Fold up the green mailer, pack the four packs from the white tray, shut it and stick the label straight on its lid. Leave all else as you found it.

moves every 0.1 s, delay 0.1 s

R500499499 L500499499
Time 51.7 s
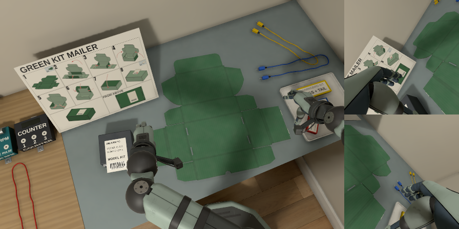C570 R594688323499600500486500599080t513490603i518589604m503590605r489590602e649637256 L480683294501600500515500401081t513510603i518411604m503411605r489410602e531626228

R500498499 L500498499
R500494499e499495501 L500494499e499494501
R500487499e500488501 L500488499e500488501
R500481499e500482501 L500482499e500482502
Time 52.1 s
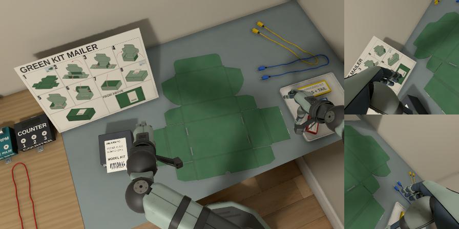C570 R594687324500600500486500599080t513490603i518589604m503590605r489590602e649636256 L480682294501600500515500401081t513510603i518411604m503411605r489410602e531626228

R500477498e499479501 L500477498e499479501
R500473499e498477499 L500472499e499477499
R500473499e498477499 L500473499e499478499
R500476499e499479500 L500476499e499479501
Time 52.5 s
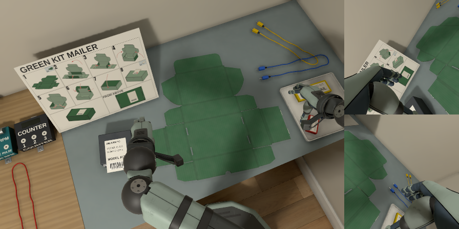C570 R594676323499600500486500599080t513490603i518589604m503590605r489590602e649627255 L480672294501600500515500401081t513510603i518411604m503411605r489410602e531617228

R500478499e499479501 L500478499e499479501
R500478499e499479501 L500479499e499479501
R500479499e500480501 L500480499e500479501
R500479499e500480501 L500479498e500479502
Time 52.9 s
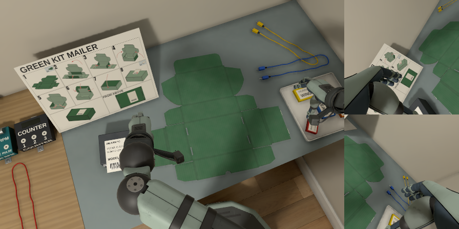C570 R594667323499600500486500599080t513490603i518589604m503590605r489590602e649618255 L480662294501600500515500401081t513510603i518411604m503411605r489410602e531608227

R500479499e500479501 L500478499e500479501
R500478499e499479501 L500478499e499479501
R500479498e500480501 L500479499e499479502
R500478498e500479501 L500478499e500479502
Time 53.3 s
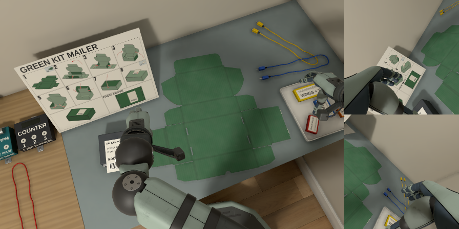C570 R594658324499600500486500599080t513490603i518589604m503590605r489590602e649609255 L480654294501600500515500401081t513510603i518411604m503411605r489410602e531599227

R500478499e499478501 L500478499e500479501
R500478499e499479501 L500478499e499479501
R500479499e499480501 L500479498e499479501
R500479499e500480501 L500479498e500479502
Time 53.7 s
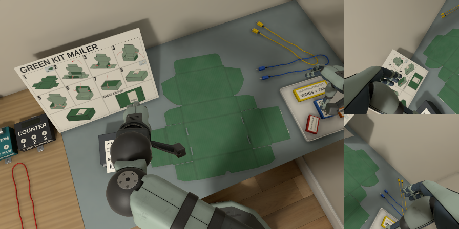C570 R594649323499600500486500599080t513490603i518589604m503590605r489590602e649600255 L480645294501600500515500401081t513510603i518411604m503411605r489410602e531590227

R500481499e500480502 L500481499e500479502
R500485498e501482503 L500485499e500481504
R500491499e501488503 L500491499e500488503
hold
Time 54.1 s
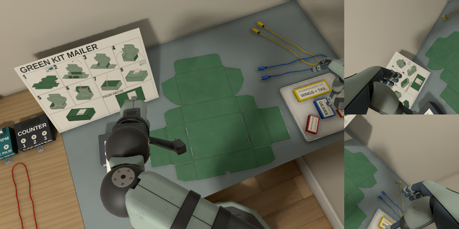C570 R594642323500600500486500599080t513490603i518589604m503590605r489590602e649592255 L480637294501600500515500401081t513510603i518411604m503411605r489410602e531581228

hold
hold
hold
hold
Lm500503500
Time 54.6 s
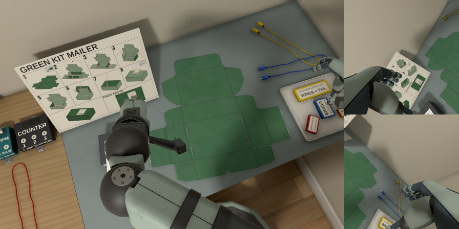C570 R594642324499600500486500599080t513490603i518589604m503590605r489590602e649591256 L480637294501600500515500401081t513510603i518411604m503411605r489410602e531580228

Li498500500m500520498r500513501
Li496500500m501543483r500537494
Li496500500m502546463r502552471
Li497500500m501528464r502539456
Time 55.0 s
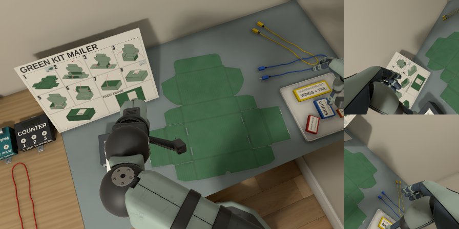C570 R594642324499600500486500599080t513490603i518589604m503590605r489590602e649591256 L480637294501600500515500401070t513510603i515411604m504445596r489438600e531580228

Lm501510478r502518465
hold
Lm500501495r500501494
R500500498t500501500i500499500m500499500r500499500 L501501499t500499500i500501500r500500496
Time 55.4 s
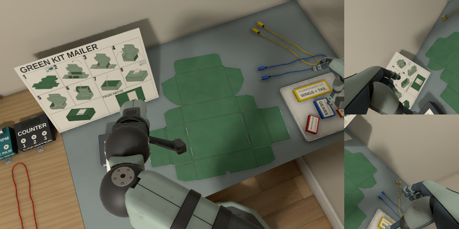C570 R594642324499600500486500599080t513490603i518589604m503590605r489590602e649591256 L480637294501600500515500401061t513511603i513411604m505463566r491467559e531580228

R494510499500494500500t500504501i500496501m500496500r500496500 L512513499500504500500t500496501i500504501r500499497
R486523500501486500500t500508502i500495501m500496500r500495500 L527528499501510500500t500493501i500507501e509502500
R482531501501481499500t500503501i500497501m500499500r500499500 L536537501501513500500t500491498i500509497e508501498
R482533501501480499500m500498500r500499500 L537539501501513500500t500490493i500510492e504500497
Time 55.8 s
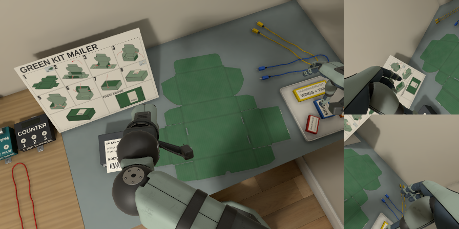C570 R591649324500600501473499596078t513495605i518585605m503586605r490586602e650593258 L487645294501600501506501400052t513505604i513418605m505463562r491466556e533581228

R481533500500481500500 L536540501501512500500t500489488i500509488e500499499
R480532500500481500500 L536540500501512500500t500490491i500506494e500501504
R480532500501480500500 L536539500501512499500t500492499i500508498m500500499r500500499e497502506
R481533501501480500500 L536540500501511499500t500500498i500501498m501500500r500501500e490501507
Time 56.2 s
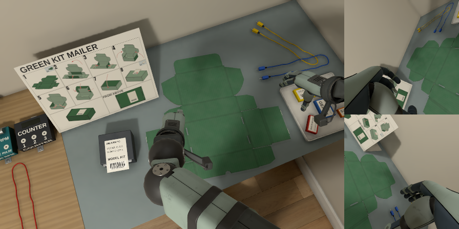C570 R583662324501600501447499585077t513494605i518584606m503585605r490585602e651599265 L502662295501600502488502401032t513491594i513429595m505463562r491466556e534581228

R481532501500481500500 L536539501501510499500t500499498i500500499r500501500e484500508
R480532500500481499500 L536539500501509500500t500492498i501507499m500500498r500500498e485502513
R480532500501481499500 L536539498501509500500t500502499i500500498m499500500r500499500e488507518
R481533500501481500500 L537540497501509499500t500500499i500500499e487510522
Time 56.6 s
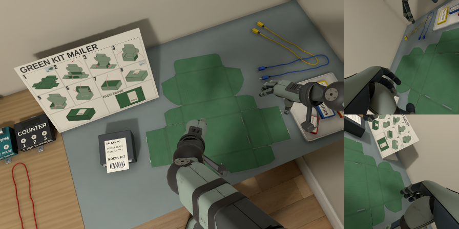C570 R575677325502600502426500567077t513494605i518584606m503585605r490585602e649606272 L517679296502600502474503403025t513486593i513435594m505463561r491466554e530581231

R481533500500481500500 L537539496502508499500t500502498i500498498r500500501e487513526
R481532500500481500500 L537539495502507499500t500501498i500498499m500500501e490516528
R480532501501481500500 L536538492502507499500t500502499e490519531
R481533500501480500500 L536538490502507499500e496523532
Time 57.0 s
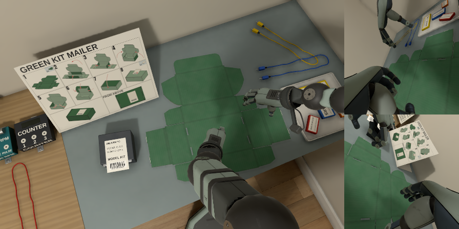C570 R567690326501600503410500544077t513494605i518584606m503585605r490585602e644614279 L533696295503600504463505407029t513489591i513432592m505463562r491466555e525586241

R481532500501480499500 L536538488502506499500e498527532
R481532500500481500500 L536538485503506499500e499531532
R480532500500481500500 L536536483503506498500e499534532
R481533500501481500500 L535536481503506498500e500538532
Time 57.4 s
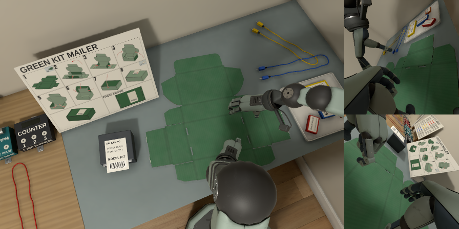C570 R559704327501600504401500516077t513494605i518584606m503585605r490585602e635623285 L548712290505600507455508411030t513490591i513431592m505463562r491466555e524597254

R482535500501483500500 L534536480504506499500e501543530
R484538500500485500500 L532536479504505499500e497548529
R490540500500490500500 L522533485503503499500e490547525
R496539499 L510528492e489540518
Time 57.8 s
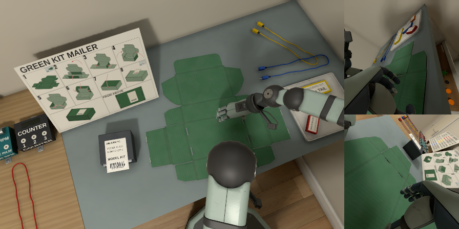C570 R552720327500600505400501492077t513494605i518584606m503585605r490585602e624635289 L561727282507599511448513416030t513490591i513431591m505463562r491466555e524614266

R500527499 L502521497
R500510499501500500500 L500515498500501500500
L501508498
L500503499
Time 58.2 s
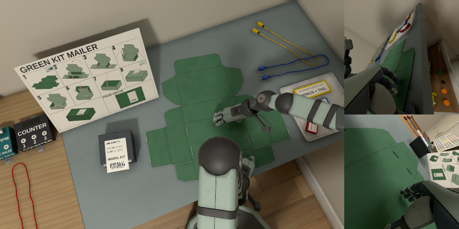C570 R551729328500600506400501490077t513494605i518584606m503585605r490585602e620643290 L563735281508599512447514416030t512490591i513431591m505463562r491466555e522626272

hold
R500500500
hold
R500502499
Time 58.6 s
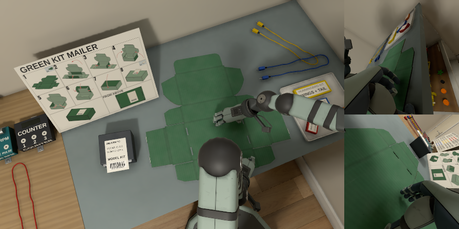C570 R551729327500600506400501490077t513494605i518584606m503585605r490585602e620643290 L563735281507599511447514416030t512490591i513431592m505463562r491466555e522626272

R500504499
R500506499
R500507500
R500507499 Lt501502501
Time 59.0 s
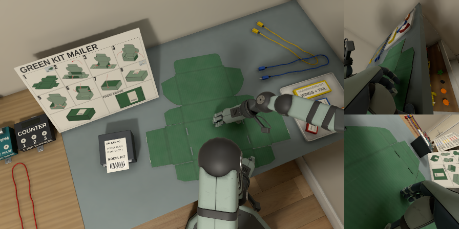C570 R551731327501600506400501490077t513494605i518584606m503585605r490585602e620644290 L563735281507599511447514416030t512489591i513431591m505463562r491466555e522626272

R501507499
R501509499
R501512499
R501514499i500501499
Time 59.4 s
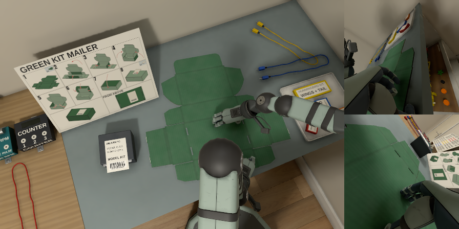C570 R551732328498600506401499490077t513494605i518584606m504584604r490585602e620645290 L563735281507599512447514416030t512490591i513431591m505463562r491466555e522626272

R502516499
Rm499502502
Lt502502500
Rt499502500
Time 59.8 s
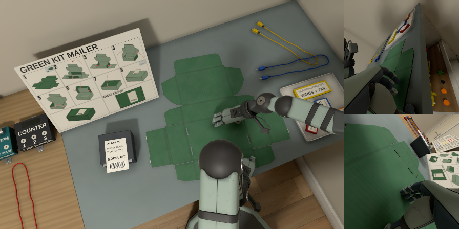C570 R550732328498600507401498490078t513493604i518584605m504583604r490585602e619646290 L563735281507599512447514417030t512490591i513431591m505463562r491466555e522627272

Rt499503500m498503502
Rm498504502 Lt503503500
R503518498t499504501 L498502505
Rt499505501m497505502 L497501510
L496501513
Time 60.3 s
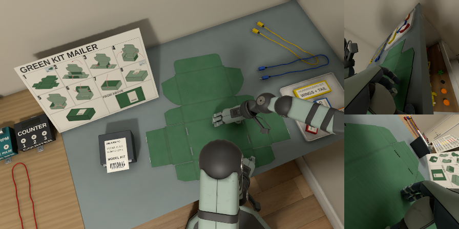C570 R550732328497600507401498490079t513492604i518585605m504582604r490585602e619646290 L563735282507599512447514417031t513491591i513431591m505463562r491466555e521626272

Rt499506501m497506502 L496501513
R503519499t499506502i500500501 L496501512t499500500
L497501511
Rt499507502m497507503 L497501509t498499500
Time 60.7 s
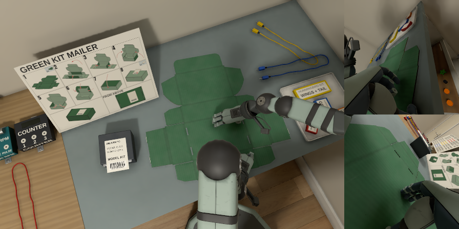C570 R550732327497600507401498490079t512492604i518585605m504583604r490585602e619646290 L562735285507599511447514416032t515492591i513431591m505463562r491466555e520626271

Ri500499500 L497502508t497498499
Rt500506501m497507502 Lt495497499
Rt500504501i500501500m499503501 Lt495496499
Rt501507502i500499501m500499500 Lt494495499
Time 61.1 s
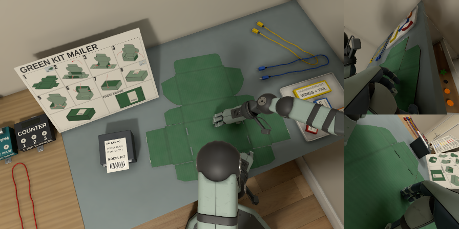C570 R551732327497600507401497490077t512494605i518584606m503583606r490585602e620646290 L562734286507599511447513416033t517493591i513431591m505463562r491466555e520626271

Rt501508502i500498501 L498500509t493495499
L498497510t492495499
Rm500499501 L498495511t492495498
R503519497t501511502i500497500 L497492509t491494498
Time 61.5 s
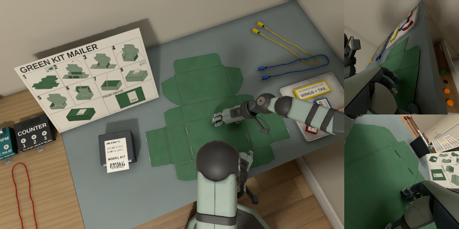C570 R550732328497600508401498490078t511493604i517584606m503583604r490585602e619646290 L562734286508599511447513416032t516492592i513431591m505463562r491466555e520625271

Ri500496501 L497490507t492495497
R504520493t504509502i501497501 L497487507t492495497
Rt504507502i501497501m502498502 L497483510
Rt504505502i501498501m502499502 L496481513t492496497
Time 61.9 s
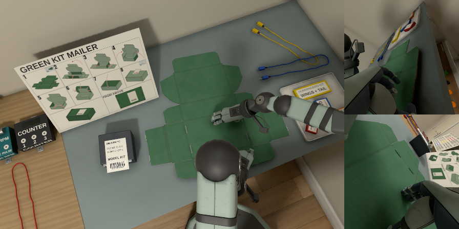C570 R550732329498600508400499491078t508494604i516585605m501584604r490585602e619646290 L561731288508599511447513416030t514490591i513431591m505463562r491466555e519622270

Ri501499500 L496480516t492496497
Ri501499500 L495481518
Rt505506502i501498501 L496487516t492496497
R504521494t505505502i501498501
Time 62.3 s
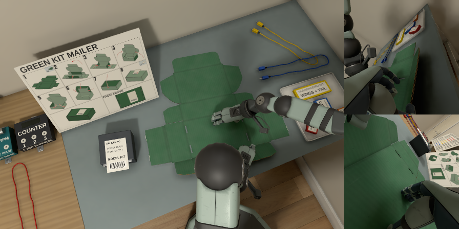C570 R550732329498600509400498491078t508494604i516585605m501584604r489585602e619647290 L561724290508599511447513416030t513490591i513431591m505463562r491466555e518614267

Rt505504501
L497501508
Rt505506502 L497501507t494498498
Rt505506502 L497504497504500498500
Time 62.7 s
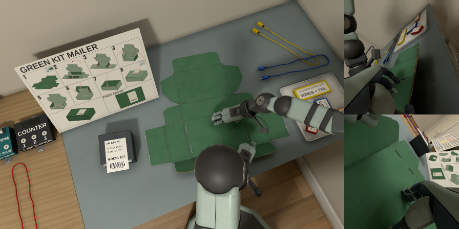C570 R550732329498600509400499491078t508494604i516585606m501584604r489585602e619647290 L561722291508599511447513416029t512489590i513431592m505463562r491466555e518613266

Rt505505501i501499500 L497508483508500496500t494499498
Rt505506501 L490513475507501496500t498500499
Ri501499500 L481514475505501497500t505503501e460543511
Rt504506502i501500500 L472515480504500498500t506503501
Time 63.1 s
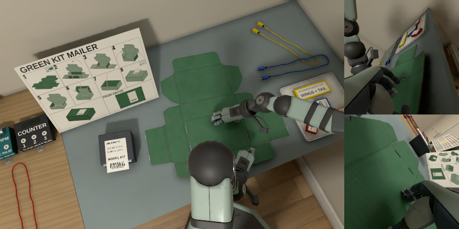C570 R550732329498600508400499491078t508493604i517584606m501583604r489585602e619646290 L559725286511598518448522418027t506487589i513431591m505463562r491466555e514620269

Rt504505502i501501500 L467516485
R505520493t504504502 L467516489502500499500
Rm502501501 L468516490502501499500t501501500
L476511498
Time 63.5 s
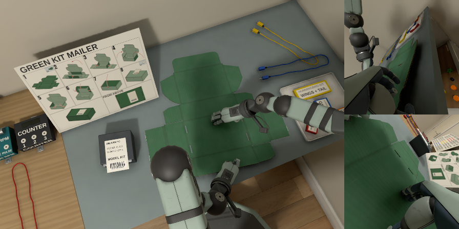C570 R550732329498600508400498491078t508493604i517584606m501583604r489585602e619646290 L547731279514597522449526418029t512489590i513431591m505463562r491466555e494639270

Rt504506501i501499500m502500501 L488505509
Rt504507502i501498501m502499502 L496502516
L497501519
Rt505505502i501498501m502499502 L497493520
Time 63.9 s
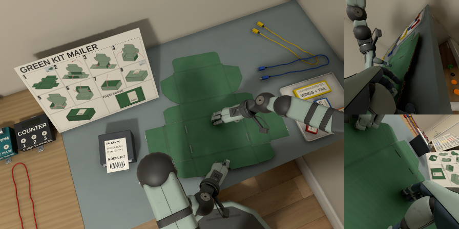C570 R550732329498600508400499491078t508493604i516585605m501584604r489585602e619646290 L541733280515596523449527419030t513490591i513431591m505463562r491466555e489641268

Rt505504501i501499500 L497481520t499501500
Ri501499500 L497473521
Rt504506502i501499501 L496472523
Rt504506502 L495477529
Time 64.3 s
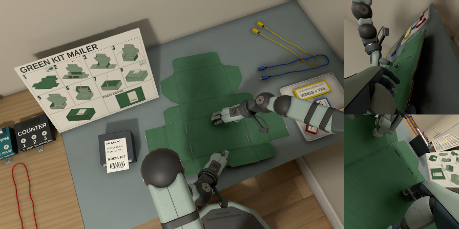C570 R550732329498600508400498491078t508493604i516584606m501583604r489585602e619646290 L539727288515596523448527419031t514491591i513431591m505463562r491466555e492629267

Rt505505502i501500500 L494484534
L493492537t497498499
R505521494m502500501 L493500537
L493509535501500500500t497497499
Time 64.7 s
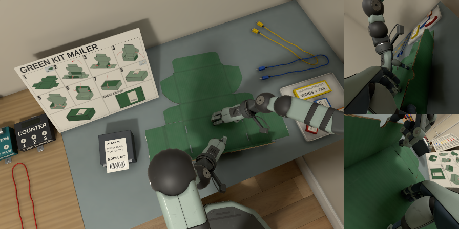C570 R550732329498600508400498491078t508494604i517585605m501584604r489585602e619646290 L537720299514596523448527419032t514492591i513431591m505463562r491466555e497618265

L494516533
Rm502499502 L496515523t497498500
hold
L501498499
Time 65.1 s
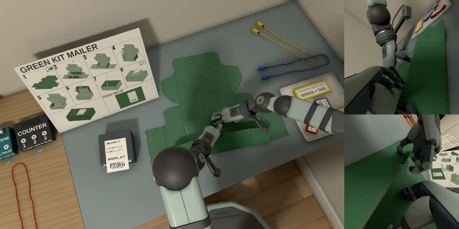C570 R550732329498600508400499491078t508494604i516585605m501584604r489585602e619646290 L534725310515596523448527419031t514490591i513431591m505463562r491466555e498622267

L504490487t495498499
L506487476
Rt504505501 L507490469
R505520493i501498500 L507499466
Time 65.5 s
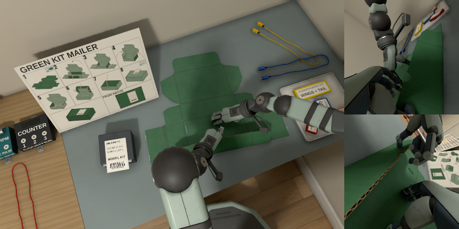C570 R550732329498600508400498491078t509494604i517585605m502584604r489585602e619646290 L536721305514596524449528419029t511489590i513431591m505463562r491466555e498618266

L507507467t499500500
Rt504504501i501499500 L491509474498499500500t501501500
L468505483497496501500t502502501
Rt504503502m502500502 L452502488497495502500
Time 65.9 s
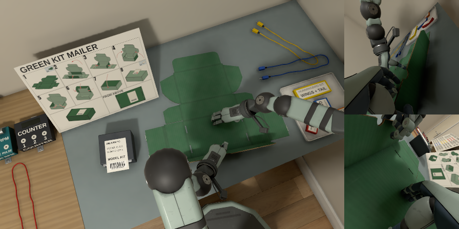C570 R550732329498600508400499491079t508493604i517585605m502584604r489585602e619646290 L536722292514596523449527418029t510489590i513431591m505463562r491466555e494621265

L448502490496494502500t502501500
Rm502500501 L450504493497495501500
L455506496497496501500
Rt504502501 L469506499
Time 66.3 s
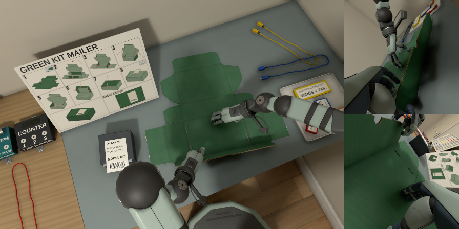C570 R550732329498600508400498491079t508493604i517585605m502583604r489585602e619646290 L516723288511597520455523413030t513490591i513431591m505463562r491466555e481620258

L487503500
hold
hold
hold
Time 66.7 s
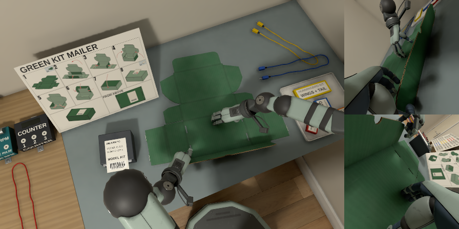C570 R550732329498600508400498491078t508493604i517585605m502583604r489585602e619646290 L508724287510598519457521412030t513490591i513431591m505463562r491466555e477620255

hold
L501501502
hold
hold
hold
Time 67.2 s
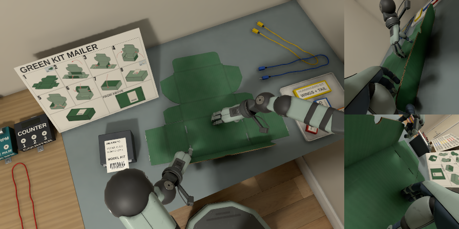C570 R550732329498600508400498491078t508493604i517585605m502584604r489585602e619646290 L508725287510598519457521412030t513490591i513431591m505463562r491466555e477620256

L498496511500502501500
L497493521500506501500
L501491526499512500500
L505492525498516500500
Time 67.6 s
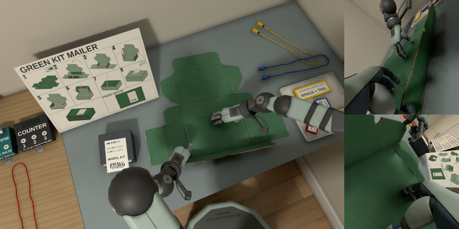C570 R550732329498600508400498491079t508493604i517585605m502584604r489585602e619646290 L507723292510598518451521415030t513490591i513431591m505463562r491466555e479618256

L510492523499518501500
L514492521499518501500t499500500
L520494518499518501500
L523496515499518501500t499499500
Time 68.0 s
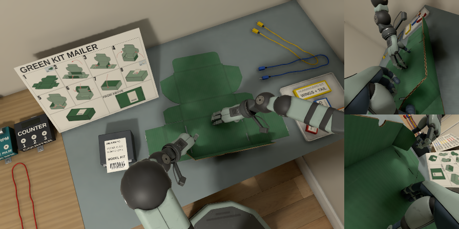C570 R550732329498600508400498491079t508493604i517585605m502583604r489585602e619646290 L512719301513598513431519430031t513491591i513431591m505463562r491466555e485616259

L526497510499518501500
L528498505499518501500
L529500499499517501500
L528502495499517501500
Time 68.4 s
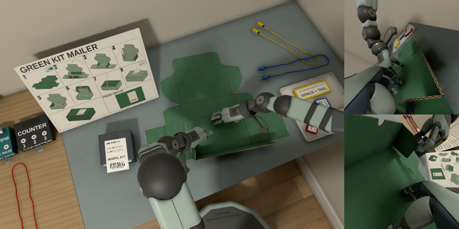C570 R550732329498600508400498491079t508493604i517585605m502583604r489585602e619646290 L523718304514599509415517450030t512490591i513431591m505463562r491466555e492616263

L526504490500516501500
L523506487500516501500
L521508483499516501500
L517508482499515501500
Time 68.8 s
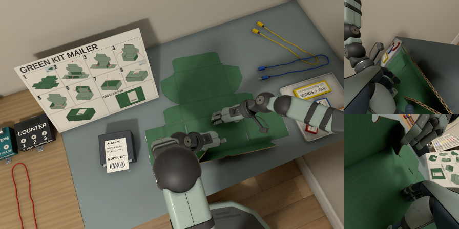C570 R550732329498600508400498491079t508493604i517586605m502584604r489585602e619646290 L533720300514599505405515472030t512490591i513431591m505463562r491466555e499618266

L510506488500509500500
L502502497t501500499
L489495510500495500500
L476490519500488500500
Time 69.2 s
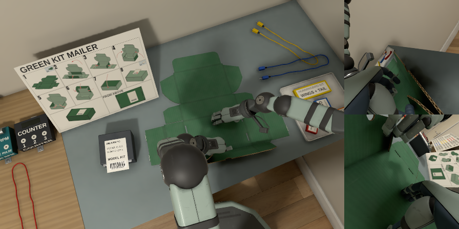C570 R550732329498600508400498491079t508493604i517586605m502584604r489585602e619646290 L536722296514599503403514482030t512490591i513431591m505463562r491466555e502619267

L466488518500485499500
L462489514500484498500
L459491517500484499500t500501500
L459495525500484500500
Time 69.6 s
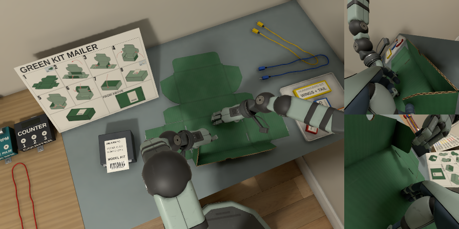C570 R550732329498600508400498491079t508493604i517586605m502584604r489585602e619646290 L522717303515599506409516462030t513490591i513431591m505463562r491466555e494617263

L461504534500489500500
L464512540500494500500
L466516542500497501500
L468516542500498501500
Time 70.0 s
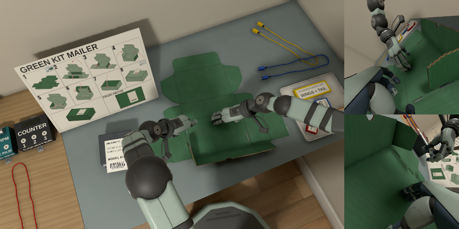C570 R550732329498600508400498491079t508493604i517586605m501584604r489585602e619646290 L506719317514599508415516450030t513490591i513431591m505463562r491466555e486623262

L470515541
L471515539500499501500
L476518530500498501500e493562497
L483524520e499558495
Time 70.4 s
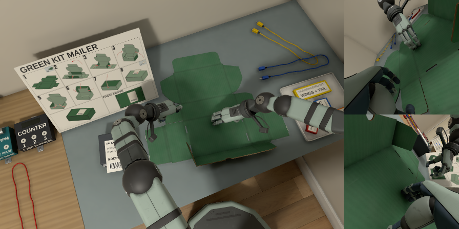C570 R550732329498600508400498491079t508493604i517586605m502584604r489585602e619646290 L494726333512599507415514449030t513490591i513431591m505463562r491466555e480646264

L490523510e503545495
L496518504501499501500e506531497
L500509502e505516499
L502504501e503506500
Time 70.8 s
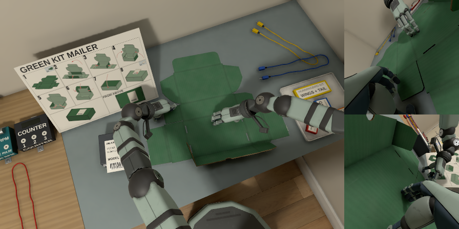C570 R550732329498600508400498491079t508493604i517586605m502584604r489585602e619646290 L491734337512599508416514448030t513490591i513431591m505463562r491466555e480665262

Le501501500
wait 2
L501501500
L501503500
hold
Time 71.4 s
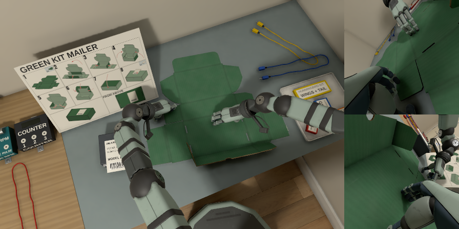C570 R550732329498600508400498491079t508493604i517586605m501584604r489585602e619646290 L491735337511599508416514448030t513490591i513431591m505463562r491466555e481666262

hold
L506502501t499500500
L511502501
R505521493 L513502501
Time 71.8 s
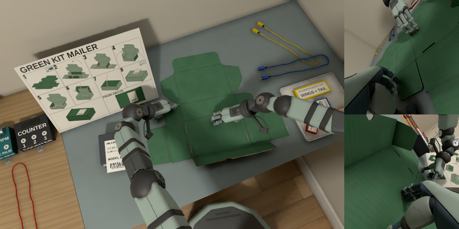C570 R550732329498600508400498491079t508493604i517586605m501584604r489585602e619646290 L491735337511599508416514448030t513490591i513431591m505463562r491466555e481666262

L511502501
L510502502
L509502502t501500500
L508502501
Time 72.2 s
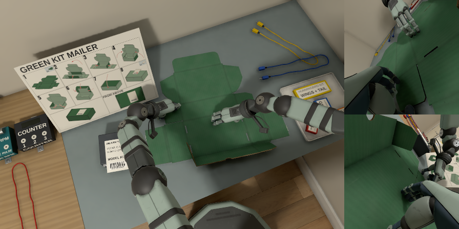C570 R550732329498600508400498491079t508493604i517586605m501584604r489585602e619646290 L495735338511599508416513447031t511491591i513431591m505463562r491466555e482663263

L507502501t502498500
hold
Lt503497500
Lt503496499
L506501501
L505499500t503495499
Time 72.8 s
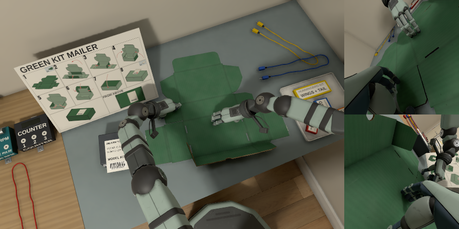C570 R550732329497600508400498491079t508493604i517585605m501583604r489585602e619646290 L495734338511599508416513447033t511493591i513431591m505463562r491466555e482663264

L505496501
L506493501500500499500t504495498
L507490502t504495498
L509487502t504494497
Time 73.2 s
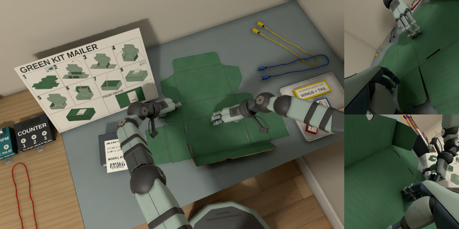C570 R550732329497600508400498491079t508492604i517585605m502583604r489585602e619646290 L495732338511599508416513447032t511492592i513431591m505463562r491466555e482661264

L512484502
L515482503
L521481505t504495497
L524482505
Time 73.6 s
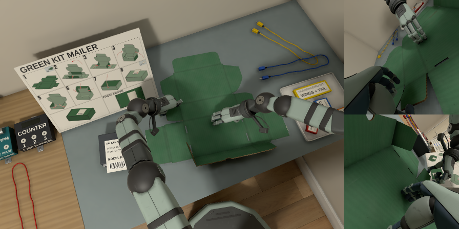C570 R550732329497600508400498491079t508492604i517585605m501583604r489585602e620646290 L497725338511599508416513447030t513490591i513431591m505463562r491466555e482653265

L520490504
Lt502498499
Lt501501499
Lt500502500
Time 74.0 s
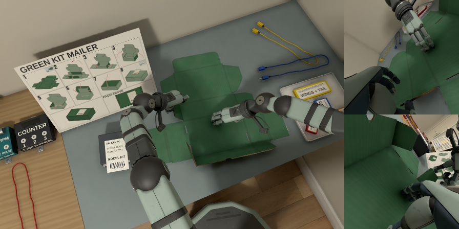C570 R550732329498600508400498491079t508493604i516586605m501584604r489585602e619647290 L502719339511599508416513447026t515485589i513431591m505463562r491466555e484646266

L502507499500500498500t500503500
L493509496502500495500t500504500
L482512493504500493500t500504500
L476518492504500492500
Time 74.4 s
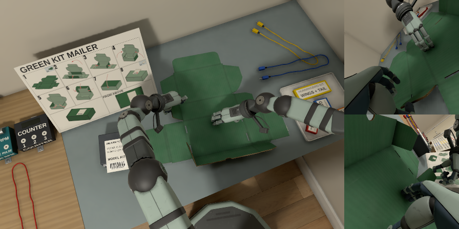C570 R550732329498600508400498491079t508493604i517586605m501584604r489585602e619646290 L499721339515598509417518448028t514488590i513431591m505463562r491466555e483648266

Ri501499501m502501502 L477520494504500494500t500502500
L482525495503499496500t499501500
L491526498
Rt504505502i501498501m502500502 L502518500501499499500
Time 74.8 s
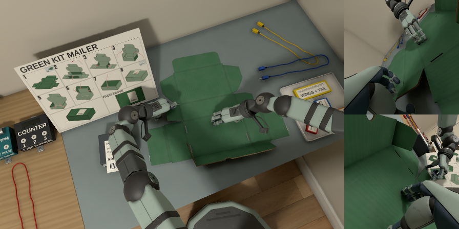C570 R550732329497600508400498491079t508493604i517585605m501584604r489585602e619646290 L492730336523596514418527449030t514490591i513431591m505463562r491466555e477664260

Rt504508502i501496501m502499502 L512507503
Rt504510502 L517501504
Rt504513503i501494502m502498502 L518498504500501500500
Rm502497502 L518489504
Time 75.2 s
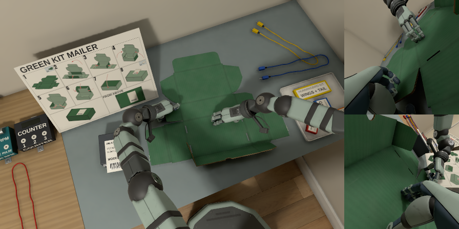C570 R550732329497600508400497491077t508494604i517585605m501584604r489585602e620646290 L496733337523596515419528449030t513490591i513431591m505463562r491466555e479668260

L518478505
Rt504514503i501493501 L519474505
L521476505
L526481505
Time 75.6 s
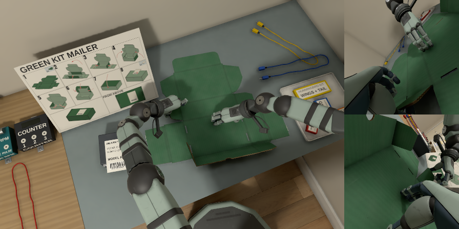C570 R550732329498600508400498491077t508493604i517583606m501583604r489585602e619646290 L503725339523596515419528449030t513490591i513431591m505463562r491466555e481656264

Rt504512503i501497501 L529487506
Rt504510502i501498500m502499501 L531495507t499500500
Rt504508502i501499500 L532501508
L530509507
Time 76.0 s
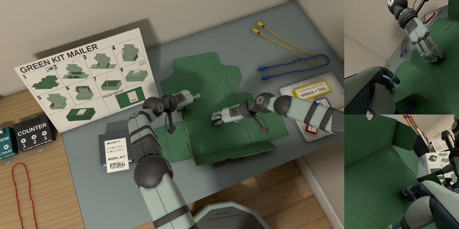C570 R550732329498600508400498491077t508493604i517583606m501583604r489585602e619646290 L515720341523596515419527449031t513491591i513431591m505463562r491466555e486647267

Rt504507502i501499500m502500502 L528516506t500499500
Rt504506502i501500500 L523523505
Rt504505502m502501502 L518524504
Rt504504502i501501500 L510517502t501500500
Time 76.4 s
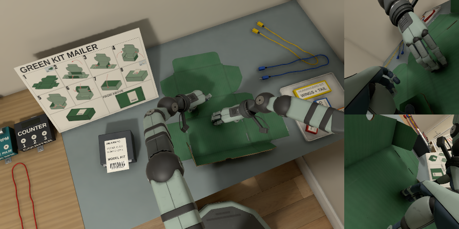C570 R550732329498600508400498491077t508493604i517583606m501583604r489585602e619646290 L526727344523596515418527449030t512490591i513431591m505463562r491466555e492651270

Rt504506502i501500500m502500502 L502505501
Rt504508502i501498501 L491488499
Rt504511502i501495501m502498501 L482476497
Rt504512502 L473475495
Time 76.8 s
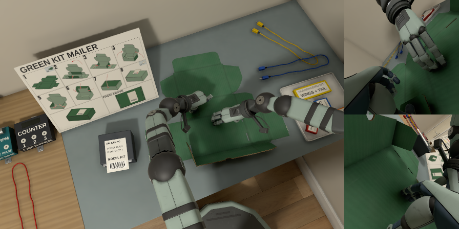C570 R550732329498600508400498491077t508494604i517584606m501583604r489585602e619646290 L525726344523596515419527449030t513490591i513431591m505463562r491466555e493653270

Rt504511503 L467482493
Rt504509502i501498500 L463492492
Rt504507502i501499500m502500502 L462498489499500501500
Rt504507502m502499502 L463494481496500505500
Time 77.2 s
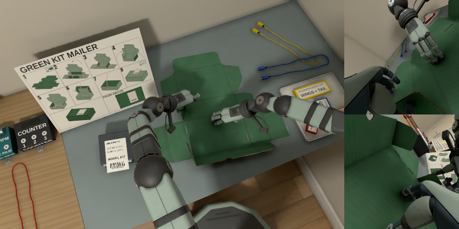C570 R550732329497600508400498491076t508494604i517583606m501583604r489585602e619646290 L511720341523596515419527449030t513490591i513431591m505463562r491466555e486647267

Rt504511503i500496501m502498502 L465488471494500509500
Rt504514503i500495501m502498502 L465495463495500508500
Rt504513503i501496501 L465509459
Rt504511502i501497500 L464517458498501502500
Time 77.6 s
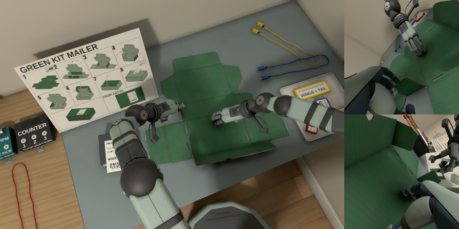C570 R550732329498600508400498491076t508494604i517582606m501583604r489585602e619646290 L495718327514599509417516447030t513490591i513431591m505463562r491466555e481635263

R505521494t504510502i501498500m502499501 L464519459
Rt504509502 L465519459
Rt504508502i501499500 L468521462499500501500
Rt504506502i501500500m502500502 L479524475
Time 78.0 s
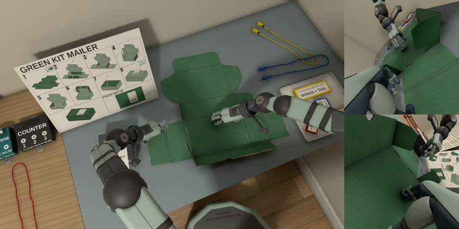C570 R550732329498600508400499491077t508493604i517582606m501583604r489585602e619646290 L480725310513599508416515447030t513490591i513431591m505463562r491466555e473634257

Rt504505502i501501500 L491526489
Rm502501502 L498521498
Rt504504501 L500515501
Rt504507502i501498500m502500501
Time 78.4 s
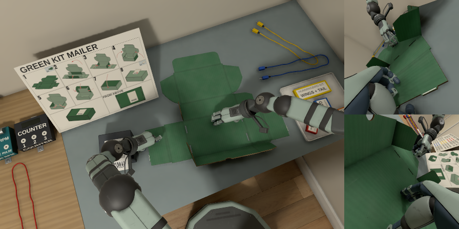C570 R550732329497600508400498491077t509493604i517584606m502583604r489585602e619646290 L476734305512599508416514447030t513490591i513431591m505463562r491466555e469641255

Rt504508502m502499501 L501504500
hold
Rt504506502i501498501m502500502 L501504501
Rt504504501m502500501 L502504501t500501500
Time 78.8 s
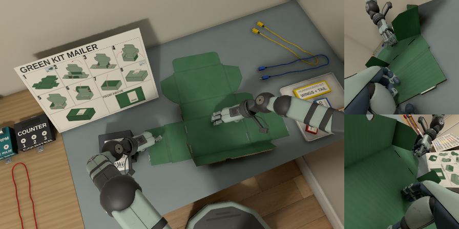C570 R550732329498600508400499491078t508494604i517585605m501583604r489585602e619646290 L476735305512599508416514447030t513489591i513431591m505463562r491466555e469642255

Rt504503501i501499500 L505503501
Rt504504501 L508502500
Ri501499500 L510502501t500501500
Ri501500500 L510502501
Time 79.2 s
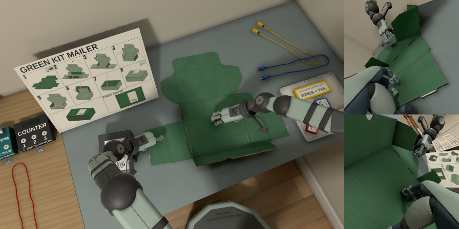C570 R549732329498600508400499491078t508493604i517583606m501583604r489585602e619646290 L478734305512599508416514447030t512490591i513431591m505463562r491466555e470641256

Rt504504502i501501500 L509502502t501501500
Rm502501502 L508502502
Rt504503501 L507502502t502500500
hold
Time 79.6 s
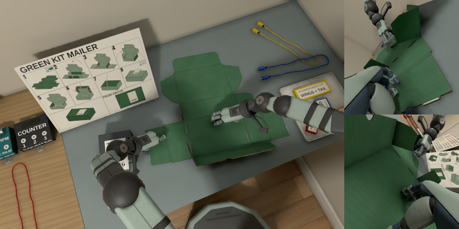C570 R550732329498600508400498491078t508493604i517584606m501583604r489585602e619646290 L480734305511599508416514447032t511492591i513431591m505463562r491466555e471640257

Rt504503501 Lt503498500
Lt504497500
Rt504503501
L506501501t504496499
L507498502
L508495502t504496499
Rt504503501 L508492502t505495498
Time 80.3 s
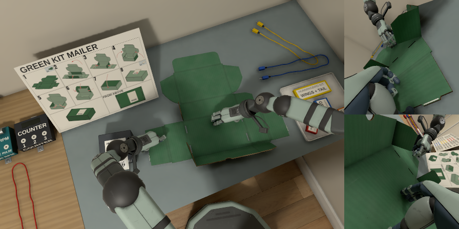C570 R549732329498600508400498491078t509492604i517584606m502583604r489585602e619646290 L480734305511599508416513447032t511492592i513431591m505463562r491466555e471639257

L509488502
R506520493 L510486502t505494497
L513482503
L516480504t505494497
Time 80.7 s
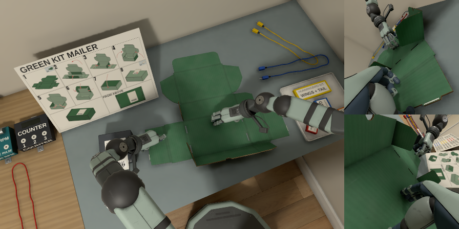C570 R550732329498600508400498491078t509492603i517584606m502582604r489585602e619646290 L480730305511599508416514447032t512492592i513431591m505463562r491466555e472636257

L519479505
L522482506t504494497
L524485506t504494497
Rm502502501 L524489506
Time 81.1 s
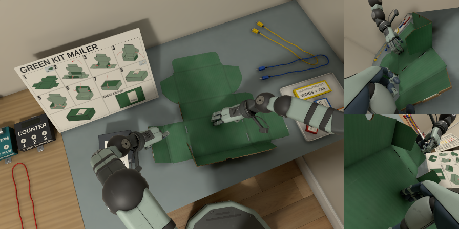C570 R550732329497600508400498491078t508492603i517584606m502582604r489585602e619646290 L484722306511599508416513447030t514490591i513431591m505463562r491466555e475627257

R505520494 L517496504
Lt500500499
L503504501t499503500
Lt498504500
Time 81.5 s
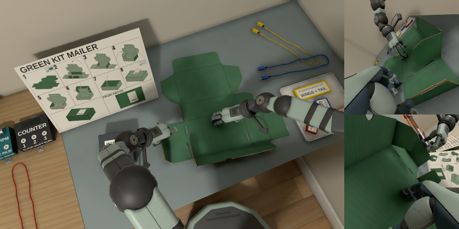C570 R550732329498600508400499491079t508493604i517585606m502583604r489585602e619646290 L490717307511599508416514447024t516484589i513431591m505463562r491466555e478623258

Lt498505501
L502504501t498505500
L491506497500500499500t498504500
L477510492501500498500t499503500
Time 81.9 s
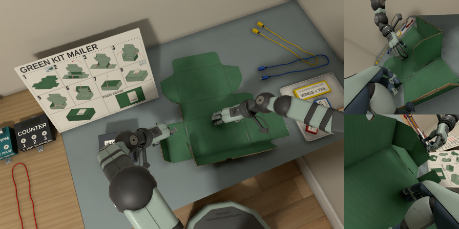C570 R550732329498600508400499491079t508493604i517585606m502583604r489585602e619646290 L490717307511599508416514447029t514489590i513431591m505463562r491466555e478623258

L472517488502500497500
L475524486t500501500
L483531485501500499500
L491533486t500499500
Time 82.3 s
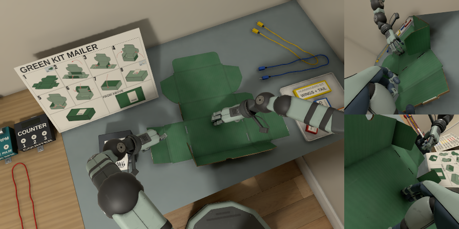C570 R550732329498600508400499491079t508493604i517585606m502583604r489585602e619646290 L480724303515598509417517448031t513491591i513431591m505463562r491466555e471631255

L501523492
L509510499
L514502503500500500500
L515500504i499500500
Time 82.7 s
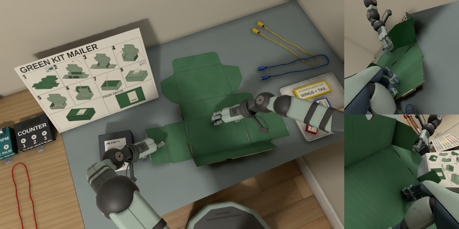C570 R550732329498600508400499491079t508492603i517585606m502583604r489585602e619646290 L479733299515598510417518448030t513490591i513431591m505463562r491466555e469638255

L515491505
L515480506
L515475511
L515476516
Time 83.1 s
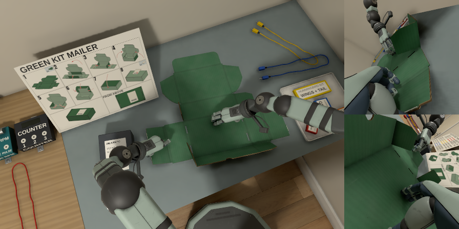C570 R550732329498600508400499491079t509492603i517585606m502583604r489585602e619646290 L485730301515598510417518448030t513490591i513431591m505463562r491466555e472633257

L517480519
L519483520500500499500
L523487517
L527491514
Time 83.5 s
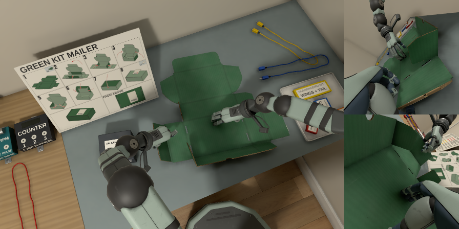C570 R550732329498600508400499491079t509492603i517585606m502583604r489585602e619646290 L492721308515598510417518448030t513490591i513431591m505463562r491466555e477627258

L531498511
L532504509t499499499
L533511509
L532516509t501491497r500501499
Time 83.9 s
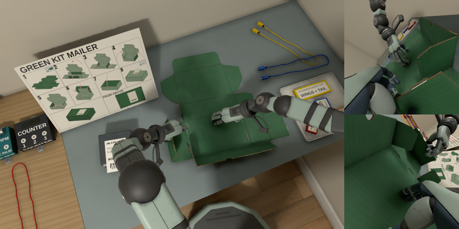C570 R550732329498600508400499491079t508492603i517585606m502583604r489585602e619646290 L502719311514598510417517448037t511497593i513431591m505463562r491465557e483624261

L520514505t501495498r500501499
Lt501497499
L492495498
L480487496
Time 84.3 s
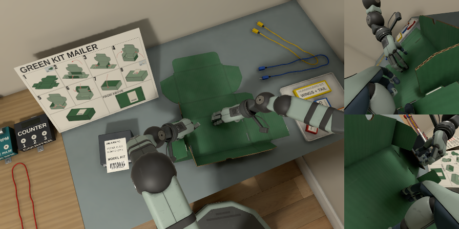C570 R550732329498600508400499491079t509492603i517585606m502583604r489585602e619646290 L511723314515598510417518448028t512488590i513431591m505463562r491466555e488627265

L471486494t501501499
L468491493
L467499492t501502500
L468505492
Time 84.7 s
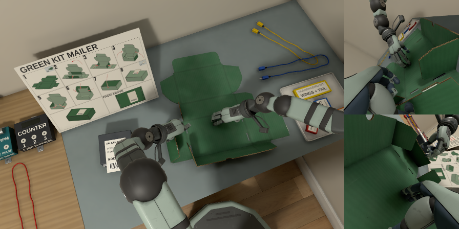C570 R550732329498600508400499491079t509492603i517585606m502583604r489585602e619646290 L501718311516598510417519448028t513488590i513431591m505463562r491467555e482624261

L479506494t500502500
L491503498t499502500
hold
L501500501
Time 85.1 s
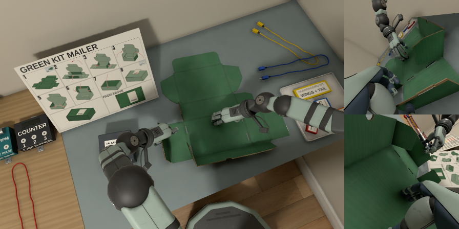C570 R550732329498600508400499491079t509492603i517585606m502583604r489585602e619646290 L492720309516598510417519448030t513489591i513431591m505463562r491467555e477627258

hold
Lt500501502i500498503m500500502r500500501
Lt502505508i501493509m500499514r500501508
Lt501512512i502486512m499483533r499497527
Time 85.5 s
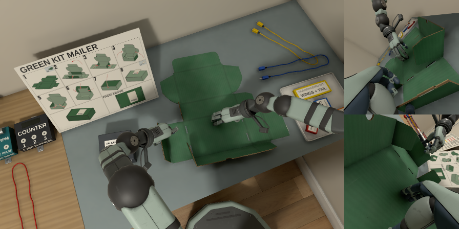C570 R550732329498600508400499491079t509492603i517585606m502583604r489585602e619646290 L492720309516598510417519448032t513491592i513429594m505464564r491467556e477627258

Lt499517510i503486509m498463538r498471544
Lt501514505i504490504m499454527r499448537
Lt500508500m500464509r499453518
Lt499503499i502498499m500480500
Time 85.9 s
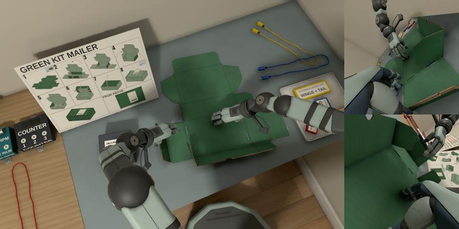C570 R550732329498600508400499491079t509492603i517585606m502583604r489585602e619646290 L492720309516598510417519448078t514509604i516412604m503424606r491431604e477627258

Lm500491499r499487498
Lt499501500r500492499
L500501500500501500500t500492501i500502500m500504500r500501499
L498503498500504499500t500489501i500505500m500509500r500508500
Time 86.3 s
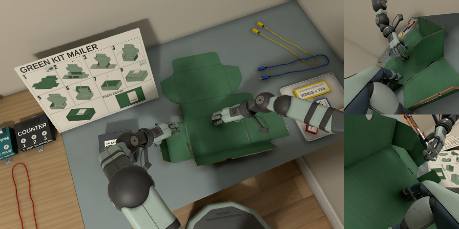C570 R550732329498600508400499491079t509492603i517585606m502583604r489585602e619646290 L492720309516598510417519448081t513510603i517414605m503411605r490411602e477627258

L497504497501507498500t500487501i500507500m500511500r500511500
L496504496501509498500t500488500i500506499m500511500r500511500
L496503495501509498500t500489500m500511500r500511500
L496504495501509497500t500489500i501505499m500511500r500511500
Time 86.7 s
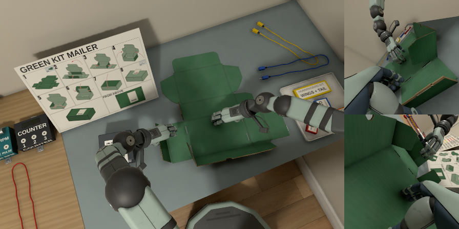C570 R550732329498600508400499491079t509492603i517585606m502583604r489585602e619646290 L491721307519598510412521457058t513495604i517424606m503424605r490425602e475630258

L496504496501509497500t500489500i501507500m500511500r500511500
L496504496501509498500t500489500i500510500m500511500r500511500
L497503496500507498500t500492500i500511500m500510500r500505500
L498502498500504499500t500498500i500511500m500505500r500505500
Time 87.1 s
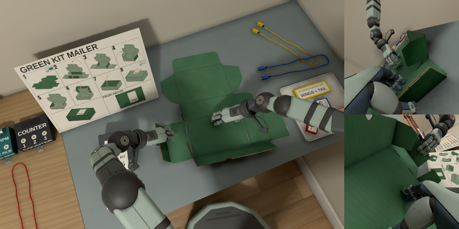C570 R550732329498600508400499491079t509492603i517585606m502583604r489585602e619646290 L489722305524597509408525469033t513482605i518433606m503438605r490438602e471637257

Lt500498500i500505500m500504500r500504500
Lt500501500i500502500m500501500
Lt500495499i500503499m500502499
Lt500498500i500504500m500503500r500503500
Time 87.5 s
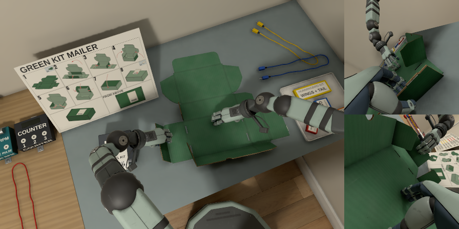C570 R550732329498600508400499491079t509492603i517585606m502583604r489585602e619646290 L489723305525597508408526471026t513480605i518441606m503443605r490443602e470639256

Lt500496500i500505500m500505500r500506500
Lt500497500i500505500
Lt500496500i500506500m500505500r500506500
Lt500496500i500506500m500505500r500506500
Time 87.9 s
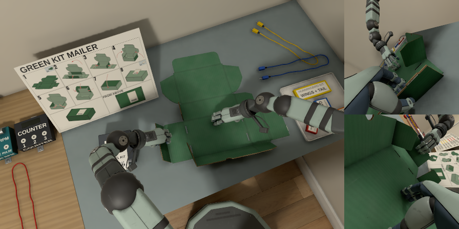C570 R550732329498600508400499491079t509492603i517585606m502583604r489585602e619646290 L489723305525597508408526471016t513475604i518447605m503448605r490448602e470639256

Lt500496500i500506500m500505500r500506500
Lt500496500i500506500m500505500r500506500
Lt500496500i500506500m500505500r500505500
Lt500501500i500505500m500505500
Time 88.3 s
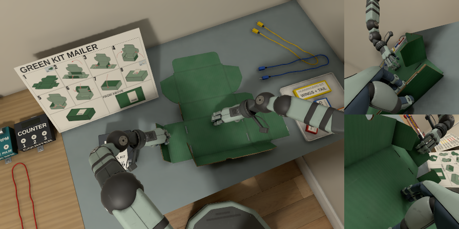C570 R550732329498600508400499491079t509492603i517585606m502583604r489585602e619646290 L489723305525597508408526471005t513471605i518454606m503454605r490455603e470639256

Lt501491497i499506497m500502498r500503499
Lt502479491i499511494m500504497r500505498
Lt504469484i499515491m501506495r501506497
Lt504471485
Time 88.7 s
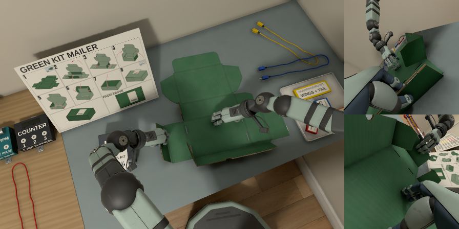C570 R550732329498600508400499491079t509492603i517585606m502583604r489585602e619646290 L489723305525597508408526471000t513469604i518459605m503457604r489457603e470639256

Lt504471485m500507497r501507497
Li499515492
hold
hold
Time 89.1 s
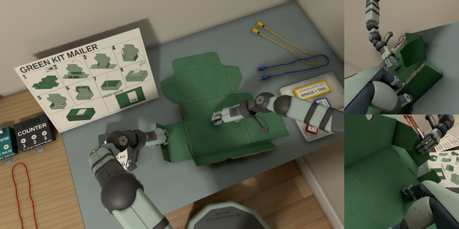C570 R550732329498600508400499491079t509492603i517585606m502583604r489585602e619646290 L489723305525597508408526472000t512469604i517459604m503458604r488457603e470639256

L507497503497500507500
L513492504495500514500
L517488505494500517500
L516488505495499517500i498514493r502508496
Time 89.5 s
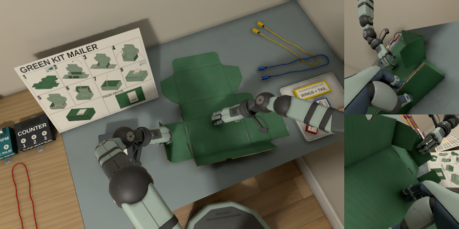C570 R550732329498600508400498491079t509492603i517585606m502583604r489585602e619646290 L491721305512599504405513471000t512469604i518460604m503458604r488457603e476632260

L515486505495499515500
L515482505496500513500
L517482505496500512500
L520483506496500512500
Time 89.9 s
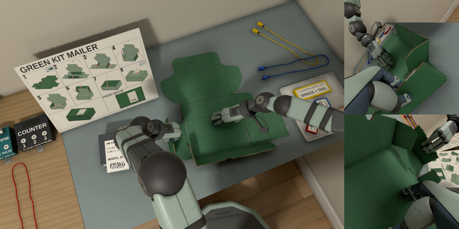C570 R550732329498600508400499491079t509492603i517585606m502583604r489585602e619646290 L496715306492600498405491471000t512469604i518460604m502458604r488457603e492619264

L523486506496499512500
L524488507496499512500
L524490507496499512500
L525492507496500511500
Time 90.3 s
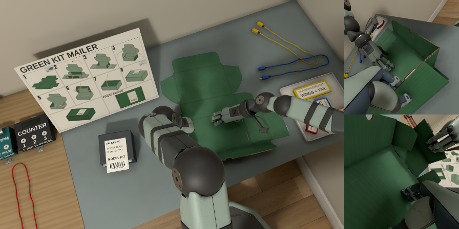C570 R550732329498600508400499491079t509492603i517585606m502583604r489585602e619646290 L504709308474596492408473471000t512469604i518460605m502458604r488457603e508611264

L526495507497500510500
L526497507498500509500e527498498
L526499507498499508500i498514492r503509495e521499498
L524501507498499507500e516500499
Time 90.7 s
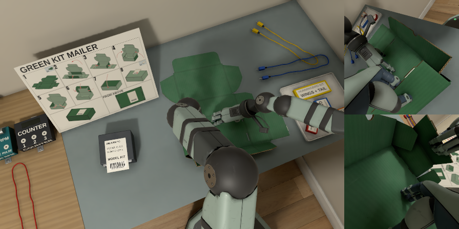C570 R550732329498600508400499491079t509492603i517585606m502583604r489585602e619646290 L514707310460591488413458473000t512469604i518459605m502458604r488457603e522609263

L516502505e509501500
Le503501500
L502502501500500500500
hold
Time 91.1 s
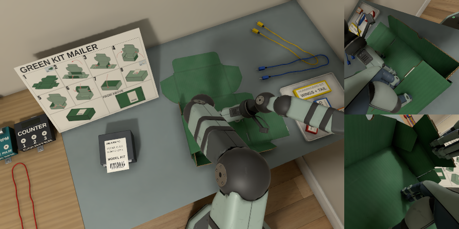C570 R550732329498600508400499491079t508492603i517585606m502584604r489585602e619646290 L518707311455588487416453473000t512468603i518459604m502457604r489456603e527609263

hold
L501501501500499499500t503478491i499511494m501505497r501506497
Lt501492497i500504498m501502499r500502499
Lt500501500i501500500m500499500r500500499
Li501500500r501500500
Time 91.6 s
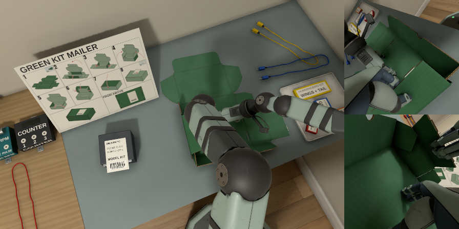C570 R550732329498600508400499491079t508492603i517585606m502583604r489585602e619646290 L519707311454588486416452474000t512469604i516458604m503457605r489456603e527609263

Li500499500r500499500
L500501501t500500499m500499500r500499500
Lt500502500i500497500m500497500r500497500
Lt500506500i501491500m500491500r500493499
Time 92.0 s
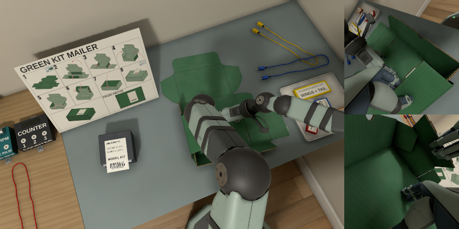C570 R550732329498600508400499491079t508492603i517585606m502584604r489585602e619646290 L519707311455588486416453473003t512472604i517457605m502456605r489454603e527609263

Lt500510500i500487500m500488500r500492499
Lt501514500i500486500m500488500r500489499
Lt501516500i500487501m501488501r500488500
Lt501517499i500488500m501488500r500490500
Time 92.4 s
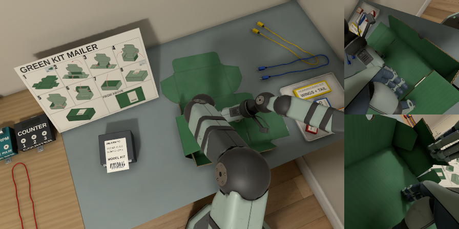C570 R550732329498600508400499491079t508492603i517585606m502584604r489585602e619646290 L519707311455588486416453473025t512482604i518444605m502444605r489445602e527609263

Lt501514499i500491500m501491500r500489500
Lt500503500r500493500
L498500500500500499500t499496501
L494499499501500495500t499494501
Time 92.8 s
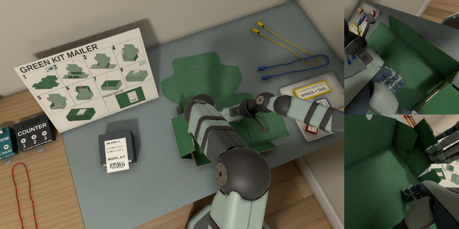C570 R550732329498600508400499491079t508492603i517585606m502583604r489585602e619646290 L519707311455588486416453473054t513499603i518432605m503432605r489432602e527609263

L488498498503500491500t500494500
L485498498503500489500t500495500
L485497498503500490500
L490499499502500493500t500499500
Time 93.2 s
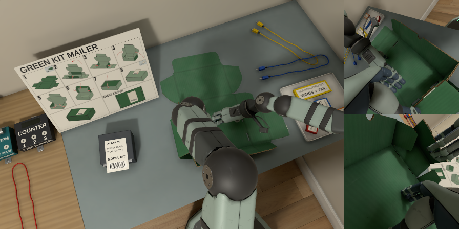C570 R550732329498600508400499491079t508492603i517585606m502584604r489585602e619646290 L516706311465593489411463472048t513492604i518432605m504432605r489431602e520607263

R505519494
R507510494 Lt500501500
R510499495497500497500
R511487495497502497500t504501501i500499500
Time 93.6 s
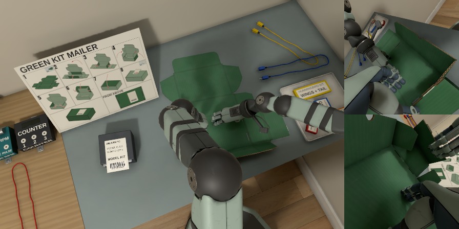C570 R550732329499600508400499491079t509494604i517586605m502585604r489585602e619646290 L513706310471595491409469471048t513492604i518432605m504432605r489431602e515607262

R512475496498505498500
R514466494499509499500t501499500
R517466492498513499500
R515474493498513499500
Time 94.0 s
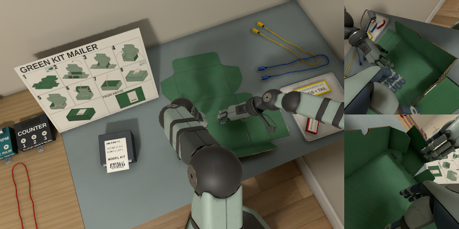C570 R555724327501600504400501498076t512495605i517581607m504585605r489585602e625637290 L513706311471595491409469471048t513492604i518432605m504432605r489431602e515606262

R508488496498507500500
R502497499499502500500
L500500499
hold
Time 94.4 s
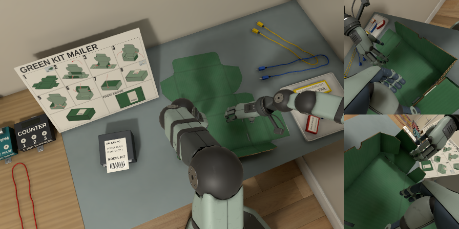C570 R559717326502600501401502510076t513494605i517581607m504585605r489585602e631631288 L513706311471595491409469471048t513493604i518432605m504432605r489431602e515607262

R500500498
R502496498500502500500
R507486496500507501500
R512477494500511502500 L500500498
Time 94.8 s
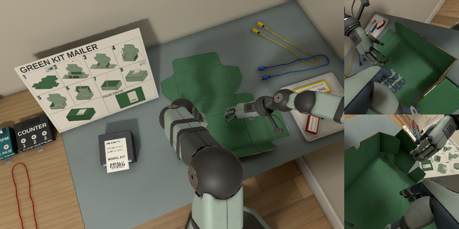C570 R559717326502600501401502511076t513494605i517581607m504585605r489585602e631631288 L513706311471595491409469471048t513493604i518432605m504432605r489431602e516606262

R515474492499513502500
R514477492499513501500 L500500498
R508486495
hold
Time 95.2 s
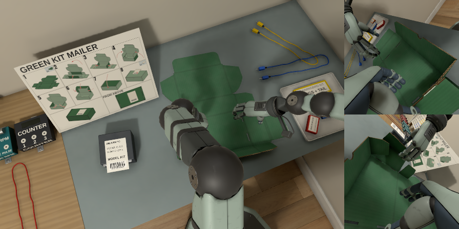C570 R565707323500600500404500528076t513494605i517581607m504585605r489585602e640624284 L513706310471595491409469471048t513493604i518432605m504432605r489431602e516606262

hold
R499500499500500500500
hold
hold
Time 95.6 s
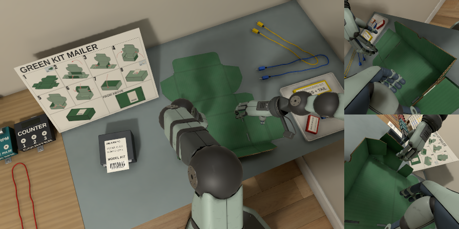C570 R565706323500600500405500530076t513494604i517581607m504585605r489585602e641623284 L513706310471595491409469471048t513493604i518432605m504432605r489431602e515606262

hold
L500499497
R500499498
L499499497
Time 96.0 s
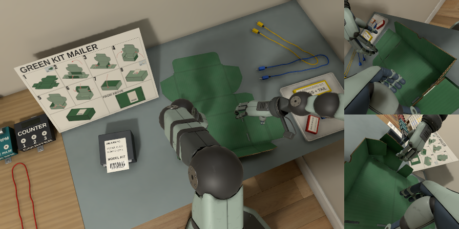C570 R565706323500600500405500530076t513494605i517581607m504585605r489585602e641623284 L513706310471595491409469471048t513492604i518432605m504432605r489431602e515606262

hold
hold
hold
hold
Rt500499500i499505499m500488499r500494500
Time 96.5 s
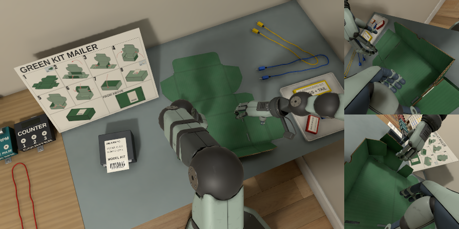C570 R565706322500600500405500530076t513494604i517581607m504585605r489585602e641623284 L513706310471595491409469471048t513492604i518432605m504432605r489431602e515606262

Rt500498499i497506498m500466488r500474496
Rt500496499i496506498m501456469r501455479
Ri497504498m502468463r502458459
Rr503477460
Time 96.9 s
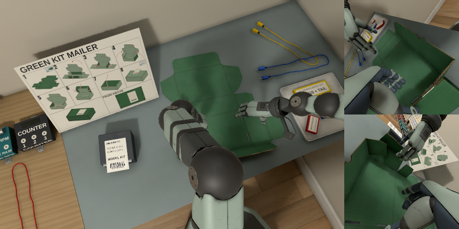C570 R565706322500600500405500530062t513491604i514587604m504543584r489547590e641623284 L513706310471595491409469471048t513492604i518432605m504432605r489431602e515606262

hold
Rm500499495
Rm500500496r500500497
R505502494501503501500t500503501i499497500 L497496498501500497500t500503500i500496500m500496500r500496500
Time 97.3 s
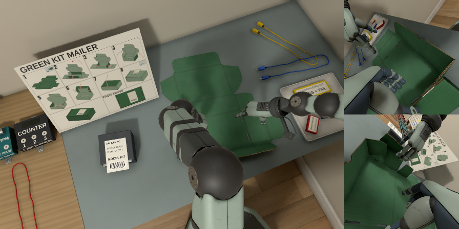C570 R565706322500600500405500530058t512490603i513585605m505537564r492534557e641623284 L513706310471595491409469471048t513492604i518432605m504432605r489431602e515606262

R515507482502509504500t500506501i499494497m500500499 L489488497503500491500t500507500i500493500m500492500r500493500
R523510473504513506500t500508500i500492493 L484482497505500485500t500510500i500490500m500490500r500490500
R525511468504515507500t500509495i500492489 L487481498507499484500t500511500i500490500m500489500r500490500
R524511468504515508500t500510489i500492488e538518487 L501486502509497486500t500509500m500491500r500491500
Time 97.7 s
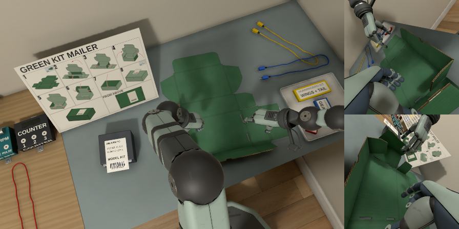C570 R572709315494600504410493542046t513497604i513575601m505537562r492534556e650624281 L509701309485599496406485470065t513501604i518423605m503423605r489422602e507605260

R525512469504515508500t500511487i500497494e539522485 L523493509512495491500t500504500i500495500
R524517470504514506500t500504494i500497496 L540503515512495495500i500497500
R521524471503511505500t500504496 L545515516509496499500t500499500
R514530481502507503500t500502500i501496498m500500499 L541527515505497500500
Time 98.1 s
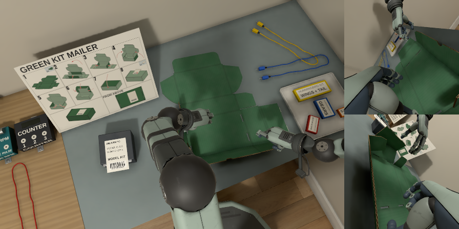C570 R581715302485598512422481559032t513508593i513569592m505537562r492534556e666632275 L520700314497599511407501463078t513507604i518416605m503416605r489415602e504603258

R504531501t500500499i500500499m500499500 L536534514
R498525512t500500498i500501500m500499500 L530537512
R497513509m500500501 L523539509500500500500
Rt500501499m500501500 L516539505500500501500
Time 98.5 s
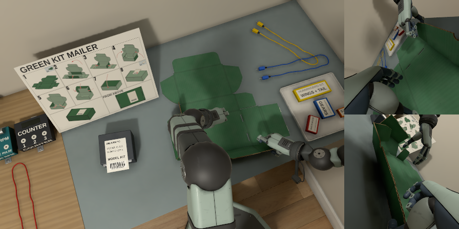C570 R583727303484598513425479563030t513509591i513569591m505536562r492534556e668642276 L534715320496599513408501462078t513506604i518416605m503415605r489415602e512612265

L509538501
L502530499
L499516498
hold
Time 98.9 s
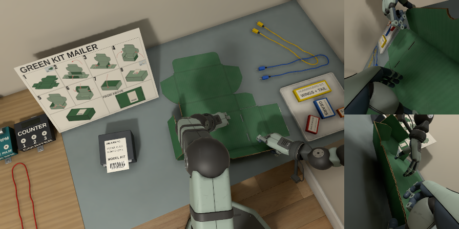C570 R583727303484598513425479562030t513510591i513569591m505537562r492534556e667643276 L538729322495599513408500462078t513506604i518416605m503415605r489415602e514625271

hold
hold
hold
hold
L499499500
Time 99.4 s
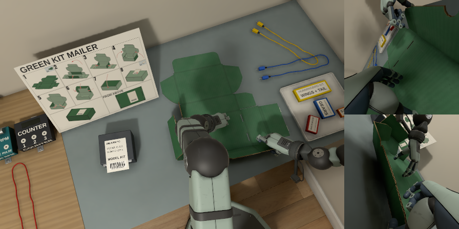C570 R583727303484598513425479562030t513510591i513569591m505537562r492534556e667643276 L537729321495599513408500462078t513506604i518416605m503415605r489415602e514625271

R499499499
hold
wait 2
L499502499
L499505499
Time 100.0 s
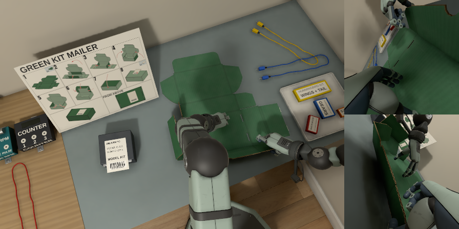C570 R583727303484598513425479562030t513510591i513569591m505537562r492534556e667642276 L537729322495599513408500462078t513506604i518416605m503415605r489415602e514625271

L499506499
L500506499
L500507499
L500507499
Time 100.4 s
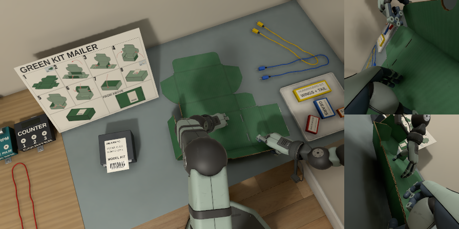C570 R583727303484598513425479562030t513510591i513569591m505537562r492534556e667642276 L537731322495599513408500462078t513506604i518416605m503415605r489415602e514628272

L499509498
L499512499
R499501501 L499514499i500499500
L498515499t501498501
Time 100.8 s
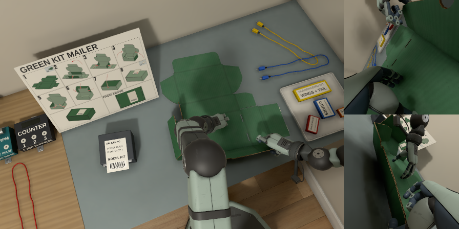C570 R583727302484598514425479562030t513510591i513569591m505537562r492534556e667642276 L538732322496599514407502462079t512507604i517417605m503415605r489415602e513629272

hold
Lt501497501i501497500
Lt501497501
hold
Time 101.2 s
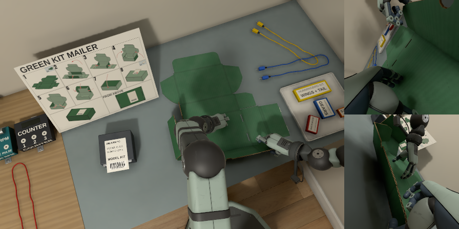C570 R583727302484598514425479562030t513510591i513569591m505537562r492534556e667643276 L538732322497599514407502462079t512507604i517417606m503415605r489415602e513630272

R499499502 L497515498i501500500m500501500
R497495509499495500500 L497516498t500491502i500504501m500503501
R494490518499489500500 L497517498t500485503i500507502m500504501
R489486521499484499500 Lt500482503i500509502m500505501
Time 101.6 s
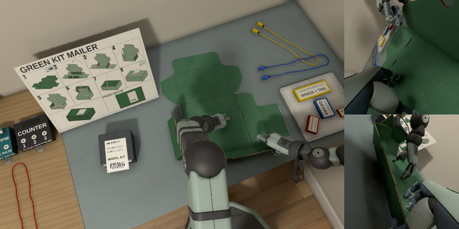C570 R582726304484598513423479561030t513510591i513569591m505537562r492534556e666642277 L538732322496599514407502462080t512508604i517415606m504416605r489415602e513630272

R483486519499482498500
R477487514499480498500
R472489509499480499500t499500500e476493512
R470492504499480499500e475497512
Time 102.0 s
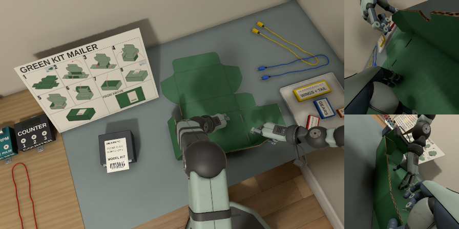C570 R576720310483598508410481539031t513510591i513569591m505537562r492534556e660636280 L538732322496599514408502462079t512508604i517416606m503416605r489415602e513630272

R469495499499480499500
R470499492499480499500
R471502487500481499500
R474505483500482498500t500502499
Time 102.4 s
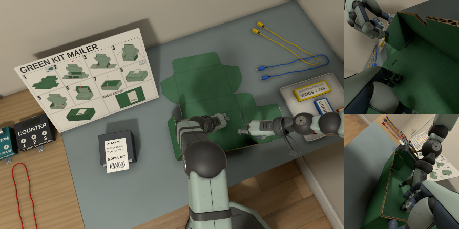C570 R565718310483599502402483512031t512509591i513569591m505537562r492534556e649635285 L538732322496599514408502462079t512508604i517416606m503416605r489415602e513630272

R478508480500482498500
R484511477500482499500t501501499
R489513476500483499500 Lt501483503i500507501
R494509484500489499500t501500500
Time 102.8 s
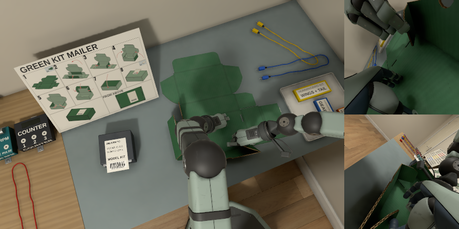C570 R556721301485599498402485485030t512511591i513569591m505537562r492534556e638635288 L538732322496599514408502462079t512508604i517416606m503416605r489415602e513630272

R498503496 Lt501484503
R505495512499504500500 Lt501485503
R512489524499511501500t501499500 Lt501486503i500507502m500503501
R520486528500514501500 Lt501487503i500506502
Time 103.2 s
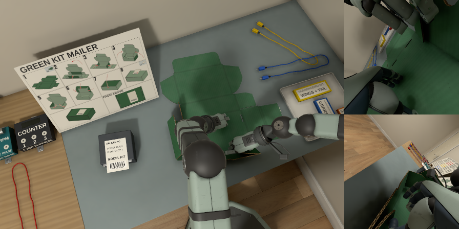C570 R555722298487599497404486478029t513511591i513569591m505537562r492534556e636635288 L538732322496599514407502462080t512508604i517416605m503416605r489415602e513630272

R525487526500515501500 Lt501488502
R528490529500516501500e529498491 Lt501485503i500507501m500504500
R528494534500516500500 Lt501481503i500509501m500505500
R522501542499513500500t499500500
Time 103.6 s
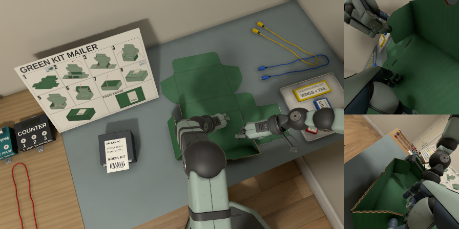C570 R565717309484599500401484499030t513510591i513569591m505537562r492534556e647633285 L538732322496599514407502462079t512508604i517416606m504416605r489415602e513630272

R515508548499510499500 Lt501484503i500508502m500502501
R510514550500508499500 L497517498t501487503i500507502m500500501
R509516550500507499500 Lt501490502i500505501m500499501
R510517550500507499500 Lt501492502i500504501
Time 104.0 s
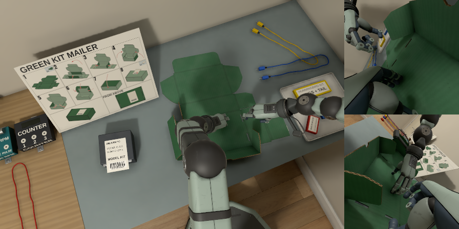C570 R572719328485599502402485514030t513510591i513569591m505537562r492534556e647637286 L538732322496599514408502462078t512508604i517416606m503419605r489415602e513629272

R510517550500507500500 Lt501490502i500505501
R509517548500506500500 Lt501491502i500504501
R509519546500506499500 Lt501492502
R506521532 Lt501493501i501502500m500498500
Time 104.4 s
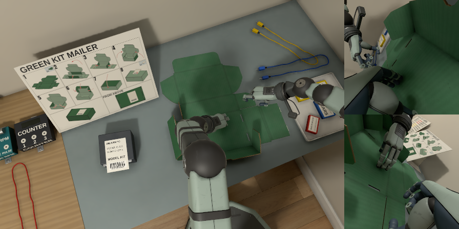C570 R577725348486599503404485523030t513510591i513569591m505537562r492534556e637648289 L538732322496599514407502462078t512508604i517416606m503419605r489415602e513629272

R503524515500502500500 Lt501494501
R501521505 Lt501495501m500497500
R500516502 Li500501500
R500508502
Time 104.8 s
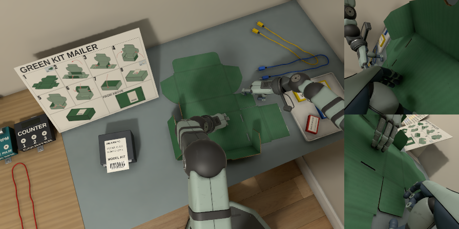C570 R578734356486599503405486526030t513510591i513569591m505537562r492534556e628661289 L538732322496599514408502462079t512509604i517415605m504419605r489415602e513629272

R500507501 Lt501496502
hold
Rt499499500
L497518498
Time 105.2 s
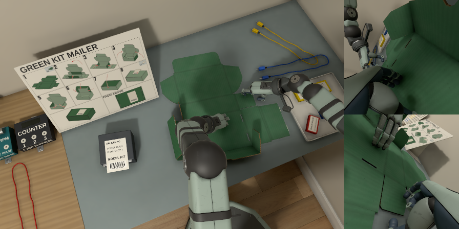C570 R579734357486599504405486526030t513511591i513569591m505537562r492534556e627662289 L538732322496599515408502462079t511508604i517415605m503419605r489415602e513630272

R495505500 Lt501497501
R491504499
R488503498
R489503498t500499500
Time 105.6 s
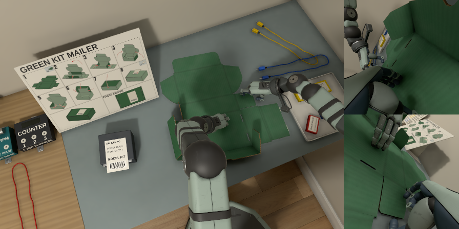C570 R577734356487599504405486526030t512510591i513569591m505537562r492534556e627662289 L538732322496599515408502462079t511508604i517415605m503419605r489415602e513630272

R491503498 Lt501496501
R490504498500500500500t501500500
hold
R492504499t503502500
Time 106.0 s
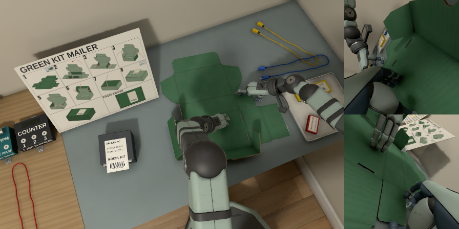C570 R575734356487599504405486527033t510507591i513569591m505537562r492534556e626661289 L538732322496599515408502462079t511509604i517416605m503418605r489415602e513630272

Rt504503500
hold
Rt505504499
R494503498t504505499
R495501499
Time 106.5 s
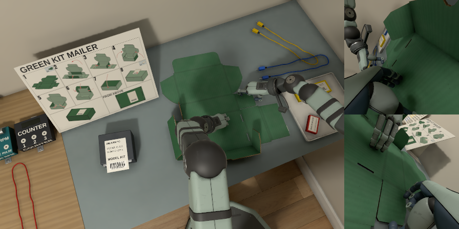C570 R575734356487599504405487527033t511507591i513569591m505537562r492534556e625661289 L538732322496599515407502462080t511509604i517416605m503418605r489415602e513630272

R494498499t505505499 Lt501496501
R493495499
R492491499t505505498
R491488498
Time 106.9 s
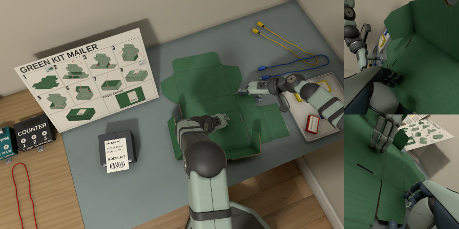C570 R575733356487599504405486527032t512508592i513569591m505537562r492534556e626660289 L538732322496599514407502462080t511509603i517416605m503418605r489415602e513630272

R488485497t505506497 L496517498
R485483497
R480481496
R476481494
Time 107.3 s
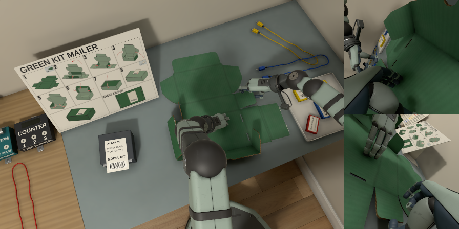C570 R574726356487599504405486527030t512510591i513569591m505537562r492534556e628654290 L538732322496599515407502462080t512510603i517416605m503418605r489415602e513630272

R479488495
hold
R493506498t503500499
hold
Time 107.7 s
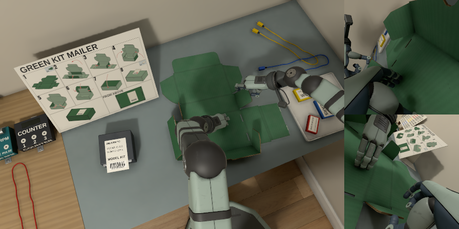C570 R568720355487599504405486526026t515514589i513569591m505537562r492534556e627648290 L538732322496599514408502462080t511509603i517415605m503417605r489415602e513630272

Rt501497500 L496518498
R499508499500500501500
R510511501501500505500t500496500
R519515502502500509500t501496500
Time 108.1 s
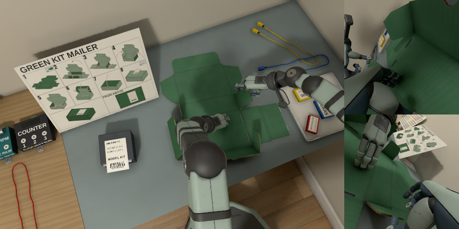C570 R569720355486599505405485526027t514513590i513569591m505537562r492534556e627648290 L538732322496599514408502462080t511509603i517415605m503417605r489415602e513630272

R522519503502500509500t501496500
R520521505502500507500t500497500
R514525504501501504500t498499500 L496517497
R506525502500501502500t498500500
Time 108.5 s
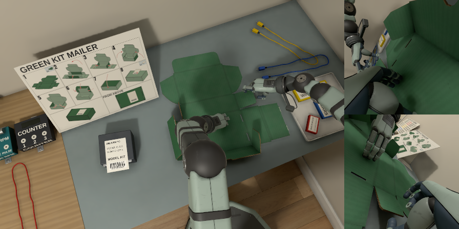C570 R577728356475597507407474525031t515509591i513569591m505537562r492534556e634657289 L538732322496599514408502462080t512509603i517415605m504417605r489415602e513630272

R495515500500500501500
R487506498
R483501497
R482497497
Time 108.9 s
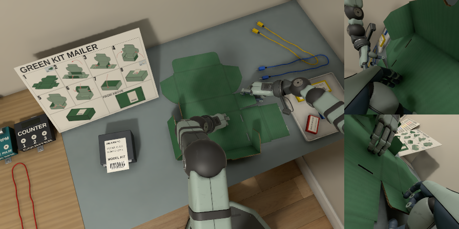C570 R575733356474596507407473525031t513509591i513569591m505537562r492534556e632663288 L538732322496599514408502462080t511509603i517415605m503417605r489415602e513629272

R483487497
R483477497e504481503
R481475497e503482502
R478477496
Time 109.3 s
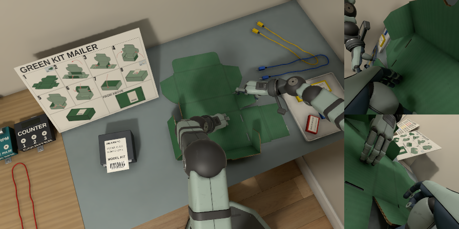C570 R568726354474596507407473526031t513509591i513569591m505537562r492534556e632658289 L538732322496599514408502462080t511509603i517415605m503417605r489415602e513629272

R473483495
R470489494t500501500
R469497494
R469503494
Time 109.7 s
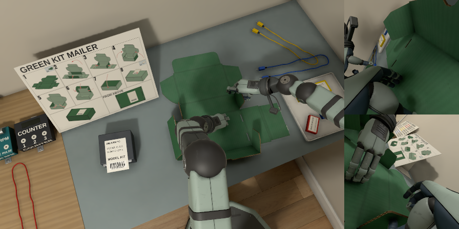C570 R557720352474596507407473526031t513509591i513569591m505537562r492534556e629653290 L538732322496599514408502462080t511509603i517415605m503417605r489415602e513629272

R470511494
R473518495t500501499
R478524496
R484524497
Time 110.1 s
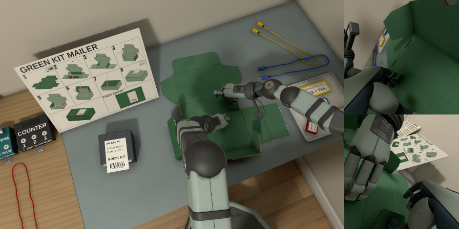C570 R545725349474596507407473526030t513510591i513569591m505537562r492534556e621656290 L538732322496599514408502462080t511509603i517415605m503417605r489415602e513629272

R492516499
R500502501t500499500
R510485503
R520475506
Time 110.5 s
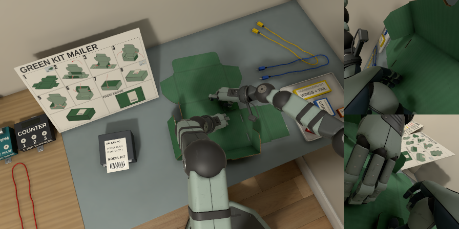C570 R543729348474596507407473526029t512511591i513569591m505537562r492534556e616661289 L538732322496599514408502462080t511509603i517415605m503417605r489415602e513629272

R528476508
R533484508
R536494509
R535499509500503500500
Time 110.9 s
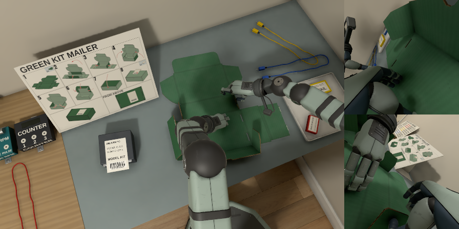C570 R555720351474596507407473526030t512510591i513569591m505537562r492534556e626652290 L538732322496599514408502462080t511509603i517415605m503417605r489415602e513629272

R528496504499510498500
R524490500499516496500e531480496
R527489495498518496500e533478493
R534495490498516496500e536482490
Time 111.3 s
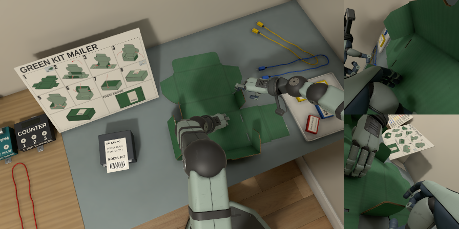C570 R568717352478597511412475541030t512510591i513569591m505537562r492534556e637647289 L538732322496599514408502462080t511509603i517415605m503417605r489415602e513629272

R541505484498509496500
R546514479498502496500
R548518477498500497500
R548518476498500497500
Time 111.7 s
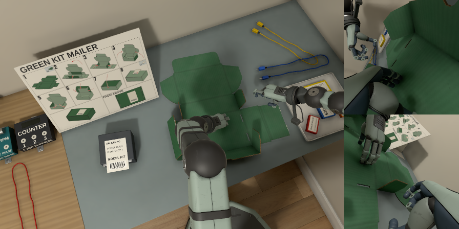C570 R586720345484598510416481551030t512510591i513569591m505537562r492534556e653642284 L538732322496599514408502462080t511509603i517415605m503417605r489415602e513629272

R547518476498500497500
R541521478498499497500
R525525487
R510526496499500499500
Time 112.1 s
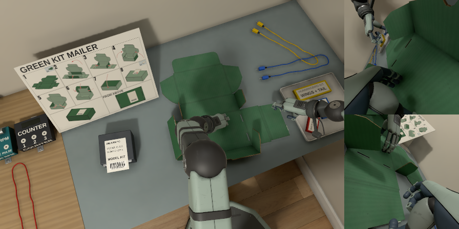C570 R605728335487599508416485552030t512510591i513569591m505537562r492534556e666642277 L538732322496599514408502462080t511509603i517415605m503417605r489415602e513629272

R502521500
R499514501e498510502
Re500506500
hold
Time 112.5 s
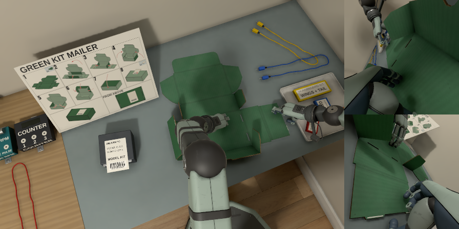C570 R606735334488599508416486552030t512510591i513569591m505537562r492534556e666646277 L538732322496599514408502462080t511509603i517415605m503417605r489415602e513629272

hold
hold
R495503500t501499500
R490502499
R488502498
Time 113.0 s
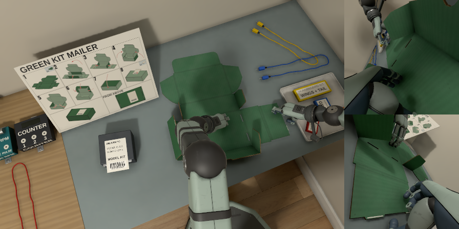C570 R606735334488599508416486552030t512510591i513569591m505537562r492534556e666647277 L538732322496599514408502462080t511509603i516415605m503417605r489415602e513630272

R489502499
R492503499
L497517498
Rt504501500
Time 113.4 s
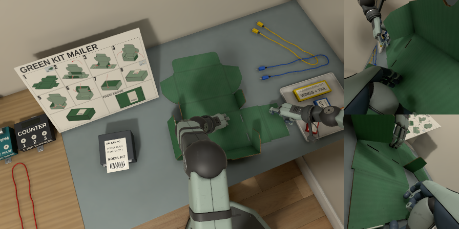C570 R603735334489599508416486552032t510508591i513569591m505537562r492534556e665646278 L538732322496599515408502462080t511509603i516415605m503417605r489415602e513630272

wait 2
R494501500t505502500
R494498500t506502499
R493495500
R493493500t506503499
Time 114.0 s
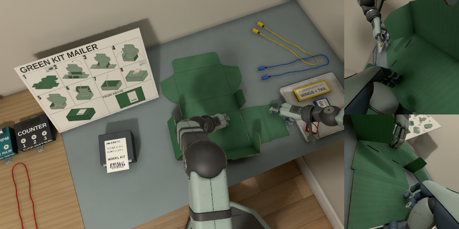C570 R603734334489599507416487552032t511508591i513569591m505537562r492534556e665646278 L538732322496599514408502462080t511509603i517416605m503417605r489415602e513630272

R492489499t507503499
R490486499t507504498
R488482498
R485480497
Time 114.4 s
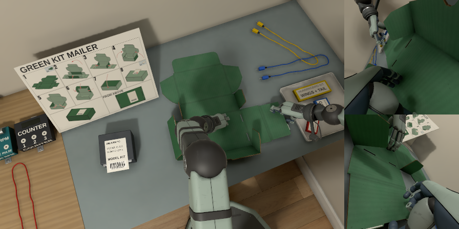C570 R603730334489599508416486552032t511508592i513569591m505537562r492534556e666644277 L538732322496599515408502462080t511509603i517416605m503417605r489415602e513630272

R481480497t508504498
R479482497t508504498
R476484496t508504498
R476488496e495496503
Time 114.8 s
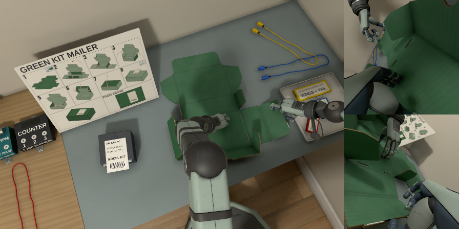C570 R598721333489599508416486552030t513510591i513569591m505537562r492534556e666638277 L538732322496599515408502462080t511509603i516416605m503417605r489415602e513630272

R482496497 L497518498
R492502499500500500500t503500499
Rt502498500
Rt501497500 L496518498
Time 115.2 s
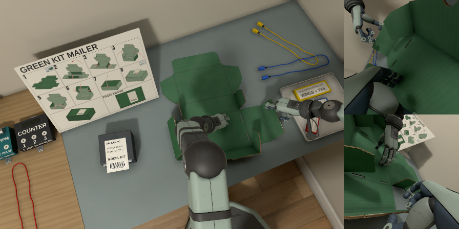C570 R593718332488599508415486551026t518514589i513569591m505537562r492534556e664637277 L538732322496599515408502462080t511509603i516415605m503417605r489415602e513630272

R498505500t500496500
R499505500
R511508502501500503500t499496500
R524511503503500507500t498496500
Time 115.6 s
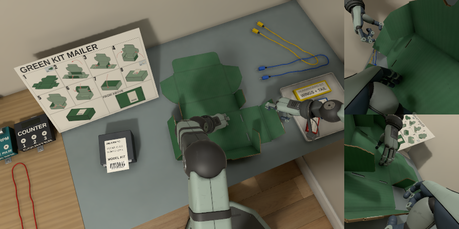C570 R593718332488599508415485551028t516512590i513569591m505537562r492534556e664637277 L538732322496599515408502462080t511509603i516415605m503417605r489415602e513630272

R529519501504500508500
R525525497504501507500t498499500
R519531493503501504500t498500500
R513531491502500503500
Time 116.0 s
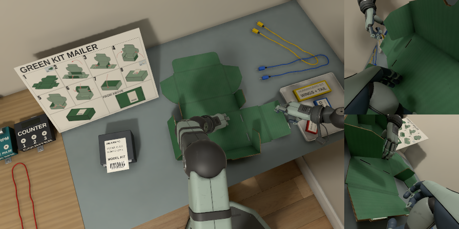C570 R604726331478597513418474550031t514509591i513569591m505537562r492534556e672644272 L538732322496599515408502462080t511509603i517416605m503417605r489415602e513630272

R502521493t499501500
R492510495
R486502498
R485500498
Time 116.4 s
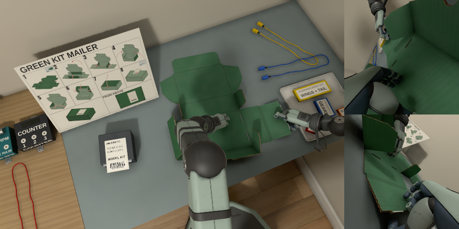C570 R605733328476596514418472550030t513510591i513569591m505537562r492534556e673649271 L538732322496599514408502462080t511509603i517416605m503417605r489415602e513630272

R484490500e499497501
R484480502
R482475506
R479477511
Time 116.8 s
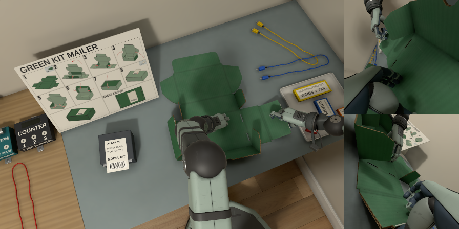C570 R599728328476596514418472550030t513510591i513569591m505537562r492534556e672647272 L538732322496599515408502462080t511509603i517416605m503417605r489415602e513630272

R476481514
R473485514
R471489509
R469492504
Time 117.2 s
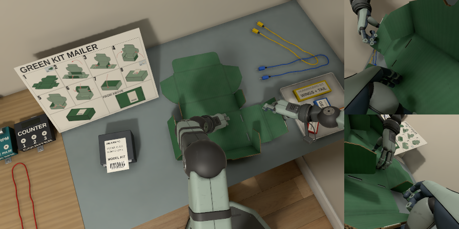C570 R589720332476596514418472550032t512508591i513569591m505537562r492534555e667643276 L538732322496599515408502462080t511509603i516416605m503417605r489415602e513630272

R466497500
R464504497t505505498
R465512496t508507497
R471518495
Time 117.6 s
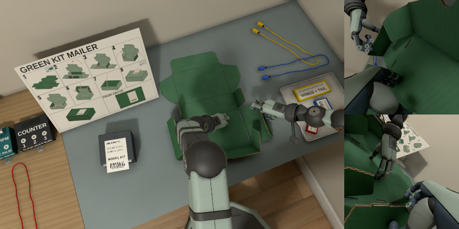C570 R577720332477596514418472550031t511509591i513569591m505537562r492534556e659642281 L538732323496599515408502462081t511510603i515416605m503417605r489415602e513630272

R482513496t503502498e489512506
R494505498 L497518496498500501500
R509495502t501499499
R520487505
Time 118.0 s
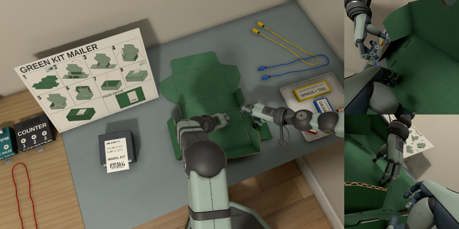C570 R571723330476596514418472550027t515513590i513569591m505537562r492534556e654645284 L538732323496599515408502461081t511509603i515416605m503417605r489415602e513629272

R528487508t500497500
R531492509t499497500
R532500507t499497500
R531505506t499497499
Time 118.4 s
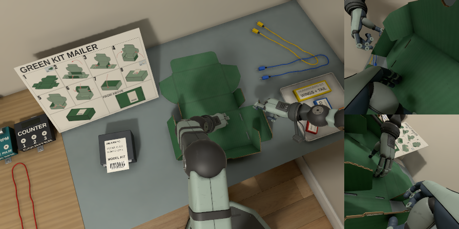C570 R583718333476596514418472550029t514511590i513569591m505537562r492534556e661642280 L538732322496599515408502461081t511509603i515416605m503417605r489415602e513630272

R520506503t499498500
R507503502t499499500
hold
hold
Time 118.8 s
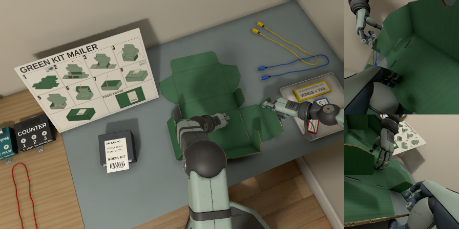C570 R590720334476596514418472550031t513509591i513569591m505537562r492534556e666642277 L538732323496599515408502461081t511510603i515416605m503417605r489415602e513630272

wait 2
R499501501
R499502502
hold
R498501502
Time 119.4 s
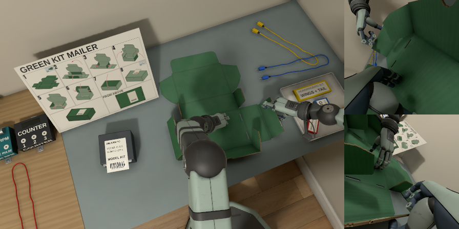C570 R590720334476596514418472550031t513509591i513569591m505537562r492534556e666642277 L538732323496599515408502461081t511510603i515416605m503417605r489415602e513630272

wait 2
Ri500500501
Rt501498504i500503506m500499506r500500502
Rt501493510i501510512m499505522r499499515
Rt499486512i502516511m498526537r498511536
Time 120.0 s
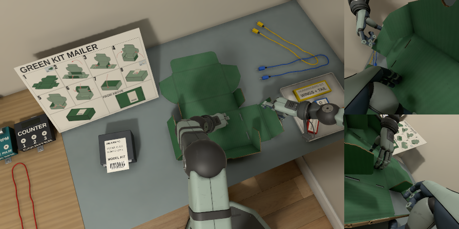C570 R590720334476596514418472550032t513509592i513570593m505537564r492534556e665642277 L538732323496599515408502461081t511510603i515416605m503417605r489415602e513630272

Rt500484508i504512507m499546534r498545543
Ri502508501m499542519r499550530
Rt500495500i503503500r499541511
Rt499498500m500514500r500518499
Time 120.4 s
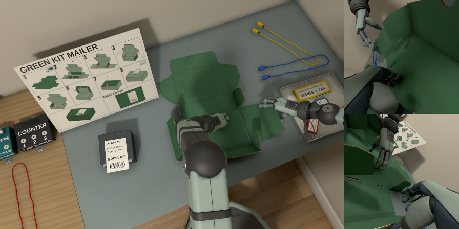C570 R590720334476596514418472550077t513492604i516588605m504576605r489568603e665642277 L538732323496599515408502461081t511510603i515416605m503417605r489415602e513630272

Rt499498500m500507500r500511498
hold
hold
R501501500r500501500 L498518495
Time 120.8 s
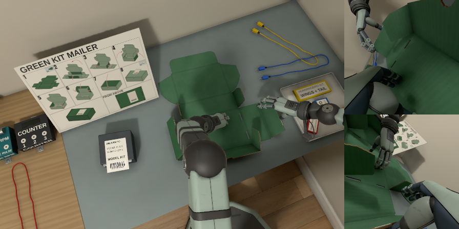C570 R590720334476596514418472550080t512489603i518589604m503589606r490589602e665642277 L538732323496599515408502461081t511510603i515416605m503417605r489415602e513630272

R505501500500501500500 L502518496498502501500 B500501503
R510500499500502500500 L508518497 B501502509
R515500498500503499500 L514518497497503501500 B502503514
R519501497500503499500 L517517498497504501500 B502503517
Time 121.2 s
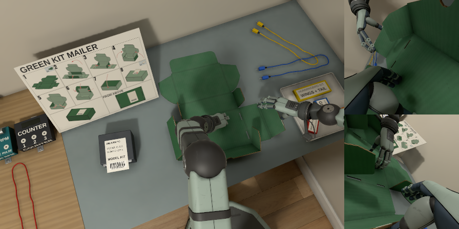C570 R590720334476596515418472550080t512489603i518589604m503589606r490590602e666642277 L538732323496599515408502461081t511510603i515416605m503417605r489415602e513630272

R522501497500504500500e518502486 L519517498498505501500 B502504519
R522500496500504500500e519503485 L520517498498505501500 B503504519
R520500496500503500500 L518517497498504501500 B503504517
R515500497500502500500 L514517497498503501500 B502503514
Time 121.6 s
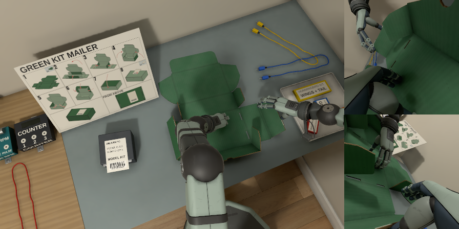C570 R590720334476596515418472550080t512489603i518589604m503589606r490590602e667643278 L538732323496599515408502461081t511510603i515415605m503416605r489415602e512631270

R510501498499502500500 L509517497498502501500 B501502510
Rt501500500
R501501501
hold
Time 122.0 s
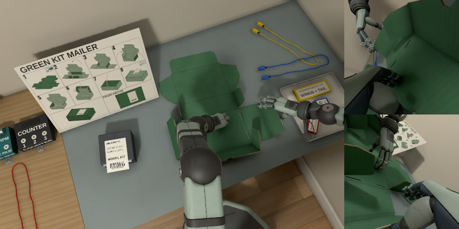C570 R590720334476596514418472550080t512489603i518589604m503589606r490590602e666643278 L538732323496599515408502461081t511509603i515415605m503416605r489415602e511631269

hold
hold
R498494501499492498500t500508502i500497501m500497500r500497500
R496488502499485496500t500512502i500494501m500494500r500493500
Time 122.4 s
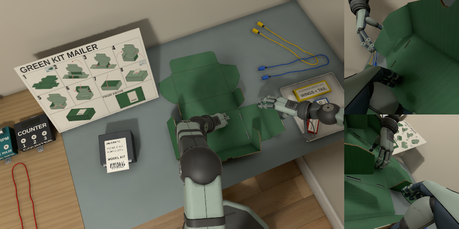C570 R590720334476596514418472550080t513489603i518589604m503589606r490590602e667643278 L538732323496599515408502461081t511510603i515415605m503416605r489415602e511631269

R495485503499482496500t500514501i500491501m500491500r500490500
R495486502499481496500t500512500i500490500m500490500r500490500
R496486502499481495500t500510500i500490500m500489500r500490500
R495485502499481495500t500509500i500490500m500489500r500490500
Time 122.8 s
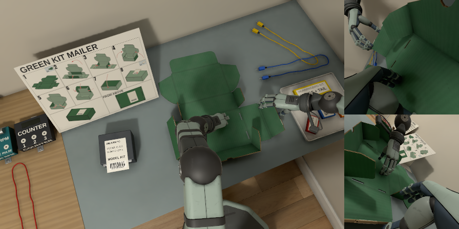C570 R589715335479597507407478529063t513504605i518579606m503580606r490580602e662638281 L538732323496599515408502461081t511510603i515415605m503416605r489415602e511631269

R493486503498481495500t500510500i500490500m500489500r500489500
R489488507498482494500t500510500i500489500m500489500r500489500
R478493516498485493500t500503500i500493500m500495500r500490500
R466499523498489491500t500503500i500495500m500495500r500495500
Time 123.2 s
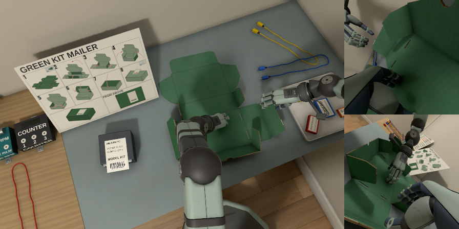C570 R587709336485599501401485503038t513515605i518566606m503566606r490566602e653632286 L538732323496599515408502461081t511510603i515415605m503416605r489415602e511631269

R457505529498492490500t500502499m500498499r500497500
R455508531499494490500t500512498i500493499m500495499
R462515526499496492500t500502500i500498500m500497500
R473521519500498495500t500505499i500495499m500498500r500499500
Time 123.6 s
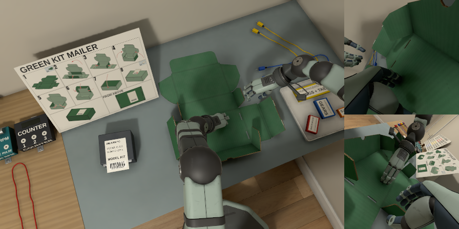C570 R571709347499600497401499490027t513520604i518560605m504561605r490561602e626635295 L538732323496599515408502461081t511510603i515415605m503416605r489415602e511631269

R487528510500499497500t500496500i500502500
R497529504t500497500i500502500
R501519501
R501507501
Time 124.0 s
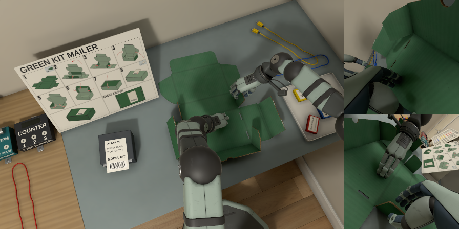C570 R564719351505600496401504487025t513521604i518559605m504559605r490560602e611648296 L538732323496599515408502461081t511510603i515415605m503416605r489415602e511631269

hold
hold
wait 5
Rt500502500i500497500m500497500r500496500
Rt500504500i500496500m500496500r500495500
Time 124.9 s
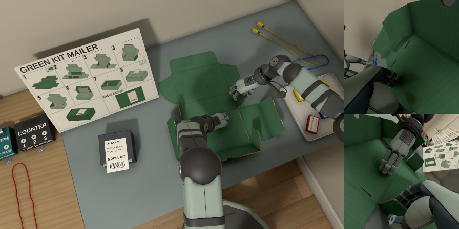C570 R565721351505600497401504487026t513520604i518559605m504559605r490560602e611649296 L538732323496599515408502461081t511510603i515415605m503416605r489415602e511631269

Ri500496500m500496500r500495500
Ri500496500m500496500r500495500
R500501501t500503500i500496500m500496500r500495500
Ri500495500m500496500r500495500
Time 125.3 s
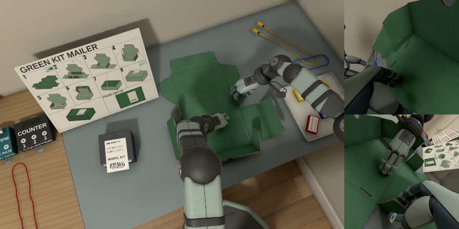C570 R565721351505600497401504487018t513524604i518554605m504554605r490553602e611649296 L538732323496599515408502461081t511510603i515415605m503416605r489415602e511631269

R500501500t500503500i500495500m500496500r500495500
Rt500503500i500495500m500496500r500495500
Rt500503500i500495500m500496500r500495500
Rt500503500i500495500m500495500r500494500
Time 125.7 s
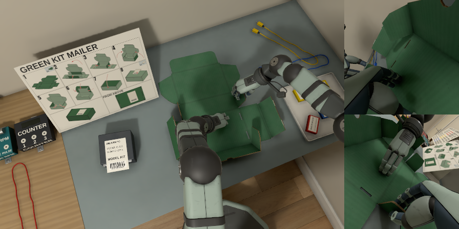C570 R565721351505600497401504487009t513527604i518548605m504549605r490547602e611649296 L538732323496599515408502461081t511510603i515415605m503416605r489415602e511631269

Rt500503500i500495500m500495500
Rt500499500i500496500m500495500r500499499
Rt500506498i500497498m500500499r500497499
Rt502518493i499491495m500498497r500496498
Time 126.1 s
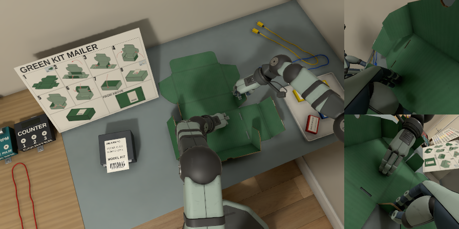C570 R565721351505600497401504487003t513527604i518543606m504543605r489544603e611649296 L538732323496599515408502461081t511510603i515415605m503416605r489415602e511631269

Rt503528487i499487492m500494496r501495498
Rt504529486i499486493r501493497
hold
Rm501493497
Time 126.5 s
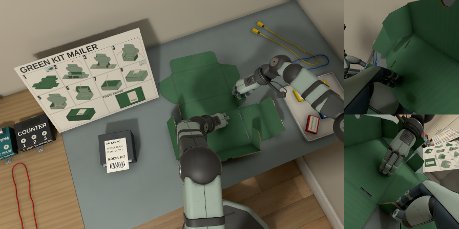C570 R565721351504600497401504487000t512531604i516540604m503543604r489544603e611649296 L538732323496599515408502461081t511510603i515415605m503416605r489415602e511631269

hold
Rm501493496r502492496
hold
R501500499504500500500
R501498496511499501500
R502497492517498501500e535471499
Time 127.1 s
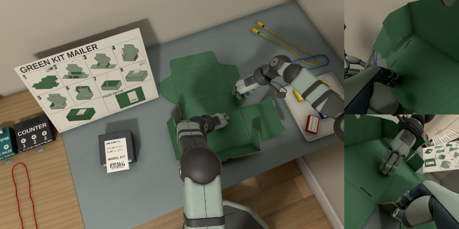C570 R565721351504600499401504486000t512531604i516540604m504543604r489544603e613647296 L538732323496599515408502461081t511510603i515415605m503416605r489415602e511631269

R502496490520498502500
R502497489521498501500
R501498489521499501500
R501498489520499501500
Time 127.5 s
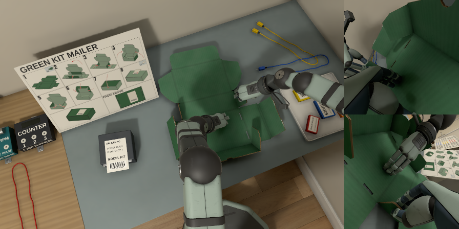C570 R565720348501597525401505485000t512531604i516541604m504543604r489543602e626637295 L538732323496599515408502461081t511510603i515415605m503416605r489415602e511631269

R502499488520498502500
R502500488521499502500i500485492
R502501488521499502500
R502503488518500503500e517507497
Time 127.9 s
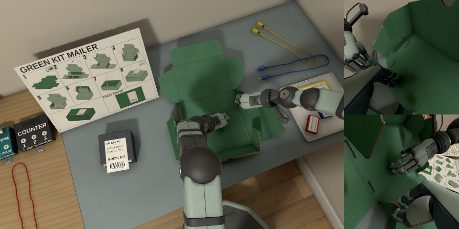C570 R566720345498586552401507485000t512531603i516541604m504543604r489543602e635633293 L538732323496599515408502461081t511510603i515415605m503416605r489415602e511631269

R502503486513500502500e516509497
R503504484507499501500e510506498
R503506483500498500500e506500498
R504507484493496499500r501496498e503500499
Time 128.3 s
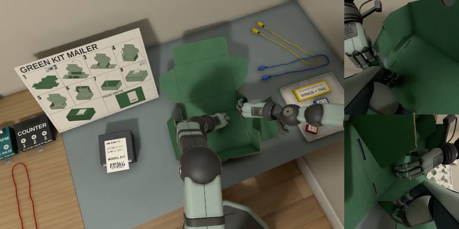C570 R567720341495574567401507486000t513531604i517541604m504543604r489542602e641635291 L538732323496599515408502461081t511510603i515415605m503416605r489415602e511631269

R504509485487493498500
R504510486483489498500
R505512487483487499500
R505514487486487502500m500496499r501497499
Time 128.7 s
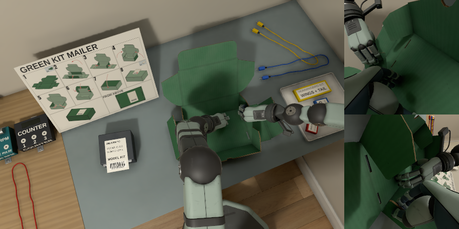C570 R568723336490582556403505475000t511531604i517541604m504541603r490541601e641634291 L538732322496599515408502461081t511510603i516415605m503416605r489415602e511631269

R505517487490488504500
R505517489494491504500
hold
R501507496
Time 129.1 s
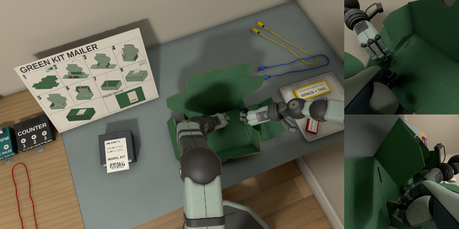C570 R569727331478588543409497460000t510532603i517542604m503542603r490541601e642638291 L538732322496599515408502461081t511510603i516415605m503416605r489415602e511631269

hold
Rt508526486i499484491m501495497
L498515496t502493502i502503501m500503501r500508500
L499501493t502485503i502508502m500505501
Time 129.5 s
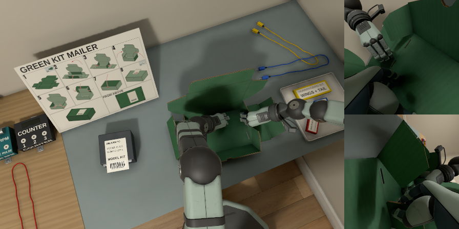C570 R569728331477588543409496459000t511532603i517542605m504542603r490541601e642639291 L538732322496599515408502461081t511510603i516415605m503416605r489415602e511631269

L500482490498501501500t502476503i502513502m500508501
L501465488500501501500t503470501i501518502m500510500
L500455485502501502500t502477499i500513500m500507500r500502500e501456484
L496460476506501507500t501485497i500509499m500507499r500504500e504453479
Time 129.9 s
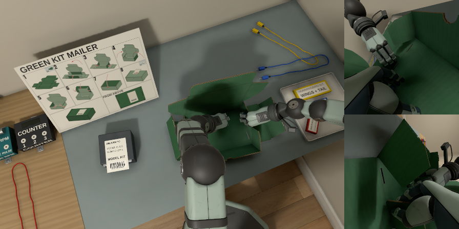C570 R569728331477588542409496459000t512532603i518542605m504542603r490542601e643639291 L538725320495599513408500462049t513488606i517428607m503424605r489423602e513623267

L492471473508501509500t500502499i500490499m500501500r500502500e505459479
L494486482505501506500i500491499m500503500r500504500e503479488
Lt499506500i500497499m500505500r500507500e499495497
Li500506499m500509500r500510500
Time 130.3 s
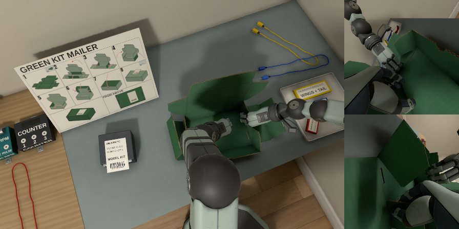C570 R569728331477588542409496459000t512532603i518542605m504542603r490542602e643639291 L536713311486597522407495462039t513479605i517427606m503429605r489426602e514607259

Li500510500m500505500r500511500
Li500510500m500505500r500505500
R500499499500500500500t507525487i498482490r500497499 L500499499i500505500m500504500r500504500
Lt500499500m500501500
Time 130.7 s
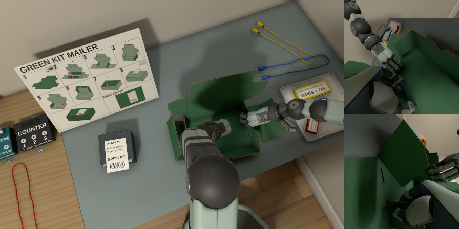C570 R569728331477588542409496459000t512533603i518542605m504542603r490542601e643638291 L535713311486597522407495462032t513481604i517436605m503436605r489438602e514607259

Lt501488498i500506499m500503500
Lt502479494i500511498m500505499
Lt502477492i500514497m500507498
Rt507524488 L499499497501500501500t499511502i500496501m500499500
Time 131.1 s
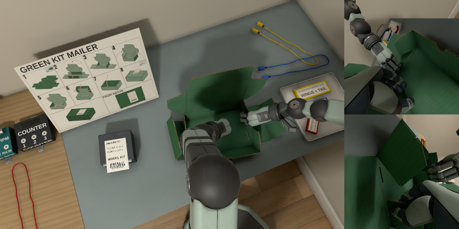C570 R569727331477588542409496459000t513533603i518542605m504542603r490542602e643638291 L535713312486597521407495462016t513471602i517443604m503441605r489440602e514607259

R500504497t507523489i498483491 L496494489504500504500
R500505496499500499500t507522490i499484491m499496498 L494489482508500507500e505483488
R500505495498499499500t507521490 L493487478509501508500e500480484
R499505496i498485492 L491487476509501509500e496480483
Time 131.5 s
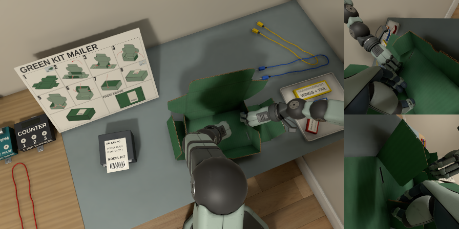C570 R569728331477588542409496459000t513532603i518542605m504542603r490542602e643638291 L534711308481594527408492462026t513479604i517440605m503440605r489440602e516603256

Rm501497499 L487484470511501512500e500477479
R500503497t506520491m501498499r500498499 L481484465511501513500
L470495467507501509500
Ri497486493m500497499 L462508476503500504500
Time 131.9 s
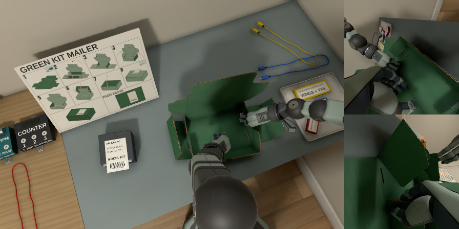C570 R569728331477588541409496458000t514532603i519542605m504542603r490541602e642638291 L528704297467585541409484462029t512482604i517440605m503440605r489440602e516593247

L467519492501500501500
L477525505
L486527512
L490524512
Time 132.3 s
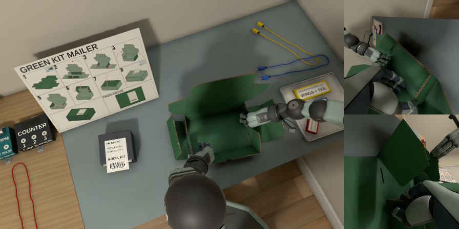C570 R569728330477588541409496458000t515532603i520543605m503542604r489541601e642639291 L516710292465583544410482462029t512482604i517440605m503440605r489440602e505597250

R501503498 L495514507
Rt504519492i496485492 L498505502
hold
hold
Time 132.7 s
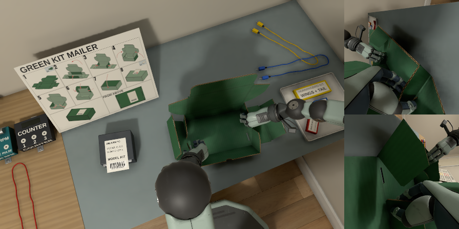C570 R569728330477588541409496458000t515532603i520543605m503542604r489541601e642638291 L513717296465583543410481462029t512482604i517440605m503440605r489440602e501604255

L498499500500501500500t500497500i500502500m500501500r500502500
L497499502500503500500t500494500i500505500m500504500r500505500
Li500505500r500505500
Lt500495500i500505500m500504500r500505500
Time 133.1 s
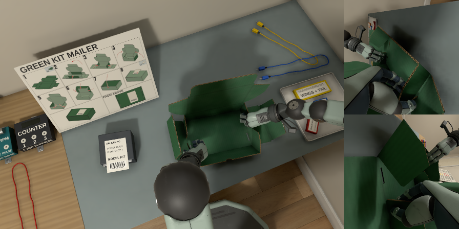C570 R569728330477588541409496458000t514532603i519542605m503542604r489541601e642638291 L513717296465583544409481463025t512479604i517442605m503441605r489442602e500604255

Lt500496500i500506500m500504500r500505500
L500499499t500496500i500506500m500504500r500505500
Lt500496500i500506500m500504500r500506500
Rt503519492i497484492 Lt500496500i500506500m500504500r500506500
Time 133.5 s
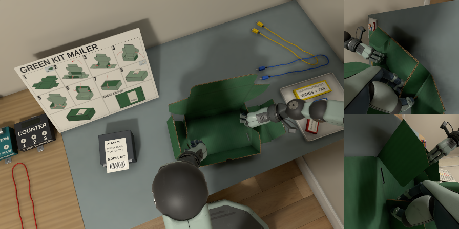C570 R569728330477588541409496458000t514532603i519542605m503542604r489541601e642638291 L513717296466583544409481464013t513474604i517449606m503446605r489448602e500604255

Lt500496500i500506500m500504500r500506500
Lt500496500i500506499m500504500r500506500
Lt500495500m500504500
Lt500500499i500501499m500504500
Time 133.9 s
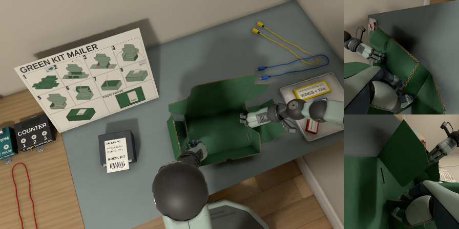C570 R569728330477588541409496458000t514532603i518542605m503542604r489541601e642638291 L512717296466583544409482464004t513470605i517455606m503451605r489455603e500604255

Lt500500499m500504500
R500503499499501500500 L500501500m500505500
R501502499499505502500 L500503504t501488497i500506498m500501499r500502500
R502501500499510504500 L500506509t502479493i499511496m500502498
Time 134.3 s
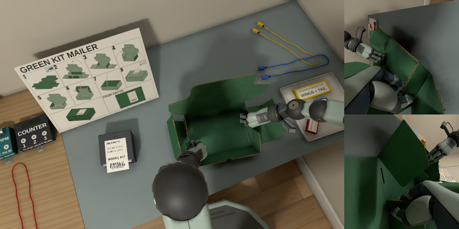C570 R569728330477588541409496459000t514532603i518542605m503542604r489541601e642639291 L512717297466583544409482464002t513470604i517455605m503456605r489458602e500604255

R502501500498513505500 L500507512t503473488i499515493m501504496
R502501500498512505500 L500508513t503476489
R501501500499508503500 L500509512i499516493m500506496r500501500
R501502500m501495497r502493497 L500509512m500506497
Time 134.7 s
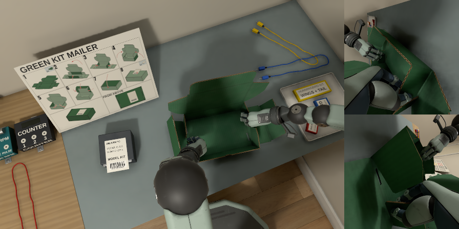C570 R569728330478588543404489473000t513532603i518541604m503543604r489544603e646640290 L512719301466583544409482464000t512466604i517456605m504456604r489460602e501607257

R501502499506501501500 L500510512
R501503498512501503500 L499510511
R501504497515501503500 L499507506
R499503497516501502500 Lt503475488i496513494
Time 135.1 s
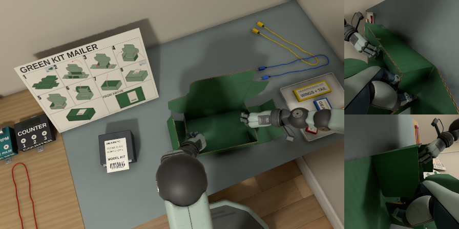C570 R569728330477583550404488475000t512532603i518541604m504543604r489545603e649642289 L513723306466583544408482464000t513467604i521457605m504456604r489460603e501611260

R494502496515503499500
R491502496512505497500
R493502497507504497500 L499500500
hold
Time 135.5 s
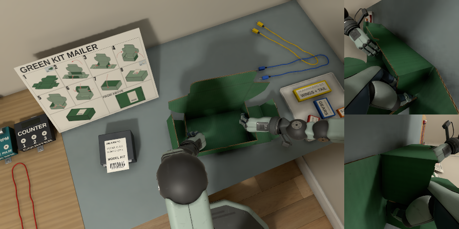C570 R568728330479572567403494477000t513531604i518541604m504543604r490543602e649644289 L513724307466583544408482464000t511467604i514457605m504456604r489460603e501612260

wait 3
Lt504481492i502511495m500504498
Lt501493498i501504499m500501500
Lt500501500i499500500m500499500
Li499499500r500499500
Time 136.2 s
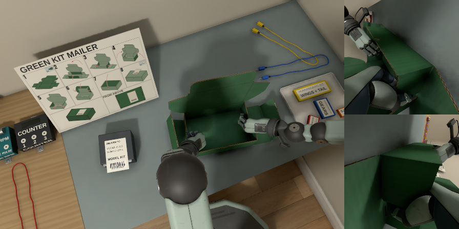C570 R567728330481570569402495478000t513531604i518541604m504542604r490542602e648645290 L513724307466583544408482464000t511468605i515456605m504456604r489460603e501612260

Lm500499500r500498500
Lt500500499i500499500m500499500
Lt500502500i499497500m500497500r500496500
Lt501506499i500491499m500493500r500491500
Lt501509500i501489500m500489501r500488500
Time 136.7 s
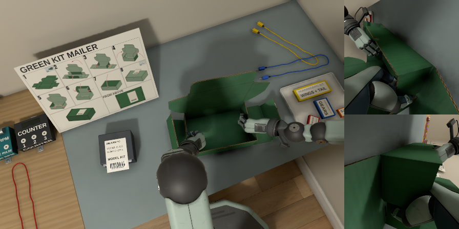C570 R567728330481570569402495478000t513531604i518541604m504542604r490542602e648645290 L512724307466583544409481464005t511470604i514454605m504453604r489457602e501612260

Lt501511500i502488500m500489501r500487500
Lt501511501i502488501m500488501r500487500
Lt500511500i502489500m500488500r500486500
Lt500509500i502491500m500490500
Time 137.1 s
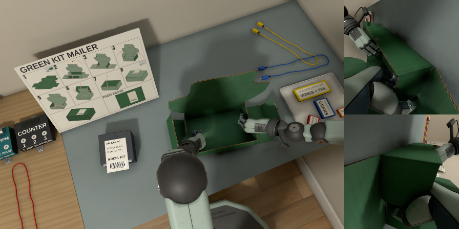C570 R567728330481570569402495478000t513531604i518541604m504542604r490542602e648645290 L512724307466583544409481464032t512483605i516439605m504438605r489441602e501612260

Lm500495500r500492500
Li501497500
hold
hold
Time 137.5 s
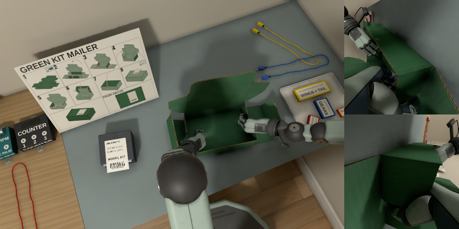C570 R567728330481570569402495478000t513531604i518541604m504542604r490542602e648645290 L513724307466583544409481464046t512490604i518431605m504431605r489431602e501612260

hold
L501498498
L505488493
L509477488
L508469487499499498500
L505466489497498494500
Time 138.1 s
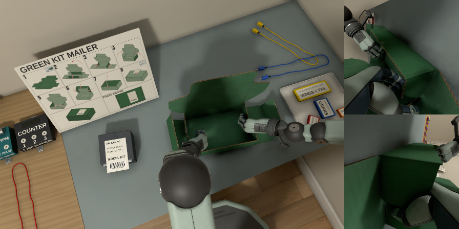C570 R567728330481570569402495478000t513531604i518541604m504542604r490542602e648645290 L514719305466583544409481464046t512490604i518431605m504431605r489431602e503607258

L498466495494498490500
L491468500492497486500
L486470503491496484500
L483474502492496484500
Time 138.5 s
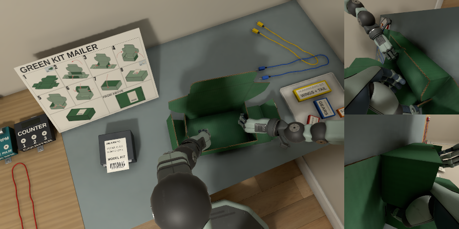C570 R567728330481570569402495478000t513531604i518541604m504542604r490542602e648645290 L515706302476590537408491462046t512490604i518431605m504431605r489431602e498597249

L476482502493496484500
L469490502494494484500
L463498501495493484500
L460502501495493484500
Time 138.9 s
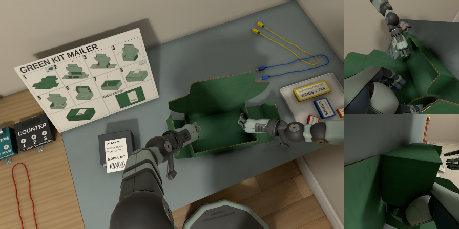C570 R567728330481570569402495478000t513531604i518541604m504542604r490542602e648645290 L506698303496596526411508456046t512490604i518431605m504431605r489431602e484598243

L458504501496493484500
L459506500496493484500
L466517499496493486500
L476530499497495490500
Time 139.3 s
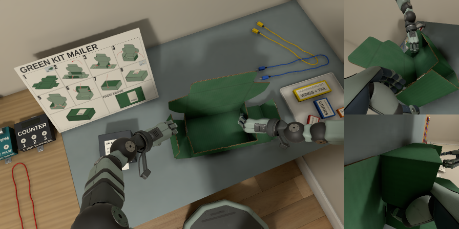C570 R567728330481570569402495478000t513531604i518541604m504542604r490542602e648645290 L490699304516597520419525447046t512490604i518431605m504431605r489431602e466609238

L488542498499497495500
L498545498
L503531498
hold
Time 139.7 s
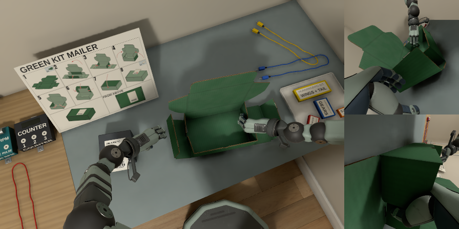C570 R567728330482570569402495478000t513531604i518541604m504542604r490542602e648645290 L484715303525595519425531442046t512490604i518431605m504431605r489431602e459625241

hold
hold
hold
hold
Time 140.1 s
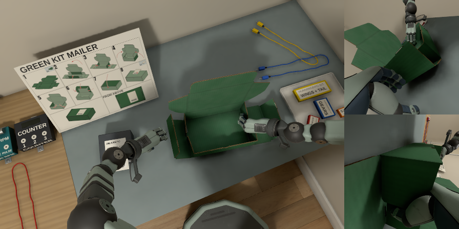C570 R567728330481570569402495478000t513531604i518541604m504542604r490542602e648645290 L484718303524595519425531442046t512490604i518431605m504431605r489431602e459628242

hold
L501500500
hold
Rt505520491m499497498
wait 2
Rm500498499 L515496504502506496500
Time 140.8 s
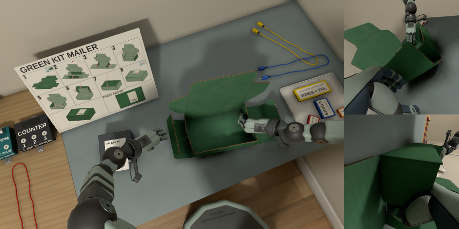C570 R567728330481570569402495478000t513531604i518541604m503542603r490542602e648645290 L484718303524595519425531442046t512490604i518431605m504431605r489431602e459628242

L529494508505511492500
L535493510506514490500
L535494510506514491500
L536496510505513492500
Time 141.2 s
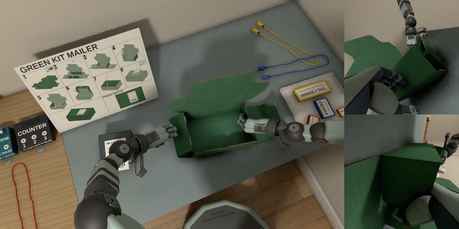C570 R567728330481570569402495478000t513531604i518541604m503542604r490542602e648645290 L495715307537591520421542457046t512490604i517432605m504431605r489431602e460633245

L535498510506512494500i500499500
L532499508509510500500
L529500506512509507500m500499500
L523501505510505513500
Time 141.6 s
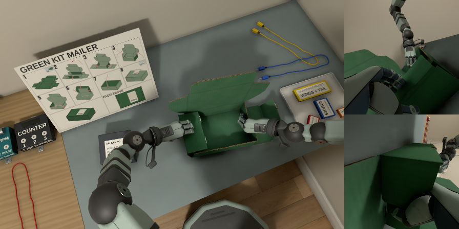C570 R567728330482570569402495478000t513531604i518541605m503542604r490542602e648645290 L509715311545586523417550475046t512490604i518431605m504432605r489431602e464639250

L517502505507501517500
L512504504505498519500
L509506504504496519500e526473509
L507509505503495519500e527477508
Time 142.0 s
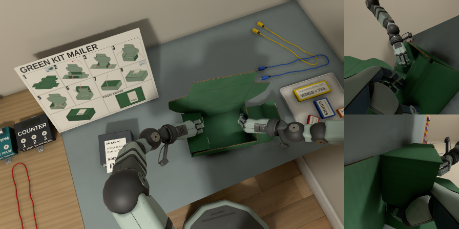C570 R567728330482570569402495478000t513531604i518541605m503542604r490542602e648645290 L515716313523592532407530480047t512491604i518431605m504431605r489431602e474628256

L504512505502494520500e529482509
L503515505504494519500
Rt504519492 L502516505505495516500
L501512503504497510500t501498500i500501500
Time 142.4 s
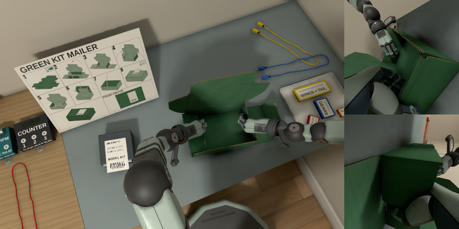C570 R567728330481570569402495478000t513531604i518541605m503542604r490542602e648645290 L516722316495593537404506473048t512491604i517431605m504431605r489431602e486620259

hold
Lt500499500
Li500501501
hold
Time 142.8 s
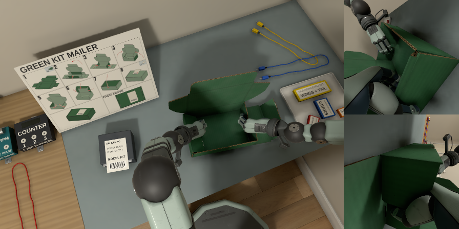C570 R567728330481570569402495478000t513531604i518541605m503542604r490542602e648645290 L516724317489591539404500471047t513490604i517431605m504431605r489431602e490620261

Lm500503500r500504500
L498500499501500500500i500499499m500505500r500505500
L497501498r500505500
L496501498502500501500m500505500r500506500
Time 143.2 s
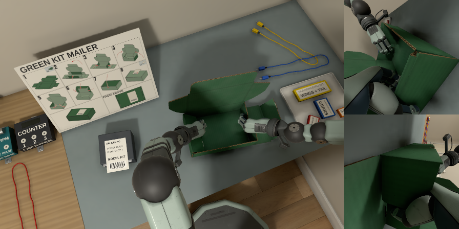C570 R567728330481570569402495478000t513531604i518541605m503542604r490542602e648645290 L515724316489591540404501471046t512490604i517430605m504434605r489434602e489620261

L496501498t501492499i500504500m500502499r500502500
L496501498
L496501498501499500500m500502499
L496501498502499500500t500495500i500505500m500504500r500502500
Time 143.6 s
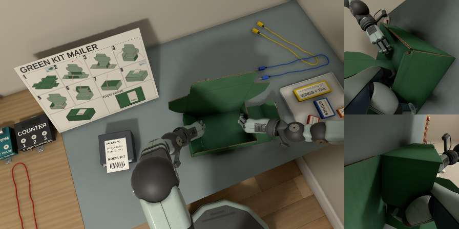C570 R567728330481570569402495478000t513531604i518541604m503542604r490542602e648645290 L514724316488590541404501471039t513484604i518431605m504434605r489437603e489620261

L496501498502500501500
L496500498t500497500i500505500m500505500r500503500
L497500498501500500500t500497500i500505500
L497500498502500500500t500497500i500505500m500505500r500503500
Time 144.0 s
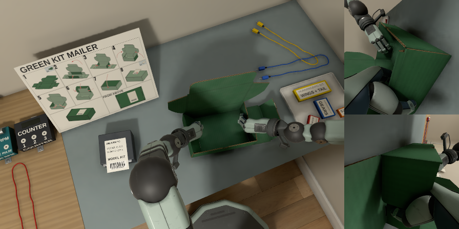C570 R567728330481570569402495478000t513531604i518541604m503543604r490542602e648645290 L513725316488589543404500471032t513480604i518434605m504436605r489440603e488621260

L496501498i500505499m500505499
L496500498t500497499i500505499m500505499r500503500
L496500498502501498500t500497499i500505499m500505499r500502499
L497500499503503495500t500496499r500502499
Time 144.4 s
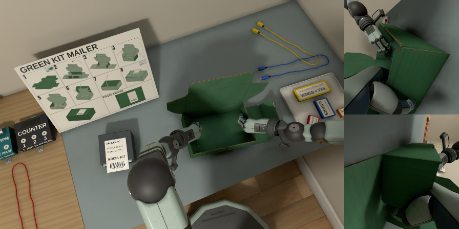C570 R567728330481570569403495478000t513531604i518541604m503543604r490543602e648645290 L512725315488589544404501471028t513478604i518437605m504439605r489442603e487621260

L496500499503504492500t500495499i500505500r500502499
L496500499503505491500t500494499i500506500m500505499
L497500498503505490500t500493499
L498500499503505490500t500493499i500507499m500506499
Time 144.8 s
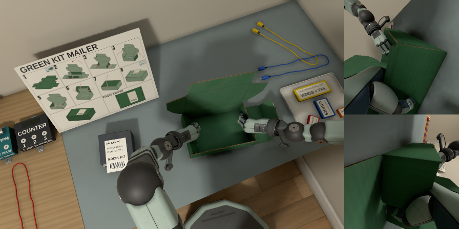C570 R567728330481570569402495478000t513531604i518541604m503543604r490543602e648645290 L511725315501587549403513478025t513476603i518438605m503440606r489442602e481626259

L498500499503504492500t501492498i500508498m500507498
Lt501490498i499509498m500507498r501502500
L500501499500500501500t501489497i499509498m500508498r501503499
L502502500498497506500t501489497i499510498
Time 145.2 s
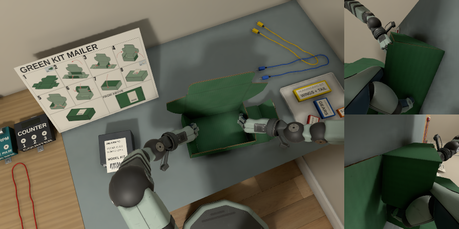C570 R567728330481570569402495478000t513531604i518541604m503543604r490543602e648645290 L511725315510585551404522482022t513474603i518439605m503441606r490443602e476631258

L502504500497495509500t502488497i500510498m500508498r500503499
L502505500497494510500t502486496i500510498
L502507500497494510500t503484495m501508498
L502508500496494510500t503483495i500509498r500502500
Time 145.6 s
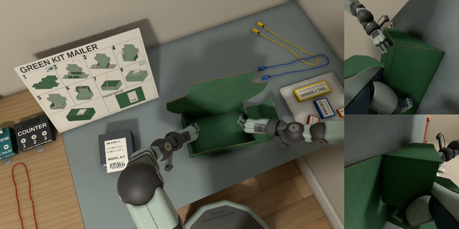C570 R567728330481570569402496478000t513531604i518541604m503543604r490543602e648645290 L511726315496588548404509475017t512474603i517443605m503444605r490445601e481626259

L502508500497496508500t504482494i500508498m501507498
L502507500498498504500t505482493i500508498m500507498r500502500
L502506500t505480492
hold
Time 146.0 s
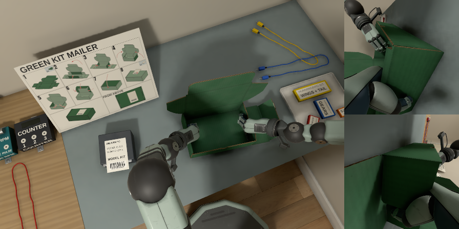C570 R567728330481570569403495478000t513531604i518541604m503543604r490543602e648645290 L511727315486588545405500470011t511471603i517448604m503447604r490446601e487623261

Lt506479491i500506498r500502500
hold
L503502500500502498500t507478491i500508498m500506498r500503499
L503500500500503496500t507478490m500507498
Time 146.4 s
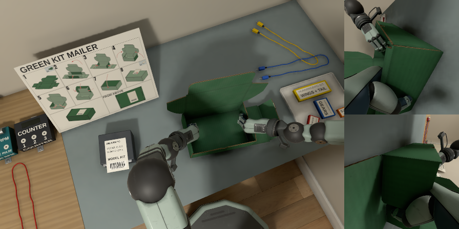C570 R567728330481570569402496478000t513531604i518541604m503543604r490543602e648645290 L511727315486588545405500470010t511470602i518448604m503447604r490447602e487623261

L502501499500502496500t507475489i499511497m501509497r500504499
L502501499t507475488i499511496
L502501499501502497500t507474488i499512496m501510497
L502501499502503494500t507475488r501504499
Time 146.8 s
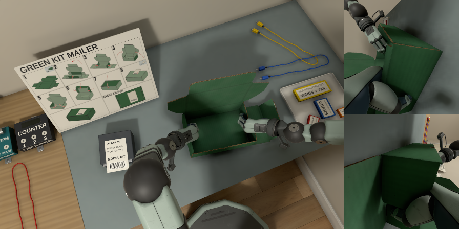C570 R567728330482570569402495478000t513531604i518541604m503543604r490542602e648645290 L511727315491588546404504473008t512469602i517449604m504448605r489447602e485624260

L501501499502503493500m500510496r501505498
L500502499502504493500
L501502499502504493500
L501501499502504493500
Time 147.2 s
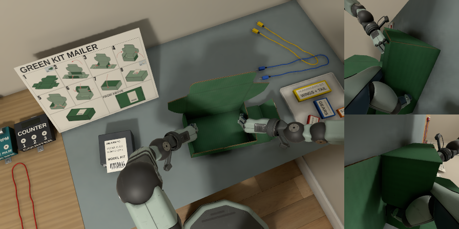C570 R567728330481570569402495478000t513531604i518541604m503543604r490542602e648645290 L511727315501587549403513478007t512468602i517449605m504448606r490447602e481628260

L501501499502504492500
L501502499502503493500
L501501499501502495500
L502501499t508478489
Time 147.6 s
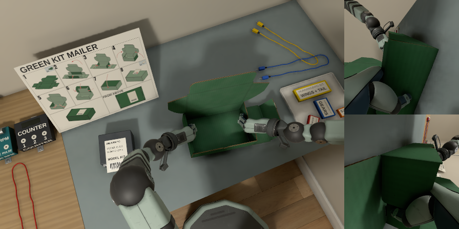C570 R567728330481570569402495478000t513531604i518541604m503542604r490542602e648645290 L511727315511585551404522483006t512467602i517448605m504448606r490446602e476633258

hold
hold
L503503499499498502500
L504504499498496506500
L504505499498496508500
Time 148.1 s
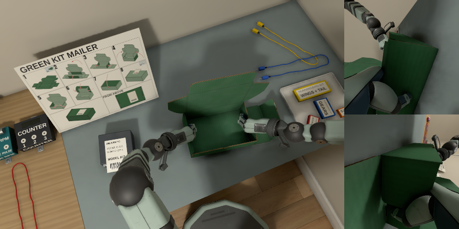C570 R567728330482570569402495478000t513531604i518541604m503542604r490542602e648645290 L511727315510586551404522483006t512467602i517448605m504448606r490446602e476633258

L504507499497496508500
L504509499497495507500
L504510499497495508500
L505511499497495508500t504478489i500512495r500503499
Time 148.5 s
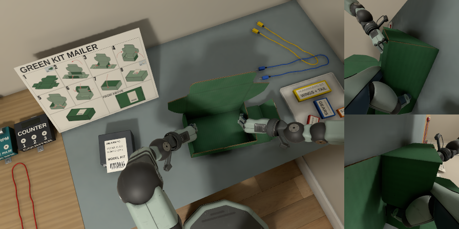C570 R567728330482570569402495478000t513531604i518541604m503542604r490542602e648645290 L511727315497587549403510476004t512467602i517450604m504449605r490448601e482628260

L505511499496496508500
L504511499
L503510499498499502500
hold
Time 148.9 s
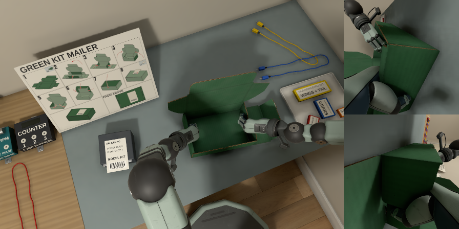C570 R567728330481570569402495478000t513531604i518541604m503542604r490542602e648645290 L511728315486588546404500471003t510468602i518452603m504451604r490449601e487624261

L502509499
Rt503519492m501497499 L502510499t506479490i499508497m500506498r500501500
L502513499t505481492i499506497m500505498
L502516499498501499500t505483493i499505498
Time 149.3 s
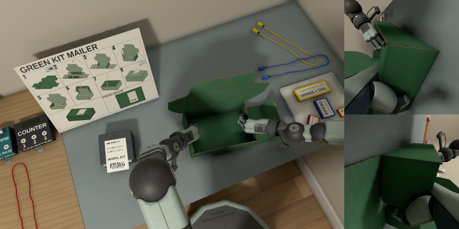C570 R567728330481570569402495478000t513531604i518541604m503542604r490542602e648645290 L511729315485588546405500470004t509468602i517452603m504451604r490449601e487624261

L502517499499501499500t506485494m500504498
L501518499499501499500t506485494i500503499m500503499
Lt506485495
L500517498t506485495i500502500m500502500
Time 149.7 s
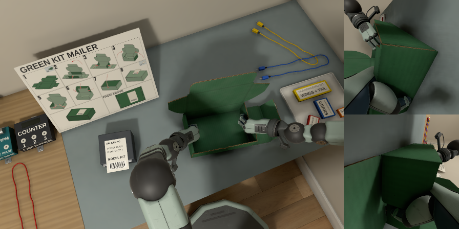C570 R567728329481570569402495478000t513531604i518541604m504542604r490542602e647645290 L511730316487588545405501470005t508470602i517454602m504452603r490450601e487626262

Lt506485495
Lt506485495i500501500
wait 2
Rt502510496i499493496m500499499r500498499 Lt506486495
Rt499500500i500499500m500499500r500500501
Rt500499500i500501500m500501500r500501500
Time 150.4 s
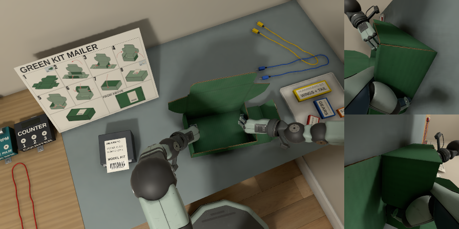C570 R567728329481570569403495478000t513530604i518541604m504542604r490542603e647645290 L512731315486589544405500470005t508471603i517453603m503452604r490450601e487626262

Rm500501500
Rt501500500i500501500m500502500r500502499
Ri500501500m500502500
Rt500496500i500506500m500505500r500505500
Rt500491500i500512500m500510501r500512500
Rt500486500i500515501m500512501r500510500
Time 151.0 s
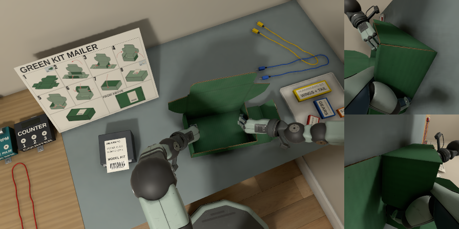C570 R567728329481570568403495478004t513528604i518544605m504545604r490545602e647645290 L512731315486589544405500470005t508471603i517453603m503452604r490450601e487626262

Rt500488500i500514501m500513501r500511500
Rt500493500i500510500m500511500r500510500
Rt500498500r500509500
Rr500505500
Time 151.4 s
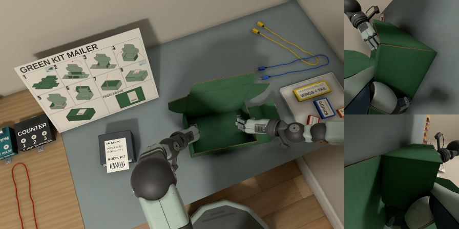C570 R567728329481570568403495478034t513514604i518561605m504561605r490559602e647645290 L512731315486589544405500470005t508471603i517453603m503452604r490450601e487626262

Rt500501500
hold
hold
R500493499496500499500e504493498
R500480495489501498500e505479496
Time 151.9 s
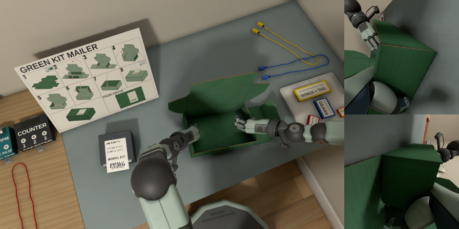C570 R567728329481571568403495478036t513515604i518563605m504564605r490564602e648645290 L512731315486589544405500470005t508471603i517453603m503452604r490450601e487626262

R502470493484502497500e505468494
R505470493482502497500e507470492
R509474496482501498500e509476491
R513480500481500500500e508484492 Lt506486496
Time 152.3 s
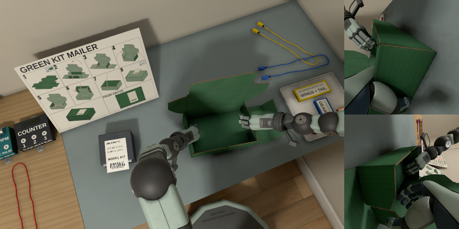C570 R569718326485585551402494482036t513515604i518563605m504564605r490564602e650634287 L511731315487589544405500470005t508471603i517453603m503452604r490450601e487626262

R516485503481500502500
R518487504481500503500
R520488505481500503500
R524489506481500503500
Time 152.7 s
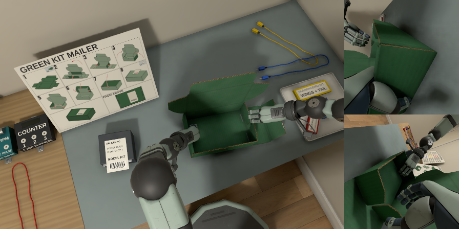C570 R576711326483595526402487484036t513515604i518563605m504564605r490564602e654630284 L512731315487589544405500470005t508471603i517453603m503452604r490450601e487626262

R532495507483500504500
R542503510485500504500
R542511510488500504500
R534517509491499503500
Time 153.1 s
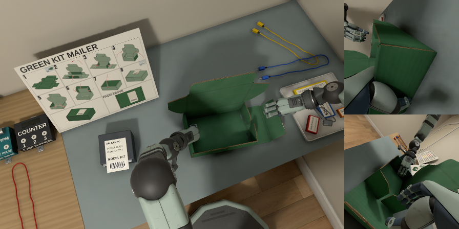C570 R591710328477597504403478488036t513515604i518563605m504564605r490564602e659632282 L512731315487589544405500470005t508471603i517453603m503452604r490450601e487626262

R518521505494499502500
R502521501497500501500
R492520499
R490520499
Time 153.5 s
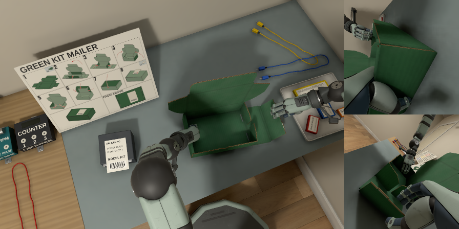C570 R598718329474597496404474489036t513515604i518563605m504564605r490564602e659638283 L512731315486589544405500470005t508471603i517453603m503452604r490450601e487626262

R492517499
hold
hold
hold
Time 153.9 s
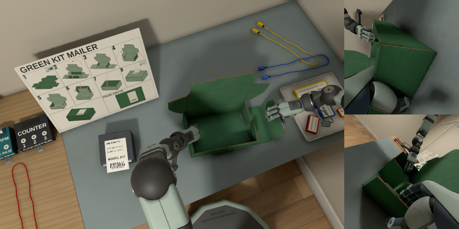C570 R595723329474597497404474489036t513515604i518563605m504564605r490564602e657642285 L512731315486589544405500470005t508471603i517453603m503452604r490450601e487626262

hold
R505484500t500498500i500502500m500502500r500502500
R510471499
R505483498
R496508498
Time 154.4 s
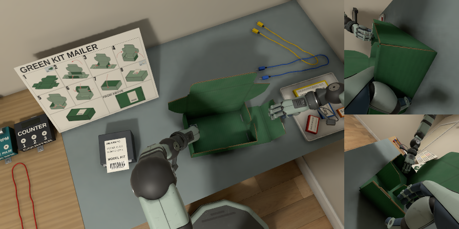C570 R598717329474597497404474489039t513514604i518565605m504565605r490565602e659638283 L512731315486589544405500470005t508471603i517453603m503452604r490450601e487626262

R490521499 L499514499
R490521499
R493513499
hold
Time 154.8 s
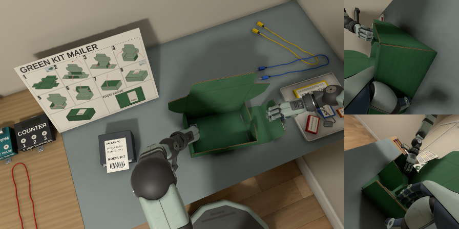C570 R595722328475597497404474489040t512513604i518565605m504566605r490566602e657641284 L512731315486589544405500470005t508471603i517453603m503452604r490450601e487626262

hold
hold
Rt500504500i500497500m500497500r500497500
Rt500505500i500495500m500495500r500495500
Rt500505500
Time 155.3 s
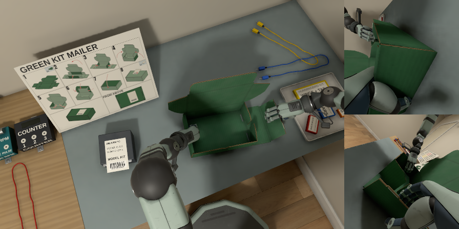C570 R595724328474597497404474489036t513515604i518564605m504564605r490564602e657642285 L512731315486589544405500470005t508471603i517453603m503452604r490450601e487626262

Rt500504500i500496500m500496500r500495500
Rt500504500i500496500m500496500r500495500
Ri500496500m500496500r500495500
Rt500504500i500496500m500496500r500495500
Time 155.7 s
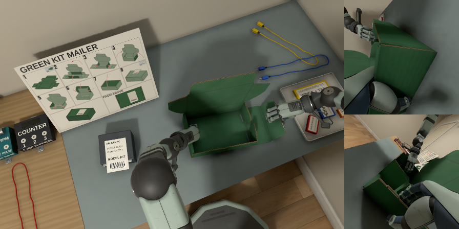C570 R595724328474597497404474489026t513520604i518558605m504559605r490558602e657642285 L512731315486589544405500470005t508471603i517453603m503452604r490450601e487626262

Rt500504500i500496500m500496500r500495500
Rt500504500i500496500m500496500r500495500
Rt500504500i500496500m500496500r500495500
Rt500504500i500496500m500496500r500495500
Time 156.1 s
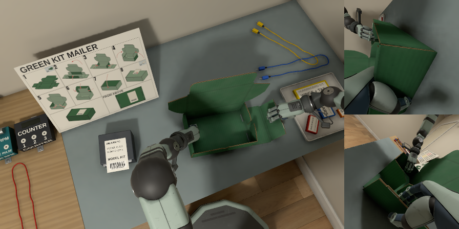C570 R595724328474597497404474489017t513524604i518553605m504554605r490552602e657642285 L512731315486589544405500470005t508471603i517453603m503452604r490450601e487626262

Rt500504500i500496500m500496500r500495500
Rt500504500i500496500m500496500r500495500
Rt500504500i500496500m500495500r500495500
Rt500504500i500496500m500495500r500496500
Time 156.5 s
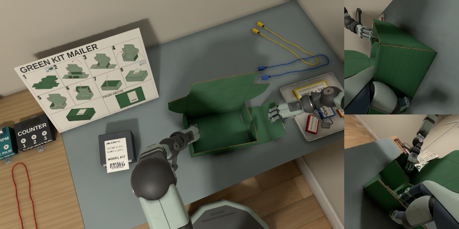C570 R595724328474597497404474489007t513529604i518548605m504549605r490546602e657642285 L512731315487589544405500470005t508471603i517453603m503452604r490450601e487626262

Rt500505500i500495500m500495500r500499500
Rt499500500i500495500m500495500
Rt500507498i499498499m500499499r500498499
Rt502519492i499492496m500497497r501496498
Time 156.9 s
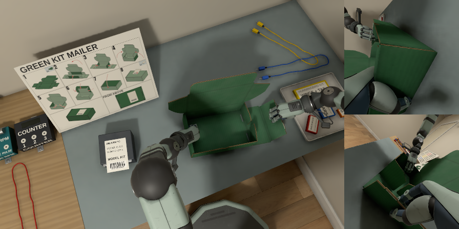C570 R595724328474597497404474489001t513529605i518543606m504544606r489545603e657642285 L512731315486589544405500470005t508471603i517453603m503452604r490450601e487626262

Rt504530485i499487493m500494496r501495498
Rt504530484i499486492m500492496
Ri500485492
Rr501494497
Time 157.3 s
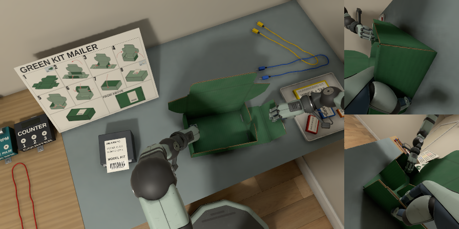C570 R595724328474597497404474489000t512533604i516542604m503544604r490545602e657642285 L512731315487589544405500470005t508471603i517453603m503452604r490450601e487626262

Rm501492496
Ri499486493
R495498500500501496500e498496501
R488494499501500489500e490484504
R482490497502500483500e481474507
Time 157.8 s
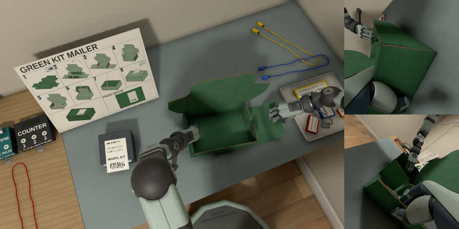C570 R594724328476597497404476489000t513533604i518542604m504544604r490544602e657641285 L512731315487589544405500470005t508471603i517453603m503452604r490450601e487626262

R481489496502500481500
R482487497501500483500
R483484497501500485500
R483483497501500487500
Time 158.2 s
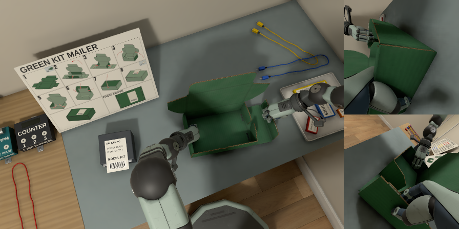C570 R589719327500600500401500489000t513533604i519542604m504544605r490545602e648630288 L511731315487589544404500470005t508470603i517453603m503452604r490450601e487626262

R481484496502500488500
R479486496501500488500
R476487495501500488500
R475489495501500488500
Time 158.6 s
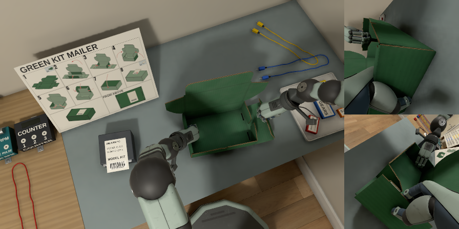C570 R582713326519598502402519489000t513533604i519543605m504544605r490546603e637621289 L511731315487589544404501471005t509470603i517453603m503452604r490450601e487627262

R474491495501500488500
R473494494501500489500
R472497494501500490500
R473499494500500492500
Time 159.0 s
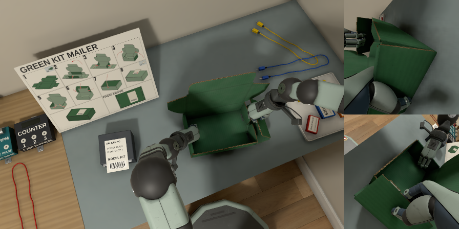C570 R574708324536593504407536490000t513533604i519543605m504544605r490546603e621615289 L512731316487589544405500470005t509471603i517453603m503452604r490450601e487626262

R473501494500500492500
R478503495500500494500
hold
hold
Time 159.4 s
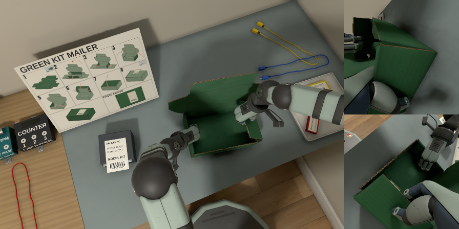C570 R564707322547588506412547490000t513533604i519543605m504544605r490546603e607614287 L512731316486589544405500470005t508471603i517453603m503452604r490450601e488626262

hold
R500501501500500500500
hold
Rt505528486i497485492m500491495
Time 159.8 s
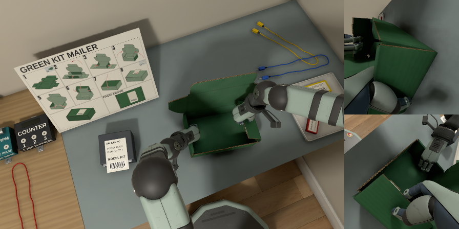C570 R564707322548587506413549490000t513533604i519543605m504544605r490546603e606614287 L512731316486589544405499470005t508471603i517453603m503452604r490450601e488626262

hold
R499500501500500500500
hold
R499501501
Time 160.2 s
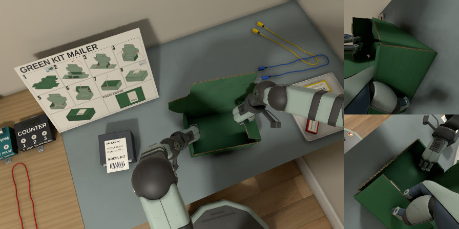C570 R564707322549587506414549490000t513533604i518543605m502544605r490546603e605614287 L512731316486589544405499470005t508471603i517453603m503452604r490450601e488626262

hold
Rt504526487m502490494
Rt502513495i499493497m501495498r500496498
Rt501500500i500501500m501500500r500501500
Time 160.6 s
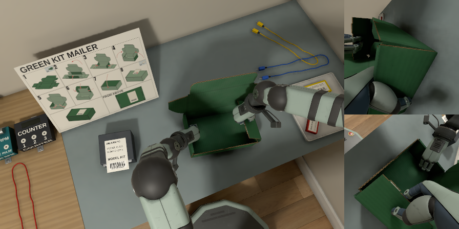C570 R564707322549587507414549490000t513533604i518543605m502544605r490546603e605614287 L512731316486589544405499470005t508471603i517453603m503452604r490450601e488626262

Rt500499500m500501500
hold
Rt500500499i500501500m499501500r500501500
Rm500502500r500502500
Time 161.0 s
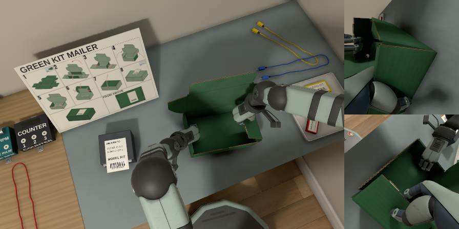C570 R564707322549587507413549490002t513530604i518545605m502545605r490547603e605614287 L512731316486589544405500470005t508471603i517453603m503452604r490450601e488626262

Rt500497500i500506500m500506500r500506500
Rt500492500i500510500m500508500r500505499
Rt500488500i499513500m499512500r500509500
Rt500485499i499512500m501512500r500508500
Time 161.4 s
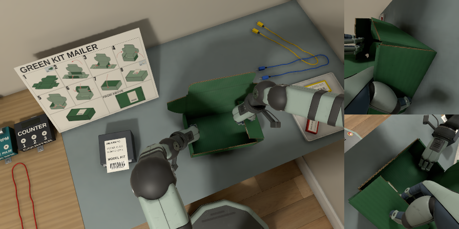C570 R564707322549587507413549490012t513526604i518550605m502551605r490552602e606614287 L511731316487589544405500470005t509471603i517453603m503452604r490450601e487626262

Rt500484499i500511500m502512500r500509500
Rt500484498i500510500m502511500r500510500
Rt500488499m501507500r500510500
Rt500497500
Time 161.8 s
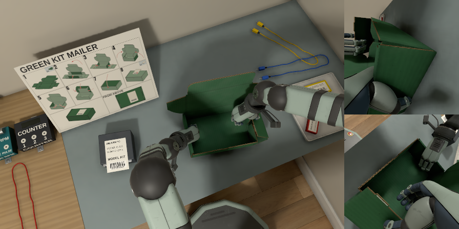C570 R564707322548587506413549490046t513507604i518565605m503566605r489563602e606614287 L511731316487589544404500470005t509470603i517453603m503452604r490450601e487626262

R503501501499500504500t500505501
R508501501498501510500t500507501
R512500502497501513500t500507501
R514498503498500512500t500506501
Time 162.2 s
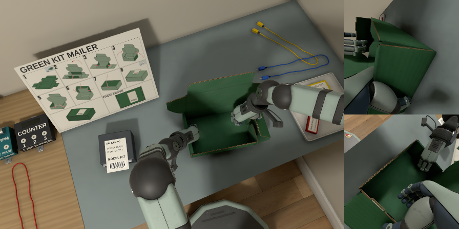C570 R565707322543590505410543490051t512505604i518569605m503569605r489569602e611614288 L511731316487589544404501470005t509470603i517453603m503452604r490450601e487626262

R515493504498500513500
R517486504498500516500t500501500
R520482504498501518500t500499500
R523482505499501519500
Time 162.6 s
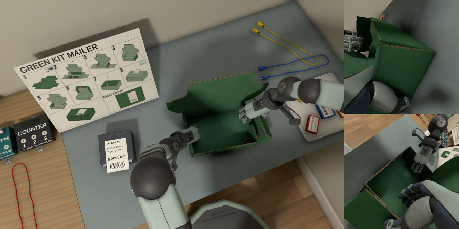C570 R571704323524597502404524489045t513510605i518569605m503569605r489569602e628615288 L511731316487589544404500470005t509470603i517453603m503452604r490450601e487626262

R527487506499503518500
R530491507498505518500
R531496507498507517500
R532501507499508516500
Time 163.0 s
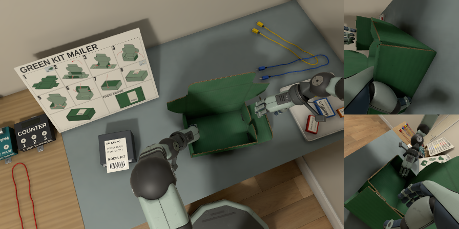C570 R581698325497600500400497493046t513509605i518569605m503569605r489569602e649619283 L511731316487589544404500470005t509470603i517453603m503452604r490450601e487627262

R529513504500510514500
R524528500500513511500
R520541498501516509500e527534487
R517547497501517507500e523537488
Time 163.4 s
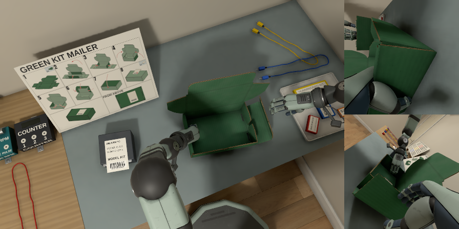C570 R593704327477597502403477507046t513509605i518569605m503569605r489569602e665629277 L511731316487589544404500470005t509470603i517453603m503452604r490450601e487627262

R512537497501513504500e514526492
R505518498
R499504499500502500500
R498500500
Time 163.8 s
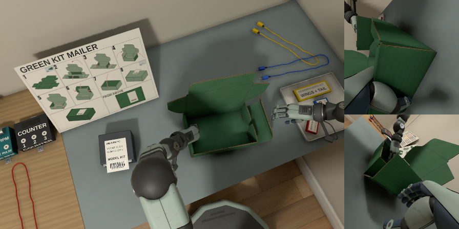C570 R598718326471595508408470524046t513509605i518569605m503569605r489569602e671640273 L511731316486589544405500470005t509471603i517453603m503452604r490450601e487627262

hold
R490498500500496503500
R476495499501491507500
R465494498502488510500
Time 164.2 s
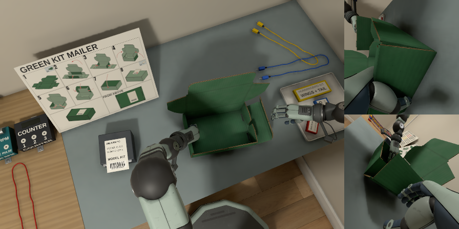C570 R597717325469595507408468523046t513509605i518569605m503569605r489569602e671640274 L511731316486589544405500470005t509470603i517453603m503452604r490450601e487627262

R463494498502487511500
R463496497501487511500
R462498497502487510500
R465500497506489505500i500502501
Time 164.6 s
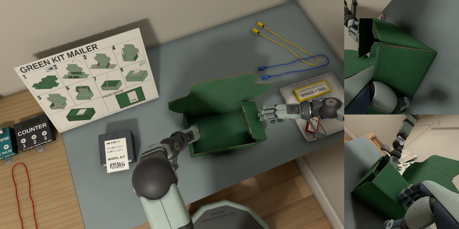C570 R582715324454589502411454505046t513509605i518568605m503569605r489569602e663644281 L512731316486589544405499470005t508471603i517453603m503452604r490450601e488626262

R469501496512491499500
R475501496515494494500
R480503498514497489500i500499500
R485505500512500485500i500499499e486483506
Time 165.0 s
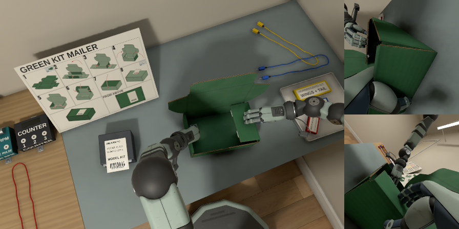C570 R569715323453588509412454486047t513509605i518570606m503569605r489569602e655643286 L512731316486589544405500470005t508471603i517453603m503452604r490450601e488626262

R488507501510503483500e485481505
R491509502510505483500t500501500
R494511503510505483500
R494515504510505484500
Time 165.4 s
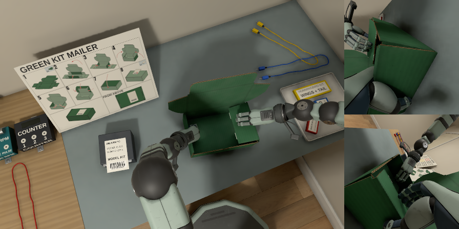C570 R565717324474593524404477484048t513509605i518569605m503569605r489569602e648636289 L512731316486589544405500470005t508471603i517453603m503452604r490450601e488626262

R494519505511506485500t500502500
R496515504509505489500
R498507502505502495500
Ri500499501
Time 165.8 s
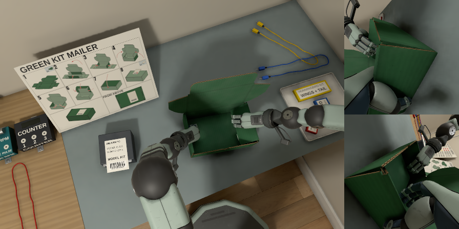C570 R564723326495592539401499490047t513509605i517569605m503569605r489569602e639632291 L512731316486589544405500470005t508471603i517453603m503452604r490450601e488626262

R499501501t500502500
Rt500502500
Rt500501500i501500500m500498500r500498500
R500501501501500500500m500495500r500495500
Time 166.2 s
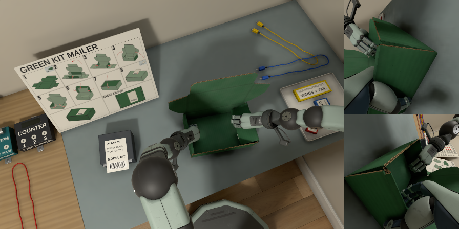C570 R564724326496592540401500490047t513509605i517569606m503569605r489569602e639632291 L512731316486589544405499470005t508471603i517453603m503452604r490450601e488626262

R501502501t500500499m500495500
R502502501501500500500i499500500m500495500r500495500
R503502500501500500500t500507500i499497500m500498500
R503502500t500508500i499496499m500498499
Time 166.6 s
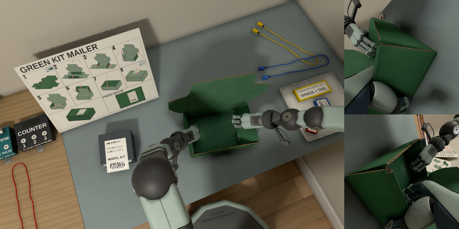C570 R565724326495591541401500490045t513509604i518569606m503565606r489564603e639632291 L512731316486589544405499470005t508471603i517453603m503452604r490450601e488626262

R503502501501500500500
R503502501502500500500t500506500i500495500m500495499r500497500
R503501500i500495500
R503501500501500500500t500504500i500495500m500495500r500497500
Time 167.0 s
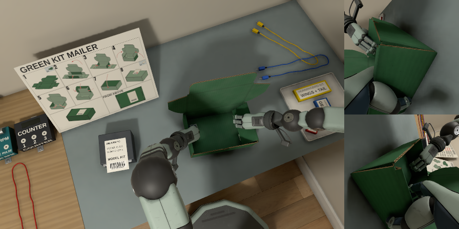C570 R566724326495590543401499490036t513517604i517567605m503565605r490562603e640633291 L512731316486589544405500470005t508471603i517453603m503452604r490450601e488626262

R503501501501500500500t500504499i500494499m500495499r500497500
R503501501501500500500m500495499r500496500
R503501501502501500500t500503499i500495499m500495499r500498499
R504502501i500495500r500497499
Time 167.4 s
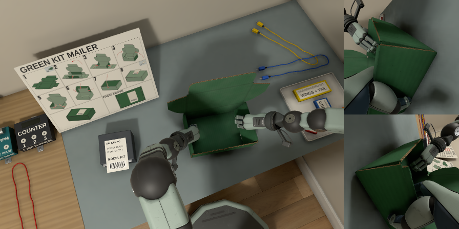C570 R567725326495589544401499489028t513522604i517564605m503562605r489559603e642633291 L512731316486589544405500470005t509471603i517453603m503452604r490450601e487626262

R505502501501500501500
R505502501500498504500m500495499r500498500
R504501502500496508500
R504501502499495510500t500501500
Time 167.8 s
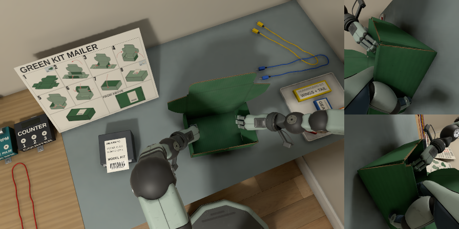C570 R568725326492588546401497488027t513523603i517563605m503562605r489559603e643634290 L512731316487589544405500470005t509470603i517453603m503452604r490450601e488626262

R504501502499495510500t500502500i500495499r500497499
R504501502499496510500t500504500i500493499m500493499
R504501502499496509500t500505499i500492499
Rt501506499i500492499m500493499
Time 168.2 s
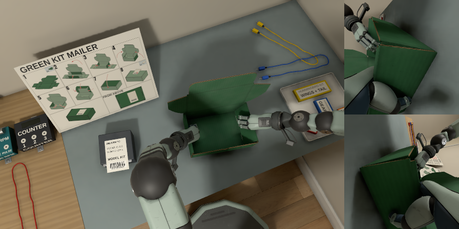C570 R568725326476587544403483481024t513524603i518563605m503561606r489559603e649639289 L512731316487589544404500470005t509470603i517453603m503452604r490450601e487626262

Rt501508498i500491498m501491498
R500502501501503496500t501509498i500490498r501497499
R500505501501505492500t501510497i499489498m500490497
R499505501501506489500t501511497i499489498
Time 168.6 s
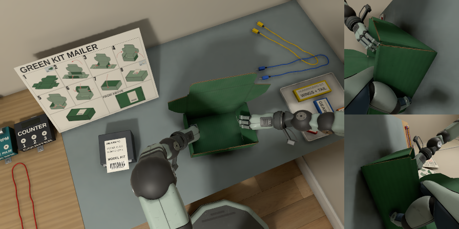C570 R568725326473586543404480480021t513526603i518561605m504559606r489558602e649640289 L512731316487589544404500470005t509470603i517453603m503452604r490450601e487626262

R499506501501506489500t501512496
R499506501501506489500t501513496r500498500e487493504
R499506501501505490500t502515495i500490498m501492498
R499505501500503493500t503516495i500491498m501492498r500498500
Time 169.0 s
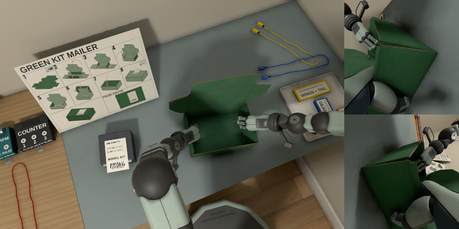C570 R569727326490588546401495488015t512528603i517556605m503556605r490556602e644636290 L512731316486589544405500470005t509470603i517453603m503452604r490450601e488626263

Rt504517494i500491498m500492498r500498500
Rt504518493i500491498m500492498r500498499
Rt504519492i500491497m500492497r500498499
Rt504520492i499490497m500491497
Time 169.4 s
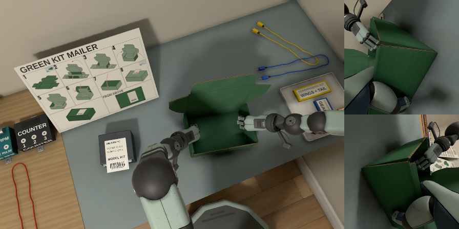C570 R569727326496588547400500490011t512529603i518553605m503553605r490554602e642635291 L512731316486589544405499470005t508470603i517453603m503452604r490450601e488626263

R499503501500500501500t504521491r500499500
R499501501499498503500t505522490i499490497
R499500501499498504500
Rt506524489i500488496m501490496r500498500
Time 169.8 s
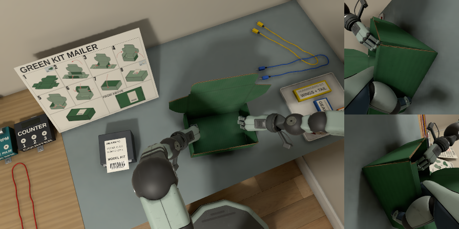C570 R569727326493588546401498489010t512530603i517552605m503553605r490554601e643635291 L512731316486589544405499470005t508470603i517453603m503452604r490450601e488626262

R498501501500499503500t505525488i500487495m501489496r500497499
R498501501499498504500
R498501501499497506500t506526487i499487495r500497499
R498501501499497507500
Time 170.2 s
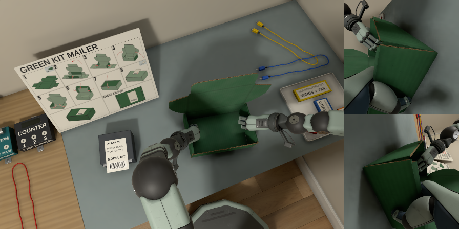C570 R569727326488588545401494487008t512531602i518552604m503552605r490553601e645637290 L512731316486589544405499470005t508470603i517453603m503452604r490450601e488626262

R498501501499497508500
R498500501499496508500m501488495
R498500501500496508500
R497501501500496507500
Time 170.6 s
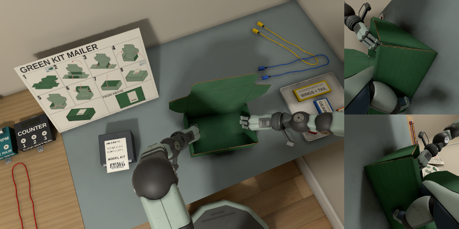C570 R569727326477587543403484482008t512532602i517552605m503552606r490553602e648640289 L512731316486589544405499470005t508470603i517453603m503452604r490450601e488626262

R497500501499497506500
Rt506523489i500486495r500496499
hold
hold
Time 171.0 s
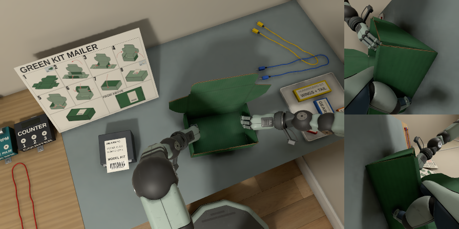C570 R570727327470586542405477478007t512532602i518552605m503552606r490554602e650643289 L512731316486589544405499470005t508470603i517453603m503452604r490450601e488626262

R496501500501501499500
R495503500501503495500r500495498
R495504500501504493500
R495506500501504492500
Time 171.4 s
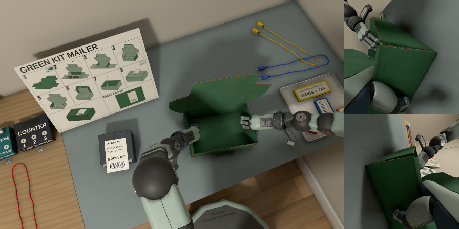C570 R570727327475586543404481481007t512532602i518551605m503552606r489553602e649642289 L512731316486589544405499470005t508470603i517453603m503452604r490450601e488626262

R495508500500504491500
R495509500500505491500
R495510499500505491500
R495511500500504491500t504523489i499488495m500491496r501498500
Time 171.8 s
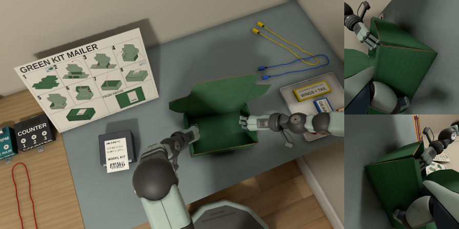C570 R569728327488588546401493487004t512532602i518549604m503550605r489551601e645638290 L512731316486589544405499470005t508470603i517453603m503452604r490450601e488627263

R495511500500503493500
R496511500499502496500
R497510500
Rr500498500
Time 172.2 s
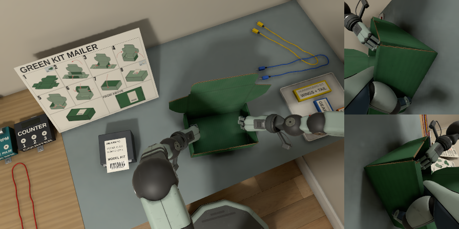C570 R569728327496588547400500491003t510531602i518546603m503548604r490550601e641635291 L512731316486589544405499470005t508470603i517453603m503452604r490450601e488627263

hold
R497512500t505521491i499493497m501494498
R498515500499499500500t505519492i499494497m501495498
R498517500t505517493i499495498e501515502
R498517500498499500500t505516494i500496499m500496499e500514502
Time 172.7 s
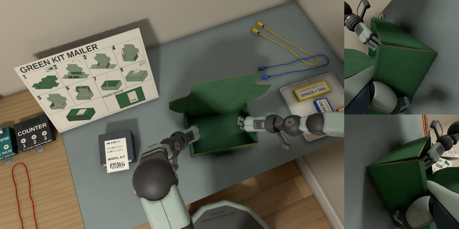C570 R569730327495588547400499491004t509530602i517546602m503547604r490549601e641636292 L512731316486589544405499470005t508470603i517453603m503452604r490450601e488627262

R499517500i500497499m500497499
Rt505516494i500498499
R499516500t505516495 Lm500502499
R499516500500499500500
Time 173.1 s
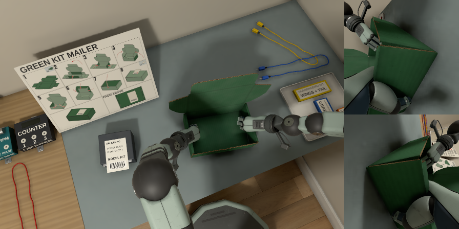C570 R569730327495589546400499491004t509529603i517546602m503547603r490549601e641638292 L512731316486589544405499470005t508470603i517453603m503452604r490450601e488627263

Rt505515495i500499500m500498500
R500515500
hold
hold
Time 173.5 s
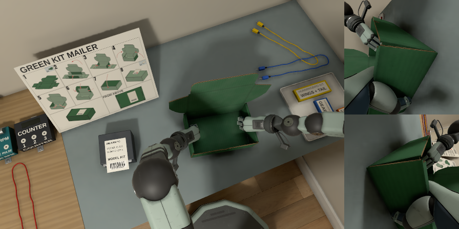C570 R569731327495589546400499491005t508528603i517546603m503546604r490548601e641638292 L512731316486589544405499470005t508470603i517453603m503452604r490450601e488627263

R500516500
R500517500
hold
hold
hold
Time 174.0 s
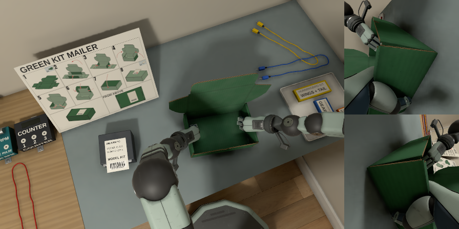C570 R568731327495589546400499491005t508528603i517546603m503546604r490548601e641638292 L512731316486589544405499470005t508470603i517453603m503452604r490450601e488627263

R501514500t504511497m500499499 L498510498502503498500t504490497m500501500
R501511500500498501500t501503499i500499500m500499500 L497507498502504497500t501497499i500501500
R502509500500499502500t500499500i500501500m500501500 L497504498502504497500t500501500i500499500m500499500
R503506500501499502500r500501500 L496502498502504497500r500499500
R504503500501499502500t501500500i500502500m500502500r500502500 L496502498i500498500m500498500r500498500
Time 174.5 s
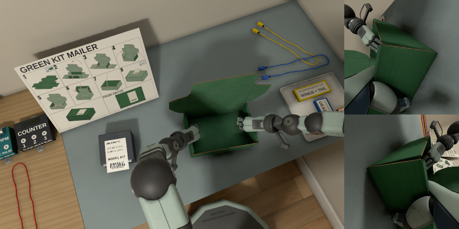C570 R568731326494589545400498491007t508526603i517546603m503547604r490548601e642638292 L512731315488589544404501472007t508472603i517453603m503452604r490450601e487627262

R505501499501499502500i500502500 L496501498t501500500i500498500
Rt500497500i500504500m500503500r500504500 L496495498t500502500i500496500m500496500r500496500
R504501500t501493500i500509501m500509500r500509501 L497486497t502508500i500491501m500492500r500492501
R503495499t502490501i500514502m500514501r500510501 L500473490499501497500t503511501i500486502m500488501r500490501
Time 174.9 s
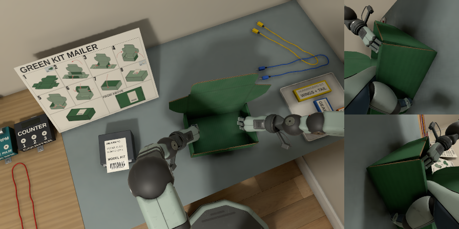C570 R569730327493589545400497491011t509525603i517549603m503549604r490551601e643638291 L511730315490589545403502474012t508473603i517450603m503449604r490447601e486626262

R502487497t503490501i500514502m500513501r500510501 L503462483496501497500t503511501i501485502m500487501r500489501
R502473490498499501500t503493501r500508500 L504454478494499497500i501491501m500492501r500493500
R502463483496500500500m500504500 L502455475493496497500t501504500i500498500m500497500
R504456478494501499500 L495466478494490496500i500501500
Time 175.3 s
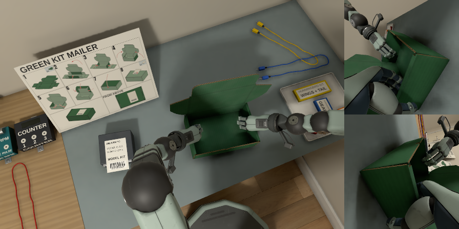C570 R570725325493589544401497490036t511515604i517564605m503564605r490563602e646634289 L512716310492591541404504474038t511485604i518434605m503435605r490435602e486612255

R505456477492502499500 L487481483495485495500t501501500
R509466485491508501500e518482484 L483489487496482494500
R513479494492513503500e518493487 L483491489497482493500
R516487498492516503500e518497488 L484491489497482494500
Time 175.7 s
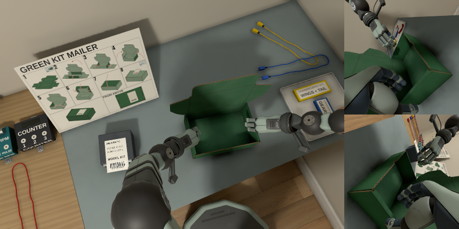C570 R572708317495593535400496496040t512513604i517565605m503565605r490565602e652622282 L508705302492594532411508455040t512487604i518435605m503435605r490434602e484602246

R516488499493517503500e514497489 L484490489497482494500
R516488498493517503500 L484490488497481494500
R516488498493517503500 L484490487497481494500
R516488499492517503500 L484491487497482494500
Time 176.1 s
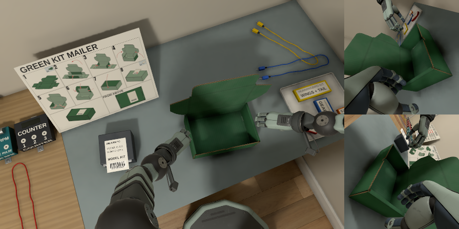C570 R579703316497597526402492520040t512513604i517565605m503565605r490565602e660620277 L501701297493596526427513433040t512487604i518435605m503435605r490434602e480598239

R514489499493516503500 L483491488497482494500
R509493499496510502500 L483490489496482494500
L485490489497483495500
L490494492498489497500
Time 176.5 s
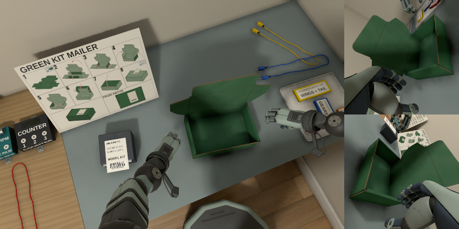C570 R585699316497599517409490541040t512513604i517565605m503565605r490565602e664619272 L495697292496598519449515415040t512487604i518435605m503435605r490434602e478593232

hold
hold
hold
hold
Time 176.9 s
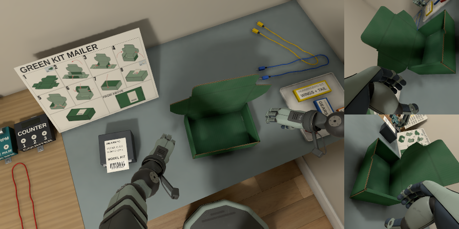C570 R585699316497599517409491541040t512513604i517565605m503565605r490565602e664619272 L492696291497598517458514411040t512487604i518435605m503435605r490434602e479592229

R500499498
R501499497 L500500498
R501499497
hold
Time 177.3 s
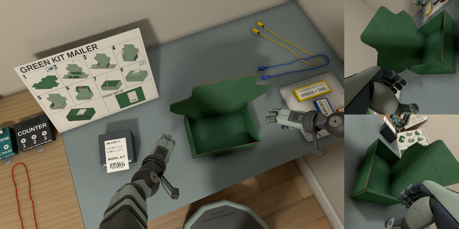C570 R585699315497599517409491541040t512513604i517565605m503565605r490565602e665619272 L492696290497598517457514411040t512487604i518435605m503435605r490434602e479592229

R500499499
hold
R501500500t500499500i500501500m500501500r499501500
R513504510498506500500t500496500i500505500m500504500r499505500
R529510524497514501500t500492500i500508500m500508500r500508500
R539513533496518501500t500490500i500510500m500510500r500510500
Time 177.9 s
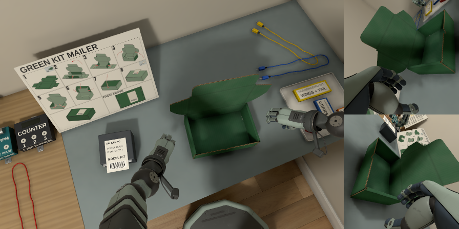C570 R587699317498599516410491544042t512512604i517567605m503567605r489567602e665619272 L492696290497598517457514411040t512487604i518435605m503435605r490434602e479592229

R541514535496519501500t500489500i500511500m500511500r500511500
R540514534496519501500 L500500499
R539514534496519501500e503512503
R539514534497519500500
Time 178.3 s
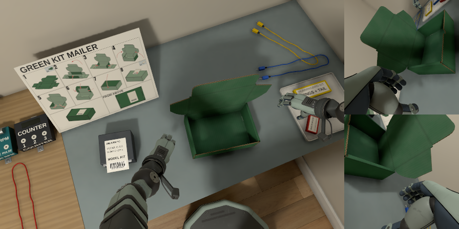C570 R603705331500599510425493566067t512500605i517580605m503579605r489580602e669624270 L492696290497598517457514411040t512487604i518435605m503435605r490434602e479592229

R540514534497519500500
R540514534496519501500
R540514534496519501500
R540514534497519500500
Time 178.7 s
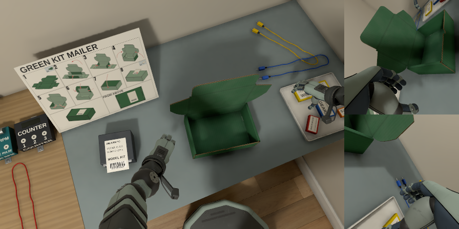C570 R620711346501600504446497584069t512498604i517581605m503580605r489581602e668628273 L492696290497598517457514411040t512487604i518435605m503435605r490434602e478592230

R538513533497518500500
R526509522498512501500
R511503508499505500500
hold
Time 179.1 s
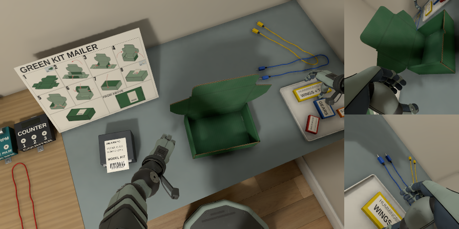C570 R635717359500600500467500595069t512498604i517581605m503580605r489581602e664632278 L492696291497598517457514411040t512487604i518435605m503435605r490434602e478592230

R499498498
R499500498
R500515499
R500533498
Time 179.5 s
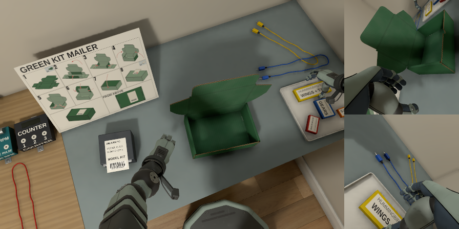C570 R636717359500600499468501595069t512498604i517581605m503580605r489581602e663632279 L492696290497598517457514411040t512487604i518435605m503435605r490434602e478592230

R501537498
R501527498e496519506
R500513499
hold
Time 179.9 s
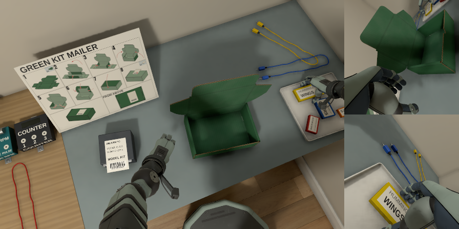C570 R636730359501600499468501595069t512498604i517581605m503580605r489581602e661639282 L492696291497598517457514411040t512487604i518435605m503435605r490434602e479592230

hold
hold
hold
hold
Rt501503500i500497500m501497500r500497500
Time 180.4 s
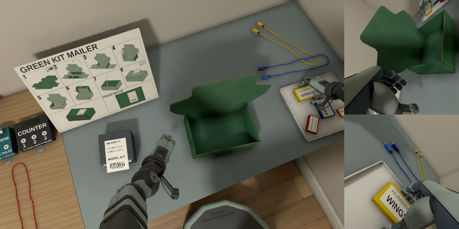C570 R636731359501600500468501595069t512498604i517581605m503580605r489581602e661640282 L492696290497598517457514411040t512487604i518435605m503435605r490434602e479592229

Rt501505500i500494500m500495500r500495500
Rm500495500r500495500
Rt500505500i500494500m500495500r500495500
Rt500505500i500494500m500495500r500495500
Rt500505500i500494500m500495500r500495500
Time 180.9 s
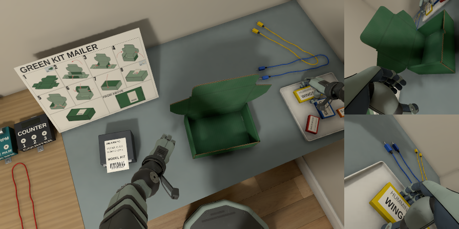C570 R636731359501600500468501595058t513503605i517574605m503575605r489575602e661640282 L492696290497598517457514411040t512487604i518435605m503435605r490434602e479592229

Rt500504500i500494500m500495500r500495500
Rt500499500i501500500m500495500r500495500
Rt500501500i500499500m501500500r501500500
Rt500508500i500497500r501500500
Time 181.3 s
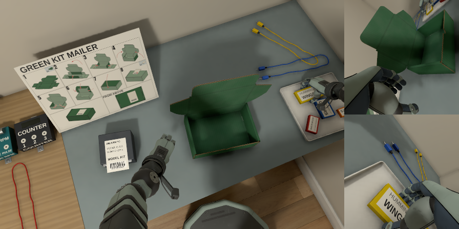C570 R636731359501600499468501595052t513505604i518570605m503570605r489570602e661640282 L492696290497598517457514411040t512487604i518435605m503435605r490434602e479592229

Rt500514500i500494500m500499500r500499500
Rt500515499i500493500m500497500
Ri500492499
Ri500491499m500496499
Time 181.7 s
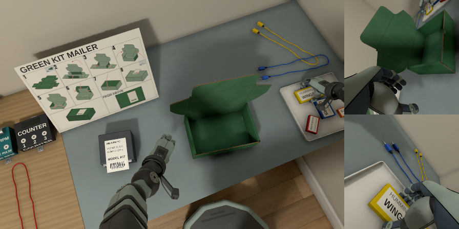C570 R636731359501600499468501595050t513507605i518570605m504571605r490571602e661640282 L492696290497598517457514411040t512487604i518435605m503435605r490434602e479592229

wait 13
R499498499
hold
hold
hold
R499486498
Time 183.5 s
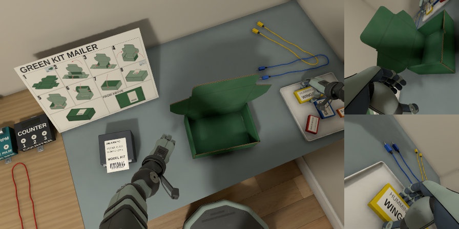C570 R636731359501600499468501595050t513507605i518569605m504570605r489571602e661640282 L492696290497598517457514411040t512487604i518435605m503435605r490434602e479592229

R498473496501501500500
R490467487503502500500
R481469475505503499500
R470472468505503499500
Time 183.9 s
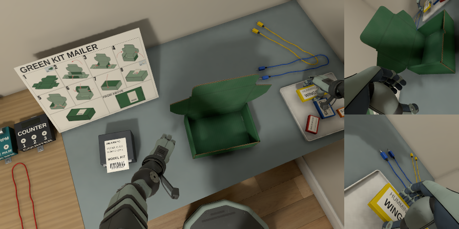C570 R633721356500600502470498595050t513507605i518569605m504570605r489571602e664634279 L492696290497598517457514411040t512487604i518435605m503435605r490434602e479592229

R464476466504502499500
R459480468502502499500e497488499
R456483470
R454485472
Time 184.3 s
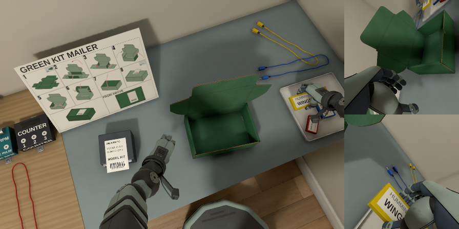C570 R618712342502600507474494596050t513507605i518569605m504570605r489571602e667628274 L492696290497598517457514411040t512487604i518435605m503435605r490434602e479592229

R453487473499500501500
R451488474498500501500
R451490476
R450491478498501500500
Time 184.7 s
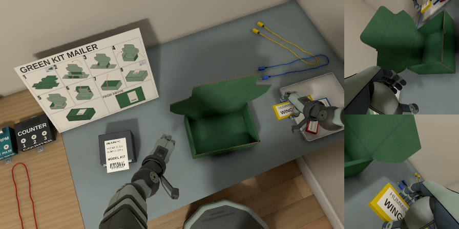C570 R598707332501600505474495596050t513507605i518569605m504570605r489571602e657621279 L492696290497598517457514411040t512487604i518435605m503435605r490434602e478592230

R449492479497501500500e451487516
R448494481497500501500
R448496482498500501500
R447498485498501501500
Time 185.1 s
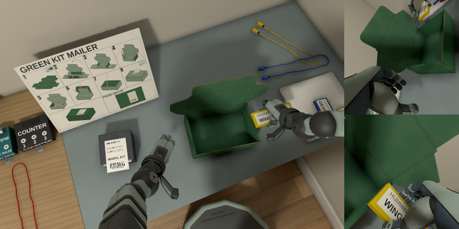C570 R577704324501600502474499597050t513507605i518569605m504570605r489571602e637614285 L492696290497598517457514411040t512487604i518435605m503435605r490434602e479592229

R446500488498501500500
R446502492498502500500
R447506494e447512502
R448510499500502501500e449519501
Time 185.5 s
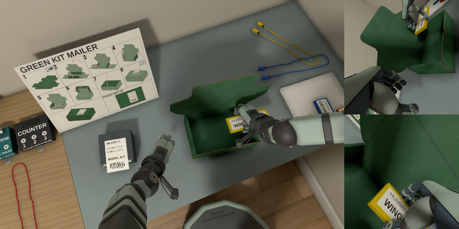C570 R554705319501600499477501597050t513507605i518569605m504570605r489571602e613613287 L492696290497598517457514411040t512487604i518435605m503435605r490434602e479592229

R453517502501503500500
R468527503
R485538501
R497542500500500501500
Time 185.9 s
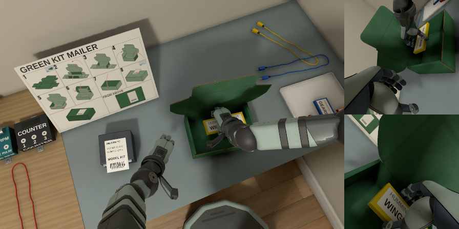C570 R536714320501600500479501598050t513507605i518569605m504570605r489571602e594622287 L492696290497598517457514411040t512487604i518435605m503435605r490434602e479592229

R501541499
R502530499
R501518499
R501507499
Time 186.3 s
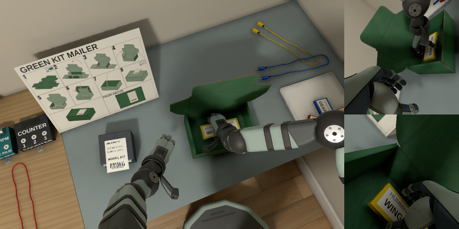C570 R536729320500600499479501598050t513507605i518569605m504570605r489571602e589633289 L492696290497598517457514411040t512487604i518435605m503435605r490434602e479592229

R501502499
hold
hold
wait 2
R502499499
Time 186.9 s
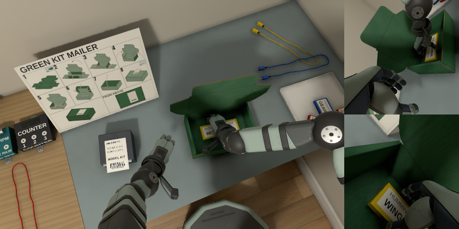C570 R536731320500600499479501598050t513507605i518569605m504570605r489571602e589635289 L492696290497598517457514411040t512487604i518435605m503435605r490434602e479592229

R503499500
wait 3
Rt500507500i500496500m500499500r500499500
Rt501500500i500499500m500499500r500499500
Rt500499500i500501500m500501500r500501500
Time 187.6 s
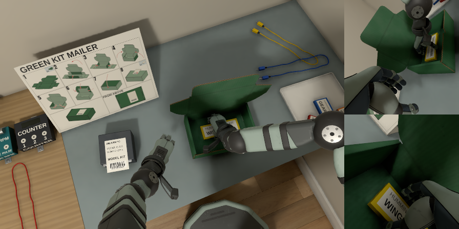C570 R536731321500600500479501598050t513507605i518569605m504570605r489571602e589635289 L492696290497598517457514411040t512487604i518435605m503435605r490434602e479592229

hold
Rt499500500i500501500m500502500r500502500
Rt500499500i500501500r500502500
Rt500496500i500506500m500505500r500505500
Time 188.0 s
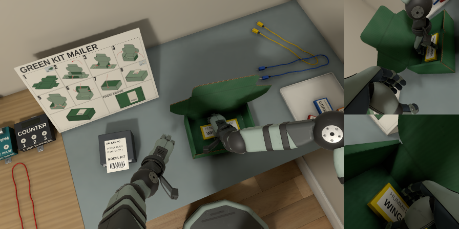C570 R536731321500600500479501598054t513505605i518571605m504572605r489572602e589635289 L492696290497598517457514411040t512487604i518435605m503435605r490434602e479592229

Rt500495500i500507500m500506500r500506500
Rt499497500
hold
hold
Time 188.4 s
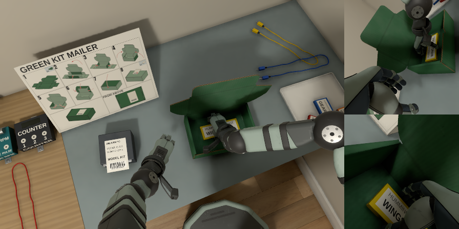C570 R536731321500600500479501598064t513500605i518578605m504578605r489578602e589635289 L492696290497598517457514411040t512487604i518435605m503435605r490434602e479592229

hold
R501493499
R501481499
R501465499e509480499
R502453499
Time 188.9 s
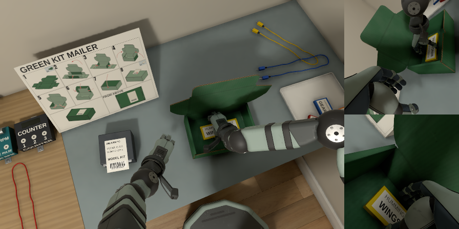C570 R536726321500600500479500598065t512500605i518578605m504578605r489578602e590632289 L492696290497598517457514411040t512487604i518435605m503435605r490434602e479592229

R512452499
R528462497
R543475496
R552486496
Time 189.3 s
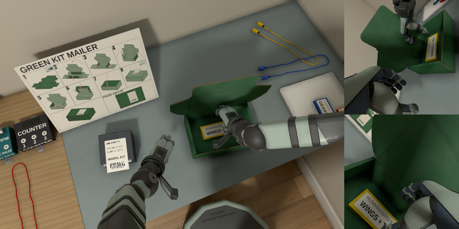C570 R543708320500600500479500598065t512500605i518578605m504578605r489578602e598619288 L492696290497598517457515411040t512487604i518435605m503435605r490434602e479592229

R556493497500500501500
R557495498
R556496500e558498497
R556498501500499500500
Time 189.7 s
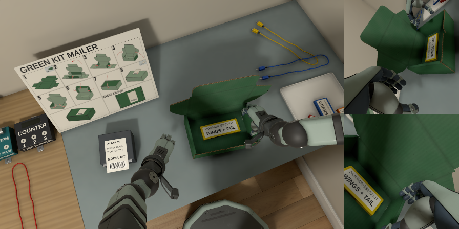C570 R567705319499600500479500598065t512500605i518578605m504578605r489578602e619613288 L492696290497598517457514411040t512487604i518435605m503435605r490434602e478592229

R556500503
R556501506501498500500
R555503508501498500500
R555505510501498500500
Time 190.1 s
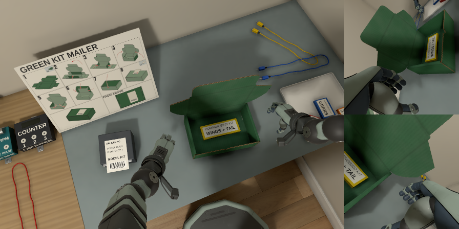C570 R590706321499600500477500597065t512500605i518578605m504578605r489578602e645615283 L492696290497598517457514411040t512487604i518435605m503435605r490434602e478592230

R554506512500497499500e554525473
R553508514500497499500
R552509516501497499500
R552510516501497500500
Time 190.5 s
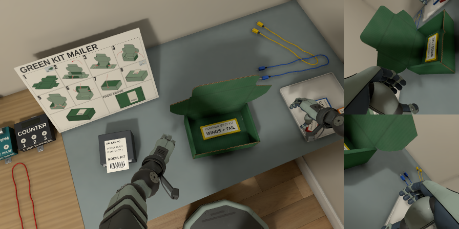C570 R612709326499600500474499596065t512500605i518578605m504578605r489578602e668624271 L492696290497598517457514411040t512487604i518435605m503435605r490434602e478592229

R552510515501496500500
R552509515500496499500
R552508514500497499500
R553507512500497499500
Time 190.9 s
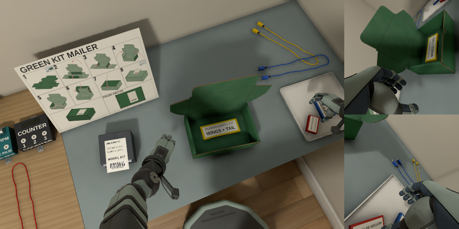C570 R634713333499600501469499595065t512500605i518578605m504578605r489578602e680635260 L492696290497598517457514411040t512487604i518435605m503435605r490434602e478592230

R553506509
R554504507500498499500
R554502504499498499500
R554501502
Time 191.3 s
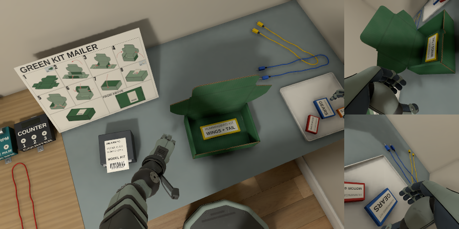C570 R657716337500600501465499594065t512500605i518578605m504578605r489578602e685641253 L492696290497598517457514411040t512487604i518435605m503435605r490434602e478592230

R542500501499499500500
R521499499
hold
hold
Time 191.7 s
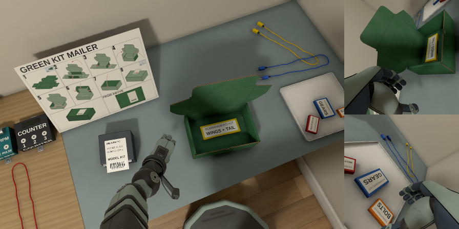C570 R671716338500600500464500593065t512500605i518578605m504578605r489578602e686643251 L492696290497598517457514411040t512487604i518435605m503435605r490434602e479592230

hold
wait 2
R498499498
hold
hold
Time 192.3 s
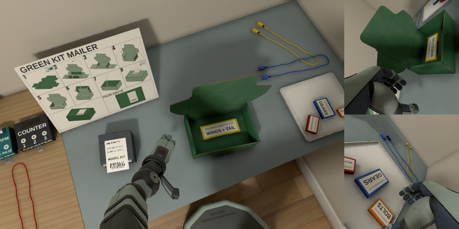C570 R671716338500600500464501593065t512500605i518578605m504578605r489578602e686643251 L492696290497598517457514411040t512487604i518435605m503435605r490434602e478592230

hold
R499499499t500503500i500496500m500496500r500497500
Ri500498500m500499500r500496500
Rt500507500i499495500m500498500
Rt500502500i500498500m500498500
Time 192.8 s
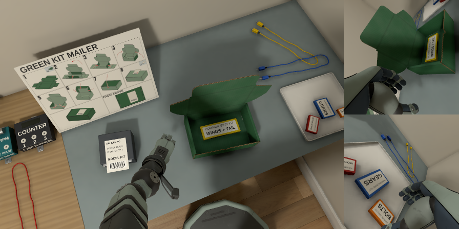C570 R670716338500600500464501593061t513502605i518576605m504576605r489576602e686643251 L492696290497598517457514411040t512487604i518435605m503435605r490434602e479592230

R499509499500501500500t500503500i500497500
R499528500500503500500t500499500i500501500
R499537500500503500500i500501500
R499531500t500499500
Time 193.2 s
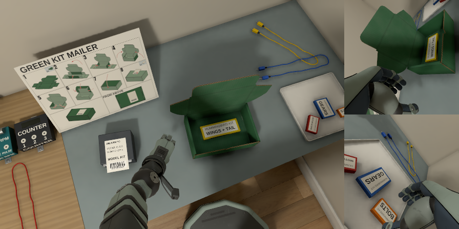C570 R670721338500600499466501594055t513506605i518573605m504574605r489574602e685642253 L492696290497598517457514411040t512487604i518435605m503435605r490434602e479592230

R499518499
hold
R500500498
hold
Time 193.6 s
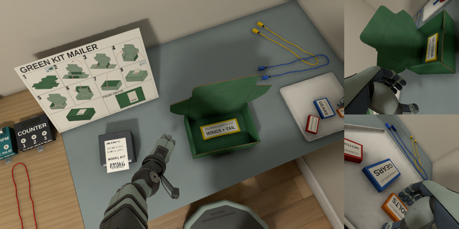C570 R670731339500600499467501594056t513505605i518574605m504574605r489574602e683643257 L492696291497598517457514411040t512487604i518435605m503435605r490434602e479592230

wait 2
Rt500501500i500498500m500498500r500499500
Rt500505500i500494500m500495500r500495500
hold
Rt500504500i500495500m500495500r500495500
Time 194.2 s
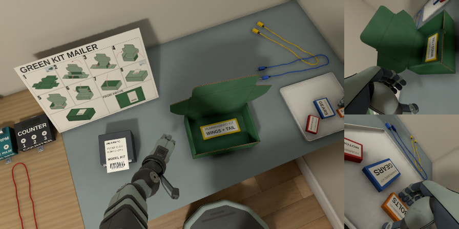C570 R670731339500600500467500594053t513506605i518572605m504572605r489573602e683643257 L492696290497598517457514411040t512487604i518435605m503435605r490434602e479592230

Rt500504500i500495500m500495500r500495500
Rt500504500i500495500m500495500r500495500
Rt500504500i500495500m500495500r500495500
Rt500504500i500495500m500495500r500495500
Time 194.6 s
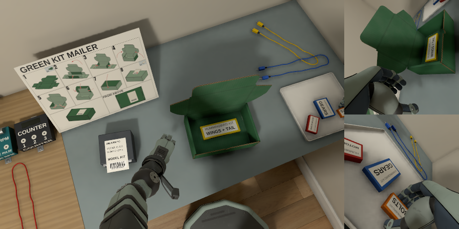C570 R670731339500600500467500594041t513511605i518565605m504566605r489566602e683643257 L492696290497598517457514411040t512487604i518435605m503435605r490434602e479592230

Rt500504500i500495500m500495500r500495500
Rt500504500i500495500m500495500r500495500
Rt500499500i500501500m500498500r500494500
Rt500505499i500499500m499500500
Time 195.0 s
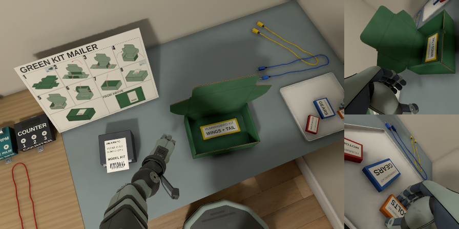C570 R670731339500600500467500594033t513514605i518560605m504560605r489561602e683643257 L492696290497598517457514411040t512487604i518435605m503435605r490434602e479592230

Rt500511498i500496499m500500499r500499499
Rt500515497i500493498m500498499r500497499
Rt500513498
Rt500513498i500492498m500496499
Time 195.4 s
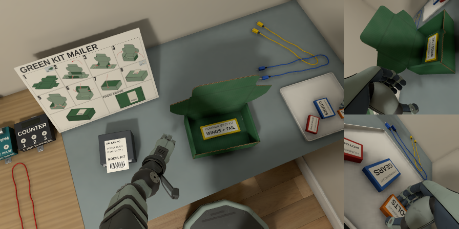C570 R670731339500600500467500594032t513515604i518560605m503560605r489559602e683643257 L492696290497598517457514411040t512487604i518435605m503435605r490434602e479592230

hold
hold
Ri499493499
hold
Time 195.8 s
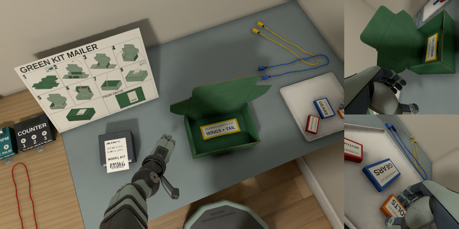C570 R670731338500600500467500594031t513515604i518559605m503559605r489558602e683643257 L492696290497598517457514411040t512487604i518435605m503435605r490434602e479592230

hold
hold
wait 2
R498485499
R495473498e507500487
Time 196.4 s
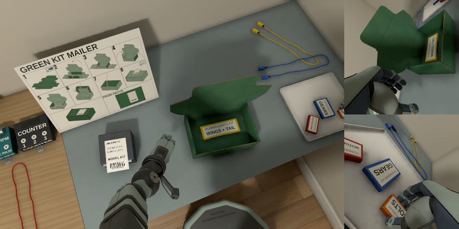C570 R670731338500600500467500594031t513515604i517559605m503559605r489558602e683643257 L492696290497598517457514411040t512487604i518435605m503435605r490434602e479592230

R481469495500502499500
R466473492500503498500
R454477491501504497500
R449481489501504498500
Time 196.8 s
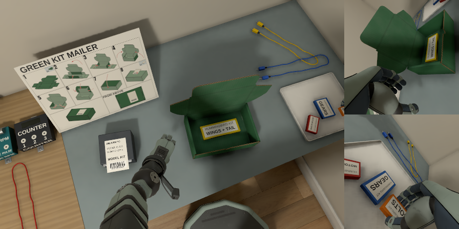C570 R663720337501600500469501595031t513515604i517559605m503559605r489558602e686643252 L492696290497598517457514411040t512487604i518435605m503435605r490434602e478592230

R446483489500503498500
R446484490500503499500
R446485490
R446485489500502500500
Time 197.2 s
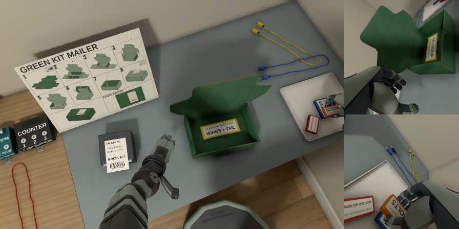C570 R641713333504600500474501597031t513515604i517559605m503559605r489558602e683637257 L492696290497598517457514411040t512487604i518435605m503435605r490434602e479592230

R445486490
R445487491500501501500e467476531
R445489491
R445489490t499513498r501497499
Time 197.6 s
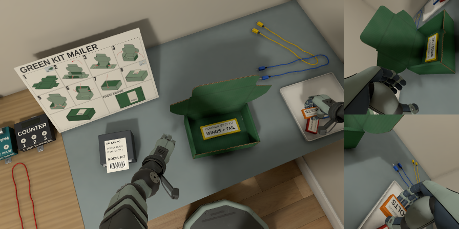C570 R619708330504600500476501597031t513516604i517559605m503559605r489558602e671625269 L492696290497598517457514411040t512487604i518435605m503435605r490434602e479592230

R445490491500500502500
R445492491
R445495492500501502500e449489523
R445497492e447494521
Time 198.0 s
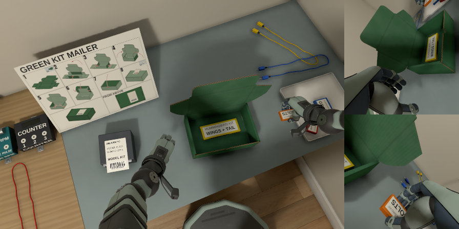C570 R596704326502600500476501597031t513515605i517559605m503559605r489558602e652616280 L492696290497598517457514411040t512487604i518435605m503435605r490434602e479592230

R445500492500500502500
R445502492
R446507492500501501500
R448513493
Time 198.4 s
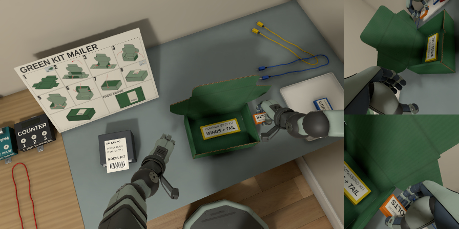C570 R572704323500600500477500597031t513515605i517559605m503559605r489558602e630614287 L492696290497598517457514411040t512487604i518435605m503435605r490434602e479592229

R459524494500502500500
R473534495500502500500
R488540497
R498541499e488532509
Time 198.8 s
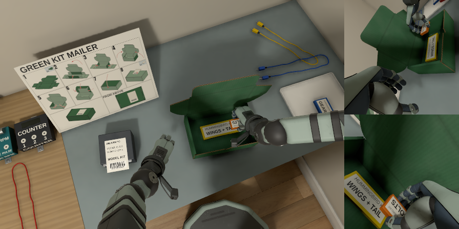C570 R554714321501600499479501598031t513515605i517559605m503559605r489558602e609620290 L492696290497598517457514411040t512487604i518435605m503435605r490434602e479592229

R502531499e495526507
R502519499
R501507499
R501502499
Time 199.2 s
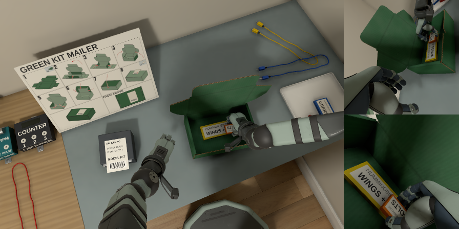C570 R554727321500600500480500598031t513515605i517559605m503559605r489558602e605630293 L492696290497598517457514411040t512487604i518435605m503435605r490434602e479592229

hold
hold
hold
hold
R502499499
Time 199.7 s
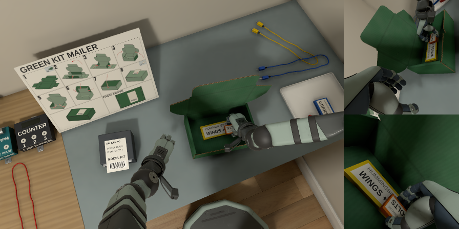C570 R554728321500600500479500598031t513515605i517559605m503559605r489558602e605631293 L492696290497598517457514411040t512487604i518435605m503435605r490434602e479592229

R503499500
hold
hold
Rt498513497i501493498m500498500r500498500
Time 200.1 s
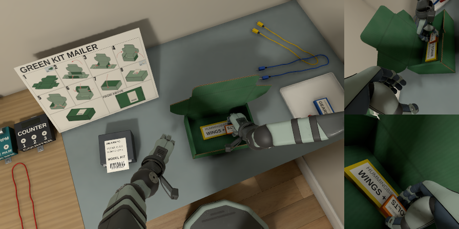C570 R554728321500600500479500598031t513515605i517559605m503559605r489558602e606631293 L492696290497598517457514411040t512487604i518435605m503435605r490434602e479592229

hold
Rt499507499i500496499m500499500r500499500
Rt501500500i499500500m500500499r500499500
Rt501500500i499501500r500500499
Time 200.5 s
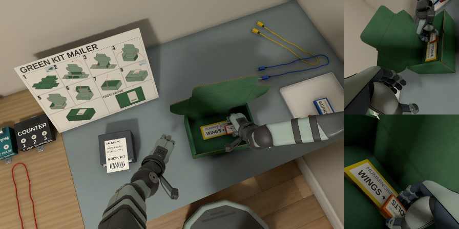C570 R554728321500600500479500598032t512515604i518559605m503560605r489559603e606630293 L492696290497598517457514411040t512487604i518435605m503435605r490434602e479592229

Rt501500500m500501500
Rt500499500i500501500r500501500
Ri500502500m500502500r500502500
Rt500495500i500506500m500505500r500505500
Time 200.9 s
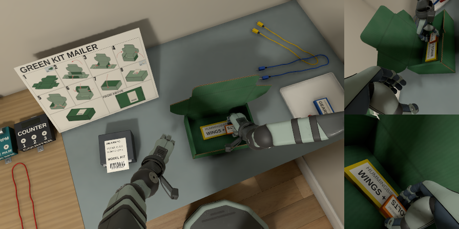C570 R554728321500600500479500598035t513513605i517561605m503561605r489560602e606630293 L492696290497598517457514411040t512487604i518435605m503435605r490434602e479592229

Rt500493500i500509500m500509500r500511500
Ri500508500m500509500r500510500
Rt500497500i500505500
hold
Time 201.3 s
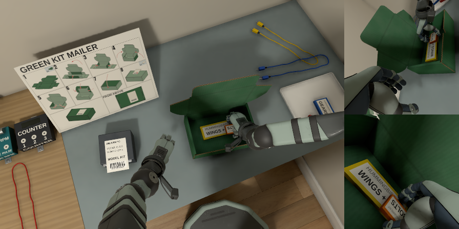C570 R554728321500600500479500598050t513507605i517570605m503570605r489570602e606630293 L492696290497598517457514411040t512487604i518435605m503435605r490434602e479592229

hold
Rt500501500
hold
R501493499
R501482499
R502468499500501500500
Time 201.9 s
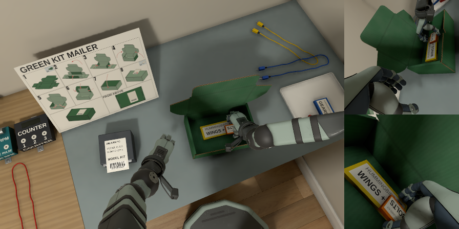C570 R554726321500600500479500598051t513507605i517571605m503571605r489572602e606630293 L492696290497598517457514411040t512487604i518435605m503435605r490434602e479592229

R503455499
R514456499500505500500
R530467499500511500500
R543480500499516500500e526487496
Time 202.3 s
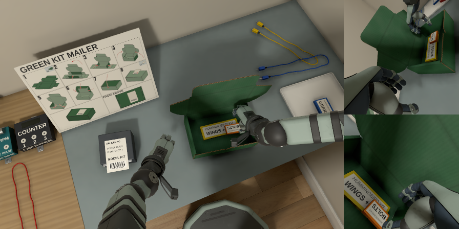C570 R558710321500600500485500599051t513507605i517571605m503571605r489572602e610618290 L492696290497598517457515411040t512487604i518435605m503435605r490434602e479592229

R548488500499519500500e527494498
R549493501499519500500e525495497
R548494501499519500500e524495496
R547495501499519500500
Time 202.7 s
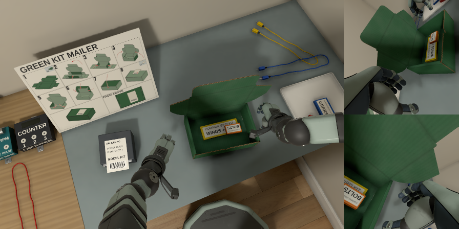C570 R577705322499600498511502599051t513507605i517571605m503571605r489572602e621614288 L492696290497598517457514411040t512487604i518435605m503435605r490434602e478592230

R545496502500519500500
R545498504500519500500e516492493
R544499506499518500500e514493493
R543501508499518499500e515499496
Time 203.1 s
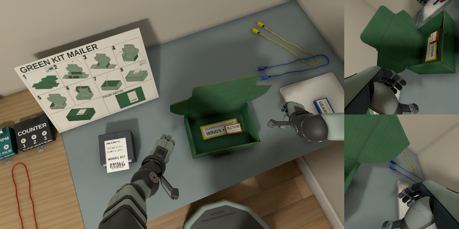C570 R596704323498600498538503592051t513507605i517571605m503571605r489572602e631611286 L492696290497598517457514411040t512487604i518435605m503435605r490434602e478592229

R542504510499519499500e513504499
R540507512499519499500e505502500
R538509515500519499500e501504502
R536510517501519499500
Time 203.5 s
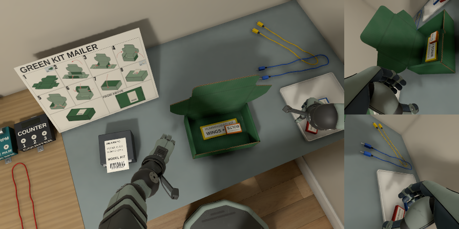C570 R614706328498600497561504579051t513507605i517571605m503571605r489572602e636611284 L492696290497598517457514411040t512487604i518435605m503435605r490434602e478592230

R536512517500519498500
R537513517500519498500
R537513517501518499500
R537511515501518499500
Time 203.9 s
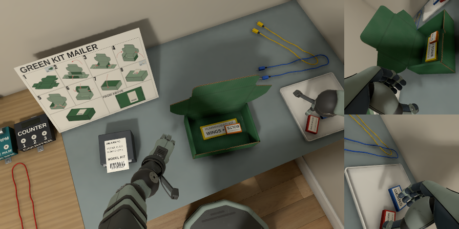C570 R629711336499600497581502559051t513507605i517571605m503571605r489572602e637616286 L492696290497598517457514411040t512487604i518435605m503435605r490434602e479592229

R538509513501519499500
R538508512501519499500
R539507511501519499500
R531505508501514499500
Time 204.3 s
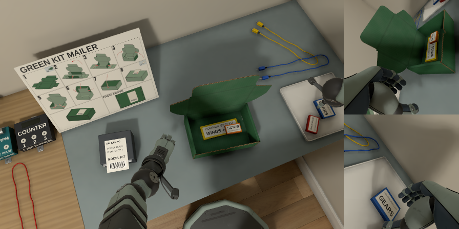C570 R645715342500600499594501535051t513507605i517571605m503571605r489572602e638622289 L492696290497598517457514411040t512487604i518435605m503435605r490434602e479592229

R516502503501507499500
hold
hold
hold
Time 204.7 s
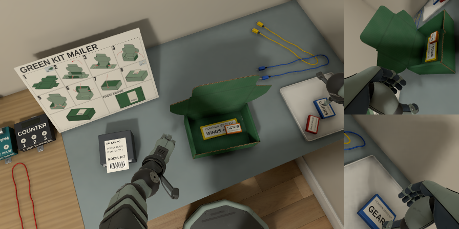C570 R651716344500600500597500526051t513507605i517571605m503571605r489572602e638626290 L492696290497598517457514411040t512487604i518435605m503435605r490434602e479592229

hold
hold
R499500499
hold
R499499499
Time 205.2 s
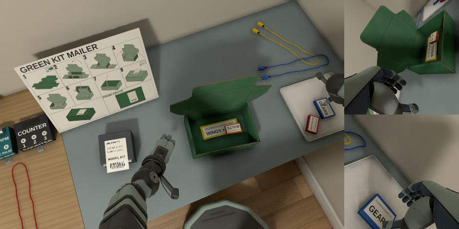C570 R651716344501600500597500526051t513507605i517571605m503571605r489572602e638626290 L492696290497598517457514411040t512487604i518435605m503435605r490434602e479592229

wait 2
Rt500498500i500502500m500502501r500502500
Rt500495500i500506500m500505501r500506500
Rt500491500i500509500m500508500r500509500
Rt500490500i500509500m500509500r500509500
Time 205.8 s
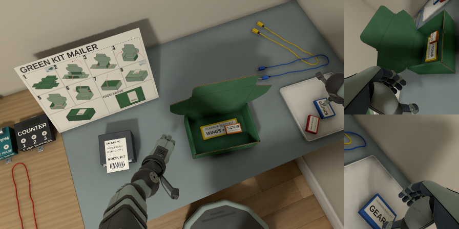C570 R651716344500600500597500526055t513505605i517574605m503574606r489574602e638626290 L492696290497598517457514411040t512487604i518435605m503435605r490434602e479592229

Ri500506500
hold
hold
hold
hold
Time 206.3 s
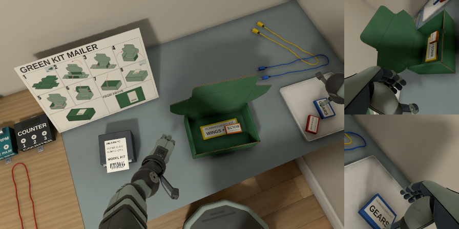C570 R651716344500600500597500526074t513495605i518583605m503582606r489583602e638626290 L492696290497598517457514411040t512487604i518435605m503435605r490434602e479592229

hold
R500503499
R500519499
R500535500
R500536500
R500525499
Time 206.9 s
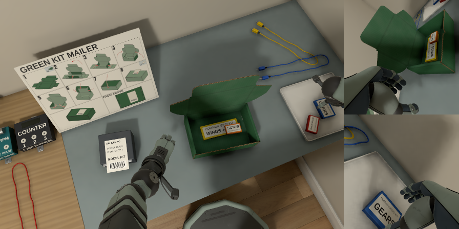C570 R651724344501600500596500526074t513495605i518583605m503582606r489583602e637631292 L492696290497598517457514411040t512487604i518435605m503435605r490434602e479592229

R500512498
hold
hold
hold
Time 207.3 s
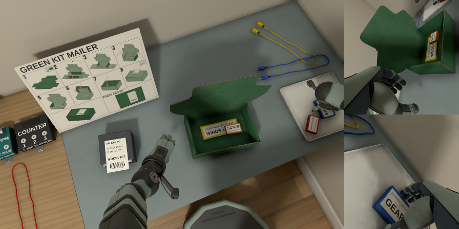C570 R650731344501600500596500526074t513495605i518583605m503582606r489583602e635636293 L492696290497598517457514411040t512487604i518435605m503435605r490434602e479592229

Rt500501500i500498500m500499500r500499500
Rt500504500i500495500m500496500r500495500
Ri500495500
Rt500504500i500495500m500495500r500495500
Rt500504500i500495500m500495500r500495500
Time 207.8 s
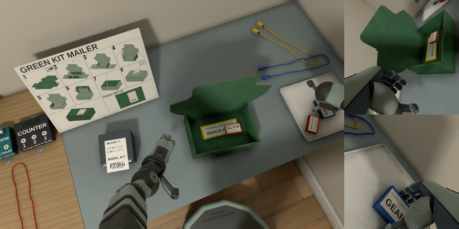C570 R650731344501600500596500526067t513499605i517578605m503579605r489579602e635636293 L492696290497598517457514411040t512487604i518435605m503435605r490434602e479592229

Rt499504500i500495500m500495500r500495500
Rt499504500i500495500m500495500r500495500
Rt500504500i500495500m500495500r500495500
Ri500495500m500495500r500495500
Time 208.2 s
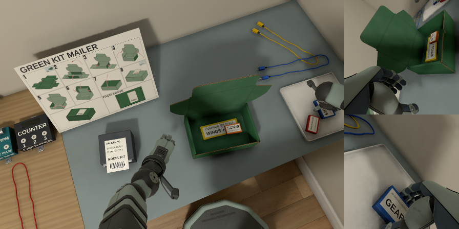C570 R650731344501600500596500526057t512503605i517572605m503574606r489573602e635636293 L492696290497598517457514411040t512487604i518435605m503435605r490434602e479592229

Rt500503500i500495500m500495500r500495500
Rt500499500i500501500m500495500r500495500
Rt500501500i500499500m500499500r501500500
Rt500507500i500497500r501500500
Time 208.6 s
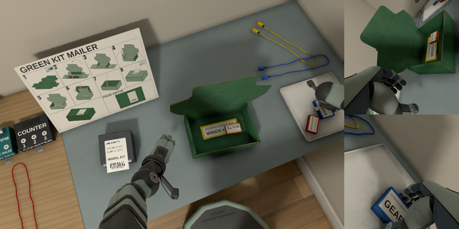C570 R650731344501600500596500526052t513503605i517569605m503568606r489568602e635636293 L492696290497598517457514411040t512487604i518435605m503435605r490434602e479592229

Rt500513499i500494499m500499499r500499500
Rt500515499i500493499m500497499
hold
Rt500514499i500491499m500494499
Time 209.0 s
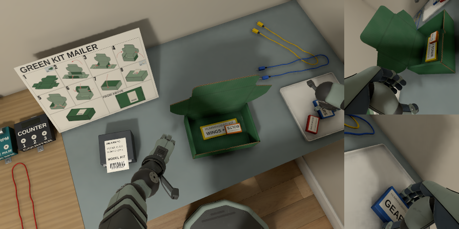C570 R650731344501600500596500526050t513506604i517568605m503569605r489569602e635636293 L492696290497598517457514411040t512487604i518435605m503435605r490434602e479592229

hold
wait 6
R500485499
R497472499500499500500
R485463496499494499500e502476494
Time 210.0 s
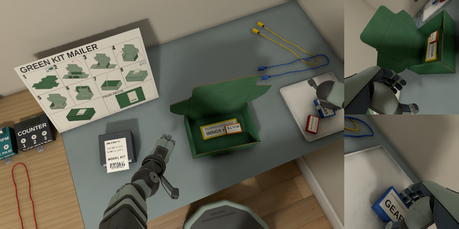C570 R650727344500600500596500526050t513506604i517568605m503568605r489568602e636634293 L492696291497598517457514411040t512487604i518435605m503435605r490434602e479592229

R471462493498488499500
R459465490498483499500
R452470487499480499500
R449475484500480499500e482472492
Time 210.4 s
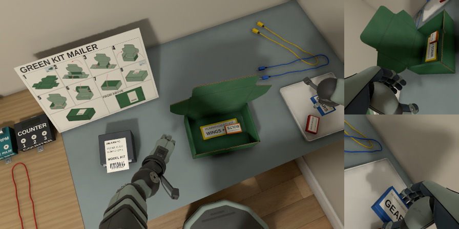C570 R637713341502600498590499544050t513506604i517568605m503568605r489568602e635623290 L492696290497598517457514411040t512487604i518435605m503435605r490434602e478592230

R448479482501480500500e477472491
R448483481501480501500
R447486481501480501500
R446489481501480501500t499514499m501495499r500498499
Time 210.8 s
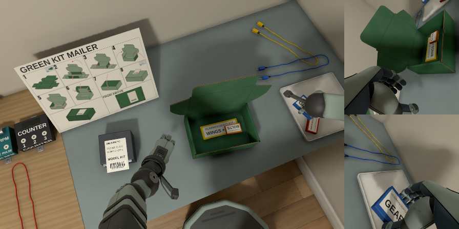C570 R615705334503600500573498568050t513506604i517568605m503568605r489568602e627611286 L492696290497598517457514411040t512487604i518435605m503435605r490434602e479592229

R446491481501480501500
R445494482502480501500
R445496483502480501500
R444498484501480500500e471500498
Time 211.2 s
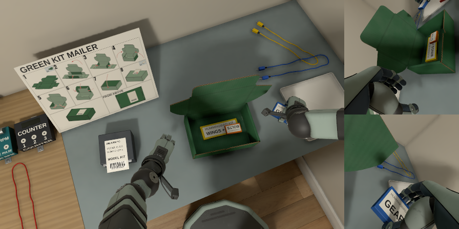C570 R592702327502600503551497586050t513505604i518568605m504568605r489568602e617606283 L492696290497598517457514411040t512487604i518435605m503435605r490434602e479592229

R445500485501480500500e471503499
R445502487501480501500e471505498
R445504489500480501500e471507498
R445506491499480500500e472510498
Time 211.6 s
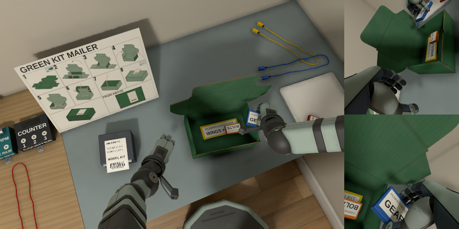C570 R569702321501600504524496597050t513505604i518568605m504568605r489568602e604606282 L492696290497598517457514411040t512487604i518435605m503435605r490434602e478592230

R445508493499480500500
R446510496498480500500
R449512500498481500500e481521505
R458521502497484500500
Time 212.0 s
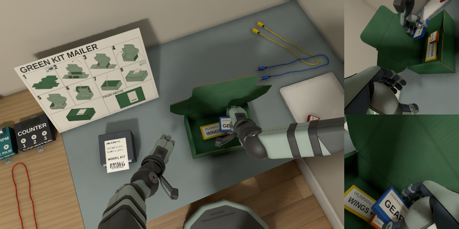C570 R545706319501600502495498600050t513505604i518568605m504568605r489568602e593611281 L492696290497598517457514411040t512487604i518435605m503435605r490434602e479592229

R469532502497487501500
R484540501
R495542499
R501533499
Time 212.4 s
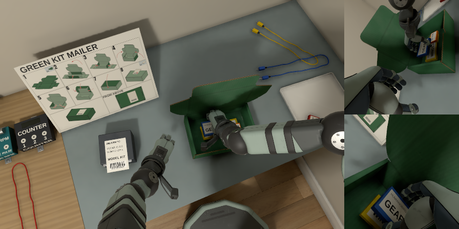C570 R533720320501600499480501598050t513505604i518568605m504568605r489568602e586623284 L492696290497598517457514411040t512487604i518435605m503435605r490434602e479592230

R502520499500500500500
R502508499
hold
hold
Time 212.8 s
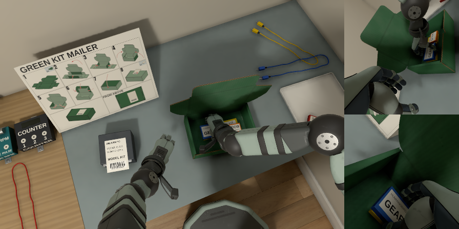C570 R533728320501600499480501598050t513505604i518568605m504568605r489568602e583630285 L492696290497598517457514411040t512487604i518435605m503435605r490434602e479592230

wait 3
R502499500
hold
R502499499
hold
hold
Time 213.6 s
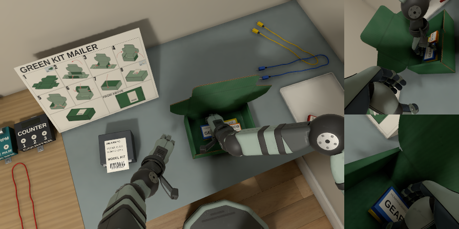C570 R534728320501600499480501598050t513505604i518568605m504568605r489568602e584630285 L492696290497598517457514411040t512487604i518435605m503435605r490434602e479592230

hold
Rt500507500i500496500m500498500r500499500
Rt501500500i500499500m500499500r500499500
Rt500499500i500501500m500501500r500501500
hold
Rt499500500i500501500m500502500r500502500
Ri500501500r500502500
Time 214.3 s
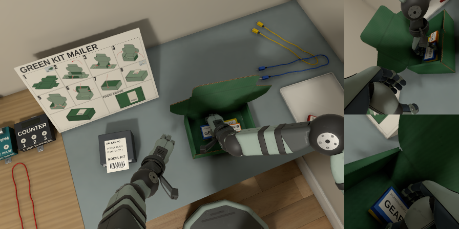C570 R534728320501600499480501598053t513503604i518569605m504569605r489569602e584630285 L492696290497598517457514411040t512487604i518435605m503435605r490434602e479592230

Rt500496500i500506500m500505500r500505500
Rt500493500i500510500m500509500r500510500
Rt500494500i500509500m500509500r500509500
Rt500498500
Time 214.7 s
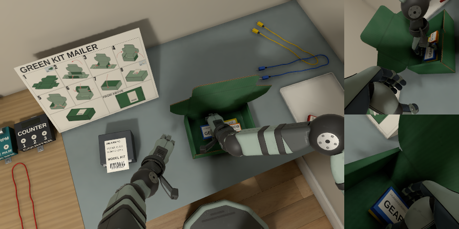C570 R534728320501600499480501598063t513499604i518575605m504574605r489575602e584630285 L492696290497598517457514411040t512487604i518435605m503435605r490434602e479592230

Rt500501500
hold
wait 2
R501493500
R501481500
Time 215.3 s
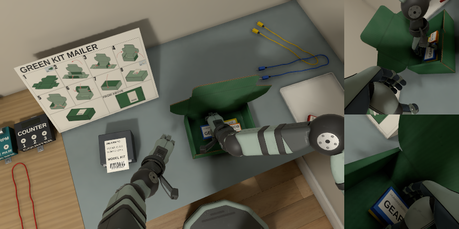C570 R534728320501600499480501598069t512498604i518580605m504580605r489580602e584630285 L492696290497598517457514411040t512487604i518435605m503435605r490434602e479592230

R503466500
R505455499
R515456497501503500500
R533468495501508500500
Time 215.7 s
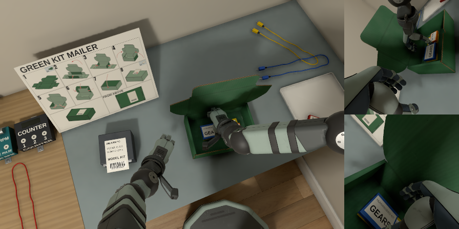C570 R535713320500600500480501598069t512498604i518580605m504580605r489580602e587620284 L492696290497598517457514411040t512487604i518435605m503435605r490434602e479592230

R547482493500511501500
R553490493499512501500e534487505
R555494495500513500500e534491505
R555496496500512500500e534492503
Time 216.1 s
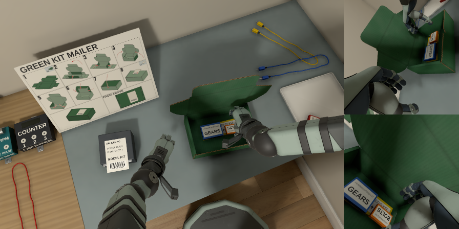C570 R554706317499600499496501600069t512498604i518580605m504580605r489580602e599611283 L492696290497598517457514411040t512487604i518435605m503435605r490434602e478592230

R555498497500511501500
R555499498499510501500
R555501501499509501500
R555504505499508501500
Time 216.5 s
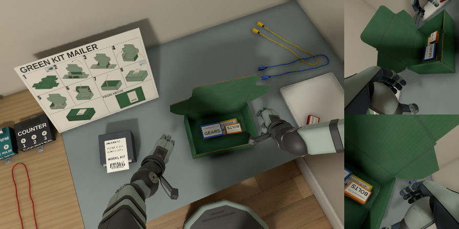C570 R577706317498600499512501599069t512498604i518580605m504580605r489580602e614607284 L492696290497598517457514411040t512487604i518435605m503435605r490434602e479592229

R554507508499507501500
R553509510499505500500
R553510511499504500500e549514495
R552511511500504499500e548516493
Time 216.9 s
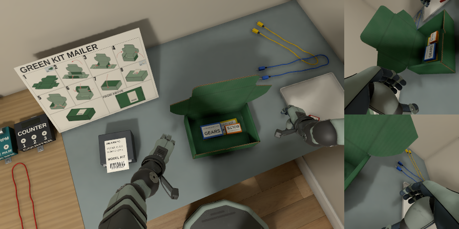C570 R599709320497600498521503598069t512498604i518580605m504580605r489580602e633609283 L492696290497598517457514411040t512487604i518435605m503435605r490434602e479592229

R552511511500505499500
R552510509501506498500
R552509507501506498500
R553508505502507497500
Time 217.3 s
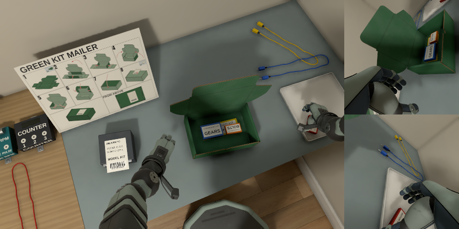C570 R621714325498600498528502596069t512498604i518580605m504580605r489580602e652615279 L492696290497598517457514411040t512487604i518435605m503435605r490434602e479592229

R542506502501506498500
R521502500
hold
hold
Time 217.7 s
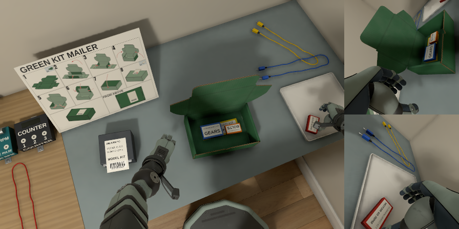C570 R635716326500600499534501594069t512498604i518580605m504580605r489580602e663618273 L492696290497598517457514411040t512487604i518435605m503435605r490434602e479592229

hold
hold
hold
R499499498
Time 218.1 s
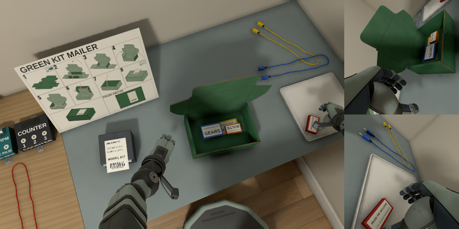C570 R635716326500600499534501594069t512498604i518580605m504580605r489580602e663618273 L492696290497598517457514411040t512487604i518435605m503435605r490434602e479592230

hold
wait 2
Rt500499500i500501500m500501500r500502500
Rt500496500i500505500m500505500r500505500
Rt500493500i500508500m500508500r500508500
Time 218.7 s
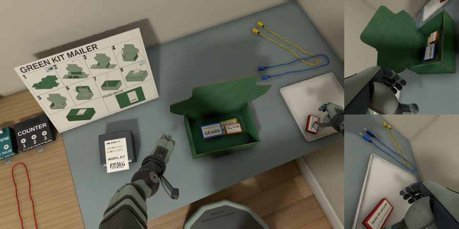C570 R634716326500600499534501594070t512498604i518580605m504580605r489581602e663618273 L492696290497598517457514411040t512487604i518435605m503435605r490434602e479592229

Rt500493499i500507499m500508500r501505500
Rr501505500
Rr500503500
hold
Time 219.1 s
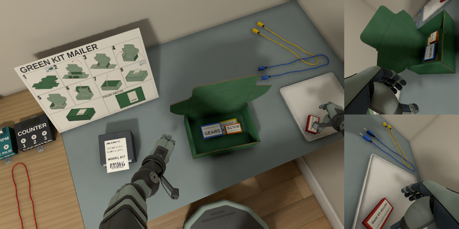C570 R634716326500600499534501594080t512490603i518589604m503589605r490590602e663618273 L492696290497598517457514411040t512487604i518435605m503435605r490434602e479592229

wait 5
R500503499
R499520499
R499536498
R500536498e493524516
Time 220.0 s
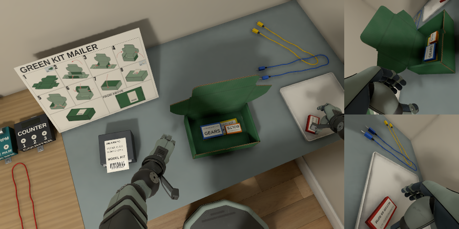C570 R634721326500600499534501594080t512489603i518589604m503589605r489590602e662620275 L492696290497598517457514411040t512487604i518435605m503435605r490434602e479592229

R500525498e495518511
R500512498501501500500e497510506
R500503498
hold
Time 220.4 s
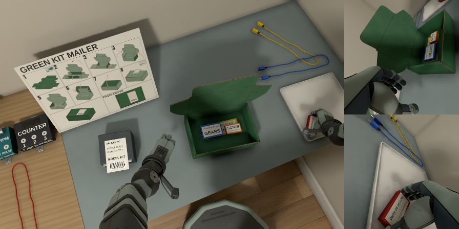C570 R634731325500600500534500594080t512489603i518589604m503589605r489590602e660627280 L492696290497598517457514411040t512487604i518435605m503435605r490434602e479592229

hold
Rt500502501i500495501m500498500r500498500
Rt500505501i500491501m500495500r500494500
hold
Rt500505501i500495500m500495500r500495500
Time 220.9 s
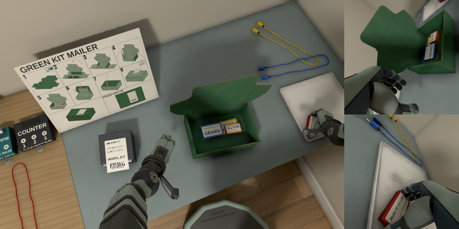C570 R634731325500600500535500594080t512491604i518583605m503587605r489587602e660627280 L492696290497598517457514411040t512487604i518435605m503435605r490434602e479592229

Ri500495500m500495500r500494500
Ri500495500m500495500r500494500
Ri500494500m500495500r500494500
Rt500496499i500500501m500495500r500494500
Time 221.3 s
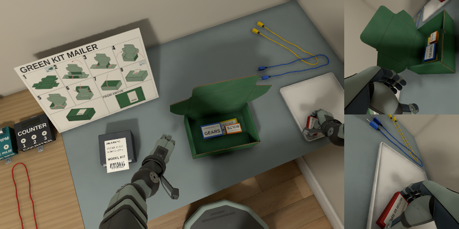C570 R634731325500600500535500594071t512495605i518577605m504581605r489580602e660627280 L492696290497598517457514411040t512487604i518435605m503435605r490434602e479592229

Ri500501500m500495500r500494500
Rm500495500r500495500
Ri500501500m500495500r500495500
Rm500495500r500498500
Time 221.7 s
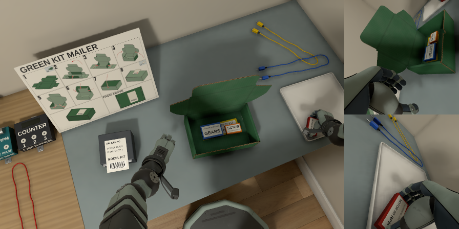C570 R634731325500600500535500594072t512491604i518577605m504575605r489573602e660627280 L492696290497598517457514411040t512487604i518435605m503435605r490434602e479592229

Ri500501500m500495500r500501500
Rt500504501m499500500r500499500
Rt500510502i500497500m500500499
Rt500515503i500494500m500498499
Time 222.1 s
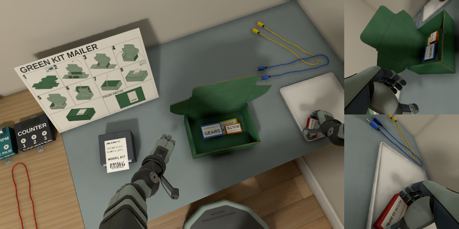C570 R634731325500600500535500594071t513491604i518578605m503572606r489572602e660627280 L492696290497598517457514411040t512487604i518435605m503435605r490434602e479592229

Rt500515503i500493501m500495500r500498500
Rt499512502m500493499
Rt498513501i500495500m501492499r501496500
hold
hold
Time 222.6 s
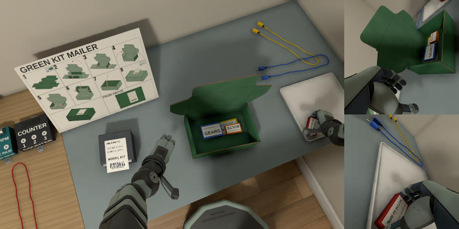C570 R634731325500600500535500594065t513495605i518574606m503573605r489572602e660627280 L492696290497598517457514411040t512487604i518435605m503435605r490434602e479592229

Rt499513502
hold
hold
hold
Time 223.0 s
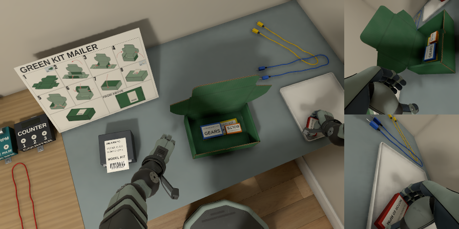C570 R634731325500600500535500594065t513495605i518573606m504572605r490572602e660627280 L492696290497598517457514411040t512487604i518435605m503435605r490434602e479592229

hold
R500487500
R498474500500498500500
R489470500500492500500
R480474500500487500500
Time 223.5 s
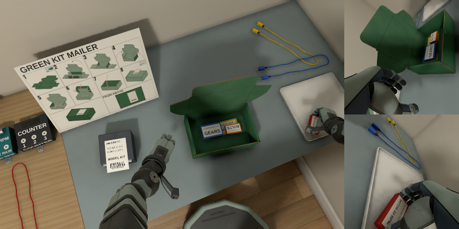C570 R633724326500600500532500595065t513495605i518573606m504572605r490572602e661624278 L492696290497598517457514411040t512487604i518435605m503435605r490434602e479592229

R474480500500483500500
R472484499500481501500
R471487498500480501500
R472487497500481501500
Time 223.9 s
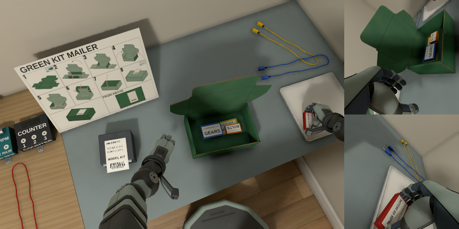C570 R623716326500600500508500600065t513495605i518573606m504572605r490572602e662619275 L492696290497598517457514411040t512487604i518435605m503435605r490434602e479592229

R471488496500481500500
R471488495500481500500
R471490494500480500500e499499501
R471490494500480501500
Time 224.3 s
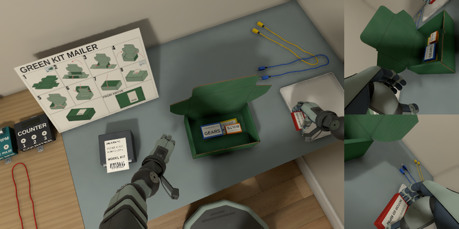C570 R611712324500600500480500598065t513495605i518573606m504572605r490572602e661617274 L492696290497598517457514411040t512487604i518435605m503435605r490434602e479592229

R471491494500481501500
R471491493500481501500
R470492492500481500500
R470493492500481500500
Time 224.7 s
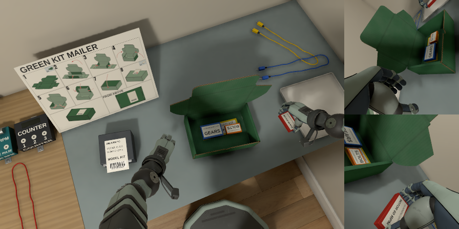C570 R598708322499600499453500588065t513495605i518573606m504572605r490572602e659616275 L492696290497598517457514411040t512487604i518435605m503435605r490434602e478592230

R470493492500481500500
R469493492500481501500
R469494492500481501500
R469496491500481500500
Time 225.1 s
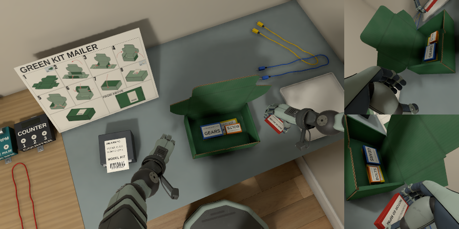C570 R585706319499600499431500572065t513495605i518573606m504572605r490572602e654614277 L492696290497598517457514411040t512487604i518435605m503435605r490434602e478592230

R469496491500480500500t499512502r499497500
R467497490500480501500e481502511
R467497490500481501500e480503511
R467499489500481500500e477503511
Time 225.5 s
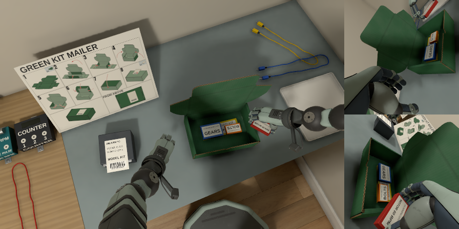C570 R572704316499600499413500549065t513494605i518573606m504572605r489572602e646613281 L492696290497598517457514411040t512487604i518435605m503435605r490434602e478592230

R467499489501481500500
R466500489500481500500
R465501489500481500500
R464502489500481501500
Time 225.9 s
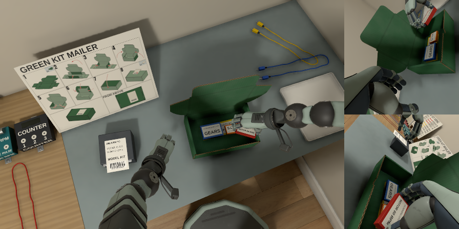C570 R558704312500600499403500523065t513494605i518573606m504572605r489572602e636614286 L492696290497598517457514411040t512487604i518435605m503435605r490434602e479592229

R463504488500481501500
R462506488500481500500
R462510487500481500500
R463515487500482500500
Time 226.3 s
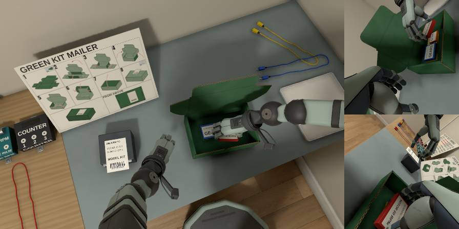C570 R542707307500600500400500496065t513494605i518573606m504572605r489572602e621616289 L492696290497598517457514411040t512487604i518435605m503435605r490434602e479592229

R474526491500487500500
R486537495500493501500
R497543498e488535509
R501541499t498512502i499497500m500494500r501497500e492535508
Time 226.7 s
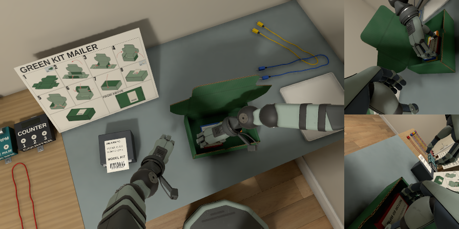C570 R531719304500600499402500479065t513494605i518573606m504572605r489572602e608625292 L492696290497598517457514411040t512487604i518435605m503435605r490434602e479592229

R502531499
R501519498
R501508499
hold
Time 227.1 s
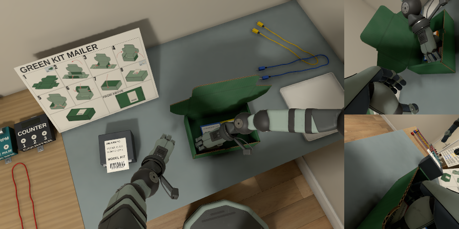C570 R532731304500600500402500479066t512494604i517573606m503572606r489572602e606636294 L492696290497598517457514411040t512487604i518435605m503435605r490434602e479592229

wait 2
Rt499509501i500498500m500496499r500498500
Rt500503501i500499500m500498500r500499500
Rt500499500i500501500m500501500r500501500
hold
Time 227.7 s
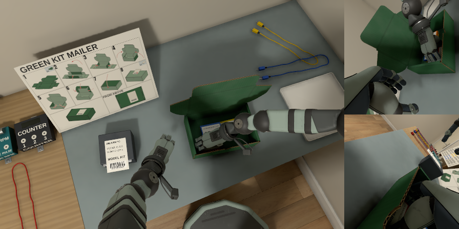C570 R532731304500600500402500479067t512493604i517573606m503572606r489572602e605636294 L492696290497598517457514411040t512487604i518435605m503435605r490434602e478592230

Ri500501500m500501500r500501500
Rt499500500i500501500m500501500r500501500
Rt500498499i500503500m500503500r500503500
Rt500497499i500507500m500508500r500507500
Ri500507500m500510499r500509500
Rt500499500i500507500m500508500r500509500
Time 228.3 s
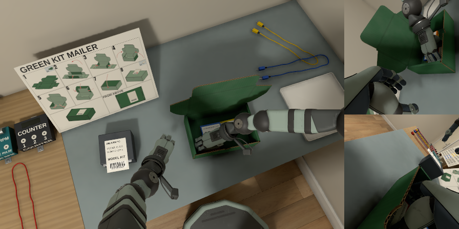C570 R532731304500600500402500479074t512490603i517578606m503577606r489577602e605636294 L492696290497598517457514411040t512487604i518435605m503435605r490434602e478592229

hold
Rt501502501i500502500
hold
Rt500503501
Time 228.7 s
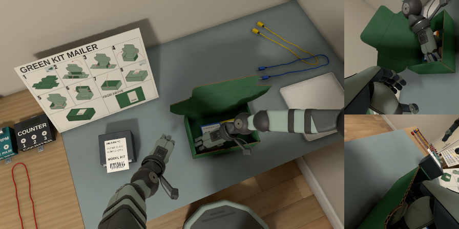C570 R532731304500600500402500479080t513490603i518585606m503585606r489585602e605636294 L492696290497598517457514411040t512487604i518435605m503435605r490434602e479592229

Rt500503501
hold
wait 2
R501498499
R501488499
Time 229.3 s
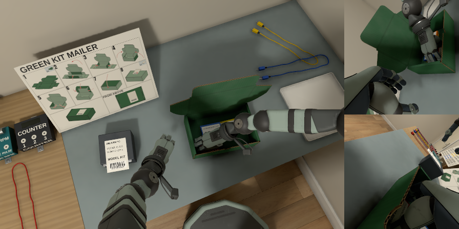C570 R532731304500600500402500479079t513493604i517585606m503585606r489585602e606636294 L492696290497598517457514411040t512487604i518435605m503435605r490434602e478592229

R501475499
R501461499
R502453500500501499500
R507454501500505499500
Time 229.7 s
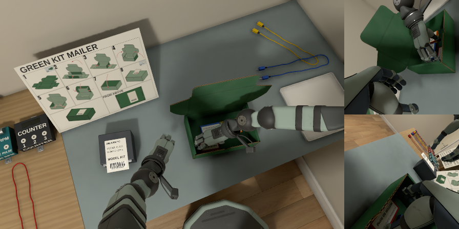C570 R532720304500600500402500480079t513493604i517585606m503585606r489585602e607629293 L492696290497598517457514411040t512487604i518435605m503435605r490434602e479592229

R514462501500511500500
R521475502500515500500
R523485503500517500500
R524490503500518500500e526492496
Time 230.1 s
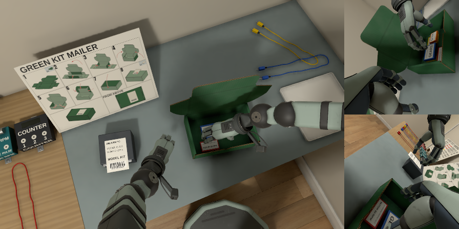C570 R538706305500600500400500496079t513493604i517585606m503585606r489585602e615617289 L492696290497598517457514411040t512487604i518435605m503435605r490434602e478592229

R524490503500519500500
R524490503500519500500
R524490502501518500500
R523491502501518499500
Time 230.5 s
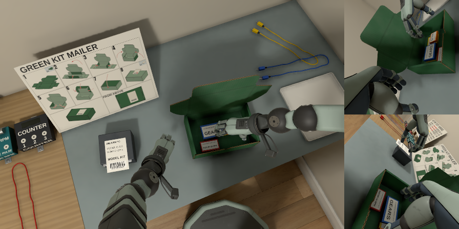C570 R548702306500600499403500524079t513493604i517585606m503585606r489585602e626613287 L492696290497598517457514411040t512487604i518435605m503435605r490434602e478592229

R523490503500518499500
R523490503500518500500
R524490503500518500500
R524491502500519500500
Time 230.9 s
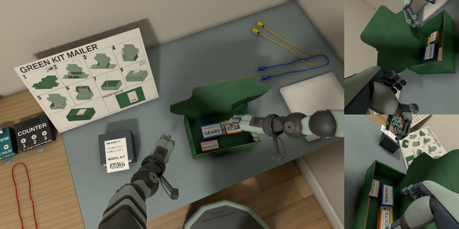C570 R557698308500600500412500548079t513493604i517585606m503585606r489585602e633608283 L492696290497598517457514411040t512487604i518435605m503435605r490434602e478592229

R523490502500519500500
R523490502500518499500
R522491503500517499500
R514494501501511500500
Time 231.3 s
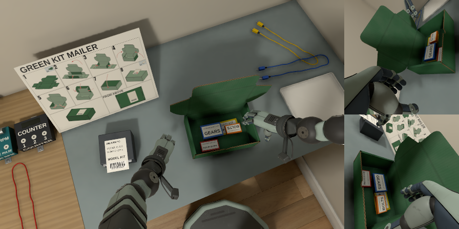C570 R567694309500600499428501570079t513493604i517585606m503585606r489585602e638604278 L492696290497598517457514411040t512487604i518435605m503435605r490434602e479592229

R505497500501504500500
hold
hold
R501503500501492499500t500501500i500501500m500499500r500499500e507508504 L504484513498495494500t500501500i500498500m500498500r500498500
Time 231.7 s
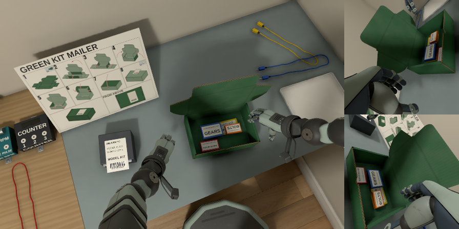C570 R569693310500600500433500575079t513493604i517585606m503585606r489585602e639602276 L492696290497598517457514411040t512487604i518435605m503435605r490434602e479592230

R502507500503485499500t500505500i500497500m500496500r500495500 L509468526496491488500t500503500i500496500m500496500r500497500
R503509501504482499500t500508500i500494500m500492500r500492500 L513459530495489486500m500497500
R504508502505481499500t500510500i500492500m500490500r500490500 L516459525495489486500i500498500
R503507502505481498500t500510500m500489500r500489500 L517459520495489486500
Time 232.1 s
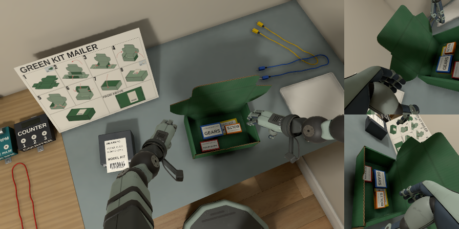C570 R570696310501600504420499559066t513500605i517578607m503579606r489579602e643606278 L496684300511599512471514405045t512489604i518431605m503431605r490431602e483588228

R502508501504481498500t500510500i500498498m500490500r500494500 L518460517495489486500
R501508501504482499500t500504500i500496499m500495500r500495500 L518462516495488486500
R502508501505482499500t500504500i500493500m500496500r500496500 L520465516495488486500
R503508501505481499500i500501500 L521469518496488486500
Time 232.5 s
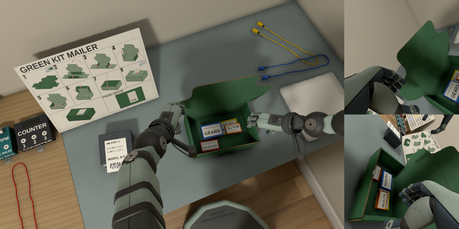C570 R570699312501599511407497536049t513509605i517573606m503569606r489570602e647610279 L504668307529596507489511401046t512490604i518431605m503431605r490431602e488584224

R503508502504481499500t500514499i500496500m500495499 L521473520496488486500
R502508501504482499500t500501500i500499500m500500499 L520478524496488486500
R502508501504482498500m500501500 L520483527496488486500
R502508502505482498500t500497500i500501499m500501500 L519491530496489487500
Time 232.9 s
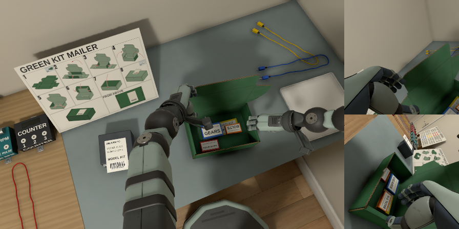C570 R571703313499598518400497509040t513515605i517570606m503566605r489568602e648613281 L513657317545589508508504400046t512490604i518431605m503431605r490431602e491583225

R502509502505481499500t500498500i500497499 L519498531497490488500
R502511501504482499500e497510507 L518509526498493492500
R502515501503484499500 L516517519
R501520501502490499500t500499500 L515521513
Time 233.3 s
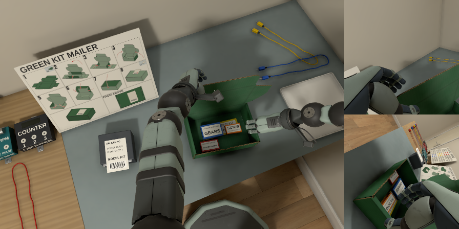C570 R572707314496597524402500483042t513512605i517567605m503567605r489568602e647616283 L521658329556582510520498402046t512490604i518431605m503431605r490431602e493588235

R500524500 L513521510
R500526500501499500500m500501500 L508513506
R500524500
R500515499 L500500498
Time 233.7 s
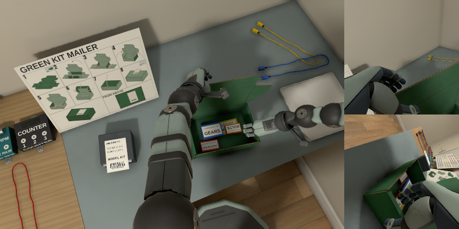C570 R572718315495597525403501476042t513512605i517567605m503567605r489568602e644622286 L526665334556582510520498402046t512490604i518431605m503431605r490431602e495592242

hold
hold
hold
hold
hold
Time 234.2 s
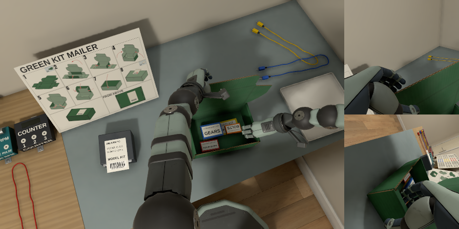C570 R572720315495597525403501476043t513512605i517567605m503568605r489568602e643624288 L526665333556582510520498402046t512490604i518431605m503431605r490431602e495592242

L499499499
hold
hold
L500499499
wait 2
Rt500503500i500497500m500497500r500496500 Lt500496500i500503500m500503500r500503500
Rt500505500i500495500m500495500r500495500 Lt500494500i500505500m500505500r500505500
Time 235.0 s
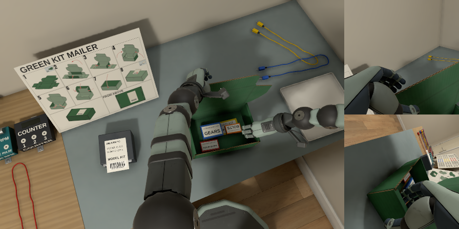C570 R572720315495597525403501476042t513512605i517567605m503568605r489568602e643624288 L526665333556582510520498402046t512490604i518431605m503431605r490431602e495592242

Rr500495500 Li500505500m500505500
Rt500505500i500496500m500495500r500495500 Lt500496500i500505500m500505500r500505500
Rt500504500i500496500m500495500r500495500 Lt500496500i500505500m500505500r500504500
Rt500504500i500496500m500495500r500495500 Lt500496500i500506500m500505500r500504500
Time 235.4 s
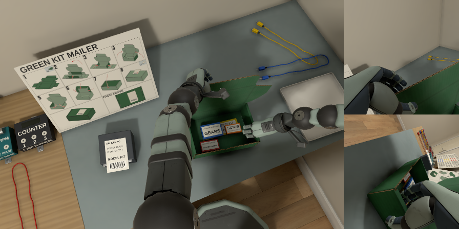C570 R572720315495597525403501476031t513517605i517561605m503561605r489561602e643624288 L526665333556582510520498402034t512484605i518438605m503438605r490437602e495592242

Rt500504500i500496500m500495500r500495500 Lt500496500i500506500m500505500r500504500
Rt500505500i500496500m500495500r500495500 Lt500496500i500506500m500505500r500504500
Rt500505500i500496500m500495500r500495500 Lt500496500i500506500m500505500r500504500
Rt500505500i500496500m500495500r500495500 Lt500495500i500506500m500505500r500504500
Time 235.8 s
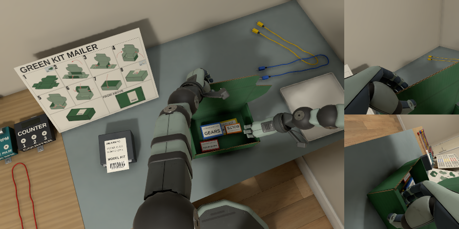C570 R572720315495597525403501476020t513522605i517556605m503555605r490555602e643624288 L526665333556582510520498402022t513479605i518445606m503444605r490442602e495592242

Rt500505500i500496500m500495500r500495500 Lt500495500i500506500m500505500r500504500
Rt500505500i500496500m500495500r500494500 Lt500495500i500506500m500505500r500504500
Rt499505500i500496500m500495500r500494500 Lt500495500i500506500m500505500r500504500
Rt499505500i500496500m500495500r500494500 Lt500495500i500506500m500505500r500504500
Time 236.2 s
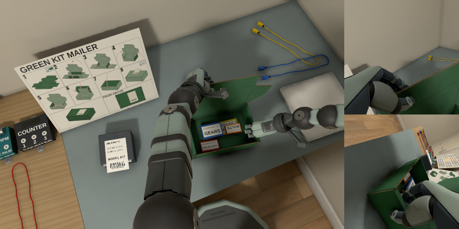C570 R572720315495597525403501476009t513528605i517552605m503549605r489548603e643624288 L526665333556582510520498402010t513473605i518452606m503450605r490447602e495592242

Rt500500499i500496500m500499500r500499499 Lt500495500i500505500m500505500r500504500
Ri500496500m500501499 Lt500495500i500504499m500505500r500504500
Rt500501499i500495500 Lm500504500r500504500
Rt500510498i500498499m500497499r500499500 Lt501488496i499509497m500502499r500507500
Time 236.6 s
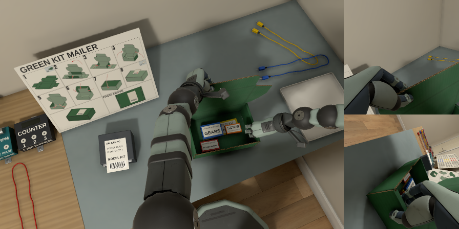C570 R572720315495597525403501476008t513527605i517548606m503548605r489547602e643624288 L526665333556582510520498402001t513469605i518456606m503456606r490452602e495592242

Rt502522493i500492496m500493498r501498499 Lt503477489i498515493m501505496r500509500
Rt504531485i499485492m501490496r501496498 Lt504469482i498520490m501508494
Rt504532483i499483491m501490495r501495498 Lt504471483r501505497
Rt504531484i500483492 Lt504469483i497519490m500508496r501507497
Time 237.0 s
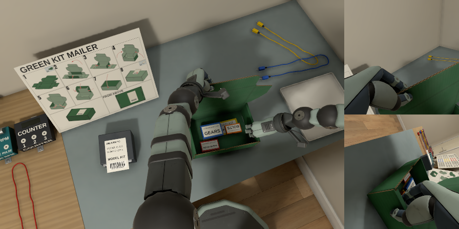C570 R573720315495597525403501476003t513531604i515547605m504547605r490547602e643624288 L526665333556582510520498402000t513467604i518458605m504457604r489457603e495592242

R499499499 Lt504470484
Ri498484492m500490495 Li498520490r501506497
hold
Lm501507496r502507497
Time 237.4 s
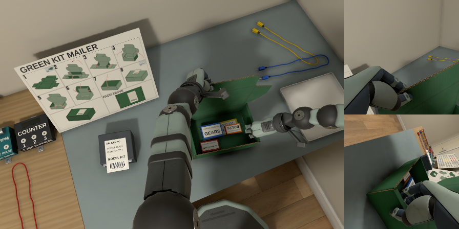C570 R572720315495597525403501476003t514530605i522546605m503546605r490546602e643624288 L526665333556582510520498402000t513468604i518458605m503458604r489458603e495592242

Lt504469483i498519490r502505497
hold
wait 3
Rt501532483i493484492
R500502499
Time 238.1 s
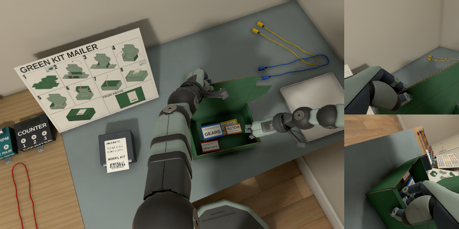C570 R572720315495597525403501476003t515530605i523546604m503546605r490546602e643624288 L526665333556582510520498402000t513468604i518458605m504458604r490458602e495592242

R500505499
R500507500i499484493m502490495r500495498
hold
hold
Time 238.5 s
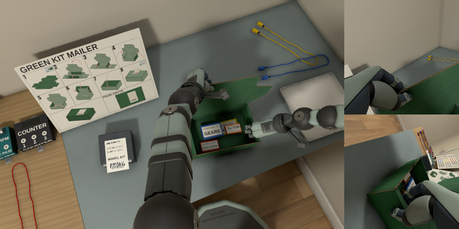C570 R572721315494596526403501476003t513530604i518546605m504546605r489546602e643624288 L526665333556582510520498402000t513468604i518458605m504458604r490458602e495592242

Lm500506497
Ri496484492
L500500497504500501500
L501500491512500502500
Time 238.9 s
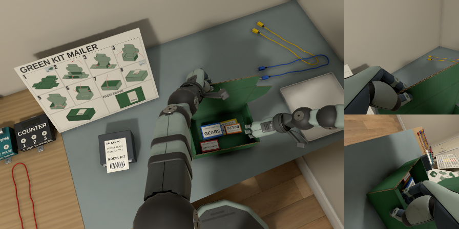C570 R572721315494596526403501476003t514530605i520546605m505546605r489546602e643624288 L526665333556582511520499402000t513468604i518458605m503457605r490458602e495592242

L501501487518500504500
L501502485520500504500
L501503486519499504500
L500504486519499504500
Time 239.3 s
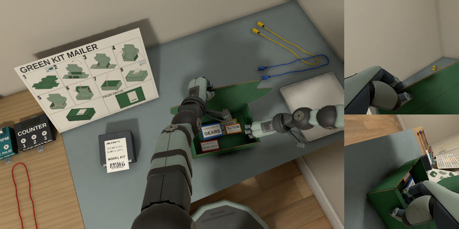C570 R572721315494596526403501476003t514530605i521546605m505546605r489546602e643625288 L526665329553579531519524405000t513467604i518457606m503457605r490458602e494590239

Ri496483492r501495498 L500505487520500505500
L500507488520500505500t503471485i497522489
L500510489519500505500
Ri499485493 L500512490519500504500
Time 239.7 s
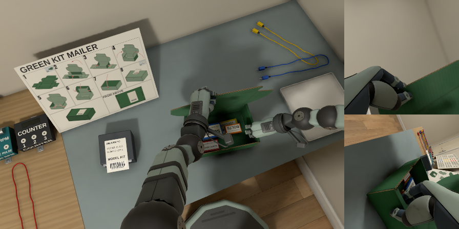C570 R572721315494596526403501476003t513530604i517546605m505546605r490546602e643625288 L527666324548570553517552416000t514466604i518456606m503458605r490459602e490592240

L498513496516500504500
L496513505511499503500
L494514516507499503500
L492516526t502472484i497522489m501508496r500503498
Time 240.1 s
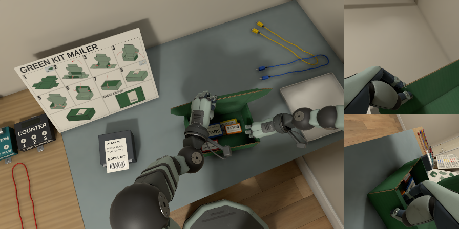C570 R572721315494596526403501476003t513530604i516546605m505546605r490546602e643625288 L527667324545559567515569429000t515465604i519456606m503457605r490458602e484603248

L492519526503500502500
L494523516508500502500
L497527505513500503500m503510494r501506497e492555525
R500506500 L498527499516500504500e485568521
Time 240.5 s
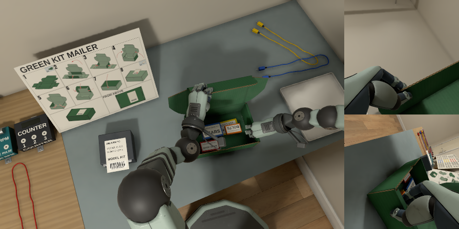C570 R572721315494596526403501476003t513530604i516546605m505546605r490546602e643625288 L526672332544553573513576437000t514466604i518456606m501455606r489455603e484613255

L499526496518500504500i498520490e474579510
L499525495519500504500e464588495
L497526496519500504500i498518491e470588485
L496527498518500505500i498520490m497510495r501507497e483581481
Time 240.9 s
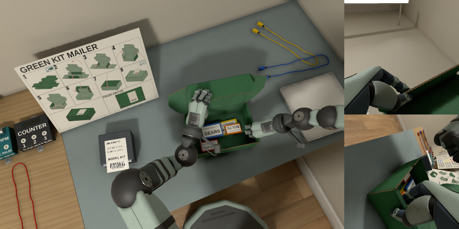C570 R572721315494596526403501476003t513530604i516546605m505546605r490546602e643625288 L526679332542532585509592461000t513467604i518457606m507455605r489452603e474642259

L495521497e487552481
L496505491494500500500e479511480
L497490486483500497500e473480481
L498485484479500496500
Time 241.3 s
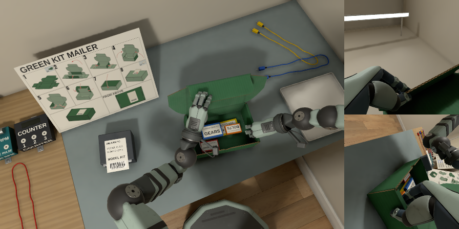C570 R572721315494597525403500476003t513530604i516546605m505546605r490546602e643625288 L527680330541526588507595469000t511466604i518456606m502451607r489450604e467662252

Rt504531484 L498485484479500496500r501507497
L499486485480500496500
L498490488484500497500
L497496493491500498500i498521489r500504499
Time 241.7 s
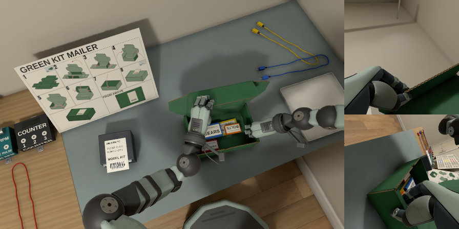C570 R572721315494596526403500476003t513530604i516546605m505546605r490546602e643625288 L528673323543546578511583445000t512466604i518457606m502454606r489452602e458648245

hold
Lt504470483m502510495
hold
L499500499500500500500
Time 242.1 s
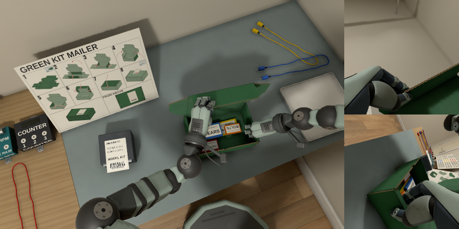C570 R572721315494596526403500476003t513530604i516546605m505546605r490546602e643625288 L528673322543549576512580442000t512466604i518457606m503454606r489453603e457644243

hold
hold
hold
L500500500500500500500
hold
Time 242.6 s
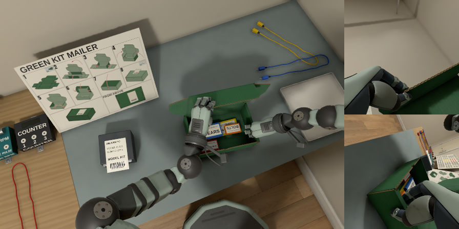C570 R572721315494596526403501476003t513530604i516546605m505546605r490546602e643625288 L528672322543548576512581442000t512466604i518457606m504455606r489453603e457644243

hold
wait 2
L500500500
Rt505531485m499489494r501494497
hold
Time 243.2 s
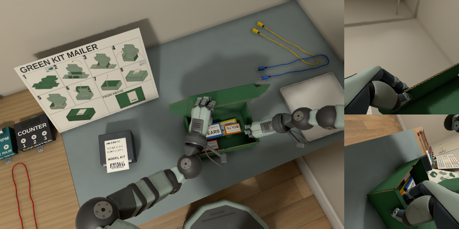C570 R572721315494596526403501476003t513530604i516546605m505546605r490546602e643625288 L528672322543548576512581442000t512466604i518457606m504455606r489453603e457643243

Lt503470483m500508496r501503499
R502505500t503520492i500491496m502494497r501497499 Lt502481491i499513494m500505497r501502499
R501501499t501504499i500499499m501498499r500499500 Lt500497499i500502499m500501500r500501500
R500499498500500500500t501500500i500501500m501500500r500501500 Lt500501500i501500500m501500500r500499500
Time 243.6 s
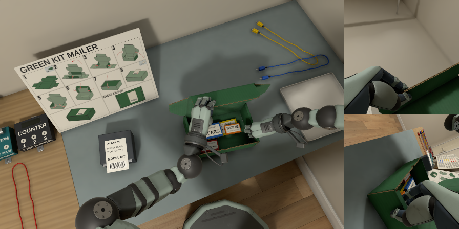C570 R572721315494597525403501476003t512530605i516546605m502546605r490546602e643625288 L528672322543548576512581442000t512466604i516457606m503455606r489453603e457643243

Rt500499500m501500500 Li503500500m500499500
R501495497i500501500m500501500r500501500 L498498495t501500500i501500500r500499500
R501485495t501500500i500501500m500502500r500502500 L491495486499499500500t500501500i500499500m500499500r500498500
R502475495500501500500t501497499i500504500m500504499r500504500 L484491479498499500500t500503499i500496499m500496499r500496500
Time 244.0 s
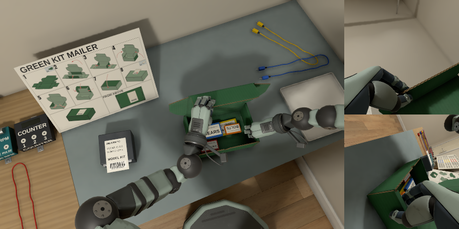C570 R572720314494597525403501475008t512527605i516548605m503548605r490547602e643624288 L528672322543549576512580442002t512469604i518455606m504453606r489452603e456643242

R503470496499502501500t500494499i500508500m500508499r500505499 L481487477497500500500t500508499i500491498m500493499r500493500
R506469500497505502500t500491499i501511500m501510500r500509500 L481485481494501499500t500510500i500486499m500491499r500493499
R511471509494511503500t500494500i501507500r500509500 L479489491488502498500t500510501m500491500r500492499
R515473517491516504500 L477493501484501497500t500506501
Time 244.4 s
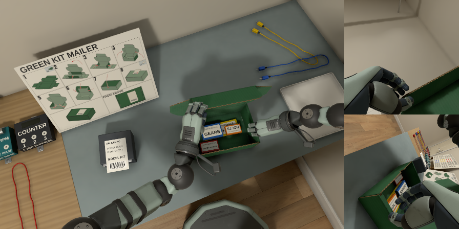C570 R573709313494597524402499479021t512522604i516556605m503556604r490553602e647617283 L520667314543552574512577438016t512475604i518447605m504447605r489446602e449638230

R517474521490517505500 L475498508482500496500t500502500
R516473521490517505500 L476502512481499496500
R515473520490517504500 L477505514481499497500
R514472520490517504500 L479506515481499498500
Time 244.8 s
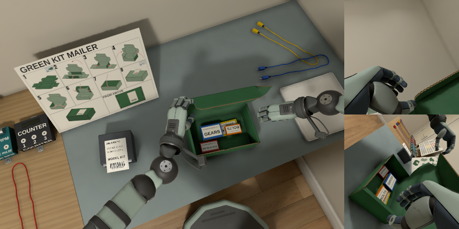C570 R579698321492599512400491503028t513519604i517559605m503559605r490560602e655615278 L511667316547566558515559421027t512480604i518440605m504441605r489440602e448626219

R513473520490516504500 L480508516481499497500
R512474519490516504500 L482509516482498497500
R510476519489517504500 L483511514482498497500
R508479518489517504500 L484511512482499497500
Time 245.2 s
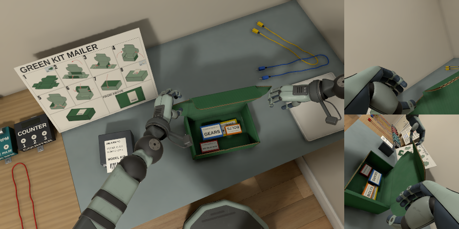C570 R585687329487599500405488528028t513519604i517559605m503559605r490560602e658614275 L502671322549578540518535408027t512480604i518440605m504441605r489440602e451618222

R506482516490517504500 L484511510482499497500
R504484514491517504500e502504501 L486511508482499497500
R503487513491517504500 L487511504482500497500
R502491512491517504500 L490510501485500497500
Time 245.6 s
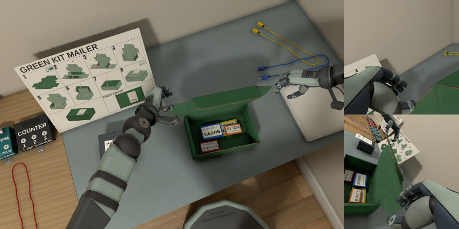C570 R587679336479597489416488552028t513519604i517559605m503559605r490560602e659615274 L495676327552583519520509403027t512480604i518440605m504441605r489440602e456615229

R500493511491518504500 L495505499492500498500
R499494509491518504500 L499501499
R497496508492518504500
R497499507492518504500
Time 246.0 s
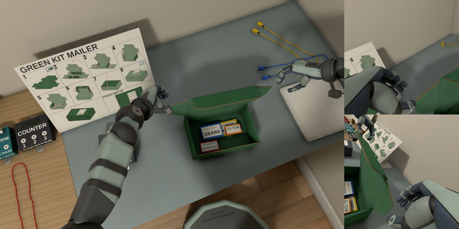C570 R587675341470594482432492573028t513519604i517559605m503559605r490560602e659616275 L493679327555584507520495402027t512480604i518440605m504441605r489440602e459615232

R496501507493518504500
R496502507493518504500
R495504506493518505500
R494504504493518505500
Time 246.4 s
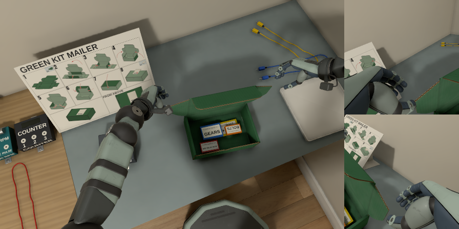C570 R585675344459589481454498589028t513519604i517559605m503559605r490560602e658616276 L493678327554584507520495402027t512480604i518440605m504441605r489440602e459615232

R495505504493518505500
R495504503494515504500
R497502501497508502500
hold
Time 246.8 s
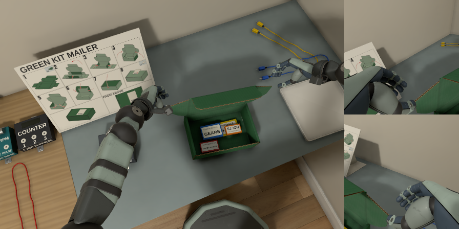C570 R582677347449584484477505597028t513519604i517559605m503559605r490560602e657617277 L493679327554584507520495402027t512480604i518440605m504441605r489440602e459615232

hold
R501499499500500500500
hold
R499503498 L502503498
R493511495501500500500 L508510498
R489518492502500500500 L513517498501500501500
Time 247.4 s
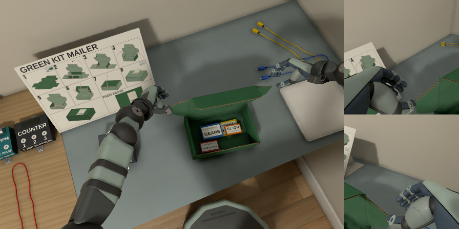C570 R582678347448584484479506598028t513519604i517559605m503559605r490560602e657618277 L493679327554584507520495402027t512480604i518440605m504441605r489440602e459615232

R487520492 L515520499502500501500
R488521492502500501500 L515521499502500501500
R487520491502500501500 L515521498502500500500
R490517492502500500500 L513517498502500500500
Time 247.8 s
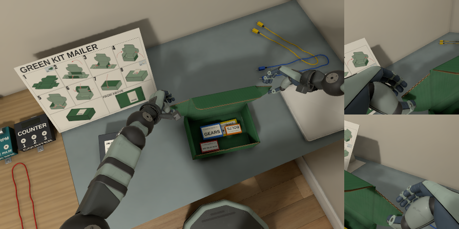C570 R577686344448584486479503598028t513519604i517559605m503559605r490560602e655620280 L499687327554584509520497402027t512480604i518440605m504441605r489440602e459618235

R494509495 L508509498
R498502497
hold
hold
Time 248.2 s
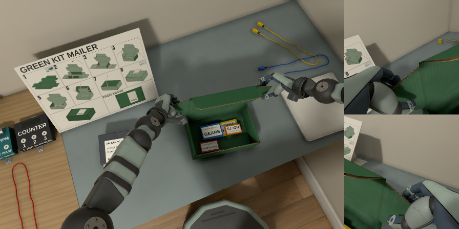C570 R574691342448584487479502598028t513519604i517559605m503559605r490560602e654622281 L502692327554584510520499402027t512480604i518440605m504441605r489440602e459620237

Rt500503500i501498500m500498500r500498500 Lt500498500i500501500m500503500r500502500
Rt500505500i501496500m500496500r500496500 Lt500496500i500503500m500505500r500504500
Rm500496500 Lr500504500
Rt500504500i500496500m500496500r500496500 L500499499t500497500i500503500m500505500r500504500
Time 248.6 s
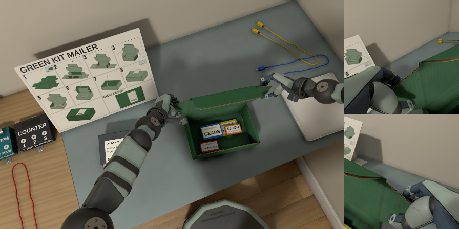C570 R574691342448584487479502598022t513522604i518557605m503557605r490557602e654622281 L502692327554584510520499402022t512478604i518442605m504444605r489443602e459620237

Rt500504500i500496500m500496500r500496500 Lt500497500i500503500m500505500r500504500
Ri500496500m500496500r500496500 Li500503500m500505500r500504500
Rt500504500i500496500m500496500r500496500 Lt500497501i500503501m500505500r500504500
Rt500504500i500496500m500496500r500496500 Lt500497501i500503501m500505500r500504500
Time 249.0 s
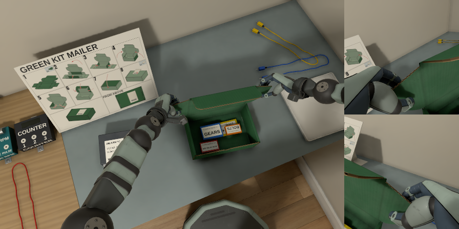C570 R574691342448584487479502598013t513526604i518552605m503552605r490552602e654622281 L502692327554584510520499402014t513475604i518446605m504450605r489448602e459620237

Rt500504500i500496500m500495500r500496500 Lt500496500i500505500m500505500r500504500
Rt500504500i500496500m500495500r500496500 Lt500494500i500507500m500505500r500504500
Rt500504500i500495500m500495500r500496500 Lt500494500i500507500m500505500r500505500
Rt500504500i500495500m500499500r500496500 Lt500495500i500506500r500505500
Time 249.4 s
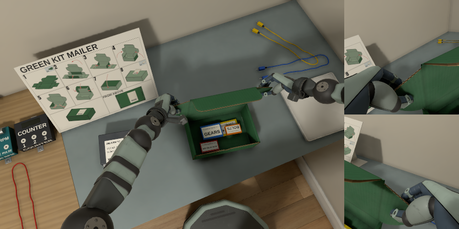C570 R574691342448584487479502598003t513531604i518547605m503547605r490547602e654622281 L502692327554584510520499402004t513470605i518451606m504456606r489453602e459620237

Rt500504500i500495500m500501500r500496500 Lt500496499i500504499m500502499r500505500
Rt500508497i499495498m500497499r500494500 Lt502484493i499508496m500505497r500506500
Rt502520491i499489494m500493497r500497499 Lt503473486i499513493m500508495r501504498
R500500499t504529483i498484490m501490495r501495498 Lt504469483i499515492m501510494r501506498
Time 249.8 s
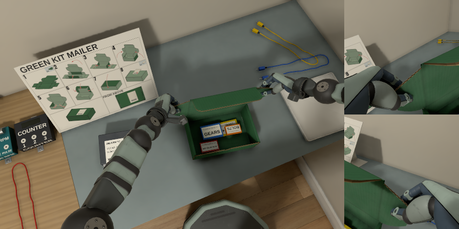C570 R574691342447584487479502598000t513533605i518544606m503545605r489543603e654622281 L502692327554584510520499402000t513468605i517457605m503457606r489457603e459619237

Rt504529483i498483491m501492496r501495498
Rt503529484m501492496 Lm500510494r501505498
Li499515492r501505498
Ri498482491r501495498
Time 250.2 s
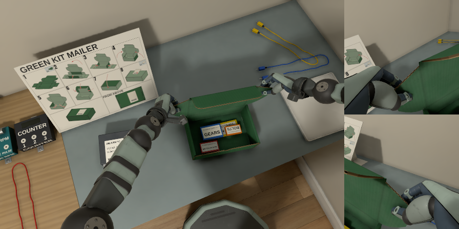C570 R574691342448584487479502598000t513534604i518544605m504544605r489543602e654622281 L502692327553584510520499402000t514467604i517457604m507458605r489459602e459620237

R500499498500503501500e501504501 L501499498500497500500
R501499495500511500500 L501499496500490500500
R501499492500517500500 L503498493500484500500
R501499491500519499500 L503498491500481500500r502506497
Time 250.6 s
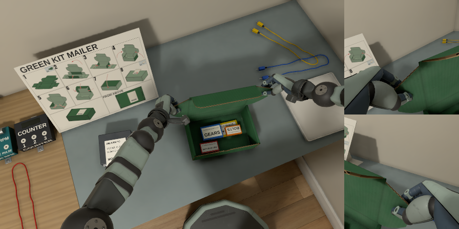C570 R574691342446584493489502599000t513534604i518544605m504544605r490542602e655622281 L502692326552584515529499404000t513467604i517457604m507458605r489459602e460619237

R500499491500519500500 L503499492500481500500
R499499492501519500500 L504499493500481500500
R499499492500519500500i499483492r501493497 L505499493500481500500e513493511
R498499492500519499500 L506499493500481500500e516493514
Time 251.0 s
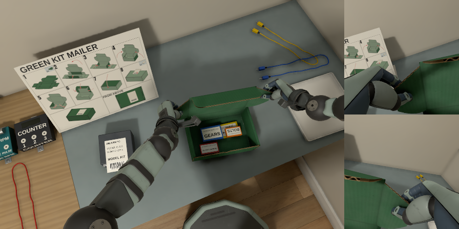C570 R574691339447584508516501599000t513534604i518544605m504544605r489544603e651619282 L503692324546584528554499416000t513467604i517457604m507458605r490459602e462615238

R498499492500519499500 L506499493500481500500
R497500492500519500500 L506499494500480500500
R497500493499520501500 L507499495500480499500
R496500493499520501500e462495507 L508499495499481499500t503470483i499514493m498511494
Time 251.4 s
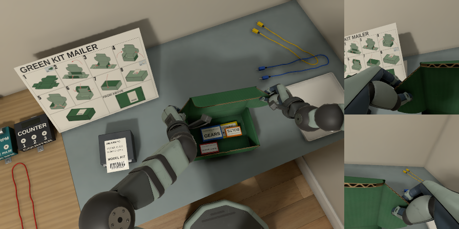C570 R573691336451585521542501591000t513534604i516544605m504544605r489543603e640613284 L505692322536584539575499434000t513467604i517457604m507458605r490459602e470611244

R496500493498520501500 L508499495499481497500
R495500493496519503500 L508499495498481495500m499510495
R495500493494518505500 L508499495497482493500i498514493m502507496
R494500493494518506500r502492496e476495499 L508499496497482492500
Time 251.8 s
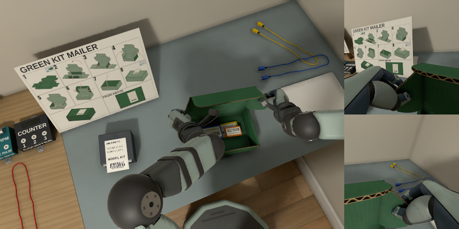C570 R572691334456584531564506576000t512534604i516544605m504544605r489543603e625611286 L507692320529584546589494456000t513467604i519457605m502458605r490459602e482609250

R494501493494518507500e474492496 L508500497498482492500
R494501494495518507500e474491494 L508500497498482492500
R494500495496518507500t504529484r501494497e478495495 L508500497499482491500
R493500495497518507500e480498497 L508499498500483491500
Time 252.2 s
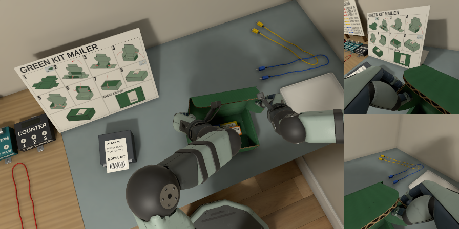C570 R570691332457583536580517557000t513533604i516543605m504543604r490542602e615607284 L510692319525582551596483480000t513467604i516457604m504457605r490459602e489609254

R493501496497518508500e482499497 L508499499500483491500e515499506
R493501496497518509500e483499497 L509499500501483491500m501510496e518497505
R493500496498515508500 L508499500502485492500
R495500498 L506499499m500511494
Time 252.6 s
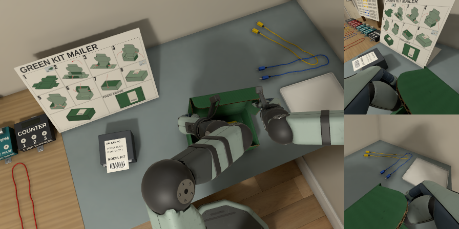C570 R567691331459580544590528534000t513533604i516543605m504544605r490543602e607606282 L513692319521580557596473504000t513468604i516457604m506456606r489458603e496608257

L504499499501498497500m498514492r501507496
Li500513494m497511494r501508496
L503499500
Rt504526487i500486493m499493497r501494497 Lt503473487i500512494m499510495r502507497
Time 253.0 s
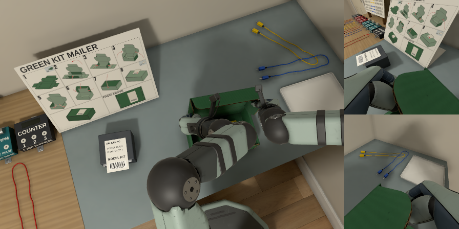C570 R567691331460579546591529530000t512533604i516543605m504545605r489543602e605606282 L513692319518579558595471509000t512468604i517457605m506456606r489457602e498609257

R500500499500494500500t501511496i500494498m500497499r500498499 L500499500500507500500t501488496i500505498m497505498r501503499
R502500501501487497500t500499500i499500500m501500500r500501500 L497499500500514503500t499500500i499500500m498500500r501500500
R504499501501483495500i499500500m501501500 L495498499500517505500t500501500i499500500m500499500r500499500
R506499501502482494500i499500500r500501500 L494498499500518506500i499500500
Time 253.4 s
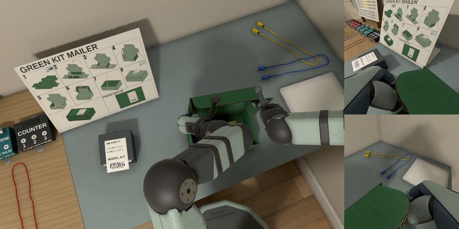C570 R568691332458581542588525540001t513531604i516545606m505545605r489544602e607605282 L512692320522580555597475498001t512469604i517456605m505455606r489457603e496608257

R508497502503482494500t500499500i500501500m500502500r500502500 L493497498500518507500t500501499i499500499m500499499r499498500
R509495502504482494500t500498500i500502499m500503500r500503500 L491494498501518508500t500502499i499499499m501498499r499497500
R510491500504482494500t500494500i500509500m500507500r500507500 L490491496501517508500t500506500i500494499m500493500r500493500
R512488499505483494500t500491500i500513499m500509500r500508500 L489488495502517508500t500509501i501488500m500492500r501489500
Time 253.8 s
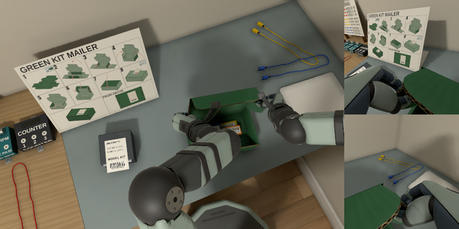C570 R571690333456583534577515562005t512530604i516547605m505548605r489547602e613603281 L509690319527583549595485473005t512471604i516454605m505453606r488453603e491606253

R515481497505483494500t500489500i501512500m499511500r500511499 L487481492503517507500t501511501i501487500m500488500r501492499
R518476496506483495500t500489500i501510500m499511500r500512500 L484475489503517507500t501511501i501488501m499488500r501491499
R520480500506484500500t500489500i501509500m499511500r500512500 L481480490505516503500t501511500i501489501m499488500r500491500
R521490504507485505500t500489500i501510500m500511500r500511500 L479491495508514498500t500512500i501489501m499489500r500489501
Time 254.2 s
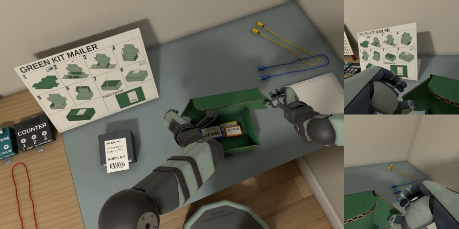C570 R577682332454584530560504580031t512518604i517562605m504561605r489561602e625598277 L503682316530584546587496450032t513483605i517439605m504439606r490442602e481601244

R520499509507486509500t500490500i500509500m500509500r500510500 L477500500510513495500t500510500i500491500m499491500r500488500
R519502510507487511500i500506500m500506500 L477503502511513494500t500506500i500494500r500490500e445537464
R517506510506488512500 L480506502511513492500
R513508509506487512500 L483509503510513491500r500498500
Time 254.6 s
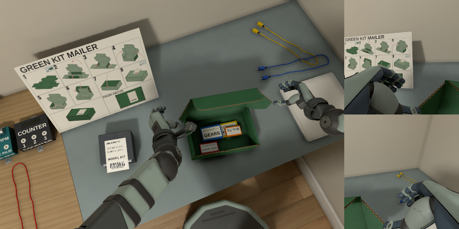C570 R585681335438574527543503590052t512507604i517572605m504572605r489572602e651606274 L495682316546574550575498434053t513494605i517428606m503428606r489428602e460610229

R509511509505487512500 L487512504509513491500
R507513510505487513500 L489514506509513491500
R503515511504487513500 L492515509509513490500
R501516512503486513500 L494517510508514489500
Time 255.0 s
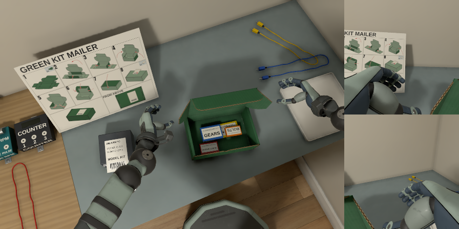C570 R588686339422560519525502597053t512506604i517572605m504572605r489572602e670624270 L491686319564560548561498421054t513494605i517428606m503428606r489427602e447626219

R498517512502486513500 L497518511508514489500
R497517512502487513500 L498517512507513489500
R498511508502491510500 L499511508505509493500
L500504503
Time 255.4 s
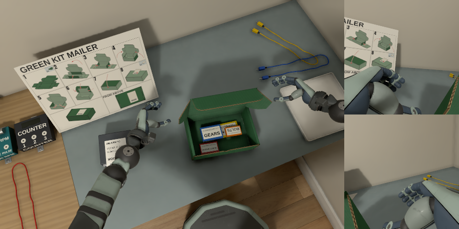C570 R587693344411545504506502600053t512506604i517572605m504572605r489572602e670635273 L490693323581544540545498411054t513494605i517428606m503428606r489427602e446637222

L502498499501501499500
R500498497500500500500 L501498497
L500499498
R499500499 L500500500
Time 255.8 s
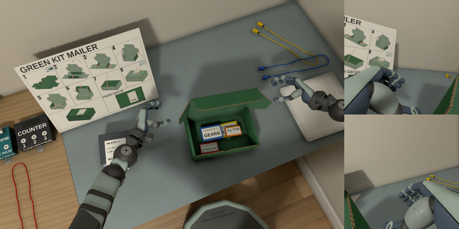C570 R587693344410543503504501600053t512506604i517572605m504572605r489572602e670637274 L490694323582542539543499410054t513494605i517428606m503428606r489427602e446639224

R492499495500498500500 L509499502500503500500
R484498489500496500500 L520497502500507500500
R479498486500494500500 L526496502500510500500
R477498486500492500500 L527496502500512500500
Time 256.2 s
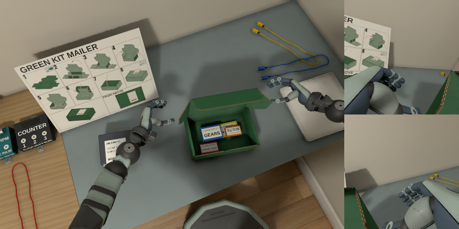C570 R582693342410543500500501600053t512506604i517572605m504572605r489572602e669636275 L495693324584542533537499407054t513494605i517428606m503428606r489427602e447638226

R477497487500489500500 L527496501500513500500
R476495488500487501500 L527495499500514500500
R475495490500490501500t501500500 L527495500500510500500
R474495492 L527494502t501500500
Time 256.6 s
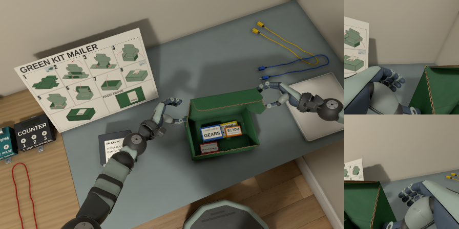C570 R572692337411542485484501599053t511506604i517572605m504572605r489572602e664635278 L506692324589543517519499402053t512494605i517428606m503428606r489427602e451637232

R474496496t502500500 L526496505500501499500
R474497499 L525497507
R482499500t503500500 L517500506
L508499503t503500500
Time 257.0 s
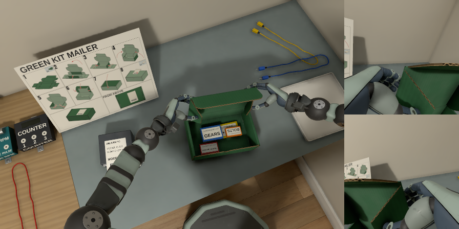C570 R562691335411542483482501598053t511506604i517572605m504572605r489572602e658634283 L516691327590542515517498401053t511494605i517428606m503428606r489427602e454636238

hold
hold
Rt502500501 Lt502499500
R499500499t501501500i500497500m500498500r500498500 L501500499t501500500i500501500m500503500r500502500
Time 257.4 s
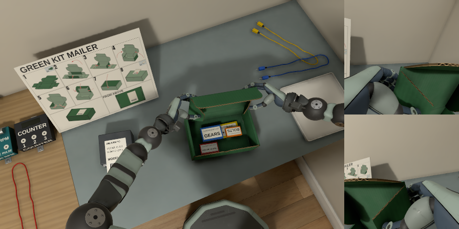C570 R561691335411542484483501598053t513506604i517572605m504572605r489572602e656634284 L517691327590542515517498401054t512494604i517428606m503428606r489427602e455636239

R497500500t500501500i500495500m500495500r500495500 L502500500i500504500m500505500r500505500
R495499499t499500500i500495500 L504499501m500505500
R495499499t500499500i500495500m500495500r500495500 L505499502i500504500m500506500r500505500
R495499499i500495500m500495500r500495500 L506499501i500504499m500506499r500505500
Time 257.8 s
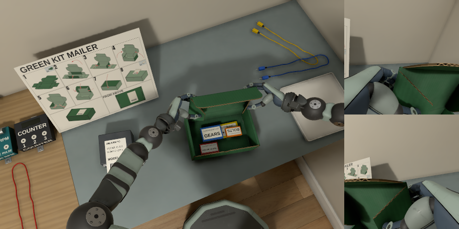C570 R560691336411542484483501598049t512506604i517567605m504568605r489568602e655634284 L518691328590542515517498401050t512494604i517431606m503433606r489432602e455636240

R495500500t501500500i500495500m500495500r500495500 L506499501t501500500i500505499m500506499r500505500
R494499499i500495500m500495500r500495500e496503503 L506499501i500505500m500506500r500505500
R494499499i500495500m500495500r500495500 L506499502i500504500m500505500r500505500
R495499499i500495500m500495500r500495500 L505499501i500504500m500505500r500505500
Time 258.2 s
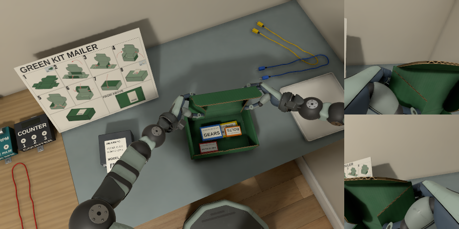C570 R557690336411542484482502598044t512505604i517561605m504562605r489562602e654634285 L520690329589542515517498401044t512495604i517437605m503440605r489438602e456636241

Ri500495500m500495500r500495500 Li500504500m500505500r500505500
Ri501500500m500495500r500495500 Li500504500m500501500r500506500
Ri500502500m500495500r500495500 Li500504500m500499500r500506500
Rt501506501i500498500m499500500r500495500 Lt501499500i500504500r500506500
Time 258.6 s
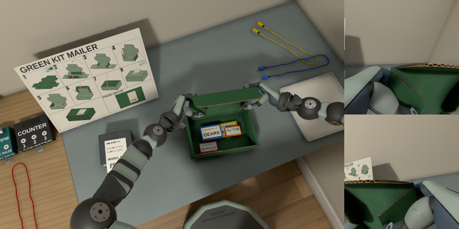C570 R557691336411542484483502598040t512504604i518558605m504556605r489556602e653634286 L521690329589542515517498401040t512495604i517442605m503444605r489444603e457636242

Rt502520499i499490498m500498499r500498499 L501499499i500504500r500500499
Rt503532494i499484495m500495497r501496499 Li500504500
Rt503533492i500484494m500492497r501494498 Li500504500
Rt502520494i500485494r500496499 Li500502500
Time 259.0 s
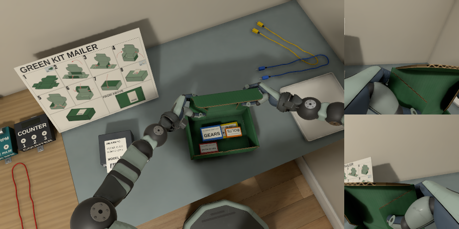C570 R556691336411542484483501598014t513524603i517550603m503552603r490552602e653634286 L521690329590542515517498401039t512496604i517446605m503442605r489445602e457636242

R500499499t500513495i500483494m500490498r500497499 Lt501487500i500503499m500503499
Rt499504499i499486496m500494500r500499500 Lt502476498i500509497m500506498r500502500
Rm501494500 Lt502467494i500514494m500508497r500503499
Rt501511497i502488496 Lt502475494i499514494
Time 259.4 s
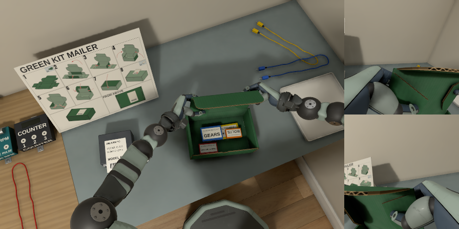C570 R556690336411542484483501598005t512526603i515543603m503545603r490548601e653634286 L522690329589542515517498401022t513483604i518450604m503447604r489446602e457636242

Rt501513496i501490496 Lt501481494i499519493m501510498r500503500
Rt501515496i500489497m500495499 Lt500493498i499513496m500507499r500501500
R503499499t500507498i499495498m500498499 L498499498t500497499i500505498m500501500
R505500499t500499500i499500499m500500499 L497500497t501499499i501498499m500495500r500499500
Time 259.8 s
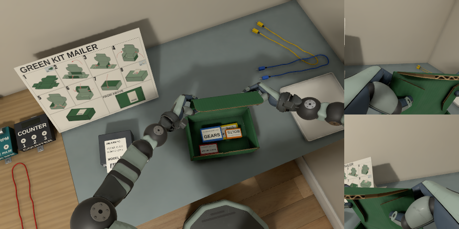C570 R556691336411542484483502598004t513526603i518542604m504543604r490548601e653634286 L521690329589542515517498402004t512473602i515457603m503455603r489449601e457636242

R506500499i499501498m500501499r500501500 L495501497t501499499i502497499r500498500
R507500500t500499500i500501499m500501500 L494500497t501500500i501498500m500495501r500497500
R507500499i500501500m500502500r500502500 L494500497t500500499i501499500
R507500499t500499500i500501500m500502500r500503500 L494500497t500501500i500499500m500497500r500497500
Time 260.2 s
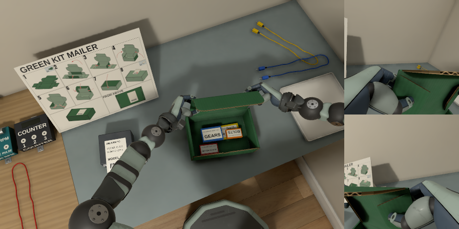C570 R558691336411542484483501598010t513522604i517545604m504545604r490549601e654635285 L520691328590542515517498401012t513475602i517452603m504449603r489446601e456636241

R508499498t499496499i499507500m500507500r500507500 L493500496t500505500i500493500m500493500r500493500
R509499497t499491500i499515500m500516500r500510501 L492499494t499513502i500484501m500487502r500489501
R511499497t499487500i500521500m500517500r500511501 L491499493t499519502i500478501m500485502r500488501
R511499497t500484500i501519501m500516501r500511501 L491499493t499519501i500484501m500488502r500490501
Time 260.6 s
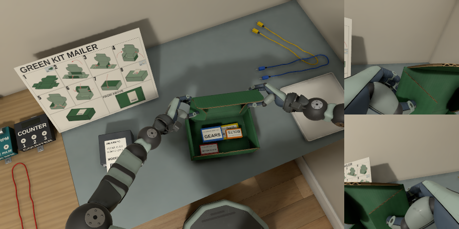C570 R562691335411542484483502598029t512515604i516557604m504557604r490558601e657635284 L516691327589542515517498402032t513484604i518439604m503439604r489437602e455636239

R513499498t500485500i501511501m500511501r500512500 L489499494t500515499i500494500e494504492
R515499499t501488499i501504501 L486499494t500503500m500497500
R520497501t500499500i501500500 L480497494t500497500i500501500
R526494503t500505501 L474494494t500494501
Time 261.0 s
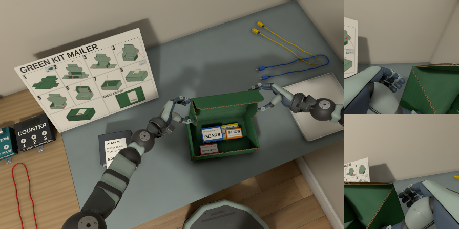C570 R568691335411542484483501598060t512498604i517571605m504571605r490570602e661635281 L511691325590542515517498401057t512499604i518429605m503430605r489430602e452637235

R531492505t500507501 L469492493t500495501
R533491505t500506500 L467491492t500496500
R525493503t500505500 L476493494
L490496497
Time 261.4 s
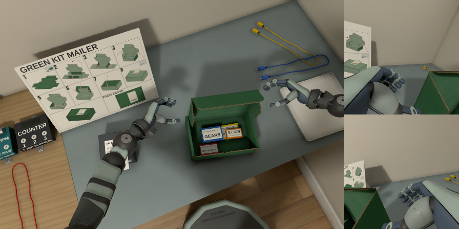C570 R580688337411542484483501599052t512506604i518570605m504571605r490571602e668634275 L498688322589542515517499402051t512493605i518429605m503429605r489430602e449636229

hold
R500500500
hold
hold
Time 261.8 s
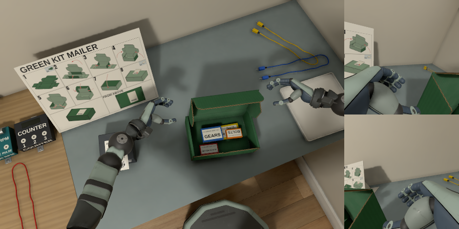C570 R582688338411542484483502598050t512508604i518570605m504571605r490571602e669634274 L497687322590542515517498402050t512492604i518429605m503429605r489430602e448636228

hold
L501499498
hold
hold
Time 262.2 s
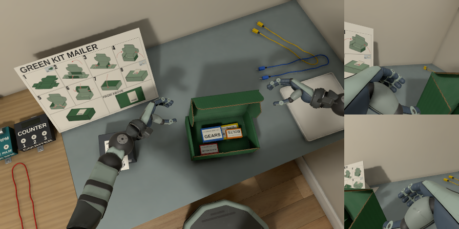C570 R582687338411542484483501598050t512508604i518570605m504571605r490571602e669634274 L497687322590542515517499401050t512492604i518429605m503429605r489430602e448636228

R494486507500497493500i500501500 L501503501503506505500t500499500i500502500m500501500r500501500
R487473514500494486500t500496500i500504500m499504500r500504500 L502508503505512509500t500496500i500505500m500504500r500504500
R480466517500493483500 L502511505506514511500t500495500i500506500m500505500r500505500
R476468514499493482500i500503500m500503500 L501513505506514511500t500495500i500505500m500505500r500505500
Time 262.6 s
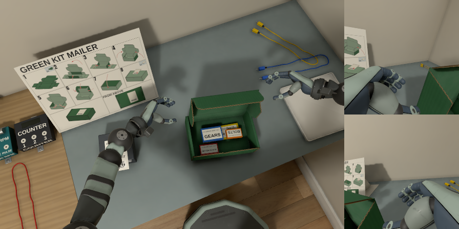C570 R579681342418553479478504597054t512506604i518573605m503573605r490573602e665628276 L498690323587549508506504400045t512490604i517433605m503432605r489432602e450636231

R470469510499493482500 L502511504506515511500t500495500i500505500m500505500r500505500
R465471505498493482500 L503510503506515511500t500496500i500504500m500505500r500505500
R460477499498494482500 L503509504506514512500t500496500i500504500m500505500r500506500
R456481494498494483500 L503511504506514512500t500496500i500504500m500505500r500506500
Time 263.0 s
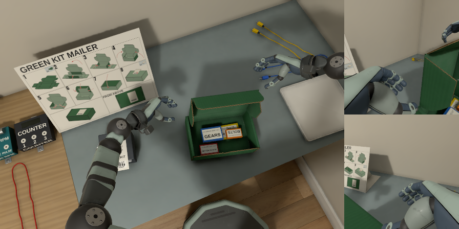C570 R566669345437571470470513595058t512504604i518575605m504575605r490575602e648612280 L498695325578562495484512402034t513485604i517438605m503438605r489438602e454637239

R454487489497495483500 L503511504506514511500t500496500i500504500m500505500r500506500
R454491485497495482500 L503511503506515511500t500496500i500504500m500505500r500506500
R454496480498495482500 L503510503507515511500t500496500i500504500m500505500r500506500
R457501477498495483500 L504510503507514511500t500496500i500504500m500505500r500506500
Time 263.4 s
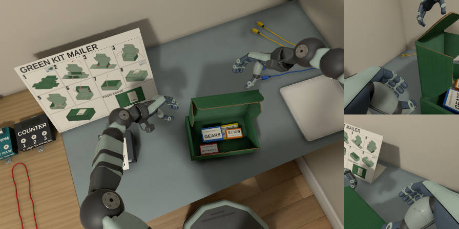C570 R547665341459584463468525591058t512504604i518575605m504575605r490575602e624603281 L498701327565575486461516409024t513480604i517443605m504444605r489446603e460639246

R470510482499496488500 L504510503506514511500t500496500i500504500m500505500r500506500
R484517489500498494500 L505510503506514512500t500495500i500504500m500505500r500506500
R496514496500500498500 L506511504506514512500t500495500i500504500m500505500r500506500
L506511504506514511500t500495500i500504500m500505500r500506499
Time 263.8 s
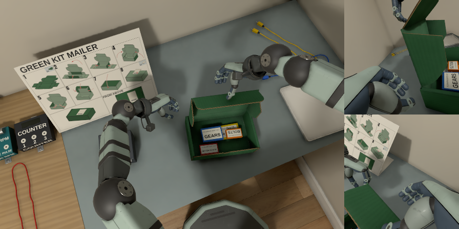C570 R536670335474588460469531590058t512504604i518575605m504575605r490575602e606601279 L499706328548586482441516421013t513475605i517448605m504450605r489453603e466642253

R502499499500500500500 L505511503506514511500t500495500i500504500m500505500
L504511502506514511500t500495500i500504500m500505500r500502500
L504510502506515512500t500495500i500504500m500504500
L504511502506515512500t500495500i500504500
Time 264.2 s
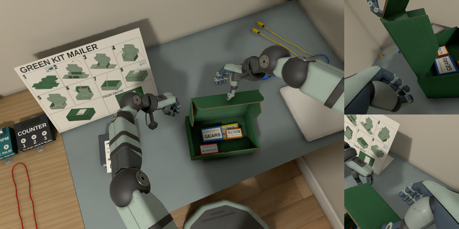C570 R536670335474588460469531590058t512504604i518575605m504575605r490575602e605602279 L499711330530594482424512436002t513469605i517453605m504457606r489458602e473645258

L505511502506514511500t500495500i500505500
L505511502506514511500t500496498i500502499m500502499
L504511501506514511500t501486495i500508497m500504498
L504510501506514511500t502483493i499509496m500505497
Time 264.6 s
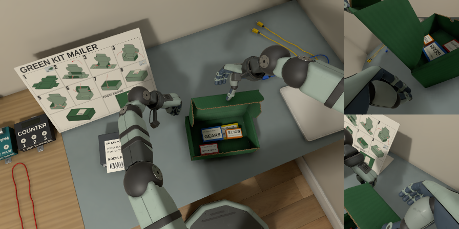C570 R536670335474588460469531590058t512504604i518575605m504575605r490575602e605602279 L500717332511598486411503454000t513465604i518456605m503459605r489458602e480648262

L503506500504509507500t501493498i499504499m500502499
Lt500499500i499502499m501500500
Lt500499499i500503499
hold
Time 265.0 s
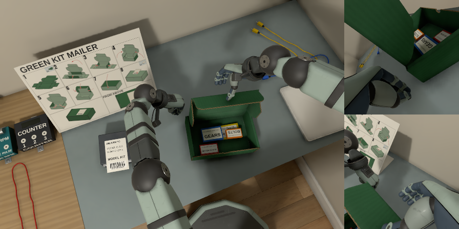C570 R536670335474588460469531590058t512504604i518575605m504575605r490575602e605602279 L500719333501599490407498464000t512464604i517456605m504459605r489458602e484649264

Li500502499m500501499
Li500502499
R502500499
hold
R502500499 Li500503499
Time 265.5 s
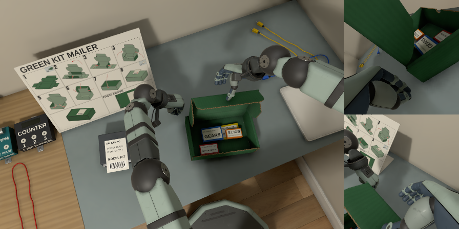C570 R536670335474588460469531590058t512504604i518575605m504575605r490575602e605602279 L500719333502599490407498464000t512464604i518456605m504459605r489458602e484649264

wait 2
R501499499
R501501496
R503504490
R504507485
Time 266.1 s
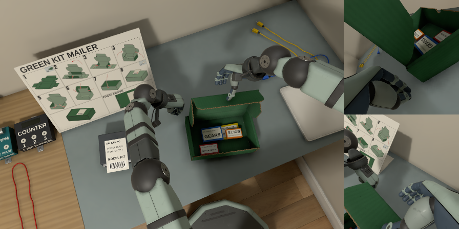C570 R537671334474588460469531590058t512504604i518575605m504575605r490575602e606602279 L500719333502599490407498464000t512464604i518456605m504459605r489458602e484649264

R504509484
R503511485
R502512487
R502514490e504506505
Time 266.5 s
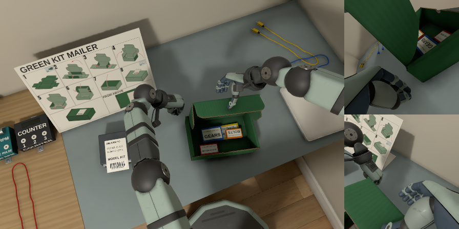C570 R538674329474588460469531590058t513503604i518575605m504575605r490575602e608600278 L500719333502599490407498464000t512464604i518456605m504459605r489458602e484649264

R502516492
R502517493
R502517494
R502516493501500500500t499502500
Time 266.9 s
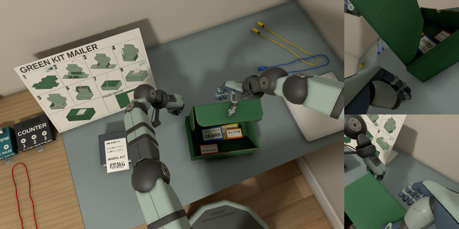C570 R538681325474588460469532590060t513502604i518575605m504575605r490575602e610602279 L500719333502599490407498464000t512464604i518456605m504459605r489458602e484650264

R502514490t499503500
R503512487502500500500
R503511485t498504501
R503510484505500501500t498504501
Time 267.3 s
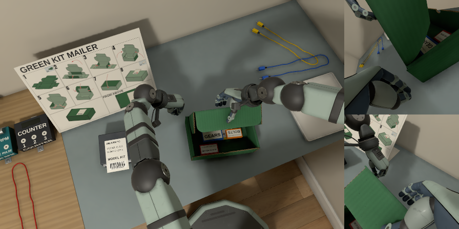C570 R539686322474588461469531590060t514502604i518575605m504575605r490575602e610602280 L500719333502599490407498464000t512464604i518456605m504459605r489458602e484650264

R503510484510500501500t498505501
R503510483515500502500
R503511482517500502500
R503511483517500502500t497505500
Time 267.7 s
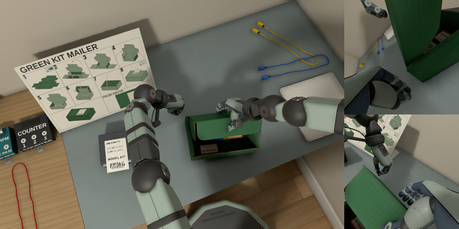C570 R539691316473592472468519593060t514502605i518575605m504575605r490575602e611600278 L500719333502599490407498464000t512464604i518456605m504459605r489458602e484650264

R502512484517500502500t497505500
R502512485518500502500
R503513486518499502500
R502510489514499502500
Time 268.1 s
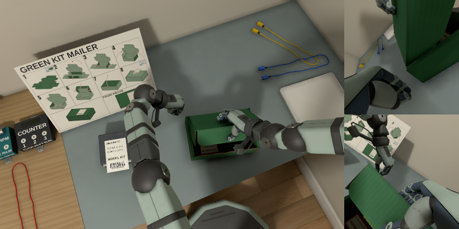C570 R540695310470595495468495595058t512504605i518575605m504575605r490575602e607598276 L500719333502599490407498464000t512464604i518456605m504459605r489458602e484650264

R502506494
R501502498
R501501500501500500500m499499500
Rt499502499
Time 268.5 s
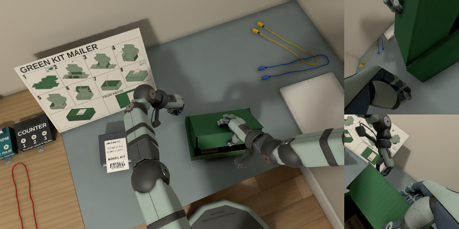C570 R540698308468595506468484593058t512505605i518575605m504576605r490575602e602599276 L500719333502599490407498464000t512464604i518456605m504459605r489458602e484650264

hold
R501500500m500499500 L505499499
Rt499502500 L524500501
L544499503
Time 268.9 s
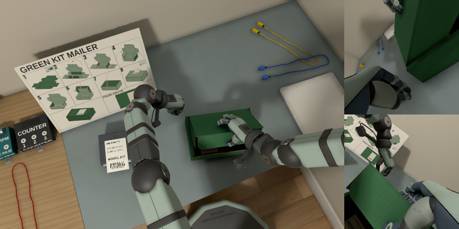C570 R540698308468595506468483593058t512504604i518575605m503575605r490575602e602599276 L501719333502599490407498464000t512464604i518456605m504459605r489458602e485650264

L556499504
L556498504
L550499502
Rm501498500 L542499501
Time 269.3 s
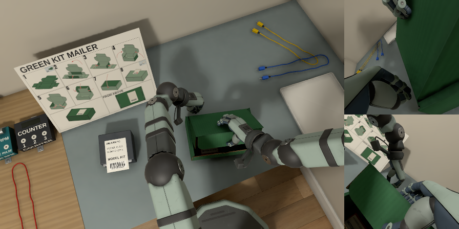C570 R540698308468595506468483593058t513504604i518575605m503575605r490575602e602599276 L520719335501599489407497464000t512464604i518456605m504459605r489458602e494645268

Rt499502501 L532499499
L525499498
Rt498502501 L521499496
L519499496
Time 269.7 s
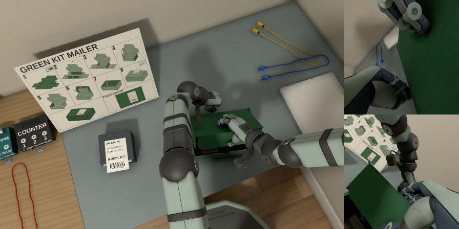C570 R541698308468595506468483593058t513504605i518575605m504575605r490575602e602599276 L535719335501599489407497464000t512464604i518456605m504459605r489458602e501643269

L512499497
hold
Rt499502500i500497500r500498500
Rt500506500i500494500m499498500r500494500
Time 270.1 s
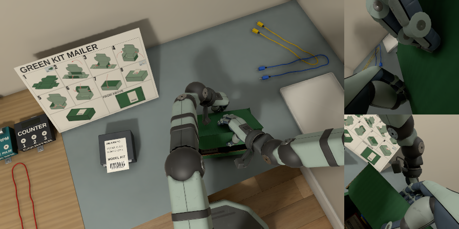C570 R541698308468595506468483593058t513504605i518575605m504575605r490575602e602599276 L540719334501599490407497464000t512464604i518456605m504459605r489458602e504641270

hold
Rm500497500r500495500
Rt499505500r500499500
R500501498501500500500t499502500i500498500m500499500
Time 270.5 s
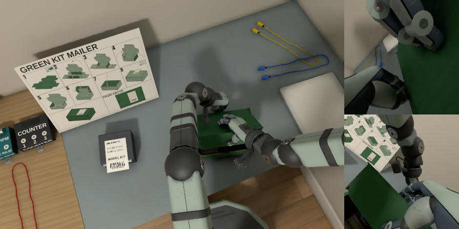C570 R541698308468595506468483593056t513504605i518572605m503573605r490571602e602599276 L540719335501599489407497464000t512464604i518456605m504459605r489458602e504641270

R500507495506500501500t499501500i500499500
R500514491511500502500
R499517490513500501500t499501500
R499518491511500501500i499500500
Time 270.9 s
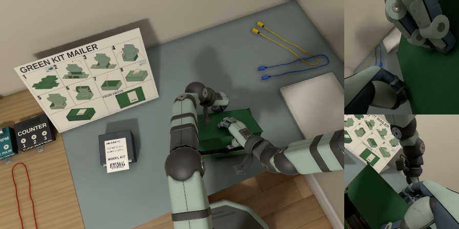C570 R541701306467593516468473591058t513502605i518572605m503573605r490571602e597601276 L540719334501599490407497464000t512464604i518456605m504459605r489458602e504641270

R499517491505500501500t499502500
R500515491500500501500
R500510493498500500500
Rt500505500i500497500r500499501
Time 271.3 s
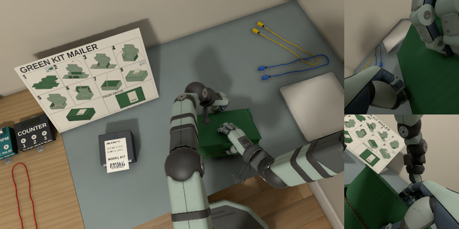C570 R541706304466591523469466589061t513501604i517574605m503576605r490573601e586607276 L540719334501599490407497464000t512464604i518456605m504459605r489458602e504641270

Rt500506500r500499501 Lt501493498i499505498m500502499
Rt500506500i500494500m500495500 Lt502485494i499509496m500504498
Rt500504500i500496500m500496500r500499500 Lt502486495i499508497
R500508496t500501500i500499500m500498500r500499500
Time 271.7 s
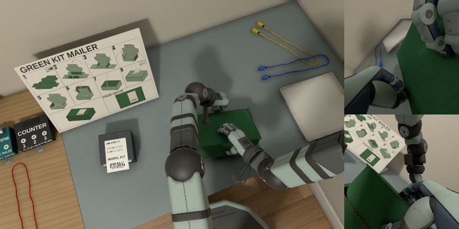C570 R541706303466591523469466589061t513502604i517575605m503577605r490575602e586608275 L540719334501599490407497464000t512462603i518457605m504459605r489458602e504642270

R500508494t500499500i500500501m500500501r500499500 Lt502486494i499510496m500504498
R501508493i500500501m500500501r500500501 Lt503483492i499512495m500505498
R501508493t500498500i500499500m500500501r500500501 Lt503480490i499514494m501506497
R501509494494500499500t500498500i500499500m500499500r500499500 Lt504478488i498516492m501507496
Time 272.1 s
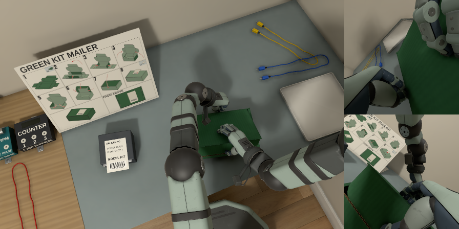C570 R541707303466591523469466589065t513501604i518578605m504581605r490578602e585608275 L540719334501599490407497464000t512460603i518456605m503460605r489458602e504642270

R500509494490500498500t500496500i499500500m500501500r500501500 Lt505476486i499518491m501508496
R500510495484500497500t500495500i500504500m500502500r500504500 Lt504478487i500517492m500507496
R500512496480500497500i500503501m499501501r499502501 Lt502487492i499511495m500504497
R500514497478500497500t499498500r499500502 Lt501495497i500506498m499502499
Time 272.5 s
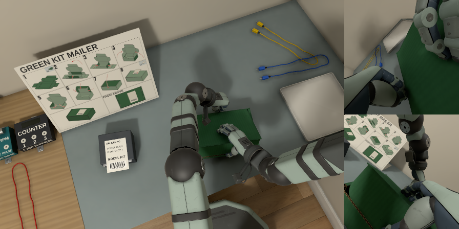C570 R541707302467594513469476592078t513496604i518585604m504589604r491586600e590606276 L540719334501599490407497464000t512459602i517456605m503459605r489458602e504642270

R500515496478499497500m499494503r498496502 Lt500504500i501501500m500499501
R500515495483499497500i499494502m498490503r498493503 Lt500503500
R500517493488499497500t500501500i499493502m498487503r497490503
R500518493i499492502m498485503r497488504
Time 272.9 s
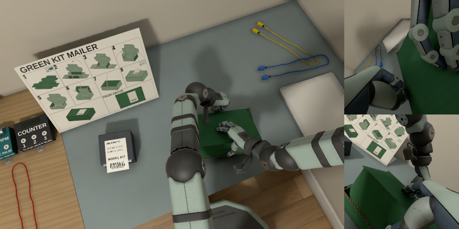C570 R541706302467595499469491595080t512495604i518588604m505594603r491591600e599604279 L540719334501599490407497464000t512463602i518456606m503459605r489458602e504642270

Ri498491502m498483503r497487504
R501518492i498491502m498482503r497485504
R501515491i498491502m498481503r497485503
R501512491i499491502m498481503r497484503
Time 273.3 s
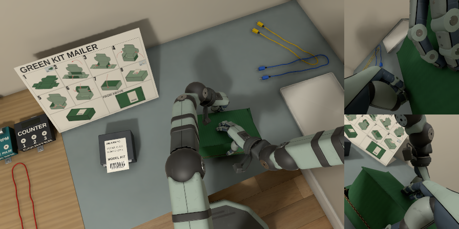C570 R541706303467595499469490595079t513496604i518585605m504591604r491589601e599604279 L540719334501599490407497464000t512463602i518456606m503459605r489458602e504642270

R502511490i499491502m498480503r497484503 Lm500500499
R502511490m498480502r497484503
R502511489m498481501r498485502
R502510491m499483500 Lt499499500i499502499m500501500
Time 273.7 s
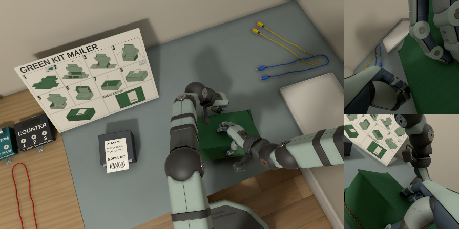C570 R541705302468595497469492595071t513496604i517578607m503583606r489581603e600603278 L540719334501599490407497464000t512463602i519456606m503459604r489458602e504641270

R502510493i500500499m499486500
R502509493i500501499m499487500
Ri500503499m499488500r499492501
R502509492i501504499m499489500
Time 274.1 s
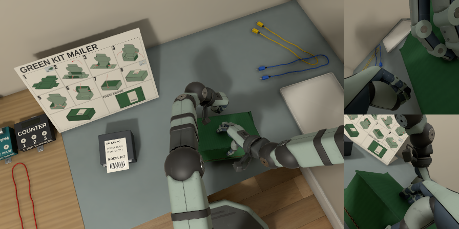C570 R541705303469595496468494595071t513496604i517577606m503582606r489580603e601602278 L540719334501599489407497464000t512463603i518456605m503459605r489458602e504641270

Ri501504499r499493501
Rr499494501
R502509494t500501501i500502500m499491501r499495500
Rm499492501r500496500
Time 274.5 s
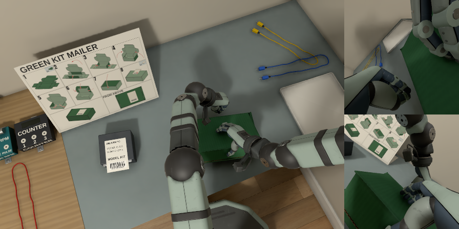C570 R541705302469595495468495595073t513495604i518582605m503581605r489580603e601602278 L540719334501599490407497464000t512463603i518456605m503459605r489458602e504641270

Rt500502500i500496500m500493500
R502507493498500499500t500501500i500494500m500494500r501496500 L501500496
R502505492500499499500i500495500m500495500 L502500494
R502502491502499499500i500496500 L502499493
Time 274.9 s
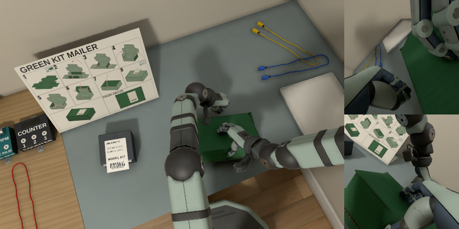C570 R541705302469595496468494595071t513495604i518578605m504582605r490580602e601602278 L540719334501599489407497464000t512463603i518456605m503459605r489458602e504641270

R502500492503500500500 L503499492
R501498494504500501500t499502500i500499500m499498500r500496500 L503499492
R500496496505500501500t499511502i500496500m500498500r499500500 L502500493
R500497499506500501500r500499500 L501500495500501500500
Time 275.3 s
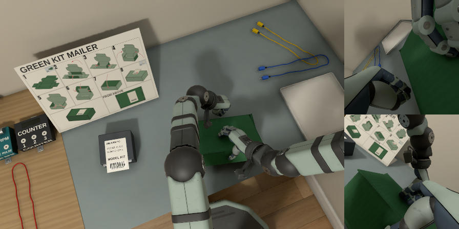C570 R542705299469595501468488594070t514494604i518575605m503578605r490576602e598602276 L541719331501599489407497464000t512463603i518456605m503459605r489458602e504637269

R500499500506500501500t499511501i500496500m500498500
R500502503506500500500i500497500
R500504504505500500500m500498500
R500503503t499507500i500498500m500498500
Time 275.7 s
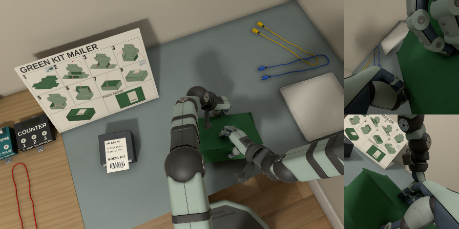C570 R542704300469595509468480593060t514501605i518570605m503576605r490576602e594602275 L541719331501599490407498464000t512463603i518456606m503459605r489458602e504637269

Li500503499
R500500501
Lt501488495i499509496m501503498
Lt503478489i498515493m501507496
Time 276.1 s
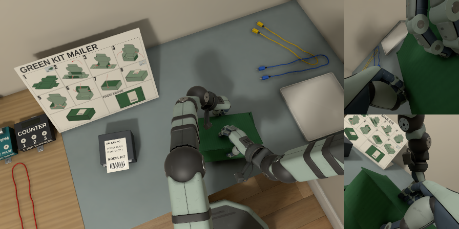C570 R542705301468594510468479592058t514501605i518569605m503575605r490576602e593603275 L541719331501599490407498464000t512463602i518456605m503459605r489458602e504637269

Lt504474485i498518491m501508495
R500499500t498504500i500501500m500501500 Lt504476486
R500496498501501500500t498502500 Lt504478487
R500493498500502500500i500502500
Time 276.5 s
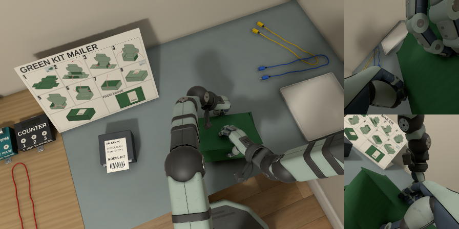C570 R542705301468594510468479592058t514501605i518570605m503575605r490576602e593602275 L541719331501599490407498464000t511457601i518458605m503459604r489458602e504637269

R500492499497501500500t499501500m500501500 Lt503486492i498512494m501506497
R500494501496500500500t499503500i500504500m500499500 Lt502494496i499507497m501504498
R500497504t498504500i500504500m500499500 Lt500502501i499501500m501501500
R500499504t498506500 Lt499508503i499497502
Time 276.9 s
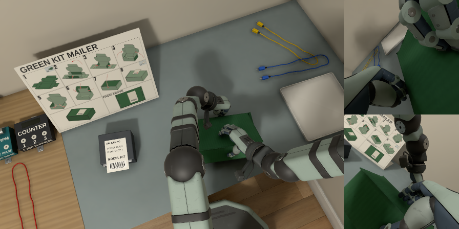C570 R542702301469595507469483594062t514500604i518573605m503575605r490576602e595600274 L541719331501599490407498464000t512455600i519460604m503460604r489458602e504637269

Rt497507500 Lm501500500
R500501501t497507500 Lt499507502
Rt497507500 Lt499506501i501499500
Rt497507500 Lt498506501
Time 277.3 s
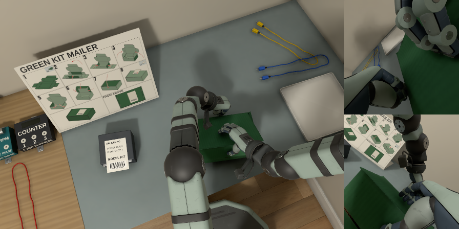C570 R541702301469595507469483594061t513501604i518575605m503575605r490576602e596600274 L541719331501599490407498464000t512457600i519458605m503460605r489458602e504637269

R501499499500500500500t497507500 L501499499i501498500m500499500
Rt497507501 Lt498506501
Rt497507501 L500499498t497506501i501496501
Lt497506501
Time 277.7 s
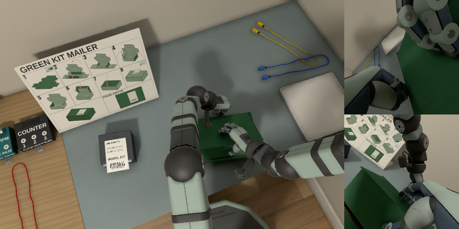C570 R541702301469595506469483594059t513503604i518575605m503575605r490576602e596600274 L541719331501599490407498464000t512459600i519459605m503460604r489458602e504637269

Lt497506501i502496501
R500501500
R499503502504500501500 Lt496506501i502496501m499498502
R499506504509500501500 Li502495501
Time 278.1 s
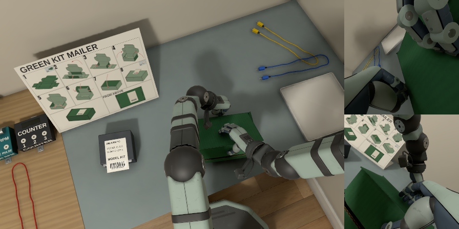C570 R541702301468595507469483594058t513504605i518575605m503575605r490576602e596600274 L541719331501599490407498464000t512459599i520459605m503461604r489458602e504637269

R499505504508500501500 Lt496506501
Rt497506500
hold
Lt496505501
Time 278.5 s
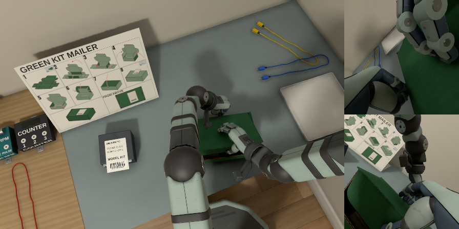C570 R541703303467594514470476592059t512503605i518575605m503575605r490576602e592602274 L541719331501599490407498464000t512460598i520459605m503462604r489458602e504637269

R500501500 Li502495501m500497501
R500503498503500500500 Lt496505501
R500507495506499501500t498507499
R500509493506498501500
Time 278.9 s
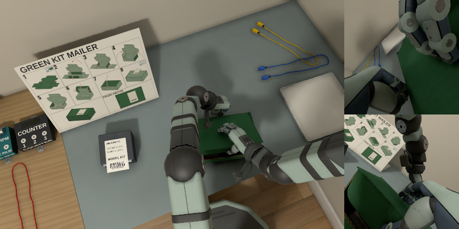C570 R541704302467593516470474592059t512503605i518575605m503575605r490576602e591603274 L541719331501599490407497464000t512461598i520459605m503462604r489458602e504637269

R500509493e490515506 Lm500498501
R501508493503500500500t499505500e494516508
R501508492e494516508
R500506493e495512505
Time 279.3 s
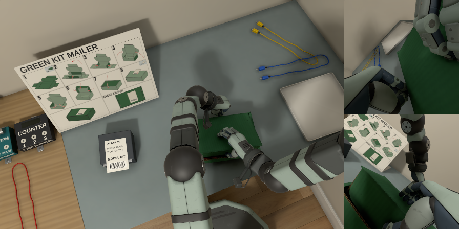C570 R541708300467592520469469590057t512505604i518575605m503576605r490576602e586608275 L541719331501599490407498464000t512461598i521458605m503462604r489458602e504637269

Rt500504501
Rt500504501
Rm500496500
Rt500504500
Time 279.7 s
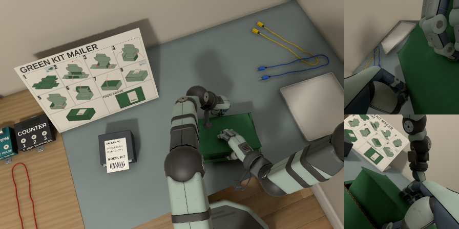C570 R541709299467592521469468590059t512504605i518575605m503577605r490576602e584610276 L541719331501599490407498464000t512461598i521458605m503462603r489458602e504637269

hold
Rt500501500i500503500m501498500r500502499
R501501497t501497501i500506501m501502501r500506499e503505505
R501502496t501495501i500507500m501505501r500507500e504507507
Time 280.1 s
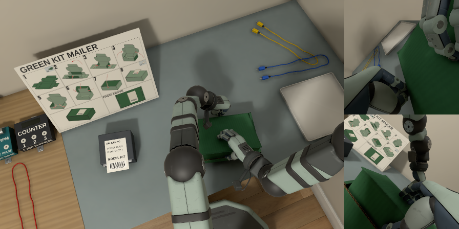C570 R541709299467592521469468590062t512503604i518577605m503577605r490577602e584610276 L541719331501599490407498464000t512461598i521458606m503462603r489458602e504637269

R501503495t500494500m500505500
R502503495m500504500
R502503496497500500500
R502503497492500499500
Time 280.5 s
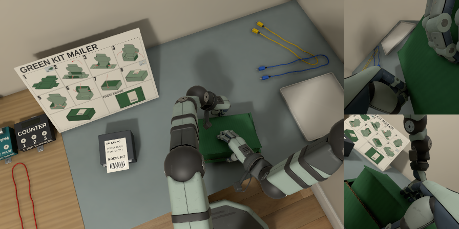C570 R542710298467592521469468590074t512497605i518583605m504584605r490584602e584612277 L541719331501599489407498464000t512461598i521457606m503462603r489458602e504637269

R501503499487501498500
R501502499484501498500m499499500
R500501499482500498500m499498500
R500501499484500498500m498497500 Li501497500
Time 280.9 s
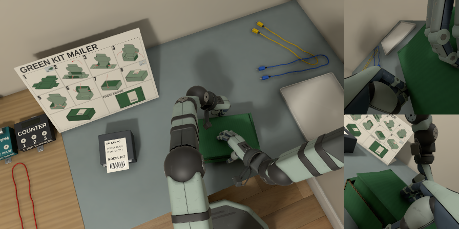C570 R542711297469595504469486594075t512496605i518583605m504585605r490584602e594610281 L541719331501599489407498464000t512461598i521457606m503462603r489458602e504637269

R500500499490500499500r500499500
Rm499497500r500498500
hold
Rm500497500 Li501497500
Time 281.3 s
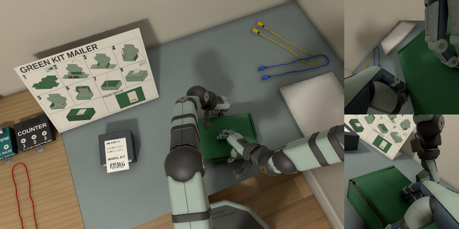C570 R542711297470595492469498595074t512496605i518583605m503584605r490584602e602609283 L541719331501599489407497464000t512462598i521458606m503462603r489458602e504637269

R500501498r499498501 Lt495503502
R500503498
R500505499
R501504499m501500500 Li500498500
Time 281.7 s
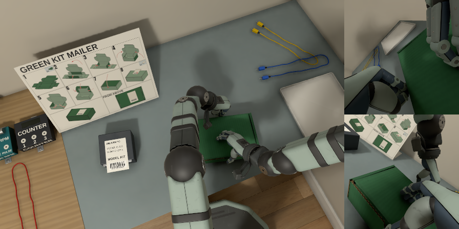C570 R542712296470595492469498595073t512496605i518583605m503582605r489584602e601609283 L541719331501599489407497464000t512461599i521458606m503462604r489458602e504637269

R501503499m500501500
R500504499m500501500
R500504499
R500504499r499498500
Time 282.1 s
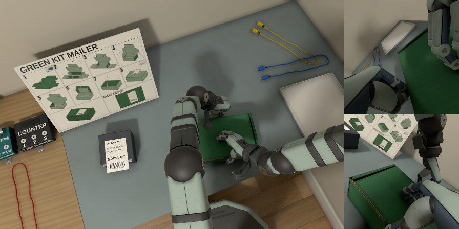C570 R542713297470595493469497595073t512496605i518583605m503582605r490583602e601610283 L541719331501599489407497464000t512461599i520458606m503462604r489458602e504637269

R500505499
hold
R500505498
Rm500501500
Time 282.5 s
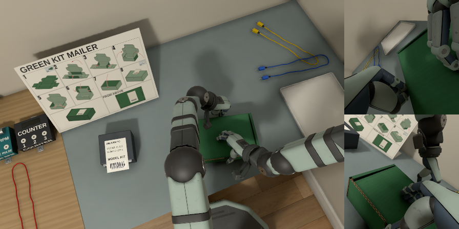C570 R542713297470595494469496595073t512496605i518583605m503582605r490583601e600611284 L541719331501599490407497464000t512461599i520458606m503462604r489458602e504637269

hold
Rr498498501
hold
R500501499t500502500i500497500m500497501r499495501 L499496500t495503500i501497501m500497501r500499500
R501490499t500505500i500493500m500493500r499492501 L496485502t495509502i502491502m500492502r500493500
R503478502498499500500t500508500i500491500m500490500r499489501 L491475504501499499500t495519502i502483503m500485502r500488500
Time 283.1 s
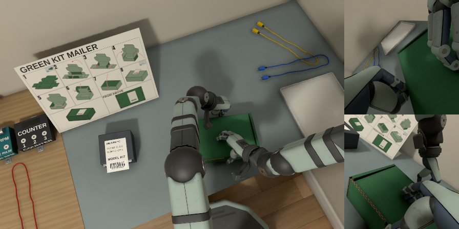C570 R542713297470595494469496595072t512497605i518582605m503582605r490583602e600610283 L541719331501599489407497464000t512461599i521457606m503461604r489458602e504637269

R512470508500496499500t500510500i500490500m500489500r500489500 L484471505504495498500t495524502i501481502m499475503r500486500
R523471514501493498500t500510500i500489500m500489500r500489500 L478471506507491496500t498518502m500484500r500486500
R533476522501491497500t500510500i500489500m500489500r500489500 L474474507509489494500t501509501i498494498m500491499r500491500
R538481528501489496500t500510500i500489500m500489500r500489500 L472478508510488493500t502503502i498496498r500495500
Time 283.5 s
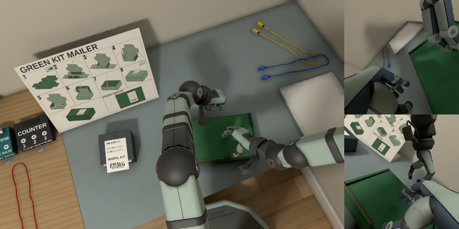C570 R546703300472596492464498593049t512507605i518569605m503569605r489569602e612603281 L534708334505600495409502458029t507482601i522441609m503440606r489443602e499629267

R541483530502488496500t500510500i500489500m500490500r500495500 L471481509511487492500t502500502
R541483529503487496500t500510500i500495500m500495500r500495500 L472480508511486492500t502500501i498498498
R541482528502487496500t500504500i500496500m500496500r500496500 L472479507511486493500t502499501
R541482528502488496500t500504500 L471479507511487493500i499500499
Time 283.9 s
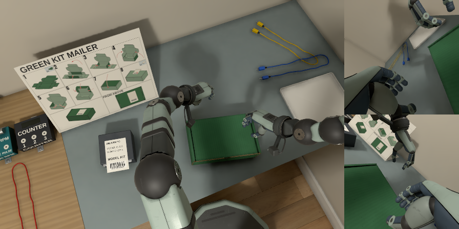C570 R563696312479597490449498586025t512519605i518557605m503557605r489559602e635602278 L523699338516598512420520444035t510485603i519437606m503438605r489438602e489622261

R541482529502488496500t501504499i500497500 L471480507511487493500
R540483529502488496500t500502500i499500500m500500499 L471480508511487492500
R540482529502488496500t500501500i500501500m500500499 L472480508511486492500t501500500
R541482529502488496500i500501500m500500501 L472481508511486493500i499501500
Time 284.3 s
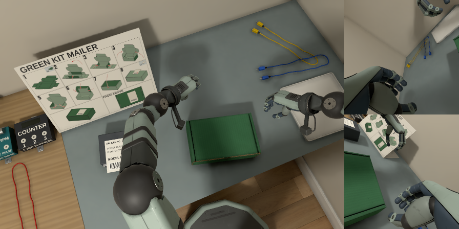C570 R581688324486598489434499575018t513524605i518554605m503555605r489556602e649603272 L512691342522593531435537434034t511484604i518437605m503438605r489438602e480619255

R541482528502488496500m500500501 L472480507511487493500t501499501
R540483528502488496500 L472480507511487493500t501499501
R540483528502488496500 L472480507511487492500
R540483528502488496500 L472480508511486492500
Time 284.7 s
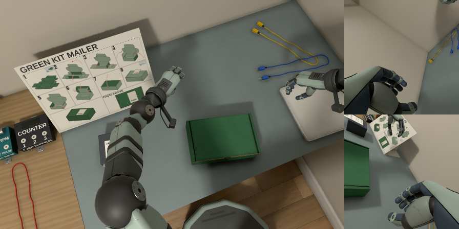C570 R598681337493599491422500563019t513523605i518555605m503555606r489556602e653603270 L500682347524584549453554430033t512484604i518438605m503438605r489438602e473618250

R540483528503488496500 L472481508511486493500
R535485525502489497500 L473481507511487493500
R521491514501493498500 L474481507512487493500
L476483506510488493500
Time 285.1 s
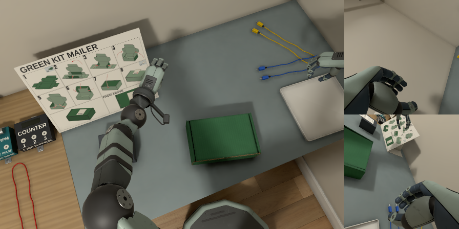C570 R615674349500600493412503548019t513524605i518555605m503555606r489556602e651606273 L489674351521572566473569433033t512483605i518438605m503438605r489438602e467620247

R500499498 L485490503506493496500
L495495500
hold
hold
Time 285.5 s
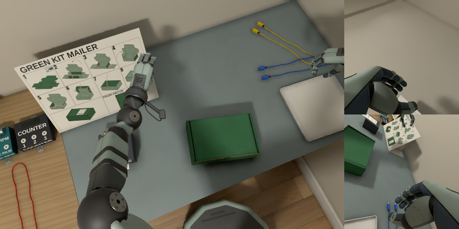C570 R617673350501600494411504546019t513524605i518555605m503555606r489556602e651606274 L482669353518564575485577437033t512483605i518438605m503438605r489438602e465622246

hold
hold
R499499499 L500500499
R498499499
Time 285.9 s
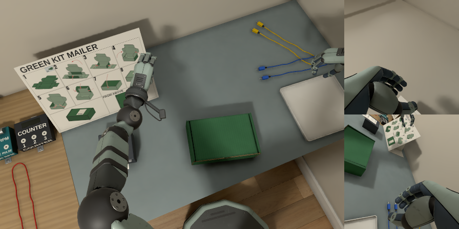C570 R617674350501600494411504546019t513524605i518555605m503555606r489556602e651606274 L482669354518564575485577437033t512483605i518438605m503438605r489438602e465622246

hold
hold
hold
B498500502
B491499511
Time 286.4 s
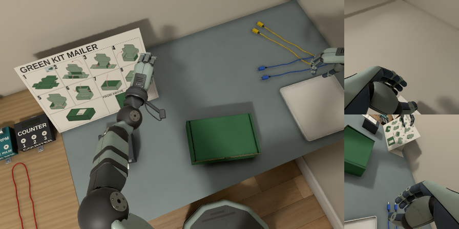C570 R616674350501600494411504546019t513524605i518555605m503555606r489556602e651606274 L482669354518564575485577437033t512483605i518438605m503438605r489438602e465622246

B478497527
B463494544
B451492558
B444490566
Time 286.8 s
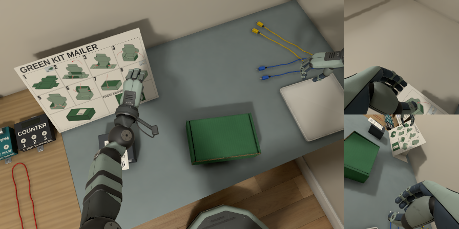C570 R606674345502600493408504538019t513524605i518555605m503555606r489556602e648606272 L472670336511565575491576436033t512483605i518438605m503438605r489438602e465622230

B441489571
B442489570
B446490565
B455492555
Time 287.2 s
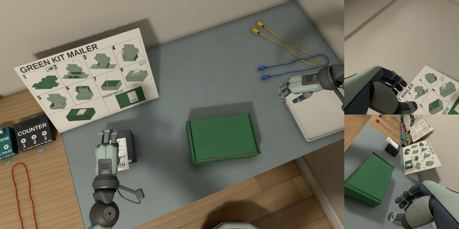C570 R585673325503600494402504519019t513524605i518555605m503555606r489556602e641606264 L456669289495564577504577436033t512483605i518438605m503438605r489438602e470622187

B466494541
B480497525
hold
hold
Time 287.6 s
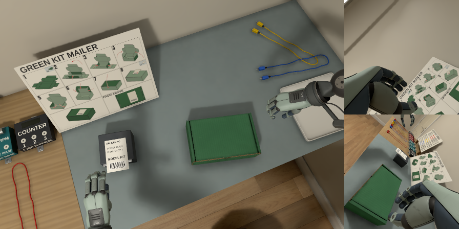C570 R577673314503600495400504508019t513524605i518555605m503555606r489556602e637607259 L452669265487564576511577437033t512483605i518438605m503438605r489438602e478623161

hold
hold
hold
hold
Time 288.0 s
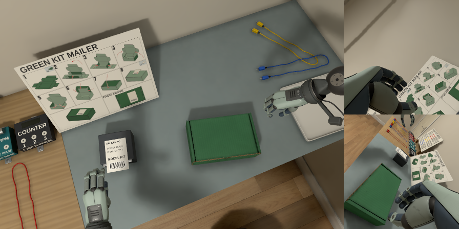C570 R576674316504600494400504508019t513524605i518555605m503555606r489556602e637607259 L451670267487565575511576436033t512483605i518438605m503438605r489438602e478622160

hold
hold
hold
hold
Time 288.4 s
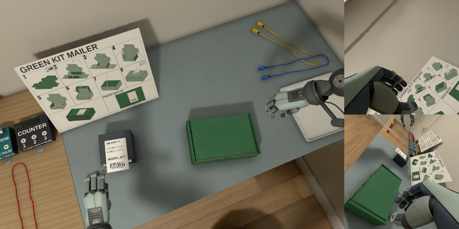C570 R577674315503600495400504508019t513524605i518555605m503555606r489556602e638606258 L452669266487564575511577437033t512483605i518438605m503438605r489438602e478622160

hold
R501502498e498505502 L501501498e500505502
R501509498e497512502 L500509498e500512502
R501518499e497520502 L500518499e500520502
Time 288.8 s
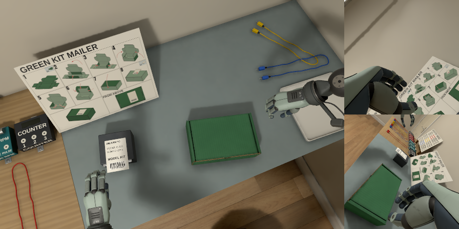C570 R577674315503600495400504508019t513524605i518555605m503555606r489556602e638607258 L452670266487564576510577437033t512483605i518438605m503438605r489438602e478623160

R500524500e497525502 L500525500e500526503
R500527499e497526503 L501527500e500528503
R500525498e498525502 L501525499e500526503
R501521498e498524502 L501521498e500524502
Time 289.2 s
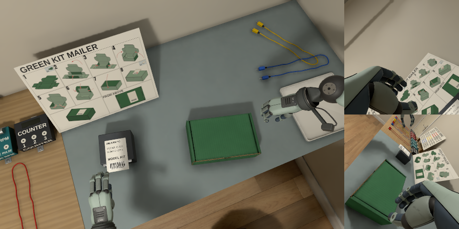C570 R577685315504600494400504508019t513524605i518555605m503555606r489556602e638616259 L452681266487564575511576436033t512483605i518438605m503438605r489438602e478632161

R501520498e498524502 L501520498e500523502
R501520499e497523502 L501519498e500523501
R500519499e497522501 L500518499e500522501
R500514499e497521500 L500514499e501519500
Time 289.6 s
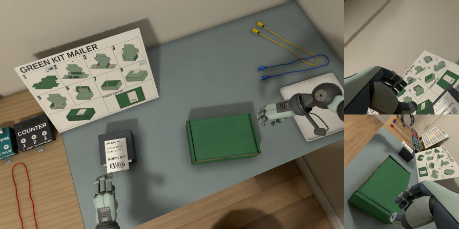C570 R577694315503600495400504508019t513524605i518555605m503555606r489556602e638625259 L452690266487564576511577437033t512483605i518438605m503438605r489438602e478641161

Re498513500 L500507499
hold
hold
hold
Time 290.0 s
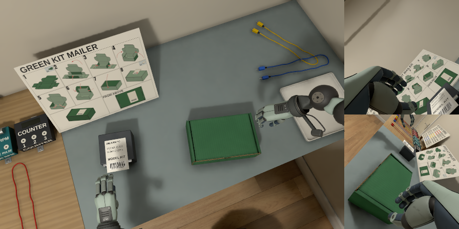C570 R576696315503600495400504508019t513524605i518555605m503555606r489556602e638630258 L452692266487564576510577437033t512483605i518438605m503438605r489438602e478645160

hold
L502522500505500501500
L503543500509500502500
R500500499 L502554502511499502500
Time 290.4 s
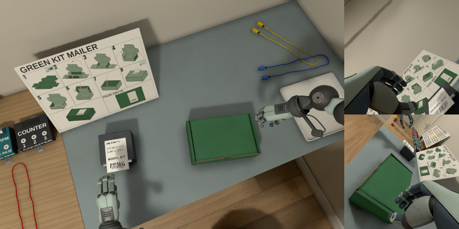C570 R577697315503600495400504508019t513524605i518555605m503555606r489556602e638630258 L452698266487561578510579440033t512483605i518438605m503438605r489438602e477648161

L502547506511499502500
L501532510508499501500
L500515513
L498503515
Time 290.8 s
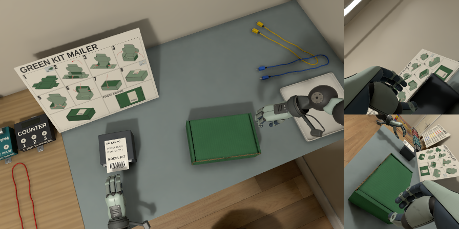C570 R576697315503600495400504508019t513524605i518555605m503555606r489556602e638630258 L452714271485550585509586451033t512483605i518438605m503438605r489438602e477671169

L498501516
L497500518
L497501516
L498499510
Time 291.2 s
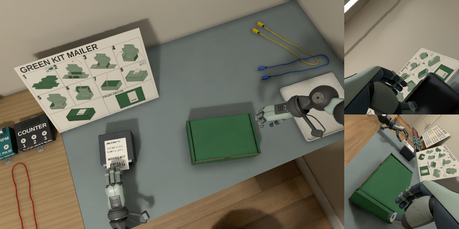C570 R577697315503600495400504508019t513524605i518555605m503555606r489556602e638630258 L451715278485550585509586451033t512483605i518438605m503438605r489438602e480677174

hold
hold
hold
hold
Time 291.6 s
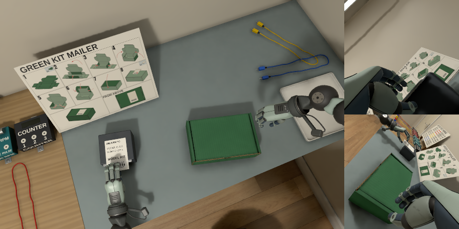C570 R577697315503600495400504508019t513524605i518555605m503555606r489556602e638630258 L450715280485550585509586451033t512483605i518438605m503438605r489438602e482679176

hold
Lt500496500i500504500m500503500r500504500
Lt500495500i500505500m500505500r500506500
Lt500495500i500505500r500506500
Lt500495500i500505500m500505500r500506500
Lt500495500i500505500m500505500r500506500
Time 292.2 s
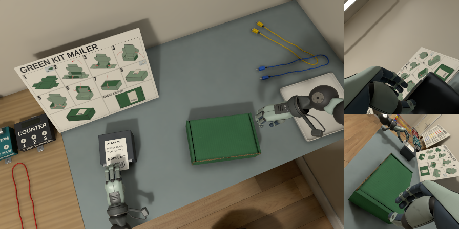C570 R577697315503600495400504508019t513524605i518555605m503555606r489556602e638630258 L450715280485550585509586450024t513479605i517443605m503442605r489443602e482679176

Lt500496500i500506500m500505500r500506500
Lt500495500i500506500m500505500r500506500
Lt500495500i500506500m500505500r500506500
Lt500495500i500506500m500505500r500506500
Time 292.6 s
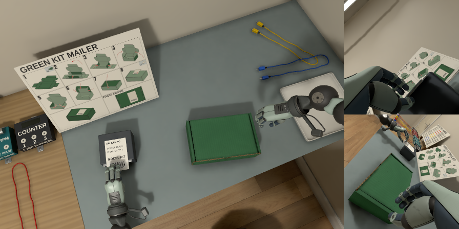C570 R577697315503600495400504508019t513524605i518555605m503555606r489556602e638630258 L450715280485550585509586450012t513474605i517449606m503448605r489450603e482679176

Lt500495500i500506500m500505500r500506499
Lt500495500i500506500m500505500
Lt500494500i500503499m500505500
Lt500496499i500504499m500501500
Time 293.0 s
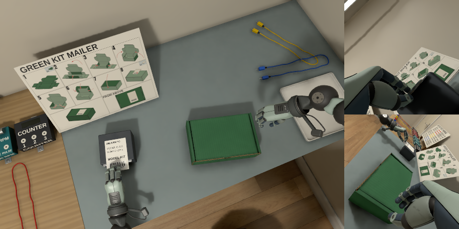C570 R577697315503600495400504508019t513524605i518555605m503555606r489556602e638630258 L450715280485550585509586451002t513469605i518455606m503454605r489457602e482679176

Lt501488496i499506498m500501499r501501500
Lt502482492i499510496m501502497r501502499
Lt502481492i499511496m501504498
Li499513495m500505498r501503499
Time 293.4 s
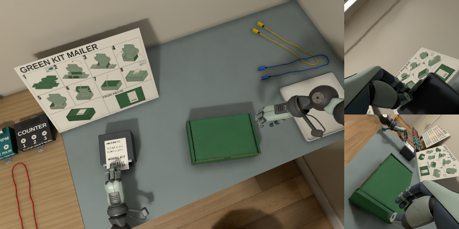C570 R577697315503600495400504508019t513524605i518555605m503555606r489556602e638630258 L450715280485550585509587451000t513467605i517456606m503455605r489457602e482679176

Li499514494
hold
Li498512495
hold
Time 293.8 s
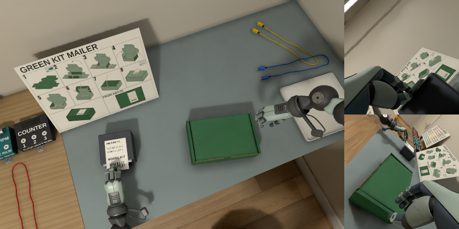C570 R577697315503600495400504508019t513524605i518555605m503555606r489556602e638630258 L450714280484550585509587451000t514466604i521457606m503456605r490458602e482679176

L502498499
L502491499
L501483499
L501478498
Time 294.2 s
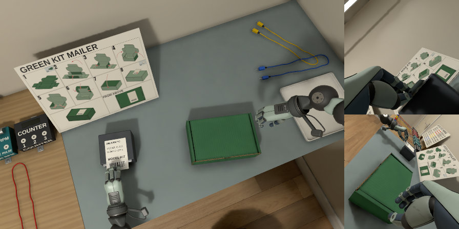C570 R577697315503600495400504508019t513524605i518555605m503555606r489556602e638630258 L450713280485550585509587451000t513466604i519457606m503457604r490458602e482677176

L505469499
L511459500
L524462504
L541478508500501500500e504477502
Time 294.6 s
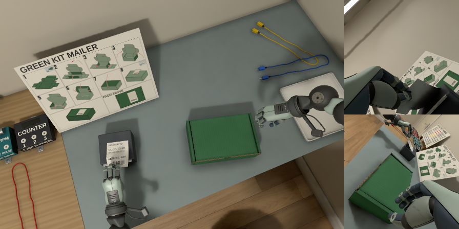C570 R577697315503600495400504508019t513524605i518555605m503555606r489556602e638630258 L452701280485550585509586451000t513465604i519457606m503456605r490460601e480665174

L554492512500502500500
L557498512
L557497512
L556498511500501500500
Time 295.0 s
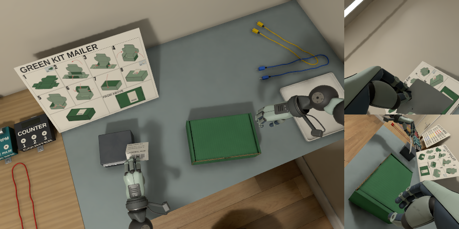C570 R577697315503600494400504508019t513524605i518555605m503555606r489556602e638630258 L472696285486550585508586450000t513465604i519457606m503456605r490460601e483656176

L556497511
L556498511500501500500
L556497511501501500500
L556497511e518502519
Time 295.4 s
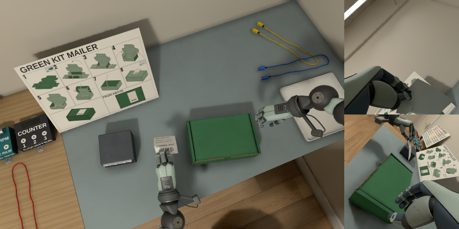C570 R577697315503600495400504508019t513524605i518555605m503555606r489556602e638630258 L495695290487550585508586450000t513465604i519457606m503456605r490460601e490653183

L556497511500501500500e518504518
L556498511
L555498510500501500500
L555498510
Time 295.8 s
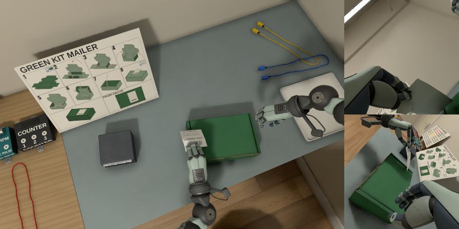C570 R577697315503600495400504508019t513524605i518555605m503555606r489556602e638630258 L519695295488550586507587450000t513465604i519457606m503456605r490460601e498653191

L555497511500501499500t502485494i498513494m501505497
L555497511
L543498508500501500500
L522498503t504485494i502512495
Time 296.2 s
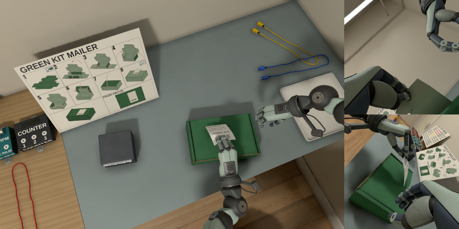C570 R577697315503600495400504508019t513524605i518555605m503555606r489556602e638630258 L542694300489550586507586450000t511465604i515457605m503456604r490460601e508656198

hold
hold
hold
hold
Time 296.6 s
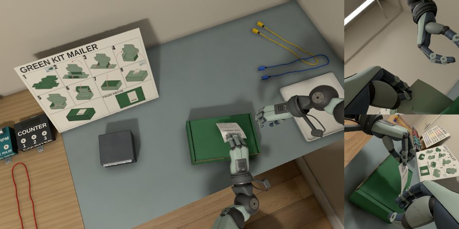C570 R577697315503600495400504508019t513524605i518555605m503555606r489556602e638630258 L548694301489550586506586450000t513465604i520458605m504456604r490460601e511657200

hold
L499499498
hold
hold
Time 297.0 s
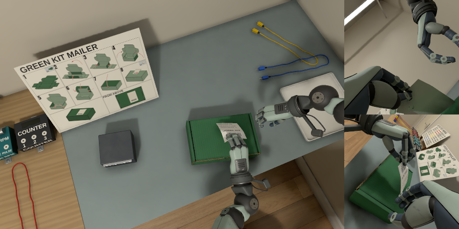C570 R577697315503600495400504508019t513524605i518555605m503555606r489556602e638630258 L548694301489550586506586450000t514465604i521458605m504456604r490460601e511657200

hold
R482500504 L501502505500502504500i496512495e504506503
R463501510501500501500 L501506510499504508500
R453503513 L500510506499503507500
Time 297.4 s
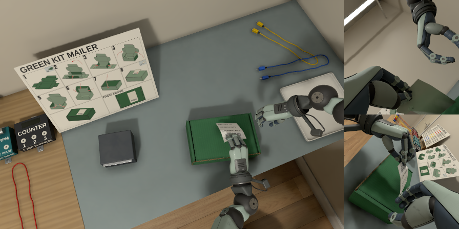C570 R575697316503600495400504508019t513524605i518555605m503555606r489556602e636631259 L548694302489550586504587450000t514465604i521458605m504456604r490460601e512658200

R454505512501501501500 L500511498
R459513506 L502510492
R465520500 L503510491
R479515498 L501511491
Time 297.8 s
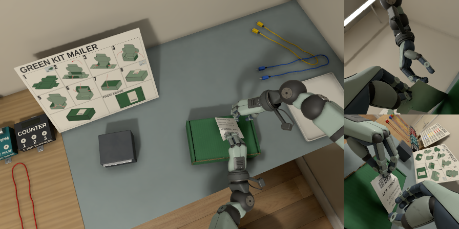C570 R555700321502600496400503509019t513524605i518555605m503555606r489556602e620638264 L548699303488550586497586449000t513466604i520459605m504456604r490460601e514659201

R492506498 L501511492
L501511492
R501499498 L501511492
L501511493
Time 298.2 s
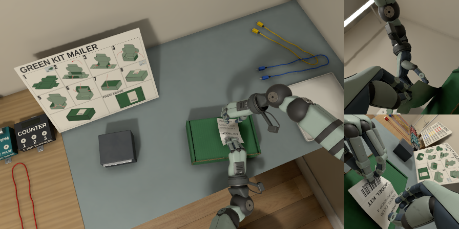C570 R550704321502600496400503509019t513524605i518555605m503555606r489556602e616642265 L549704300488550586497586449000t513466604i520459605m504456604r490460601e515660202

L501511494
L500506495t503484494i496512495
hold
hold
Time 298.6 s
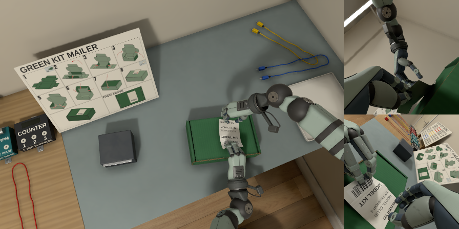C570 R550704321502600496400502509019t513524605i518555605m503555606r489556602e616642265 L549708298488550586497586449000t514466604i520459605m504456604r490460601e516661203

L500499499t503483493i495512494
hold
hold
R500498498 Lt505483493i499510496
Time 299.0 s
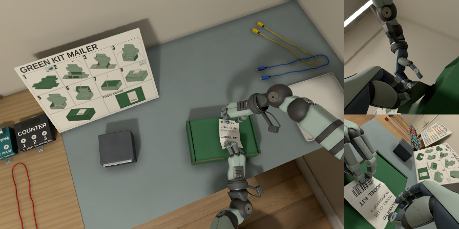C570 R550704321502600496400502509019t513524605i518555605m503555606r489556602e616642265 L549708298488550586497586449000t513466604i517459605m504456604r490460601e516661203

hold
hold
hold
L501499498501498499500
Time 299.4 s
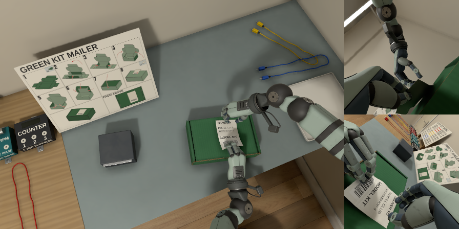C570 R550704321502600496400502509019t513524605i518555605m503555606r489556602e616642265 L549708298488550586497586449000t513466604i516458605m504457604r490460601e516661203

L501500498501497498500
L502501498500496498500
L502500498500496498500
hold
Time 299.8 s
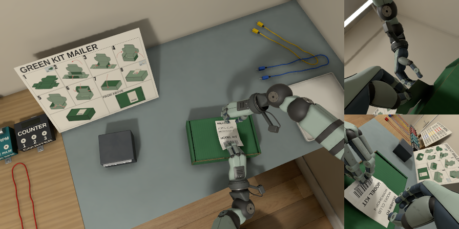C570 R550704321502600496400502509019t513524605i518555605m503555606r489556602e616642265 L549708298486550585501586449000t513466604i516458605m504457604r490460601e517663203

hold
L499499498500499500500
hold
hold
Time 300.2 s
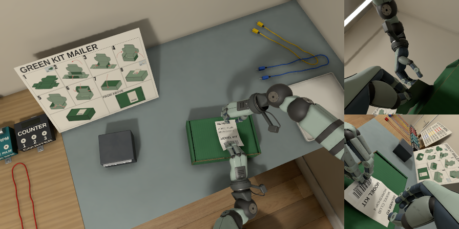C570 R550704321502600496400502509019t513524605i518555605m503555606r489556602e616642265 L550708298484550585503586450000t513466604i516458605m504457604r490460601e517663203

R498504497 Lt503487495i500508497m500503499
R496509496 L500498499t501496499i500503499m500501500
R494512496 L500497499t500501500i500499500m500499500
R494512497 L500497499r500499500
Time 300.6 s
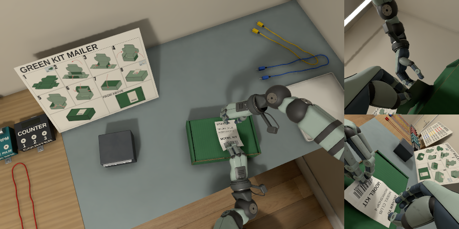C570 R549706320502600496400502509019t513524605i518555605m503555606r489556602e615643265 L550708298484550585503586449000t512466604i516458605m503456604r490460601e517664203

R494511497 L500497499m500499500r500498500
R495511496 Lt501500500i500497501m500498500
R497506497 Lt501502500i499492502m500497500r500496500
Lt501506499i499488500m500493500r500491501
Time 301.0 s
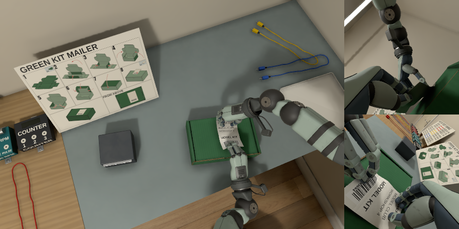C570 R547711320502600496400502509019t513524605i518555605m503555606r489556602e613645265 L550708298484550585503586449000t512468605i516458605m503455604r490458601e516663203

Lt500508499i501492499m500493501r500490501
Lt500508499i502494499m500496501r499493501
Li502498500r499496500
R500501498 Lt500503500
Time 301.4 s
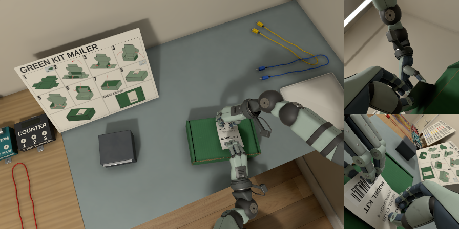C570 R546712320502600496400502509019t513524605i518555605m503555605r489556602e613646266 L550708298484550585503586450015t513475604i516448605m503448605r490449602e516663203

R500504498
R500506498
R501508498 L500499499t500499501
R501508498m500502501 Lt500498501
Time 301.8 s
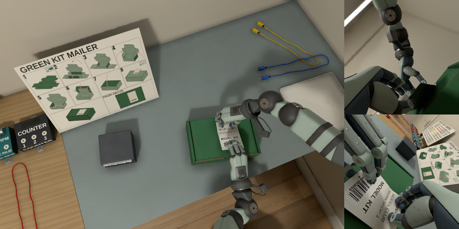C570 R546712320501600496400502509018t513523605i518555605m503554604r489556602e613646266 L550708298484550585503586450018t513479604i517448606m503448605r489447602e516663203

R502509498m500503501 Lt500497501m500499500
Lt500497500
R501510499m500503502
Rm500504502
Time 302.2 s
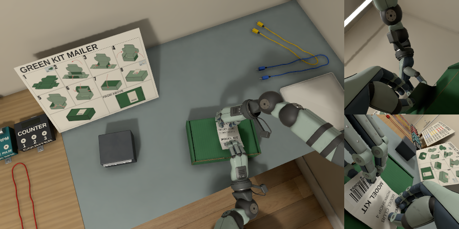C570 R546712320501600497400501509018t512524605i518555605m503554604r489556602e613646266 L550707298484550585503586450016t513476605i517448606m503447605r489447602e516663203

Lt500499500
R502511498 L499500500
Rm500505503
hold
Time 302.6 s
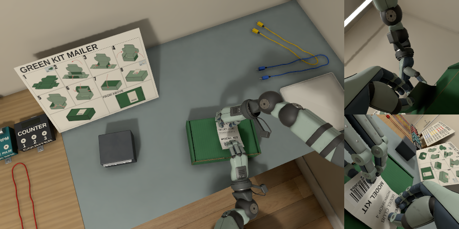C570 R546712320501600497400501509018t513523605i518555605m503553604r489556602e613647266 L550707298484550585503586450015t512475605i517448606m503447605r489447602e516664203

Ri500501501m500506503 L499500499t500499499
Rt500500499 L500499494
Rm500507503 L501498489
L502497485
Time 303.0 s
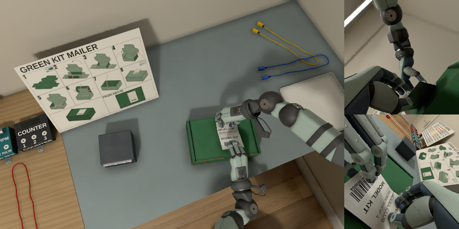C570 R546712320501600497400501509018t513523605i518554605m504553604r489556602e613647266 L550708297484550585503586449015t513475605i517448606m503447605r489447602e516663203

Ri500503501m499508503 L500494481
Ri500505501m499508503 L487486477500501500500
R502509499t500500501 L472478475499502501500e477468483
R503500499499501497500i500506501 L456477481494504502500
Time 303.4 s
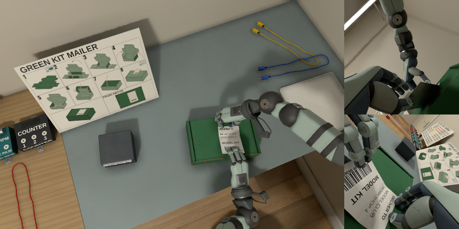C570 R546713320500600497400500509017t513524604i518552605m503555604r489556602e613647266 L548705290484550585503586450014t513474604i517448606m503447605r489447602e514657201

R504490498m500507503 L447480490490506504500t500500501
R504489487499500498500i500502500m500505503 L443481494488508505500
R505492475i500498500m500499500 L445481494488509505500
R505501475m500495498 L446481493487508505500
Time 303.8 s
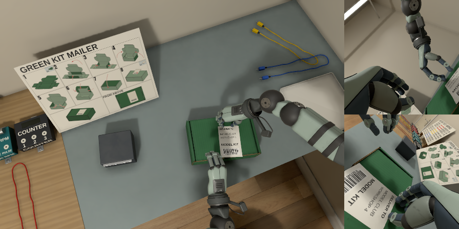C570 R547710318503600496400503509023t513523605i518558606m503562608r489556602e614643265 L528697285488559580494580440014t513474605i517448606m503447605r489447602e498644187

R504508484m500494498 L448482494488507505500
R501509493 L466489497492505503500
Rm500498499 L487497499
hold
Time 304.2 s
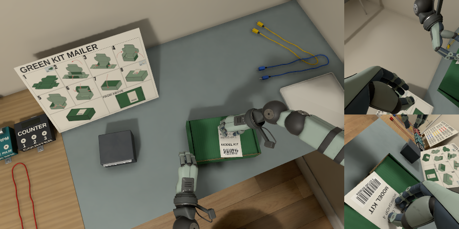C570 R548712311503600496400503509019t513523605i518556606m503556606r489556602e618639264 L508690283491570571483569430014t513474605i517448606m503447605r489447602e491636175

hold
L501499499500500500500
L501500499
R501501498
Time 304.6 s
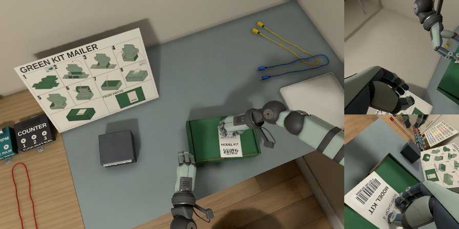C570 R548712311503600496400503509019t513523605i518555606m503555605r489556602e618639264 L508691283492571570482568429014t513474605i517448606m503447605r489447602e491636175

R501504498
R501506499
R501508499500500499500m501501501
hold
R502509499i500501500
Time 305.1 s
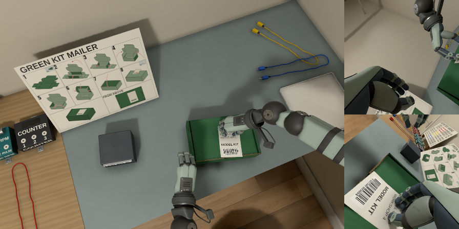C570 R548713311502600496400503509018t513523605i518554605m504554604r489556602e618639264 L508691283492571570482568429014t513474605i517448606m503447605r489447602e491636175

R502510499m500503502
hold
Ri500502500
Rm500505503
Ri500503501
Rm499506503
hold
R503504498i500503501m499507504
R503493497
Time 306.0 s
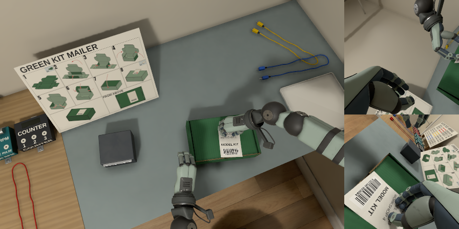C570 R548713311502600497400502509017t513523605i517554605m503553604r489556602e618639264 L508691283492571570482568429014t513474605i517448606m503447605r489447602e491636175

R503488489i500503501
R503489477i500499500m500504501
R504496473m500498498
R503506479m501496498
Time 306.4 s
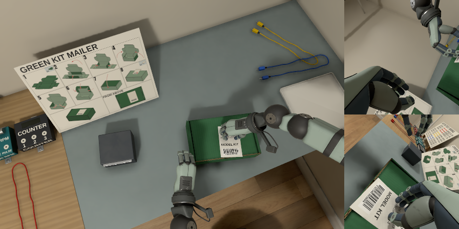C570 R549710306503600496400504509022t513523605i517556606m503560608r489556602e620635262 L508691283492571570482568429014t513474605i517448606m503447605r489447602e491636175

R502510489
R500506496m500498499
hold
hold
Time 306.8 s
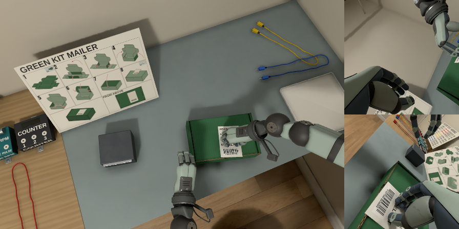C570 R550713302503600495401504509019t513523605i517556606m503555605r489556602e622633261 L508691283492571570482568429014t513474605i517448606m503447605r489447602e491636175

hold
R501501499
R500504499
R500506499
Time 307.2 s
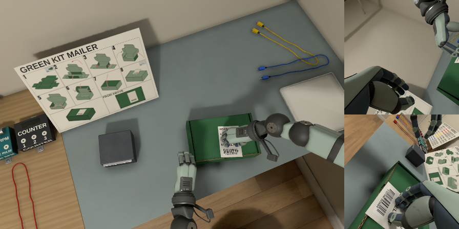C570 R550713302503600496400504509019t513523605i517556606m503555605r489556602e622633261 L508691283492571570482568429014t513474605i517448606m503447605r489447602e491636175

R501508499
R502509499
R502509499
R502510499m500503502
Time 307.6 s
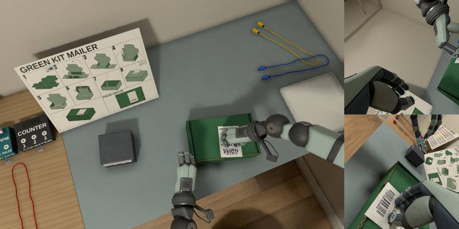C570 R549713302502600496400502509017t513523605i517554605m503553604r489556602e622634261 L508691283492571570482568429014t513474605i517448606m503447605r489447602e491636175

hold
R503511499i500503500m500504502
Ri500503501m500505503
hold
Ri500504501m501506503
hold
R503504499t500497499i501508501m500511503r500503500 Lt500503500i500497500m500498500r500497500
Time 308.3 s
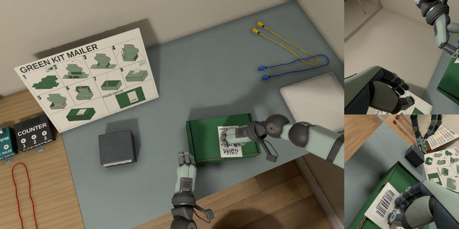C570 R549713302502600497400502509017t513523605i518553605m503553604r489556602e622634261 L508691283492571570482568429014t513474605i517448606m503447605r489447602e491636175

R503491499t499493499i500512501m500516503r500506500 Lt500506500i500494500m500494500r500494500
R504479500t499490500i500516500m500518502r500509500 Lt500509500i500491500m500491500r500491500
R508468502500501500500t500489500m500516499r500510500 Lt500511500i500489500m500490500r500490500
R521468506502503502500i500504500m500504499r500508500 Lt500511500i500489500m500489500r500489500
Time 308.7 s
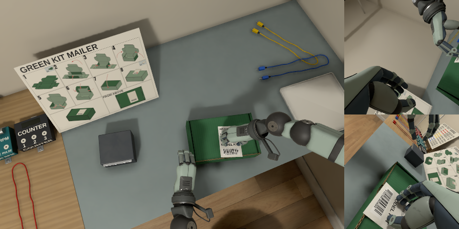C570 R550710302503600496401504509036t512517604i518565606m504567607r489562602e622632260 L508691284492571570482568429025t512479605i517442606m503442605r489441602e491636175

R536473513504504503500m500498499 Lm500493500r500493500
R546479519506505504500
R549481521506505505500i500499500
R549481520506506505500
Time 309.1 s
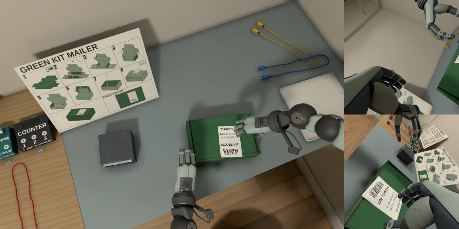C570 R563698308499600501401499515047t513510604i518570606m504570605r489569602e634626256 L508691283492571570482568429045t512489605i517432606m503432605r489431602e491636175

R548480519506506505500
R537485514505504503500
R519492507502502501500
hold
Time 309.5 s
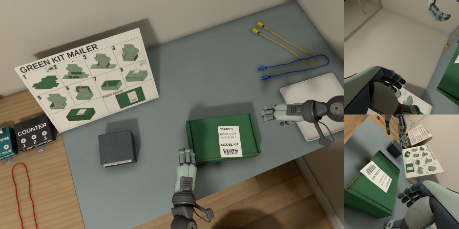C570 R582691316492599509403490522047t513510604i518569606m504569605r489569602e649625252 L508691283492571570482568429046t512490605i517431606m503431605r489431602e491636175

R499499499500500500500
hold
R500499498
R495503497499499499500t500504501i500497500m500496500r500496500 L512503498502499499500t500495500i500503500m500504500r500504500
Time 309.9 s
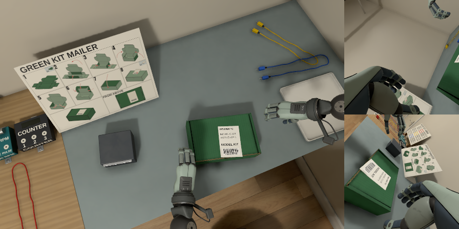C570 R583691317492599509403490522047t513510604i518569606m504569605r489569602e650625252 L508691283492571570482568429046t512490605i517431606m503431605r489431602e491636175

R487509494497497497500t500505501i500495500m500495500r500495500 L532511497506497498500t500492500i500507500m500507500r500507500
R480514492496496496500t500505500i500495500m500495500r500495500 L547518496508496496500t500489500i500510500m500510500r500510500
R478516492495495496500t500504500i500495500m500495500r500495500 L552520495509496496500t500495500i500505500m500505500r500505500e513523528
R479515492495495496500t500505500i500494500m500495500r500495500 L552519495510496496500t500495500i500506500m500505500r500505500e517525531
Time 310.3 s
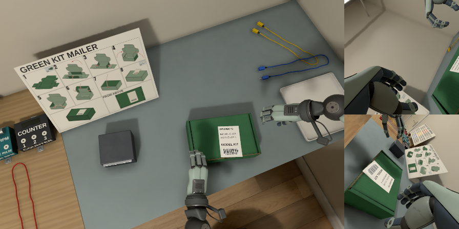C570 R578694315495600505402494519038t513514605i518565606m504565605r489565602e645626254 L519695283491566574487573433032t512483605i517438606m503438605r489438602e494639180

R479515491495495496500i500494500m499495500r500494500 L553519495510496495500t501493498i500505499m500502499
R480515491496496497500t500505500i500494500m499495500r500494500 L553519495510496495500t500498500i500502500m500501500r500501500
R483516493496496497500t500505500i500494500m500495500r500494500 L552519496509496496500m500501500r500501500
R487514494497497497500t500505500i500494500m500495500r500494500 L545519500508496497500
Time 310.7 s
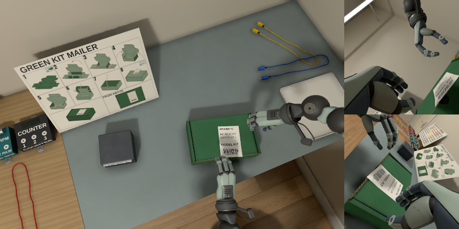C570 R570701312501600498401501513027t513519605i518558606m503559605r489558602e636629258 L541703282491556582496582443021t513476604i517444605m503442605r489442602e505649194

R492511496t500505500i500494500m500495500r500494500 L532519506505497498500t500501500
R495508497t500505500i500494500m500495500r500494500 L520518511i500501500
R498507497500499500500t500506500i500494500m500495500r500494500 L512517514
R499507498t500506500i500493500m500495500r500494500 L507513512
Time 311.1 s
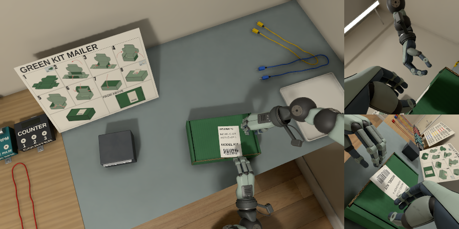C570 R566706311504600495401504510014t513525605i518550606m503552605r489551603e631631260 L556711284489550586501586449023t513478605i517443606m503443605r489443602e520659204

R500508499t500506500i500493500m500494500r500494500 L504507505
R500508499t500506499m500494499r500495499 L501501500
R501507498t499506500m500494500
R500505498t500505499i500497499m500499500
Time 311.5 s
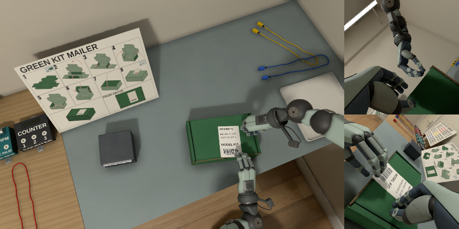C570 R566710311504600495400504509000t513532605i518543606m503546605r489543602e630633261 L558715288489550586500586449023t513479605i517443606m503443605r489443602e521664205

R500503498t501515494i499492497m500497498
Rt501506498i500497499m500498499
Rm500499500
hold
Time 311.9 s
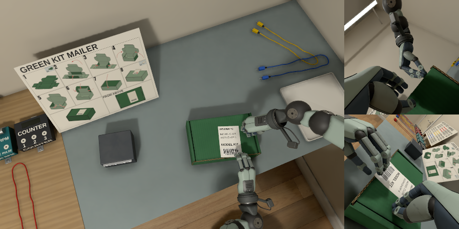C570 R566712310504600495400504509000t512535604i518542605m503542605r489542602e630634262 L557715288489550586500586449023t513479605i517443606m503443605r489443602e521664205

R500500498
R500503498t501504499i499498500
R500506499
R500506499
R501507499t501504498
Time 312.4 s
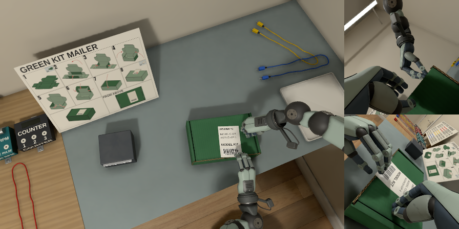C570 R566713310503600495400504509000t512535604i518542605m503542604r489542602e630634262 L557714288489550586500586449023t513479605i517443606m503443605r489443602e521664205

R501508499t502515494i499491497m500497499
Rt504526487i498485493m501494497
Rt505531483i498482491m501493496
hold
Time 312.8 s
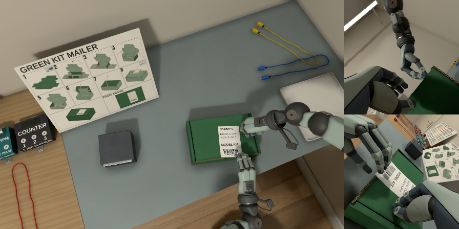C570 R565713310503600496400503509000t511537604i518541605m503540604r489542602e630635262 L558714288489550586500586449023t513479605i517443606m503443605r489443602e521664205

Rt505526484
Rt505524486i498485492
hold
Rt506525485i498484491
L500499500
R503508499 L500499502
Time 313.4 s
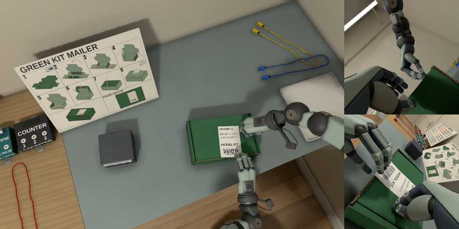C570 R565713310503600496400503509000t511541602i518540605m504541604r489542602e630635262 L557714288489550586500586449023t513479605i517443606m503443605r489443602e521664205

Rt505522487i498486492m500494497 L500499503
Rt503514492i499491496m500497499 L500499503
Rt502505497i500496499m500500501 L500499503
R504508498t500497500i500502501m500502502 L501499503
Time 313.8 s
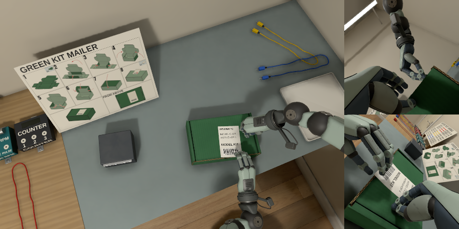C570 R565713311503600496400503509000t511541602i519539604m503540603r489542602e630635262 L558714289489550586500586449023t513479605i517443606m503443605r489443602e521665205

Rt500497500i500503501m499503502 L500499503
L500499503
Rt500500499 L499499503
R503509498 L500499503
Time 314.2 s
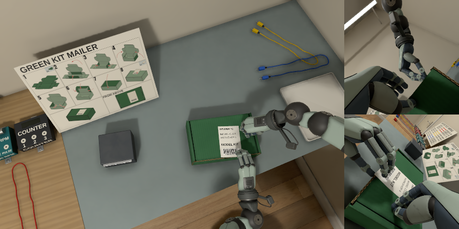C570 R565713311503600496400503509000t511537602i519540605m503541604r489542602e630635262 L558714290490550586500586449023t513479605i517443606m503443605r489443602e520666205

Ri501502501 L500500499t500499500
hold
Lt501498499
hold
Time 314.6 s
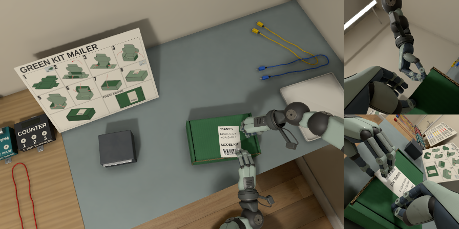C570 R565713311502600496400503509000t511537602i519539605m503541604r489542602e630635262 L558714290489550586500586449023t512479605i517443606m503443605r489443602e520666205

Ri501503501
hold
L499498500
Rt499500499i501503501m499503502 L498497500t500498500
L498496500
L498495500
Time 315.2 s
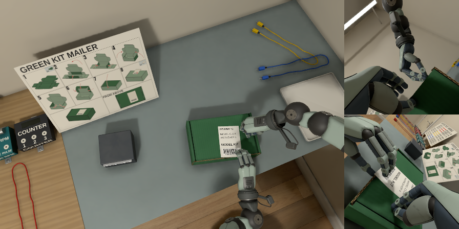C570 R565713311503600496400503509000t511536602i519539605m502541603r489542602e630635262 L558713290489550586500586449023t513479604i517443606m503443605r489443602e520666205

L498495500t500498500
L498495500
L498495501t500497500
L499495501t500496500
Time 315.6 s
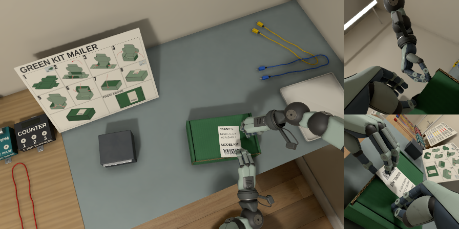C570 R565713311503600496400503509000t510536601i519539604m502541603r489542602e630635262 L557711290489550586500586449024t513480605i517443606m503443605r489443602e519665204

L499495502
L498496503t500494499
L498497504
Ri502503501 Lt500492499
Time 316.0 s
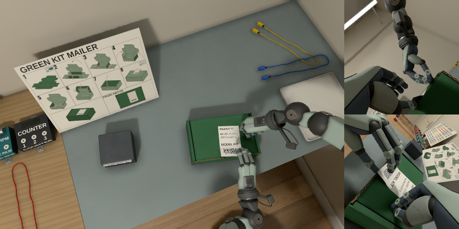C570 R565713311503600496400503509000t510536601i519539605m502541603r489542602e630635262 L557710291490551586500586449026t513482605i517443606m503443605r489443602e518664204

L500501499
L500501499t500490498
Lt500491498
Lt500492498
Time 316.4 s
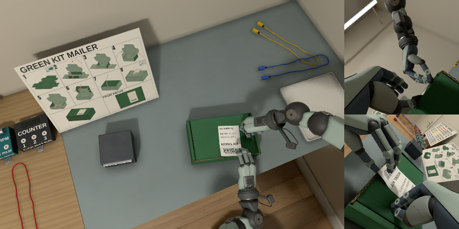C570 R565713311503600496400503509000t510536601i520539604m502541603r489542602e630635262 L557710291489551586500586449023t512479605i517443606m503443605r489443602e518664204

hold
Rm499504503 Lt500501500
Ri501503501 L499501500t500505501
L497500500
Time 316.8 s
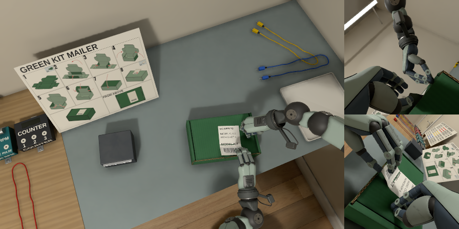C570 R565713311503600496400503509000t510536601i520539604m502541603r489542602e630635262 L557710291489550586500586449018t512474604i517443606m503443605r489443602e518664204

L495500501
L494500501t500502500
Ri500503501 L495500501
L495500501
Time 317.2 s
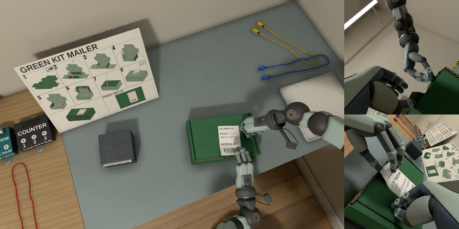C570 R565713311503600496400503509000t510536601i520539604m502541603r489542602e630635262 L555710292489550586500586449022t512478604i517443606m503443605r489443602e517664203

L495500501
L495500501
L495500501
L494500501
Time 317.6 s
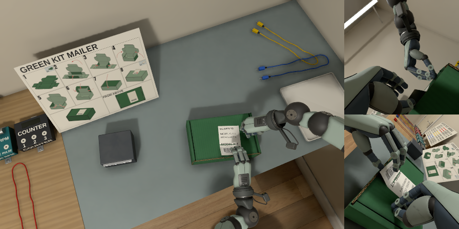C570 R565713311503600496400503509000t510536601i519539605m502541603r489542602e630635262 L553710292490550586500586449022t512478604i517443606m503443605r489443602e516664203

L494500502
L494500502
L495500501
L495500501
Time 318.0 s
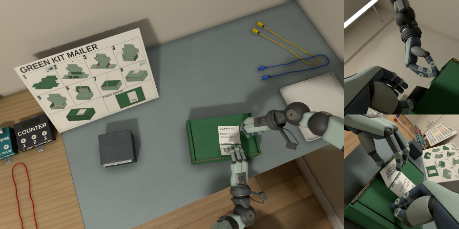C570 R565713311503600496400503509000t510536601i519539605m502541603r489542602e630635262 L551710293489550586500586449022t512478604i517443606m503443605r489443602e515664203

L496500501
L497500500
hold
hold
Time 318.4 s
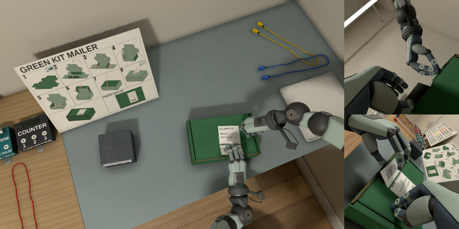C570 R565713311503600496400503509000t510536601i519539605m502541603r489542602e630635262 L550710294489550586500586449022t512478604i517443606m503443605r489443602e515664202

hold
hold
L500500500
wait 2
Li500502499r500501500
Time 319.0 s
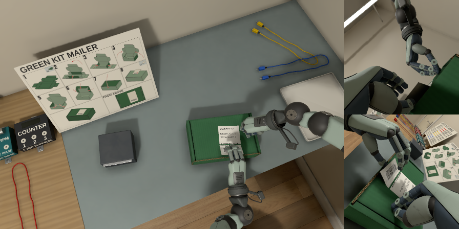C570 R565713311503600496400503509000t510536601i519539605m502541603r489542602e630635262 L550710294489550586500586449022t512478604i517443606m503443605r489443602e515664202

Lt500497500i500506499m500504500r500504500
L500501499t500496500i500505500m500505500r500505500
Lm500505500r500505500
Lt500497500i500504500m500505500r500505500
R502509498 Lt500497500i500505500m500505500r500505500
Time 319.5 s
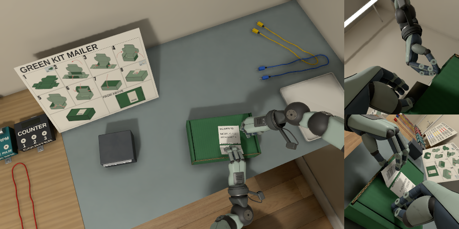C570 R565713311503600496400503509000t510536601i519539605m502541603r489542602e630635262 L550711294489550586500586449014t513475604i517449605m503447605r489448602e515664203

Lt500497500i500505500m500505500r500505500
Lt500496500i500505500m500505500r500505500
L499500500t500496500i500505500m500505500r500505500
Lt500496500i500504500m500505500r500504500
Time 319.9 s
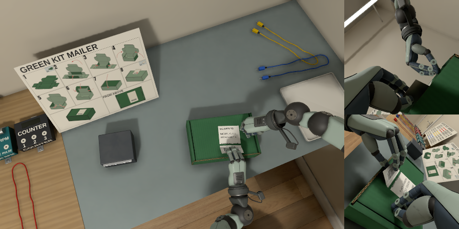C570 R565713311503600496400503509000t510536601i519539605m502541603r489542602e630635262 L550711294489550586500586449005t513471604i517454606m503453605r489454602e515664203

Lt500496501
Lt500496500
L499500499t500498499i500503499
Ri500502501 Lt501490496i500507497m500504498r501503499
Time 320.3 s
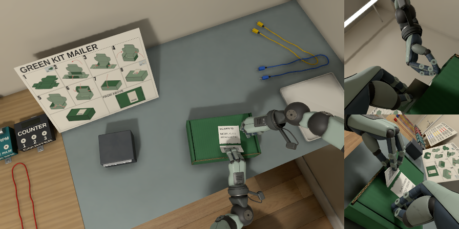C570 R565713311503600496400503509000t510536601i519539605m502541603r489542602e630635262 L550711294490550586500586449000t513469605i517457606m503457606r489456603e515664203

L500500499t502482493i499511496m501506497r501504498
L500501499t502478490i499512494m501506496
L500501499t502479491
Li500512495m500507497
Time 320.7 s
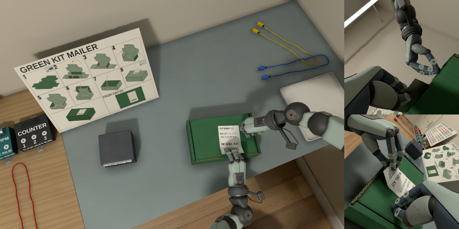C570 R565713310503600496400503509000t510536601i519539605m502541604r489542602e630635262 L550711293489550586500586449000t513467604i516459605m504458605r490459602e515664203

Li502513495m500507497
hold
hold
hold
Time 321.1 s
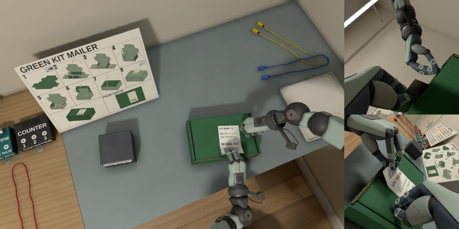C570 R565713310503600496400503509000t510536601i519539605m502541604r489542602e630635262 L550711293489550586500586449000t512467604i515459605m504459605r490459602e515664203

hold
L499498500
L499496501
Rt500499500 L499494501
Rt500499500 L499494501r499500500
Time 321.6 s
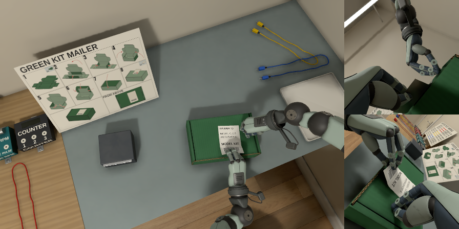C570 R565713310503600496400503509000t510536601i519539605m502541604r489542602e630635262 L550710293490550586500586449000t512467604i515459605m504459605r490459601e515664202

Rt500500499 L499494501r500501500
Rt500501500 L499495502
L499495502
L499495502
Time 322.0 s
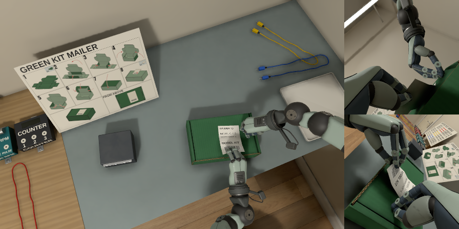C570 R565713310503600496400503509000t511535601i519539605m502540604r489542602e630635262 L550708294489550586500586449000t512467604i515459605m504459605r490460601e514663202

L499495502
L498495502
L498495502
L498495502
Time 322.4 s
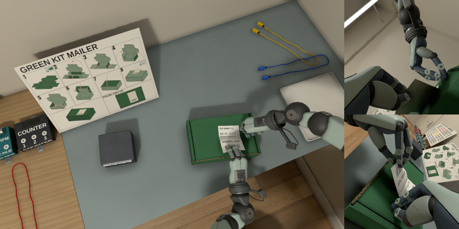C570 R565713310503600496400503509000t511536602i519539605m502541604r489542602e630635262 L550706295490550586500586449000t513467604i515459605m504459605r490461601e513662201

L498495502
L498495501
R503508498
hold
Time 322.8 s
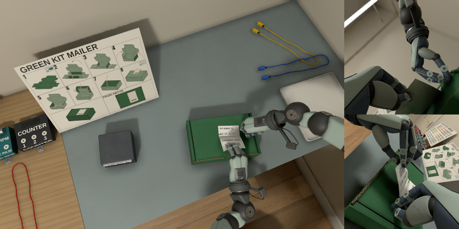C570 R565713310503600496400503509000t511536602i519539605m502541604r489542602e630635262 L550704296490550586500586449000t513467604i515459605m504459605r490461601e512662201

hold
L499497499
L499495500
L499494500
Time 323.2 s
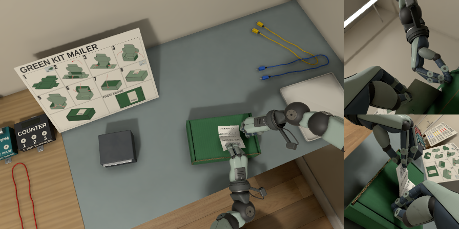C570 R565713310503600496400503509000t511536602i519540605m502541604r489542602e630635262 L550704296490550586500586449000t513467604i515459605m504459605r490461601e512662201

L500493500
L500492500
L501494501
L500494502
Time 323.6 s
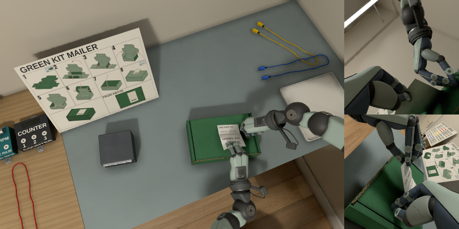C570 R565713310503600496400503509000t511536602i519540605m502541604r489542602e630635262 L549701297489550586500586450000t512467604i515459605m504459605r490461601e512661201

L500494502
L500495502
L499495502
L499495502
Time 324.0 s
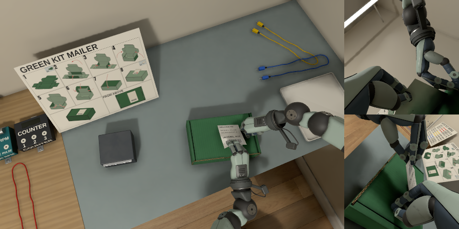C570 R565713310503600496400503509000t511536602i519540605m502541604r489542602e630635262 L550699298489550586500586450000t512467604i515459605m504459605r490461601e511660200

L499494502
Rm499503502 L499495501
L499497500
hold
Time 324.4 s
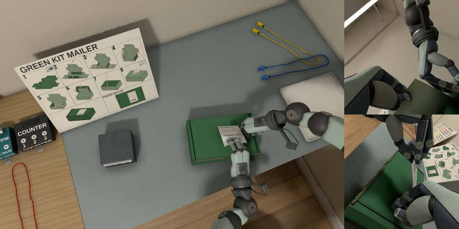C570 R565713310503600496400503509000t511536602i519540605m502541604r489542602e630635262 L549697299490550586500586450000t512467604i515459605m504459605r490461601e511660200

Lt501480491r500501500
hold
R502506499 L500498500500499500500
R503500500 L499494501500498501500
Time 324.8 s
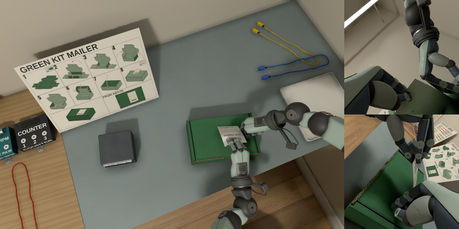C570 R565713310503600496400503509000t510536602i519540605m502541604r489542602e630635262 L549697299490550586500586450000t512467604i515459605m504459605r490461601e511660200

R504492502 L499490503500497502500
R503485504500501500500 L501490506500496503500
R501480505i500499500m500501501 L503492507499496503500
R500479507t501507497i499495498m501498499 L504495508499496503500
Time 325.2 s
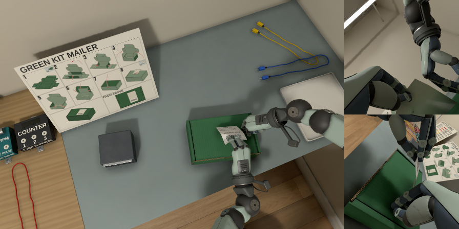C570 R566711312503600495400504509000t510536601i519541605m501543606r489542602e630634261 L549694301485550585500586449000t512467604i515459605m504459605r490461601e511660200

R499480510t503518491i498488495m502494497 L503497508500496503500
R499481513t504524486i498486493m502491495 L501499505500497502500
R500484512t504515492i501491496m501494497
R500490506t504507497i504498499m501496498
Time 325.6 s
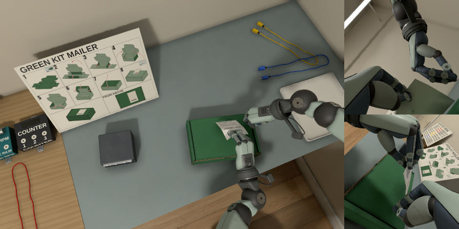C570 R566702316503600495401504509000t508539600i515536603m502544606r489542602e629633261 L550693305478550584499586449000t512467604i515459605m504459605r490461601e514662202

Rt503498500i504504501m501499499
Rt502497501i504504502m501499500
Ri502505502
hold
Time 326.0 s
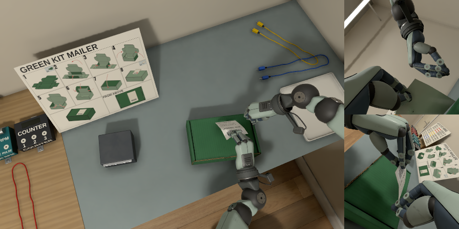C570 R566700318503600495401504509000t509538600i518537604m502544605r489542602e628633261 L550693305478550584499586449000t512467604i515459605m504459605r490461601e514662202

hold
Rm501499499 L500499498
Rt501507497i499496498m501497498 L500498497
Rt502517492i497488495m501493497
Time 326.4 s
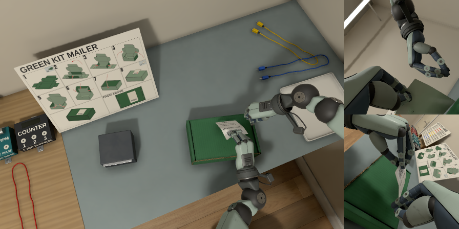C570 R566700318503600495401504509000t510537601i520541605m503543606r489542602e628633261 L550693304478550584499586449000t512467604i515459605m504459605r490461601e514662202

Ri498490496m501494497 L500499498
Rt501507497i501496498m501496497
Rt501498501i502503501m501498499
R497499500t500496501 L498502501500501498500
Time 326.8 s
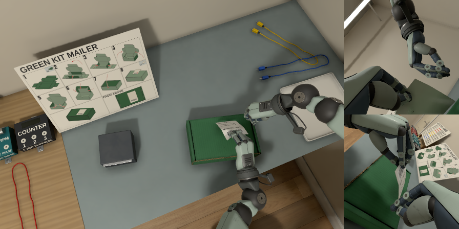C570 R566700318503600495401504509000t510540600i519535603m503544606r489542602e628633261 L550692304478550584499586449000t512467604i515459605m504459605r490461601e514661202

R495498502 L496506503501501495500
R493498502 L496509501501501495500
R492498503501500501500 L499510496
R492498502m500498499 L501509492
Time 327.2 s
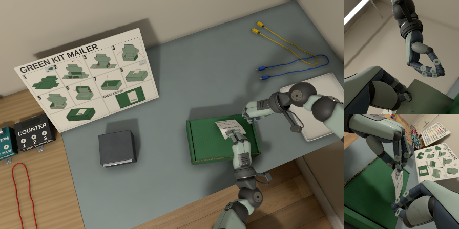C570 R564700320503600495401504509000t509538600i519539604m503543606r489542602e626634262 L549695305482551584503586449000t512467604i515459605m504459605r490461601e514663202

R493498502 L501510491
R493499502 L501510491
R492500502 L501510491e499506501
R491500501 L501510492
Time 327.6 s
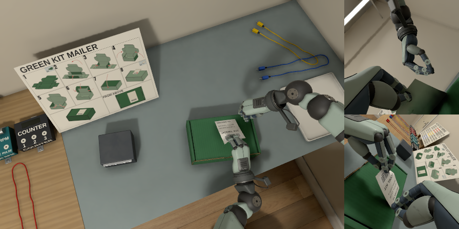C570 R561700321502600496400503509000t509537600i519539604m503543606r489542602e624636263 L550700302482550584503586449000t512467604i515459605m504459605r490461601e514664202

R492501500t500500501i499500500 L500511493
R492501499 L501510493
R492502498 L501511493
R492502497 L501511494
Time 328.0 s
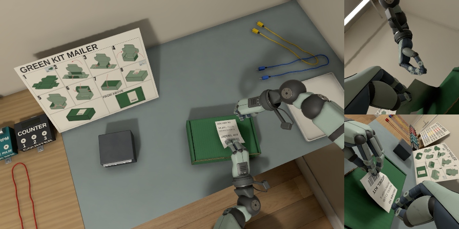C570 R557700322503600496400503509000t509538601i518540605m503543606r489542602e621638264 L550705300482551584503586449000t512467604i515459605m504459605r490461601e515665203

R492502497 L501512495
R492502498 L501508496
R493503498 L500503498
R493503497
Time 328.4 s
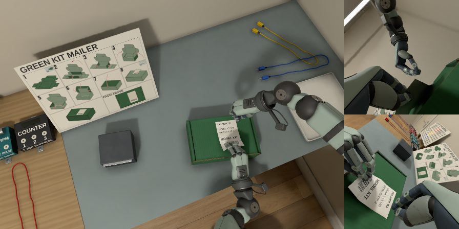C570 R554702322503600496400503509000t509538601i518540605m503543606r489542602e618640264 L550709299482551584503586449000t512467604i515459605m504459605r490461601e516666203

R492502497
R492502497
R492503498
R495502498
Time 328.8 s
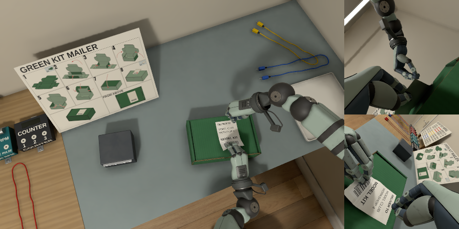C570 R551703321503600496400503509000t509538601i518540605m503543606r489542602e616641264 L550709299482551584503586449000t512467604i515459605m504459605r490461601e516667203

hold
Lt502480491m500507496r500502499
R500499498
hold
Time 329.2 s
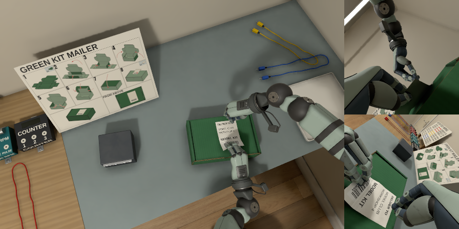C570 R550704321502600496400503509000t509538601i518540605m503543606r489542602e615642264 L550709299482551584503586449000t512467604i515459605m503459605r490461601e516667203

R498503497 Lm501505497
R496508496
R495512495
R495513495 Lm500507496
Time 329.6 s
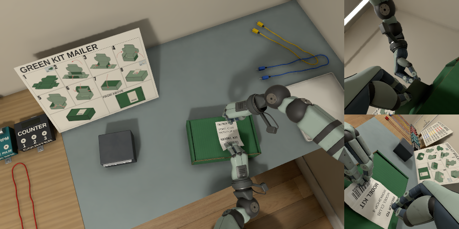C570 R549706321502600496400503509000t509538601i518540605m503543606r489542602e614642264 L550709299482551584503586449000t512467604i515459605m504459605r489462601e516667203

R495512495
R494512496
R496508497 Li501512495m501505498
R498503498i500499500
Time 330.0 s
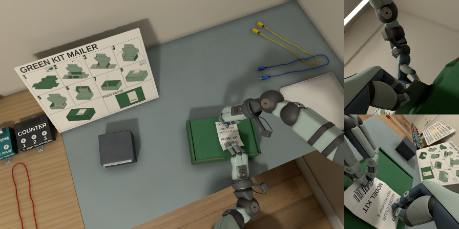C570 R546712319503600496400503509000t509538601i518540605m503543606r489542602e613644265 L550709299482551584503586449000t512467604i515459605m502459605r489462601e516667203

R500499498
hold
Li500511496m501505497
R500501499
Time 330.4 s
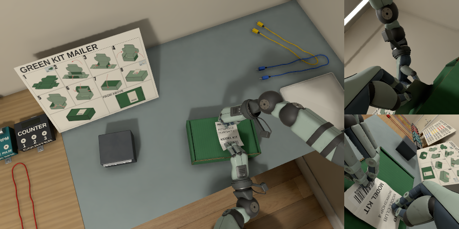C570 R546712319502600496400503509000t509538601i518540605m503543606r489542602e613645265 L550709299482551584503586449000t512467604i516459605m503459606r490462601e516667203

R500504498
R500507498
R501508498
R502509498
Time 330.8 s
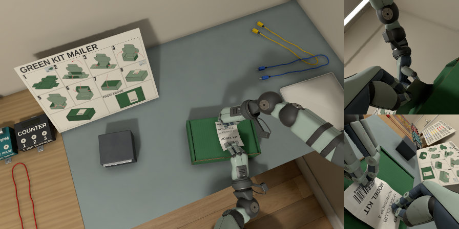C570 R546712319502600497400502509000t509537601i518540605m503542604r489542602e613645265 L550709298482551584503586449000t512467604i516459605m503459605r490462601e516667203

R502509498 L500500499
R502510498m500501501
R502511498499501499500t501500500
hold
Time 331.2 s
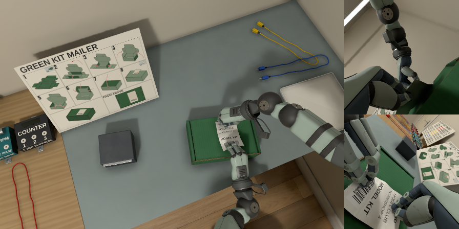C570 R546713319501600497400502509000t510537602i518539605m503541604r489542602e612646265 L550709298482550584503586449000t512467604i516459605m503459605r490462601e516667203

R503511498t500500499
Rm499502502
hold
Rt501500500 Lt502481492i500510496
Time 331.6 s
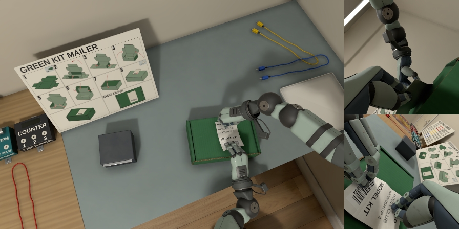C570 R546713319501600498400501510000t510536601i518539604m503541603r489542602e613646265 L550709298482550584503586449000t512467604i516459605m503459605r490462601e516667203

R503512498 Lt501491497i500504499m500502499
Rt501500500 Lt500501500i500499500m500499500r500499500
Rm499503502 L500498500
Lm500499500
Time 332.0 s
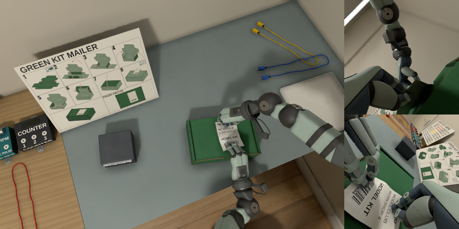C570 R545713319501600498400501510000t510535601i518538604m503540603r489542602e612646265 L550709298482551584503586449000t512468605i516459605m503458605r490462601e516667203

R503513498m499504502 L500498500t500500499i500498501m500499500r500498500
Rt501500500 Lt500501499i499496501m500497500r500497500
L499498500t500504500i499494500m500493500r500493500
Rt501499500i500501501m499504503 Lt500509500i500486500m500490500r500489501
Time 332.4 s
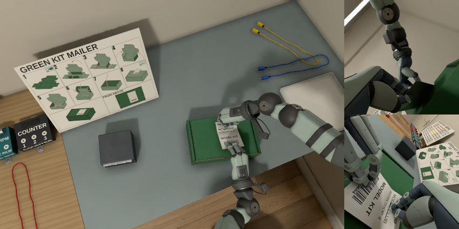C570 R545713319501600498400501510000t510535601i518538604m502540603r489542602e612646265 L550708299482551584503586449001t512471604i516458605m503456605r490459601e516667203

L500499500t500511500i501487501m500490500
L500499500t500510499i502491500r500491501
Rt501500500 Lr500494501
Ri501502501
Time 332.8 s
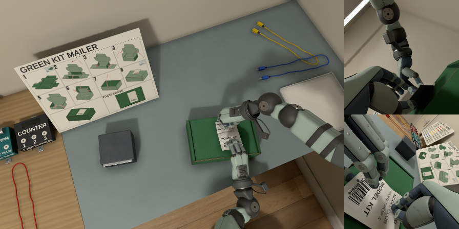C570 R545713319501600498400501510000t510534601i518538604m503540603r489542602e612646265 L550708299482550584503586449024t513482604i517445606m503445605r490447602e516667203

Lt500501500r500498500
L501500496
Rm499505503 L501500492t500499500
L501499489t500498500
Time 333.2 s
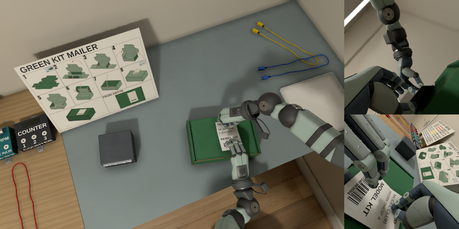C570 R545713319501600497400501510000t510534601i518537604m503540603r489542602e612646265 L550708298482550584503586449026t513483604i518445605m503445605r490445602e516666203

Rt501500500 L502498487t499498500
L503498485t499498500
L500498488t499497500
Rt501499500 L496496487t500497500
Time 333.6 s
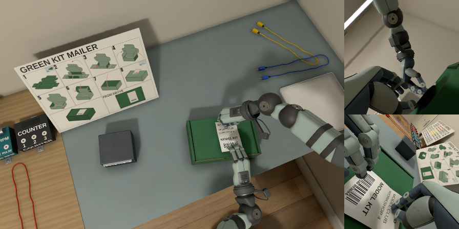C570 R545713319501600498400501510000t510534600i518538604m503540603r489542602e612646265 L551707293482550584503586449023t513480604i518445605m503445605r490444602e516664203

L490491484t500497500
L479486483499502501500
L466481484497503502500e469476479
Rt501500500 L456480489493505502500e457478469
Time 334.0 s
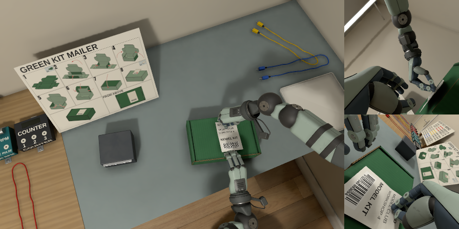C570 R545713319501600498400501510000t510534600i518538604m503540603r489542602e612646265 L545703287483551584502586448020t513477604i518445605m503445605r490444602e512656200

L451482494491507503500e455480463
L449484498489508504500
L450486499489508504500
L450485500489508503500
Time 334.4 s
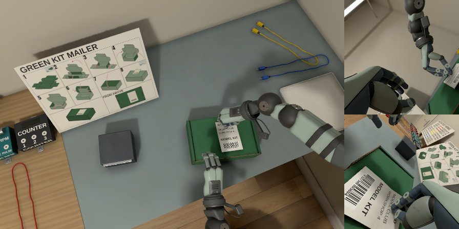C570 R545713319501600498400501510000t510534600i518537604m503540603r489542602e612646265 L525696284488561578492578438020t513477604i518445605m503445605r490444602e495647186

L451486500489508504500
L464489499492506503500
L484495499496503501500
hold
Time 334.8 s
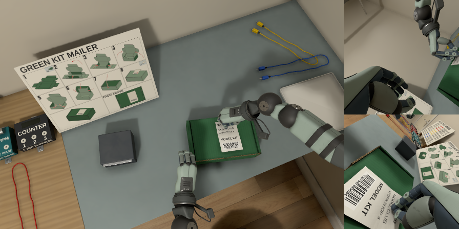C570 R545713319501600498401501510000t510534600i518537604m503540603r489542602e612646265 L508691283492570571483569430020t513477604i518445605m503445605r490444602e489640174

hold
hold
hold
L501501502
L502502503
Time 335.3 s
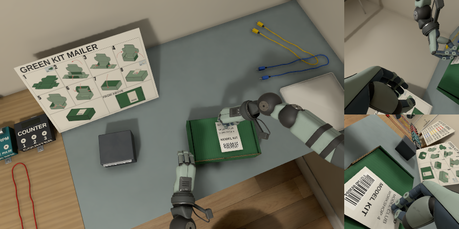C570 R545713319501600498400501510000t510534600i518537604m503540603r489542602e612646265 L508691283492570571482569429020t513477604i518445605m503445605r490444602e489640174

L502501503
hold
Rm499504503
hold
R504512499
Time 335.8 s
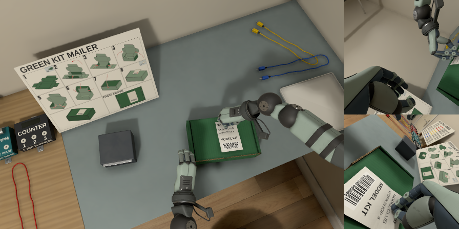C570 R545713319501600498400501510000t510534600i518537604m503540603r489542602e612646265 L508691284492570571483569429020t513477604i518445605m503445605r490444602e489640175

R505505499
R506496498498499498500
R506491493
R505489485499500499500t501502499i500499499m500501500
R505491477t503513494i499492497m501496498
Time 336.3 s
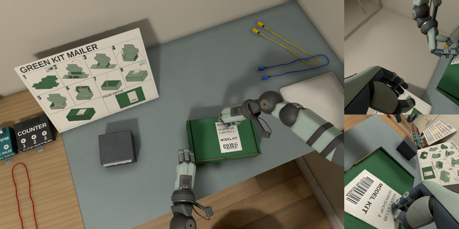C570 R547712319503600496400503509000t510534600i519539605m502544606r489542602e613644265 L508692285492571570483568429020t513477604i518445605m503445605r490444602e489640175

R504497474t501492502i500503501m501499500
R502505481t501488503
R501512492t500489503
R501511498t501495501
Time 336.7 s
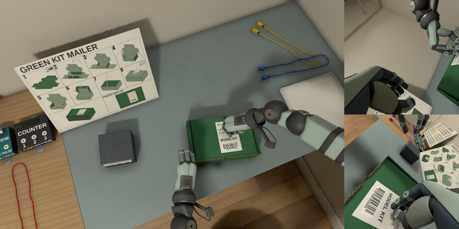C570 R548710310503600496401504510000t511531601i519540605m503542605r489542602e617637262 L508691284492570571482569429020t513477604i518445605m503445605r490444602e489640175

Rt501498501
Ri499500500
Rt500500501m500501501
Rt500501501
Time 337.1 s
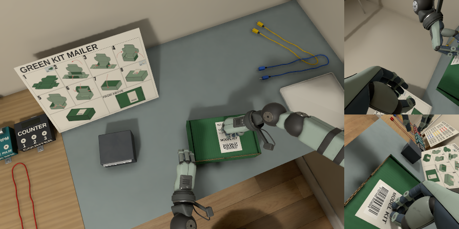C570 R548713310503600496401503509004t512525602i518542605m503541605r489542602e617637263 L508691284492571570482569429020t513477604i518445605m503445605r490444602e489640175

R501502499t501505499i499495498m500498499
R501505499t502517494i499488495m501495497
R501507499t504527488i498483492m501492496
R501508498i498487493
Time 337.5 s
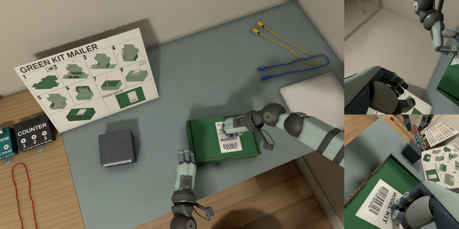C570 R548713310503600496400503509000t512532601i519536604m504538603r489542601e617638263 L508691284492571570482569429020t513477604i518445605m503445605r490444602e489640175

R502509498t503512495i498494497m500498499r500501501
R503510499t502503499i500499499m500501501
R503511499t501495501i501504501m500503502
R502512499t501495502i501504502m500504503
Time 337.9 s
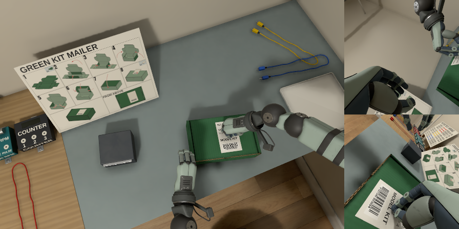C570 R548713310502600496400502509000t511533601i518536603m503538603r490541601e617638263 L508691284492570571482569429020t513477604i518445605m503445605r490444602e489640175

Rt501496501i501504502
Rt501501500i501503501m499503502
Rt503513495i500496498m500500501
Rt504523490i499490495m500497499
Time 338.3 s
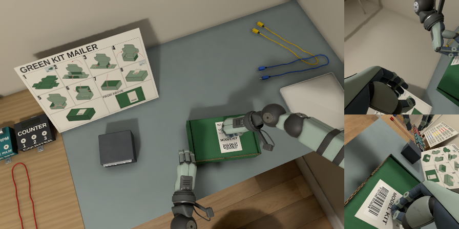C570 R548713310502600497400502509000t511531602i518536603m504537602r490540601e617638263 L508691284492570571482569429020t513477604i518445605m503445605r490444602e489640175

Rt505524488i498490494m500496498
R504508499t505522489
R504499499t505520490i499489494
R503493498
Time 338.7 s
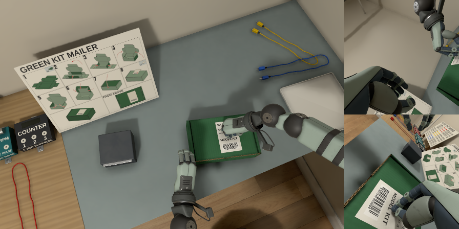C570 R548713310503600496400503509000t510537600i517535602m503537602r490541601e617638263 L508691284492571570482569429020t513477604i518445605m503445605r490444602e489640175

R502493498
Rt506519490
hold
Rt505516492i499491495m502496498
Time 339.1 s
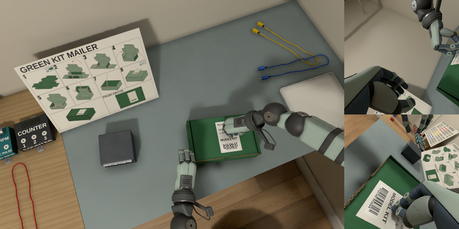C570 R548712309503600495401504509000t510538600i517535603m502539603r489542602e618637262 L508691285492571570482569429020t513477604i518445605m503445605r490444602e489640175

Rt503509496i500495498m501498499
R501499498500500499500t502504498i501498499m500499500
R504494496500500495500t501500499i501503501m499503501r500503500
R506489493500499491500t500491502i500511503m499510502r500509500
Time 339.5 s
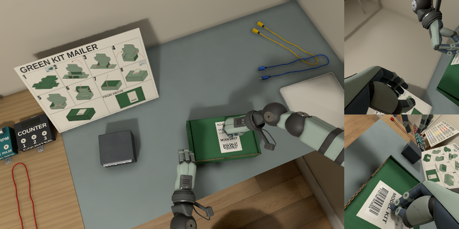C570 R549712309505600495401505510000t511537601i520536603m503540604r489542602e618636262 L508692285492571570482569429020t513477604i518445605m503445605r490444602e489640175

R506490488500499491500t500486503i500518503m500514502
R505495485500500493500t500486503i500516502m500512501r500510500 L500499498
R504499483t500492501i500511500m501508500
R503502484t501497501i499504500m501503500
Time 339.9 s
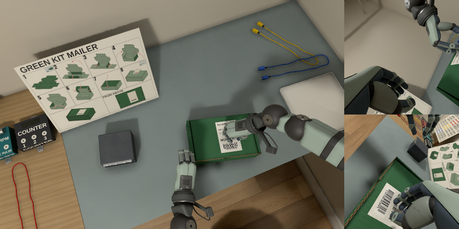C570 R551709305516599495402516509016t511524603i520553606m502554606r489553602e615631259 L508691284492571570482569429020t513477604i518445605m503445605r490444602e489640175

R502507489
R501509494i499500500
R500507498
Rt501501500i499499499m500500499
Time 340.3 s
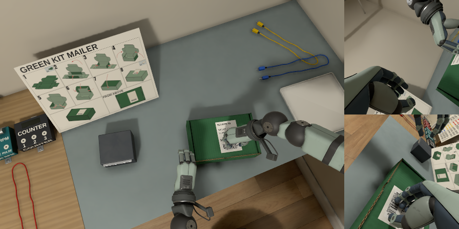C570 R552712301516599495402516509020t512522604i519556606m503555606r489555602e616630258 L508691284492571570482569429020t513477604i518445605m503445605r490444602e489640175

hold
R501499498
hold
hold
R500502499
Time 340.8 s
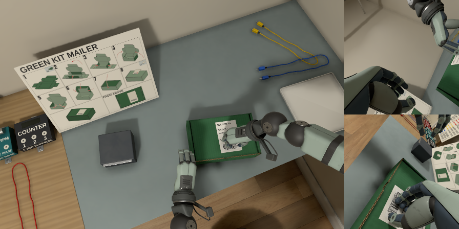C570 R552712301516599495402516509019t512523604i518555605m503555605r489555602e616630258 L508691284492571570482569429020t513477604i518445605m503445605r490444602e489640175

R500505499 L500499499
R500507499
R501508499i500501500
R502509499m500501501
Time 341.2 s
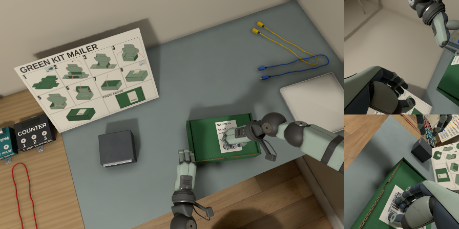C570 R551713301515599495402516509018t512523604i518553605m503554604r489555602e616630258 L508691284492571570482569429020t513477604i518445605m503445605r490444602e489640175

R502510499i500503501m500502502
R503510499i500504501m500503502
R503511499i500506502m500505503
R504511499499500498500
Ri500508502m500507503r500502501
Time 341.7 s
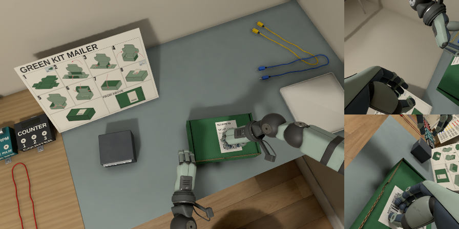C570 R551713301514599496401514509015t512523604i518551604m503552603r489554602e615631259 L508691284492570571482569429020t513477604i518445605m503445605r490444602e489640175

Ri500508503m500507504
Ri500509503m500508504
R504510499i500510503m500509504r500502501
R505503499498500497500
R505495500i500511502m500509503
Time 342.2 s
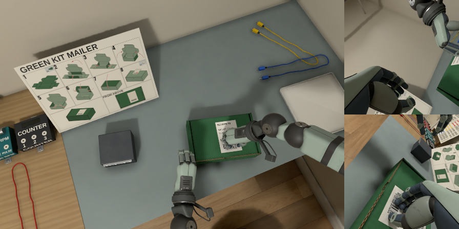C570 R551713301515599496402515509016t512523604i517552605m503553605r489556603e615631258 L508691284492570571482569429020t513477604i518445605m503445605r490444602e489640175

R503490505m501508503
R501488511499500499500i500504500r500499499
R500492517i500496499m500497499
R499499519i500493499m499494498
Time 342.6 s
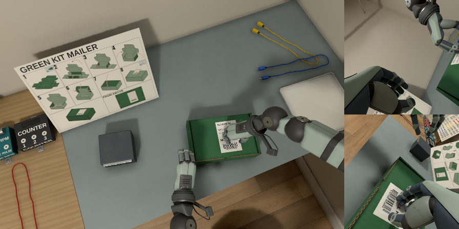C570 R552709305517598494402518509026t512523604i517562607m504562608r489556602e615630258 L508691285492571570482569429020t513477604i518445605m503445605r490444602e489640175

R499507514i500494499m499494498
R499511506
R500508501
hold
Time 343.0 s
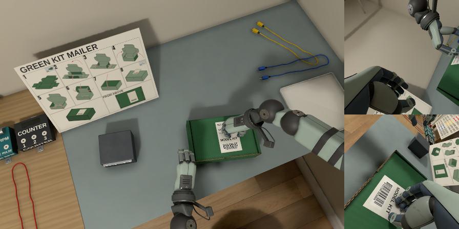C570 R552712310517598494402518508019t512523604i517555606m503554605r489555602e612635261 L508691285492571570482569429020t513477604i518445605m503445605r490444602e489640175

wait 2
Rm500501500
R501504498
R502506498m501502501
R502508498
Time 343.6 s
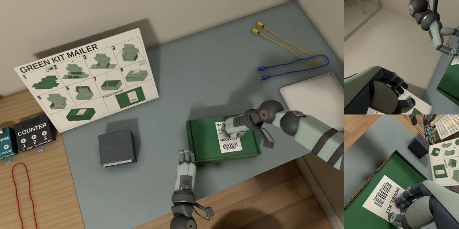C570 R551712310517598495402517508018t512523604i517554605m503554605r489555602e612636261 L508691284492571570482569429020t513477604i518445605m503445605r490444602e489640175

R502509499
R503510499m500503501
R503511498i500503501m500505502
hold
R504511499i501504501m500506502
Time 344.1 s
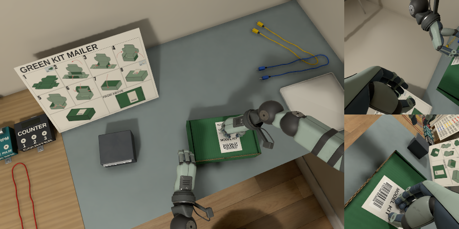C570 R551712310516599495402516508016t512523604i517552604m504552604r489555602e612636261 L508691284492570571482569429020t513477604i518445605m503445605r490444602e489640175

Ri501505501m499507502
Rm499507503
R504511498i501506502m499508503
hold
R504509499t500497500i501510502m499512503r500504501 Lt500502500i500497500m500498500r500497500
R504499499t500494500i501515502m499517503r500507501 Lt500506500i500494500m500494500r500494500
R503487499t500491500i501520501m500521502r500511500 Lt500509500i500491500m500491500r500491500
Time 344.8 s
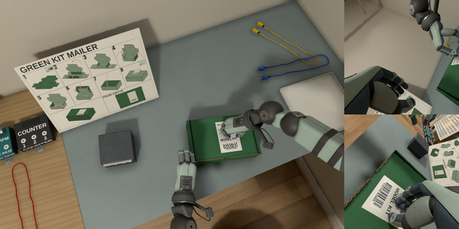C570 R551712310516599495402516508018t512523604i518553604m503554604r489556602e612637261 L508691284492570571482569429020t513477604i518444605m503444605r490444602e489640175

R503476500t500489500i500522499m500523501r500512500 Lt500511500i500490500m500489500r500490500
R508470501501501501500i499507499m500509499r500508500 Li500492500r500492500
R524470503504503505500i499498500m500497499r500503500
R540473506506505509500i500494501m500492500
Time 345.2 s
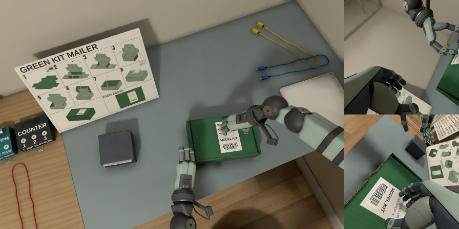C570 R553705311517598494402517509051t512512604i518576605m503577606r489569602e614632259 L508692285492571570483568429043t513488604i518433605m503433605r490433602e489640175

R549477509507506511500
R550480510507506511500i500498500
R549481510507506511500
R545482509507505510500
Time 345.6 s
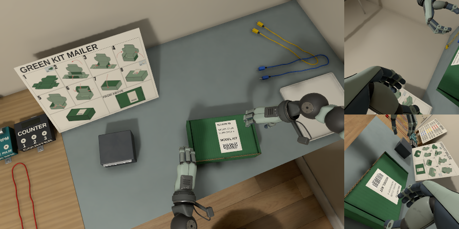C570 R571695315502600503402501518047t512510604i518570606m503569606r489569602e634625255 L508691284492571570482569429046t513490604i518431605m503431605r490431602e489640174

R528488504504503506500
R510495500
hold
hold
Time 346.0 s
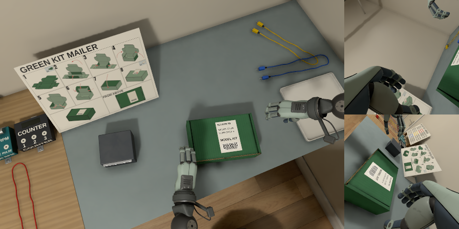C570 R583690317492599509403490522046t512510604i518569605m503569606r489569602e647624251 L509691284492571570482569429046t513490604i518431605m503431605r490431602e489640175

hold
hold
L501498497
L500498496
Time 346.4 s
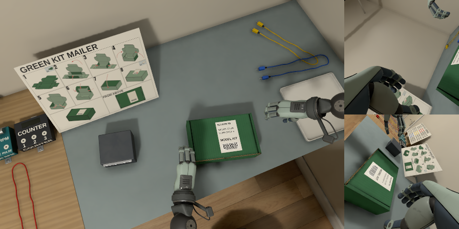C570 R583690318493599509403491522046t512510604i518569605m503569606r489569602e647624251 L508691285492571570482569429046t513490604i518431605m503431605r490431602e489640175

hold
hold
hold
hold
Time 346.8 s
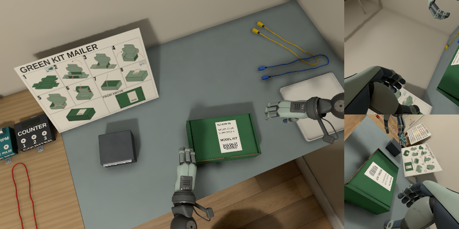C570 R583690317493599509403491522046t512510604i518569605m503569606r489569602e647624251 L508691284492571570482569429046t513490604i518431605m503431605r490431602e489639174

hold
L500499498
hold
hold
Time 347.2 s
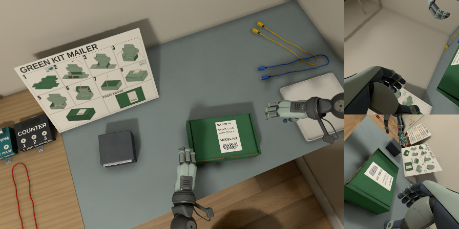C570 R583690317493599509403491522046t512510604i518569605m503569606r489569602e647624251 L508691284492571570482568429046t513490604i518431605m503431605r490431602e489639174

hold
L500499499
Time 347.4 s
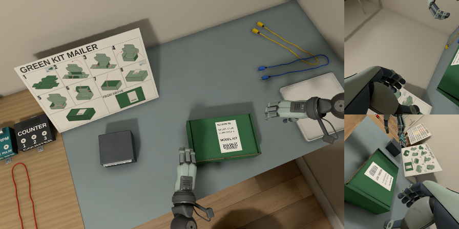C570 R583690317493599509403491522046t512510604i518569605m503569606r489569602e647624251 L508691284492571570482569429046t513490604i518431605m503431605r490431602e489639174

done
